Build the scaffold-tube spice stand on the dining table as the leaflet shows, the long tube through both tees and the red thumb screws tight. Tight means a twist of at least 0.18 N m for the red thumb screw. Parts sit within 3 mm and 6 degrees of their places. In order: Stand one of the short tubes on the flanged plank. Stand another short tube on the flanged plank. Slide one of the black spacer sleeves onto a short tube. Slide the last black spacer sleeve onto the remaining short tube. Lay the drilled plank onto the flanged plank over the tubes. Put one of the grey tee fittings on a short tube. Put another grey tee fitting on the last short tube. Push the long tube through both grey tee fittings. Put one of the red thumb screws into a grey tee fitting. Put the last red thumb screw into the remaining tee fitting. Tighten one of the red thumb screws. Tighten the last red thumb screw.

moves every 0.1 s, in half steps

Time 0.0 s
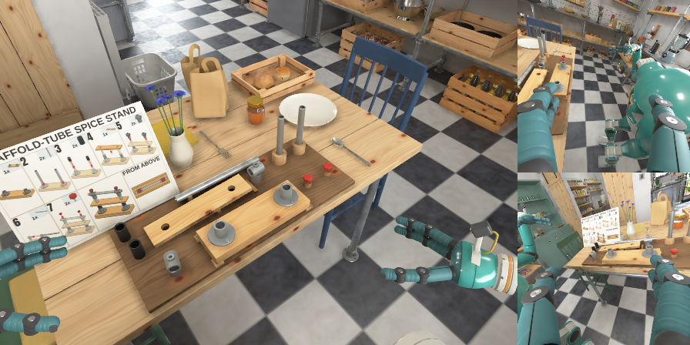C545 R563632338412520542546525585126t500425646i512574647m488574647e621688280 L429608310589531533541476412126t500575645i512426647m488426647e373657257

hold
R500496500 L500496500
R502484498502500502500e500488502 L500484498e502488504
R502466496504500502500e496478502 L502470498e505474506
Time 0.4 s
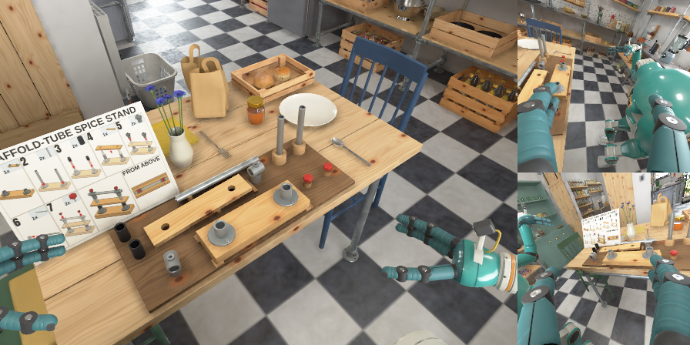C545 R563630337411518542546525585126t500425646i512574647m488574647e621687280 L429606309589531533541476412126t500575645i512426647m488426647e373656258

R503452494504500502500e496466504 L502458498502500502500e507460505
R503440492506500503500e501458508 L500448498e505452506
R505434489509500505500e503458510 L500446500e504448504
R501452494502498500500e485476552 L502452500e504454502
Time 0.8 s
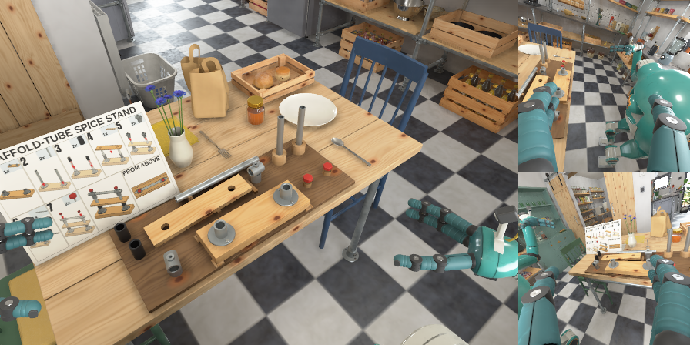C545 R563618336411515543546522586126t500425646i512574647m488574647e621678282 L429596309589532533541477412126t500575645i512426647m488426647e374646259

R499476506491500495500e456492613 L502456498e506458499
R496474515e445488627 L500458500e508458497
R497462510e459470587 L500458500502500500500e508458495
R500458500e476460543 L500458498e509458493
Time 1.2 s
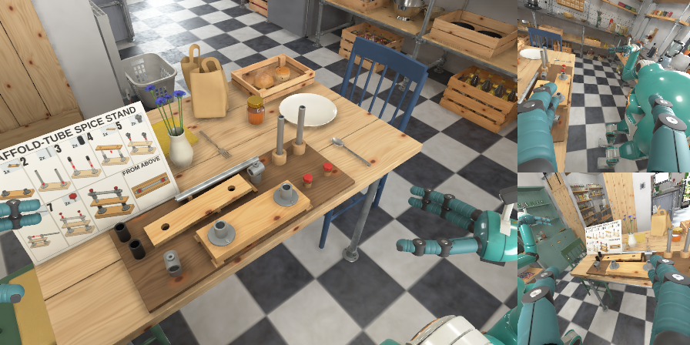C545 R563609337411518543546524586126t500425646i512574647m488574647e612674304 L429585309589531533541478411126t500575645i512426647m488426647e375636259

R500456498e488458515 L502456496e510456495
R500458498e492458501 L502458498e511454493
R500464500e491460493 L500462500e513456489
R500464500e491462491 L498464502e515456488
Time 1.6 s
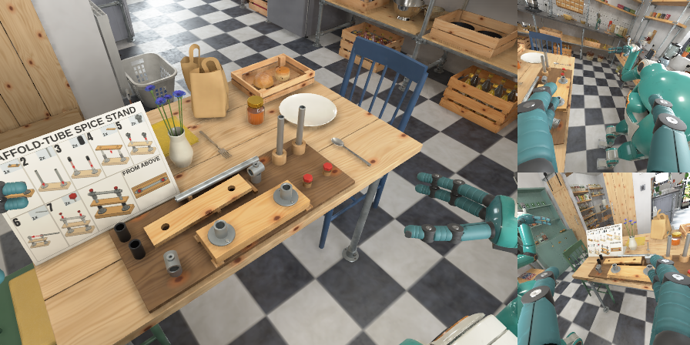C545 R563600337411518543546524586126t500425646i512574647m488574647e610665306 L429576308589531533541478411126t500575645i512426647m488426647e378626257

R498468502498500500500e489464489 L498470502e517460486
R498480504e482472484 L499484506498500500500e520470484
R498496504496500498500e490488483 L497500508496500498500e513486489
R498504502e501496490 L497506506e504500496
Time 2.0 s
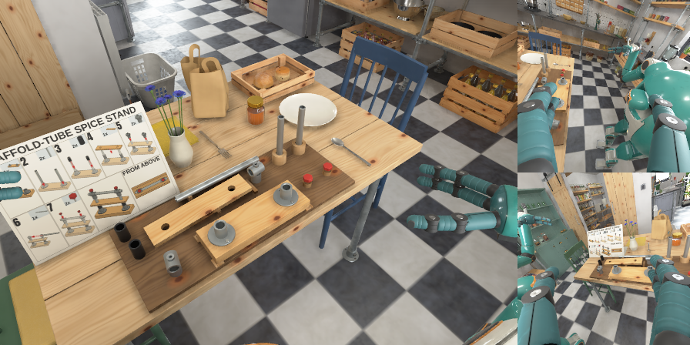C545 R562597338411520542546526585126t500425646i512574647m488574647e607659303 L429573310589531532540476412126t500575645i512426647m488426647e381620254

hold
hold
hold
hold
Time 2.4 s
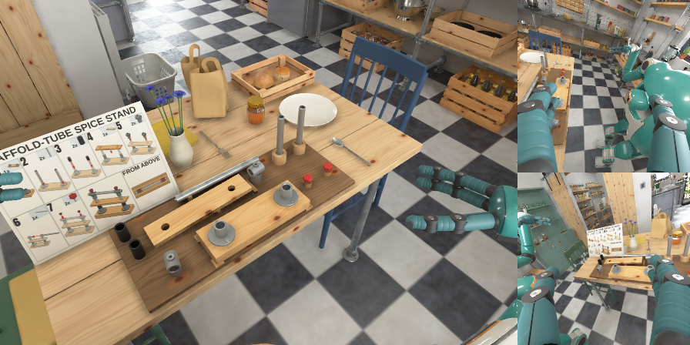C545 R562597338411520542546525585126t500425646i512574647m488574647e607659302 L429573310589531532540476412126t500575645i512426647m488426647e381620254

R500498500 B500498501
B502495502
L502498500 B503491503
B504487505
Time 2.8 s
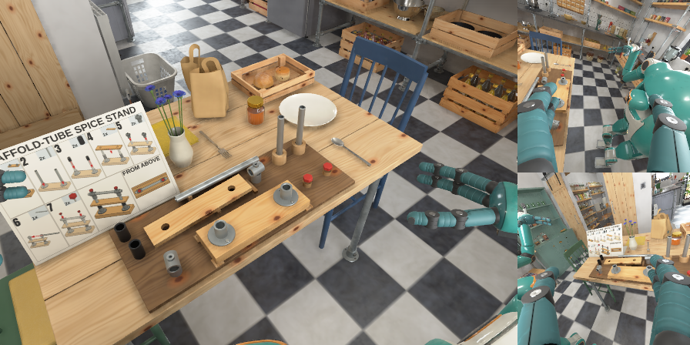C545 R564597340411520541545525585126t500425646i512574647m488574647e608659304 L430573311589531533541476412126t500575645i512426647m488426647e383620255

B506484507
B507480508
B508477510
B509474511
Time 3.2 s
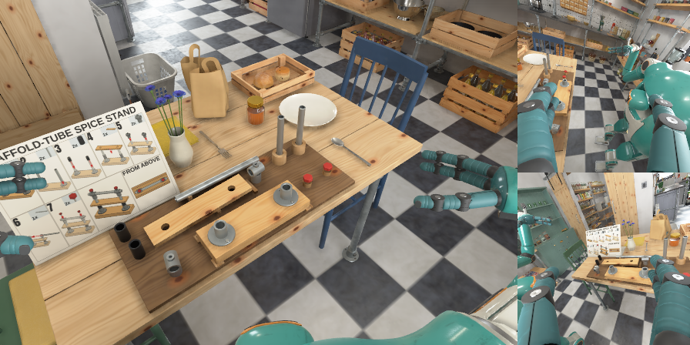C545 R567597347410520539543525586126t500425646i512574647m488574647e613659313 L435573315588531535543476413126t500575645i512426647m488426647e389620258

B510471512
B511468513
B512466514
B512465514
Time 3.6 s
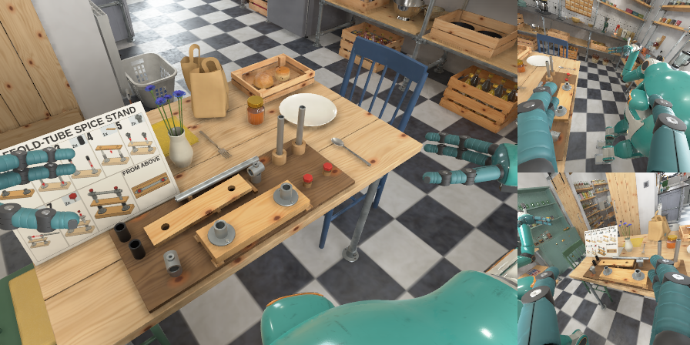C545 R575597361408520535539525588126t500425646i512574647m488574647e621659327 L444573323587531539547476415126t500575645i512426647m488426647e399620263

B513464515
B513463516
B513462516
B513462515
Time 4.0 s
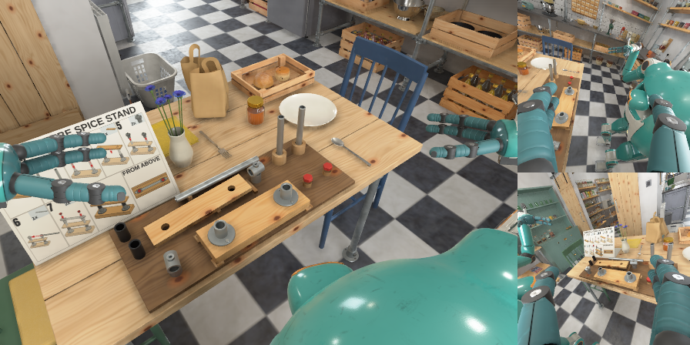C545 R582597376407520531535525590126t500425646i512574647m488574647e629659344 L452573331585531543551476417126t500575645i512426647m488426647e411620269

B513462515
B513464515
B512465515
B511467514
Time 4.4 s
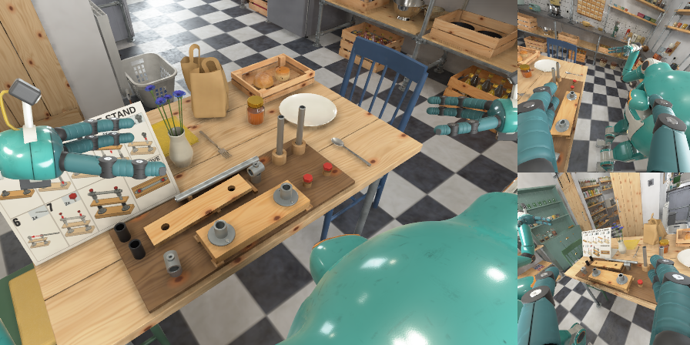C545 R588597391406520526531525592126t500425646i512574647m488574647e637659361 L461573340583531547555476420126t500575645i512426647m488426647e422620277

B511469513
B510471512
B509473511
B508477509
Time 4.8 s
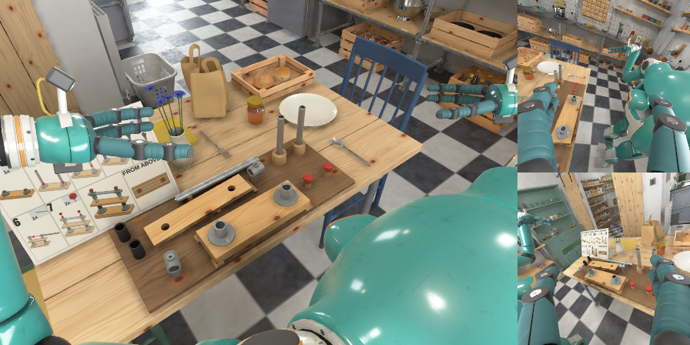C545 R592597402405519523528525593126t500425646i512574647m488574647e643659375 L467573348581531550558476422126t500575645i512426647m488426647e431620283

B507480508
B506484507
B504487505
B503491503
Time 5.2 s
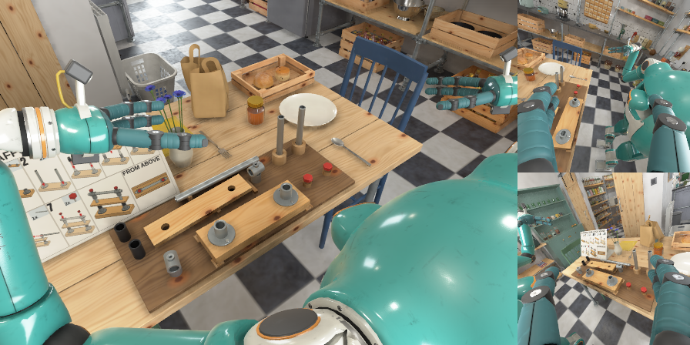C545 R594597409404520521526525593126t500425646i512574647m488574647e645659384 L470573352580531551559476423126t500575645i512426647m488426647e435620286

B501495502
hold
hold
hold
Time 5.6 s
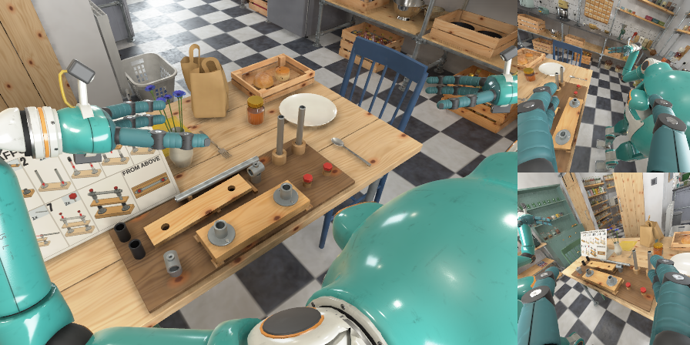C545 R594597409404519521526525593126t500425646i512574647m488574647e646659385 L470573352580531552559476423126t500575645i512426647m488426647e436620287

hold
hold
R492506505500500498500t500507500i500493500m500493500e505502493
R485510510500502496500t500512500i500488500m500488500e529498473
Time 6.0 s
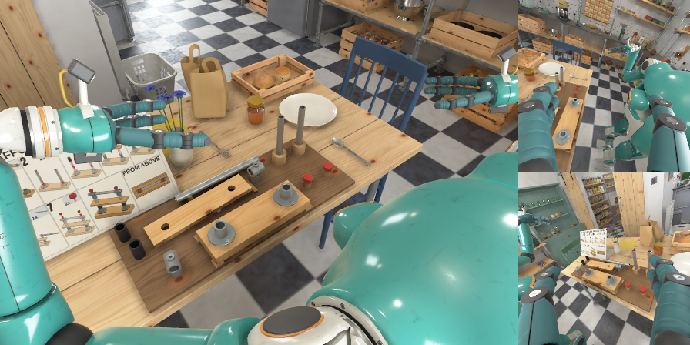C545 R593598410404520521526525593124t500429646i512570647m488570647e646659384 L470573352580531551559476423126t500575645i512426647m488426647e436620287

R481510512502502496500t500511500i500489500m500489500e587480428
R483510510502502496500t500509499i500490499m500490499e635446393
R487510509t500507500i500489500m500489500e647410386
R487512511500502498500t500506500i500489500m500489500e630386402
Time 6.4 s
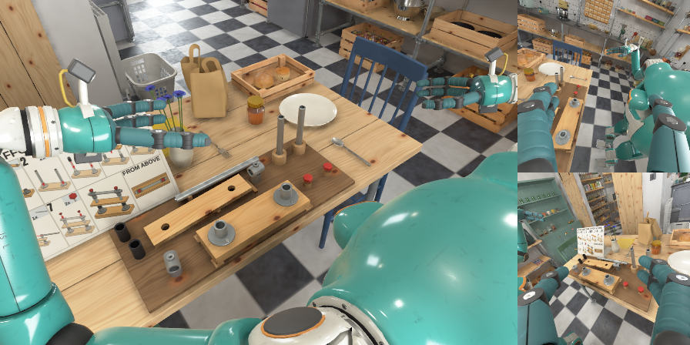C545 R590600412405523522528524593098t500441646i512555647m488555647e671648365 L471573352580531552559476423126t500575645i512426647m488426647e436620287

R485514514502504498500t500506500i500488500m500488500e601378425
R483512514502504498500t500507500i500489500m500489500e571388452
R483510512500502498500t500507500i500489500m500489500e551402472
R485512512500502498500t500508500i500488500m500488500e537408486
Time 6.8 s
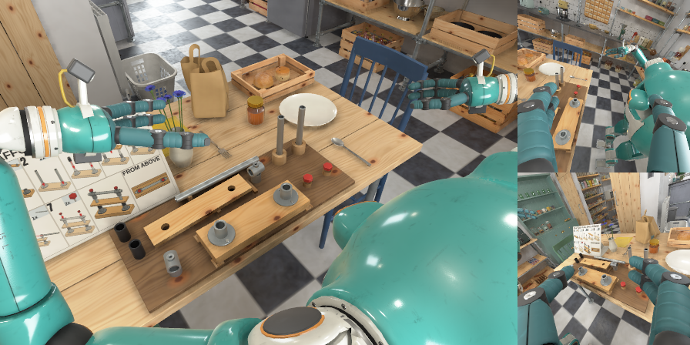C545 R586603415406526524530523592077t500449646i512542647m488542647e688623354 L470573352580531551559476423126t500575645i512426647m488426647e436620287

R485514512500502498500t500508500i500495500m500495500e524424495
R485510510502502498500t500509500i500495500m500495500e516436502
R477518514501504494500t500509500i500497500m500497500e512428517
R455530531501506490500t500509500e506402554
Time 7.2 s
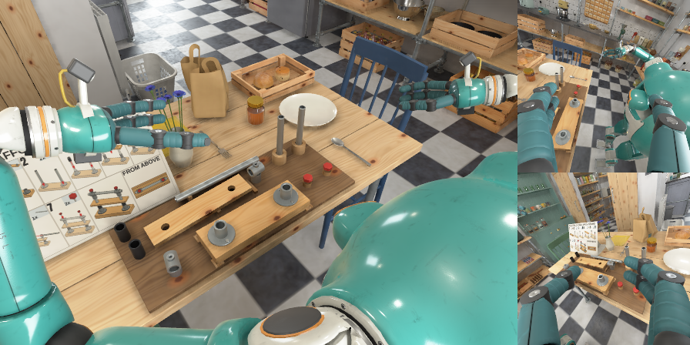C545 R583606417407528526532522592063t500458646i512537647m488537647e692606355 L470573352580531552559476423126t500575645i512426647m488426647e436620287

R438548543501508486500t500502499i500495499m500495499e489400588
R440544541501508488500t500501500i500499500m500499500e477422589
R449536534501508490500t500504500i500497500m500497500e470430580
R455532531501506490500t500510499i500495499m500495499e464444576
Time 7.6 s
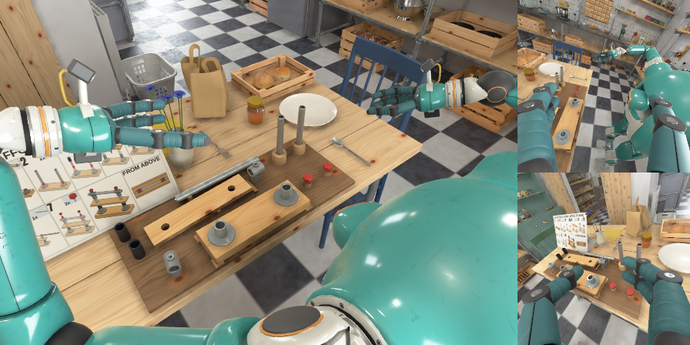C545 R569616427412537531539518590054t500463646i512534647m488534647e688588374 L470573352580531552559476423126t500575645i512426647m488426647e436620287

R453534531501506490500t500502500i500501500m500501500e462476576
R449536536501506490500e454500579
R452532537501508490500e454502573
R461526530501508490500
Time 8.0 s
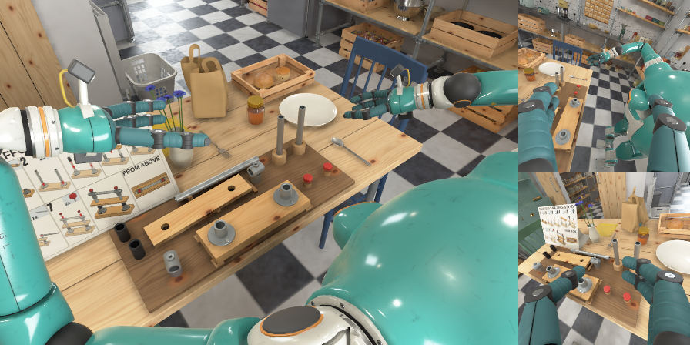C545 R559624434417544534544515589053t500464646i512534647m488534647e679584391 L470573352580531551559476423126t500575645i512426647m488426647e436620287

R470520521501506492500
R474518519501504494500
R472520517502502496500
R474518519502504496500
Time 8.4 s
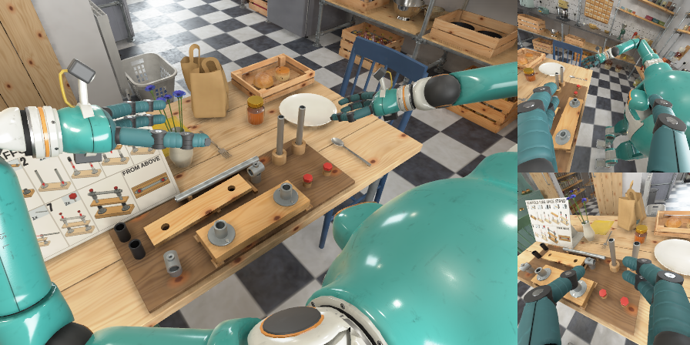C545 R553628437419547536546512588054t500464646i512535647m488535647e670580400 L470573352580531552559476423126t500575645i512426647m488426647e436620287

R484512522502506496500e474482525
R490510517500504496500e488520519
R485512510498502496500e490542523
R483512506500500496500
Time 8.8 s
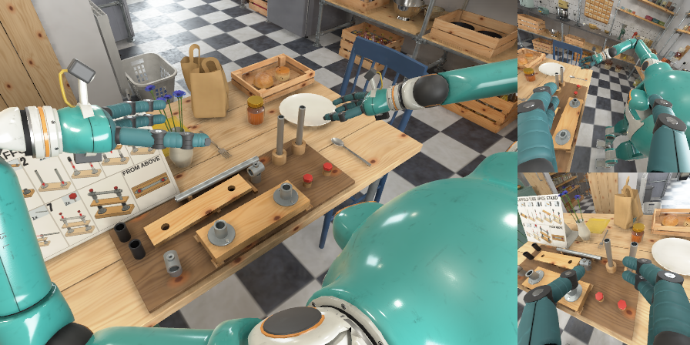C545 R549631441422549538549511586054t500464646i512535647m488535647e666582405 L471573352580531552559476423126t500575645i512426647m488426647e436620287

R483512506500500496500
R485514508500502496500
R485510510
R487510509500502498500
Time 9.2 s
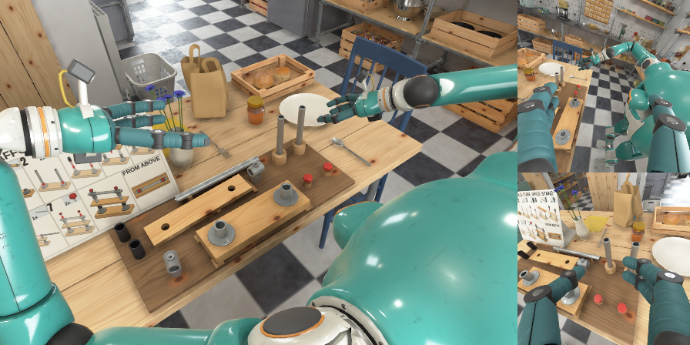C545 R546633443423551539550510586054t500464646i512535647m488535647e664590409 L470573352580531551559476423126t500575645i512426647m488426647e437620287

R487510509500502496500
R483512512500502496500
R463528526501506492500
R440544543501508486500
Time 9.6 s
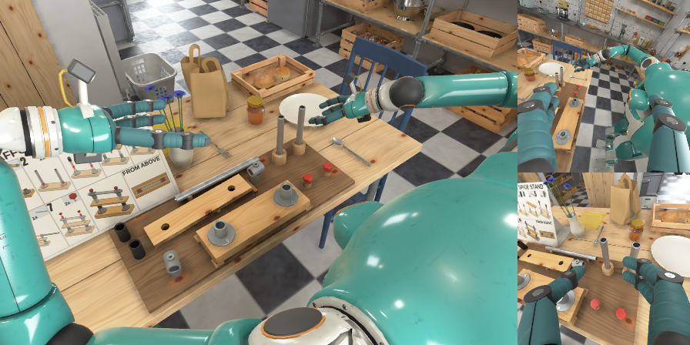C545 R541637446426554541553507585054t500464646i512535647m488535647e658600414 L471573352580531552559476423126t500575645i512426647m488426647e437620287

R429552548500508484500
R430550546501508486500
R445540534501506488500
R464526522501504492500
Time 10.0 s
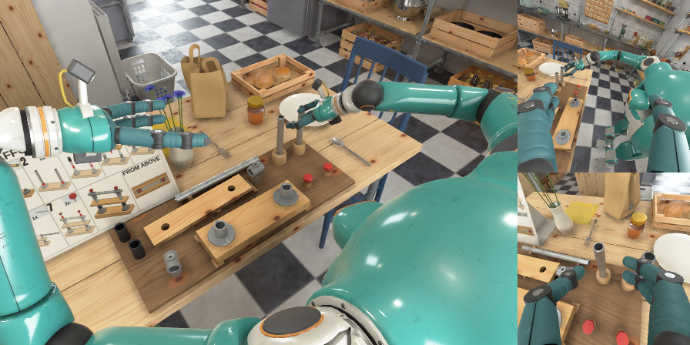C545 R527647456435562544557501582054t500464646i512535647m488535647e640615422 L470573352580531551559476423126t500575645i512426647m488426647e436620287

R483512512
R496504504500502498500
hold
hold
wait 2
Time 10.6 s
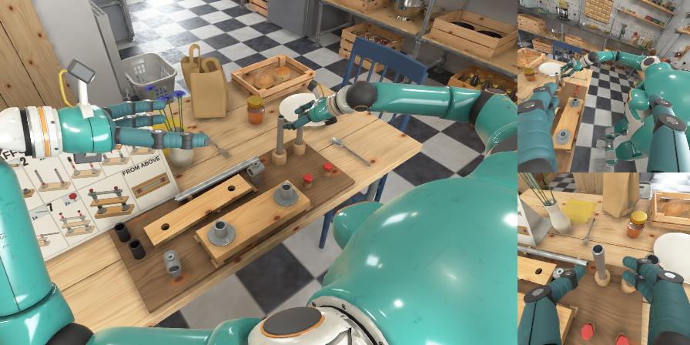C545 R525649457437563545558500581054t500464646i512535647m488535647e636617423 L470573352580531552559476423126t500575645i512426647m488426647e437620287

hold
R490514503t500505500i500495500m500495500
R478530504
R469540509t500505500i500495500m500495500
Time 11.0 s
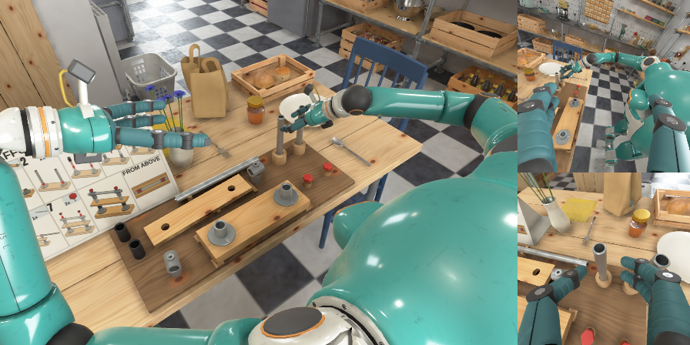C545 R521653458437563545558500581047t500468646i512531647m488531647e634619423 L470573352580531552559476423126t500575645i512426647m488426647e437620287

R467538512502500502500t500505500i500495500m500495500
R471532513t500505500i500495500m500495500
R479524512t500505500i500495500m500495500
R489512507t500505500i500495500m500495500
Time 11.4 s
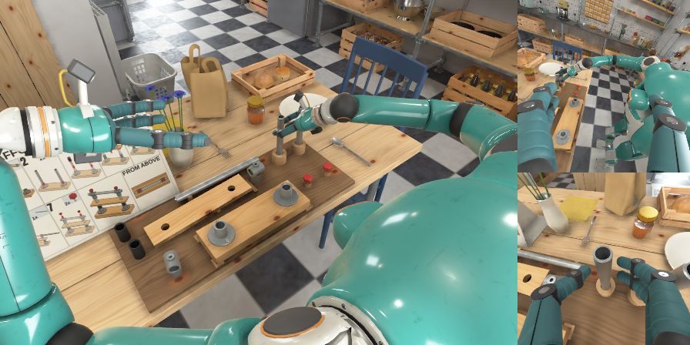C545 R516659461436562546558500581037t500473646i512526647m488526647e628625423 L470573352580531552559476423126t500575645i512426647m488426647e437620287

Rt500505500i500495500m500495500
Rt500505500i500495500m500495500
R500500500t500505500i500495500m500495500
Rt500505500i500495500m500495500
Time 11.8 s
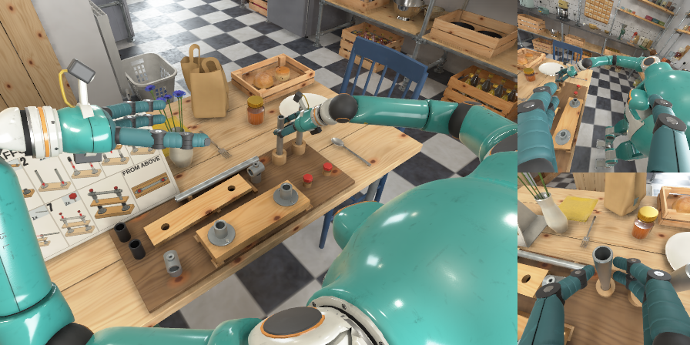C545 R516660461436562546558500581024t500479646i512520647m488520647e627625423 L470573352580531552559476423126t500575645i512426647m488426647e437620287

Rt500505500i500495500m500495500
Rt500505500i500495500m500495500
Rt500505500i500495500m500495500
Rt500500499i500495500m500499500
Rt500506498i500496499m500496499
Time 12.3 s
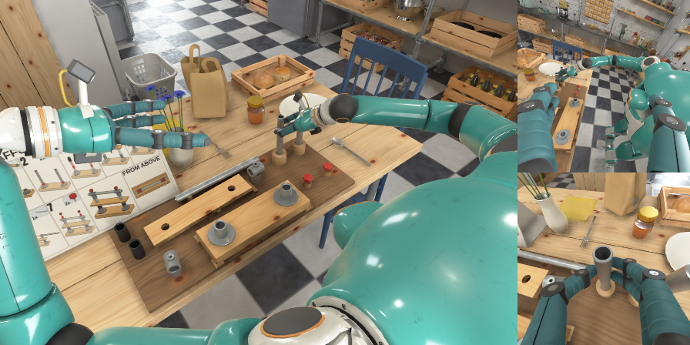C545 R516660461436562546558500581017t500483646i512516647m488517647e627625423 L470573352580531552559476423126t500575645i512426647m488426647e437620287

Rt500515494i500490496m500489496
Rt500523489i500485493m500483493
R500496500t500523488i500483492m500482492
R500480500t500523489i500482492m500481492
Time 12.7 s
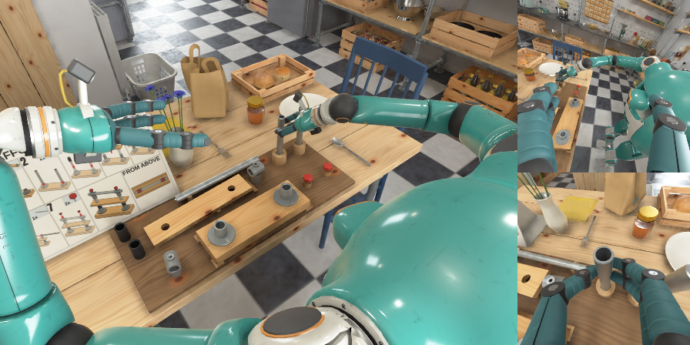C545 R516660461436562546558500581013t500485645i512515647m488516647e627625423 L470573352580531551559476423126t500575645i512426647m488426647e437620287

R498458498
R495432494
R490418483
R475438454
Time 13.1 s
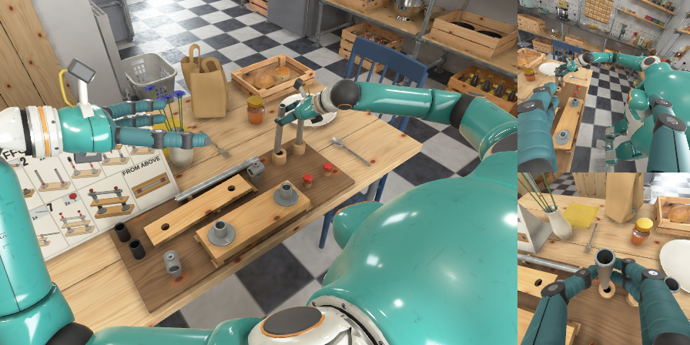C545 R515647459436562546558500581013t500485645i512514646m488516647e626619425 L470573352580531552559476423126t500575645i512426647m488426647e437620287

R462468426
R452484413498498500500
R452486411
R454488410
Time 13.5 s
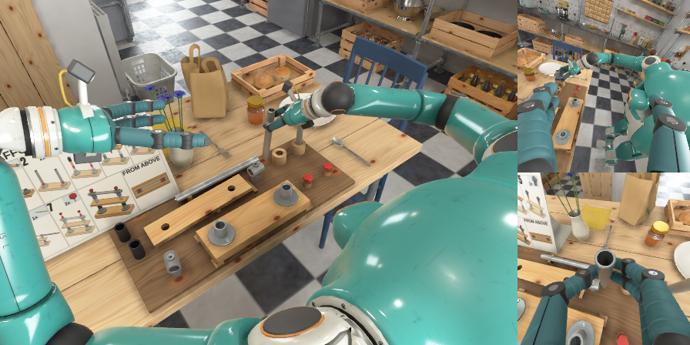C545 R506642442436562545557500582013t500485645i512514646m488516647e616622426 L470573352580531551559476423126t500575645i512426647m488426647e437620287

R452488411
R452486411
R454488410500498500500
R454488410
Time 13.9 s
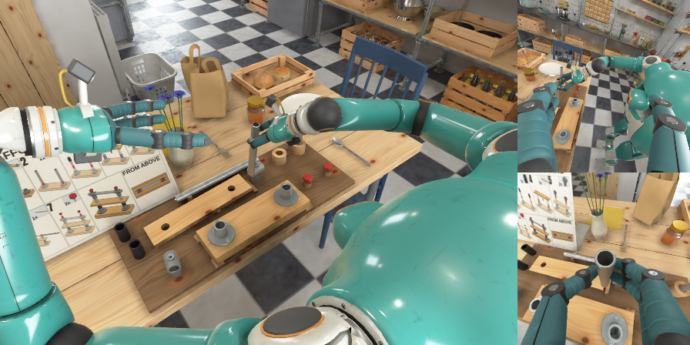C545 R495639422436562544557500582013t500485645i512514646m488516647e599625425 L470573352580531551559476423126t500575645i512426647m488426647e437620287

R454488410
R452486411
R452486411e410474483
R454488412500498500500e413442491
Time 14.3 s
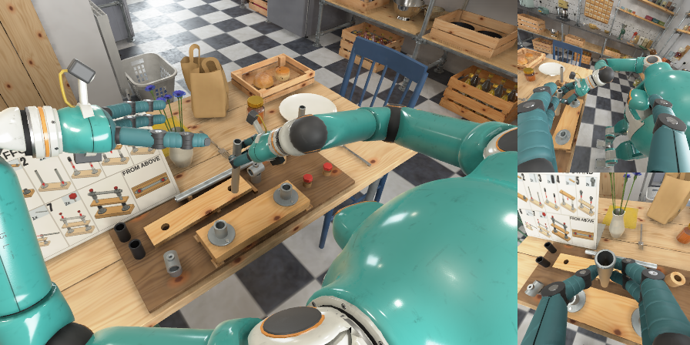C545 R485636402435562544557500582013t500485645i512514646m488516647e579623421 L470573352580531551559476423126t500575645i512426647m488426647e436620287

R457488420e420428488
R467488437e438438486
R479492458e459454488
R492498481e481478496
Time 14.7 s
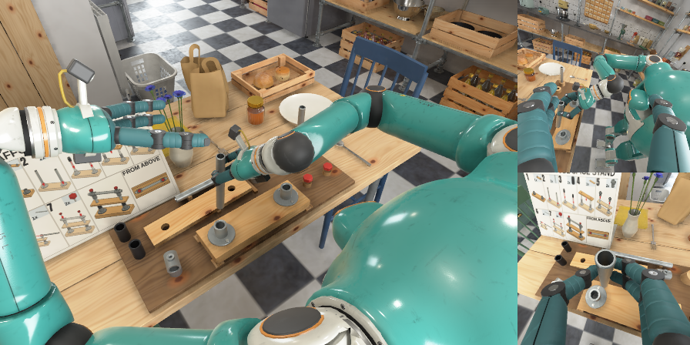C545 R478635388435562544556500583013t500485645i512514646m488516647e565611418 L470573352580531551559476423126t500575645i512426647m488426647e436620287

Re494492499
hold
hold
hold
hold
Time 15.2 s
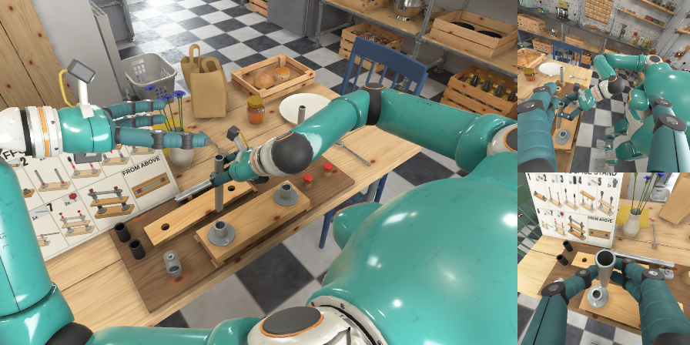C545 R478634388435562544556500583013t500485645i512514646m488516647e565610418 L470573352580531552559476423126t500575645i512426647m488426647e436620287

R500500500
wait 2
R497504488500500496500e487482495
R491510477499500492500e475470489
R488514467497500488500e466474482
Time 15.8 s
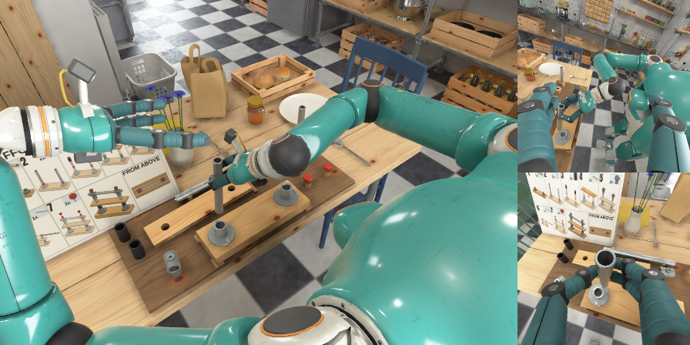C545 R477636385437564543556499583013t500486645i512514646m488516647e562606417 L470573352580531552559476423126t500575645i512426647m488426647e436620287

R488520465497500486500t500521490i500482492m500480491e463480478
R491520475e474482485
R495514488500500496500e487486493
R500510496e496494498
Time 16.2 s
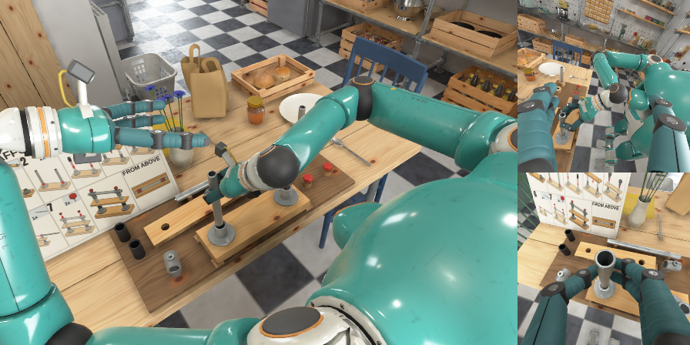C545 R475640380442569543556496583013t500485645i512514646m488516647e556603414 L470573352580531551559476423126t500575645i512426647m488426647e436620287

Re500498500
hold
hold
hold
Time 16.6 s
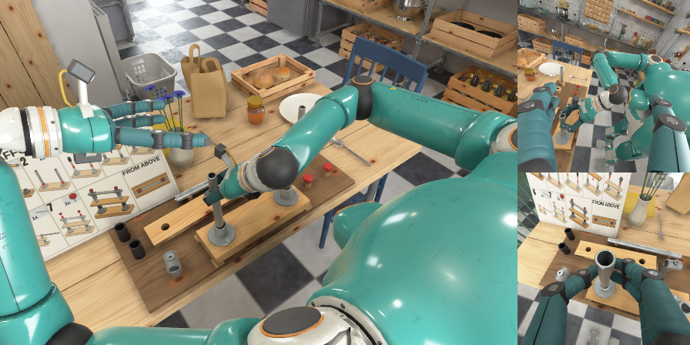C545 R475641380442570542556496583013t500485645i512514646m488516647e556603414 L470573352580531552559476423126t500575645i512426647m488426647e436620287

R500504500
R500508500
R500510500
R500510500
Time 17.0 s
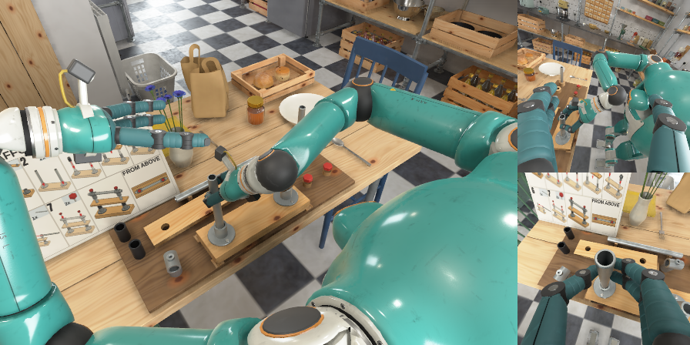C545 R475643380442570542556496583013t500485645i512514646m488516646e556604414 L470573352580531552559476423126t500575645i512426647m488426647e436620287

R500510500
R502510500
R502510500
R500510500
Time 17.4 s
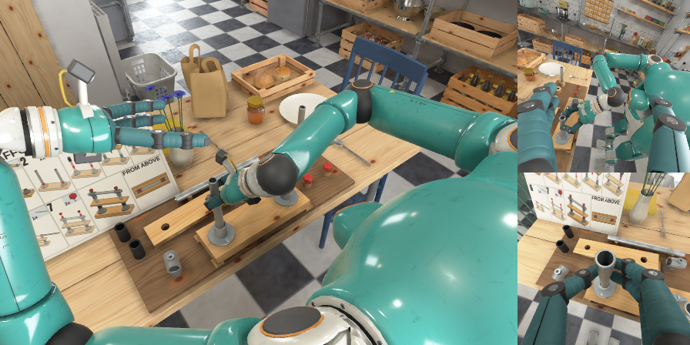C545 R475645380442570542556496583013t500485645i512514646m488516646e557605414 L470573352580531552559476423126t500575645i512426647m488426647e436620287

R500510500
R500510500
R500510498
R500510498
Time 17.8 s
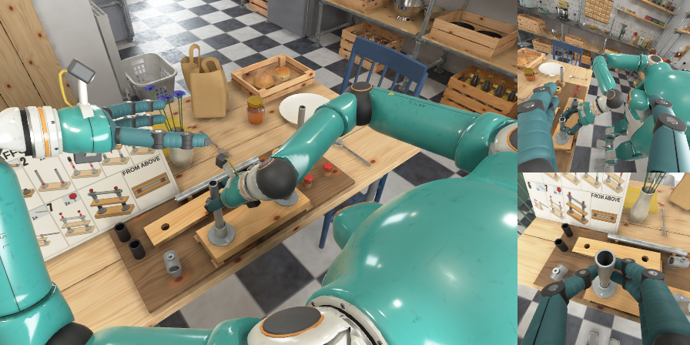C545 R475647380442570542556496583013t500485645i512514646m488516646e557606413 L470573352580531552559476423126t500575645i512426647m488426647e436620287

R500510500
R500510500
R500510500
R500510500
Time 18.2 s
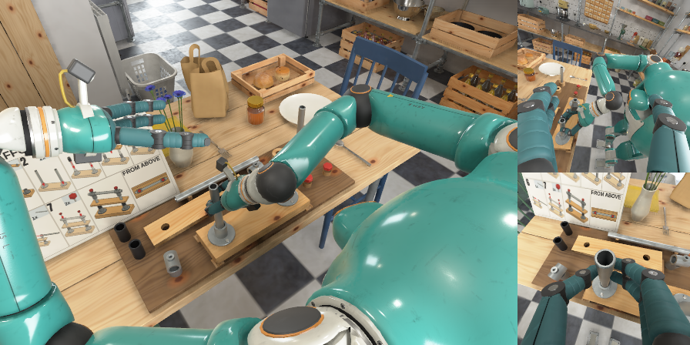C545 R475650380442570542556496583013t500485645i512514646m488516646e557608413 L470573352580531552559476423126t500575645i512426647m488426647e436620287

R500510500
R500510500
hold
R502506500
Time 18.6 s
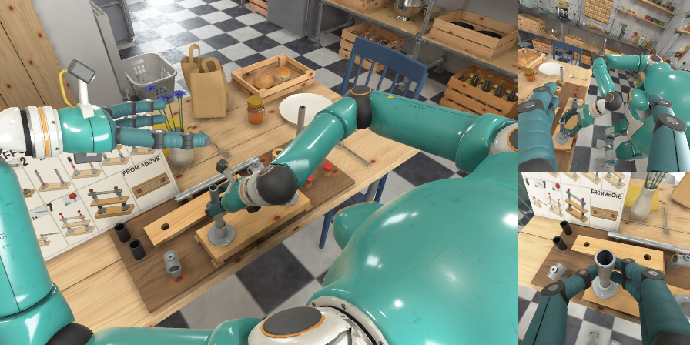C545 R475651380442569542556496583013t500485645i512514646m488516646e557608413 L471573352580531552559476423126t500575645i512426647m488426647e436620287

hold
hold
Rt500516494i500486494m500485494 L492518501498494502500t500496500i500504500m500504500
Rt500505498i500495498m500495498 L482538502496488504500t500488500i500512500m500512500
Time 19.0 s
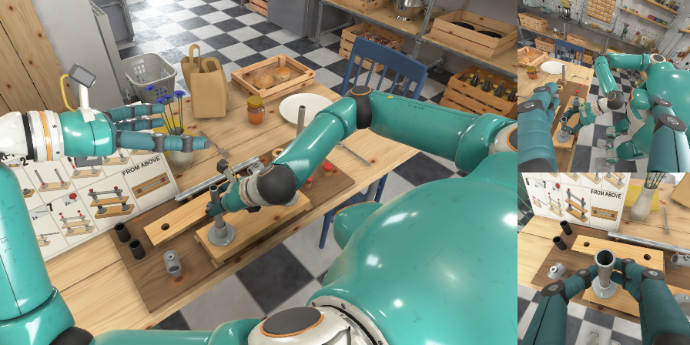C545 R475651380442569542556496583013t500485645i512514646m488516646e557608413 L469576352578533554562476425126t500573646i512428647m488428647e437621286

Rt500499500i500501500m500501500 L470562505495480507500t500488500i500512500m500512500
R504502498t500498500i500502500m500502500 L463580508493474509500t500490500i500511500m500511500
R513490491t500497500i500503500m500503500 L458590506493472509500t500493500i500511500m500511500
R525474487t500496500i500504500m500504500 L458590506493472511500t500494500i500511500m500511500
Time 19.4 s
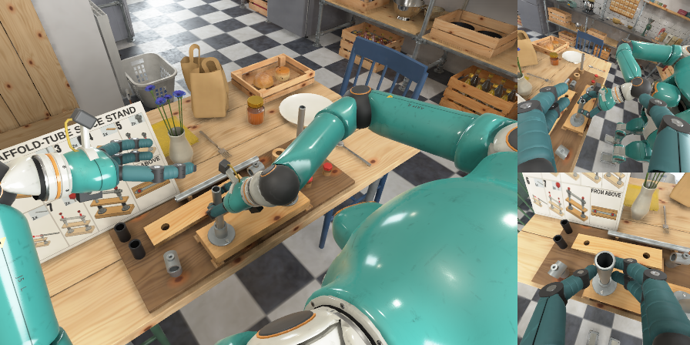C545 R476650379442570542556496583018t500482645i512517647m488518647e557608413 L462591354566539564574477437102t500561646i512442647m488442647e440630276

R544462497500500502500t500488500i500513500m500512500 L460592506491470511500t500494500i500511500m500511500
R560460518t500483500i500519499m500516500 L461592508491470511500t500494500i500511500m500511500
R564476552500498502500i500515500 L461592508491470511500t500493500i500511500m500511500
R559494578 L459594510491472511500t500492500i500510500m500510500
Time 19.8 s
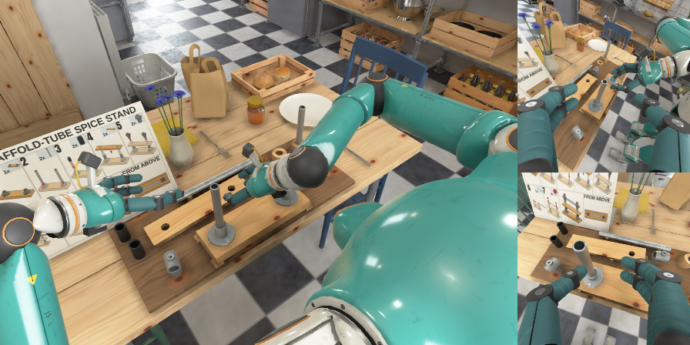C545 R489643386440568542555497584051t500466645i512534647m488533647e566604420 L451614356545549575589480460079t500552646i512457647m488457647e445638265

R558502588500498502500 L459594510493472509500t500491500i500505500m500505500
R558500588500498502500 L459592508493470509500t500491500i500504500m500504500
R558500588500498502500 L461592508491470511500t500491500e535536474
R557500586500498502500 L461592508491470511500t500501500i500503500m500503500
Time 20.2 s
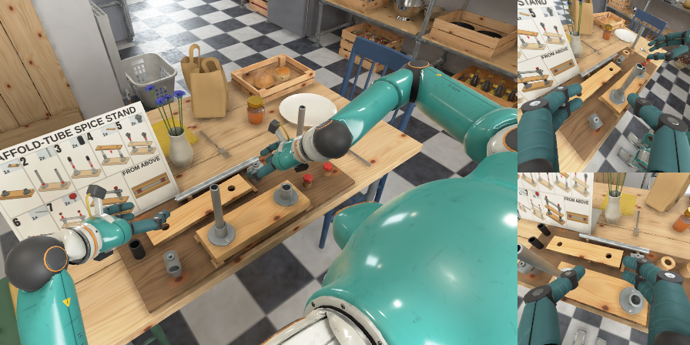C545 R502643405438567541554498584054t500464645i512535647m488535647e591602430 L442635358524556579597485481064t500542646i512461647m488461647e453646258

R558502588500496502500 L461594510491470511500t500493499i500509499m500509499
R556502589 L459594510491470511500t500498499i500502499m500502499
R558500588502498502500 L459592508493470511500t500490498i500505499m500505499e535534492
R558500588502498504500e605466489 L459592508493470509500t500499500i500496500m500496500e538536500
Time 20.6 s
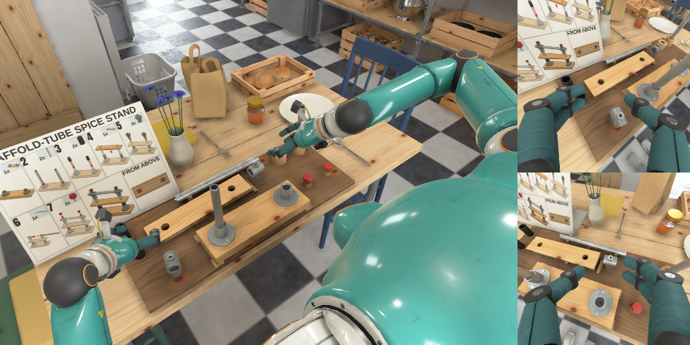C545 R514643424437566540552498585054t500464645i512535647m488535647e617597431 L432656360502562579600492504054t500537645i512466646m488466646e460653254

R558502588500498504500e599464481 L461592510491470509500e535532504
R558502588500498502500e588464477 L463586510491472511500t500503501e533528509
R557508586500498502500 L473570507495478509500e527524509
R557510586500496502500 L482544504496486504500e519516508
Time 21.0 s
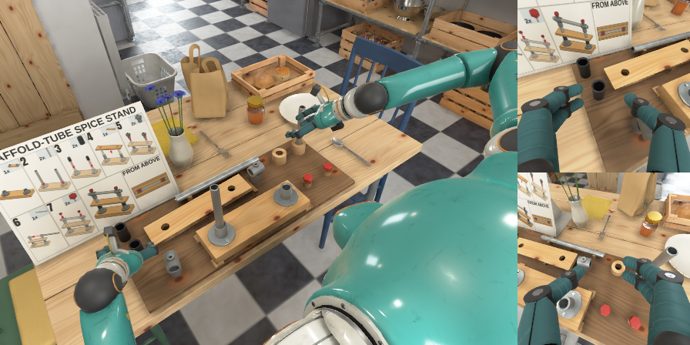C545 R527644443435565539550499586054t500464645i512535647m488535647e636590427 L424673362484565575598499522059t500539646i512463646m488463646e467659256

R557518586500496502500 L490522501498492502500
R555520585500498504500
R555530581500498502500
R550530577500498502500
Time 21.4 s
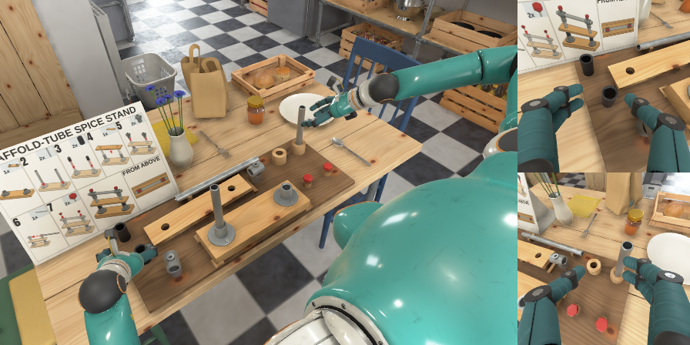C545 R539649462432563538548500588054t500464645i512535647m488535647e646586422 L424674362482565574597500524059t500539646i512463646m488463646e469660256

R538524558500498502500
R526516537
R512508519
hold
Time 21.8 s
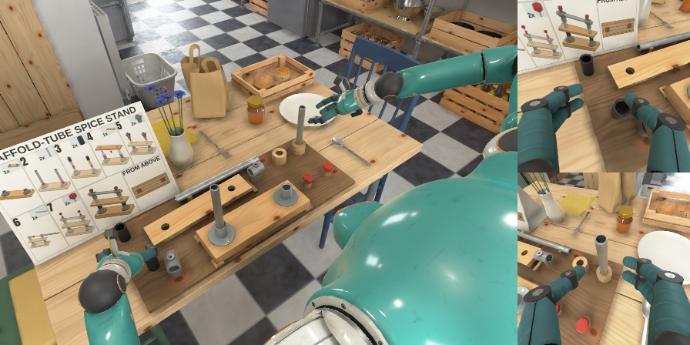C545 R543653469432563537548500588054t500464645i512535647m488535647e647586421 L424674362482565574597500524059t500539646i512463646m488463646e469660256

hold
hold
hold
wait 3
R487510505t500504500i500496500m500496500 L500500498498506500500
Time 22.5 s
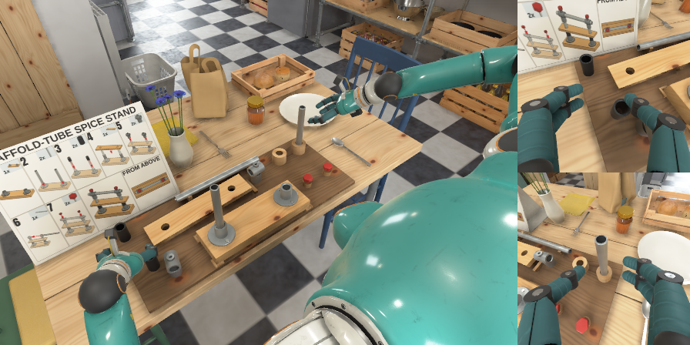C545 R543653469432563537548500588054t500464645i512535647m488535647e647586421 L424674362482565574597500523059t500539646i512463646m488463646e468660256

R471520511t500505500i500495500m500495500 L501500494498516500500
R461526516t500505500i500495500m500495500 L501502490498526500500
R462526518500500502500t500505500i500495500m500495500e460522520 L501502488500532500500
R467524516t500505500i500495500m500495500e465518516 L501500488500534500500
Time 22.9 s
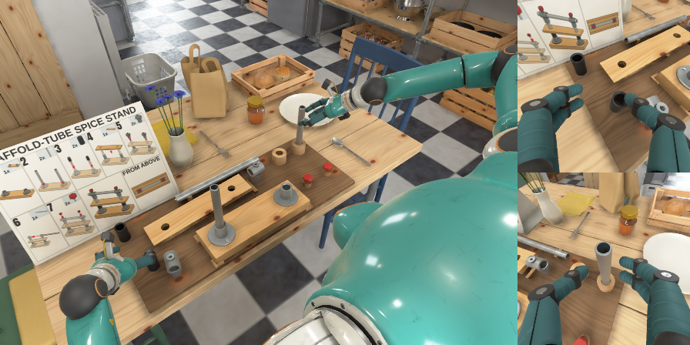C545 R535659472431563537548500588042t500470645i512529647m488529647e640591425 L424675360497566575600500503059t500539646i512463646m488463646e464656254

R475520513t500505500i500495500m500495500e475518511 L503498488498536500500
R487510507t500505500i500495500m500495500 L503496488498538500500
Rt500505500i500495500m500495500 L503502488498538498500
Rt500505500i500495500m500495500 L503500488500536500500
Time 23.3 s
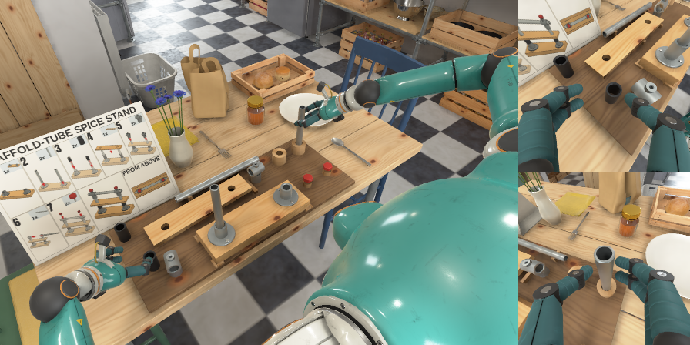C545 R533660474431562537548500588030t500476645i512524647m488524647e637593427 L425674357518567572597500476060t500539646i512463646m488463646e458651254

Rt500505500i500495500m500495500 L503500488500536500500
Rt500505500i500495500m500495500 L501504490498536500500
Rt500505500i500495500m500495500 L499504492498534500500
Rt500505500i500495500m500495500 L500504496500526500500
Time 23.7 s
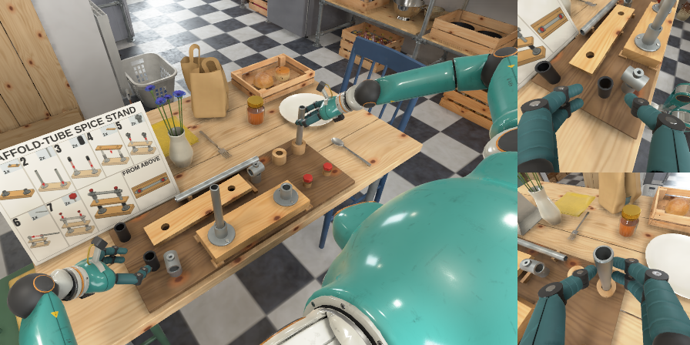C545 R533660474431562537548500588019t500482645i512518647m488518647e637593427 L426675355536567565588500452060t500539646i512463646m488463646e453647259

Rt500505500i500495500m500495500 L502502498500518500500
Rt500499500i500494500m500500499
Rt500505498i500496498m500496498 L500500500
Rt500514494i500490496m500490496
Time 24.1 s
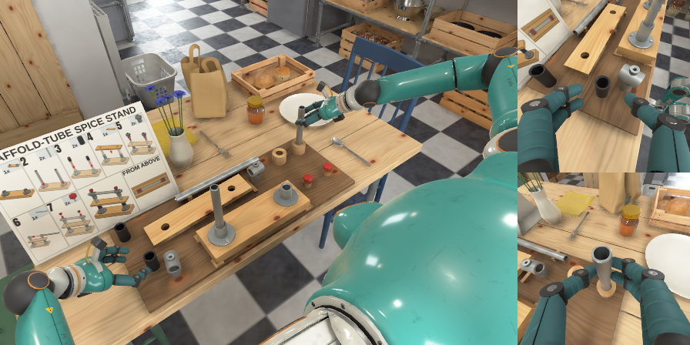C545 R533660474431562537548500588016t500483646i512515647m488517646e637593427 L426675354539567563585500447060t500539646i512463646m488463646e451646261

Rt500523489i500486493m500484494
Rt500523488i500483492m500482493
Rt500522489
hold
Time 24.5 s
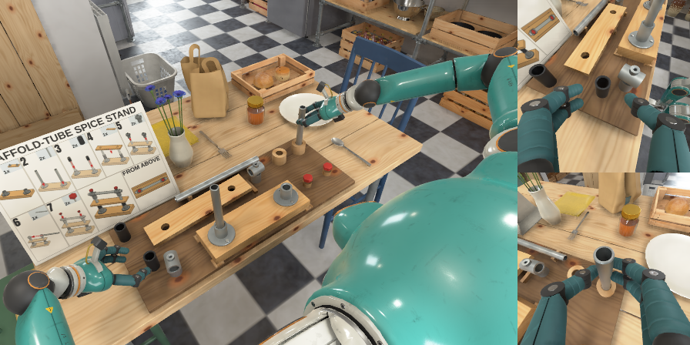C545 R533660474431562537548500588013t500485645i512515646m488516646e637593427 L426675355539567563585500447060t500539646i512463646m488463646e451646261

Ri500483493
hold
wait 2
R500476500 L505514510t500496500i500504500m500504500
R500452498 L512526521t500495500i500505500m500505500
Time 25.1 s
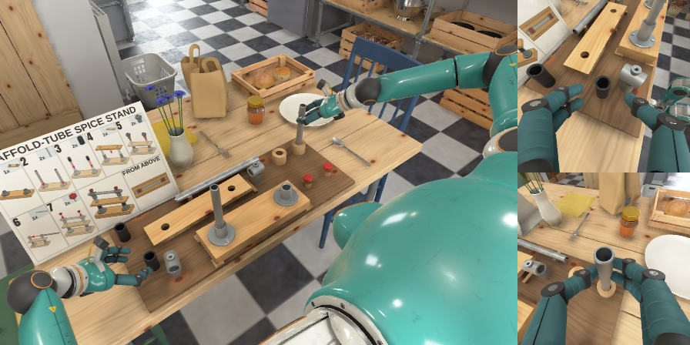C545 R533657474431562537548500588013t500485645i512515646m488516646e637592426 L427677356539567563585500447057t500537646i512464646m488464646e452646262

R495428488500496500500 L517532528t500495500
R491420471500490500500 L517536530t500495500i500505500m500505500
R480436440500480500500 L515530527t500495500i500505500m500505500
R473466412500472500500 L512522519498502500500t500495500e508514519
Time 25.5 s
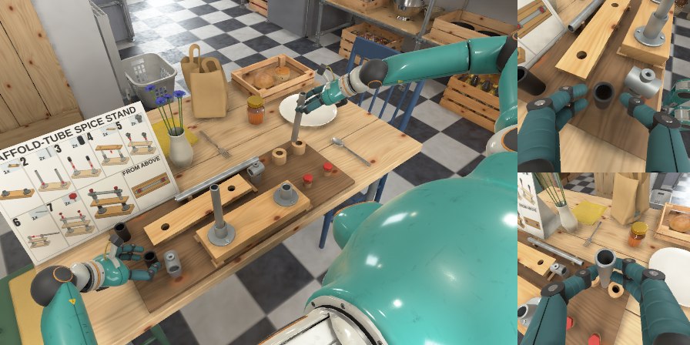C545 R529643464428562530538500592013t500486644i512515646m488516646e639583425 L431684362539568562585500447045t500531646i512470646m488470646e453649266

R467480401498468500500 L507512509t500495500i500505500m500505500
R465482399498468500500 L502504504500500500500t500494500i500505500m500505500
R465480399500468500500e490484501 Lt500494500
R467482397500468500500e484486504 Lt500494500i500504500m500504500
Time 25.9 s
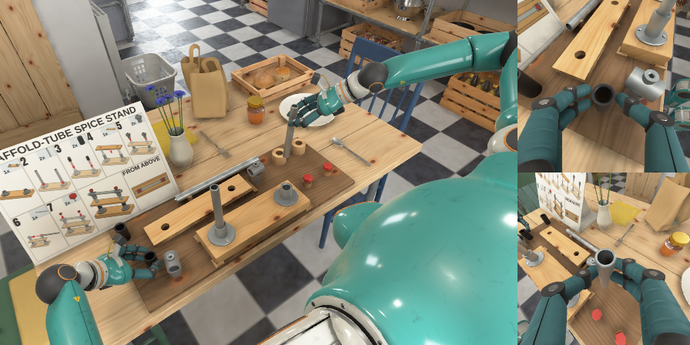C545 R522639442423562512515500599013t500486644i512515646m488516646e639580425 L431685363540568562584500446033t500525646i512474646m488474646e454650268

R465480399500468500500e483490506 Lt500494500i500504500m500504500
R468486405498470500500e477498509 Lt500494499i500504500m500504500
R474482428500476502500 Lt500494499i500504500m500504500
R485492449500484500500 Lt500499500i500499500m500501500
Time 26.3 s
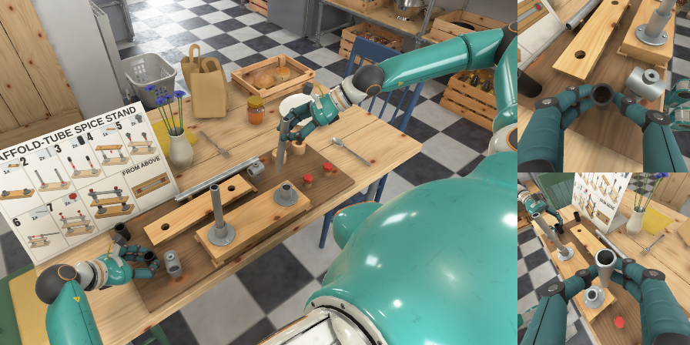C545 R516636424422562498497500600013t500486644i512515646m488516646e635579426 L431685363540568562584500446027t500520646i512477647m488477647e454650268

R493494475498492500500 Lt500491497i500506498m500506498
R497498492 Lt500483493i500513496m500513496
Lt500476489i500519494m500518494
Lt500478490m500518494
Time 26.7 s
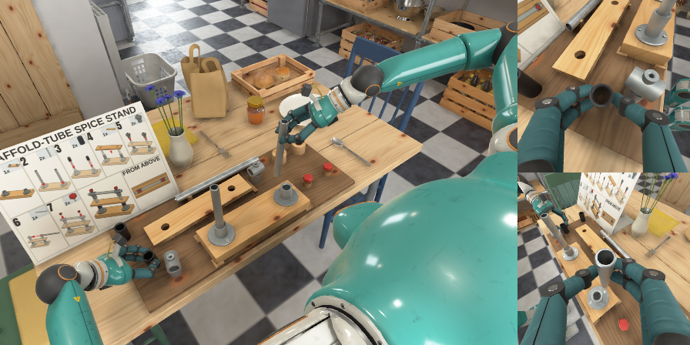C545 R515635421422562494493500600013t500486644i512515646m488516646e634579426 L431685363540568562584500446023t500518645i512478646m488478646e454650268

hold
Li500518494
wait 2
R507502489502500496500 L500478500
R512508477505500491500 L500454502
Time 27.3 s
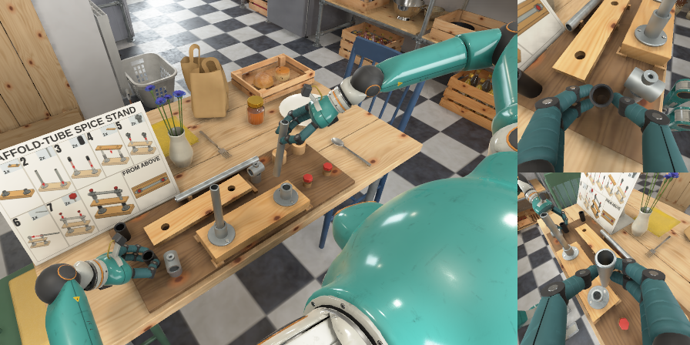C545 R516636420423563495493500600013t500486644i512515646m488516646e634579426 L431683363540568562584500446023t500518645i512478646m488479646e454650267

R515512468507500489500 L503428514
R516518466505500489500 L509412531
R514518476503500492500 L513406545
R507518489t500520490i500482492 L518408554500500500500e477474547
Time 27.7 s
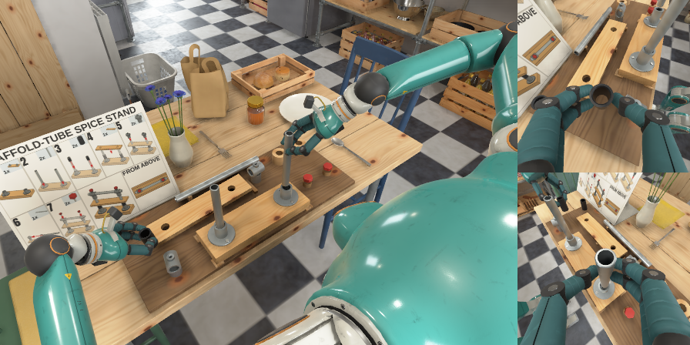C545 R519639414427568497493497600013t500486644i512515646m488516646e633579427 L432668367539568562584500447023t500518645i512478646m488479646e449644271

R502510496 L522410558e480474554
R502504498 L530414557e480472554
L544422556e485476552
L558432554e491482551
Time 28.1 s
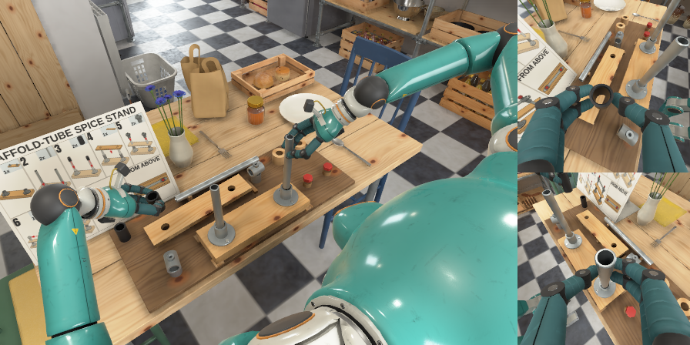C545 R520641413428569497493497600013t500485644i512515646m488516646e633580427 L440647381539568562585500447023t500518645i512478646m488479646e444638283

L574442552e499488548
L585456547e505496546
L595466542e509502543
L599476538500498500500e513506543
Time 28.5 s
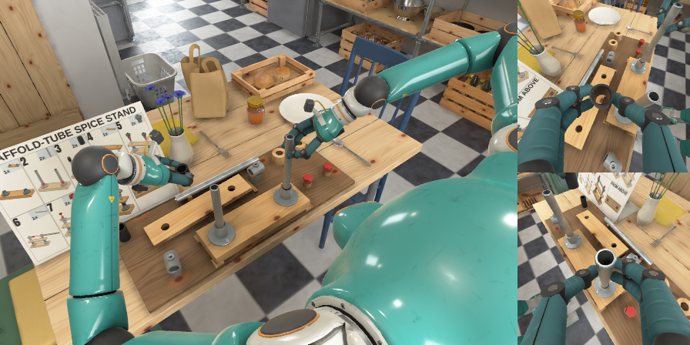C545 R520641414428569497493497600013t500485644i512515646m488516646e633580427 L458636392539568562585500447023t500518645i512478646m488479646e445637293

L598478536e515504547
L600478536e518502552
L600480536e520500556
L600480536e522498560
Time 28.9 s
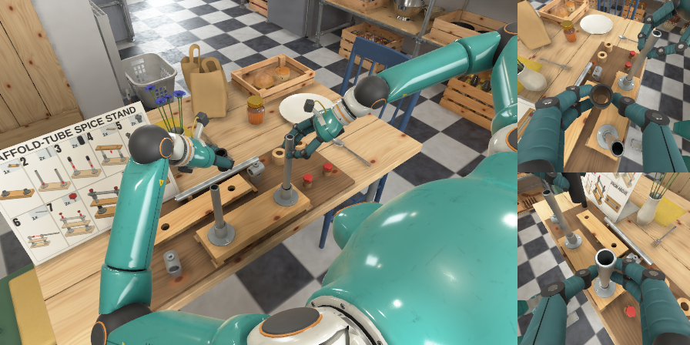C545 R520641414428569497493497600013t500485644i512515646m488516646e633580427 L480632400539568562585500447023t500518645i512478646m488479646e449637304

L598478536e527494564
L592480534e529492563
L571484527e525492550
R500500500 L548492517
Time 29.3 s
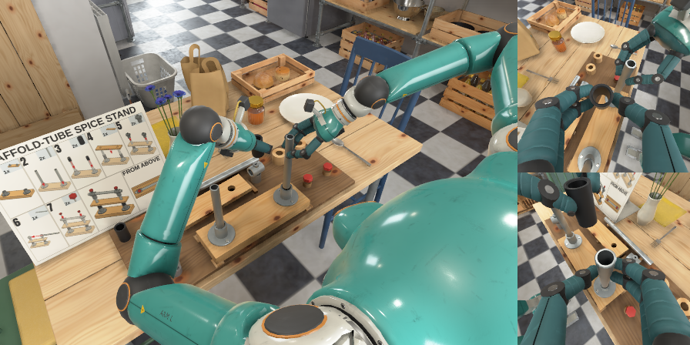C545 R520641414428569497493497600013t500485644i512515646m488516646e633580427 L500628407539568562585500447023t500518645i512478646m488479646e455636317

L523494508
L508498501
hold
hold
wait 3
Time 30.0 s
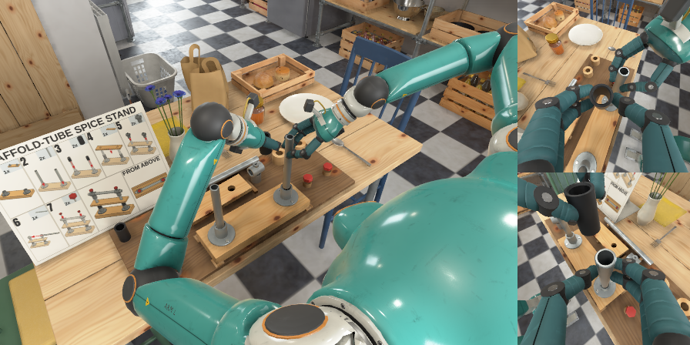C545 R520641414428569497493497600013t500485644i512515646m488516646e633580427 L503627408539568562585500447023t500518645i512478646m488479646e456635319

R500502500 Lt500479491m500518493
R500506500
R500510500
R500510500
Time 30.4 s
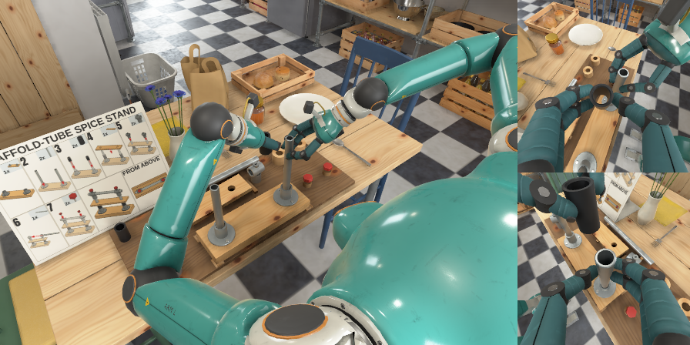C545 R520642414428569497493497600013t500485644i512515646m488516646e633581427 L503627408539568562585500447023t500518645i512478646m488479646e456635319

R500510500
R502510500
R502510500
R500510500
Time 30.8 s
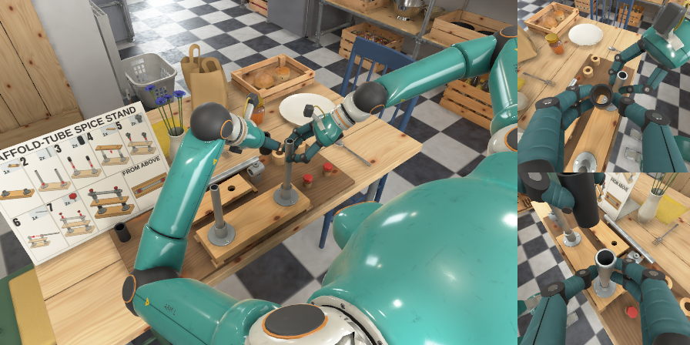C545 R520645414428569497493497600013t500485644i512515646m488516646e633582427 L503627408539568562585500447023t500518645i512478646m488479646e456635319

R500508500
R500508500
R500510500
R500512500
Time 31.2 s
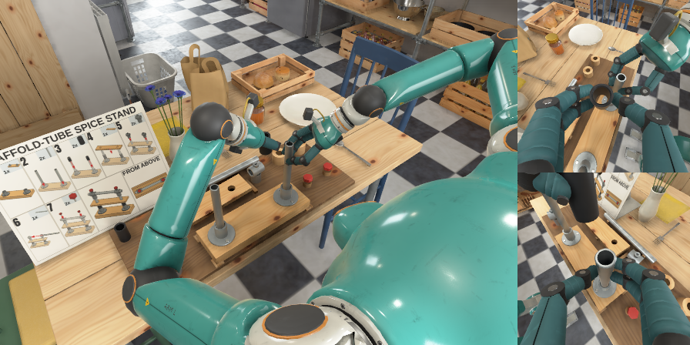C545 R520647414428569497493497600013t500485644i512515646m488516646e632584428 L503627408539568562585500447023t500518645i512478646m488479646e456635319

R500510500
R500508500
R502510500
R502510500
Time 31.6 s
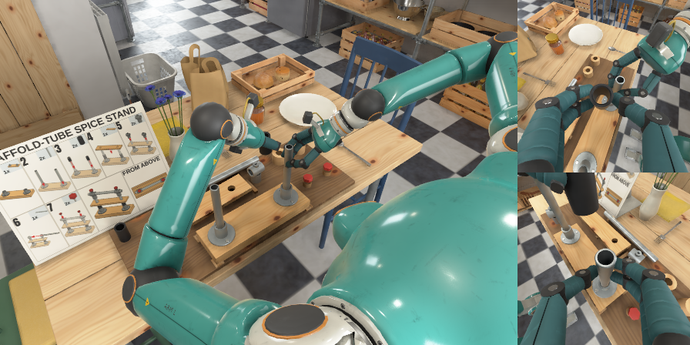C545 R520649414428569497493497600013t500485644i512515646m488516646e632585428 L503627408539568562585500447023t500518645i512478646m488479646e456635319

R500510500
R500510500
R500508500
Rt500520491i500481491m500483494
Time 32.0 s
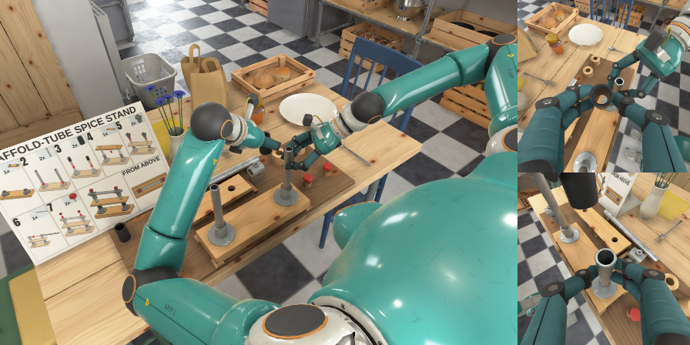C545 R519651414427569497493497600013t500486644i512515646m488516646e632587428 L503627408539568562585500447023t500518645i512478646m488479646e456635319

R502506500
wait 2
Rt500510496i500490496m500491497
Rt500501500i500499500m500499500
R504506500t500499500i500501500m500502500
R506502499t500498500i500503500m500503500
R516490500t500497500i500504500m500504500e513480495
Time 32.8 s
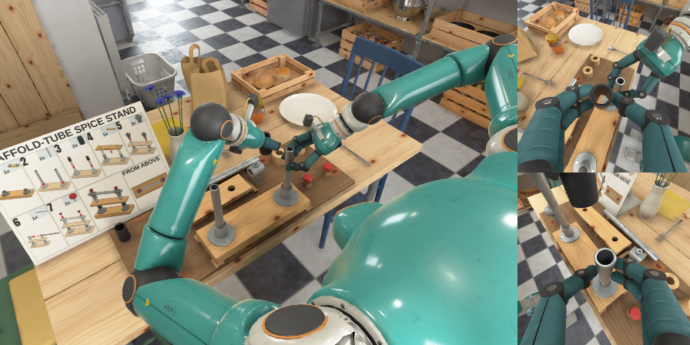C545 R520651413428569497493497600017t500483645i512517647m488518646e632587428 L503627408539568562585500447023t500518645i512478646m488479646e456636319

R530472503t500492500i500509500m500508500
R547456507498496504500t500482500i500517500m500516500
R560448512497492508500t500480500i500518500m500517500
R554454516495490511500 Li500519493
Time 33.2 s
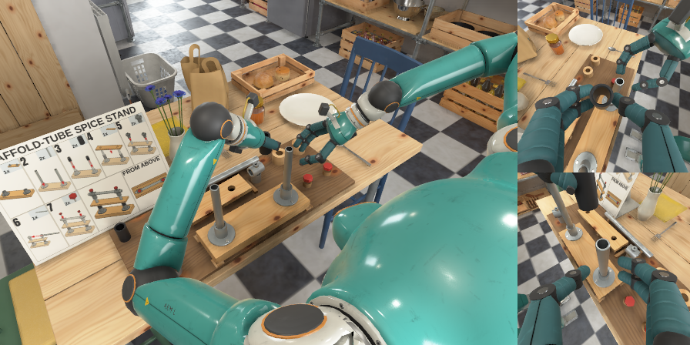C545 R530643415426567495491497600046t500468645i512531647m488531646e643578422 L503627408539568563585500447023t500518645i512478646m488479646e456636319

R538468520495488513500t500493500m500507500
R531476523496488515500e544506475
R530476521496488515500e542514477
R535474522494486515500e540510476
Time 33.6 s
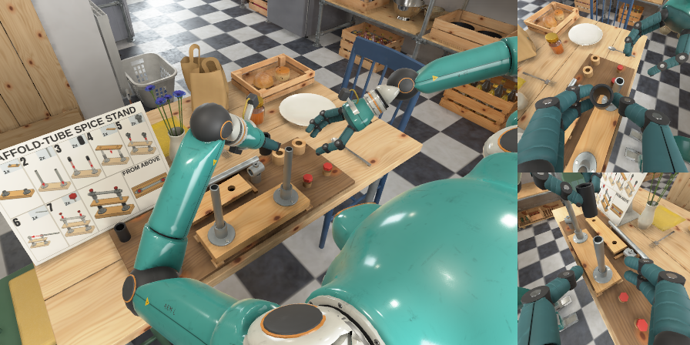C545 R537637420421559487483500599059t500461645i512537647m488538646e654577415 L503628408539568562585499447023t500518645i512478646m488479646e456636319

R537466526494484517500e534506476
R537472526492484519500
R530474521494486517500e521512486
R522478516498488514500e515520490
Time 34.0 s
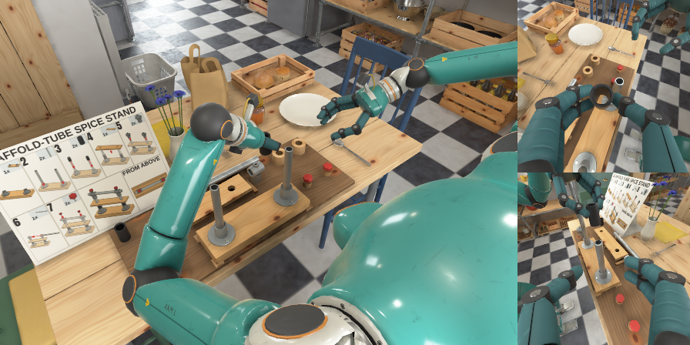C545 R545630425416548475473501596060t500461645i512538647m488538646e660578411 L503627408539568562585500447023t500518645i512478646m488479646e456635319

R519484512497490510500e515536494 Le500498502
R520484514495492511500e517546494 Le500502502
R522484516495492511500e517544494
R528476521495490513500e513552495
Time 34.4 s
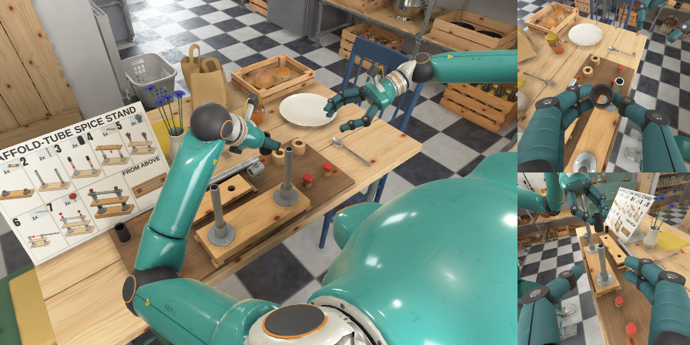C545 R550626428414540468466501594060t500461645i512538647m488538646e663587409 L503627408539568562585500447023t500518645i512478646m488479646e456636319

R539466530494484519500e512574495
R546466533492484521500e504582498
R537474526494488517500e498562500
R522486516495492511500e494536503
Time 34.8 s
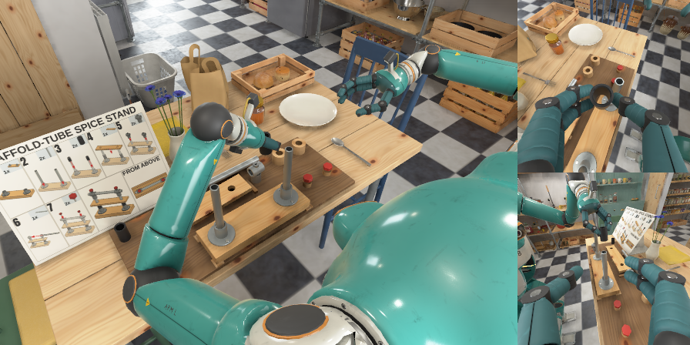C545 R559619434413527458457501590060t500461645i512538647m488538646e665601408 L503627408539568562585500447023t500518645i512478646m488479646e456636319

R509492505e498516500
R500496500500498502500e496506502
hold
hold
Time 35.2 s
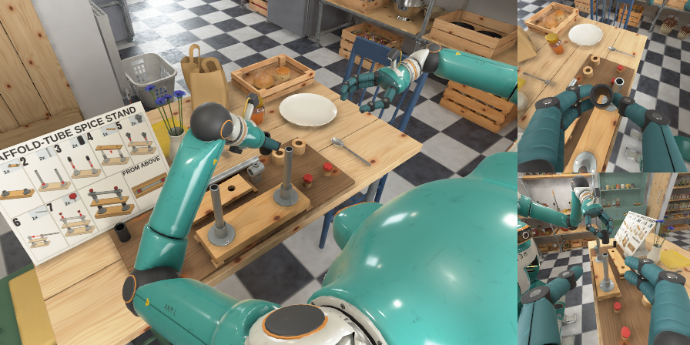C545 R560618435414525456455500589060t500461645i512538647m488538646e664603409 L503627408539568562585500447023t500518645i512478646m488479646e456635319

hold
hold
hold
L513500507498500502500
L528500513494500505500
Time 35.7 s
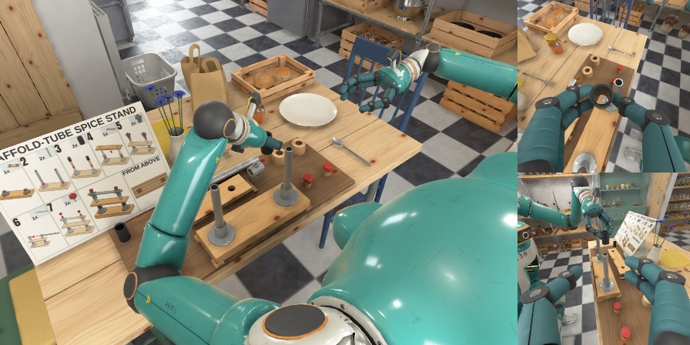C545 R559618435414525456455500589060t500461645i512538647m488538646e664603409 L505627409538569562585500447023t500518645i512478646m488479646e456635320

L540500520493500507500
L549502523491500507500
L551502523491500509500
L547502521493500509500
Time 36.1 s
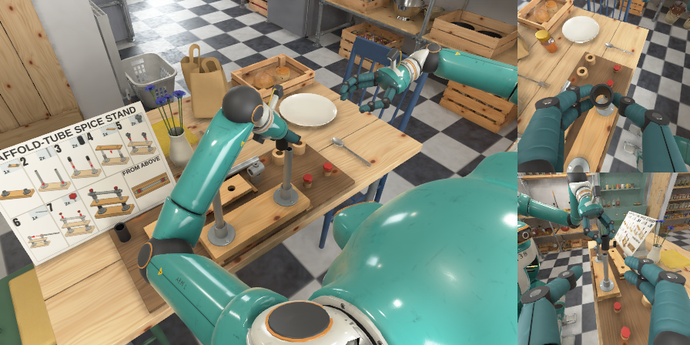C545 R559618435414525456455500589060t500461645i512538647m488538646e664603409 L515628414534575557585502447023t500518645i512478646m488479646e461630330

L532510515494500505500
L517516506496500502500
L506510501
hold
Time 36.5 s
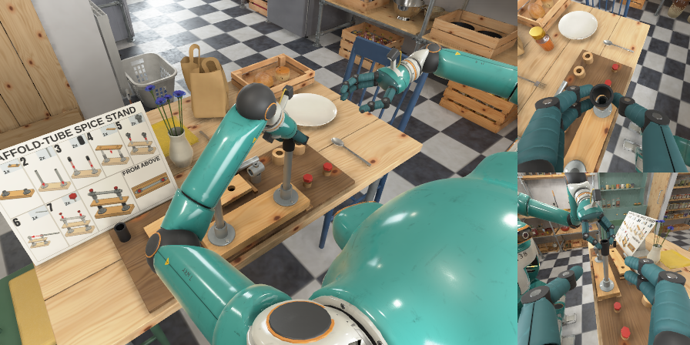C545 R559618435414525456455500589060t500461645i512538647m488538646e664603409 L518630415533577555585502447023t500518645i512478646m488479646e464629333

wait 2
L500504500
L498508500e506512497
L498510500e506512497
L500510500t500480492m500518493
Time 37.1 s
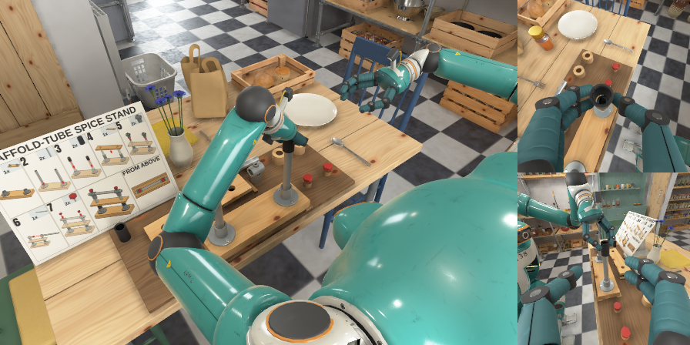C545 R559618435414525456455500589060t500461645i512538647m488538646e664603409 L518631415533577555585502447023t500518645i512478646m488479646e464630333

L500510500
L500508500
L500506500
hold
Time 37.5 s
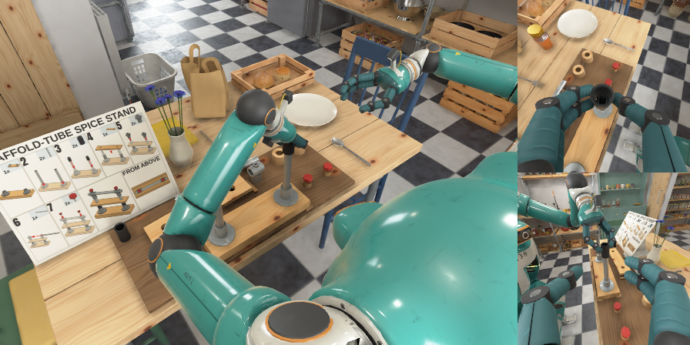C545 R559618435414525456455500589060t500461645i512538647m488538646e664603409 L518633415533577555585502447023t500519645i512479646m488479646e464631332

hold
hold
L500516500
L500536500
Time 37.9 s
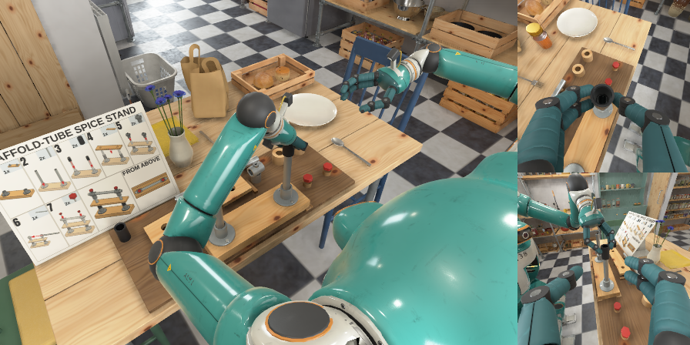C545 R560618435414525456455500589060t500461645i512538647m488538646e664603409 L518636415533577555585502447023t500519645i512479646m488479646e464632332

L500552500
L500562500
L500566500
L500566500e511538473
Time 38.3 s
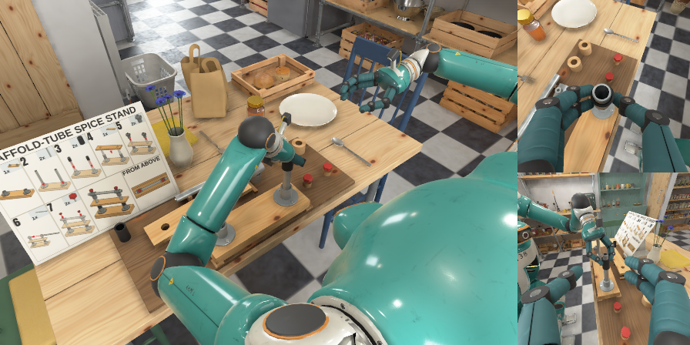C545 R559618435414525456455500589060t500461645i512538647m488538646e664603409 L518649415533577555585502447023t500519645i512479646m488479646e465638327

L500568500e513538472
L500566500e509534475
L500556500
L500544500
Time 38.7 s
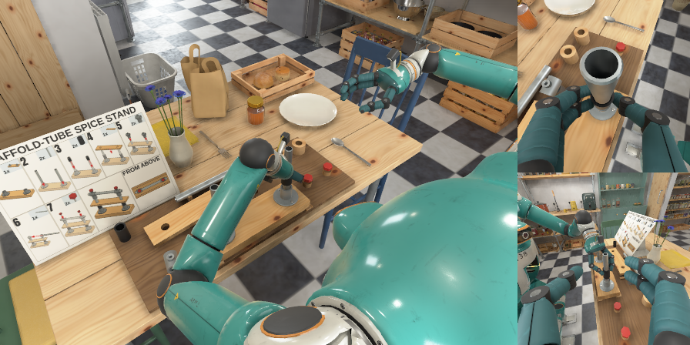C545 R559618435414525456455500589060t500461645i512538647m488538646e664603409 L518662415533577555585502447023t500519645i512479646m488479646e467646322

L500530500
L500520498
L500508500
hold
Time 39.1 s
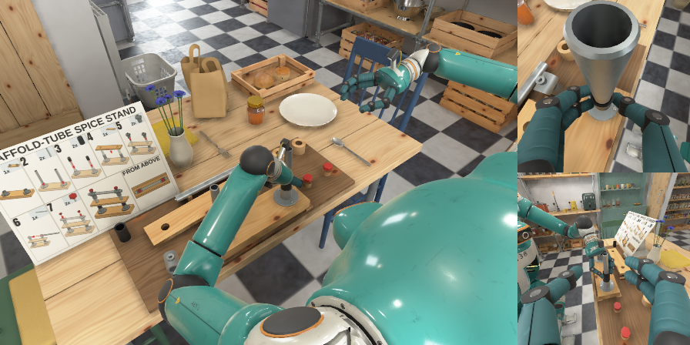C545 R559618435414525456455500589060t500461645i512538647m488538646e664603409 L518666415533577555585502447023t500519645i512479646m488479646e468647320

L500500500
hold
Lt500484494i500514496m500513496
Lt500494498i500505499m500504499
L498498500t500501500i500499500m500499500
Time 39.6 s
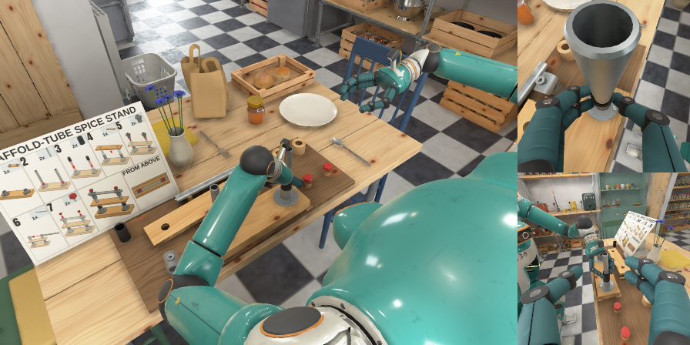C545 R559618435414525456455500589060t500461645i512538647m488538646e664603409 L518666415533577555585502447024t500519645i512479646m488479646e468647320

Lt500502500i500498500m500498500
L498496498t500503500i500497500m500497500
L495484487t500504500i500496500m500496500
L484468478500498500500t500515499i500488500m500488500
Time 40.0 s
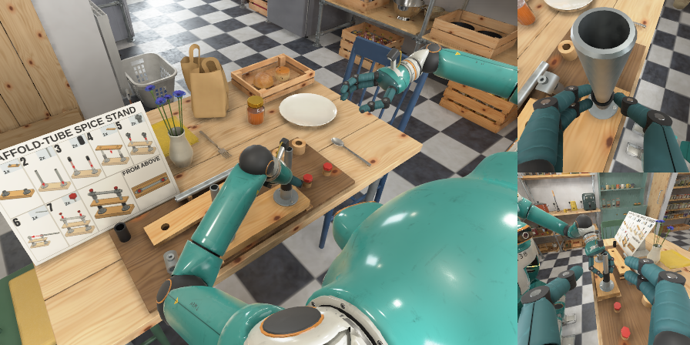C545 R559618435414525456455500589060t500461645i512538647m488538646e664603409 L518664414532577555585502447030t500523646i512475646m488476646e467647319

L459458474500494498500t500517499i500485500m500486500
L436456481502492498500t500513500i500489500
L415468497504488500500e469488473
L403484514504484500500
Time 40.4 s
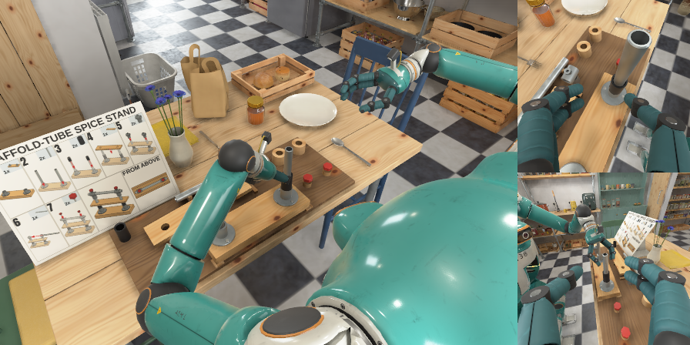C545 R559618435414525456455500589060t500461645i512538647m488538646e664603409 L507656410530576558587502451058t500538645i512463646m488464646e460644314

L398494521504482498500m500499501
L398494523506480499500
L398494523506480499500
L398494521504482500500e485488490
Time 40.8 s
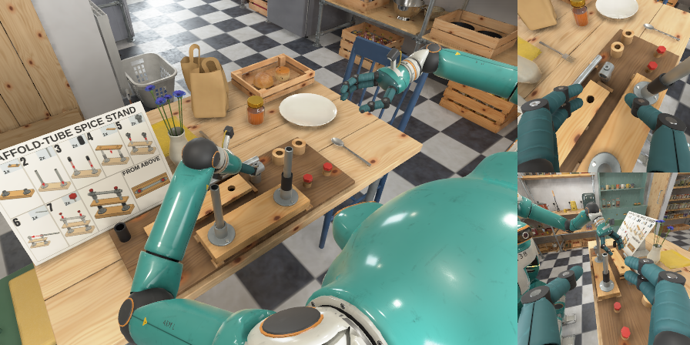C545 R559618435414525456455500589060t500461645i512538647m488538646e664603409 L485654415522573564593503464060t500539646i512462646m488462647e454641310

L395494517504480500500e487490489
L396498509506480499500e486492483
L399506495506478499500e485498471
L399514481506478499500e486506461
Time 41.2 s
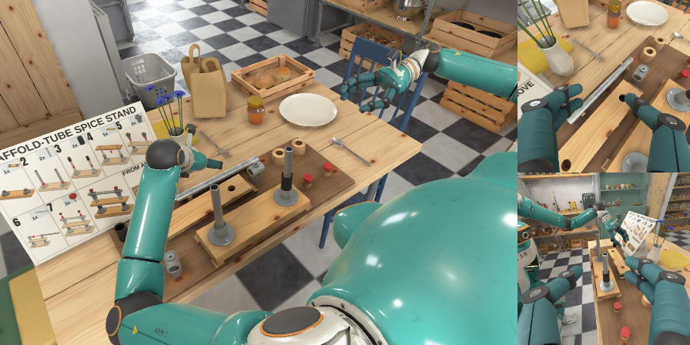C545 R559618435414525456455500589060t500461645i512538647m488538646e664603409 L462653418514571569597503478060t500539646i512462646m488462647e451639306

L408522464506478499500
L414528449506478499500
L425534438506480499500
L432538431506480497500
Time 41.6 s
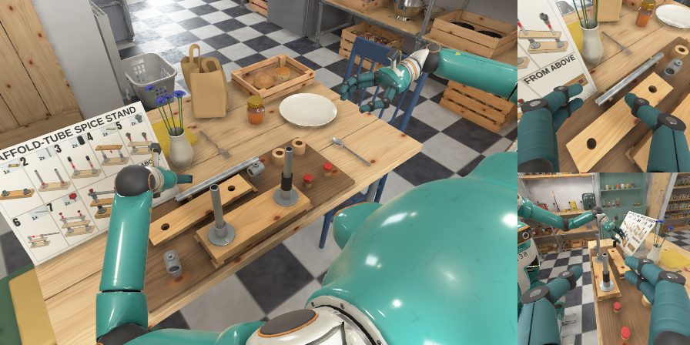C545 R559618435414525456455500589060t500461645i512538647m488538646e664603409 L439660407501567574600502496060t500539646i512462646m488462647e449642293

L436538426506480497500e508524423
L438540424504482500500e512522424
L438540426504482500500
L438540426504482500500
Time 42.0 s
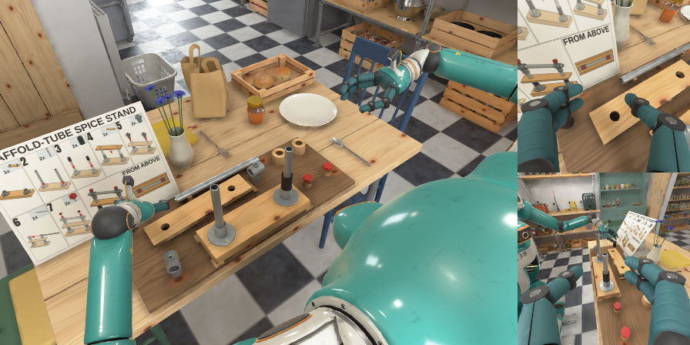C545 R560618435414525456455500589060t500461645i512538647m488538646e664603409 L425668391491565576599501510060t500539646i512462646m488462647e450647276

L438540426506482499500
L442538432506482499500
L454530447504486500500
L470518465502490500500e510508477
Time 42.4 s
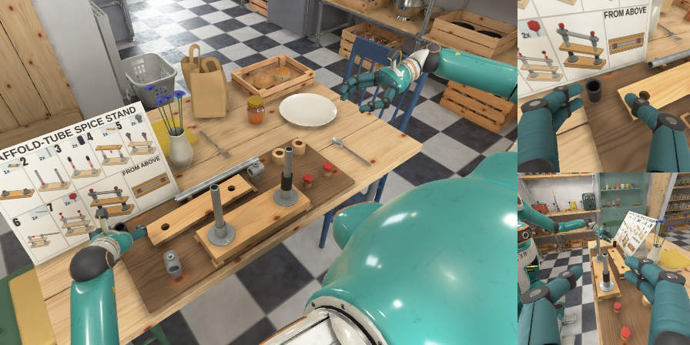C545 R559618435414525456455500589060t500461645i512538647m488538646e664603409 L414675377483562577598500522060t500539646i512462646m488462647e453648263

L484510484e507506491
hold
L500498500
hold
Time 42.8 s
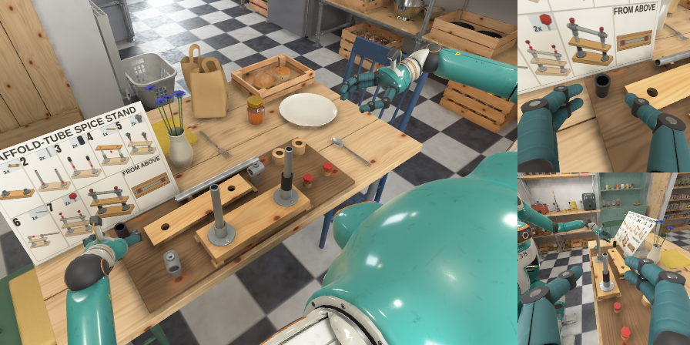C545 R559618435414525456455500589060t500461645i512538647m488538646e664603409 L411677374481561576597500525060t500539646i512462646m488462647e454649262

hold
hold
hold
L496508515t500495500i500505500m500505500
L491518527
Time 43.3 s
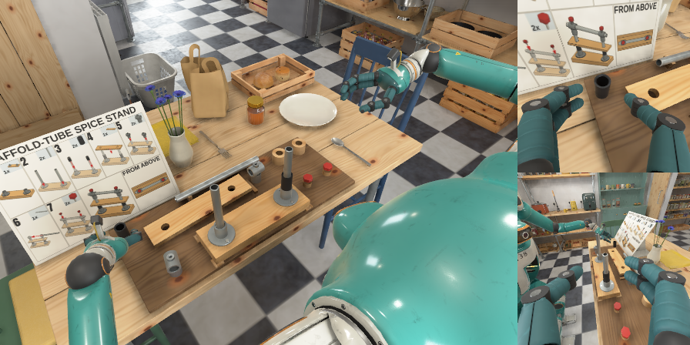C545 R559618435414525456455500589060t500461645i512538647m488538646e664603409 L410678376481562576597500525057t500537646i512464646m488464647e454649263

L490526535t500495500i500505500m500505500
L488526537t500495500i500505500m500505500
L491524533t500495500i500505500m500506500
L495518525t500495500i500505500m500506500
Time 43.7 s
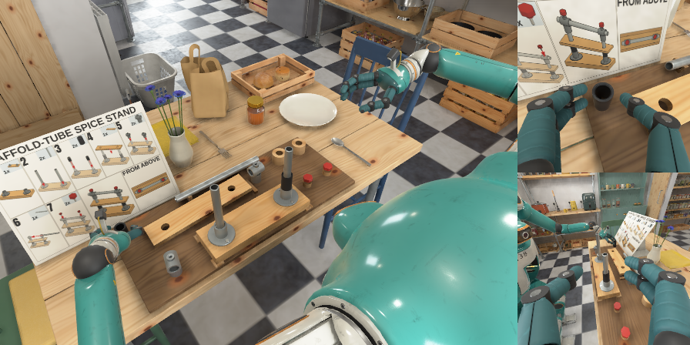C545 R559618435414525456455500589060t500461645i512538647m488538646e664603409 L408683383481562576597500525046t500532646i512469647m488469647e453650272

L497510512t500494500i500505500m500506500
Lt500494500i500505500m500506500
Lt500494500i500505500m500506500
Lt500494500i500505500m500506500
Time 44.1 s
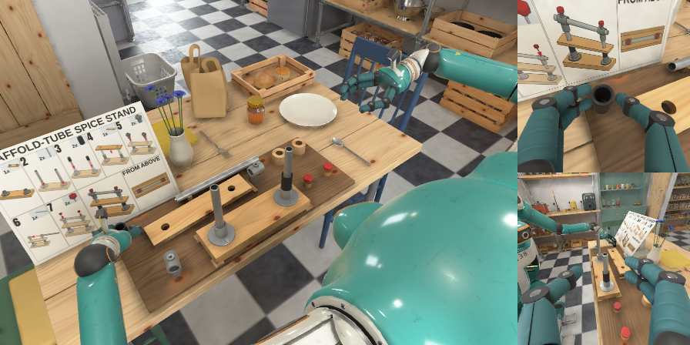C545 R559618435414525456455500589060t500461645i512538647m488538646e664603409 L408684384481562576597500525033t500525646i512475646m488476647e454650273

Lt500494500i500505500m500506500
Lt500494500i500505500m500506500
Lt500500499i500505500m500501499
Lt500494498i500503499m500505498
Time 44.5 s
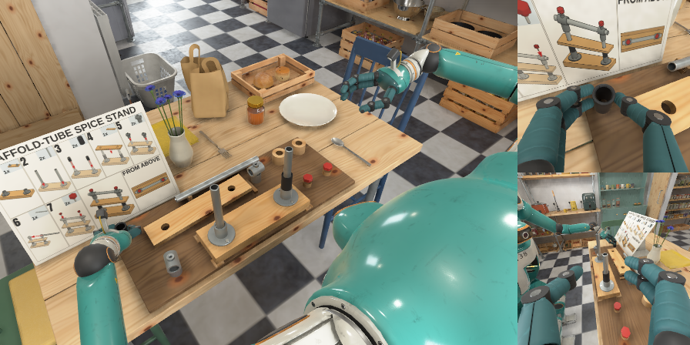C545 R559618435414525456455500589060t500461645i512538647m488538646e664603409 L408684384481562576597500525027t500523646i512479647m488479647e454650273

Lt500485494i500509497m500512496
Lt500476490i500514494m500518493
L498498500t500475489i500517494m500520493
L500480500
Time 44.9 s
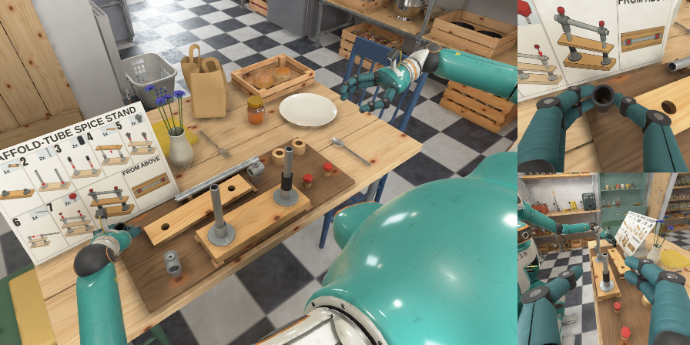C545 R559618435414525456455500589060t500461645i512538647m488538646e664603409 L408684384481562576597500525023t500520645i512480646m488480647e454650273

L504460500500502500500t500477490
L520438502500506500500
L541424504500512500500e487484491
L563424505500518500500
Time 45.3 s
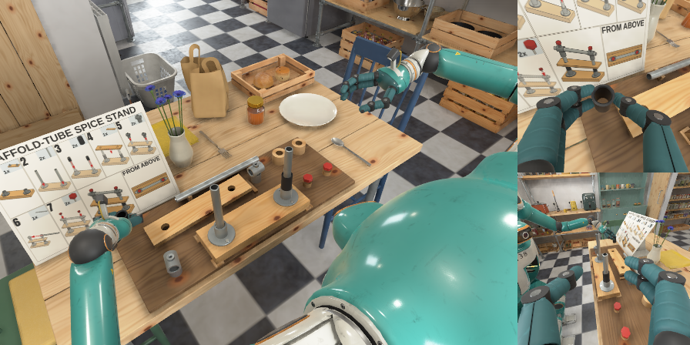C545 R559618435414525456455500589060t500461645i512538647m488538646e664603409 L414670385485561578598500519023t500520645i512480646m488480647e451647272

L577434506498522498500
L581438505500522500500
L581438507500522500500
L581438507500524498500
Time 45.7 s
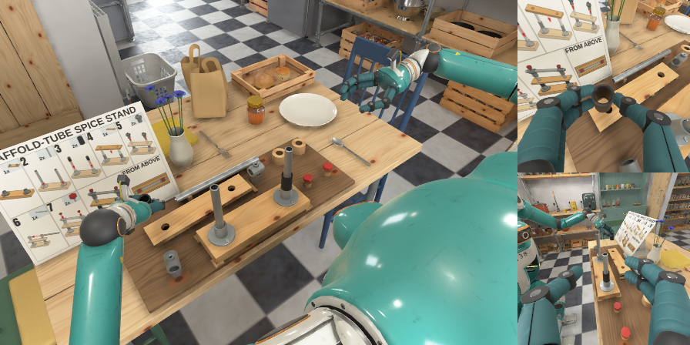C545 R559618435414525456455500589060t500461645i512538647m488538646e664603409 L432656386498562579600500502023t500520645i512480646m488480647e448643270

L581436507500524498500
L581438507500524500500e488486519
L581438507500524500500
L581438507500522498500
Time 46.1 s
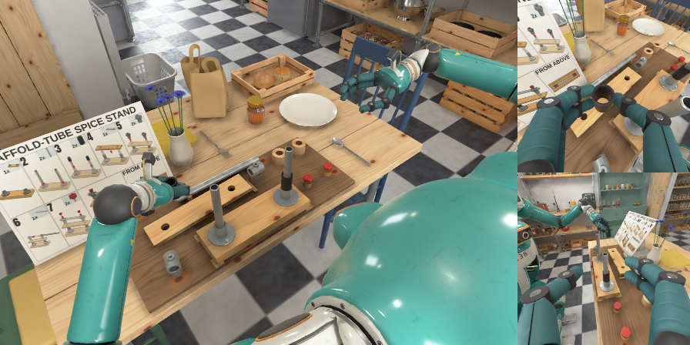C545 R559618435414525456455500589060t500461645i512538647m488538646e664603409 L450642388512562578599500485023t500520645i512480646m488480647e445639274

L581436507500522500500
L579438508500522500500
L573442506500522498500
L557456506500518498500
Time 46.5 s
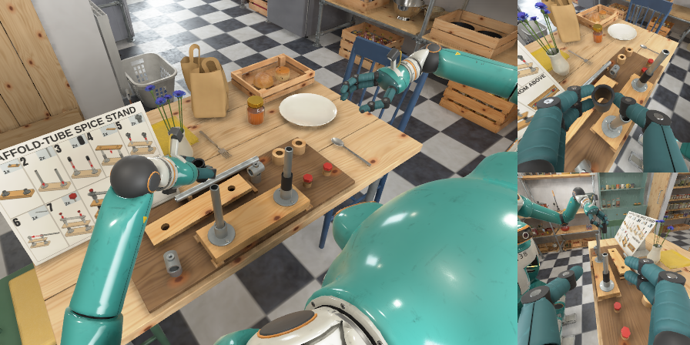C545 R559618435414525456455500589060t500461645i512538647m488538646e664603409 L467629389524562575595499469023t500520645i512480646m488480647e442634282

L539470504500512500500
L518486502
L506496499
hold
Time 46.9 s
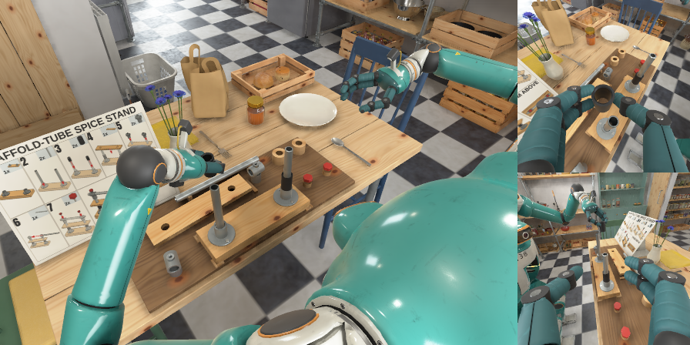C545 R559618435414525456455500589060t500461645i512538647m488538646e664603409 L471627389527562574594500466023t500520645i512480646m488480647e441632286

hold
hold
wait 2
L508500481496500502500
L514502464491500507500e495492488
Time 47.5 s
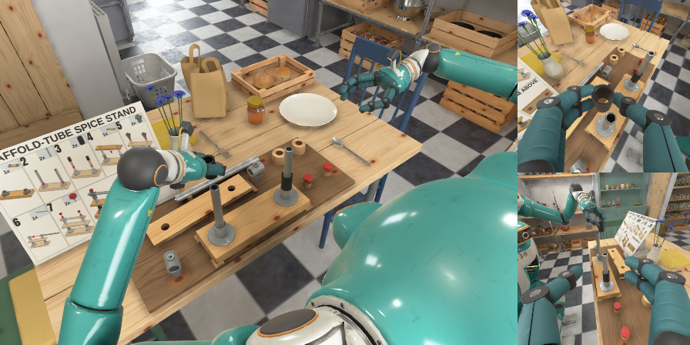C545 R559618435414525456455500589060t500461645i512538647m488538646e664603409 L472627387526564572594500466023t500520645i512480646m488480647e441632285

L515508466491500507500
L510516477492500505500
L505512487
R500500500 L502504496498500500500
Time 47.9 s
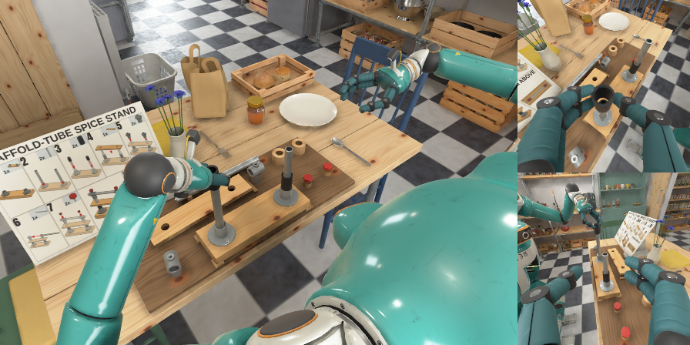C545 R559618435414525456455500589060t500461645i512538647m488538646e664603409 L474629382524568570594502466023t500520645i512480646m488480647e441631283

hold
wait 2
L500504500
L500508500
L502510500
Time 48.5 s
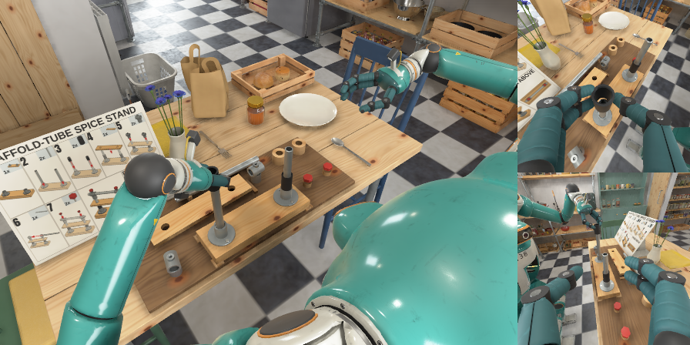C545 R560618435414525456455500589060t500461645i512538647m488538646e664603409 L474630382524568569594501466023t500520645i512480646m488480647e441632282

L502508500
L500508500
L500510500
hold
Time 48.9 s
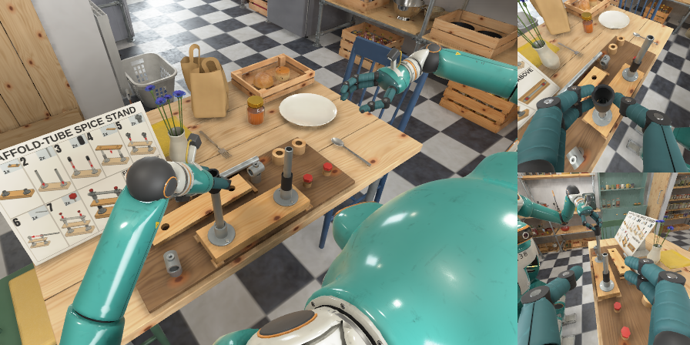C545 R560618435414525456455500589060t500461645i512538647m488538646e664603409 L474632382524568569594501466023t500520645i512480646m488480647e441633281

hold
hold
L500516500
L500536500
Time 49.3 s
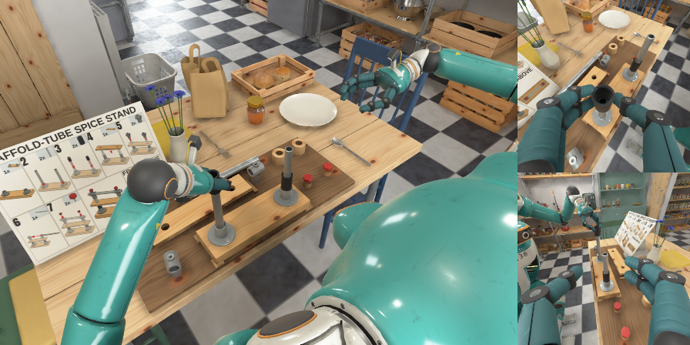C545 R560618435414525456455500589060t500461645i512538647m488538646e664603409 L474633382524568569594502466023t500520645i512480646m488480647e442633281

L500554500
L500562500
L500566500
L500566500
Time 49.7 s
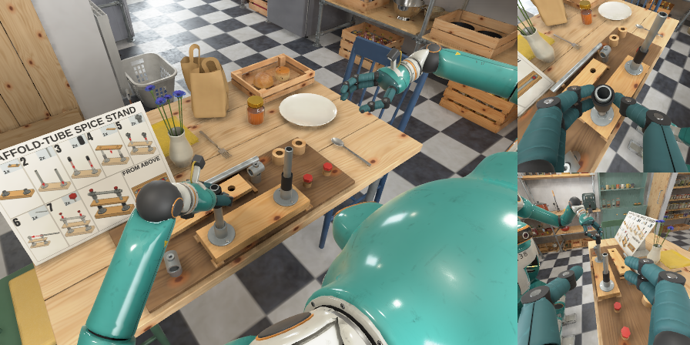C545 R559618435414525456455500589060t500461645i512538647m488538646e664603409 L474646382524568569594502466023t500520645i512480646m488480647e445640276

L500568500i500517493e526534479
L500566500e526534481
L500556500
L500544500
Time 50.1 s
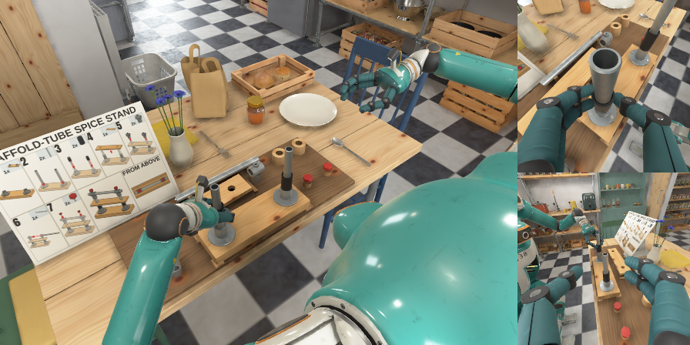C545 R560618435414525456455500589060t500461645i512538647m488538646e664603409 L474661382524568569594501466023t500520645i512480646m488480647e450646272

L500528500
L500520500
L500512500
hold
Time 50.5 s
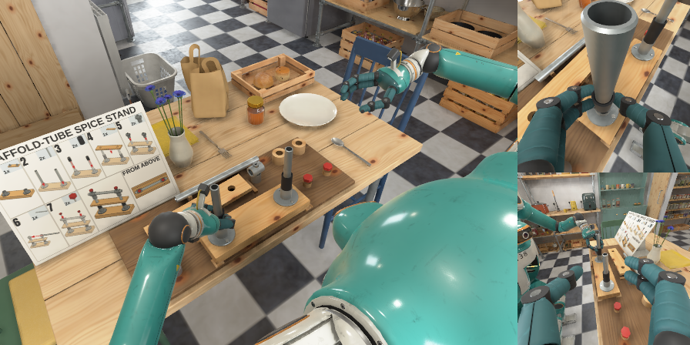C545 R560618435414525456455500589060t500461645i512538647m488538646e664603409 L474665382524568569594502466023t500520645i512480646m488480647e452648271

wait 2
L500498500t500488496i500509497m500510497
Lt500501500i500501500m500501500
L500498500t500502500i500499500m500499500
L500496496t500502500i500497500m500497500
L494484485t500502500i500496500m500496500
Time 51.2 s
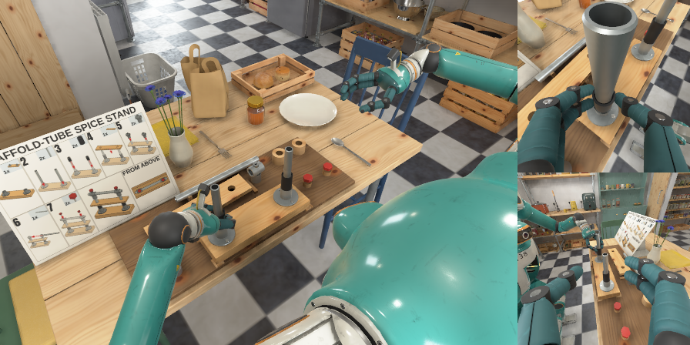C545 R560618435414525456455500589060t500461645i512538647m488538646e664603409 L474665382524568569594502466028t500523646i512478646m488478647e451647270

L487472471498502500500t500507500i500491500m500491500
L466472467492508505500t500516500i500484501m500484500
L447480473487514509500t500522500i500477501m500478500
L435498493481520512500t500519499m500481499
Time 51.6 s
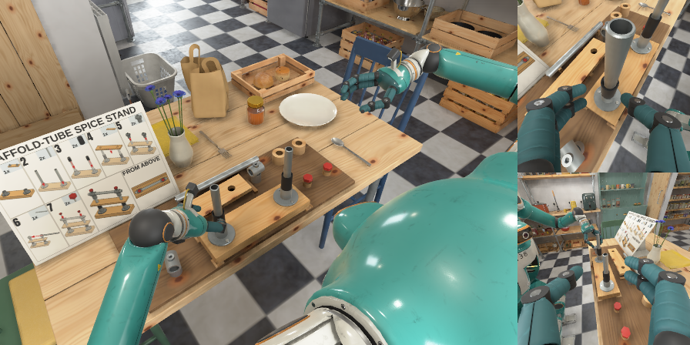C545 R560618435414525456455500589060t500461645i512538647m488538646e664603409 L467659376525573564592503461056t500537646i512464647m488464647e446640267

L433518513477522514500
L440524526476524517500
L451524533476524517500t500502500i500498499m500498500
L464526542476524517500
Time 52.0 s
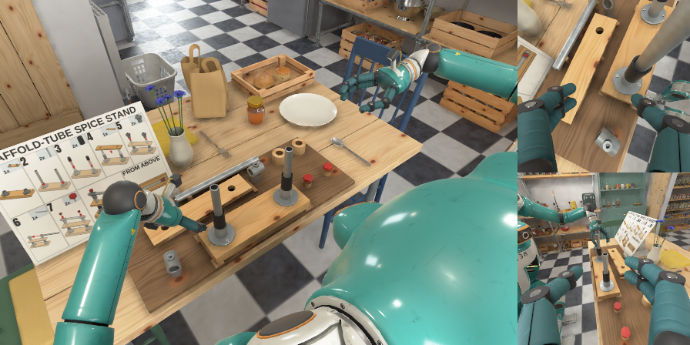C545 R559618435414525456455500589060t500461645i512538647m488538646e664603409 L455663379525584548584505447079t500548645i512453647m488452646e441632280

L475526551476524517500
L482526558478524518500e511482605
L486526562478524518500
L493526565478522518500
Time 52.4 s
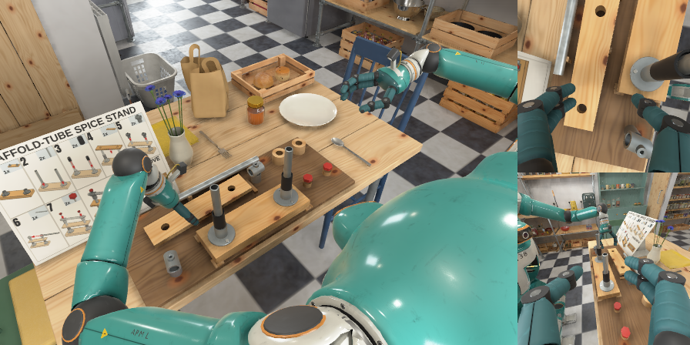C545 R559618435414525456455500589060t500461645i512538647m488538646e664603409 L450670390522593528572504431080t500549645i512452646m488452647e443627303

L499524564478522516500
L501518550483518514500
L502512534489510509500
L500506516495504507500
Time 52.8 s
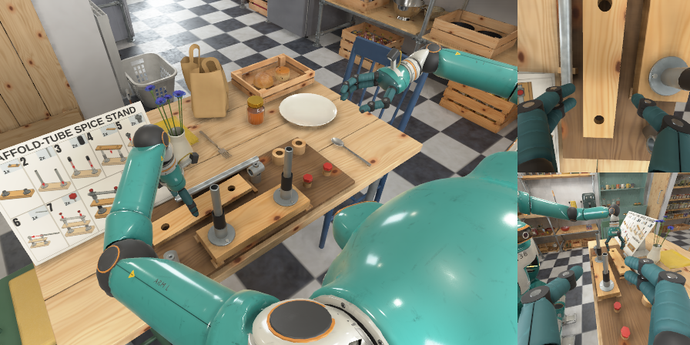C545 R560618435414525456455500589060t500461645i512538647m488538646e664603409 L450675402514598510560500420080t500549645i512452646m488452647e450621322

hold
L500500500
hold
hold
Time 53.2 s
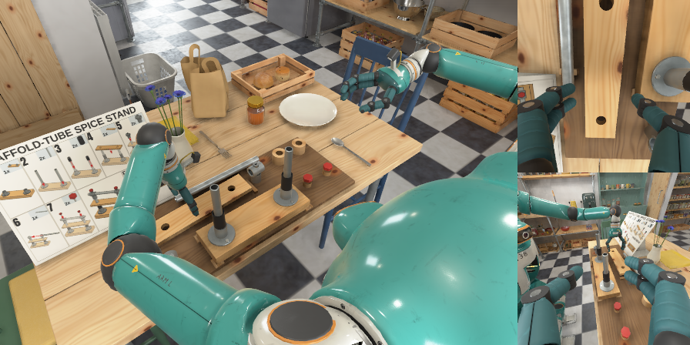C545 R560618435414525456455500589060t500461645i512538647m488538646e664603409 L449675403512599510560500420080t500549645i512452646m488452647e450621323

hold
hold
L502514502
L504528504500500498500
L507538505
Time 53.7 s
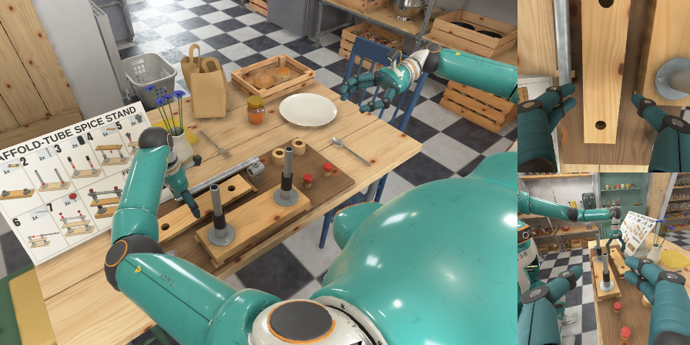C545 R560618435414525456455500589060t500461645i512538647m488538646e664603409 L450679403513599510560500420080t500549645i512452646m488452647e451622323

L507540505
L506536503
L504530502
L502524502
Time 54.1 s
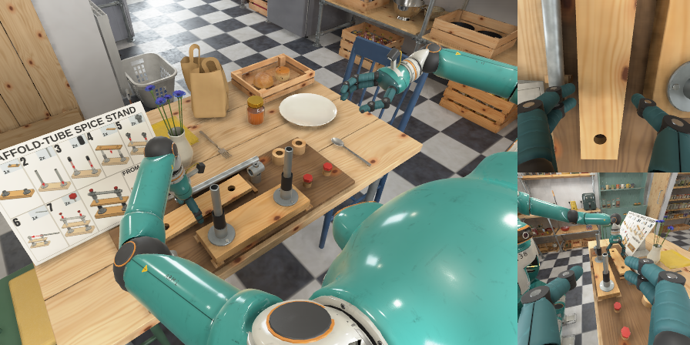C545 R560618435414525456455500589060t500461645i512538647m488538646e664603409 L451686404513599510560500420080t500549645i512452646m488452647e453625324

L502520502
L502512502
hold
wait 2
Lt500494500i500506500m500505500
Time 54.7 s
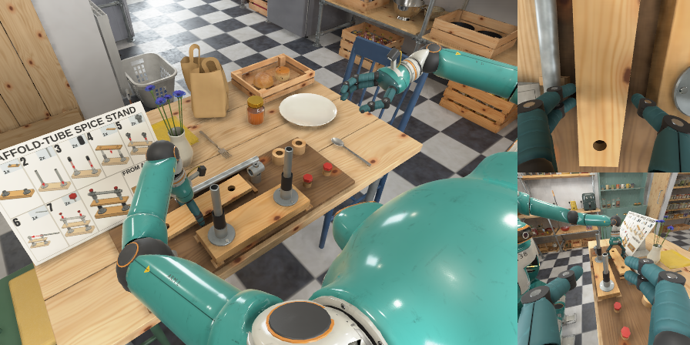C545 R560618435414525456455500589060t500461645i512538647m488538646e664603409 L452688404513599510560500420080t500549645i512453646m488452647e454626325

hold
Lm500505500
Lt500495500i500499500m500505500
Lt500500501m500505500
Li500501500m500501500
Lt500491500i500509500m500507500
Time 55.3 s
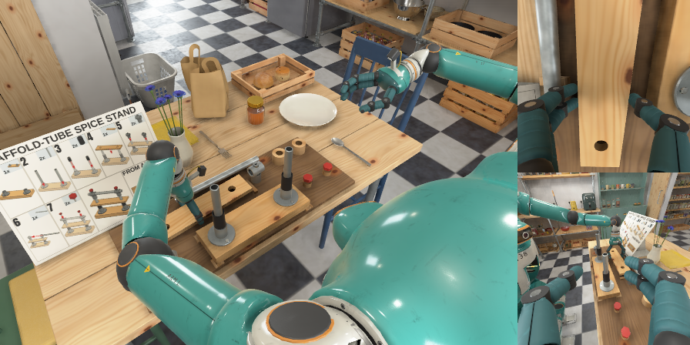C545 R560618435414525456455500589060t500461645i512538647m488538646e664603409 L452688404513599510560500420071t500544646i512456646m488457647e454626325

Lt500480497i500516499m500514499
Lt500473494i500520497m500520497
hold
Lt500474494i500521497m500521496
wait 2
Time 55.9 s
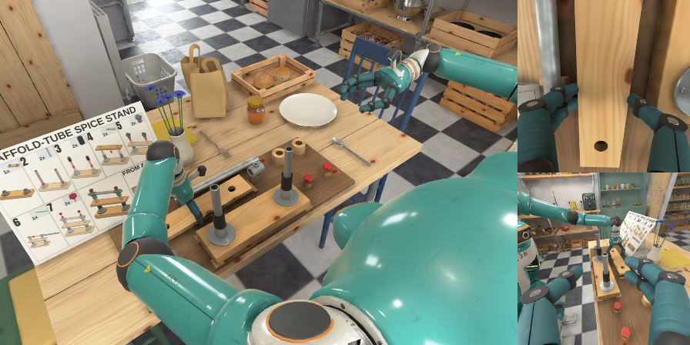C545 R559618435414525456455500589060t500461645i512538647m488538646e664603409 L452689404513599510560500420066t500541645i512458646m488458647e454626325

L500480500
L500458500
L508438503
L520428502498500502500e492480505
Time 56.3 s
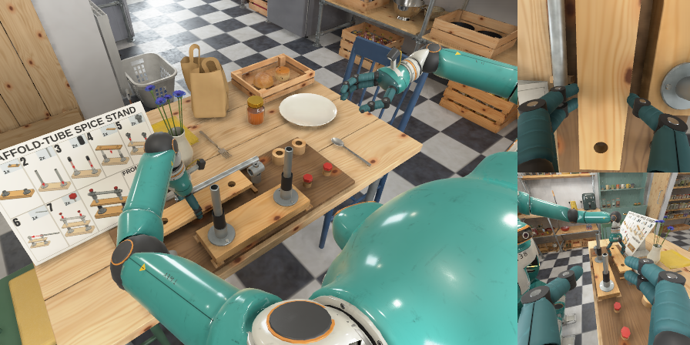C545 R559618435414525456455500589060t500461645i512538647m488538646e664603409 L452683405513599510560500420066t500541645i512458646m488458646e452623324

L537418504
L551414507498500502500
L559410506496500502500
L563410505496500502500
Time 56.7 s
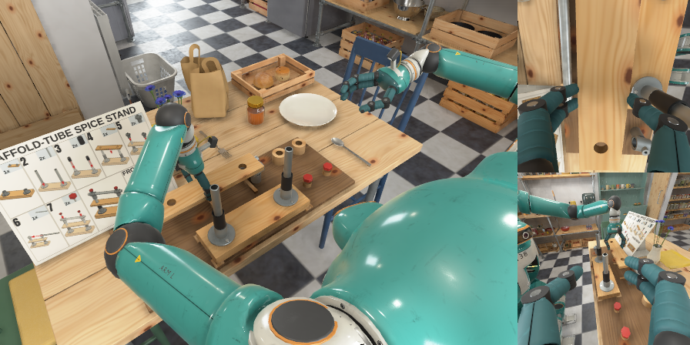C545 R559618435414525456455500589060t500461645i512538647m488538646e664603409 L461664406511599509560500420066t500541645i512458646m488458646e452617327

L563410507498500502500
L561410508498500502500e503434526
L559412506496500502500e503418526
L555416504e507418525
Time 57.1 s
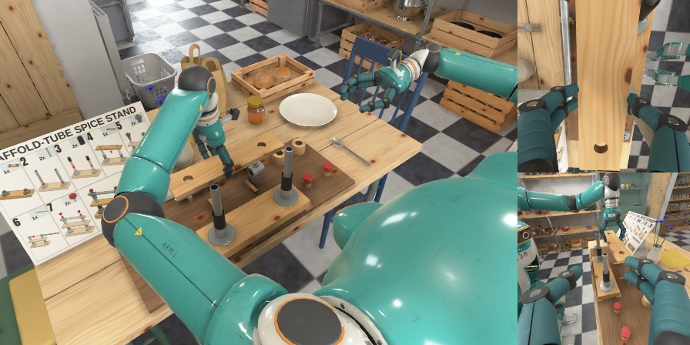C545 R559618435414525456455500589060t500461645i512538647m488538646e664603409 L474645407509599507560501420066t500541645i512458646m488458646e453604333

L545436503498500500500e510440519
L528456503e509458513
L514478502e505478508
hold
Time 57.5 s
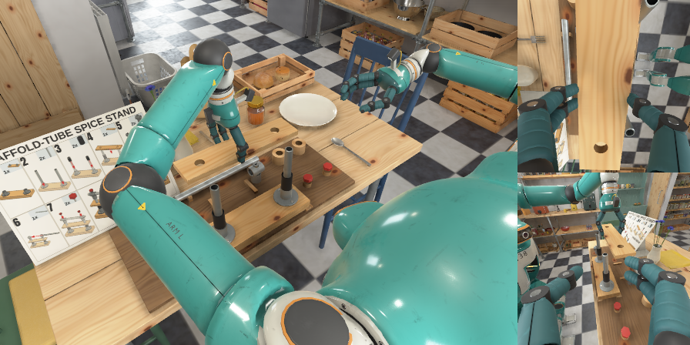C545 R560618435414525456455500589060t500461645i512538647m488538646e664603409 L483632408508600506560500420066t500541645i512458646m488458646e455594336

hold
hold
hold
hold
hold
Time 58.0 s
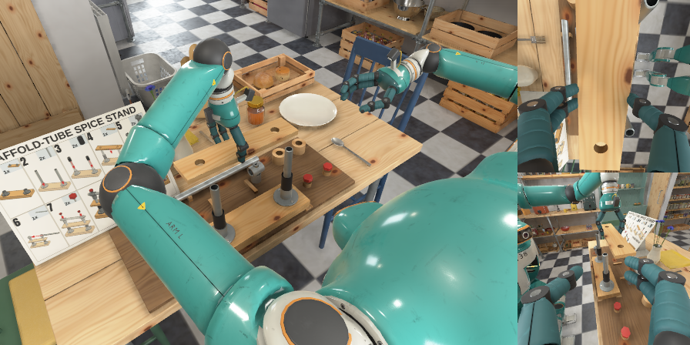C545 R560618435414525456455500589060t500461645i512538647m488538646e664603409 L483632408508599506560500420066t500541645i512458646m488458646e454594336

L510500485
L523500467502502498500
L533500454504502498500
L537504450504500498500
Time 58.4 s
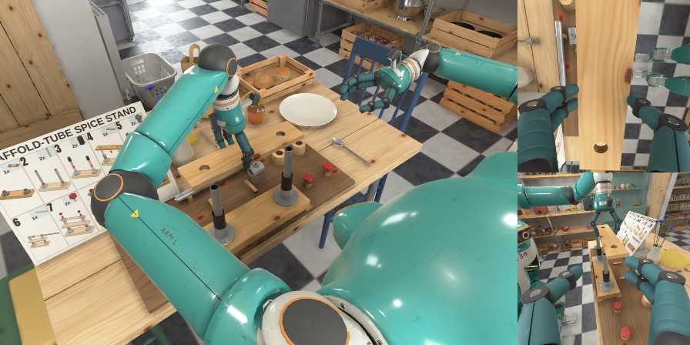C545 R560618435414525456455500589060t500461645i512538647m488538646e664603409 L488632402509599507560501420066t500541645i512458646m488458646e451595333

L528510463502500498500
L516516478
L507510491500500498500
hold
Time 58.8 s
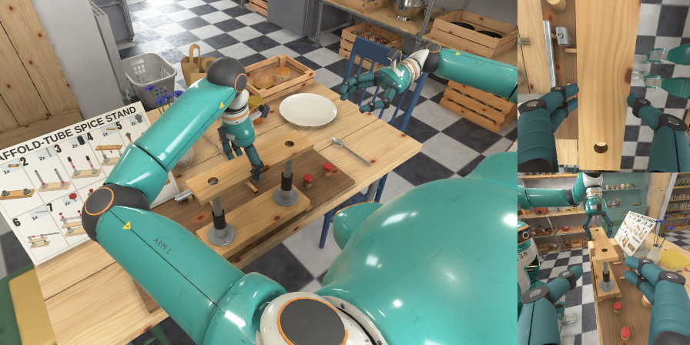C545 R560618435414525456455500589060t500461645i512538647m488538646e664603409 L492635396510599508560501420066t500541645i512458646m488458646e449598330

hold
hold
hold
hold
L502502502
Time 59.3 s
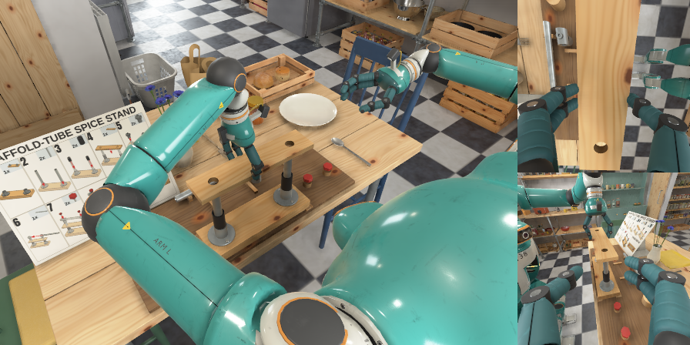C545 R559618435414525456455500589060t500461645i512538647m488538646e664603409 L492635396510599508560500420066t500541645i512458646m488458646e449598330

L502504502
L500506500
L500508500
L500510500
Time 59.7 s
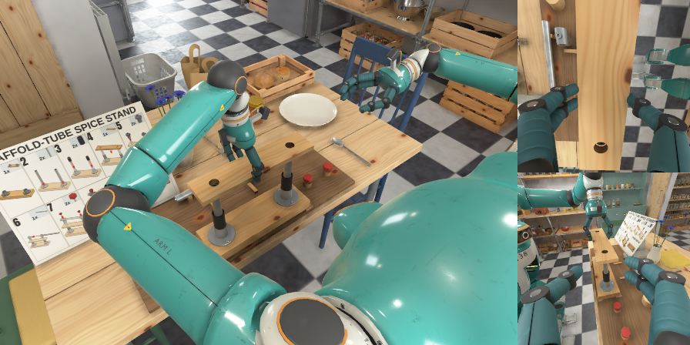C545 R559618435414525456455500589060t500461645i512538647m488538646e664603409 L492637396510599508560500420066t500541645i512458646m488458646e449599330

L500510500
L500508500
L500506500
hold
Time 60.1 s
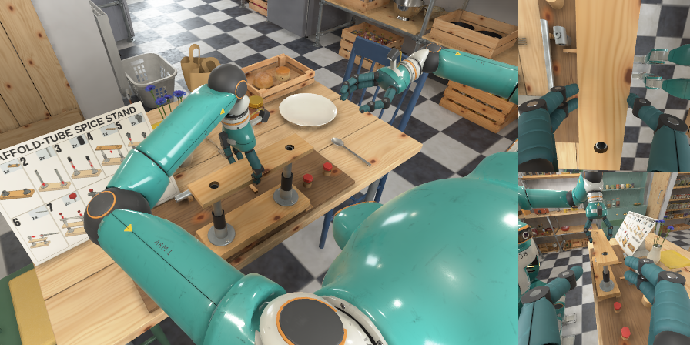C545 R559618435414525456455500589060t500461645i512538647m488538646e664603409 L492638396510599508560501420066t500541645i512458646m488458646e449600329

hold
hold
L500516500
L500532500
L500544500
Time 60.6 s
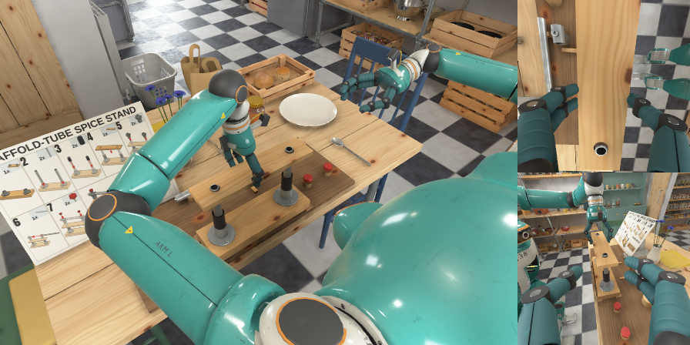C545 R560618435414525456455500589060t500461645i512538647m488538646e664603409 L492641396510599508560500420066t500541645i512458646m488458646e449602329

L500546500
L502550498
L500550500
L500542500
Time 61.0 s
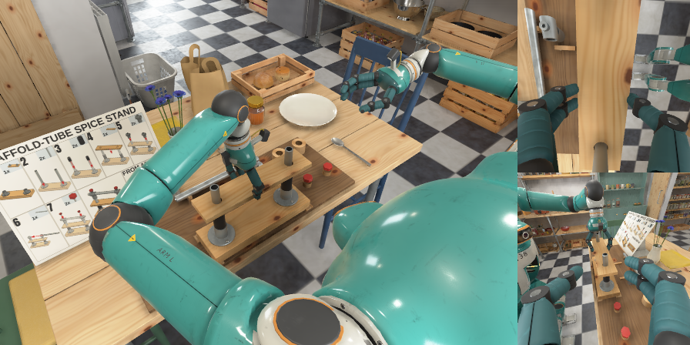C545 R559618435414525456455500589060t500461645i512538647m488538646e664603409 L492653396510599508560500420066t500541645i512458646m488458646e449608328

L500532500
L502522500
L500516500
hold
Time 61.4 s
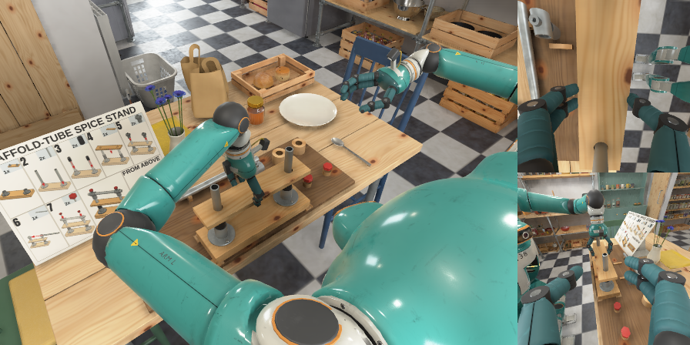C545 R560618435414525456455500589060t500461645i512538647m488538646e664603409 L492659396510599508560501420066t500541645i512458646m488458646e449611327

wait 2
Lt500487498i500511499m500511499
Lt500501500i500501500m500500501
L500498500t500501500i500498500m500498500
L500494500t500502500i500497500m500497500
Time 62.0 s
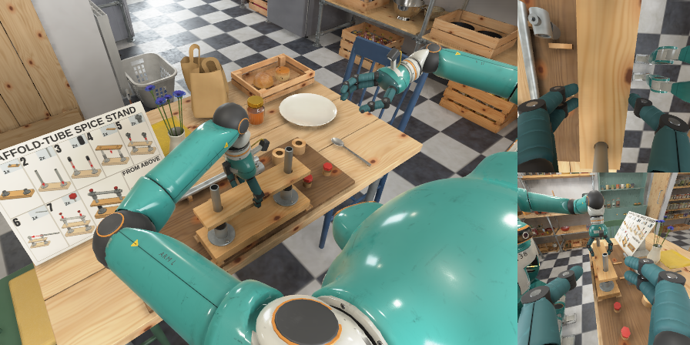C545 R559618435414525456455500589060t500461645i512538647m488538646e664603409 L492659396510599508560501420070t500544645i512457646m488456647e449611327

L500476500t500503500i500496500m500496500
L500456500t500508500i500493500m500493500
L500450500t500509500i500493500m500493500
L500456500
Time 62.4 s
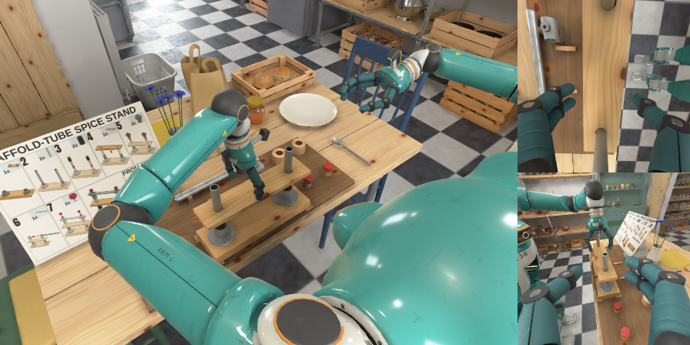C545 R560618435414525456455500589060t500461645i512538647m488538646e664603409 L492650396510599509560501420085t500551646i512450647m488450647e449607328

L500474500i500497500
hold
hold
hold
R484510502503498494500e485512512 L498480498t500493500i500504500m500504500
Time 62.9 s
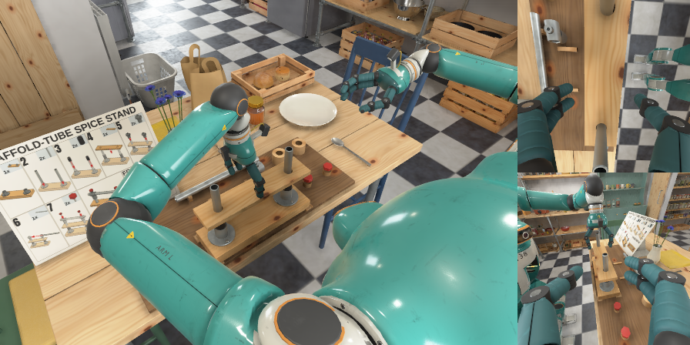C545 R559618435414525456455500589060t500461645i512538647m488538646e664603409 L492648396510599508560500420088t500553645i512448647m488449647e449605328

R462524506507496487500e466528524 L495462494502496500500t500486500i500512500m500512500
R439538511512494483500e444542536 L480464482504486498500i500512500
R421550512516494476500e426534546 L467478469506474495500i500510500m500505500
R413558511517494472500 L460496460507468493500m500505500
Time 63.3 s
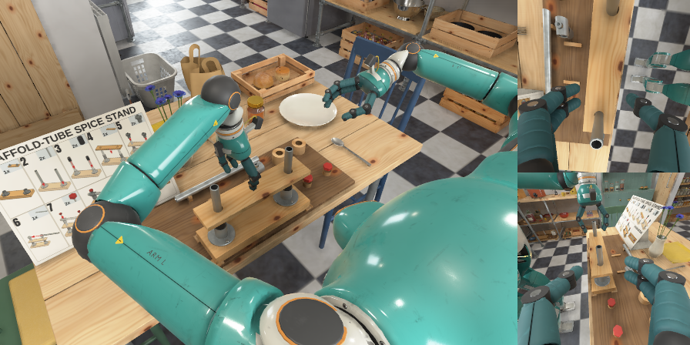C545 R547626437420539455451499587060t500461645i512538647m488538646e652611416 L488641393511599512568502427064t500540645i512459647m488459647e445602323

R415560511519492472500 L457504458507466493500t500503500i500504500m500504500
R419562513519492474500 L457510458507466493500t500499500i500501500m500503500
R421566512519494474500 L459512458507466493500t500494500i500504500m500503500
R423570512519494472500 L459512458507466493500t500498500i500499500m500501500
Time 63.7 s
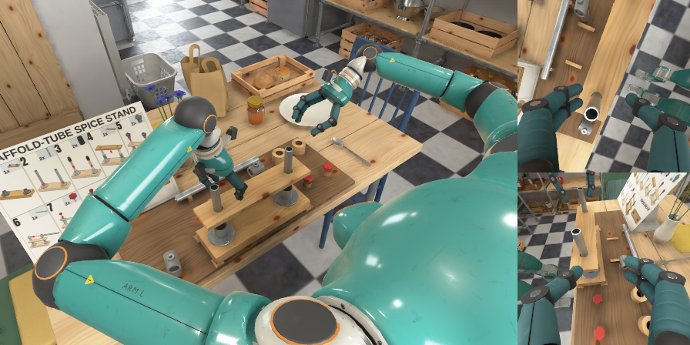C545 R531639439431558457446498584060t500461645i512538647m488538646e632613426 L480642385512597520583502444062t500541646i512462647m488462647e438605308

R425572510519492472500 L459512458507466493500i500499500e480516428
R426576508517492472500 L460514460507468493500i500499500
R429578510517494472500 L462516460507468493500
R431578509519494474500 L462516460508466495500
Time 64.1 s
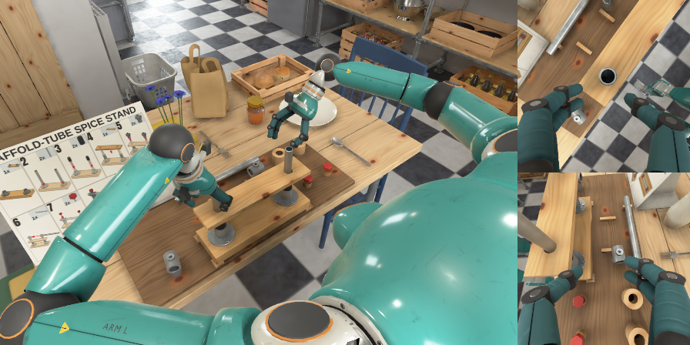C545 R513658442450578463440500580060t500461645i512538647m488538646e609615429 L470645375510595530595499469060t500539646i512462647m488462647e434607291

R436574507520492476500 L462518462508466495500
R450556505514494480500 L464522464507466493500
R466536506509498487500 L466526465507466493500
R484518504505500493500 L470528467507468493500
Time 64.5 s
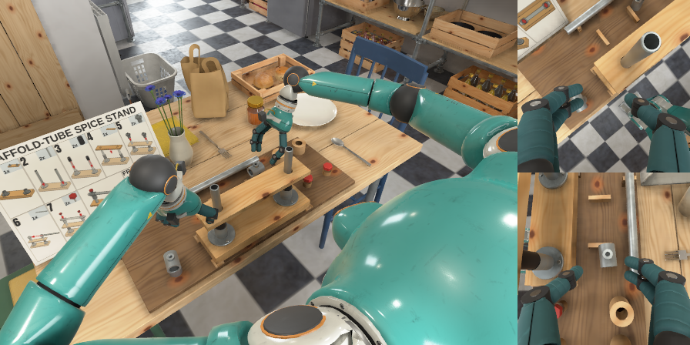C545 R502670444464588469436501577060t500461645i512538647m488538646e590615427 L462650367506593537600496495060t500539646i512462647m488462647e433608276

R496506500 L471530469507468493500
L471532469508466495500
L473536471508466495500
L475540473507466493500
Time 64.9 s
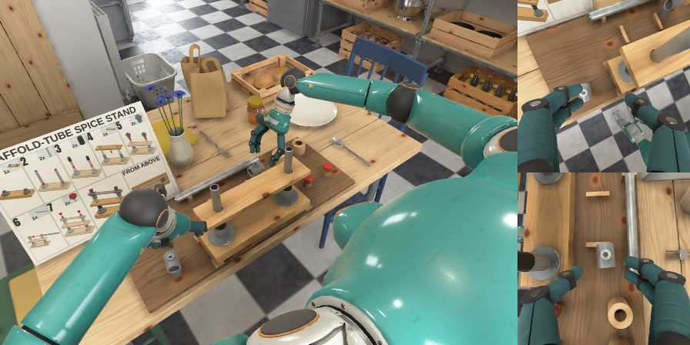C545 R502671444465589470436501577060t500461645i512538647m488538646e589615427 L455657360500590543598491520060t500539646i512462647m488462647e434609263

L475542474507466493500
L477544476508466495500
L480544480508468495500
L486536485506476495500
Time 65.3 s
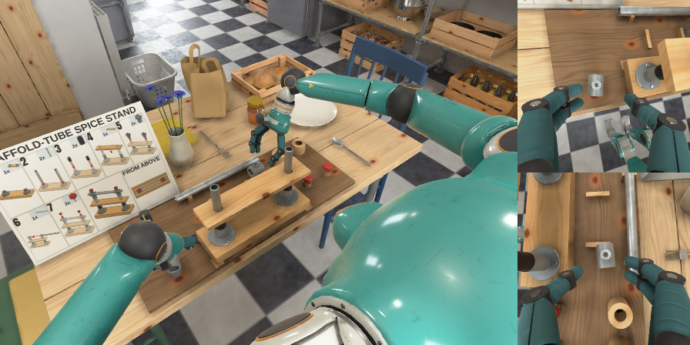C545 R502671444465589470436501577060t500461645i512538647m488538646e589615427 L450667355492588547589485543060t500539646i512462647m488462647e437611255

L491524491504484498500
L495512494
L500504498502498500500
L500500500
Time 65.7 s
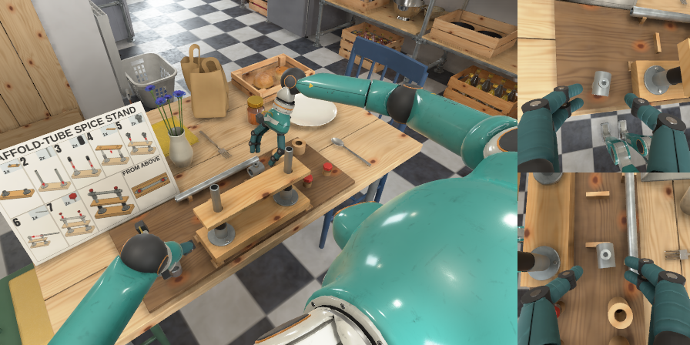C545 R502671444465589470436501577060t500461645i512538647m488538646e589615427 L449670354490587549585482549060t500539646i512462647m488462647e438613253

hold
hold
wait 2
R491514495500496500500t500505500i500495500m500495500 L495512507498506500500t500495500i500505500m500505500
R483528490500492502500 L492526515498512500500
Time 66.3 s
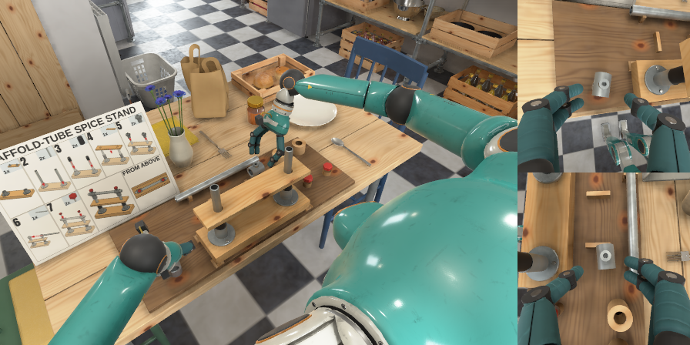C545 R501673443465589469435500576056t500463645i512536647m488536646e588616427 L448672355491587548587483546056t500537646i512464647m488464647e438614253

R476538486500492502500t500505500i500495500 L488538521500516500500t500495500i500505500m500505500
R478540486500494500500t500505500i500495500m500495500 L489542525500514500500t500495500i500505500m500505500
R482534486500496500500t500505500i500495500m500495500 L492538523500508500500t500495500i500505500m500505500
R487526489t500505500i500495500m500495500 L498530516500504500500t500495500i500505500m500505500
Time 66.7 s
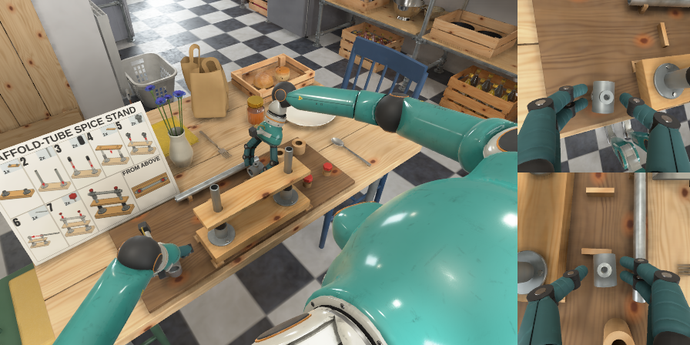C545 R496681440466588468432500573044t500469645i512530647m488531646e582619424 L446680360496587549590483539044t500531646i512470647m488470647e438619257

R493516495t500505500i500495500m500495500 L499516508t500495500i500505500m500505500
Rt500505500i500495500m500495500 Lt500495500i500505500m500506500
Rt500505500i500495500m500495500 Lt500495500i500505500m500506500
Rt500505500i500495500m500495500 Lt500495500i500505500m500506500
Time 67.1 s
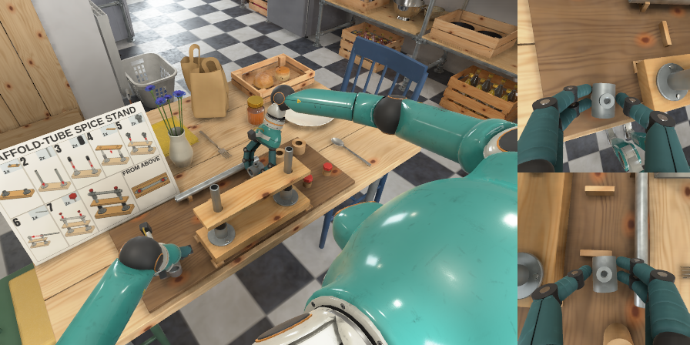C545 R496682440466588468432500573033t500475645i512525647m488525646e581620423 L446682361496587549591483539033t500525646i512475647m488476647e438621259

Rt500505500i500495500m500495500 Lt500495500i500505500m500506500
Rt500505500i500500499m500495500 Lt500499500i500505500m500501500
Rt500504499i500496499m500497499 Lt500496499i500503499m500504499
Rt500513495i500489496m500491497 Lt500486495i500509497m500511496
Rt500521491i500482494m500484494 Lt500478491i500516494m500518494
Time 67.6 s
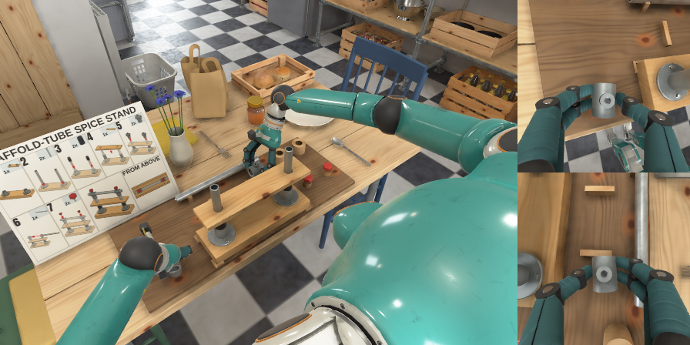C545 R496682440466588468432500573028t500478645i512523646m488523646e581620423 L446682360496587549591483539028t500523645i512478647m488478647e438621258

Rt500522490i500480494m500482494 Lt500476490i500518494m500520493
R502496500t500522491i500480494m500481494 L502496500t500476490i500518494
R502480500 L502478500
R502458500m500482494 L500454502500504500500
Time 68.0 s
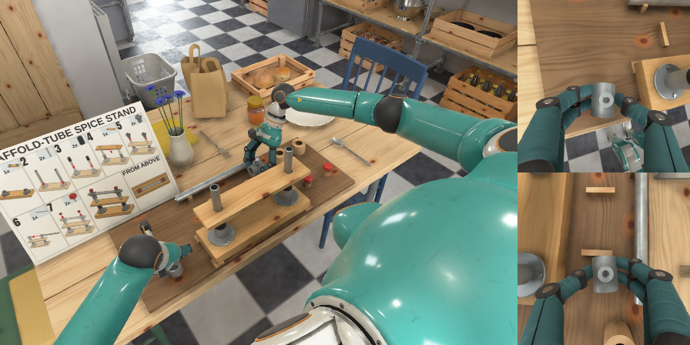C545 R496680440466588468432500573026t500479645i512523647m488522646e582620423 L446679360496587549591483538027t500522645i512479646m488478647e438620258

R506430497 L505434506500514500500
R517414490500502500500 L513424509500526500500
R529406485500504500500 L515430512500534500500
R538408482498504500500 L518444514500538500500
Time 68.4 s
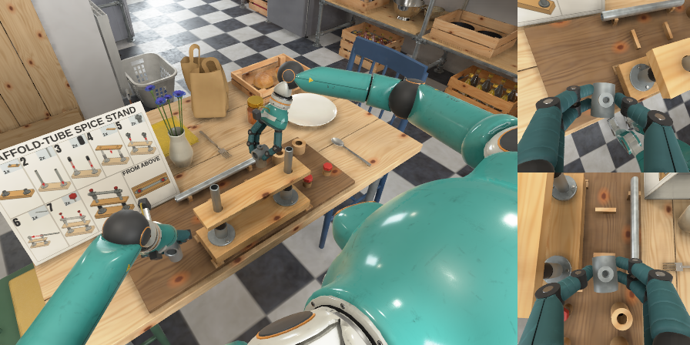C545 R501661437465588469433499575026t500479645i512523647m488522646e590612428 L449664363506587548597483519027t500522645i512479646m488478647e436611260

R540410480498506500500 L518452514502538498500
R540408480500506500500 L516452514502538498500
R542408479500504500500 L516452514500538500500
R542410479498504500500 L518454514500538500500
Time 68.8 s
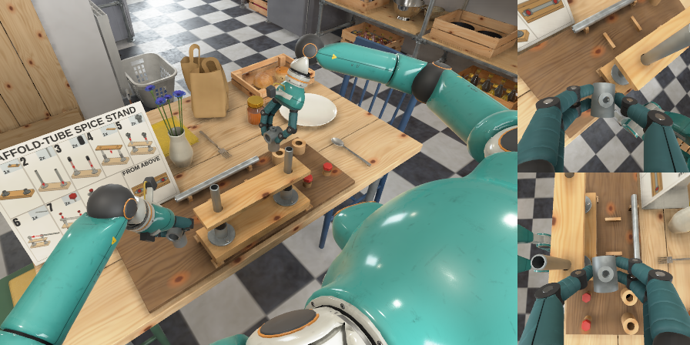C545 R510642433464588471437499577026t500479645i512523647m488522646e602604431 L453653366520587545598483491027t500522645i512479646m488478647e434608264

R540412480498506500500 L518454516500538500500
R536416482 L518452514500538500500
R527436485498504500500 L518452514500538500500
R519458490 L518452514500538500500
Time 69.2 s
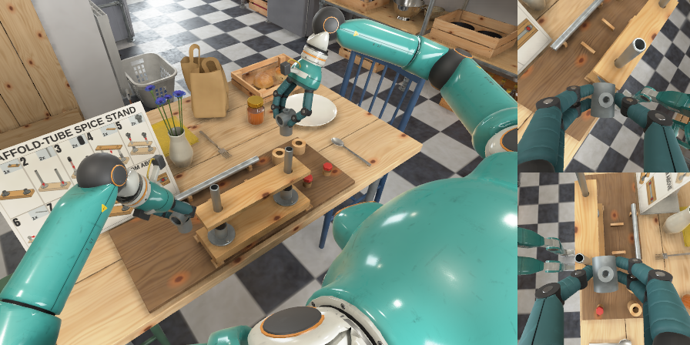C545 R517626429462588472440500580026t500479645i512523647m488522646e610596432 L458643369532587538591483463027t500522645i512479646m488478647e433606272

R510478497 L518452516500536500500
L516452516500536500500
R500500500500500498500 L518454516500538500500
L518452516500538500500
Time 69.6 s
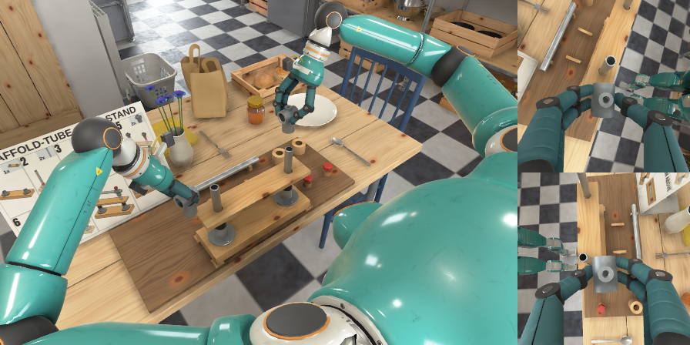C545 R518624429463588472440500580026t500479645i512523647m488522646e610595432 L462633372541587527577483439027t500522645i512479646m488478647e432605283

L518452514500536500500
L518454514500534500500
L513466511500528500500
L509478507500518500500
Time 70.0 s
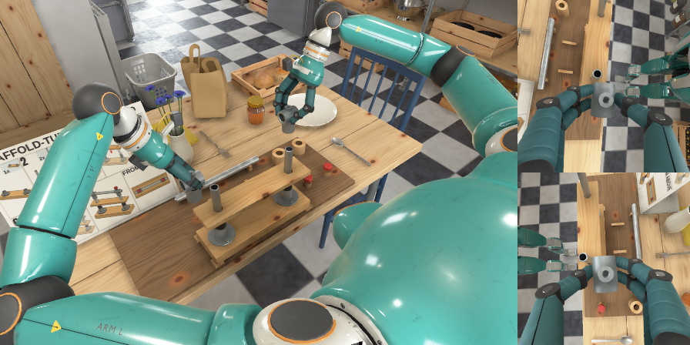C545 R518624429463588472440500580026t500479645i512523647m488522646e610595432 L465624375546587517561483423027t500522645i512479646m488478647e433601294

L504488504500508500500
hold
hold
L500500500500500500500
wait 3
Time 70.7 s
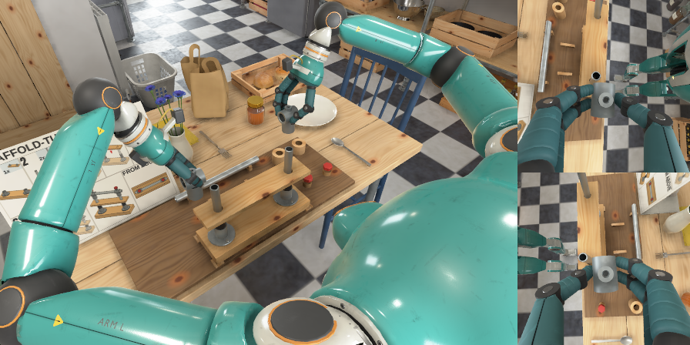C545 R518624429463588471440500580026t500479645i512523647m488522646e610595432 L466623375546587516559483421027t500522645i512479646m488478647e434601296

R502500480502500502500 L511500511502500500500
R502500460504502504500 L525500524504500500500
R504502447505502506500 L534500533506500497500
R504504443505502506500 L536502536506498497500
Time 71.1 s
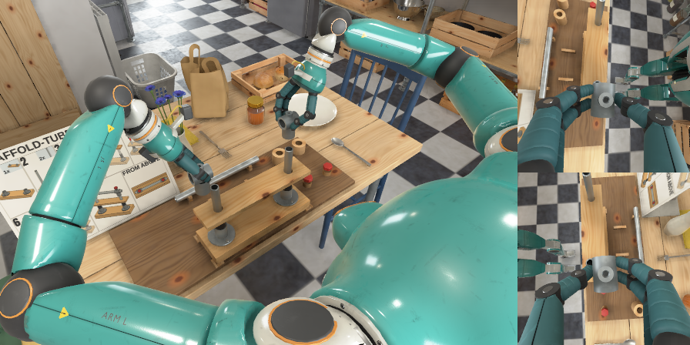C545 R518625421460588474440497580026t500479645i512523647m488522646e613595432 L470624379547586518559484421027t500522645i512479646m488478647e435602300

R501510454502502504500 L527510527504498500500
R501514472502502504500 L516514514
R501512488 L507512505502500500500
hold
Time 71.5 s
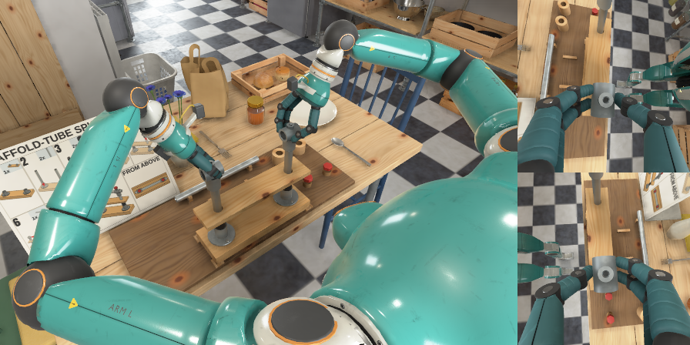C545 R518627414458587476441493581026t500479645i512523647m488522646e615597432 L474626384547586520560486421027t500522645i512479646m488478647e436604303

hold
hold
hold
R502504500 L500502498
R502508500 L500508498
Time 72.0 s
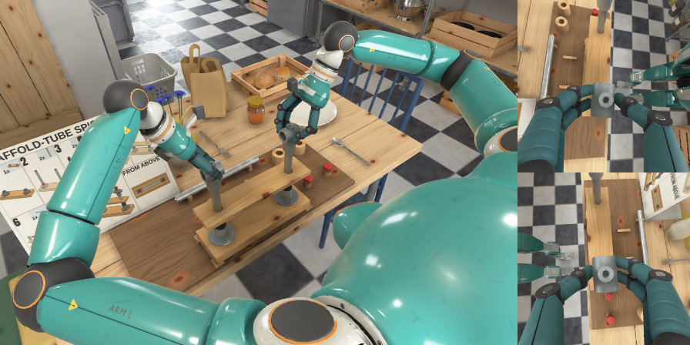C545 R518628414458587476441494581026t500479645i512523647m488522646e615597432 L474626383547586521560486421027t500522645i512479646m488478647e436604303

R500508500 L500510500
R500508500 L500508500
R500510500 L500508500
R500510500 L500510500
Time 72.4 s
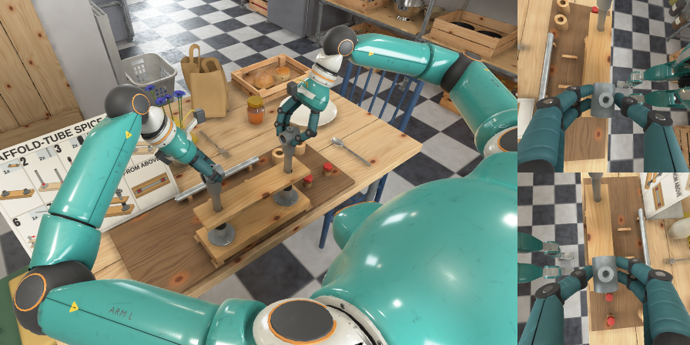C545 R518630414458587476441494581026t500479645i512523647m488522646e616598432 L474629383547586521560486421027t500522645i512479646m488478647e436605302

R500508498 L500508500
R500508500e502496500 L500508500
R500508500 L500508500
R502508500 L500510500
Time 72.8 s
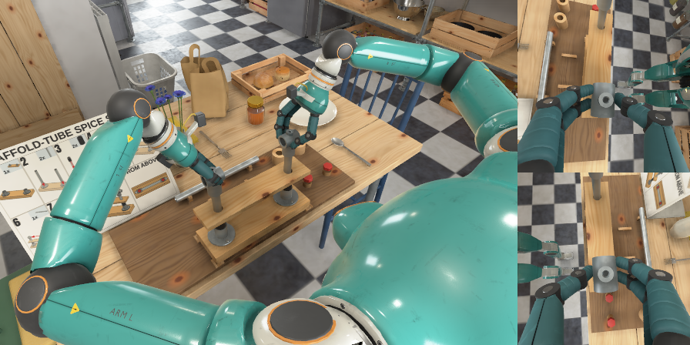C545 R518632414458587476441494581026t500479645i512523647m488522646e616598431 L474631383547586521560486421027t500522645i512479646m488478647e436606302

R502510500 L500510500
R500510500 L500508500
R500508500 L500508500
R500508500 L500508498
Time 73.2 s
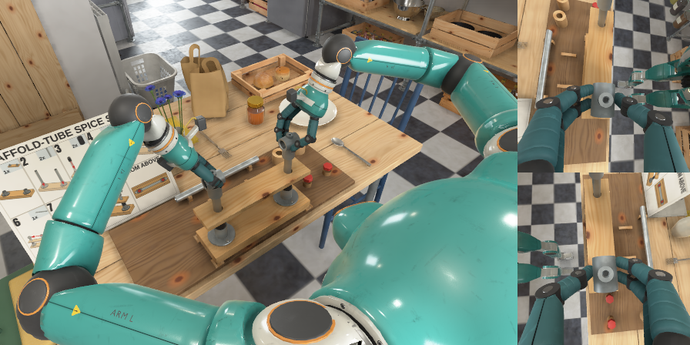C545 R518635414458587476441494581026t500479645i512523647m488522646e617599431 L474634383547586521560486421027t500522645i512479646m488478647e436608301

R500510500 L500508498
R500510498 L500508500
hold
R502502500
Rt500520492i500480493m500481493 Lt500478491i500518493
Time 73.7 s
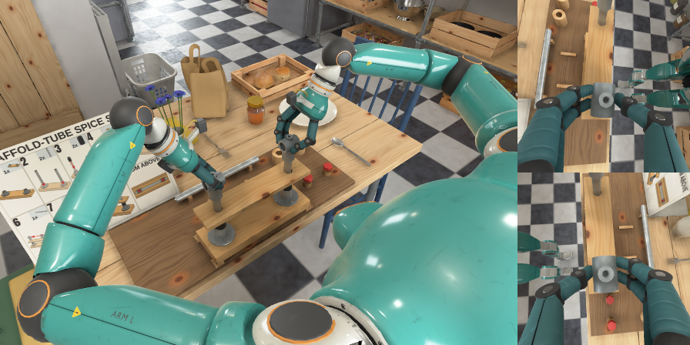C545 R518636414458587476441493581026t500479645i512523647m488522646e617600431 L474635383547586521560486421027t500522645i512479646m488478647e436608301

hold
R500502500t500516494i500485495m500486495 L500504500t500483494i500514496m500515495
Rt500505499i500495499m500495499 L500502500t500494498i500505499m500505499
R500500500t500499500i500501500m500501500 Lt500501500i500499500m500499500
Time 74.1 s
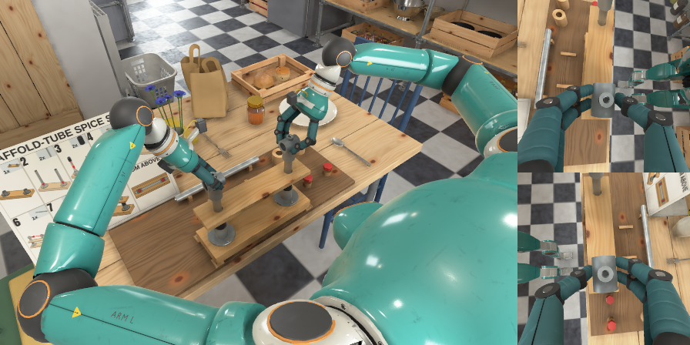C545 R518636414458587476441493581028t500478645i512523647m488522646e617600431 L474635383547586521560486421028t500523645i512479646m488478647e436608301

Rt500498500i500502500m500503500 Lt500502500i500498500m500498500
R502498502t500498499i500504500m500504500 L498498498t500503500i500496500m500496500
R507486505t500497500i500504500m500504500 L492488497t500503500i500496500m500496500
R513468509t500489500i500510500m500510500 L485472494t500511500i500489500m500489500
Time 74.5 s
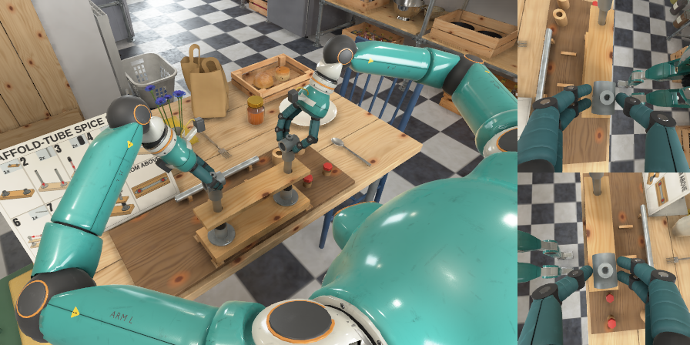C545 R520634415458587476441494581035t500475645i512527647m488526646e617599431 L473633383547586521560486421036t500527645i512474647m488473647e436608301

R522448514i500508500 L475452489t500509500i500491500m500491500
R530432517 L468436485m500494500
R530426517i500502500 L468430481
R524428518 L472432483
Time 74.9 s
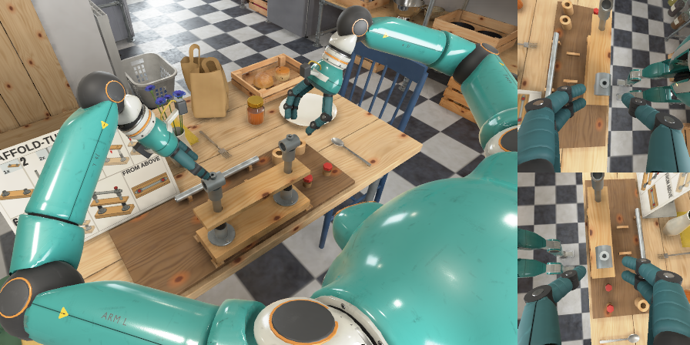C545 R526620418458587476441493581051t500466645i512534647m488534646e621593431 L466619379547586521560486421051t500535645i512466647m488466647e434601299

R518444514 L480448486
R511464509 L487466491
R505482506 L494484497
hold
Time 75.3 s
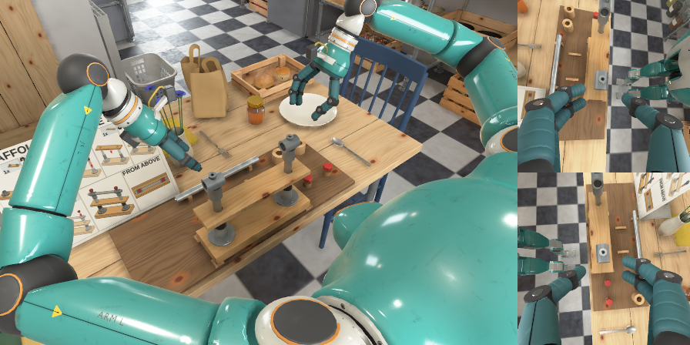C545 R528613420458588476441494581052t500466645i512534647m488534646e622589431 L464613378547586521560486421052t500535645i512466647m488466647e434597299

hold
hold
B504500500
B517500500
B531500500
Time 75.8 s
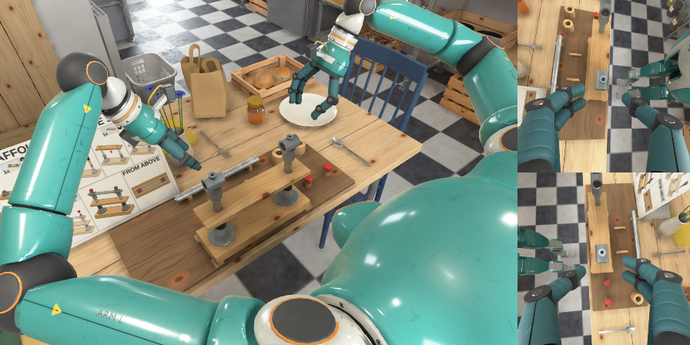C545 R527612421458587477441493581052t500466645i512534647m488534646e620589433 L463612379547586521560487421052t500535645i512466647m488466647e432597301

R493506509 B539500500
B536500500
B522500500
L507494491
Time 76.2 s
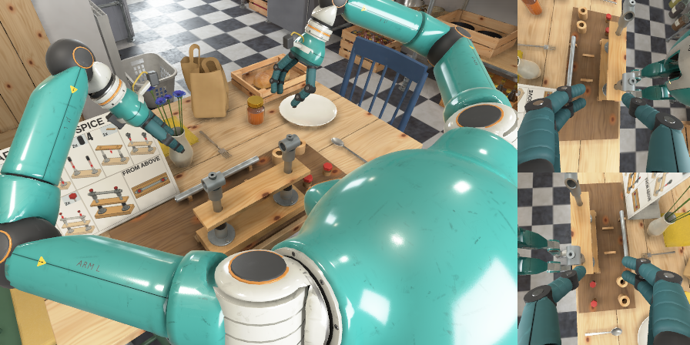C545 R516614435458588476441494581052t500466645i512534647m488534646e612589444 L453614393548585520560485421052t500535645i512466647m488466647e424597313

hold
hold
hold
hold
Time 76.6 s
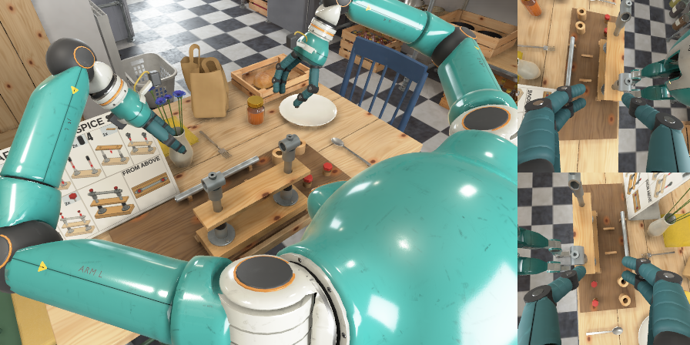C545 R518612433458588477441493581052t500466645i512534647m488534646e612589444 L455613390547586521560486421052t500535645i512466647m488466647e424597312

hold
hold
hold
hold
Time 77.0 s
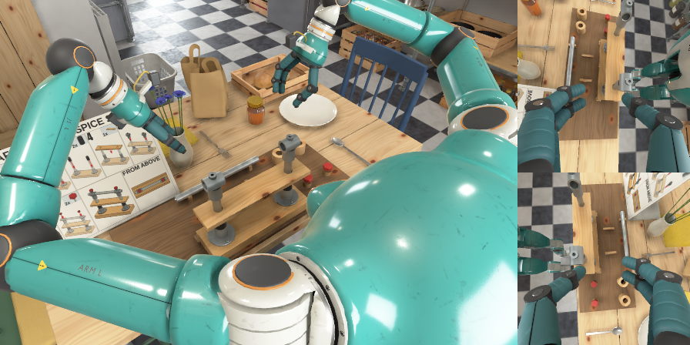C545 R518613433458588476441494581052t500466645i512534647m488534646e612589444 L454613391547586521560486421052t500535645i512466647m488466647e424597312

hold
R488516501502500498500i500499499m500499500
R474534501504500498500t500506499i500495499m500495499
R456556501506500495500t500503500i500496500m500497500
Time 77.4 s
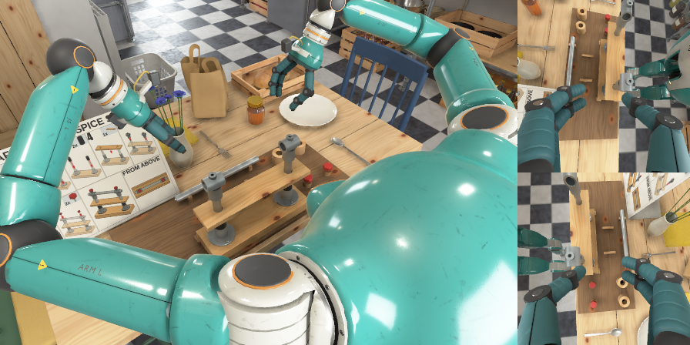C545 R515616434459588477441493581050t500466645i512533646m488533646e609590444 L454613391547586521560486421052t500535645i512466647m488466647e424597312

R442574502507500493500t500505500i500496500m500496500
R436582503509500493500t500511498i500491499m500491499
R436584503509502493500t500502500i500498500m500498500
R436584503511502493500t500497501i500502501m500501501
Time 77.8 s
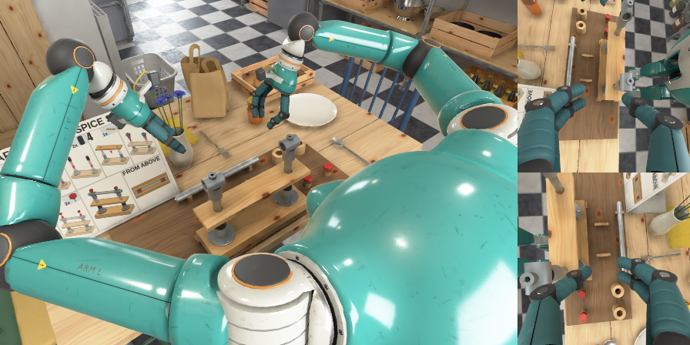C545 R502633434464592483441492580034t500475644i512526646m488526646e596598445 L454613391547586521560486421052t500535645i512466647m488466647e424597312

R436582503511500493500i500504501m500504501
R436582503509500493500
R436584505510500495500
R436584503510500495500
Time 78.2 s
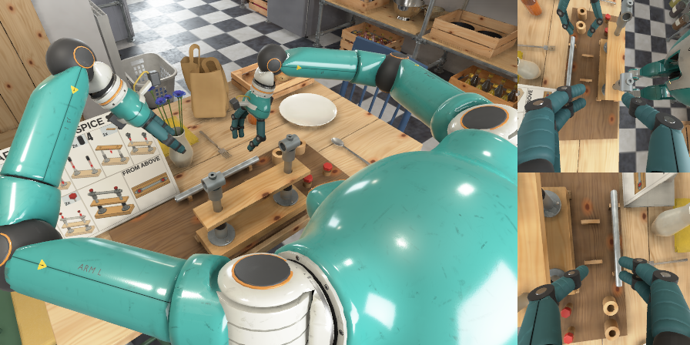C545 R487652435469594489440489580044t500469645i512529647m488530647e580605443 L454613391547586521560486421052t500535645i512466647m488466647e424597312

R436582503511500493500
R436580503511500493500
R440576502510502495500
R454560503508502497500
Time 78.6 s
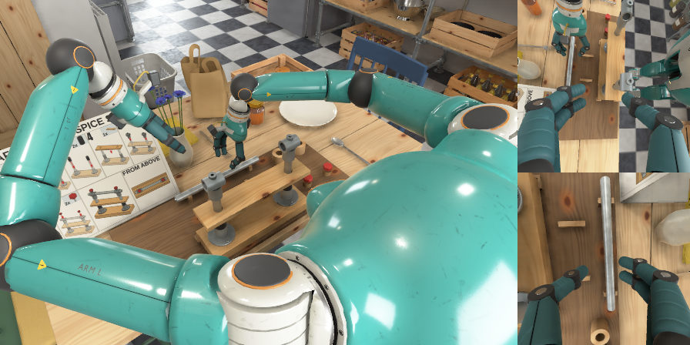C545 R474670436474597496440487579044t500469645i512529647m488530647e564611436 L454613391547586521560486421052t500535645i512466647m488466647e424597312

R470538503506500497500
R486518501
hold
hold
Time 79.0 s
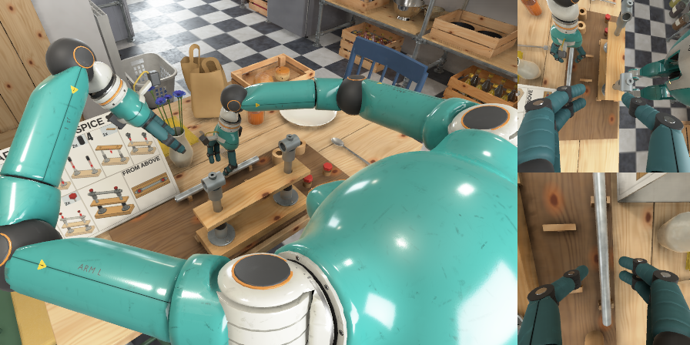C545 R470675436475597498440486578044t500469645i512529647m488530647e559613433 L454613391547586521560486421052t500535645i512466647m488466647e424597312

R500500500
L500500500
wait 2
R496516498t500505500i500495500m500495500
R490534497
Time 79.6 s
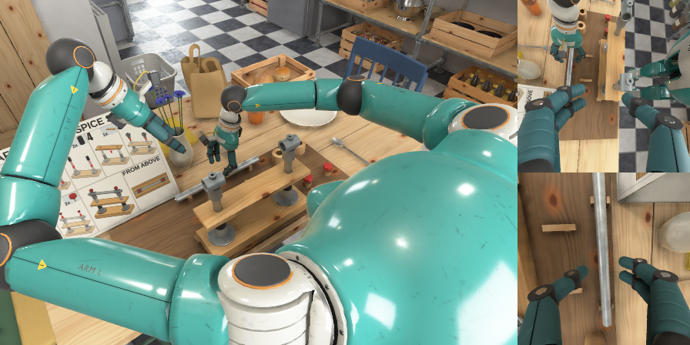C545 R469676436475597498440486579043t500470646i512529647m488529647e558613433 L454613391547586521560486421052t500535645i512466647m488466647e424597312

R487548495t500505500i500495500m500495500
R488550497t500505500i500495500m500495500
R490544497t500505500i500495500m500495500
R492532499t500505500i500495500m500495500
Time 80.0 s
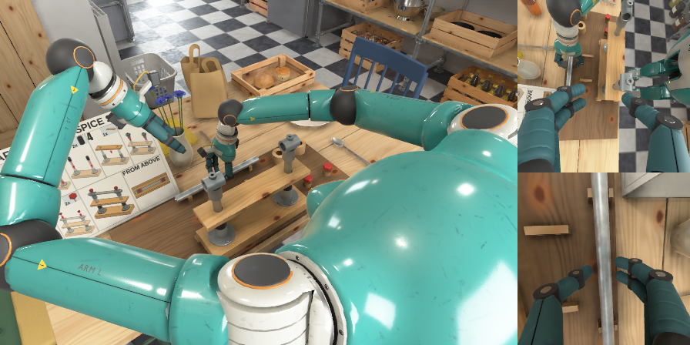C545 R467686436475597498440486579029t500476645i512522647m488523647e555618429 L454613391547586521560486421052t500535645i512466647m488466647e424597312

R496516500t500505500i500495500m500495500
R498506498t500505500i500495500m500495500
Rt500505500i500495500m500495500
Rt500505500i500498500m500495500
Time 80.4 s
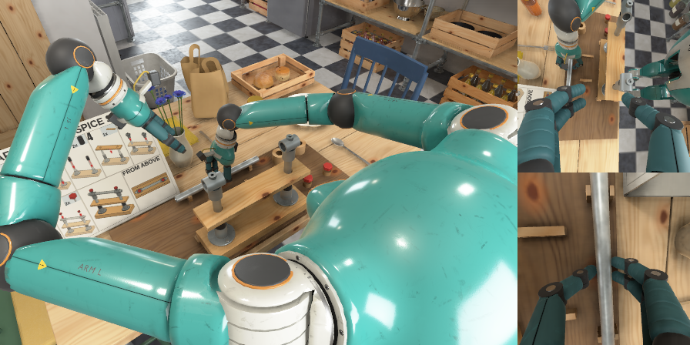C545 R466689435475597498440486579019t500482646i512518647m488518647e554619428 L454613391547586521560486421052t500535645i512466647m488466647e424597312

Rt500501500i500500499m500495500
Rt500508497i500492497m500494498
Rt500516492i500485494m500488494
Rt500523488i500480492m500482491
R502496500t500522489m500483492 L504500500t500496500i500504500m500504500
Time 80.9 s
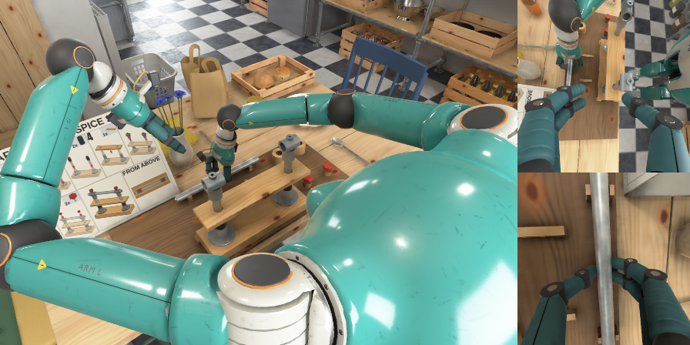C545 R466689435475597498440486579015t500485645i512517646m488516646e554619428 L454613391547586521560486421052t500535645i512466647m488466647e424597312

R502476500m500483493 L521506506506500495500m500504499
R504456502 L541514512511500491500t500497500i500503500m500503500
R515442508 L566526519517498486500t500495499i500504499m500505499
R534436516 L585534527522496482500t500499500i500501500m500501500
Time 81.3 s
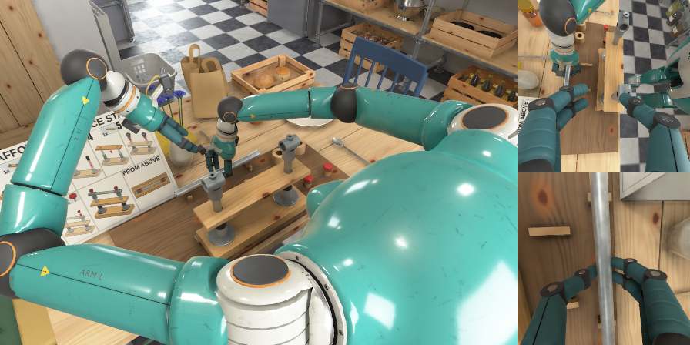C545 R467681436475597498440486578014t500485645i512516646m488516646e556616431 L463616394552581527559488420044t500531645i512470646m488470646e424602311

R561440528 L596538532526498479500
R582448537 L598536532526498477500
R593454542 L598536530526498477500t500501500m500499500
R593454540 L598536530526498479500
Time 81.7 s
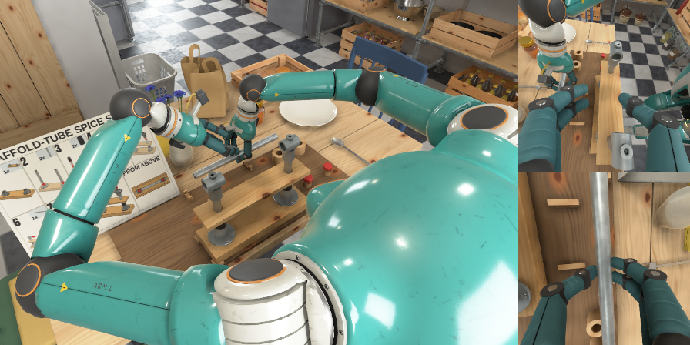C545 R484670444475597499440486579014t500485645i512516646m488516646e573610440 L484624401564565542559494420043t500530645i512470647m488471646e427617311

R592454536 L596538530526496479500
R592454534 L592536528524498479500
R596452528 L573528522518498484500
R597452522 L548518515513498489500
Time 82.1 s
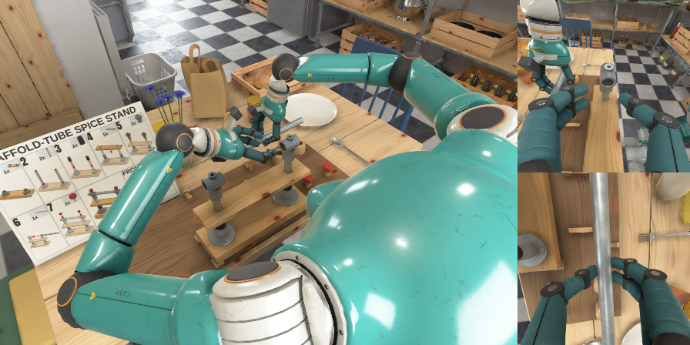C545 R504660451475597498440486579014t500485645i512516646m488516646e594604445 L504631407571547552560499420044t500531645i512470647m488470646e434632314

R598452512 L523510506
R599452502 L506504501
R598452494
R597454488 L500500500
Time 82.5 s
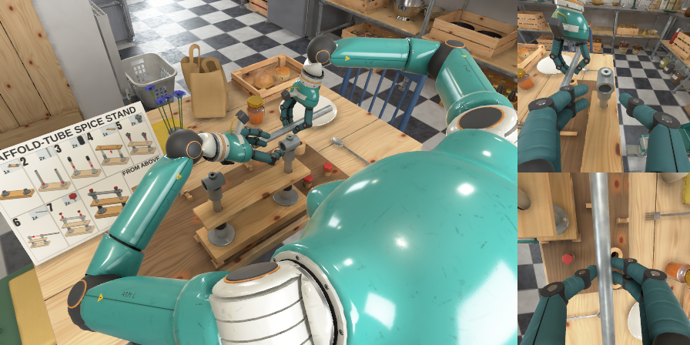C545 R526650452475597499440486579014t500485645i512516646m488516646e615596443 L507632408572544554560500420044t500531645i512470647m488470646e436635314

R597454484
R596454480
R596454480
R590456480
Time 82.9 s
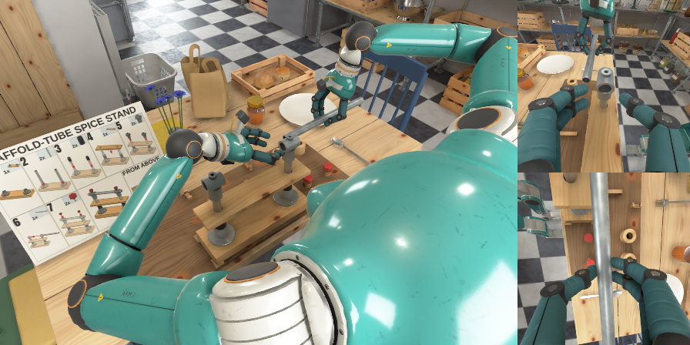C545 R548640448475597499440486579014t500485645i512516646m488516646e636585435 L507632408572544554560500420044t500531645i512470647m488470646e436634314

R571464484
R547476491
R522488498
R506496499
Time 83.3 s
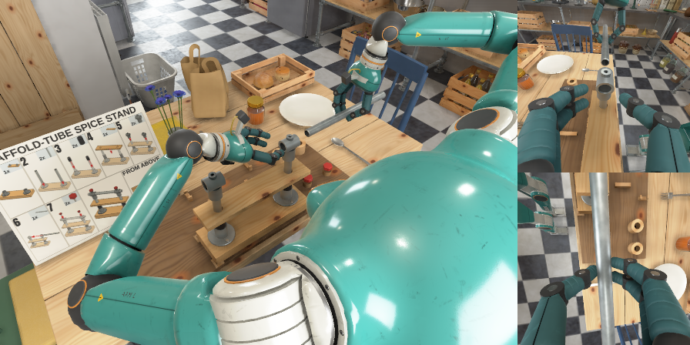C545 R559635445475597498440486579014t500485645i512516646m488516646e646576427 L507632408572544554560500420044t500531645i512470647m488470646e436634314

hold
R500498500500498500500
hold
R500498500500500500500
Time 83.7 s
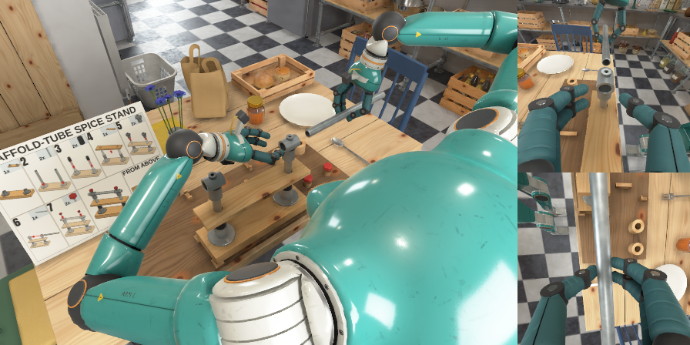C545 R559635445475597498439486578014t500485645i512516646m488516646e646576427 L507632408572544554560500420044t500531645i512470647m488470646e436634314

hold
hold
R489498491
R478500484
R470502479
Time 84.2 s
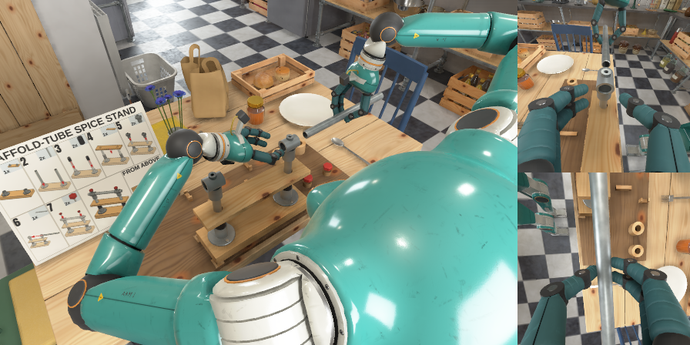C545 R557635444475597498439486578014t500485645i512516646m488516646e644578429 L507632408572544554560500420044t500531645i512470647m488470646e436634314

R468500479
R474500481
R484498486
R489498491
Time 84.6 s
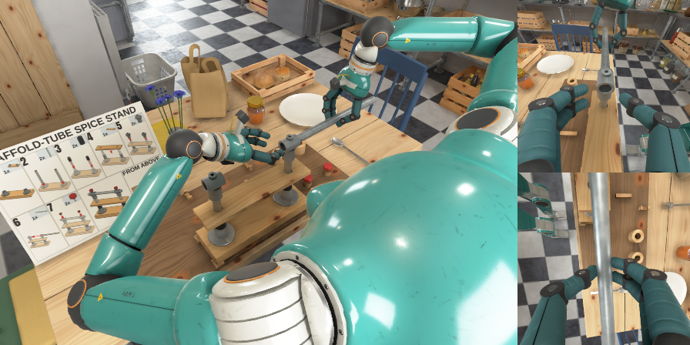C545 R551636440475597498439486578014t500485645i512516646m488516646e640581432 L507632408572544554560500420044t500531645i512470647m488470646e436634314

R489498493
hold
hold
hold
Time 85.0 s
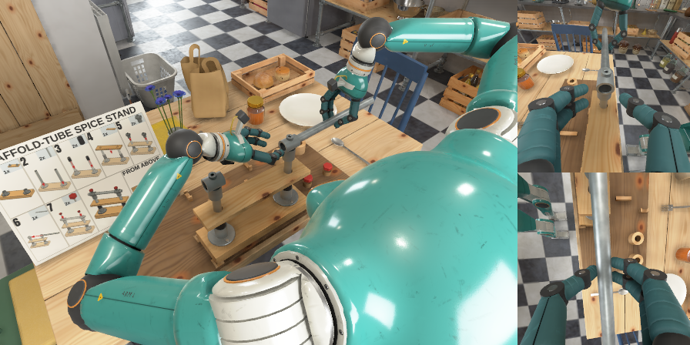C545 R550636439475597498439486578014t500485645i512516646m488516646e639582433 L507632408572544554560500420044t500531645i512470647m488470646e436634314

R491498493 L500500498496500504500t500499500i500501500m500501500
R480498486 L500502498491500513500t500493499i500505499m500505499
R474498481 L500502500486500522500t500498500i500502500m500501500
R469498477 L502502500481500526500t500493499i500506499m500506499
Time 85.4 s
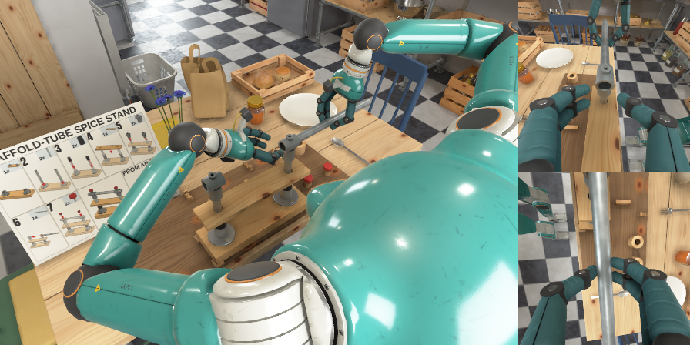C545 R546636436475597498439486578014t500485645i512516646m488516646e635583435 L507632408567553551560500420037t500527645i512473646m488473646e434629317

R467498475 L502502500477500529500t500501501i500500501m500500501
R467498475 L500502498477500531500
R467498473 L500502498477500531500
R467498475 L502502500477500529500i500499500
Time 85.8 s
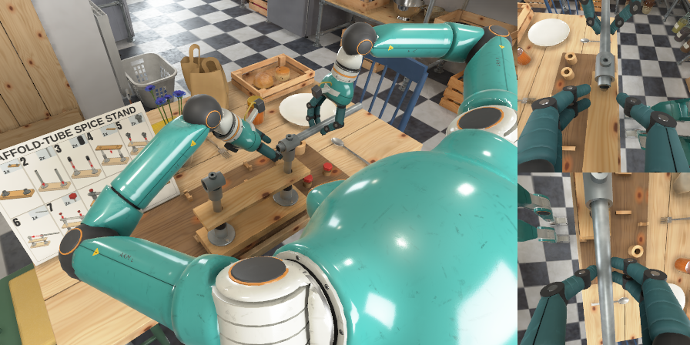C545 R539636431475597498439486578014t500485645i512516646m488516646e628587439 L506633408553575540560500420037t500527646i512473647m488473647e434617328

R467498475e463504514 L502502500479500528500
R467498475 L502502500481500528500
R467498475 L502502500484500522500
R469498477 L502502498488500515500
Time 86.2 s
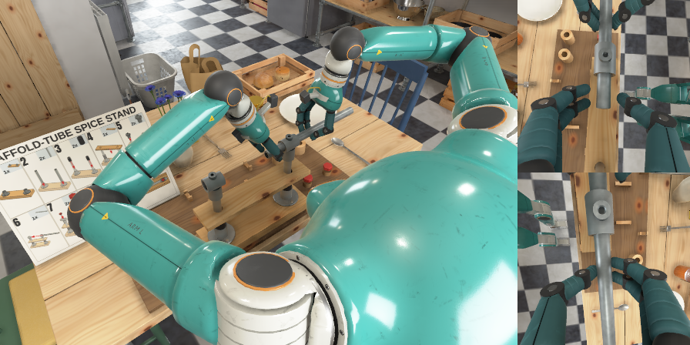C545 R532636425475597498439486578014t500485645i512516646m488516646e619588442 L507634407537588528560500420038t500528646i512473647m488473647e437607338

R474498481
R480498484
R489498491 L500500500
hold
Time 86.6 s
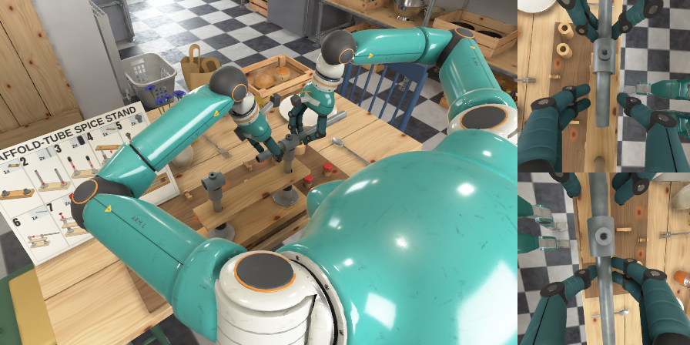C545 R527636422475597498439486578014t500485645i512516646m488516646e613590444 L506634407534590526560500420038t500528646i512473647m488473647e438605340

hold
hold
hold
L502500504498502502500t500494500i500505500m500505500
Rt500521490i500482493m500482492 L505498506
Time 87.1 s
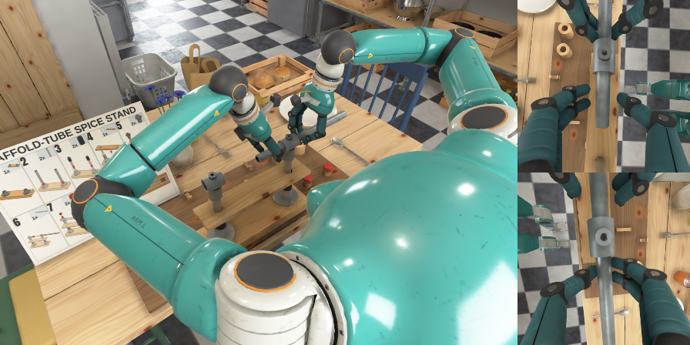C545 R527636422475597498439486578014t500485645i512516646m488516646e613590444 L507634408534591525560500420036t500527646i512473647m488474647e438605341

L504498504i500505500m500506500
Lt500494500i500505500m500506500
L500500500t500495500i500505500m500506500
Lt500494500i500505500m500506500
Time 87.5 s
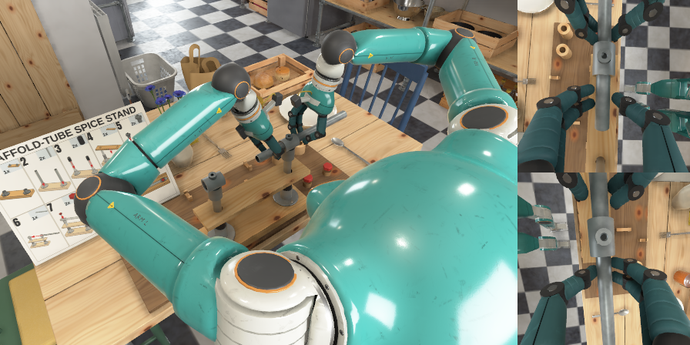C545 R527636422475597498439486578014t500485645i512516646m488515646e613590444 L507634408534591525560500420022t500519646i512480647m488481647e439605342

Lt500494500i500505500m500506500
Lt500499500i500505500m500501500
Lt500498499i500501499m500502499
Lt500490496i500507498m500509497
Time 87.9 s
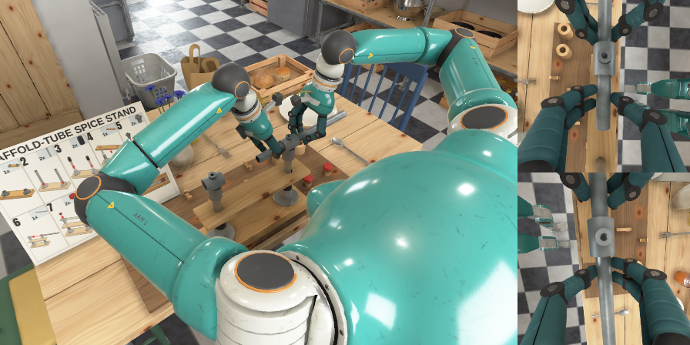C545 R527636422475597498439486578014t500485645i512516646m488516646e613590444 L507634408533591525560500420018t500517646i512483647m488483647e439605342

Lt500481491i500513495m500515494
Lt500475488i500518493m500520492
Rt500516493i500486495m500486494
Rt500506498i500495499m500495499 Lt500477489
Rt500499500i500501500m500501500 L498498500i500518493
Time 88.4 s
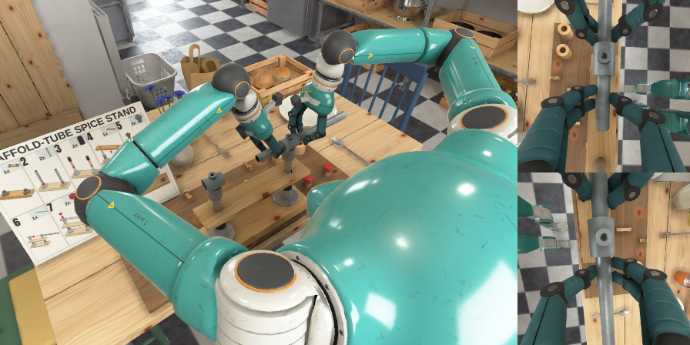C545 R527636422475597498439486578015t500484645i512516646m488516646e613590444 L507634408533591525560500420014t500515645i512484647m488484647e439605342

R500496500t500498500i500502500m500502500
R502494500t500497499i500503499m500503499 L498498498
R506480499t500497499i500504499m500504499 L487500487
R510464503t500488500i500511500m500513500 L472504479
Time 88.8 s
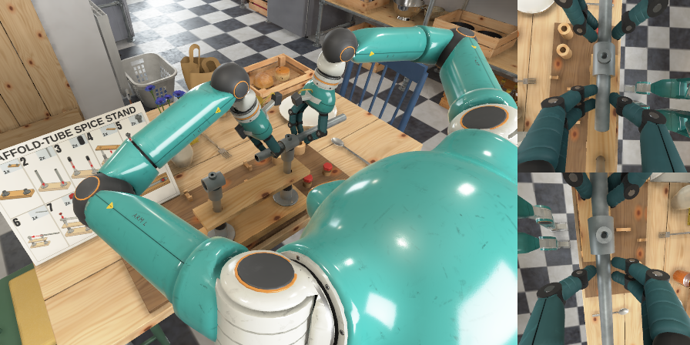C545 R528635422475597498439486578021t500481645i512519646m488518646e614589444 L507634408534591525560500420014t500515645i512484647m488484647e438605340

R519450512502492496500m500511501 L459502470
R531446523503482492500 L452502463
R536460532503474490500 L450500461
R534478539503470490500i500502500 L452500463
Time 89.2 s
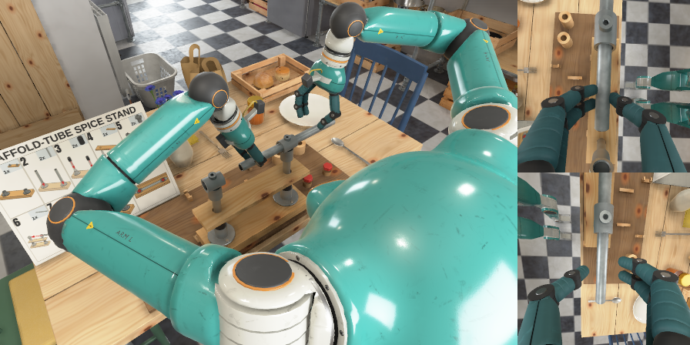C545 R534624427480598497430488570042t500470645i512529646m488529647e617583442 L496634400534591525560500420014t500515645i512484647m488484647e432605330

R532488539505468487500 L461500470
R532490539506470485500 L469500477
R532488539505470487500 L482500486
R532488539505468487500
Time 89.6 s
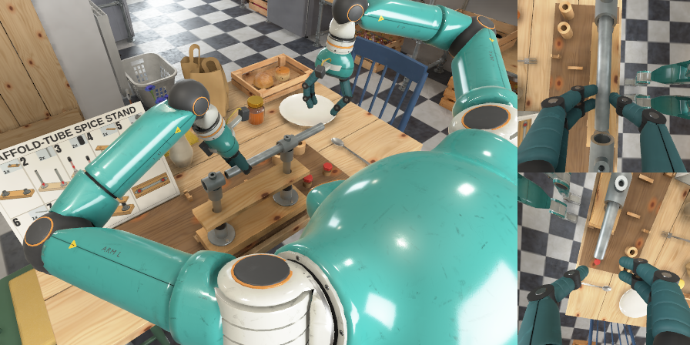C545 R541621435490599497415493551043t500469645i512530646m488530647e620582441 L489634395534591525560500420014t500515645i512484647m488484647e428605323

R532490539505470487500
R530490537505472487500
R523492528505478491500
R514494517503486494500
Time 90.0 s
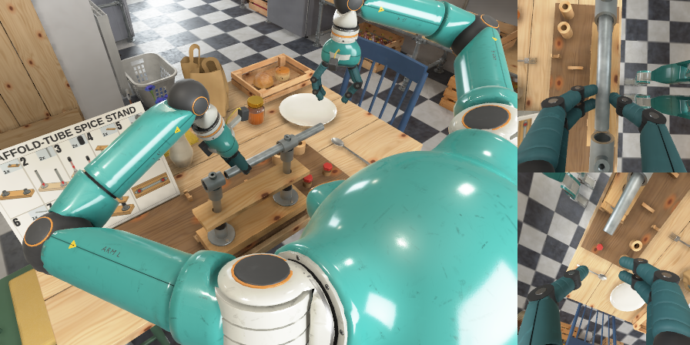C545 R547619443498600499406498534043t500469645i512530646m488530647e621581441 L489634395534591525560500420014t500515645i512484647m488484647e428605323

R507498509
hold
hold
hold
L493498495
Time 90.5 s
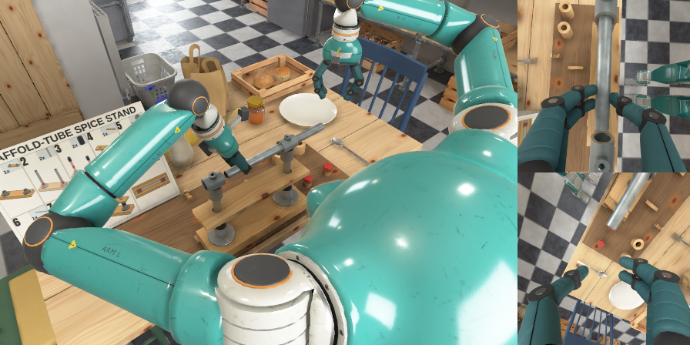C545 R549619444500600500405500530043t500469645i512530646m488530647e621581441 L489634395534591525560500420014t500515645i512484647m488484647e428605323

L489498489
L487498487
L487498489
L489500491
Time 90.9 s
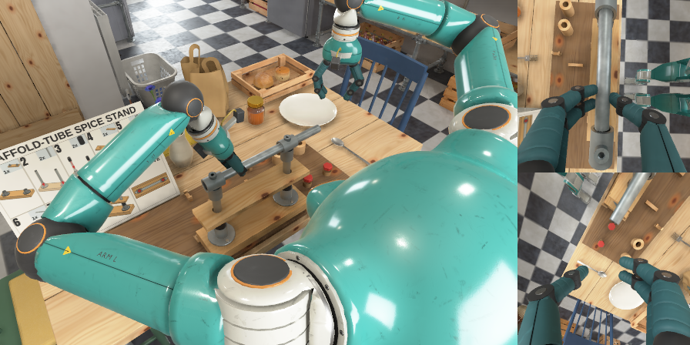C545 R549619444500600500405500530043t500469645i512530646m488530647e621581441 L487634392533591525560500420014t500515645i512484647m488484647e427605319

L491500493
L493498495
hold
hold
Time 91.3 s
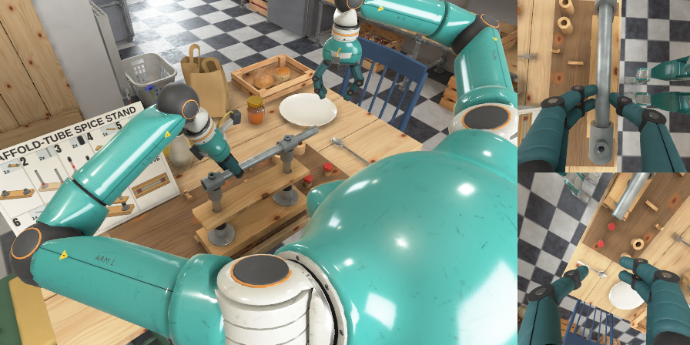C545 R549619444500600500405500530043t500469645i512530646m488530647e621581441 L486634391534591525560500420014t500515645i512484647m488484647e426605318

hold
L491500493
L485500488
L487500491
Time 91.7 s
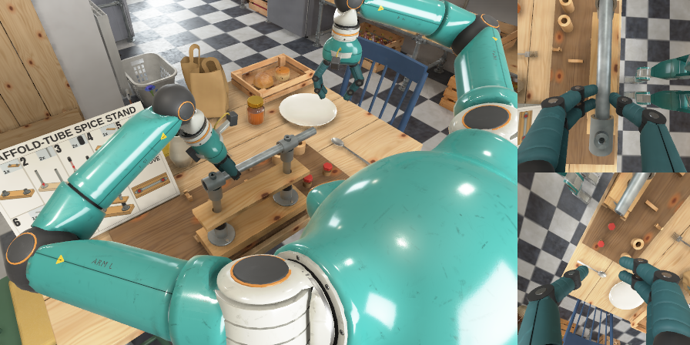C545 R549619444500600500405500530043t500469645i512530646m488530647e621581441 L484634390533591525560500420014t500515645i512484647m488484647e426605316

hold
hold
L500500500
R500502500 Lt500483493i500514495m500515494
R502518500500504500500e508498497 L500498498t500494498i500505498m500505498
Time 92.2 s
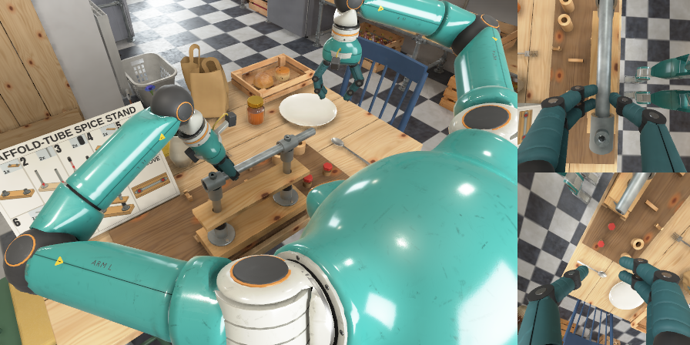C545 R549619444500600500405500531043t500469645i512530646m488530647e621581441 L483634390533591525560500420015t500515645i512484647m488484647e426605315

R504540502500512500500 Lt500501500i500499500m500499500
R506568503500522500500 Lt500502500i500498500m500498500
R509590505500530500500 L500498502t500503500i500497500m500497500
R509600505502532500500 L509498509t500504500i500496500m500496500
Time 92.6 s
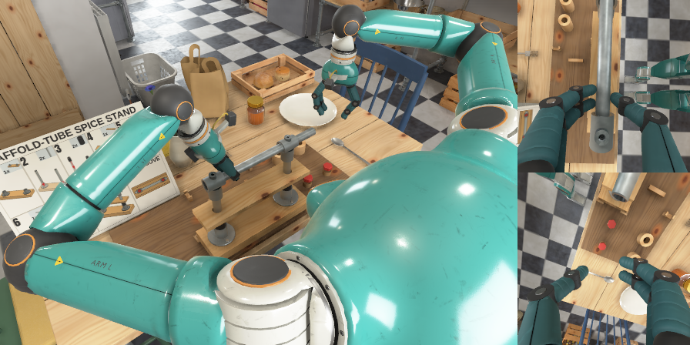C545 R550635445500600500412500547043t500469645i512530646m488530647e624585440 L483634390533591525560500420021t500518646i512481647m488481647e426605315

R511602505502534500500 L524500518t500507500i500494500m500494500
R511602505500534500500 L539502530i500496500m500496500
R511602505500532500500 L548502537
R509600505502532502500 L544502532
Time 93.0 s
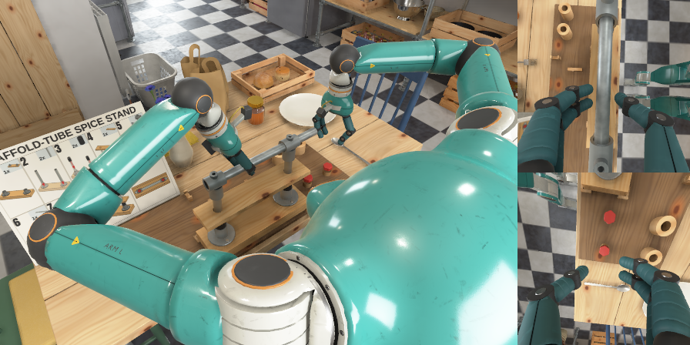C545 R552658446501600500426501568044t500469645i512530646m488530647e626594440 L492634396533591525560500420031t500525646i512477647m488476647e429605324

R509594505502530502500 L529500523
R506572503500524500500 L513500511
R504546502500516500500e500514500 L504500502
R502522500
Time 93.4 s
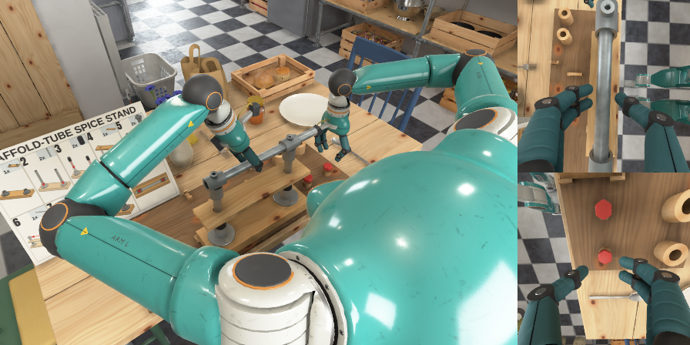C545 R553672447500600500438500579044t500469645i512530646m488530647e627600439 L495634398533591525560500420031t500525646i512477647m488476647e431605329

hold
hold
R500500500
hold
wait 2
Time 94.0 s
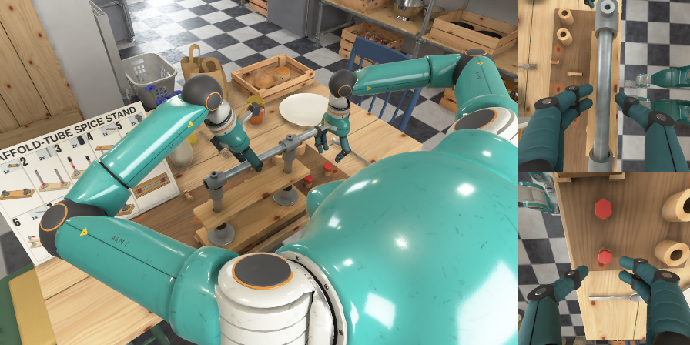C545 R553672446500600500438500578044t500469645i512530646m488530647e627600439 L495634398533591525560500420031t500525646i512477647m488476647e431605329

R500518500t500504500i500495500m500495500 Lt500494500i500505500m500506500
R500538502
R502550502t500504500m500495500 Lt500494500i500505500m500507500
R500552502t500504500i500496500m500495500 Lt500494500i500506500m500507500
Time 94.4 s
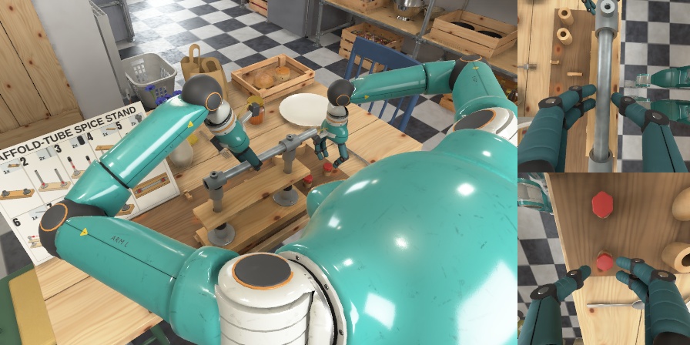C545 R553680447500600500438500578035t500473645i512525646m488525647e626604439 L495634398533591525560500420020t500519646i512482647m488482647e431606329

R500546500t500504500i500496500m500495500 Lt500494500i500505500m500507500
R500534500t500504500i500496500m500495500 Lt500499500i500506500m500502499
R500518500t500504500i500496500m500495500 Lt500496498i500502499m500504498
R500506500t500504501i500496501m500495500 Lt500492497i500505498m500507497
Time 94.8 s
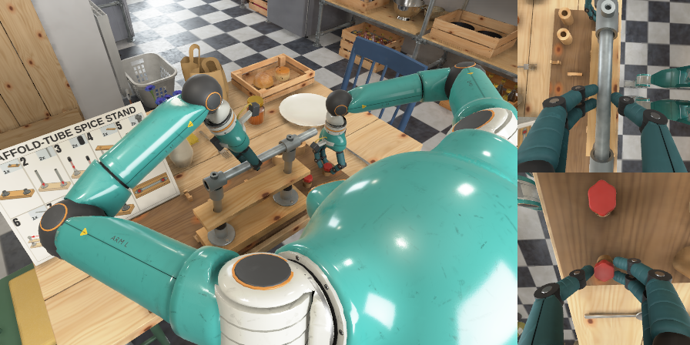C545 R553687447500600500438500578026t500478645i512521646m488520647e625608439 L495634398533591525560500420017t500518646i512484647m488484647e431605329

Rt500504500i500496500m500494499 Lt500487495i500507497m500510497
Rt500499500i500495500m500499500 Li500508497m500510496
Rt500503499i500498499m500497499 Lt500488495m500511496
Rt500508497i500496498m500494498 Li500508497
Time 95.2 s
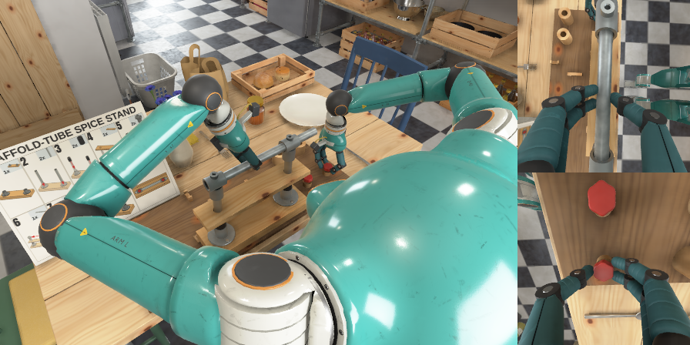C545 R553687447500600500438500578024t500478646i512519647m488518647e625608439 L495634398533591525560500420015t500517646i512484647m488484647e431606329

Rt500512496i500494497m500492497
Rt500509497i500495498m500493498
L498500500
Rt500507498i500494499 L489498491
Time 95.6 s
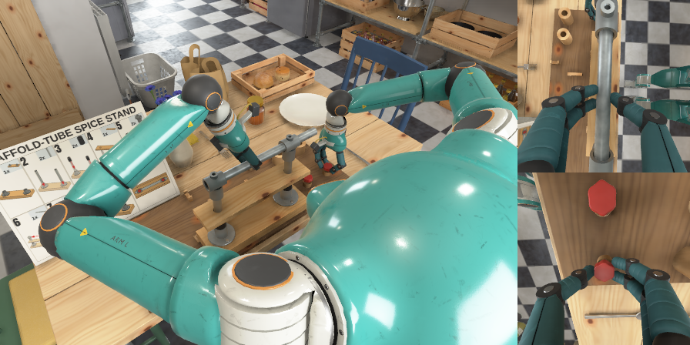C545 R553687447500600500438500578022t500480645i512519646m488518647e625608439 L495634398534591525560500420015t500517646i512484647m488484647e431606329

R500500500 L478498482
L469498477
L467500475
L469498477
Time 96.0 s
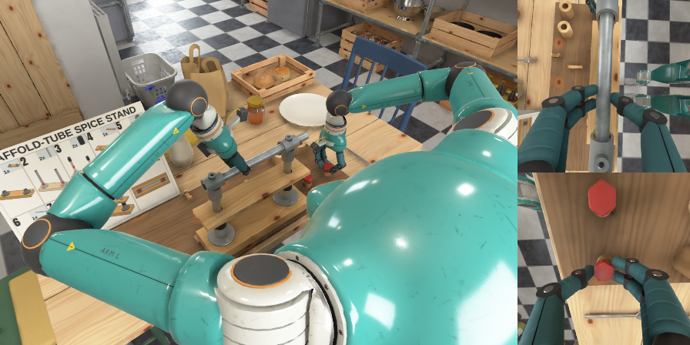C545 R553687447500600500438500578022t500479645i512519647m488518647e625608439 L488634393533591525560500420015t500517646i512484647m488484647e428605322

L476498480
L487500487
L496498496
hold
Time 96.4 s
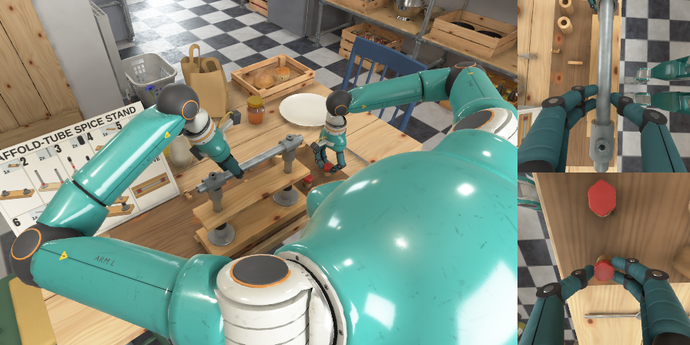C545 R553687447500600500438500578022t500479645i512519647m488518647e625608439 L485634391533591525560500420015t500517646i512484647m488484647e426605318

hold
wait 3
Lt500494498i500504499m500505499
Lt500499500i500501500m500501500
Lt500502500i500498500m500499500
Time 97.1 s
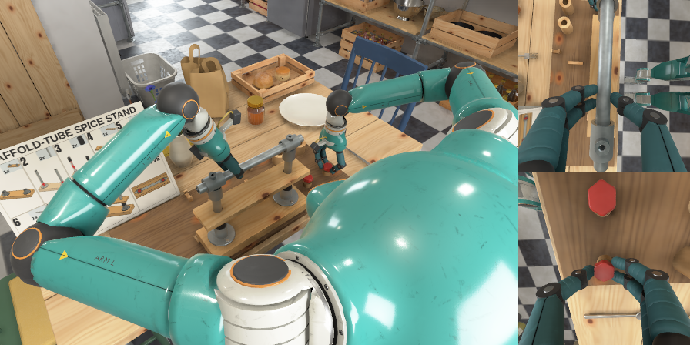C545 R553687447500600500438500578022t500479645i512519647m488518647e625608439 L486634391533591525560500420017t500518646i512484647m488483648e426605318

Lt500503500i500497500m500497500
Lt500504499i500496499m500496499
Lt500506500i500494500m500493499
Lt500505500
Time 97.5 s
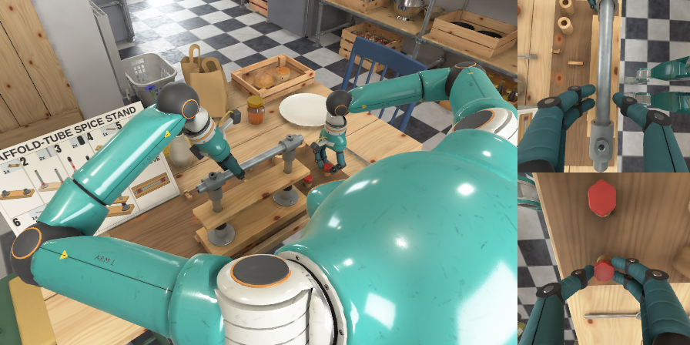C545 R553687447500600500438500578022t500479645i512519647m488518647e625608439 L486634391533591525560500420027t500523646i512479647m488478647e426605318

Lm500496500
Li500498500m500499500
hold
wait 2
R500482500 L493484495t500506500i500493500m500494500
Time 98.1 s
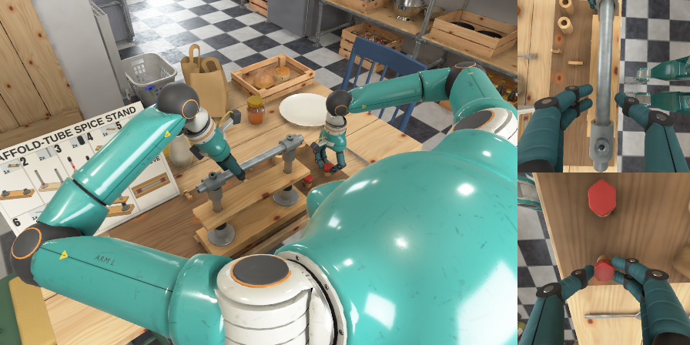C545 R553687447500600500438500578022t500479645i512519647m488518647e625608439 L486634391533591525560500420032t500525646i512477647m488476647e426605318

R498460500 L485464488
R485444506 L469446477498496502500
R471438509 L454442465494490505500i500498500
R452432517 L441454454489482507500
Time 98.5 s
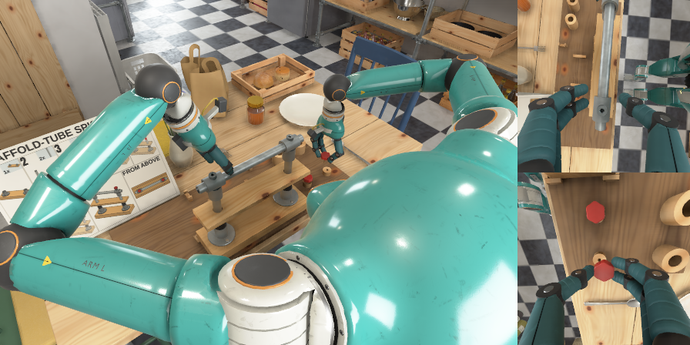C545 R549674448500600500438500578022t500479645i512519647m488518647e624604440 L477622385530592525564500423043t500530646i512470647m488470647e424598313

R436428521 L434470445485476510500
R428428524 L429480441483474510500
R426428524 L427482441483472512500
R428428520 L428482443481472512500
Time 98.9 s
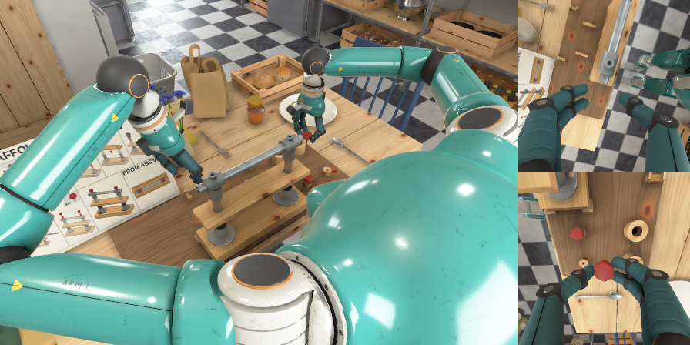C545 R533658454500600500438500578022t500479645i512519647m488518647e610601444 L461618372518597518579497438044t500531646i512470647m488470647e422591301

R429428514 L430482443481472512500
R426430500 L429482441483472512500e502464447
R424434482 L428482443483474512500e506454443
R427442459 L430482443483474512500e509454449
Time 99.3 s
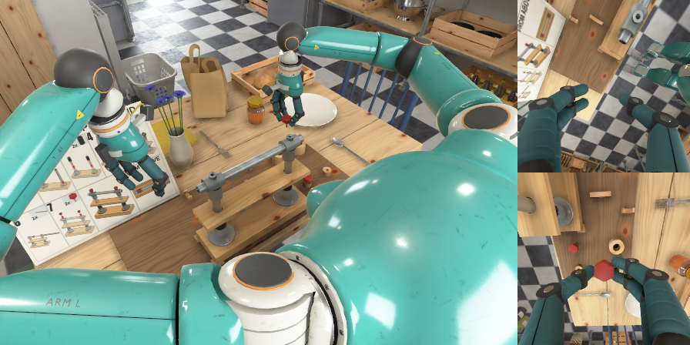C545 R517643452500600500438500578022t500479645i512519647m488518647e593595445 L445614359507599508590497456044t500531646i512470647m488470647e422582289

R434450443 L434482447485474512500e510466459
R442460428 L450488461487480509500e507478471
R445464419e447468490 L467490473491488507500e506482483
R450476413e447466490 L485498488e503492492
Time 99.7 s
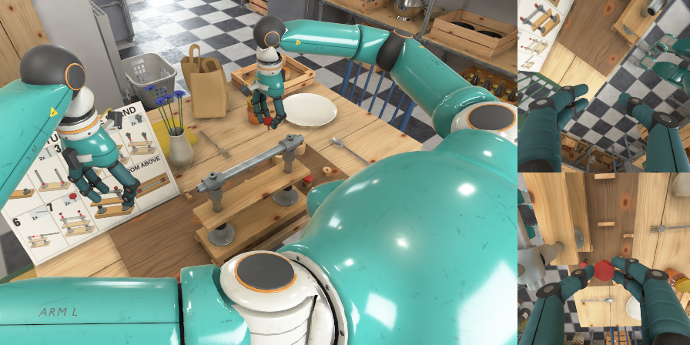C545 R505635436500600501438500578022t500479645i512519647m488518647e579590443 L435612351501600500595499468044t500531646i512470647m488470647e424577282

R452472411e444472486 L496498496
R452472411e440480480
R450474411
R450474411e437472471
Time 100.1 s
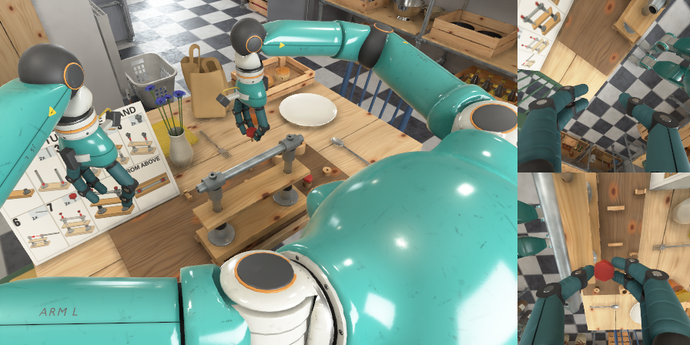C545 R495629418500600501438500578022t500479645i512519647m488518647e566585439 L435611351500600500595500468044t500531646i512470647m488470647e424576281

R452474411498500502500e440460466
R452474411e439464460
R452474413
R453476415
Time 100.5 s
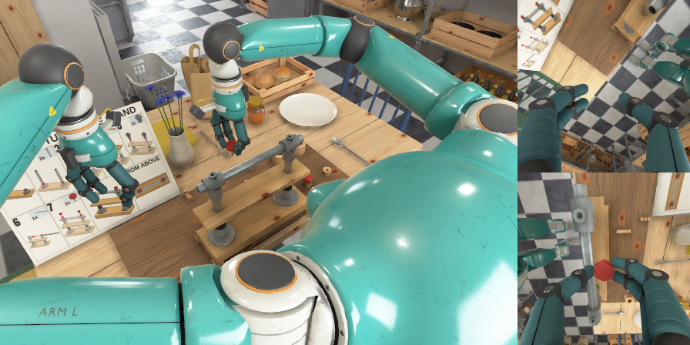C545 R484623397500600500438500578022t500479645i512519647m488518647e552578431 L435611351500600500595500468044t500531646i512470647m488470647e424576281

R455476418
R467480437
R479488458
R490494481
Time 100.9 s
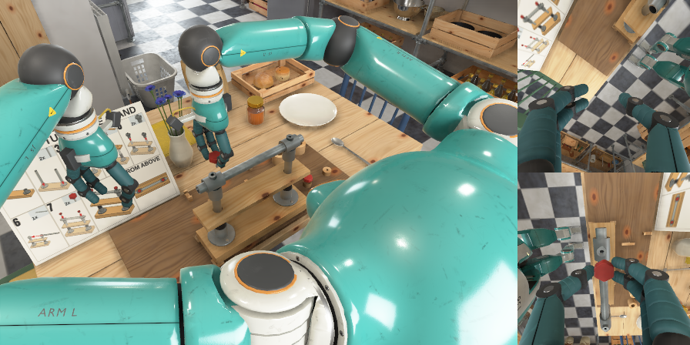C545 R477620384500600500438500578022t500479645i512519647m488518647e542575422 L435611351500600500595500468044t500531646i512470647m488470647e424576281

R495498494
hold
hold
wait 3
R495502494 L500500500500456500500
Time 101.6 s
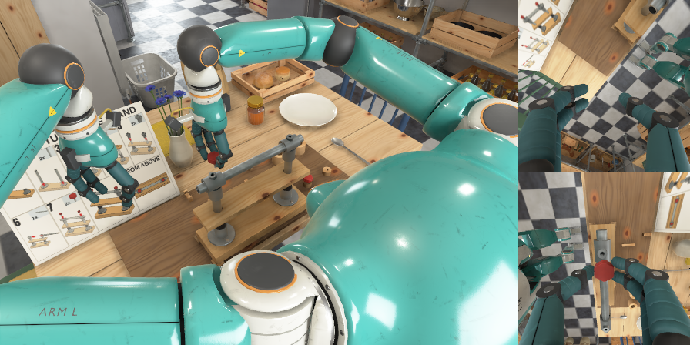C545 R477620384500600500438500578022t500479645i512519647m488518647e541574421 L435611351500600500595500468044t500531646i512470647m488470647e424576281

R491504487 L500500500500414500500
R491508489 L500500500500400502500
R493510493 L500500500498398502500
R498508498 L500500500498398500500
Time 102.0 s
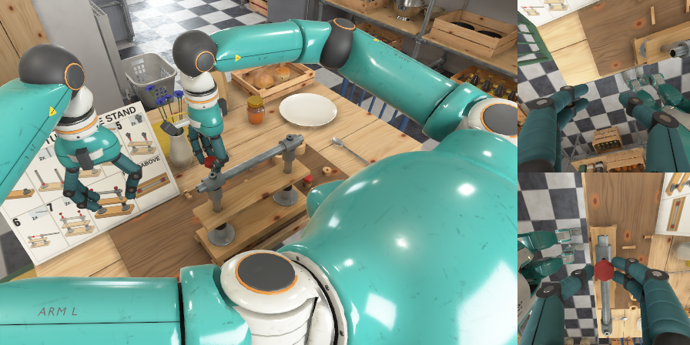C545 R475621382500600500438500578022t500479645i512519647m488518647e539575420 L435611351500600500593500537044t500531646i512470647m488470647e424575281

L500500500500398500500
L500500500500398502500
L500500500500400502500
L500500500500400500500e504488496
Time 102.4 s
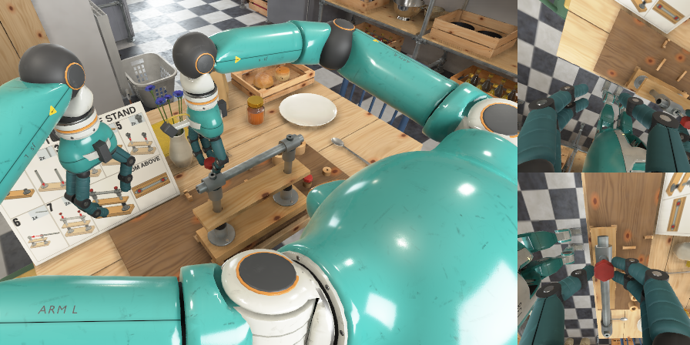C545 R475621382500600500438500578022t500479645i512519647m488518647e539575420 L435611351500600500541500591044t500531646i512470647m488470647e425574281

L500500500500398500500
L500500500500398500500
L500500500500398500500
L500500500498398500500
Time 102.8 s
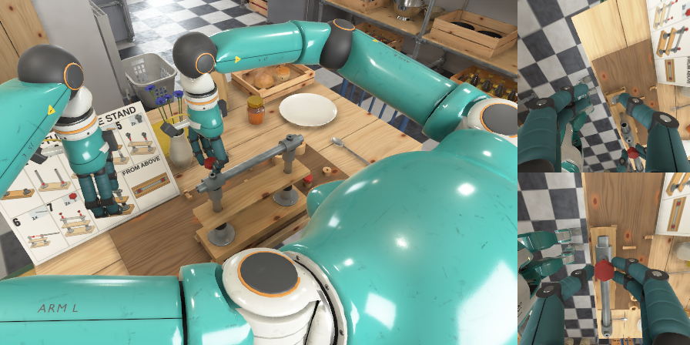C545 R475621382500600500438500578022t500479645i512519647m488518647e539575420 L435611351501600501466500594044t500531646i512470647m488470647e425572280

L500500500498398502500
L500500500498398502500
L500500500500398500500e503490494
L500500500500398500500
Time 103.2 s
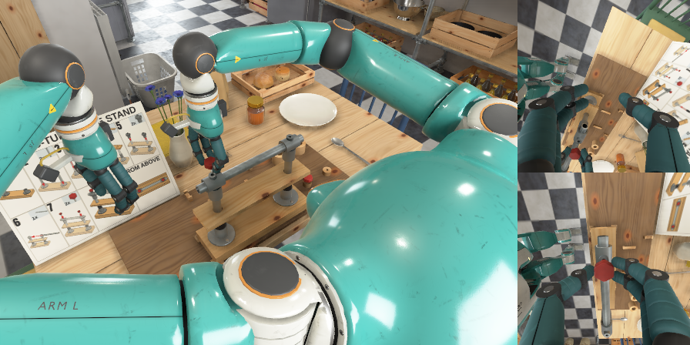C545 R475621382500600500438500578022t500479645i512519647m488518647e539575420 L435611351500600500415500553044t500531646i512470647m488470647e425571279

L500500500500400502500
L500500500500400502500
L500500500500406500500
L500500500500440500500
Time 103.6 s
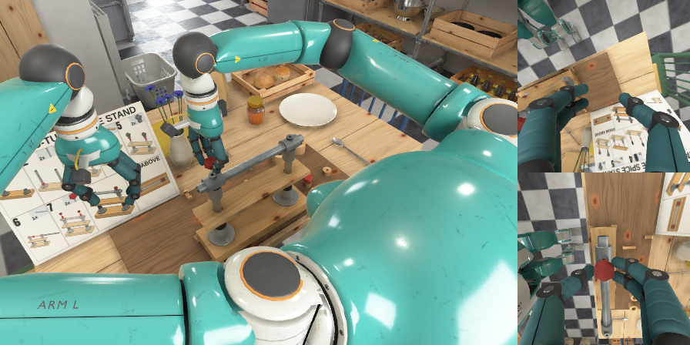C545 R475621382500600500438500578022t500479645i512519647m488518647e539575420 L435611351500600500404500472044t500531646i512470647m488470647e426570279

hold
hold
hold
R500502500
R500506500
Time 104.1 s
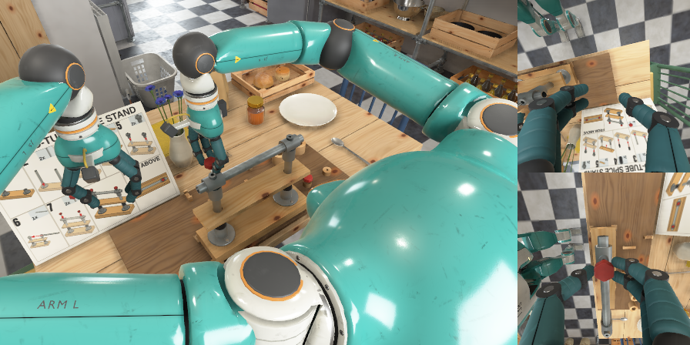C545 R475622382500600500438500578022t500479645i512519647m488518647e539575420 L435611351500600500407500463044t500531646i512470647m488470647e426570279

R500510500
R500510500
R500510500
R500512500
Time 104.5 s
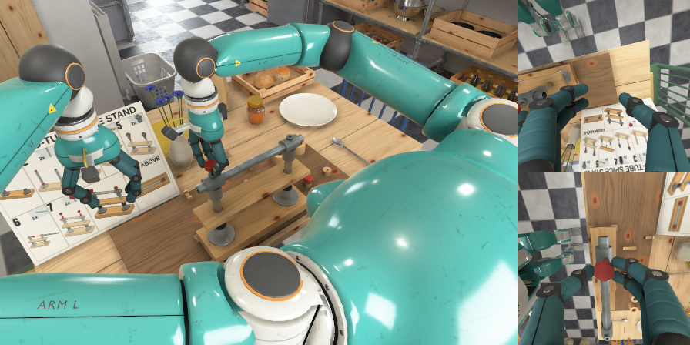C545 R475624382500600500438500578022t500479645i512519647m488518647e539577420 L435611351500600500407500463044t500531646i512470647m488470647e426570279

R500508500i500493497
R500504500
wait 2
Rt500504499i500497499m500497499
R500498500t500499500i500500501m500499500
Rt500498500i500501500m500502500
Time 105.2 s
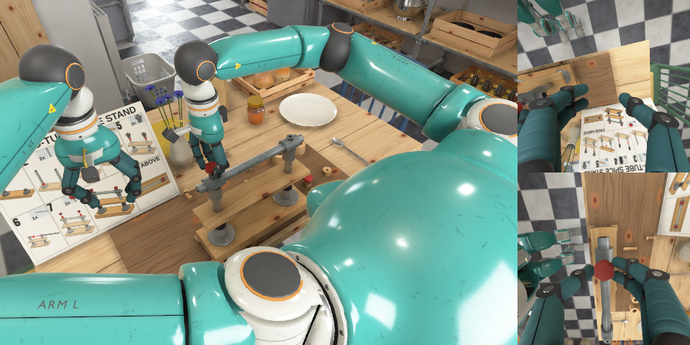C545 R475625382500600500438500578024t500478645i512520647m488518647e539577420 L435611351500600500407500463044t500531646i512470647m488470647e426570279

R500494500t500497500i500503500m500503500
R500476500t500497500i500504500m500504500
R504460504500502500500t500493500i500508500m500509500
R529464523500508500500t500493500i500508500m500510500
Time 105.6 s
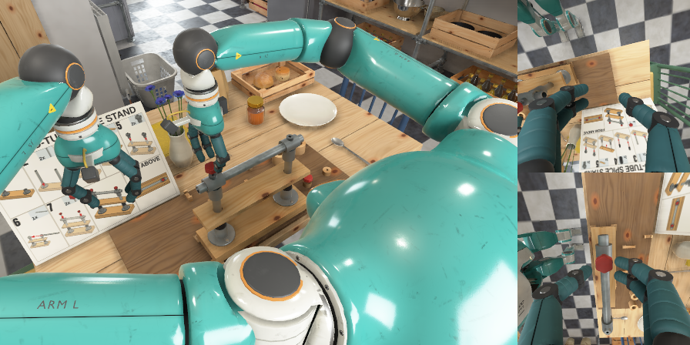C545 R476619383500600500439500579035t500473646i512525647m488524647e540575420 L435611351500600500407500463044t500531646i512470647m488470647e426570279

R555476546500516500500
R573488563500522498500
R580496568500524498500e586478555
R582500570500524500500i500501500e594476552
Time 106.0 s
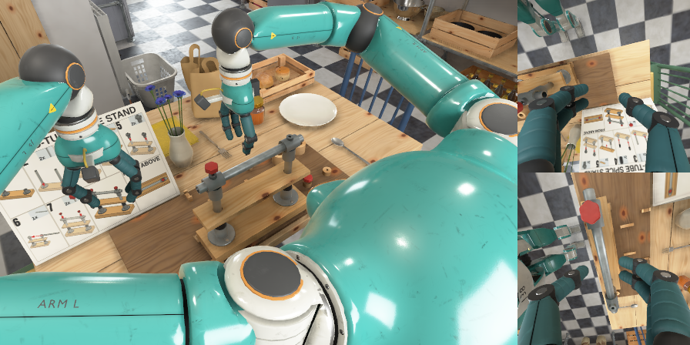C545 R492617396499600500453499588044t500469645i512529647m488530647e554572431 L435611352500600500407500463044t500531646i512470647m488470647e426570279

R582498568500524500500e595488546
R584502570500524498500
R582498570500524498500
R582500570500524498500
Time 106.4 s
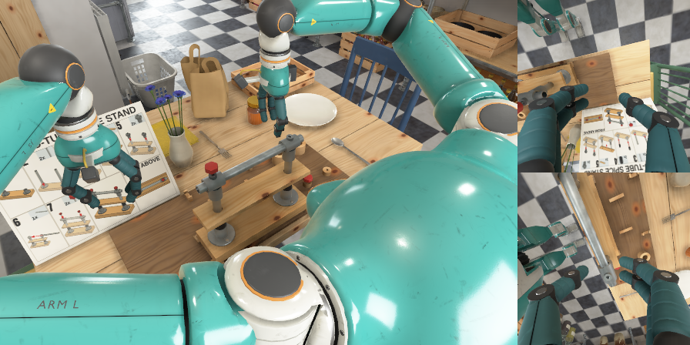C545 R510617411500600500470500595044t500469645i512530647m488531647e576571440 L435611351500600500407500463044t500531646i512470647m488470647e426570279

R582500570500524498500
R584502568500524498500
R582506568500526500500
R579520566502528500500e597504500
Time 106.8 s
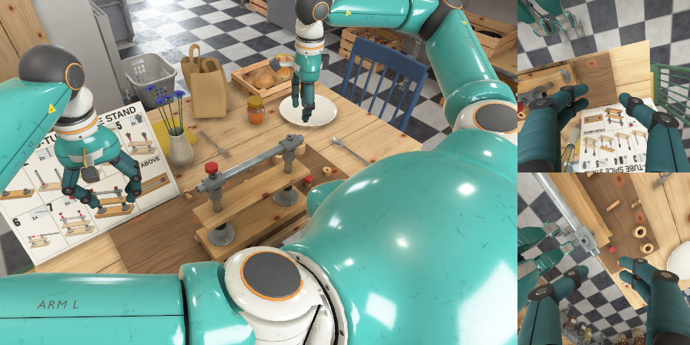C545 R528618426499600500489500599044t500469645i512530647m488531647e598572443 L435611351500600500407500463044t500531646i512470647m488470647e426570279

R573540563502530498500e586508495
R557566548500532498500
R540584536500532500500
R524602520500530498500
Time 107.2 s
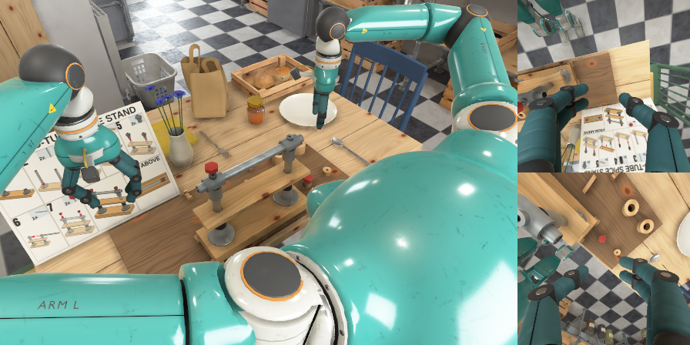C545 R540633436500600500513500599044t500469645i512530647m488531647e614577442 L435611351500600500407500463044t500531646i512470647m488470647e426570279

R509606509502526500500
R502608502502524500500
R502606502502524500500
R500606500500524500500
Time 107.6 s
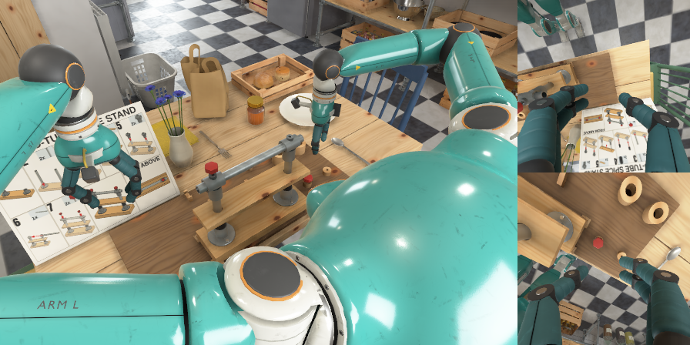C545 R541657437501600500531500595044t500469645i512530647m488531647e615587443 L435611351500600500407500463044t500531646i512470647m488470647e426570279

R500600500500522500500
R500578500502518500500
R500550500502512502500
R502526500
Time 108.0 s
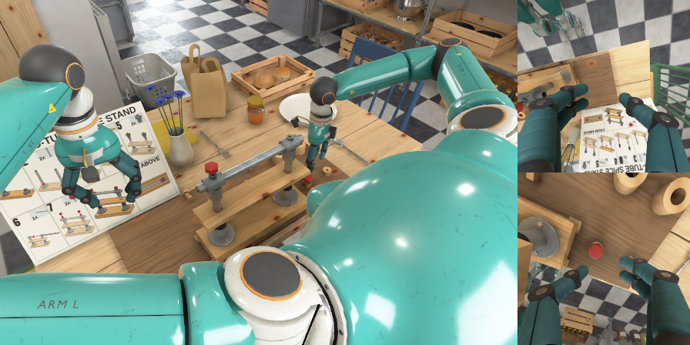C545 R540672437500600500542499591044t500469645i512530647m488531647e613596444 L435611351500600500407500463044t500531646i512470647m488470647e426570279

hold
R500500500500500500500
hold
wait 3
R491516495t500505500i500495500m500494500 L513500511t500499500i500502500m500502500
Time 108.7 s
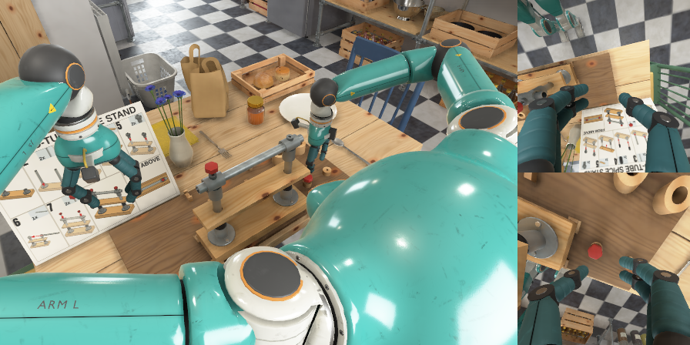C545 R540672437500600501542499591044t500469645i512530647m488531647e613596444 L436611352500600500407500463044t500531646i512470647m488470647e426570279

R483534490 L531502525
R481548488t500505500i500495500m500494500 L549504541e495494551
R483550490t500505500i500495500m500494500 L562506554
R489546493t500505500i500495500m500494500 L573506561
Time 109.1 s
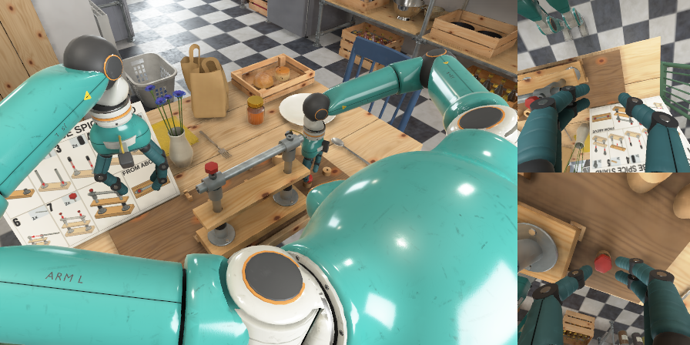C545 R536683434500600500542500591031t500476645i512524647m488523647e608602444 L447612361500600500407500463041t500530646i512472647m488472647e425569289

R496536496t500505500i500495500m500494500 L575506562
R498518500t500505500i500495500m500494500 L575506562
R500506500t500505500i500495500m500494499 L575506562
Rt500501500i500499500m500498499 L573506561
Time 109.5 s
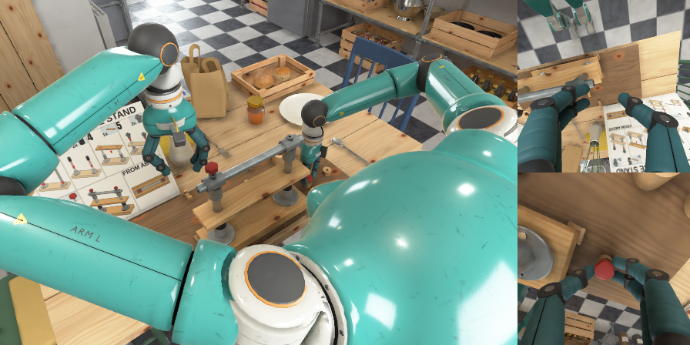C545 R536686434500600500542500591023t500479646i512520647m488518647e607605444 L464614375500600500407500463041t500530646i512472647m488472647e426570309

Rt500505498i500497498m500496498 L568506557
Rt500509496i500494497m500493497 L551504543
Rt500512495i500492497m500491497 L533502527
Rt500511496 L515502512
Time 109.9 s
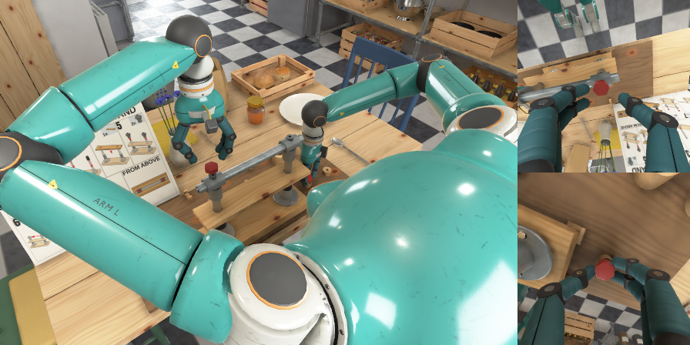C545 R536686434500600500542500591021t500481645i512519646m488518647e607605444 L474614383500600500407500463041t500530646i512472647m488472647e431569323

hold
Rt500510497
hold
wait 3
R500482500 L500508500500506500500t500497499i500502499m500502499
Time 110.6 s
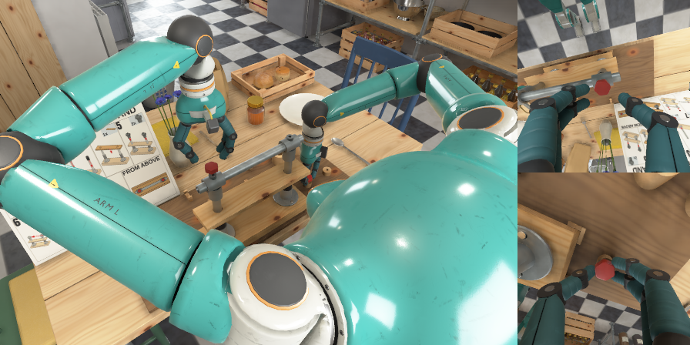C545 R536686434500600500542500591021t500481645i512519646m488518647e607605444 L474615383500600500407500463041t500530646i512472647m488472647e431569324

R502460500 L500518500500514500500t500493498i500505499m500505499
R504440498 L502528500500522500500t500497500i500502500m500502500
R507426493498500500500 L502534498500528500500t500495499i500504499m500504499
R515412488 L502528498500526500500t500501501i500500501m500499501
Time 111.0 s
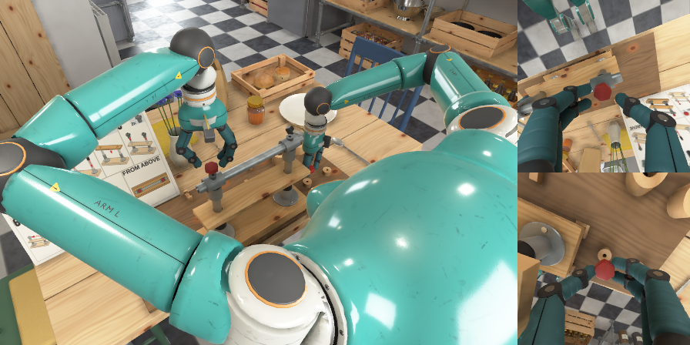C545 R537674433500600500542500591021t500481645i512519646m488518647e610599444 L474620383500600500402500478033t500525645i512475646m488475646e430573324

R520404484 L500520498500518500500m500499500
R522400482 L500510500500508500500
R522400482e525440493 Li500499500
R524400483 Lt500501500
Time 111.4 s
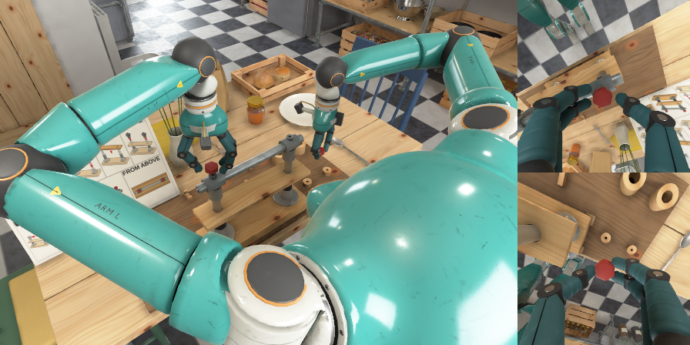C545 R542652429500600500542500591021t500481645i512519646m488518647e616587443 L474623383500600500401500486034t500526646i512475647m488474646e430575324

R522400482
R520400480
R517402474
R506408463
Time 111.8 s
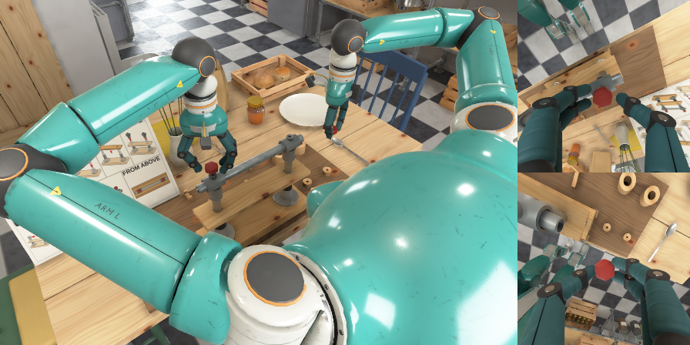C545 R547630425500600500542500591021t500481645i512519646m488518647e620576440 L474623383500600500401500486035t500526646i512474647m488474646e430575324

R491418453e474462499
R458450448e437474509
R428480451e405490516
R409498476e397502515
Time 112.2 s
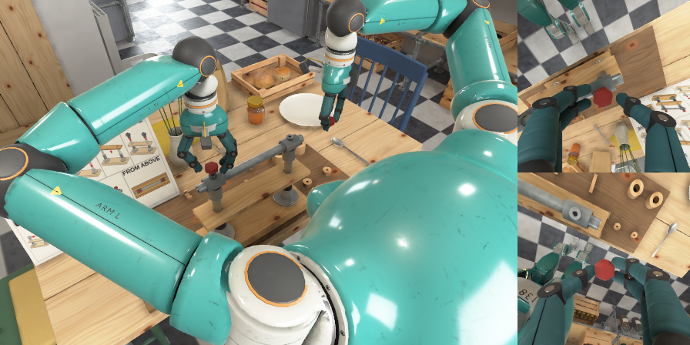C545 R539619414500600500542500591021t500481645i512519646m488518647e607570442 L474623383500600500401500486035t500527646i512474647m488474646e430574324

R408502502e406506508
R427500514
R453500513
R477500509
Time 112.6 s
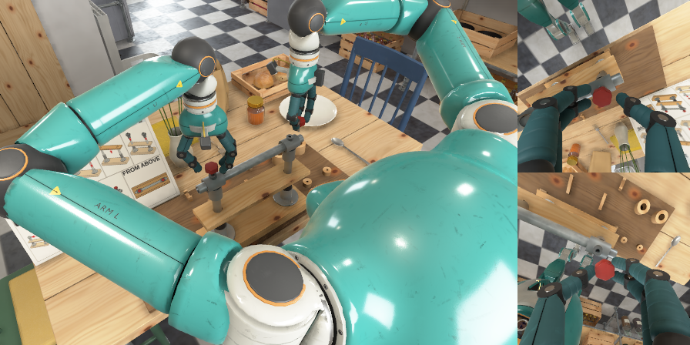C545 R524619415501600500542500591021t500481645i512519646m488518647e591572443 L474623383500600500401500486035t500527646i512474647m488474646e430575324

hold
R500500500500500502500
hold
hold
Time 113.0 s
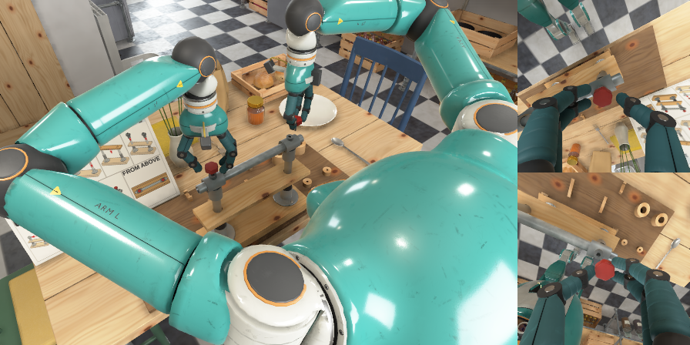C545 R522619416500600500542500591021t500481645i512519646m488518647e591572443 L474623383500600500401500486035t500527646i512474647m488474646e430575324

hold
hold
R491502495
R483504490
R483510492
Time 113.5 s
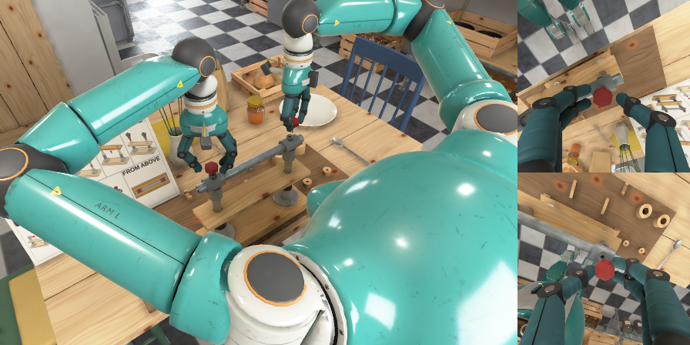C545 R519619415500600500542500591021t500481645i512519646m488518647e589572443 L474623383500600500401500486035t500527646i512474647m488474646e430575324

R492512497
R498510498
hold
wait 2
R500502500
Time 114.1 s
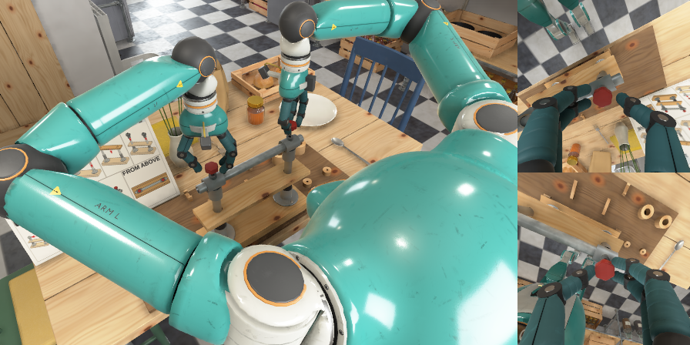C545 R519621414500600500542500591021t500481645i512519646m488518647e588573443 L474623383500600500401500486035t500527646i512474647m488474646e430575324

R500506500
R500510500
R500510500
R500510500
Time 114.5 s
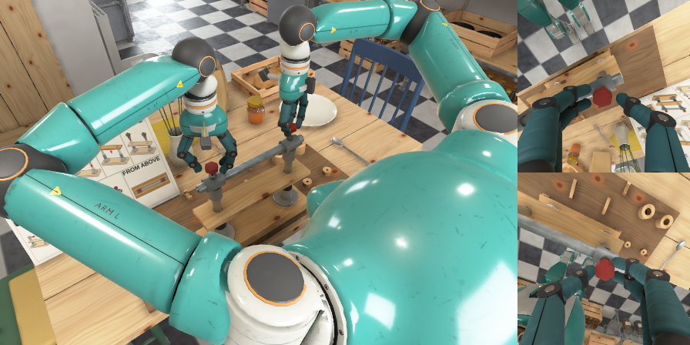C545 R519623414500600500542500591021t500481645i512519646m488518647e588574443 L474623383500600500401500486035t500527646i512474647m488474646e430575324

R500510500
R500508500
hold
hold
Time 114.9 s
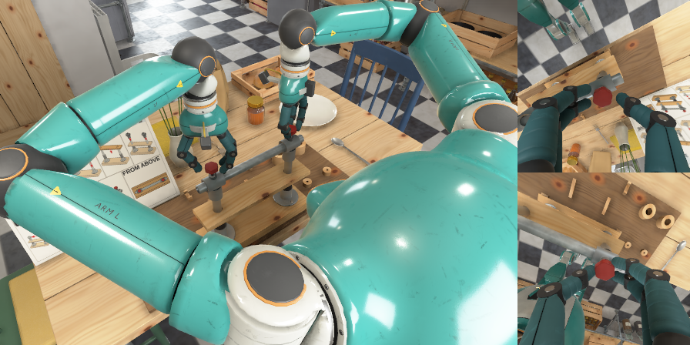C545 R519624414500600500542500591021t500481645i512519646m488518647e588575443 L474623383500600500401500486035t500527646i512474647m488474646e430575324

L500482500t500503500i500498500m500498500
L500466502
L500460502t500502500i500498500
L500466502
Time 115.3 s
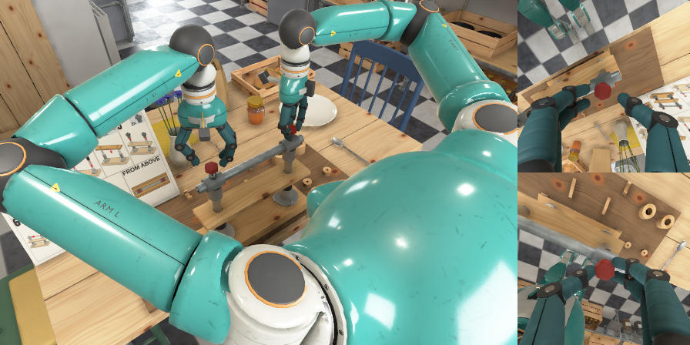C545 R519624414500600500542500591021t500481645i512519646m488518647e588575443 L474617383500600500401500486040t500529646i512473647m488473646e430572324

L498480502
L500492500
hold
L500500500
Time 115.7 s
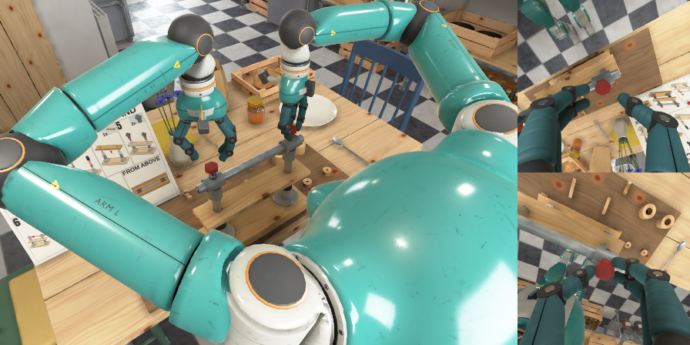C545 R519624414500600500542500591021t500481645i512519646m488518647e588575443 L474614383500600500401500486040t500529646i512472647m488472646e431571324

hold
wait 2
L500510500t500498500i500502500m500501500
L500522500500502500500t500494499i500505499m500504500
L500530498t500498500i500502500m500501500
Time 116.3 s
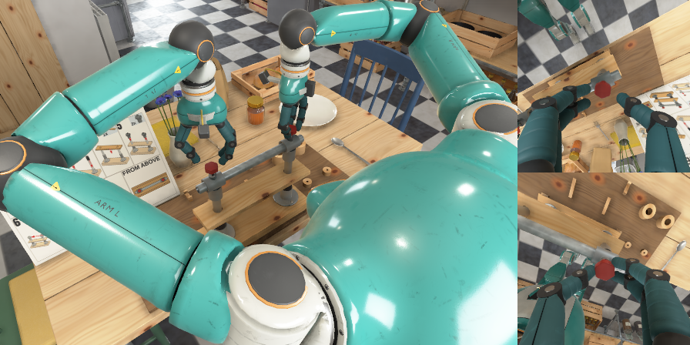C545 R519624414500600500542500591021t500481645i512519646m488518647e588575443 L474617383500600500401500487035t500526645i512475646m488474646e430572324

L500532498500502500500t500494498i500505499m500505499
L500528500t500501500i500499500m500500501
L500522500m500500501
Lt500503501m500499500e500498496
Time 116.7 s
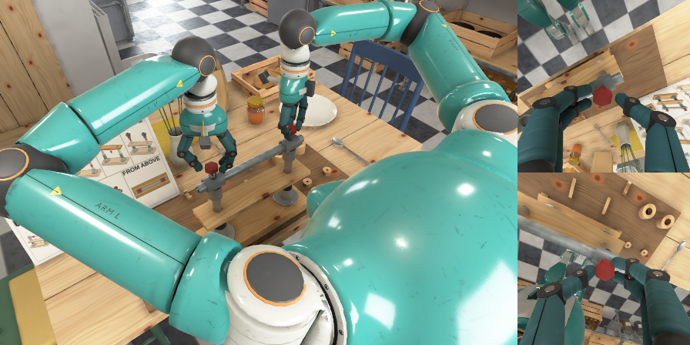C545 R519624414500600500542500591021t500481645i512519646m488518647e588575443 L474623383500600500401500487034t500526645i512475646m488475647e430575324

L500504500
hold
L500502500m500499500
Rt500513495i500491498m500490497 L498500500500502500500t500496500i500503500m500503500
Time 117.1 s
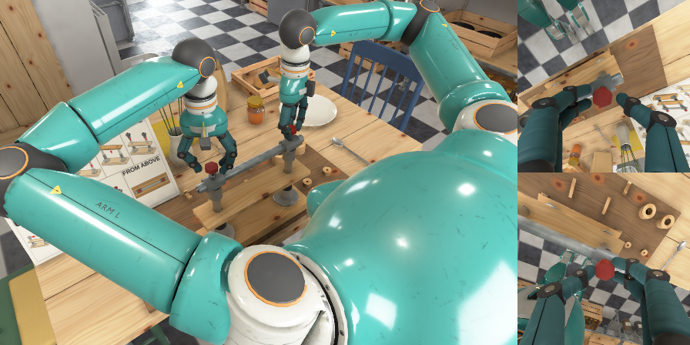C545 R519624414500600500542500591021t500481645i512519646m488518647e588574443 L474623383500600500401500488035t500526645i512475646m488475646e430574324

R500500502500502500500t500519491i500486495m500485494 Lt500490500i500510500m500510500
Rt500520490i500485495m500484494 L498500500500502500500t500494498i500504499m500504499
R500500502500504500500t500520491 L500500500500504500500t500498500i500502500m500502500
R500500500500504500500t500520491i500484495m500483494 L500500500500504500500t500499500i500501500m500501500
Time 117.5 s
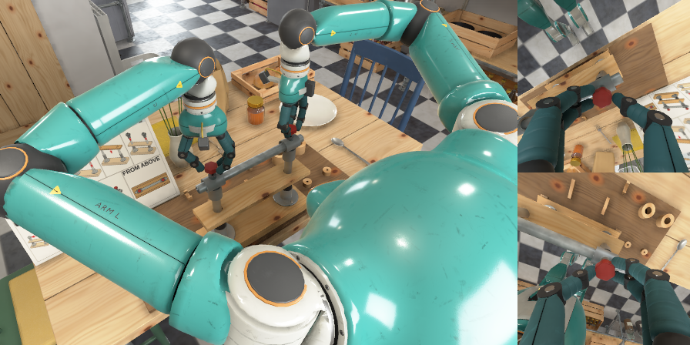C545 R519624414500600500544500590020t500482644i512519646m488518646e588574443 L474623383500600500400500490025t500521645i512479646m488479646e430574324

R500500500500504500500m500482494 L500500500500504500500t500490497i500508498m500509498
R500500500500508500500 L500500500500510500500t500481492i500515495m500515495
R498500500500530500500 L500500500500546500500t500477489i500518493m500518493
R498500500500554500500 L500500502500582498500t500479490
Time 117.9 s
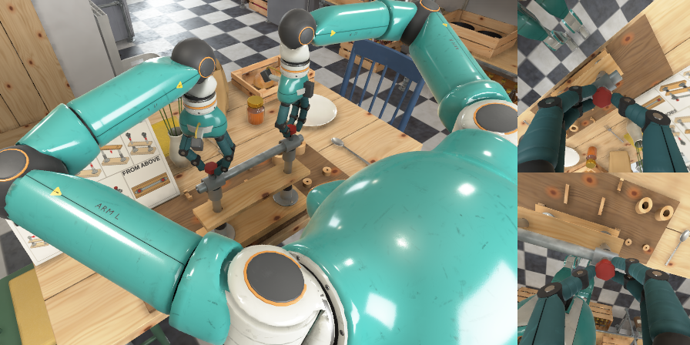C545 R519624414500600500558500581020t500482644i512519646m488518647e588574443 L474623383500600500401500514020t500518644i512482646m488481646e430575324

R500500500500564500500 L500500502500598498500t500485494i500512496m500513496
R500500500500566500500 L500500500500602500500t500486495i500511497m500512496
R498500500500566500500t500519492i500485495m500484494 L502500500502604500500
R498500502498566500500e504486498 L502500502502604500500
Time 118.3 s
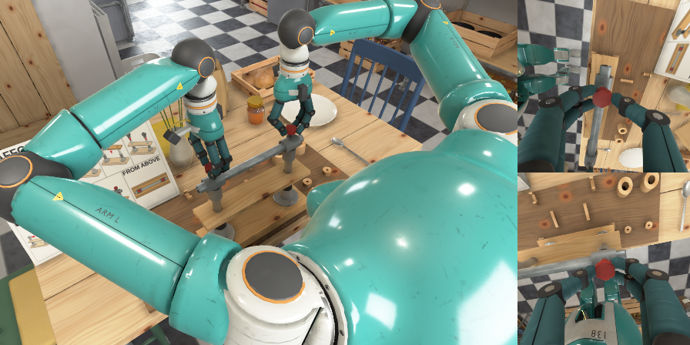C545 R518624414500600500590500544020t500482645i512519646m488518647e588573443 L474623384500600500439500579020t500518645i512482646m488481646e429578325

R500500502498566500500 L500500502500604500500
R500500502500566500500 L502500500500602500500
R500500500500566500500 L502500500500602498500e500500500
R500500500500566500500t500518492i500486495 L500500500500604498500e502484496
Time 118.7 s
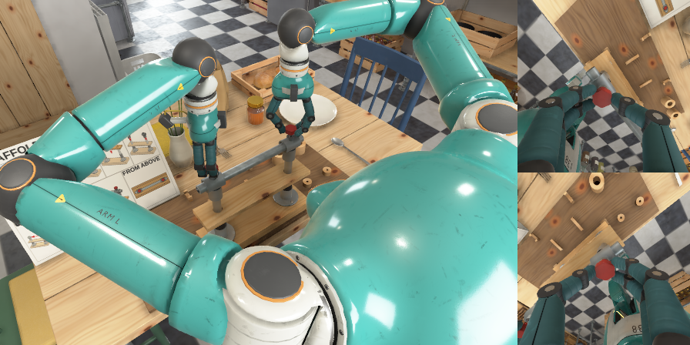C545 R519624415500600499600500495020t500482645i512519646m488518647e588570442 L475623384501600500512500599020t500518645i512482646m488481646e429580326

R500500500502566500500 L500500500500602500500
R500500502502566500500 L502500498500602500500i500511496
R500500502500566500500 L502500498500604498500
R500500502500566500500 L500500498500604498500e498502498
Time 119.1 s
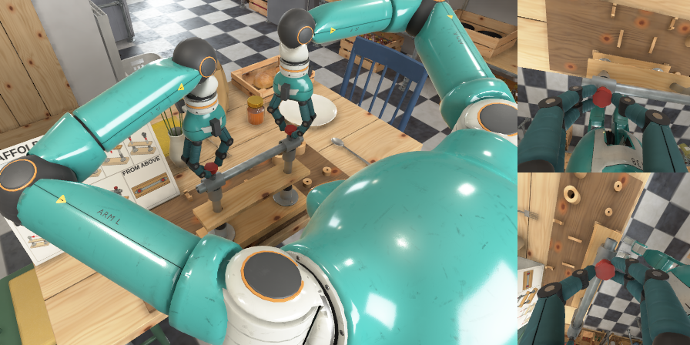C545 R519624415500600500585500448020t500481645i512519646m488518647e589568442 L475623383501600500578500562020t500518645i512482646m488481646e429581326

R500500500500566500500 L500500500500602500500t500485494i500512496m500513496e499484494
R500500500500566500500 L500500498502602500500t500482493i500513495m500514495
R500500502500566500500 L500500498500602498500t500486494i500511496m500512496
R500500502500566500500 L500500498500602498500e498508502
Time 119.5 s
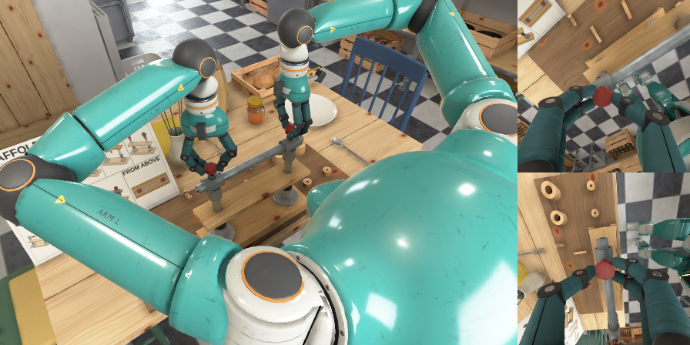C545 R519624415500600500555500416020t500482645i512519646m488518647e589566441 L475623383500600500600500500020t500518645i512482646m488481646e429580326

R500500500500566500500e504484496 L500500500500604500500t500486495e498500500
R502500500500566500500 L500500498500604500500e500488496
R502500500502564500500 L500500498500602500500
R500500500502564500500 L500502498500602498500t500484493i500512495m500513495
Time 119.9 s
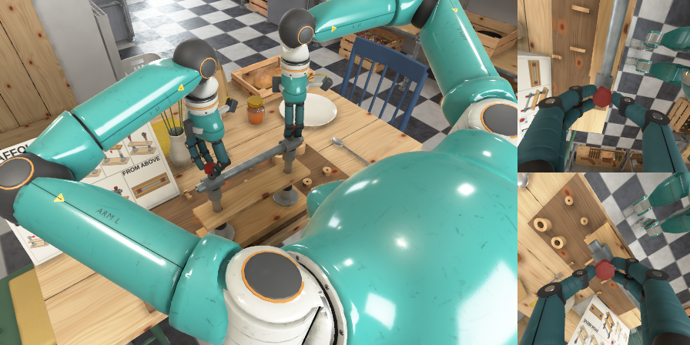C545 R519624415500600500502500400020t500481645i512519646m488518647e590563440 L475623383500600500564500423020t500518645i512482646m488481646e429580325

R500500500500566500500 L500502500500604498500t500485494i500511496m500512496e498510500
R500500500500566500500 L498500500500604500500t500486495i500510497e500492496
R502500500500566500500 L498500500500602500500e499486494
R500500500500562500500 L498502500500596498500
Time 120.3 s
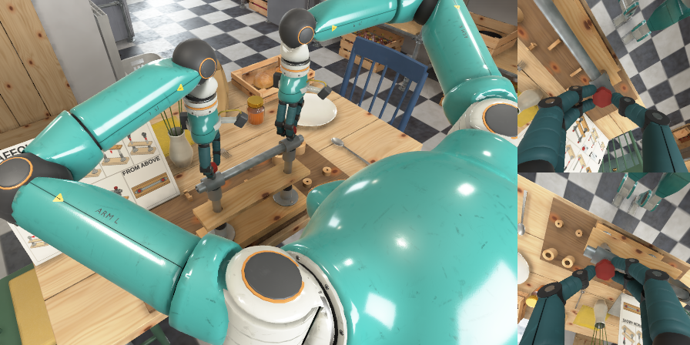C545 R519624415500600500454500411020t500481645i512519646m488518647e590561439 L474623383500600500493500400020t500518645i512482646m488481646e429579325

R500500500500538500500 L500502500500560498500m500511496
R500500500500514500500 L500500500500522500500
Lt500484494i500512496m500513496
Lt500486494i500510496m500511496
Rt500514495i500489497m500488496 Lt500490496i500508497m500508497
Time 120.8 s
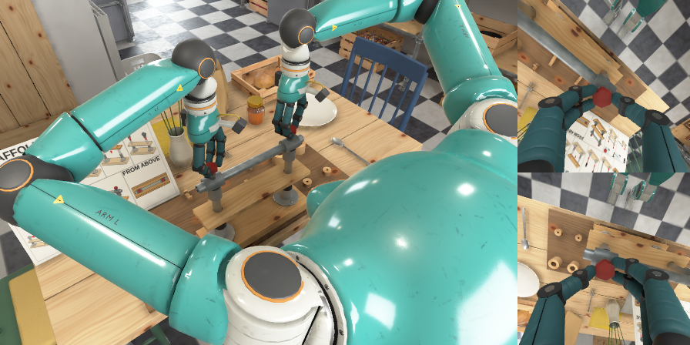C545 R519624415500600499444499417020t500481645i512519646m488518647e590561439 L474623383500600500475500403020t500518645i512482646m488481646e429580325

R500498500500498500500t500505499i500496499m500496499 L500500500500498500500t500497499i500503499m500503499
R498498500500496500500t500499500i500501500m500501500 L500500502500496500500t500501500i500499500m500499500
R498498500500492500500t500498500i500502500m500502500 L500500502500492500500t500502500i500498500m500498500
R500500498500484500500t500497500i500503500m500503500 L500500500500484500500t500503500i500496500m500497500
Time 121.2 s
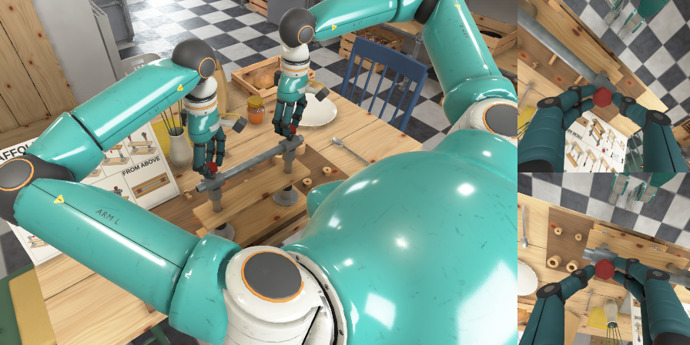C545 R519624415500600499447499415024t500479645i512520647m488519647e590561439 L474623383500600500478500402024t500520645i512480646m488479646e429580325

R500500498500454500500t500497500i500504500m500504500 L500500500500454500500t500504500i500496500m500496500
R500500500500420500500t500495500i500504500m500506500 L500500500500422500500t500505500i500495500m500496500e502486496
R498500502500406500500 L500500500500406500500
R500500500500404500500i500502500 L500500500500402502500
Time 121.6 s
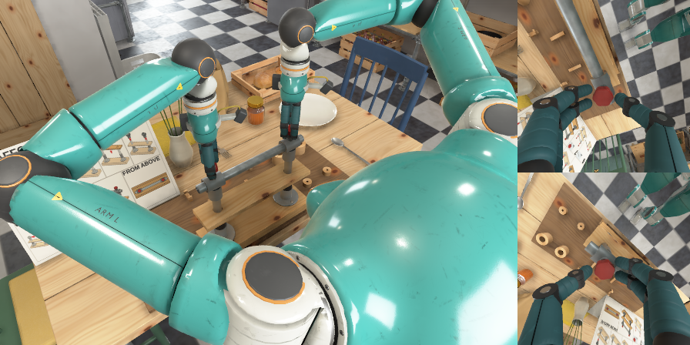C545 R519624415500600500495500400033t500474645i512524647m488524647e590563440 L474623383501600500528500404033t500525645i512475646m488475646e429578325

R500502498500402500500 L500502502500402502500
R500500500500400500500e498510504 L502500502500404500500t500501500
R500502500500402500500 L500500500500404500500e502482496
R498500500500402502500 L500500500500402500500
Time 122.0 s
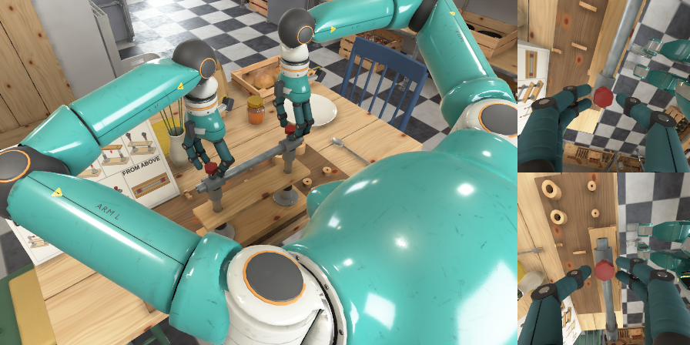C545 R519624415501600500557499418035t500473645i512525647m488526647e589566441 L475624383500600500580500440035t500526645i512475646m488475646e430575324

R500498498500402502500 L500498500500402500500
R502502498500402500500 L500500500498404500500
R500502500500402500500 L500500502500404502500
R498500500500410500500 L500500502500410502500
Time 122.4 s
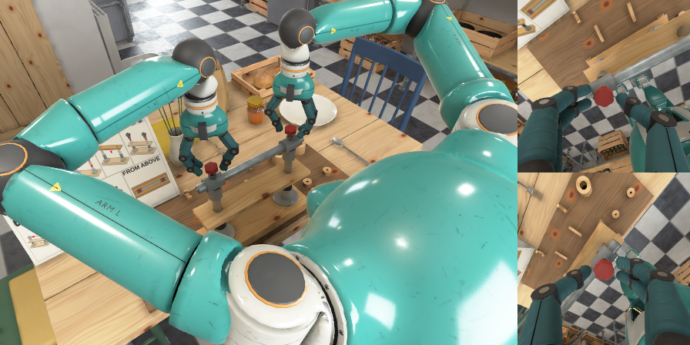C545 R519624415500600500599500487035t500473645i512525647m488526647e589570442 L475623383500600500598500518035t500527645i512474646m488475646e430573324

R500500500500444500500 L500500500500444500500e504484498
R500500500500480500500 L500500500500480500500
R500500500500496500500 L500500500500496500500
hold
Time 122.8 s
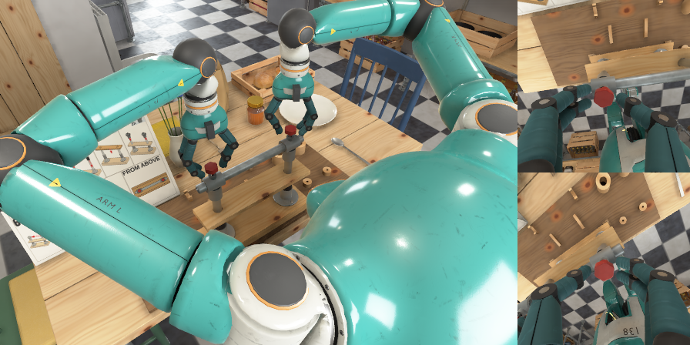C545 R519624415500600500599500512035t500473645i512525647m488526647e588571442 L475623383500600500591500542035t500527645i512474646m488475646e430570323

R500500500500498500500 L500500500500498500500
R500500500500484500500 L500500500500484500500
R500500500500464500500e500498500 L500500500500464500500
R500500500500432500500 L500500500500432500500
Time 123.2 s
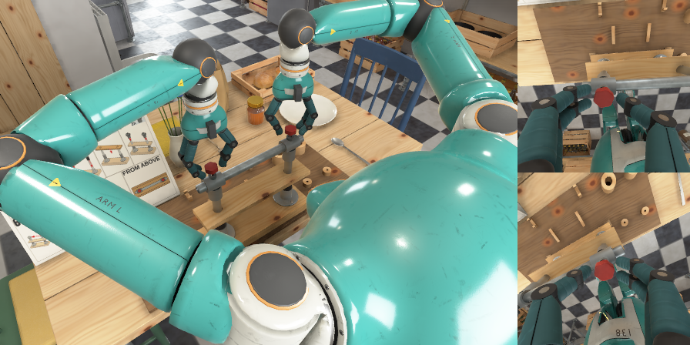C545 R519624415500600500597500526035t500473645i512525647m488526647e588571442 L475624384500600500584500554035t500527645i512475646m488475646e430570323

R502500498500406500500 L500498500500406502500
R502500498500392500500 L498498500500394502500
R500500500500390500500 L498500500500390500500
R500500500498390500500e498512502 L500500500500388500500e506480495
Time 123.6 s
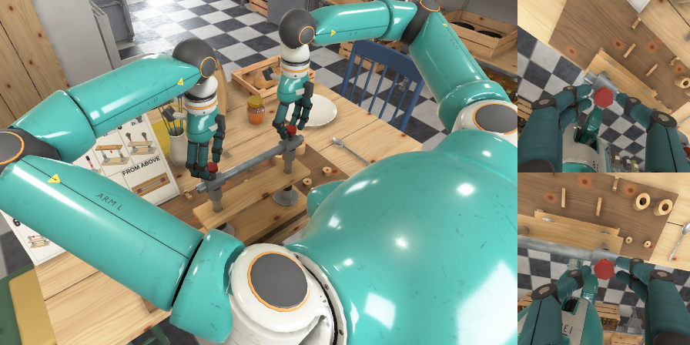C545 R519624415500600500552500585035t500473645i512525647m488526647e588575443 L474623384500600500523500597035t500527645i512474646m488475646e431568323

R500500500498390500500 L500500500498388500500
R502500502500390500500 L500500500498390500500
R502502502500390500500 L500502500500390502500
R500500500500388500500 L498500498500390502500
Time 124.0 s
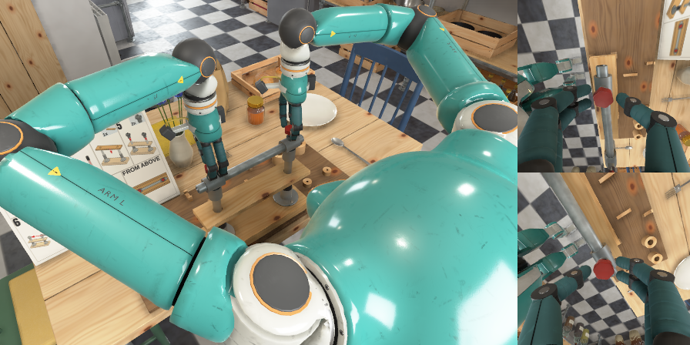C545 R519624415500600500472500596035t500473645i512525647m488526647e587578444 L474623384500600500443500582035t500527645i512474646m488475646e432564322

R500500500500388500500e498510500 L500500498500390500500e506478495
R500500500500390500500 L500500500500390500500
R500500500498390500500 L500498500498390502500
R500502500498390500500 L500502498498388500500
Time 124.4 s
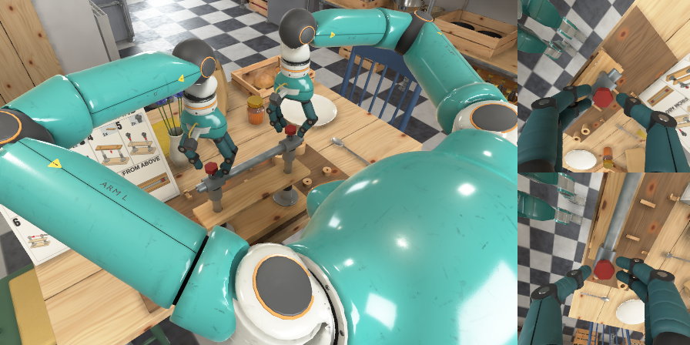C545 R519624415500600500410500543035t500473645i512525647m488526647e586581444 L474623383500600500401500513035t500527645i512474646m488475646e433560321

R500500502500398500500 L500500500500396500500
R500500500500436500500 L500500500500436500500
R500500500500476500500 L500500500500478500500
L500500500
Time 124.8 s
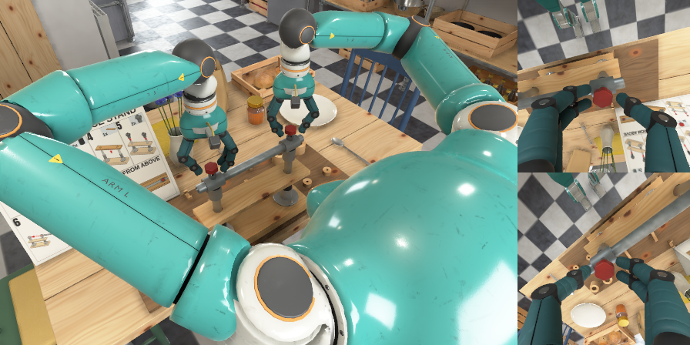C545 R519624415500600500400500495035t500473645i512525647m488526647e586583444 L474623383501600500407501464035t500527645i512474646m488475646e434558321

hold
Rt500504500i500495500m500495500 Lt500496500i500503500m500504500
R502500498500502500500t500511500m500494500 L498500498t500490500i500511500m500510500
R502500498500504500500t500510500i500495500m500494500 L498502498500502500500t500495499i500503500m500504499
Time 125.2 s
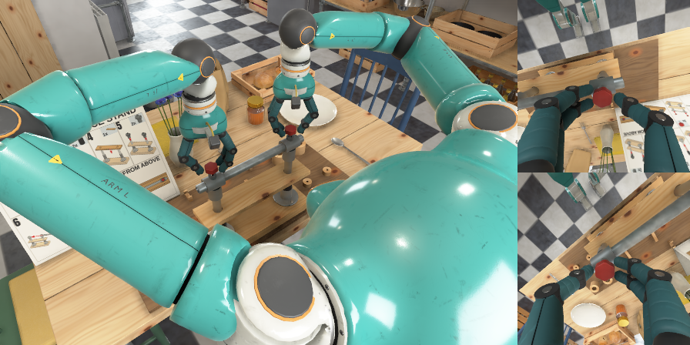C545 R519624415500600500400500496025t500479646i512521647m488522647e586583444 L474623383501600500406501465025t500521645i512480646m488480647e434558320

R502500498500504500500t500505500i500494500m500494500 L500502498500504500500t500498500i500501500m500502500
R500500500500504500500i500499499m500498499 L500500500500504500500t500499500i500501500m500501500
R500500500500504500500t500509496i500493497m500492497 L500500500500504500500t500489497i500508498m500509498
R500502500500512500500t500517493i500488496m500487495e502492500 L500500500500512500500t500483494i500514496m500514496
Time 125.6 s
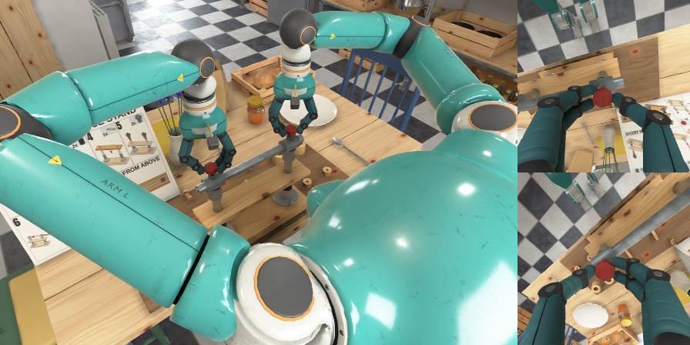C545 R519624414500600500400500499022t500481645i512520646m488520647e586583444 L474623383501600500405501468022t500519645i512481646m488481646e434558320

R500500500500548500500t500520491i500486495m500485494 L500500500500548500500t500486495i500511497m500512496e500502502
R498500498500586500500t500520491i500486495m500485494 L498500502500586500500t500485494i500511496m500513496
R498500498500604500500i500485495m500484494 L498500502500604500500m500512496
R498500500500608500500 L500500502500608498500t500486494
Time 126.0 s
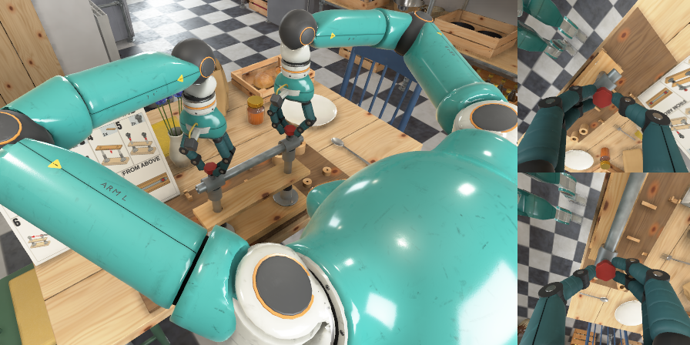C545 R519624414500600500419500559020t500482645i512519646m488519646e587580444 L474624383500600500405500531020t500519645i512482646m488481646e433560321

R500500500502608500500 L500500502500608498500t500484493i500512496m500513495
R500500500502608500500 L500500504502608500500t500483493m500514495e496512504
R498500500500608500500e504480498 L502500502502608500500
R498500500500608500500 L502500502500608498500t500481492i500514495m500516494
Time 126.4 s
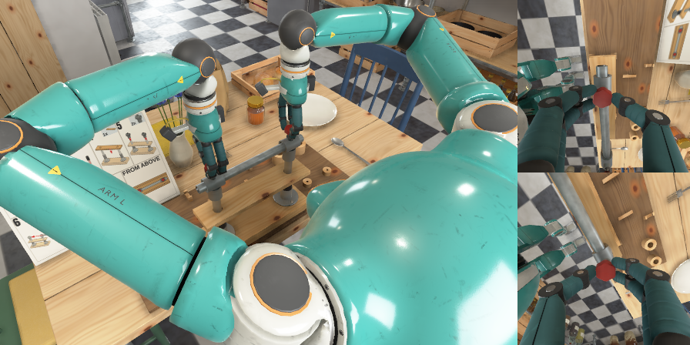C545 R519624414500600500487500599020t500482645i512519646m488519646e587577444 L474624384500600500457500590020t500518645i512482646m488481646e432564322

R498500502500608500500 L502500502500608498500t500480491i500515495m500517494
R500500502500608500500 L502500502502608500500
R500500502500608500500 L502500502502608500500
R500500500500610500500 L502500500500608500500e498512504
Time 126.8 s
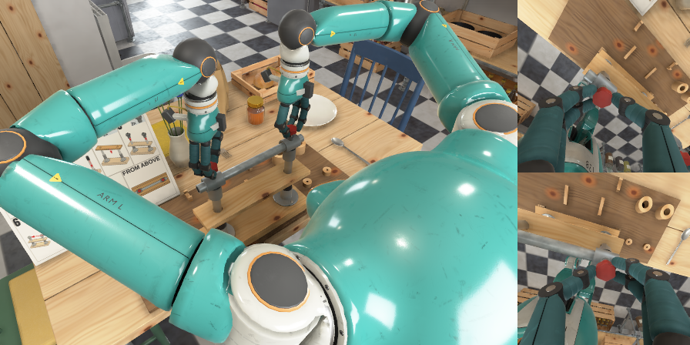C545 R519625415500600500563500577020t500482645i512519646m488519646e588575443 L475624384500600500536500593020t500518645i512482646m488481646e431568323

R500500502500610498500 L502500500500608500500
R500500502500608498500e504480496 L504500500500608498500
R500500502500608500500 L504502498500608498500
R502500500502608500500 L502500498500608498500
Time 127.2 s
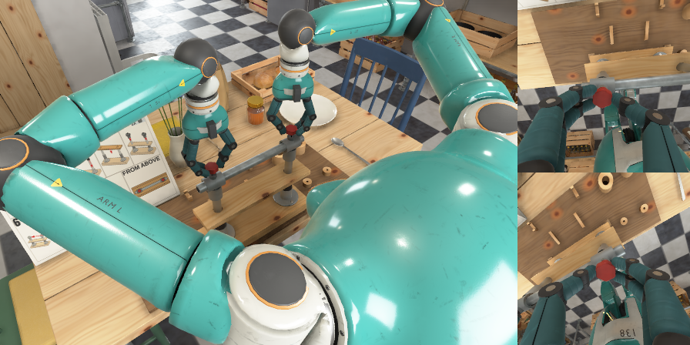C545 R519625415500600500600500506020t500482645i512519646m488519646e589571442 L475624384500600500593500538020t500518645i512482646m488481646e431571324

R502500500502608500500 L502500498500608498500e496510500
R500500500500608500500 L500500498502606498500t500481492i500514495m500516494
R500500500500608500500e504480496 L500500498502606500500
R500500502500608500500 L500500498500608500500
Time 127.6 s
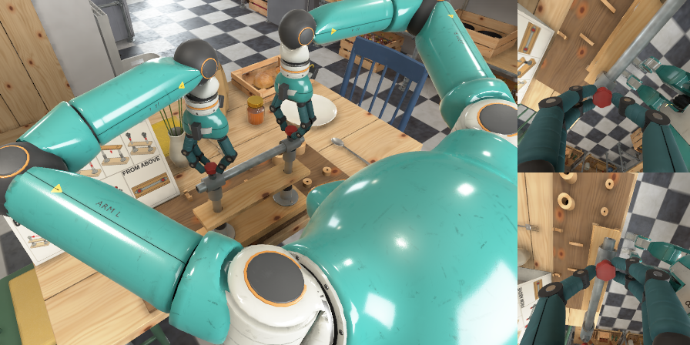C545 R519625415500600500573500432020t500482645i512519646m488519646e589568442 L475624383500600500591500459020t500518645i512482646m488481646e430574324

R502500500500608500500 L502500498500610498500
R502500500500608500500 L500500498500608498500
R502500500500608500500 L498502498500608500500e498510500
R502500500500608500500 L498502498500608500500
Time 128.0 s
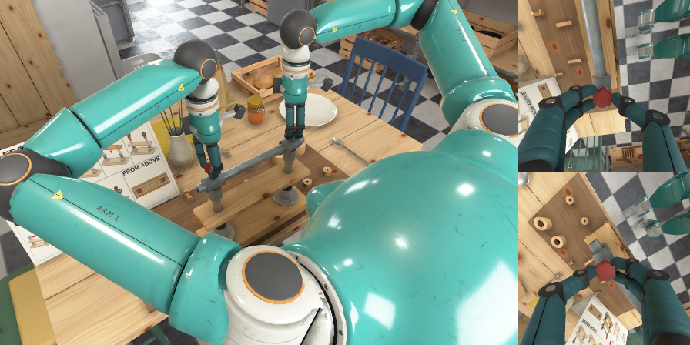C545 R519625415500600500500500400020t500482645i512519646m488519646e590565441 L475624383500600500532500405020t500518645i512482646m488481646e429578325

R500500498500608500500e501478492 L498500498500608498500
R500500498500602500500 L498500498500600498500
R500500500500564500500 L500502500500562500500
R500500500 L502500500500522500500
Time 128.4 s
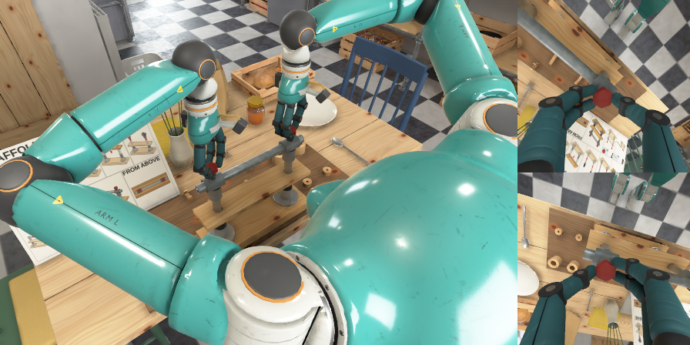C545 R519625415500600500445500417020t500482645i512519646m488519646e590561439 L475624383500600500475501403020t500518645i512482646m488481646e429580325

L500500500
R500498500500500500500
Rt500515494i500489496m500488496 Lt500486494i500511496m500512496
R500498500500498500500t500505498i500496499m500496499 L500500500t500495498i500504499m500504499
R500498498500496500500t500499500i500501500m500501500 L500500500498496500500t500501500i500499500m500499500
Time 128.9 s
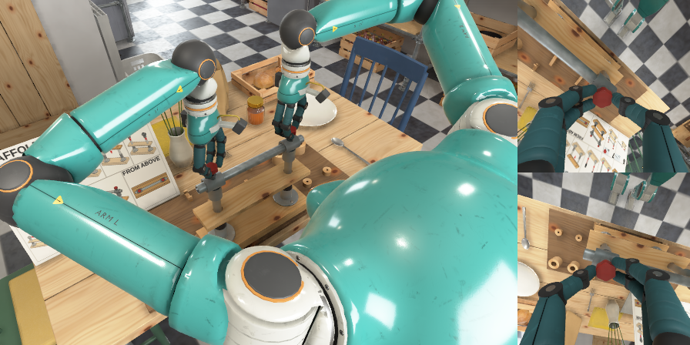C545 R519625415500600500445500416021t500482645i512519646m488520647e590561439 L475624383501600500475501403021t500519645i512482646m488481646e429580325

R500498498500494500500t500498500i500502500m500502500 L500500500498492500500t500502500i500498500m500498500
R500500500500484500500t500497500i500503500m500503500 L500500500500484500500t500503500i500497500m500497500
R498500500500450500500t500496500i500504500m500504500 L502500502500450500500t500504500i500496500m500496500
R498500500500414500500t500494500i500504500m500505500 L502500502500414502500t500505500i500494500m500495500
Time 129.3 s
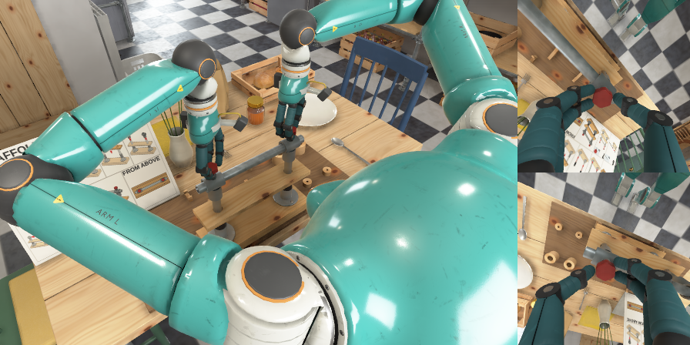C545 R519624415500600500462500408028t500478645i512522646m488523647e590562440 L475624383501600500494500400027t500523645i512479646m488478647e429580325

R500500500498398500500m500503500 L502500502500398502500i500496500e502482498
R500500502498394500500m500501500 L502500500500394500500m500498500
R500500502500392500500e498512504 L500500500500394500500
R500500500500392500500 L500500502500394500500
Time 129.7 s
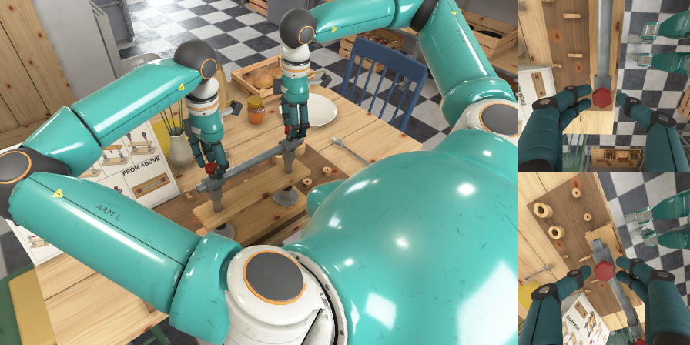C545 R519624415500600500539499408035t500474645i512525646m488526647e590566441 L475624383500600500567500425035t500526645i512475646m488475647e430576325

R500500500500394500500 L500500502500394502500
R498500500500394502500 L500500502498394502500e502484498
R500502500500394500500 L500500502500394500500
R500502500500394500500 L498498502500394500500
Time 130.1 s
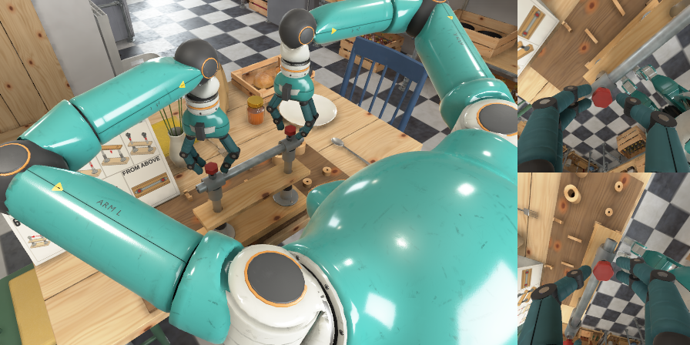C545 R519625415500600500593500464035t500473645i512525646m488526647e589569442 L475624384500600500600500496035t500526645i512475646m488475647e430573324

R498500500500394500500e498510502 L498500500500394500500e504482496
R498498500500392500500 L500500502500392502500
R500500498500392500500 L500500500500394502500
R500502500498394500500 L498502500500394500500
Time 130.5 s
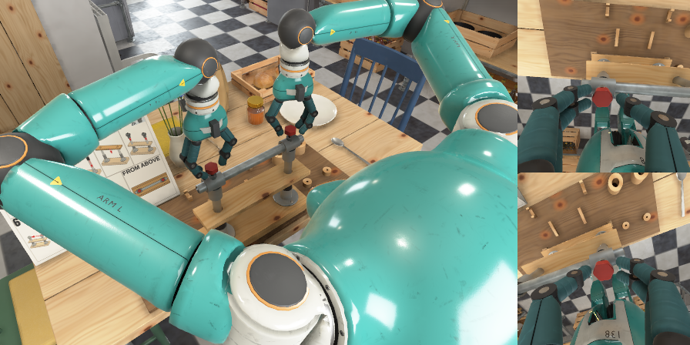C545 R519624415500600500590500543035t500473645i512525646m488526647e588572443 L475624384500600500572500569035t500526645i512475646m488475647e431570324

R500500500498394500500 L498500500500394500500
R500500500500394502500e498510502 L498498500498394500500e504480498
R500500498500392502500 L498500500498394500500
R500500500500394500500 L498500500500394502500
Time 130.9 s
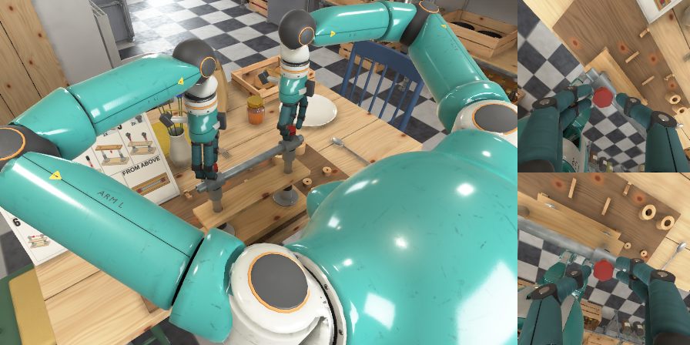C545 R519624415500600500532500595035t500473645i512525646m488526647e588575443 L474624384501600500500500600035t500526645i512475646m488475647e431567323

R500500500500394500500 L498498500500394502500
R500500500500394500500e498510500 L498500498500394500500
R502502498500392500500 L500500498500394500500
R500500498500392500500 L500500498500394502500
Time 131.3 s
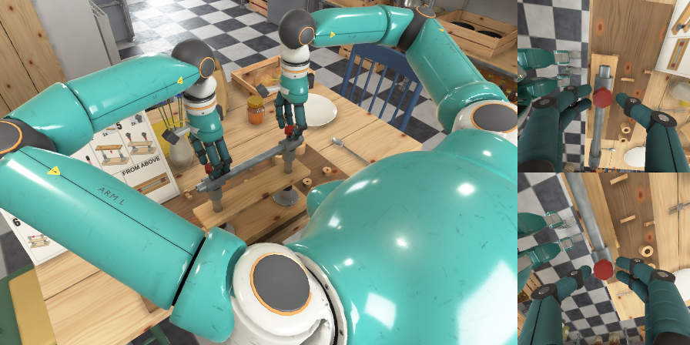C545 R519624415500600500453500589035t500473645i512525646m488526647e587578444 L474623384501600501428500570035t500526645i512475646m488475647e432563322

R502502500498394500500 L500502498498394502500e508478499
R502500502498394500500 L500500498498392500500
R502500500500394500500 L500498498500392500500
R500500498500400500500e496506500 L500500498500402500500
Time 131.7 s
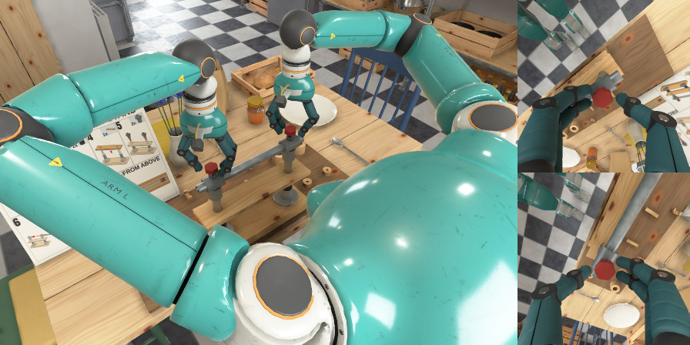C545 R519625415500600500404500528035t500473645i512525646m488526647e586582444 L474624383500600500400500496035t500526645i512475646m488475647e433559321

R500500500500438500500 L502500498500440500500
R500498502500478500500 L500500500500478500500
R500500500
hold
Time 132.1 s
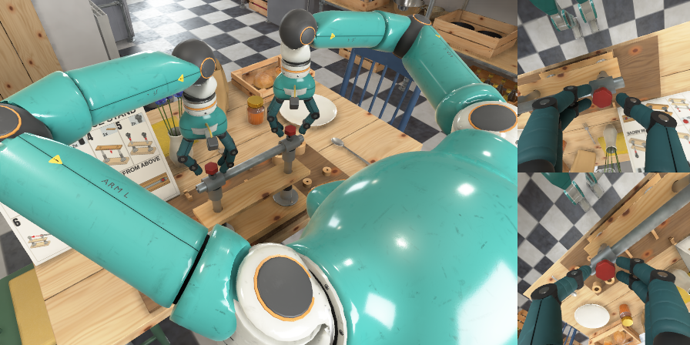C545 R519625414500600500400500500035t500473645i512525646m488526647e586582444 L474624383501600500405501469035t500526645i512475646m488475647e434558321

hold
hold
R500500500500502500500t500508500i500492500m500491500 L500500500500502500500t500493500i500508500m500508500
R502500500500504500500t500502500i500498500m500498500 Lt500498500i500501500m500502500
R502500500500504500500t500510497i500492498m500492498 L500500498500504500500t500491498i500507499m500508498
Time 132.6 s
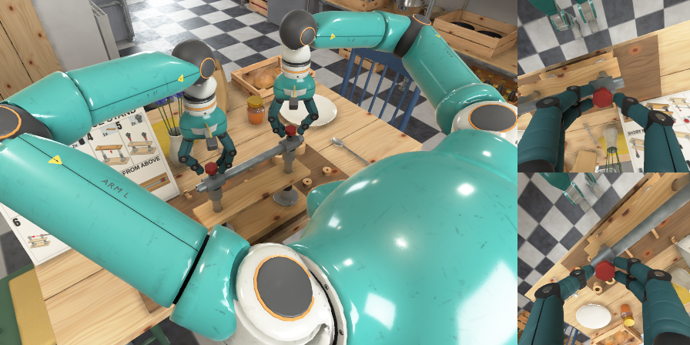C545 R519625414500600500400500502027t500478645i512521647m488521647e586582444 L474624383501600500404501470027t500523645i512479646m488478647e434558321

R500500500500504500500t500505500i500495500m500494500 Lt500496500i500504500m500505500
Rt500504500i500496500m500495500 L500502500500504500500
R500500500500510500500t500503499i500497499m500497499 L500500500500512500500t500499500i500501500m500502500
R500502500500548500500t500513495i500491496m500491496 L498502500500548500500t500490496i500507497m500508497
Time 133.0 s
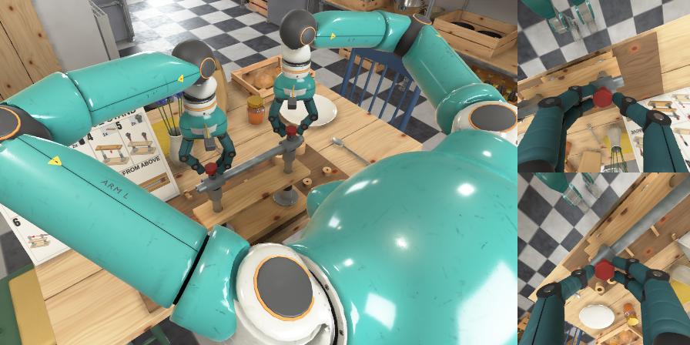C545 R519624414500600500400500506023t500480645i512520647m488519647e586582444 L474624383501600500403501475023t500521645i512481647m488480647e434558320

R500502500500586500500t500521490i500485493m500484493 L498502502500586500500t500481492i500514495m500514494
R498500500502604500500i500485494 L498500502500602500500t500479491i500516494m500516494e496512504
R498500500502606500500t500521491i500483494m500483494 L500500504500606500500t500479491i500517494m500517494
R500500500500606500500 L500500504500606500500t500479491
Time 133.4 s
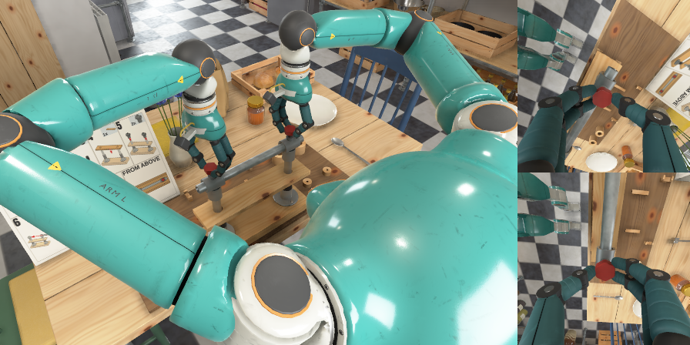C545 R519625414500600500436500577020t500482644i512519646m488518646e587580444 L474624384500600500415500553020t500518644i512482646m488482646e433562321

R500500500500608500500e504482498 L500500502500606498500
R498500500500608500500 L502500502500608498500
R498500500500608500500 L502500502502608500500e498510504
R498500500500606500500 L502500502502606500500
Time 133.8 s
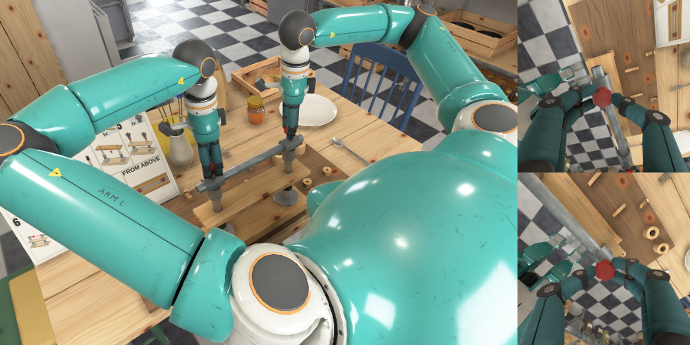C545 R519625414500600500512500599020t500482644i512519646m488518646e587577444 L474624384500600500480500598019t500518644i512482646m488482646e432565323

R500500502500606500500 L502500502500606498500
R498500502500608500500 L502500500500606498500
R498500502500608500500e504480496 L502500500500606500500
R500500502500608500500 L502500500502608500500
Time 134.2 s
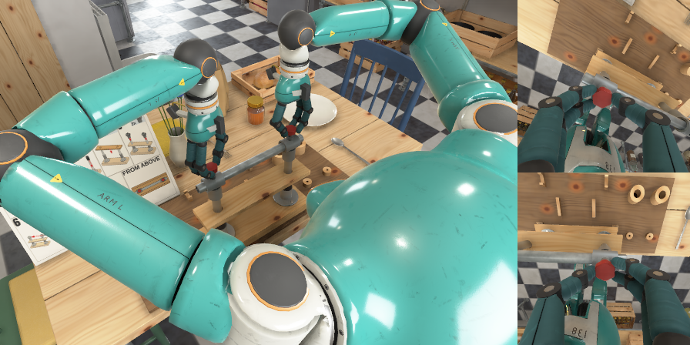C545 R519625415500600500580500560020t500481644i512519646m488518646e588574443 L475624384500600500556500583019t500518644i512482646m488482646e431569324

R502500502500608500500 L504500500502608498500
R500500500500606498500 L504500498500606498500e498510502
R500500500500606498500 L502500498500606500500
R500500500500606500500 L500500498500608500500
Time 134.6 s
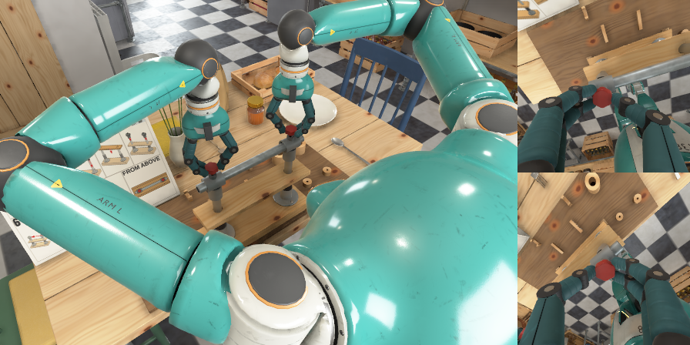C545 R519625415500600500599500484020t500482644i512519646m488518646e588571442 L475624384500600500599500516019t500518644i512482646m488482646e430572324

R502500502502608500500 L502500498500608498500
R502500502502608500500e504480496 L502500498500606498500
R502500500500608500500 L500500498500606498500e498510500
R502500500500606500500 L500500498500606498500
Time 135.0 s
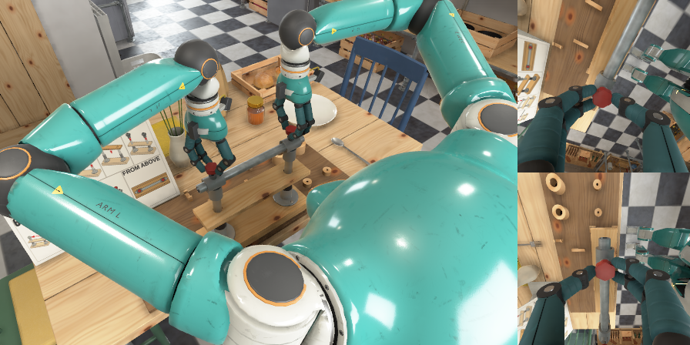C545 R519625415500600500556500417020t500482644i512519646m488518646e589567441 L475624383500600500580500440019t500518644i512482646m488482646e430575325

R500500500500606500500 L500500498502606498500
R500500500500608500500 L498502498502608500500
R500500500500608500500 L498502498500608500500
R502500498500606500500e501480494 L500500498498606500500e498508502
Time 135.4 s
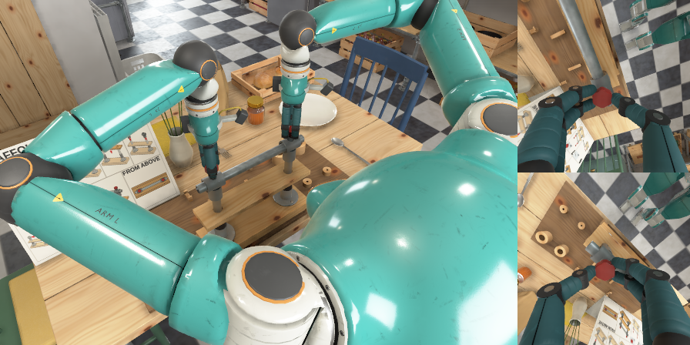C545 R519625415500600500479500402020t500482644i512519646m488518646e590564440 L475624383500600500512500401019t500518644i512482646m488482646e429579325

R502500498500600500500 L498500498500600498500
R500500500500562500500 L498500500500562498500
R500500500500522500500 L500500500500522500500
hold
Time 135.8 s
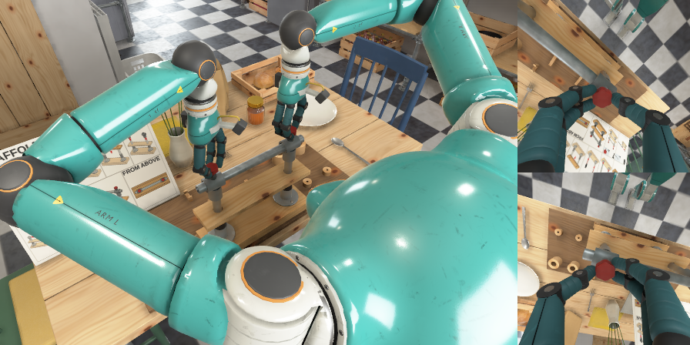C545 R519625415500600500444500417020t500482644i512519646m488518646e590562440 L475624383500600500475500403019t500518644i512482646m488482646e429580325

hold
R500500500500498500500t500516494i500487496m500487496 L500500500500498500500t500485494i500512496m500513495
R498498498500496500500t500505498i500496499m500495499 L500500502500496500500t500495498i500504499m500504499
R498498498500492500500t500499500i500501500m500501500 L500500502498494500500t500501500i500499500m500499500
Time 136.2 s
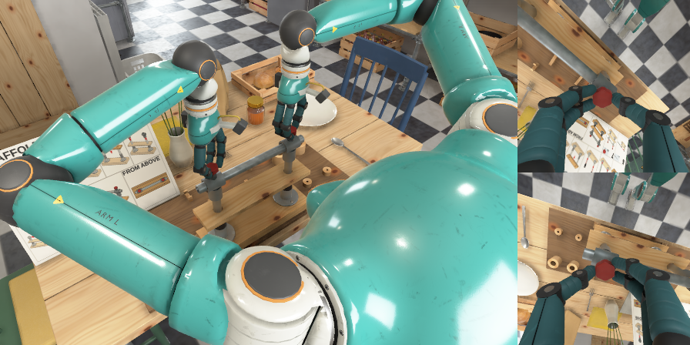C545 R519625415500600500446500416022t500481645i512519646m488519647e590562440 L475624383500600500477500403021t500519645i512482646m488481646e429580325

R500500500500484500500t500498500i500502500m500502500 L500500500498484500500t500502500i500498500m500498500
R500500500500450500500t500497500i500503500m500503500 L502500500500448500500t500503500i500496500m500497500
R500500500500414500500t500497500i500504500m500504500 L502500500500412502500t500503500i500496500m500496500
R500500500500398500500i500503500 L500500502500396502500t500505500i500495500m500495500
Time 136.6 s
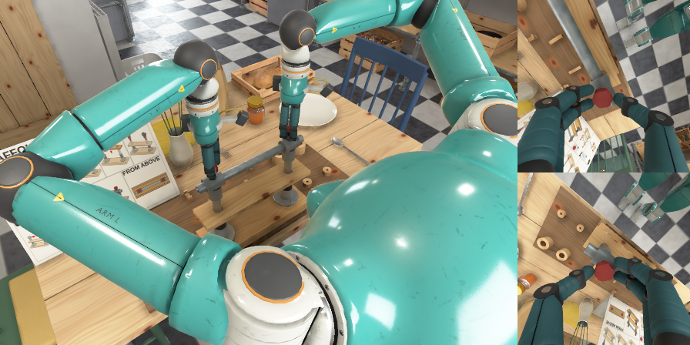C545 R519625415500600500489500401029t500477645i512523646m488522647e590564440 L475624383500600500523500403028t500523645i512478646m488478647e429579325

R500500502500394500500e498512504 L500500502500392500500e502482496
R500500502500394500500t500499500m500502500 L500500502500392500500
R500500500500394500500t500498500i500501500m500502500 L500500502500392500500
R500502500500394500500 L500500502500392500500
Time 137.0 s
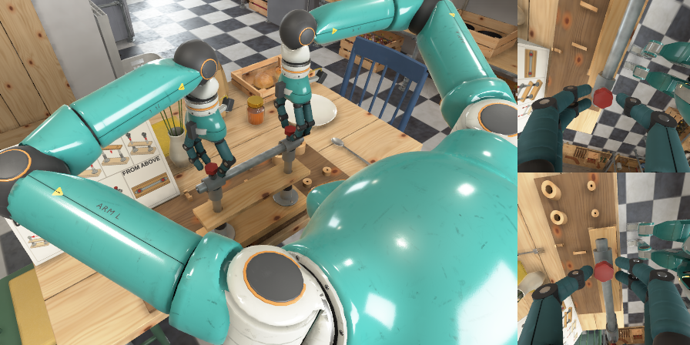C545 R519625415500600500564500423032t500475645i512524646m488525647e590567441 L475624383501600500587500450035t500526645i512475646m488475647e430576325

R498500500500394500500t500498501i500501500 L500500502500392502500e504482498
R498500500500394500500 L500500502498392502500
R500500500500392500500 L500500500500392500500
R500502500500392500500e496512502 L498500500500392500500
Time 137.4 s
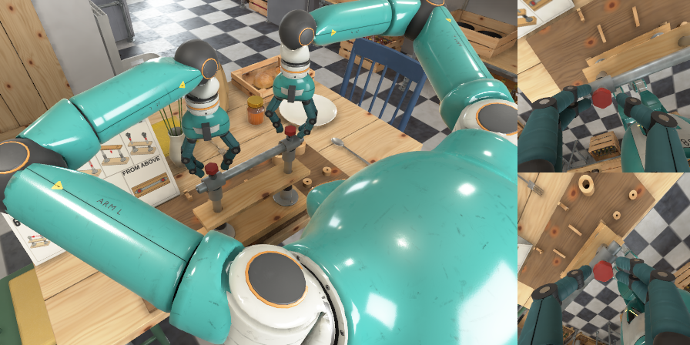C545 R519625415500600500600500493034t500474646i512525646m488525647e589571442 L475624384501600500596499529035t500526645i512475646m488474647e430573324

R500500500500394500500 L498500500500392502500
R500500500500394500500 L498500502500392502500e504480498
R500500500498394500500 L498500502500392500500
R500500498500394500500 L498498500500392500500
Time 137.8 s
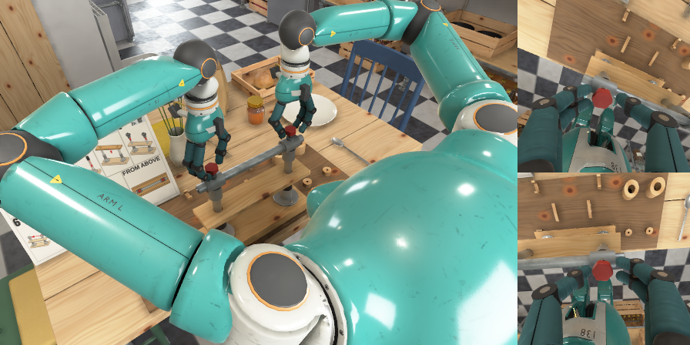C545 R519625415500600500574500567034t500474646i512525646m488525647e588574443 L475624384500600500545500590035t500526645i512475646m488474647e431569323

R498500498500394500500e496508500 L498500500500392500500
R500500500500394500500 L498500498498392500500
R500500500498394500500 L498500498498392502500
R500502498498394500500 L500502498500392502500e504480496
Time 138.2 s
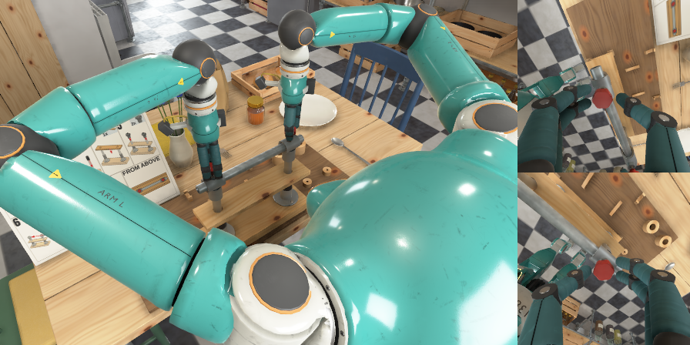C545 R519625415500600499503501600034t500474646i512525646m488525647e587576443 L474624384500600500465500594035t500526645i512475646m488474647e431566323

R500500500500394500500e496512502 L500500500500392502500
R502500500500392500500 L500498498500392500500
R500498500500392502500 L500496498500394500500
R502504500500394500500 L500504496498392500500t500500501
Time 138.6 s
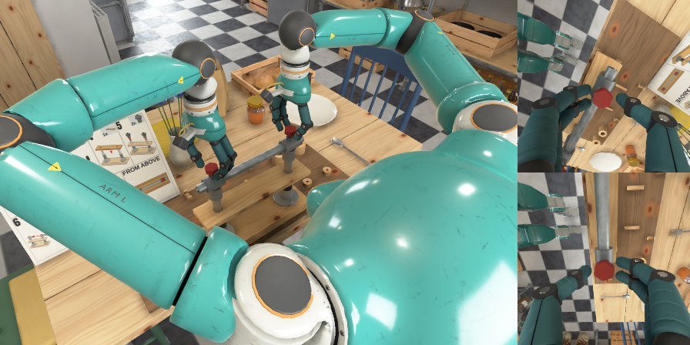C545 R519625415500600500430500571034t500474646i512525646m488525647e587580444 L474624383500600500408500539035t500526645i512475646m488474647e433562321

R500500500500394500500 L500500500500392502500
R500500500500394500500e498508500 L500500498500392502500
R502500500500402500500 L500500498500400500500
R502500500500438500500 L500500498500438500500
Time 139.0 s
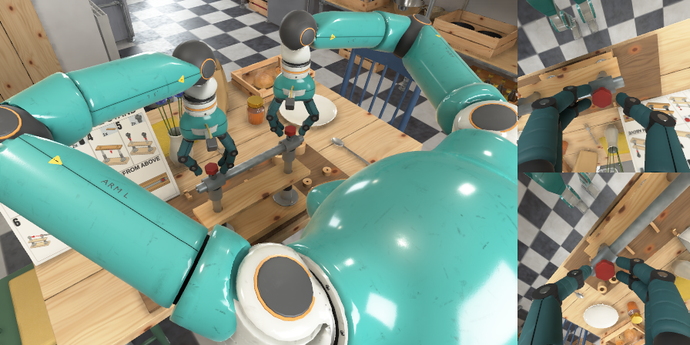C545 R519625415500600500400500506034t500474646i512525646m488525647e586582444 L474624383500600500406500466035t500526646i512475646m488474647e434559321

L500500500500478500500
R498500500
hold
Rt500505500i500496500m500496500 Lt500495500i500503501m500504500
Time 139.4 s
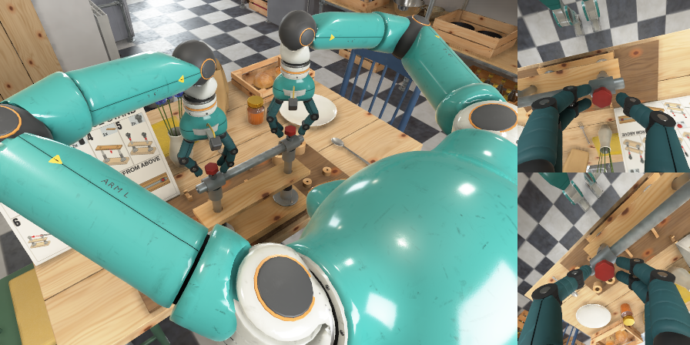C545 R519625415500600500400500502034t500474646i512525646m488525647e586583444 L474624383500600500407500462035t500526646i512475646m488474647e434558321

R502500500i500490500m500495500 Lt500494500i500510501m500511500
R502500500500502500500t500506500m500495500 L500502498500502500500t500494500i500510500m500510500
R502500500500504500500t500505500i500495500m500495500 L500502498500504500500t500494500i500506500m500505500
R500500500500504500500t500501500i500502500m500495500 L498500500500504500500t500496499i500502499m500502499
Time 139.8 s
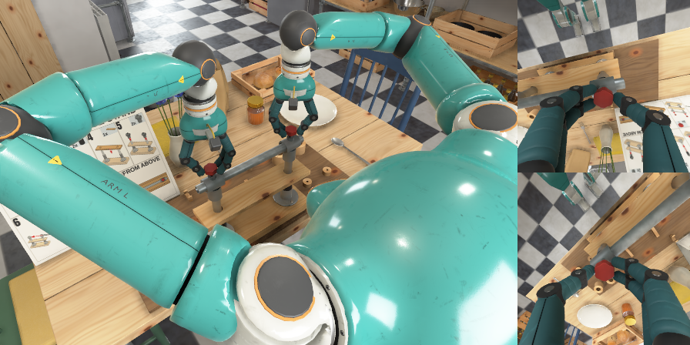C545 R519625414500600500400500504024t500479646i512519647m488520647e586582444 L474624383500600500407500464023t500521646i512481647m488481647e434558320

R500502500500504500500t500502500i500499500m500498500 L498502500498504500500t500489496i500507497m500506497
R500502500500512500500t500510497i500492498m500494498 L500502500498512500500t500484493i500512495m500512495
R500502500500546500500t500516494i500486496m500490496 L500500500500548500500i500513495
R498500498500584500500 L500500502502586498500t500484494m500513496e496510500
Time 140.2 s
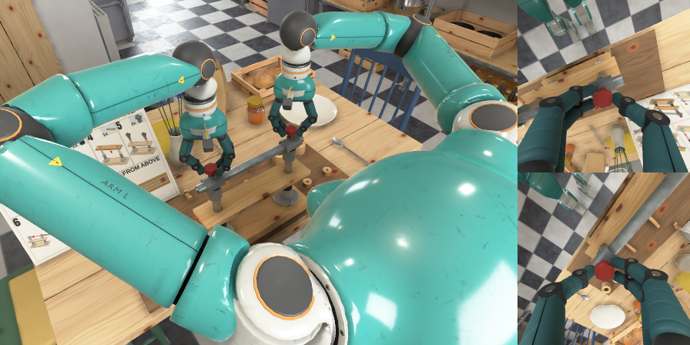C545 R519625414500600500404500528021t500480646i512518647m488519646e587582444 L474624383500600500401500489020t500519645i512482646m488482646e433559321

R498500498500604500500m500490497 L498500502500604498500t500483493i500514495m500514495
R500500500500608500500t500513495e504482500 L498500504500608500500t500482493i500515495m500515495
R500500502500606500500t500514495 L500500504502610500500t500482492
R500500500500606500500t500513495i500489496m500491497 L502500502500608498500e496514504
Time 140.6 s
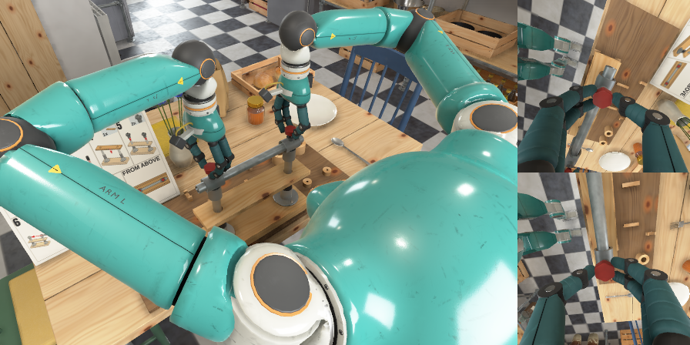C545 R519625414500600500454500589021t500481646i512518647m488519647e587579444 L474624384500600500424500565020t500519645i512482646m488482646e432563322

R498500500500608500500 L502500502500608500500
R498500500500608500500t500512495 L502500502502608500500
R498500500500606498500 L502500502500608498500
R498500502500606498500t500512496i500489497 L502500502500608498500
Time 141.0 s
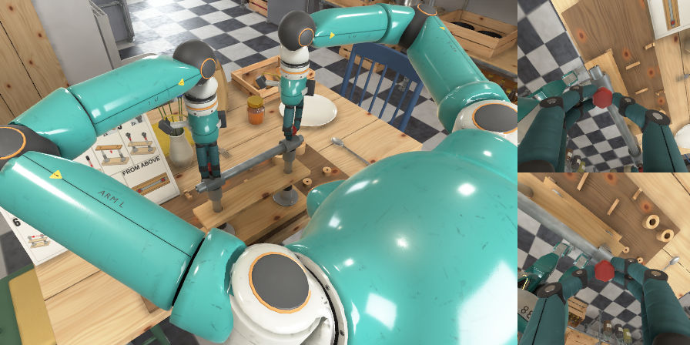C545 R519625414500600500532500595021t500480645i512518647m488519647e587577443 L474624384500600500494500600020t500519645i512482647m488482646e431567323

R498500502502606500500t500514495i500489496e504482498 L502500502502610498500e498510504
R500500500502608500500t500513495 L502500500502610500500
R500500500500608500500 L502500498500608500500
R500500502500606500500t500514495i500488496m500490497 L502500500500608500500
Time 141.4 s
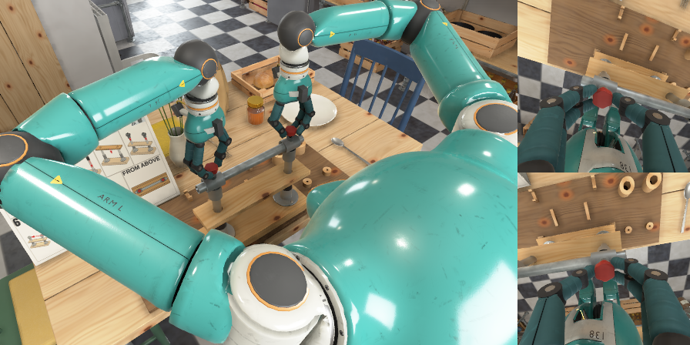C545 R519625415500600500591500542021t500480645i512518647m488519647e588573443 L475624384500600500569500572020t500519645i512482647m488482646e431570324

R500500502500606500500t500513496i500489497m500491497 L502500500500608498500
R502500502500608500500e506480495 L504500498500608498500
R502500502500608500500 L502500498502608498500e498510500
R500500500500606500500t500514495i500488496m500490497 L502500498502608498500
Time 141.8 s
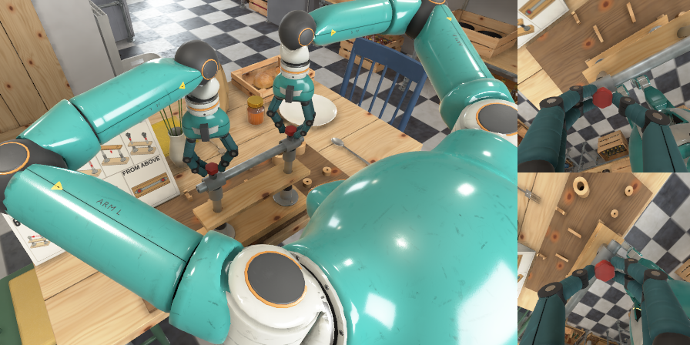C545 R519625415500600500593500464021t500480646i512518647m488519647e589570442 L475624384500600500600500499020t500519645i512482647m488482646e430573324

R500500500500606500500t500515494i500487495m500489496 L500500498500608500500
R500500502500606498500t500512495i500489496m500492497 L500500498500610500500
R502500502500606498500m500491497 L500500498500608498500
R502500500502608500500t500513495i500488496m500490497e503480494 L500500496500608498500e498510500
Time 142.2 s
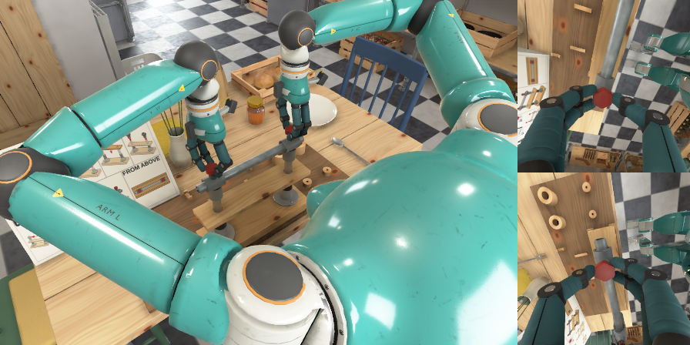C545 R519625415500600500548500412021t500480645i512518647m488519647e589567441 L475624383500600500575500434020t500519645i512482647m488482646e429577325

R502500498502608500500t500516494i500486495m500488496 L500500496500608500500
R502500498500606500500t500515495i500487496m500489497 L498500498500608500500
R500500500500606500500t500516494i500486495m500488496 L498500500500608498500
R500500500500600500500t500514495i500487496m500490497 L498500500500602498500e498510500
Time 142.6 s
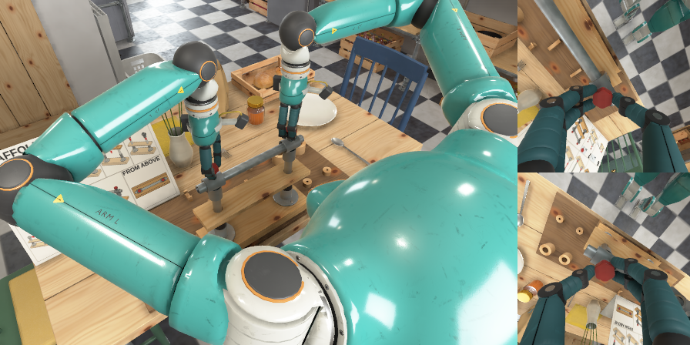C545 R519625415500600500461500408021t500481646i512518647m488518647e590564440 L475625383501600500493500400020t500519645i512482647m488482646e429580325

R500500498500562500500t500512496i500489497m500492497 L498500498500564500500t500483493i500514495
R502500500500522500500
R500500500i500490496
R500500500t500511496
Rt500509497i500492497m500494498 Lt500487495i500511496m500511496
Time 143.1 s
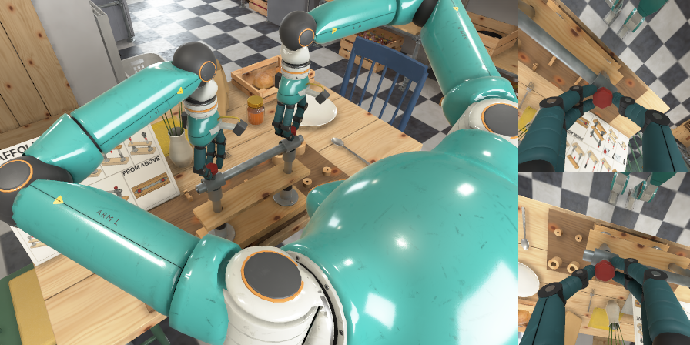C545 R519625415500600500445500417021t500480646i512518647m488518647e590562440 L474625383500600500475500403020t500519645i512482647m488482646e429580325

R500500500500498500500t500503499i500497499m500498499 Lt500496499i500504499m500504499
R500498498500496500500t500499500i500501500m500501500 L502498502500496500500t500501500i500499500m500499500
R500498498500494500500t500498500i500502500m500502500 L502498502500494500500t500502500i500498500m500498500
R500500500500484500500t500497500i500503500m500503500 L500500500498486500500t500503500i500496500m500497500
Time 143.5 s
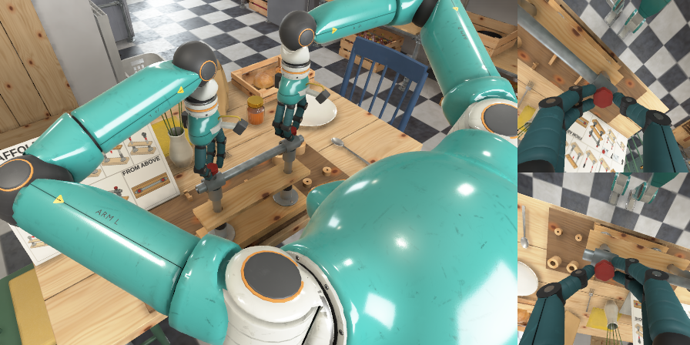C545 R519625415500600500446500416024t500479646i512519647m488520647e590563440 L475624383500600500477500403023t500521646i512481647m488481647e429580325

R500500500500448500500t500496500i500504500m500504500e500502500 L500500500498450500500t500503500i500496500m500496500
R500500500500412500500t500495500i500506500m500505500 L502500502500412500500t500505500i500493500m500494500
R498500500500396500500 L502500502500396502500i500496500m500496500
R500502502498394500500t500498500i500503500 L502502500500394500500t500502500
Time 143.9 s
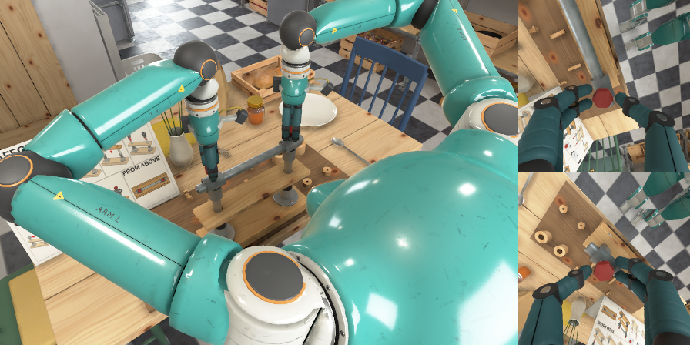C545 R519625415500600500500500400034t500474646i512525647m488525647e589565441 L475624383500600500532500405034t500526646i512475647m488475647e430578325

R500500502498394500500 L500500502500394500500
R500500502500392500500e498510504 L500500502500394502500e502482498
R498500500500392500500 L500500502500392502500
R500500500500392502500 L500500500500392500500
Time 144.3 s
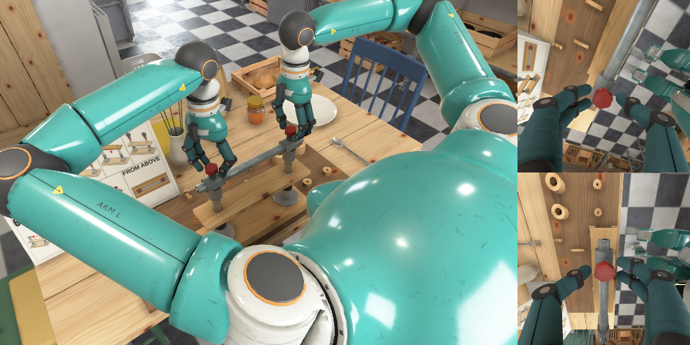C545 R519625415500600500573499431036t500473646i512526647m488526647e589568442 L475625383500600500591500458035t500526646i512475647m488475647e430575325

R500500500500392502500 L500498500500394500500
R500500500500392500500 L500500502498394500500e504482498
R498500500500392500500 L498500502500392500500
R498500500500392500500 L498500502500392502500
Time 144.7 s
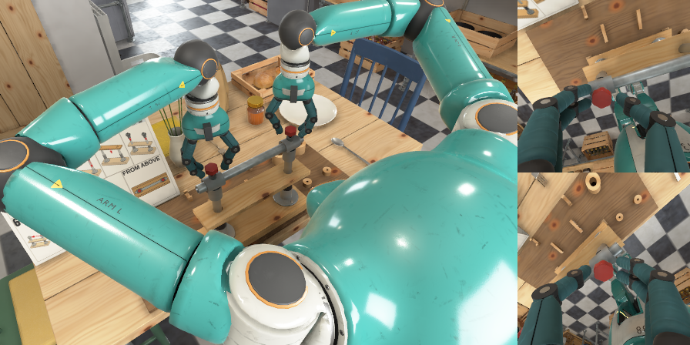C545 R519625415500600500600500506036t500473646i512526647m488526647e589572442 L475624384501600500593499536035t500526646i512475647m488475647e430572324

R500502498500392500500e496510502 L498500500500394502500
R500500500500392500500 L498500500500394502500
R500500500500392500500 L498500500500394500500
R500500498498392500500 L500500500500394500500e504480496
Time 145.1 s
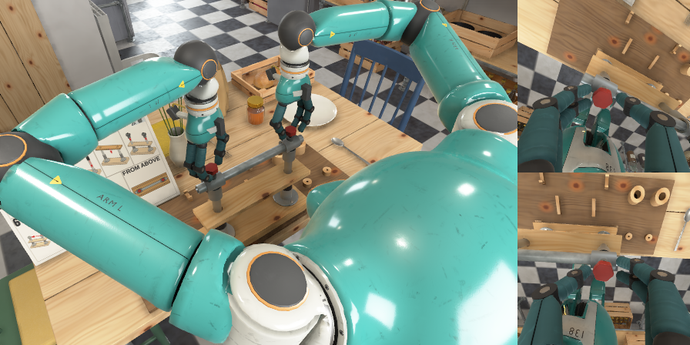C545 R519625415500600500564500577036t500473646i512526647m488526647e588575443 L475624384500600500539500592035t500526646i512475647m488475647e431569323

R500500498498394500500 L498500500498394500500
R500500500500394500500 L498500500498392500500
R500500500500392502500e500508500 L498498500500392502500
R500502500500392500500 L498500498500394502500
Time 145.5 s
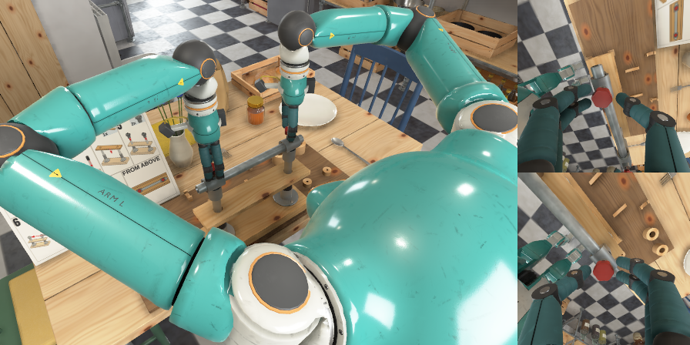C545 R519625415500600500489500599036t500473646i512526647m488526647e587578444 L474624384500600500460500592035t500526646i512475647m488475647e432565323

R502500500500392500500 L500500498500394500500
R502502498498392500500 L500502498500394500500
R500500500498392500500 L500500498498394502500e506478495
R500498500500392500500 L500500498498392500500
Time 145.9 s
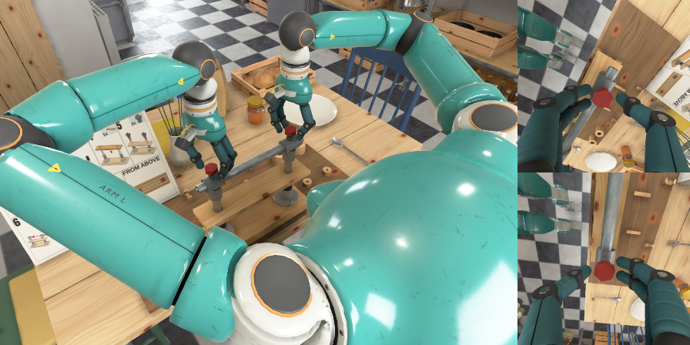C545 R519625414500600500420500560036t500473646i512526647m488526647e587581444 L474625383500600500406500535035t500526646i512475647m488475647e433562322

R502500500500392500500e498508500 L500498498500392500500
R500500500500400500500 L500498498500402502500
R500500500500438500500 L502500498500438502500
R500502500500478500500 L502502500500478500500
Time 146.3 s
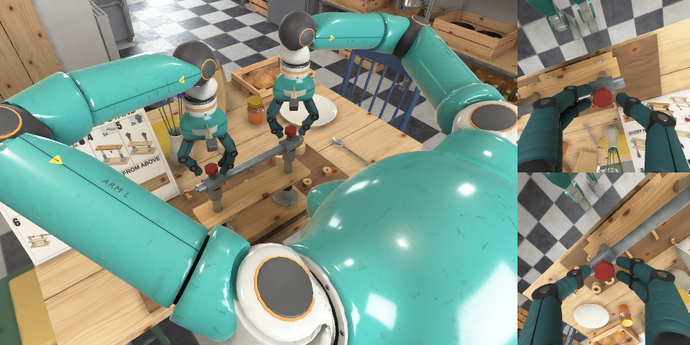C545 R519625414500600500400500499036t500473646i512526647m488526647e586583444 L474624383500600500404500472035t500526646i512475647m488475647e434558321

hold
hold
R502500500500502500500t500505500i500495500m500495500 L498500500500502500500t500495500i500505500m500504500
R502500500500504500500t500506500i500494500m500489500 L498502498500504500500i500506500m500510500
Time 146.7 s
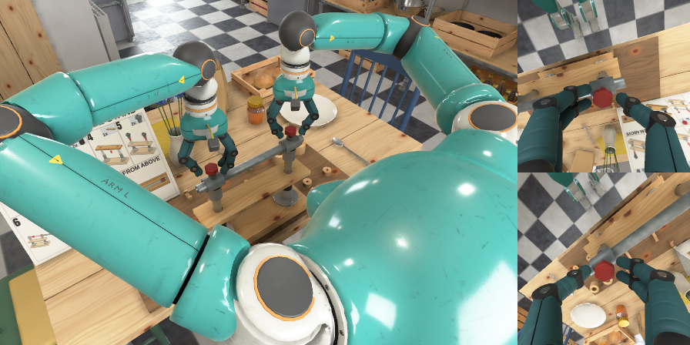C545 R519625414500600500400500496034t500474646i512525647m488525647e586583444 L474624383500600500405500468034t500525646i512475647m488475647e434558321

R500500500500504500500t500506500m500495500 Lt500495500m500507500
R500500500500504500500t500506500i500494500m500494500 L500500500500504500500t500495500i500506500m500505500
R500500500500504500500t500501500i500494500m500501500 L500500500500504500500t500499500i500503500m500501500
R500500500500510500500t500509497i500493498m500492498 L500500500500510500500t500492497i500505498m500507498
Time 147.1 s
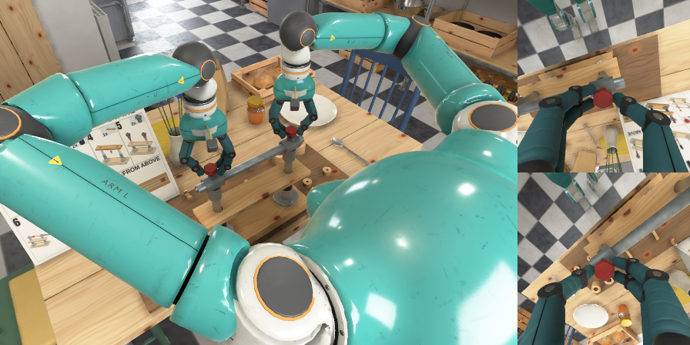C545 R519625415500600500400500499024t500479646i512520648m488519647e586583444 L474625383500600500404500471024t500521646i512481647m488480647e434559321

R500502500500548500500t500517493i500488495m500486495 L500500500500540500500t500486494i500510496m500512496
R500502500500588500500t500518492i500488494m500485494 L498500502500572500500t500485494i500511496m500513495
R498500498500604500500t500513495i500492497m500491497 L498500502500586500500
R498500498500606500500e502482498 L500500502500590498500m500513496
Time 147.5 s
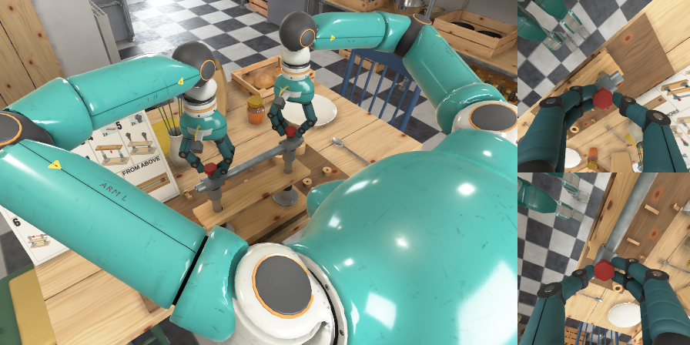C545 R519625414500600500414500551021t500480645i512519646m488517646e587582444 L474625383500600500401500516021t500520645i512483646m488482647e433561321

R498500500500608500500t500514494i500489496m500489496 L500500502500590498500t500486495
R500500500500608500500t500515494m500488496 L500500502500590500500e498508504
R500500500500608500500t500516493i500487495m500487495 L502500502500590500500
R498500500500608500500t500518493i500486495m500486495 L502500502500590500500
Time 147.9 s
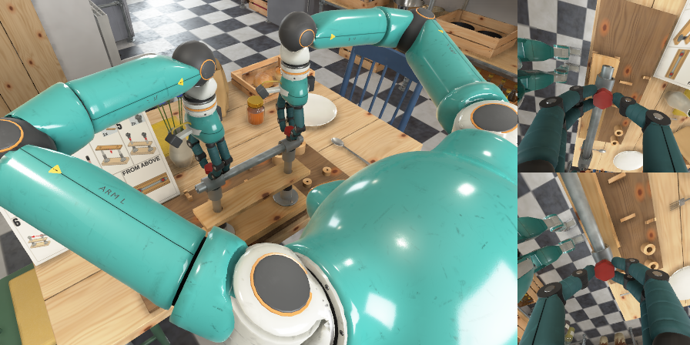C545 R519625414500600500477500597021t500481645i512519646m488517646e587578444 L474625384500600500433500574021t500520645i512483646m488482647e432564322

R498500500500608500500t500518492 L500500502500590500500
R498500502500608500500m500485494e502478496 L500500502502590498500
R498500502500608498500 L502500502500588498500
R500500502500610500500 L502500500500588500500i500509497e498506502
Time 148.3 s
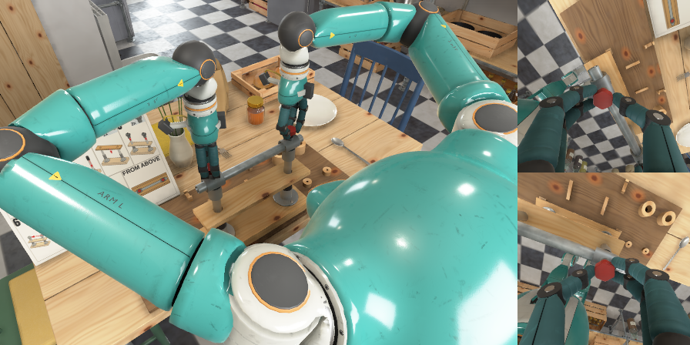C545 R519626415500600500555500583020t500481645i512519646m488517646e588575443 L474625384500600500494500600021t500520645i512483646m488482647e431568323

R500500502502608500500 L502500502500590500500
R500498502502608500500 L502500500500590500500
R500500500500608500500 L502500500502590498500
R500500500500608500500 L502500500502590498500
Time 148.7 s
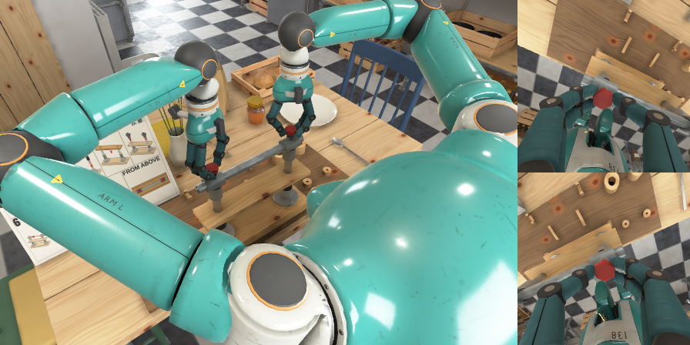C545 R519626415500600500599500516020t500481645i512519646m488517646e588572443 L475625384500600500558500581021t500520645i512483646m488482647e431570324

R500498500500608500500e504482496 L502500498500590500500
R500500502500608500500 L504500498500590500500
R502500502500608500500 L502500500500590498500e500504502
R502498500500608500500 L502500498500590498500
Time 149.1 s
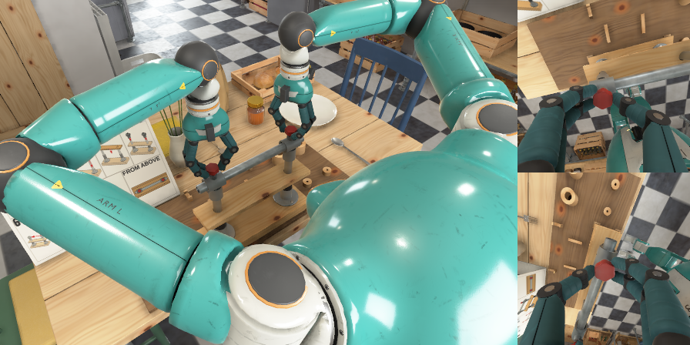C545 R519626415500600500580500440020t500481645i512519646m488517646e589569442 L475625384500600500596500527021t500520645i512483646m488482647e430572324

R502500500500608498500 L502500498500590500500
R502500500500608498500e501480494 L500500498500590500500
R500498500500608500500t500519492i500485494 L500500498500588498500
R502498500500608500500 L500500498500590498500
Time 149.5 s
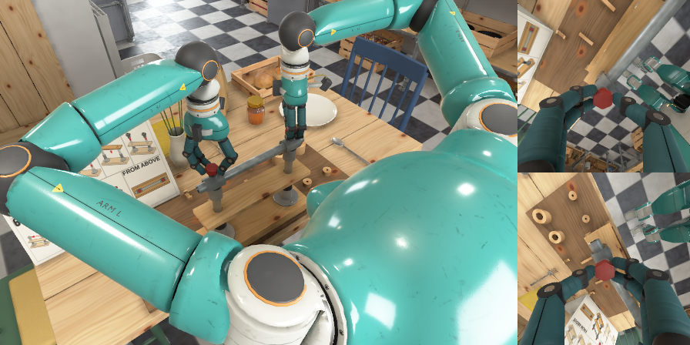C545 R519626415500600500511500401020t500481645i512519646m488517646e590565441 L475625383500600500592500461021t500520645i512483646m488482647e430575325

R502500500500608500500 L500500498500590500500
R502500500502602500500 L500500498502584500500
R500498500500564500500 L500500498500552498500
R500498498500522500500
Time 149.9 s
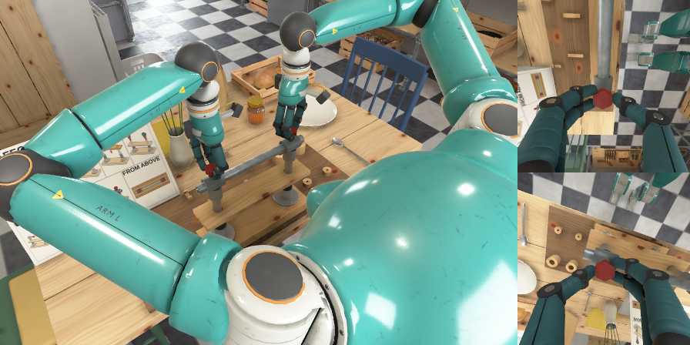C545 R519626415500600500446500416020t500481645i512519646m488517646e590563440 L475625383500600500557500418021t500520645i512483646m488482647e429578325

R500500500 L500500500500502500500
hold
hold
R500498498500498500500t500514495i500489496m500488496 L500500500500498500500t500490497i500507498m500509497
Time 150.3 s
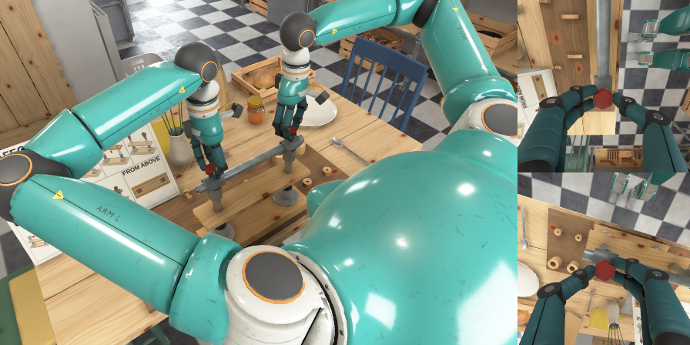C545 R519626415500600500445500417020t500481645i512519646m488517646e590563440 L475625383500600500556500417021t500520645i512483646m488482647e429578325

R500498498500496500500t500505499i500496499m500496499 L500498500500496500500t500497499i500502499m500503499
R500498498500494500500t500499500i500501500m500501500 L500498500500494500500t500501500i500499500m500499500
R500498500500484500500t500498500i500502500m500502500 L500500500500488500500t500502500i500498500m500498500
R500500500500450500500t500497500i500503500m500503500e498502500 L500500500500468500500t500503500i500497500m500497500
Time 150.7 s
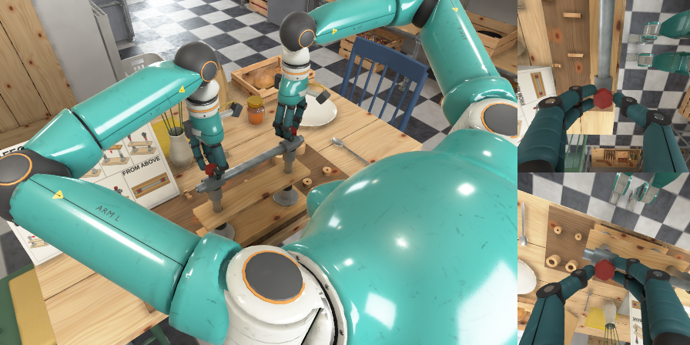C545 R519625415500600500450500413024t500478646i512520647m488519647e590563440 L475625383500600500560500420024t500522646i512481646m488480647e429578325

R500500500500414500500t500497500i500504500m500504500 L500500500498446500500t500504500i500496500m500496500e502486498
R500500500500396500500t500495500i500504500m500507500 L500500502498438500500t500505500i500494500m500495500
R500500502500394500500t500497500m500505500 L500500502500436500500t500503500
R500502502500394498500 L500500502500436500500
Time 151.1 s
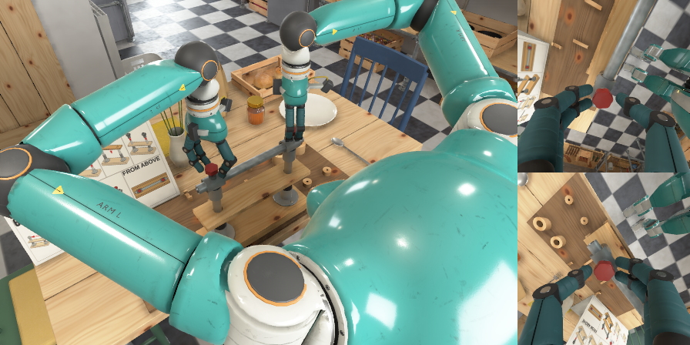C545 R519625415500600500519500402034t500474646i512524647m488525647e590566441 L475625383500600500589499454034t500526646i512476646m488475647e430575325

R500500500500394500500 L500498500500436502500
R498500500498394500500 L500500500500436502500
R500500500500394500500e496510502 L500500500500436500500
R500500500500392500500 L498500502500436500500
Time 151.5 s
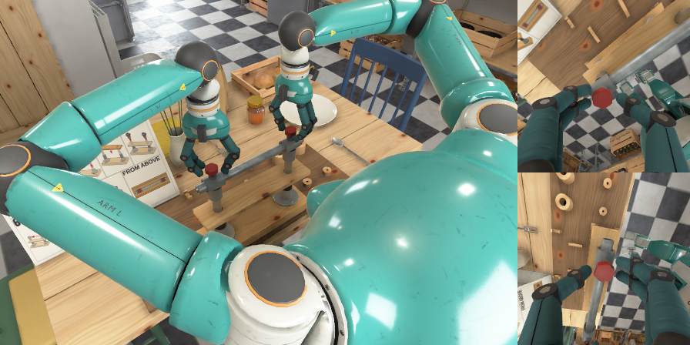C545 R519626415500600500584500446034t500474646i512525647m488525647e589569442 L475625383500600500600500500035t500527646i512475646m488474647e430574324

R498498500500392500500 L498500502500438500500
R498500500500394500500 L500500500500438500500e502486498
R500500500500394500500 L500500500500436500500
R500500500498394500500e500510502 L500500500500436502500
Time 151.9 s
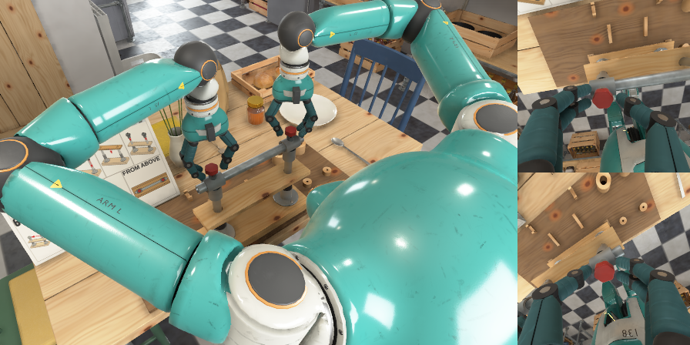C545 R519626415500600500597500523034t500474646i512525647m488525647e588573443 L475625384501600500588499547035t500527646i512475646m488474647e430572324

R500500500498394500500 L500498500500436502500
R500502498500394502500 L500500500500436500500
R500502498500394502500 L498502500500436500500
R500500500500394500500 L498498502500436500500
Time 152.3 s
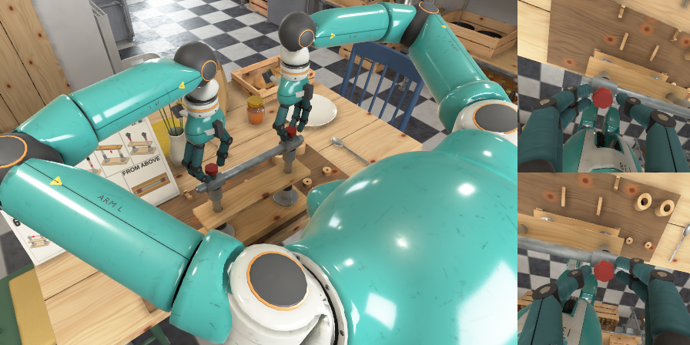C545 R519626415500600500551500586034t500474646i512525647m488525647e588576443 L475625384500600500556500583035t500527646i512475646m488474647e431570323

R500498500500394500500 L500498500500436500500
R500500500500394500500e498508502 L498500500500436500500
R500500500500392500500 L498500500498436500500
R500500498500392500500 L498500500498436500500e504486498
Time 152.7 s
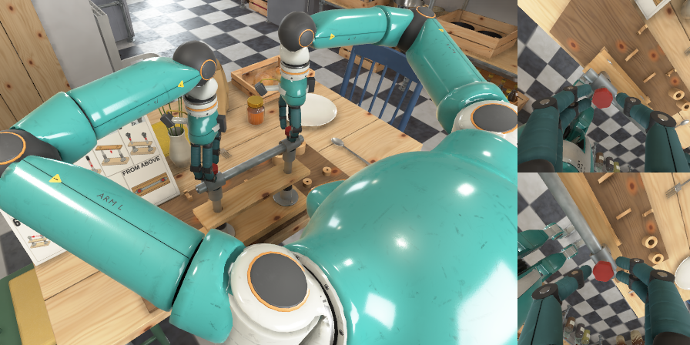C545 R519626415500600500473500596034t500474646i512525647m488525647e587578444 L474625384501600500511500599035t500527646i512475646m488474647e431568323

R500500498498394500500 L500500500500438502500
R502500500498394500500 L500500498500438502500
R502502500500394500500 L500502498500436500500
R502500500500394500500 L498500500500436500500
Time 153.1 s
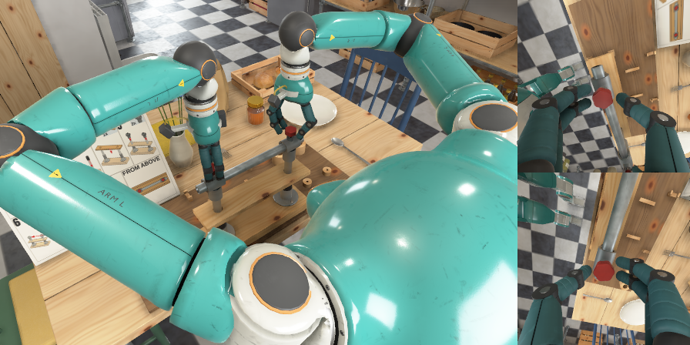C545 R519626414500600500412500547034t500474646i512525647m488525647e587582444 L474625384500600500464500593035t500527646i512475646m488474647e431566322

R500500500500400500500 L500500500500440500500
R500500500500438500500e500502500 L500500500500464500500
R500500500500478500500 L500500500500488500500
hold
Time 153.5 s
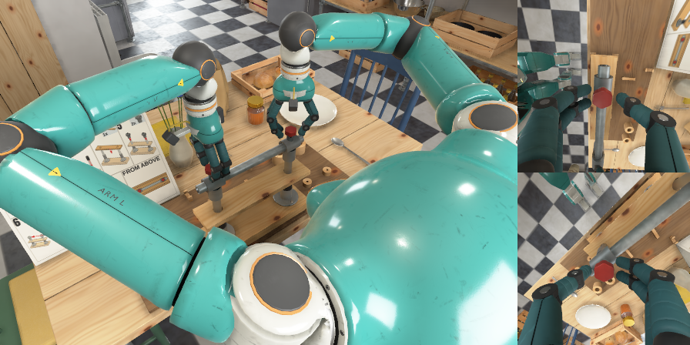C545 R519625414500600500400500501034t500474646i512525647m488525647e586583444 L474625384501600500439500579035t500527646i512475646m488474647e432565322

hold
R500502500500502500500t500505500i500496500m500496500 L500500500500502500500t500495500i500504500m500505500
R502502500500504500500i500495500m500490500 L500500500500504500500t500490500i500510500m500506500
R502500500500504500500t500506500i500495500m500495500 Lt500495500i500510500m500506500
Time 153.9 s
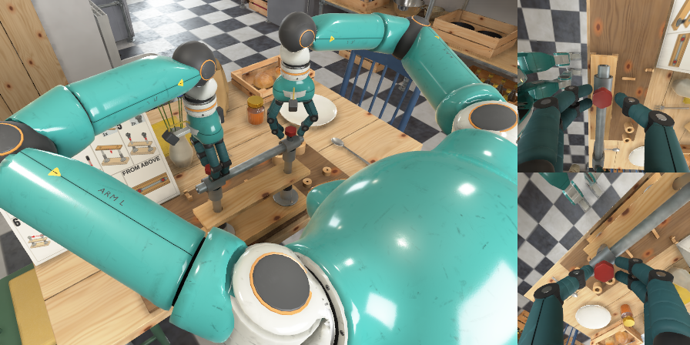C545 R519626414500600500400500502028t500477646i512523647m488522647e586583444 L474625384501600500440500580028t500523646i512478647m488477647e432565322

R500500500500504500500t500506500i500495500m500495500 L500500500500504500500t500495500i500505500m500506500
R500500500500504500500t500501500i500495500m500499500 L500500500500504500500t500499500i500501500m500503500
R500500500500512500500t500502500i500498500 L500502502500510500500t500490497i500506498m500506498
R500500500500548500500t500510496i500494498m500492497 L500502502500538500500t500483493i500512496m500511496
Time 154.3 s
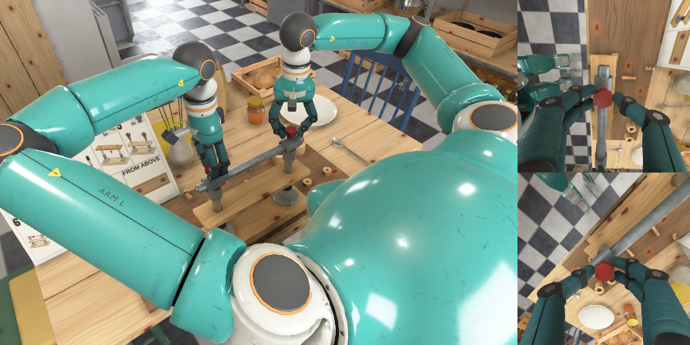C545 R519626414500600500400500506024t500479646i512519647m488520647e586583444 L474625384501600500442500582024t500521646i512481647m488480647e432565322

R500500500500588500500t500518493i500489496m500486495 L500500502500570500500t500485494i500511496m500510496
R498500500500606500500t500518492i500488495m500485494 L502500502500584500500t500487495i500510497m500509497e498506504
R498500500500610500500t500517493m500486495e502482500 L502500500500586500500t500488496
R498498500502612500500t500518493i500487496m500484495 L502500500500586500500
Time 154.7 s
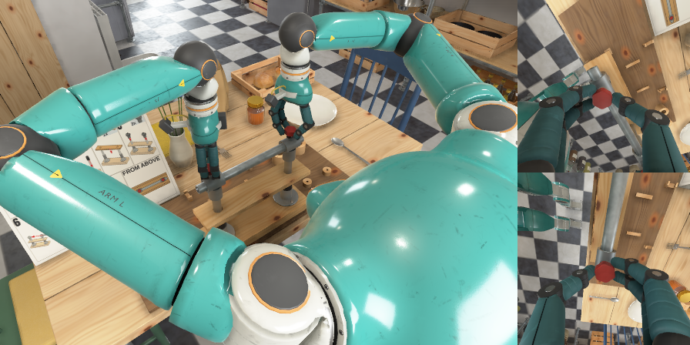C545 R519626414500600500424500565021t500481645i512518646m488519646e587581444 L474625384500600500490500599021t500519645i512481647m488481647e431567323

R500498500502612500500t500519492i500487495m500484494 L502500500500586498500
R500500500500610500500 L502500500500586498500i500509497m500508497
R498500500500610500500 L502500500502586500500
R498498502500610500500e504482496 L502500500502586500500e500506500
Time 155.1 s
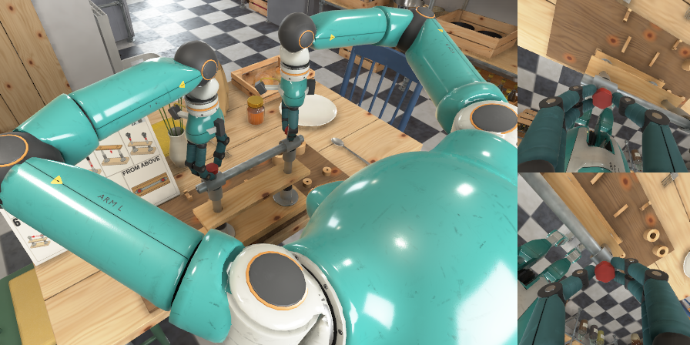C545 R519626414500600500497500600021t500481645i512518646m488519647e587578444 L475625384500600500552500586021t500519646i512481647m488481647e430570324

R500498502500610500500 L502500500500586498500
R500500502500612500500 L502500498500586498500
R500500502500612500500 L502500498500586500500
R500498502500610500500 L502500498500586500500t500487495i500511496m500509497
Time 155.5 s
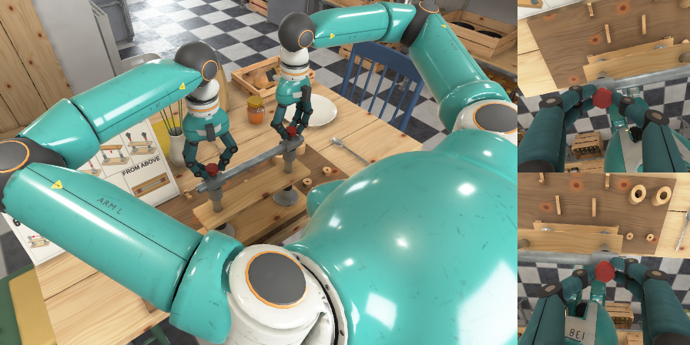C545 R519626415500600500579500562020t500481645i512518646m488519646e588575443 L475625384500600500596500530021t500519646i512481647m488481647e430573324

R500500502500610500500e502480496 L502500498500588500500t500485494i500512496m500510497
R500500500500610498500 L502500498500588498500t500484493i500514495m500511496e498506500
R500498500500606498500 L500500498500582498500
R500498500502582500500 L500500498500562500500i500515495m500512496
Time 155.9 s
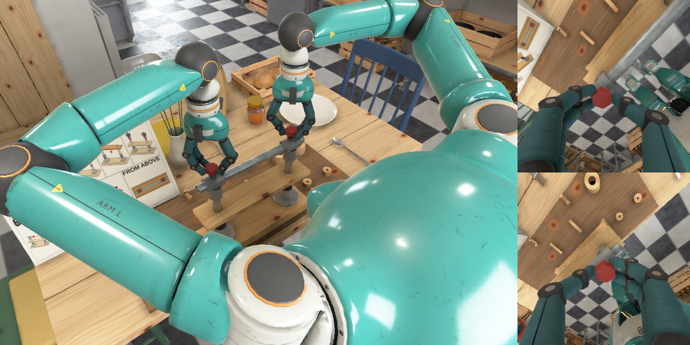C545 R519626415500600499600500495020t500481645i512518646m488519646e589571442 L475625383500600500596500473020t500518645i512481647m488481646e430575325

R500500502502554500500 L502500498500542500500t500484493
R500500500500540500500 L502498498500532500500i500516494
R500500500500536500500 L500498500500530498500
R500500500500536500500 L500500500500528498500
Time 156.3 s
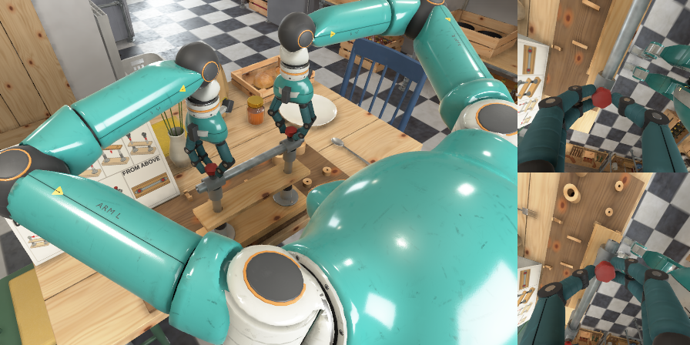C545 R519626415500600500588500452020t500481645i512518646m488519646e589570442 L475625383500600500582500442020t500518645i512481647m488481646e430576325

R500500500500538500500 L500500500500528500500
R500500500500538500500 L502498500500530500500
R500500500500538500500 L502498500500530500500
R500500500500538500500 L500500498500530500500
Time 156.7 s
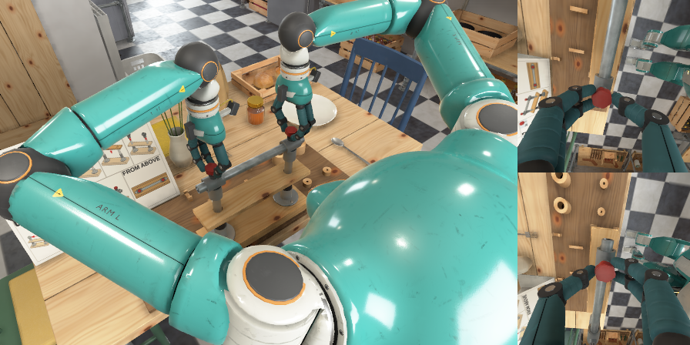C545 R519626415500600500571499430020t500481645i512518646m488519646e589569442 L475625383500600500568500427020t500518645i512481647m488481646e429577325

R500500500500536500500 L502500498500530498500
R500500500500536500500 L502498500500530498500
R498500500500536500500 L500498500500528500500
R498500500500530500500e500488496 L500500500500526500500
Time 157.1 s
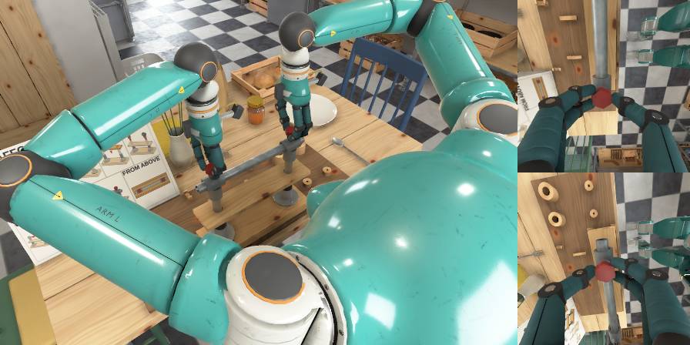C545 R519626415500600499550499414020t500481645i512518646m488519646e589568442 L475625383500600500551500414020t500518645i512481647m488481646e429578325

R500500500502524500500 L502500500500522500500
R500500500502520500500 L502498500500520500500
R500500500500520500500 L502498500500520500500
R500500500500494500500 L500500500500494500500
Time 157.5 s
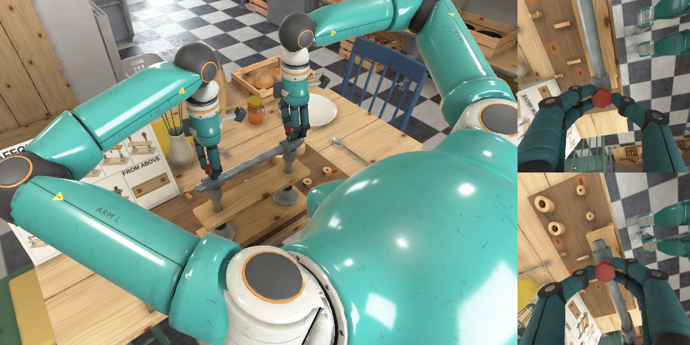C545 R519626415500600500536500407020t500481645i512518646m488519646e589567441 L475625383500600500537500407020t500518645i512481647m488481646e429579325

hold
hold
hold
hold
R500500500500508500500 L500500500500508500500t500489496i500511496m500508497
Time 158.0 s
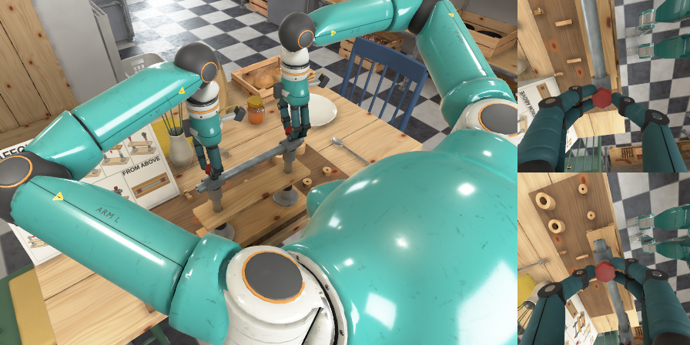C545 R519626415500600500542500409020t500481645i512518646m488519646e589567441 L475625383500600500543500410020t500518645i512481646m488481646e429579325

R500500500500518500500 L500500500500516500500
R500500500500528500500 L500500500500528500500t500488495i500512496m500509497
R500500500500536500500 L500500500500536500500t500485494i500514495m500511496
R500500500500540500500 L500500500500540500500t500483493i500516494m500512496
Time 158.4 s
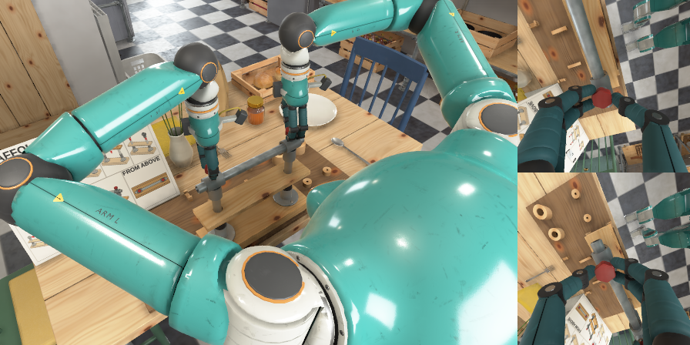C545 R519626415500600500524500403020t500481645i512518646m488519646e589566441 L475625383500600501525501403020t500518645i512481647m488481646e429579325

R500500500500540500500 L500500500500540500500t500482493i500517494m500513496
R500500500500494500500 L500500500500492500500
hold
Li500516494
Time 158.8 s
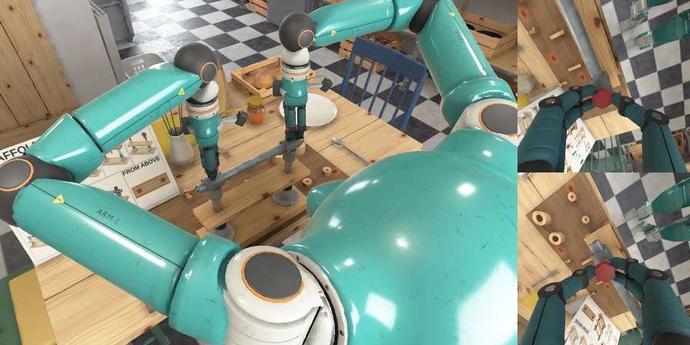C545 R519626415500600500519500402020t500481645i512518646m488519646e589567441 L475625383500600501521501402020t500518645i512482646m488481646e429580325

hold
hold
L500500500500508500500
L500500500500518500500
L500500500500524500500t500486494i500513495m500510496
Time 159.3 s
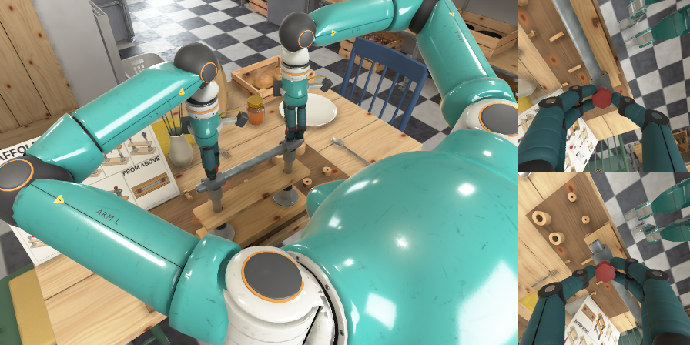C545 R519626415500600500519500402020t500481645i512518646m488519646e589567441 L475625383500600501515501401020t500518645i512481646m488482646e429580325

L500500500500530500500t500484494i500514495m500511497
L500500500500534500500t500484493i500515494m500511496
L500500498500534500500
L500500500500486500500
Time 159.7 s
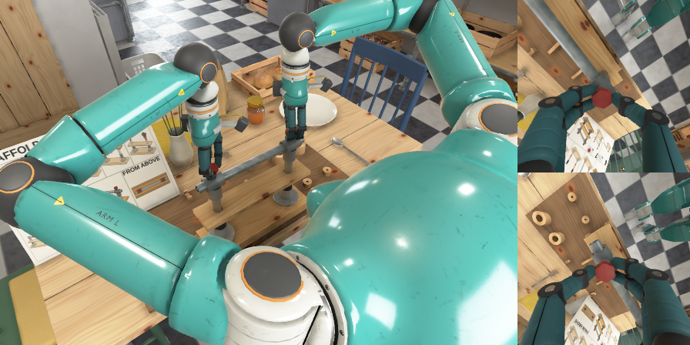C545 R519626415500600500519500402020t500481645i512518646m488519646e589567441 L475625383500600501492501400020t500518645i512481646m488482646e429581325

hold
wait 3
Rt500510497i500493498m500492498 Lt500492497i500508498m500506498
R500498500t500501500i500499500m500499500 L500498500t500501500i500501500m500501500
Rt500498500i500502500m500501500 Lt500501500i500498500m500498500
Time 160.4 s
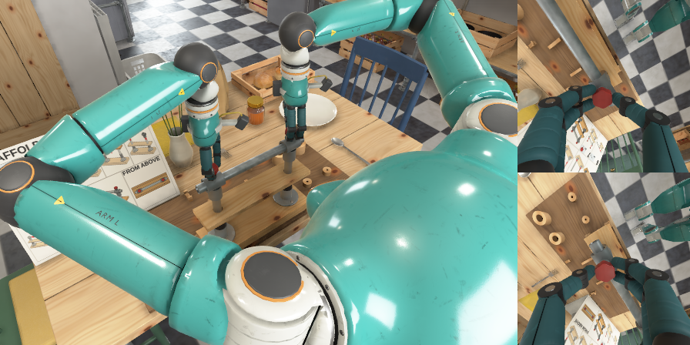C545 R519626415500600500519500402022t500480646i512519647m488520647e589566441 L475625383500600501504501400022t500520645i512481647m488481647e429581325

R500494500t500497500i500503500m500503500 L500494500t500502500i500497500m500497500
R502480500t500497500i500504500m500504500 L500480500t500503500i500496500m500496500
R502462500t500492500i500508500m500508500 L500462498t500508500i500492500m500492500
R510438497t500485500i500515500m500515500 L499440488t500516500i500485500m500485500e504444485
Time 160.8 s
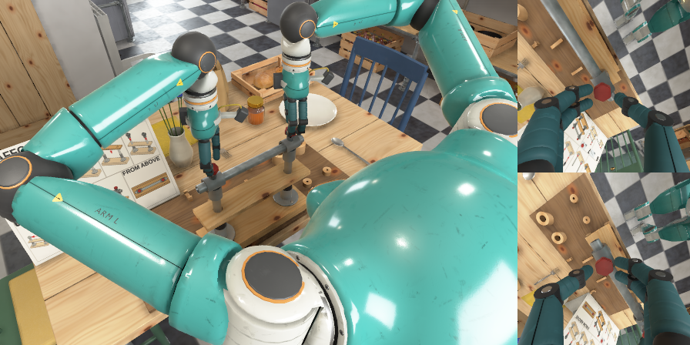C545 R520620415500600500519500402034t500474646i512525647m488525647e590565441 L475619382500600501504501400034t500526646i512475647m488475647e429579325

R524422495t500480500i500520500m500519500 L495422476t500520500i500480500m500480500e505432473
R538418494 L494418464t500516500i500485500e504434461
R544426493 L495426456i500491500e503440455
R536446494 L496446464e502460466
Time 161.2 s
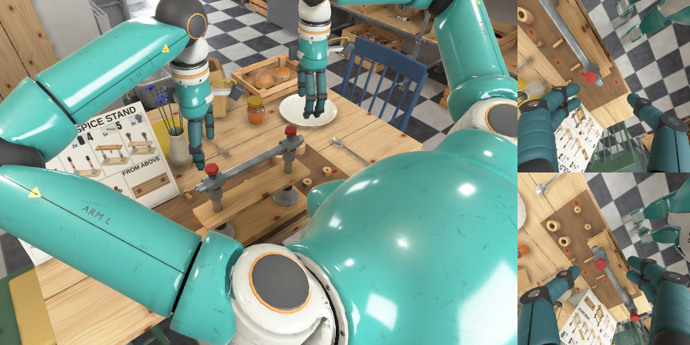C545 R528603414500600500519500402068t500457646i512542647m488542647e597557438 L473602375500600501504501400069t500543646i512458647m488458647e430564317

R524462497 L495462476
R510482499m500501500 L497482488
hold
R500500500
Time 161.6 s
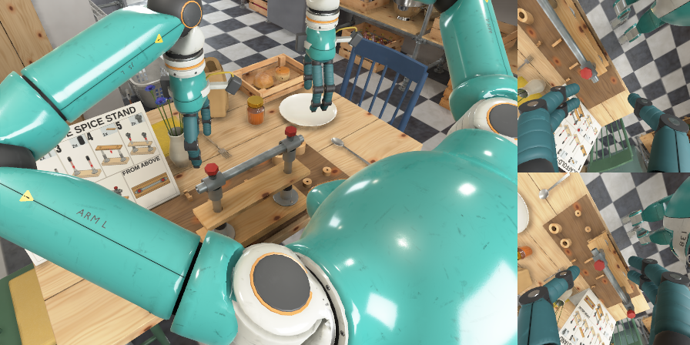C545 R530600413500600500519500402069t500456646i512543647m488542647e599555437 L473599372500600501504501400070t500544646i512458647m488457647e430561314

hold
hold
hold
hold
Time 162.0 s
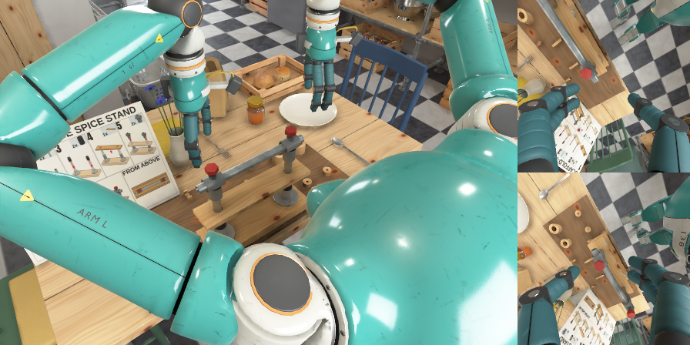C545 R530600413501600500519500402069t500456646i512543647m488542647e599555437 L473599372500600501504501400070t500544646i512458647m488457647e430561314

hold
hold
hold
hold
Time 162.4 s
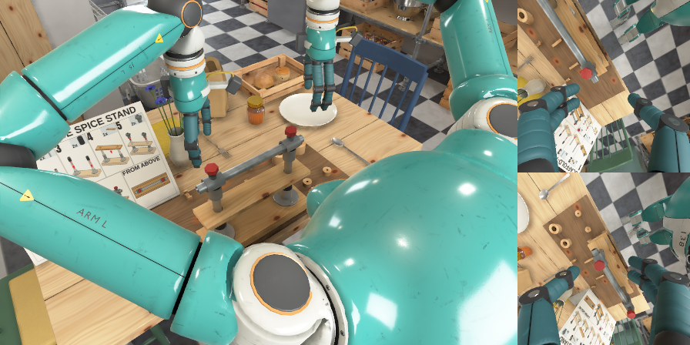C545 R530600413501600500519500402069t500456646i512543647m488542647e599555437 L473599372500600501504501400070t500544646i512458647m488457647e430561314

done
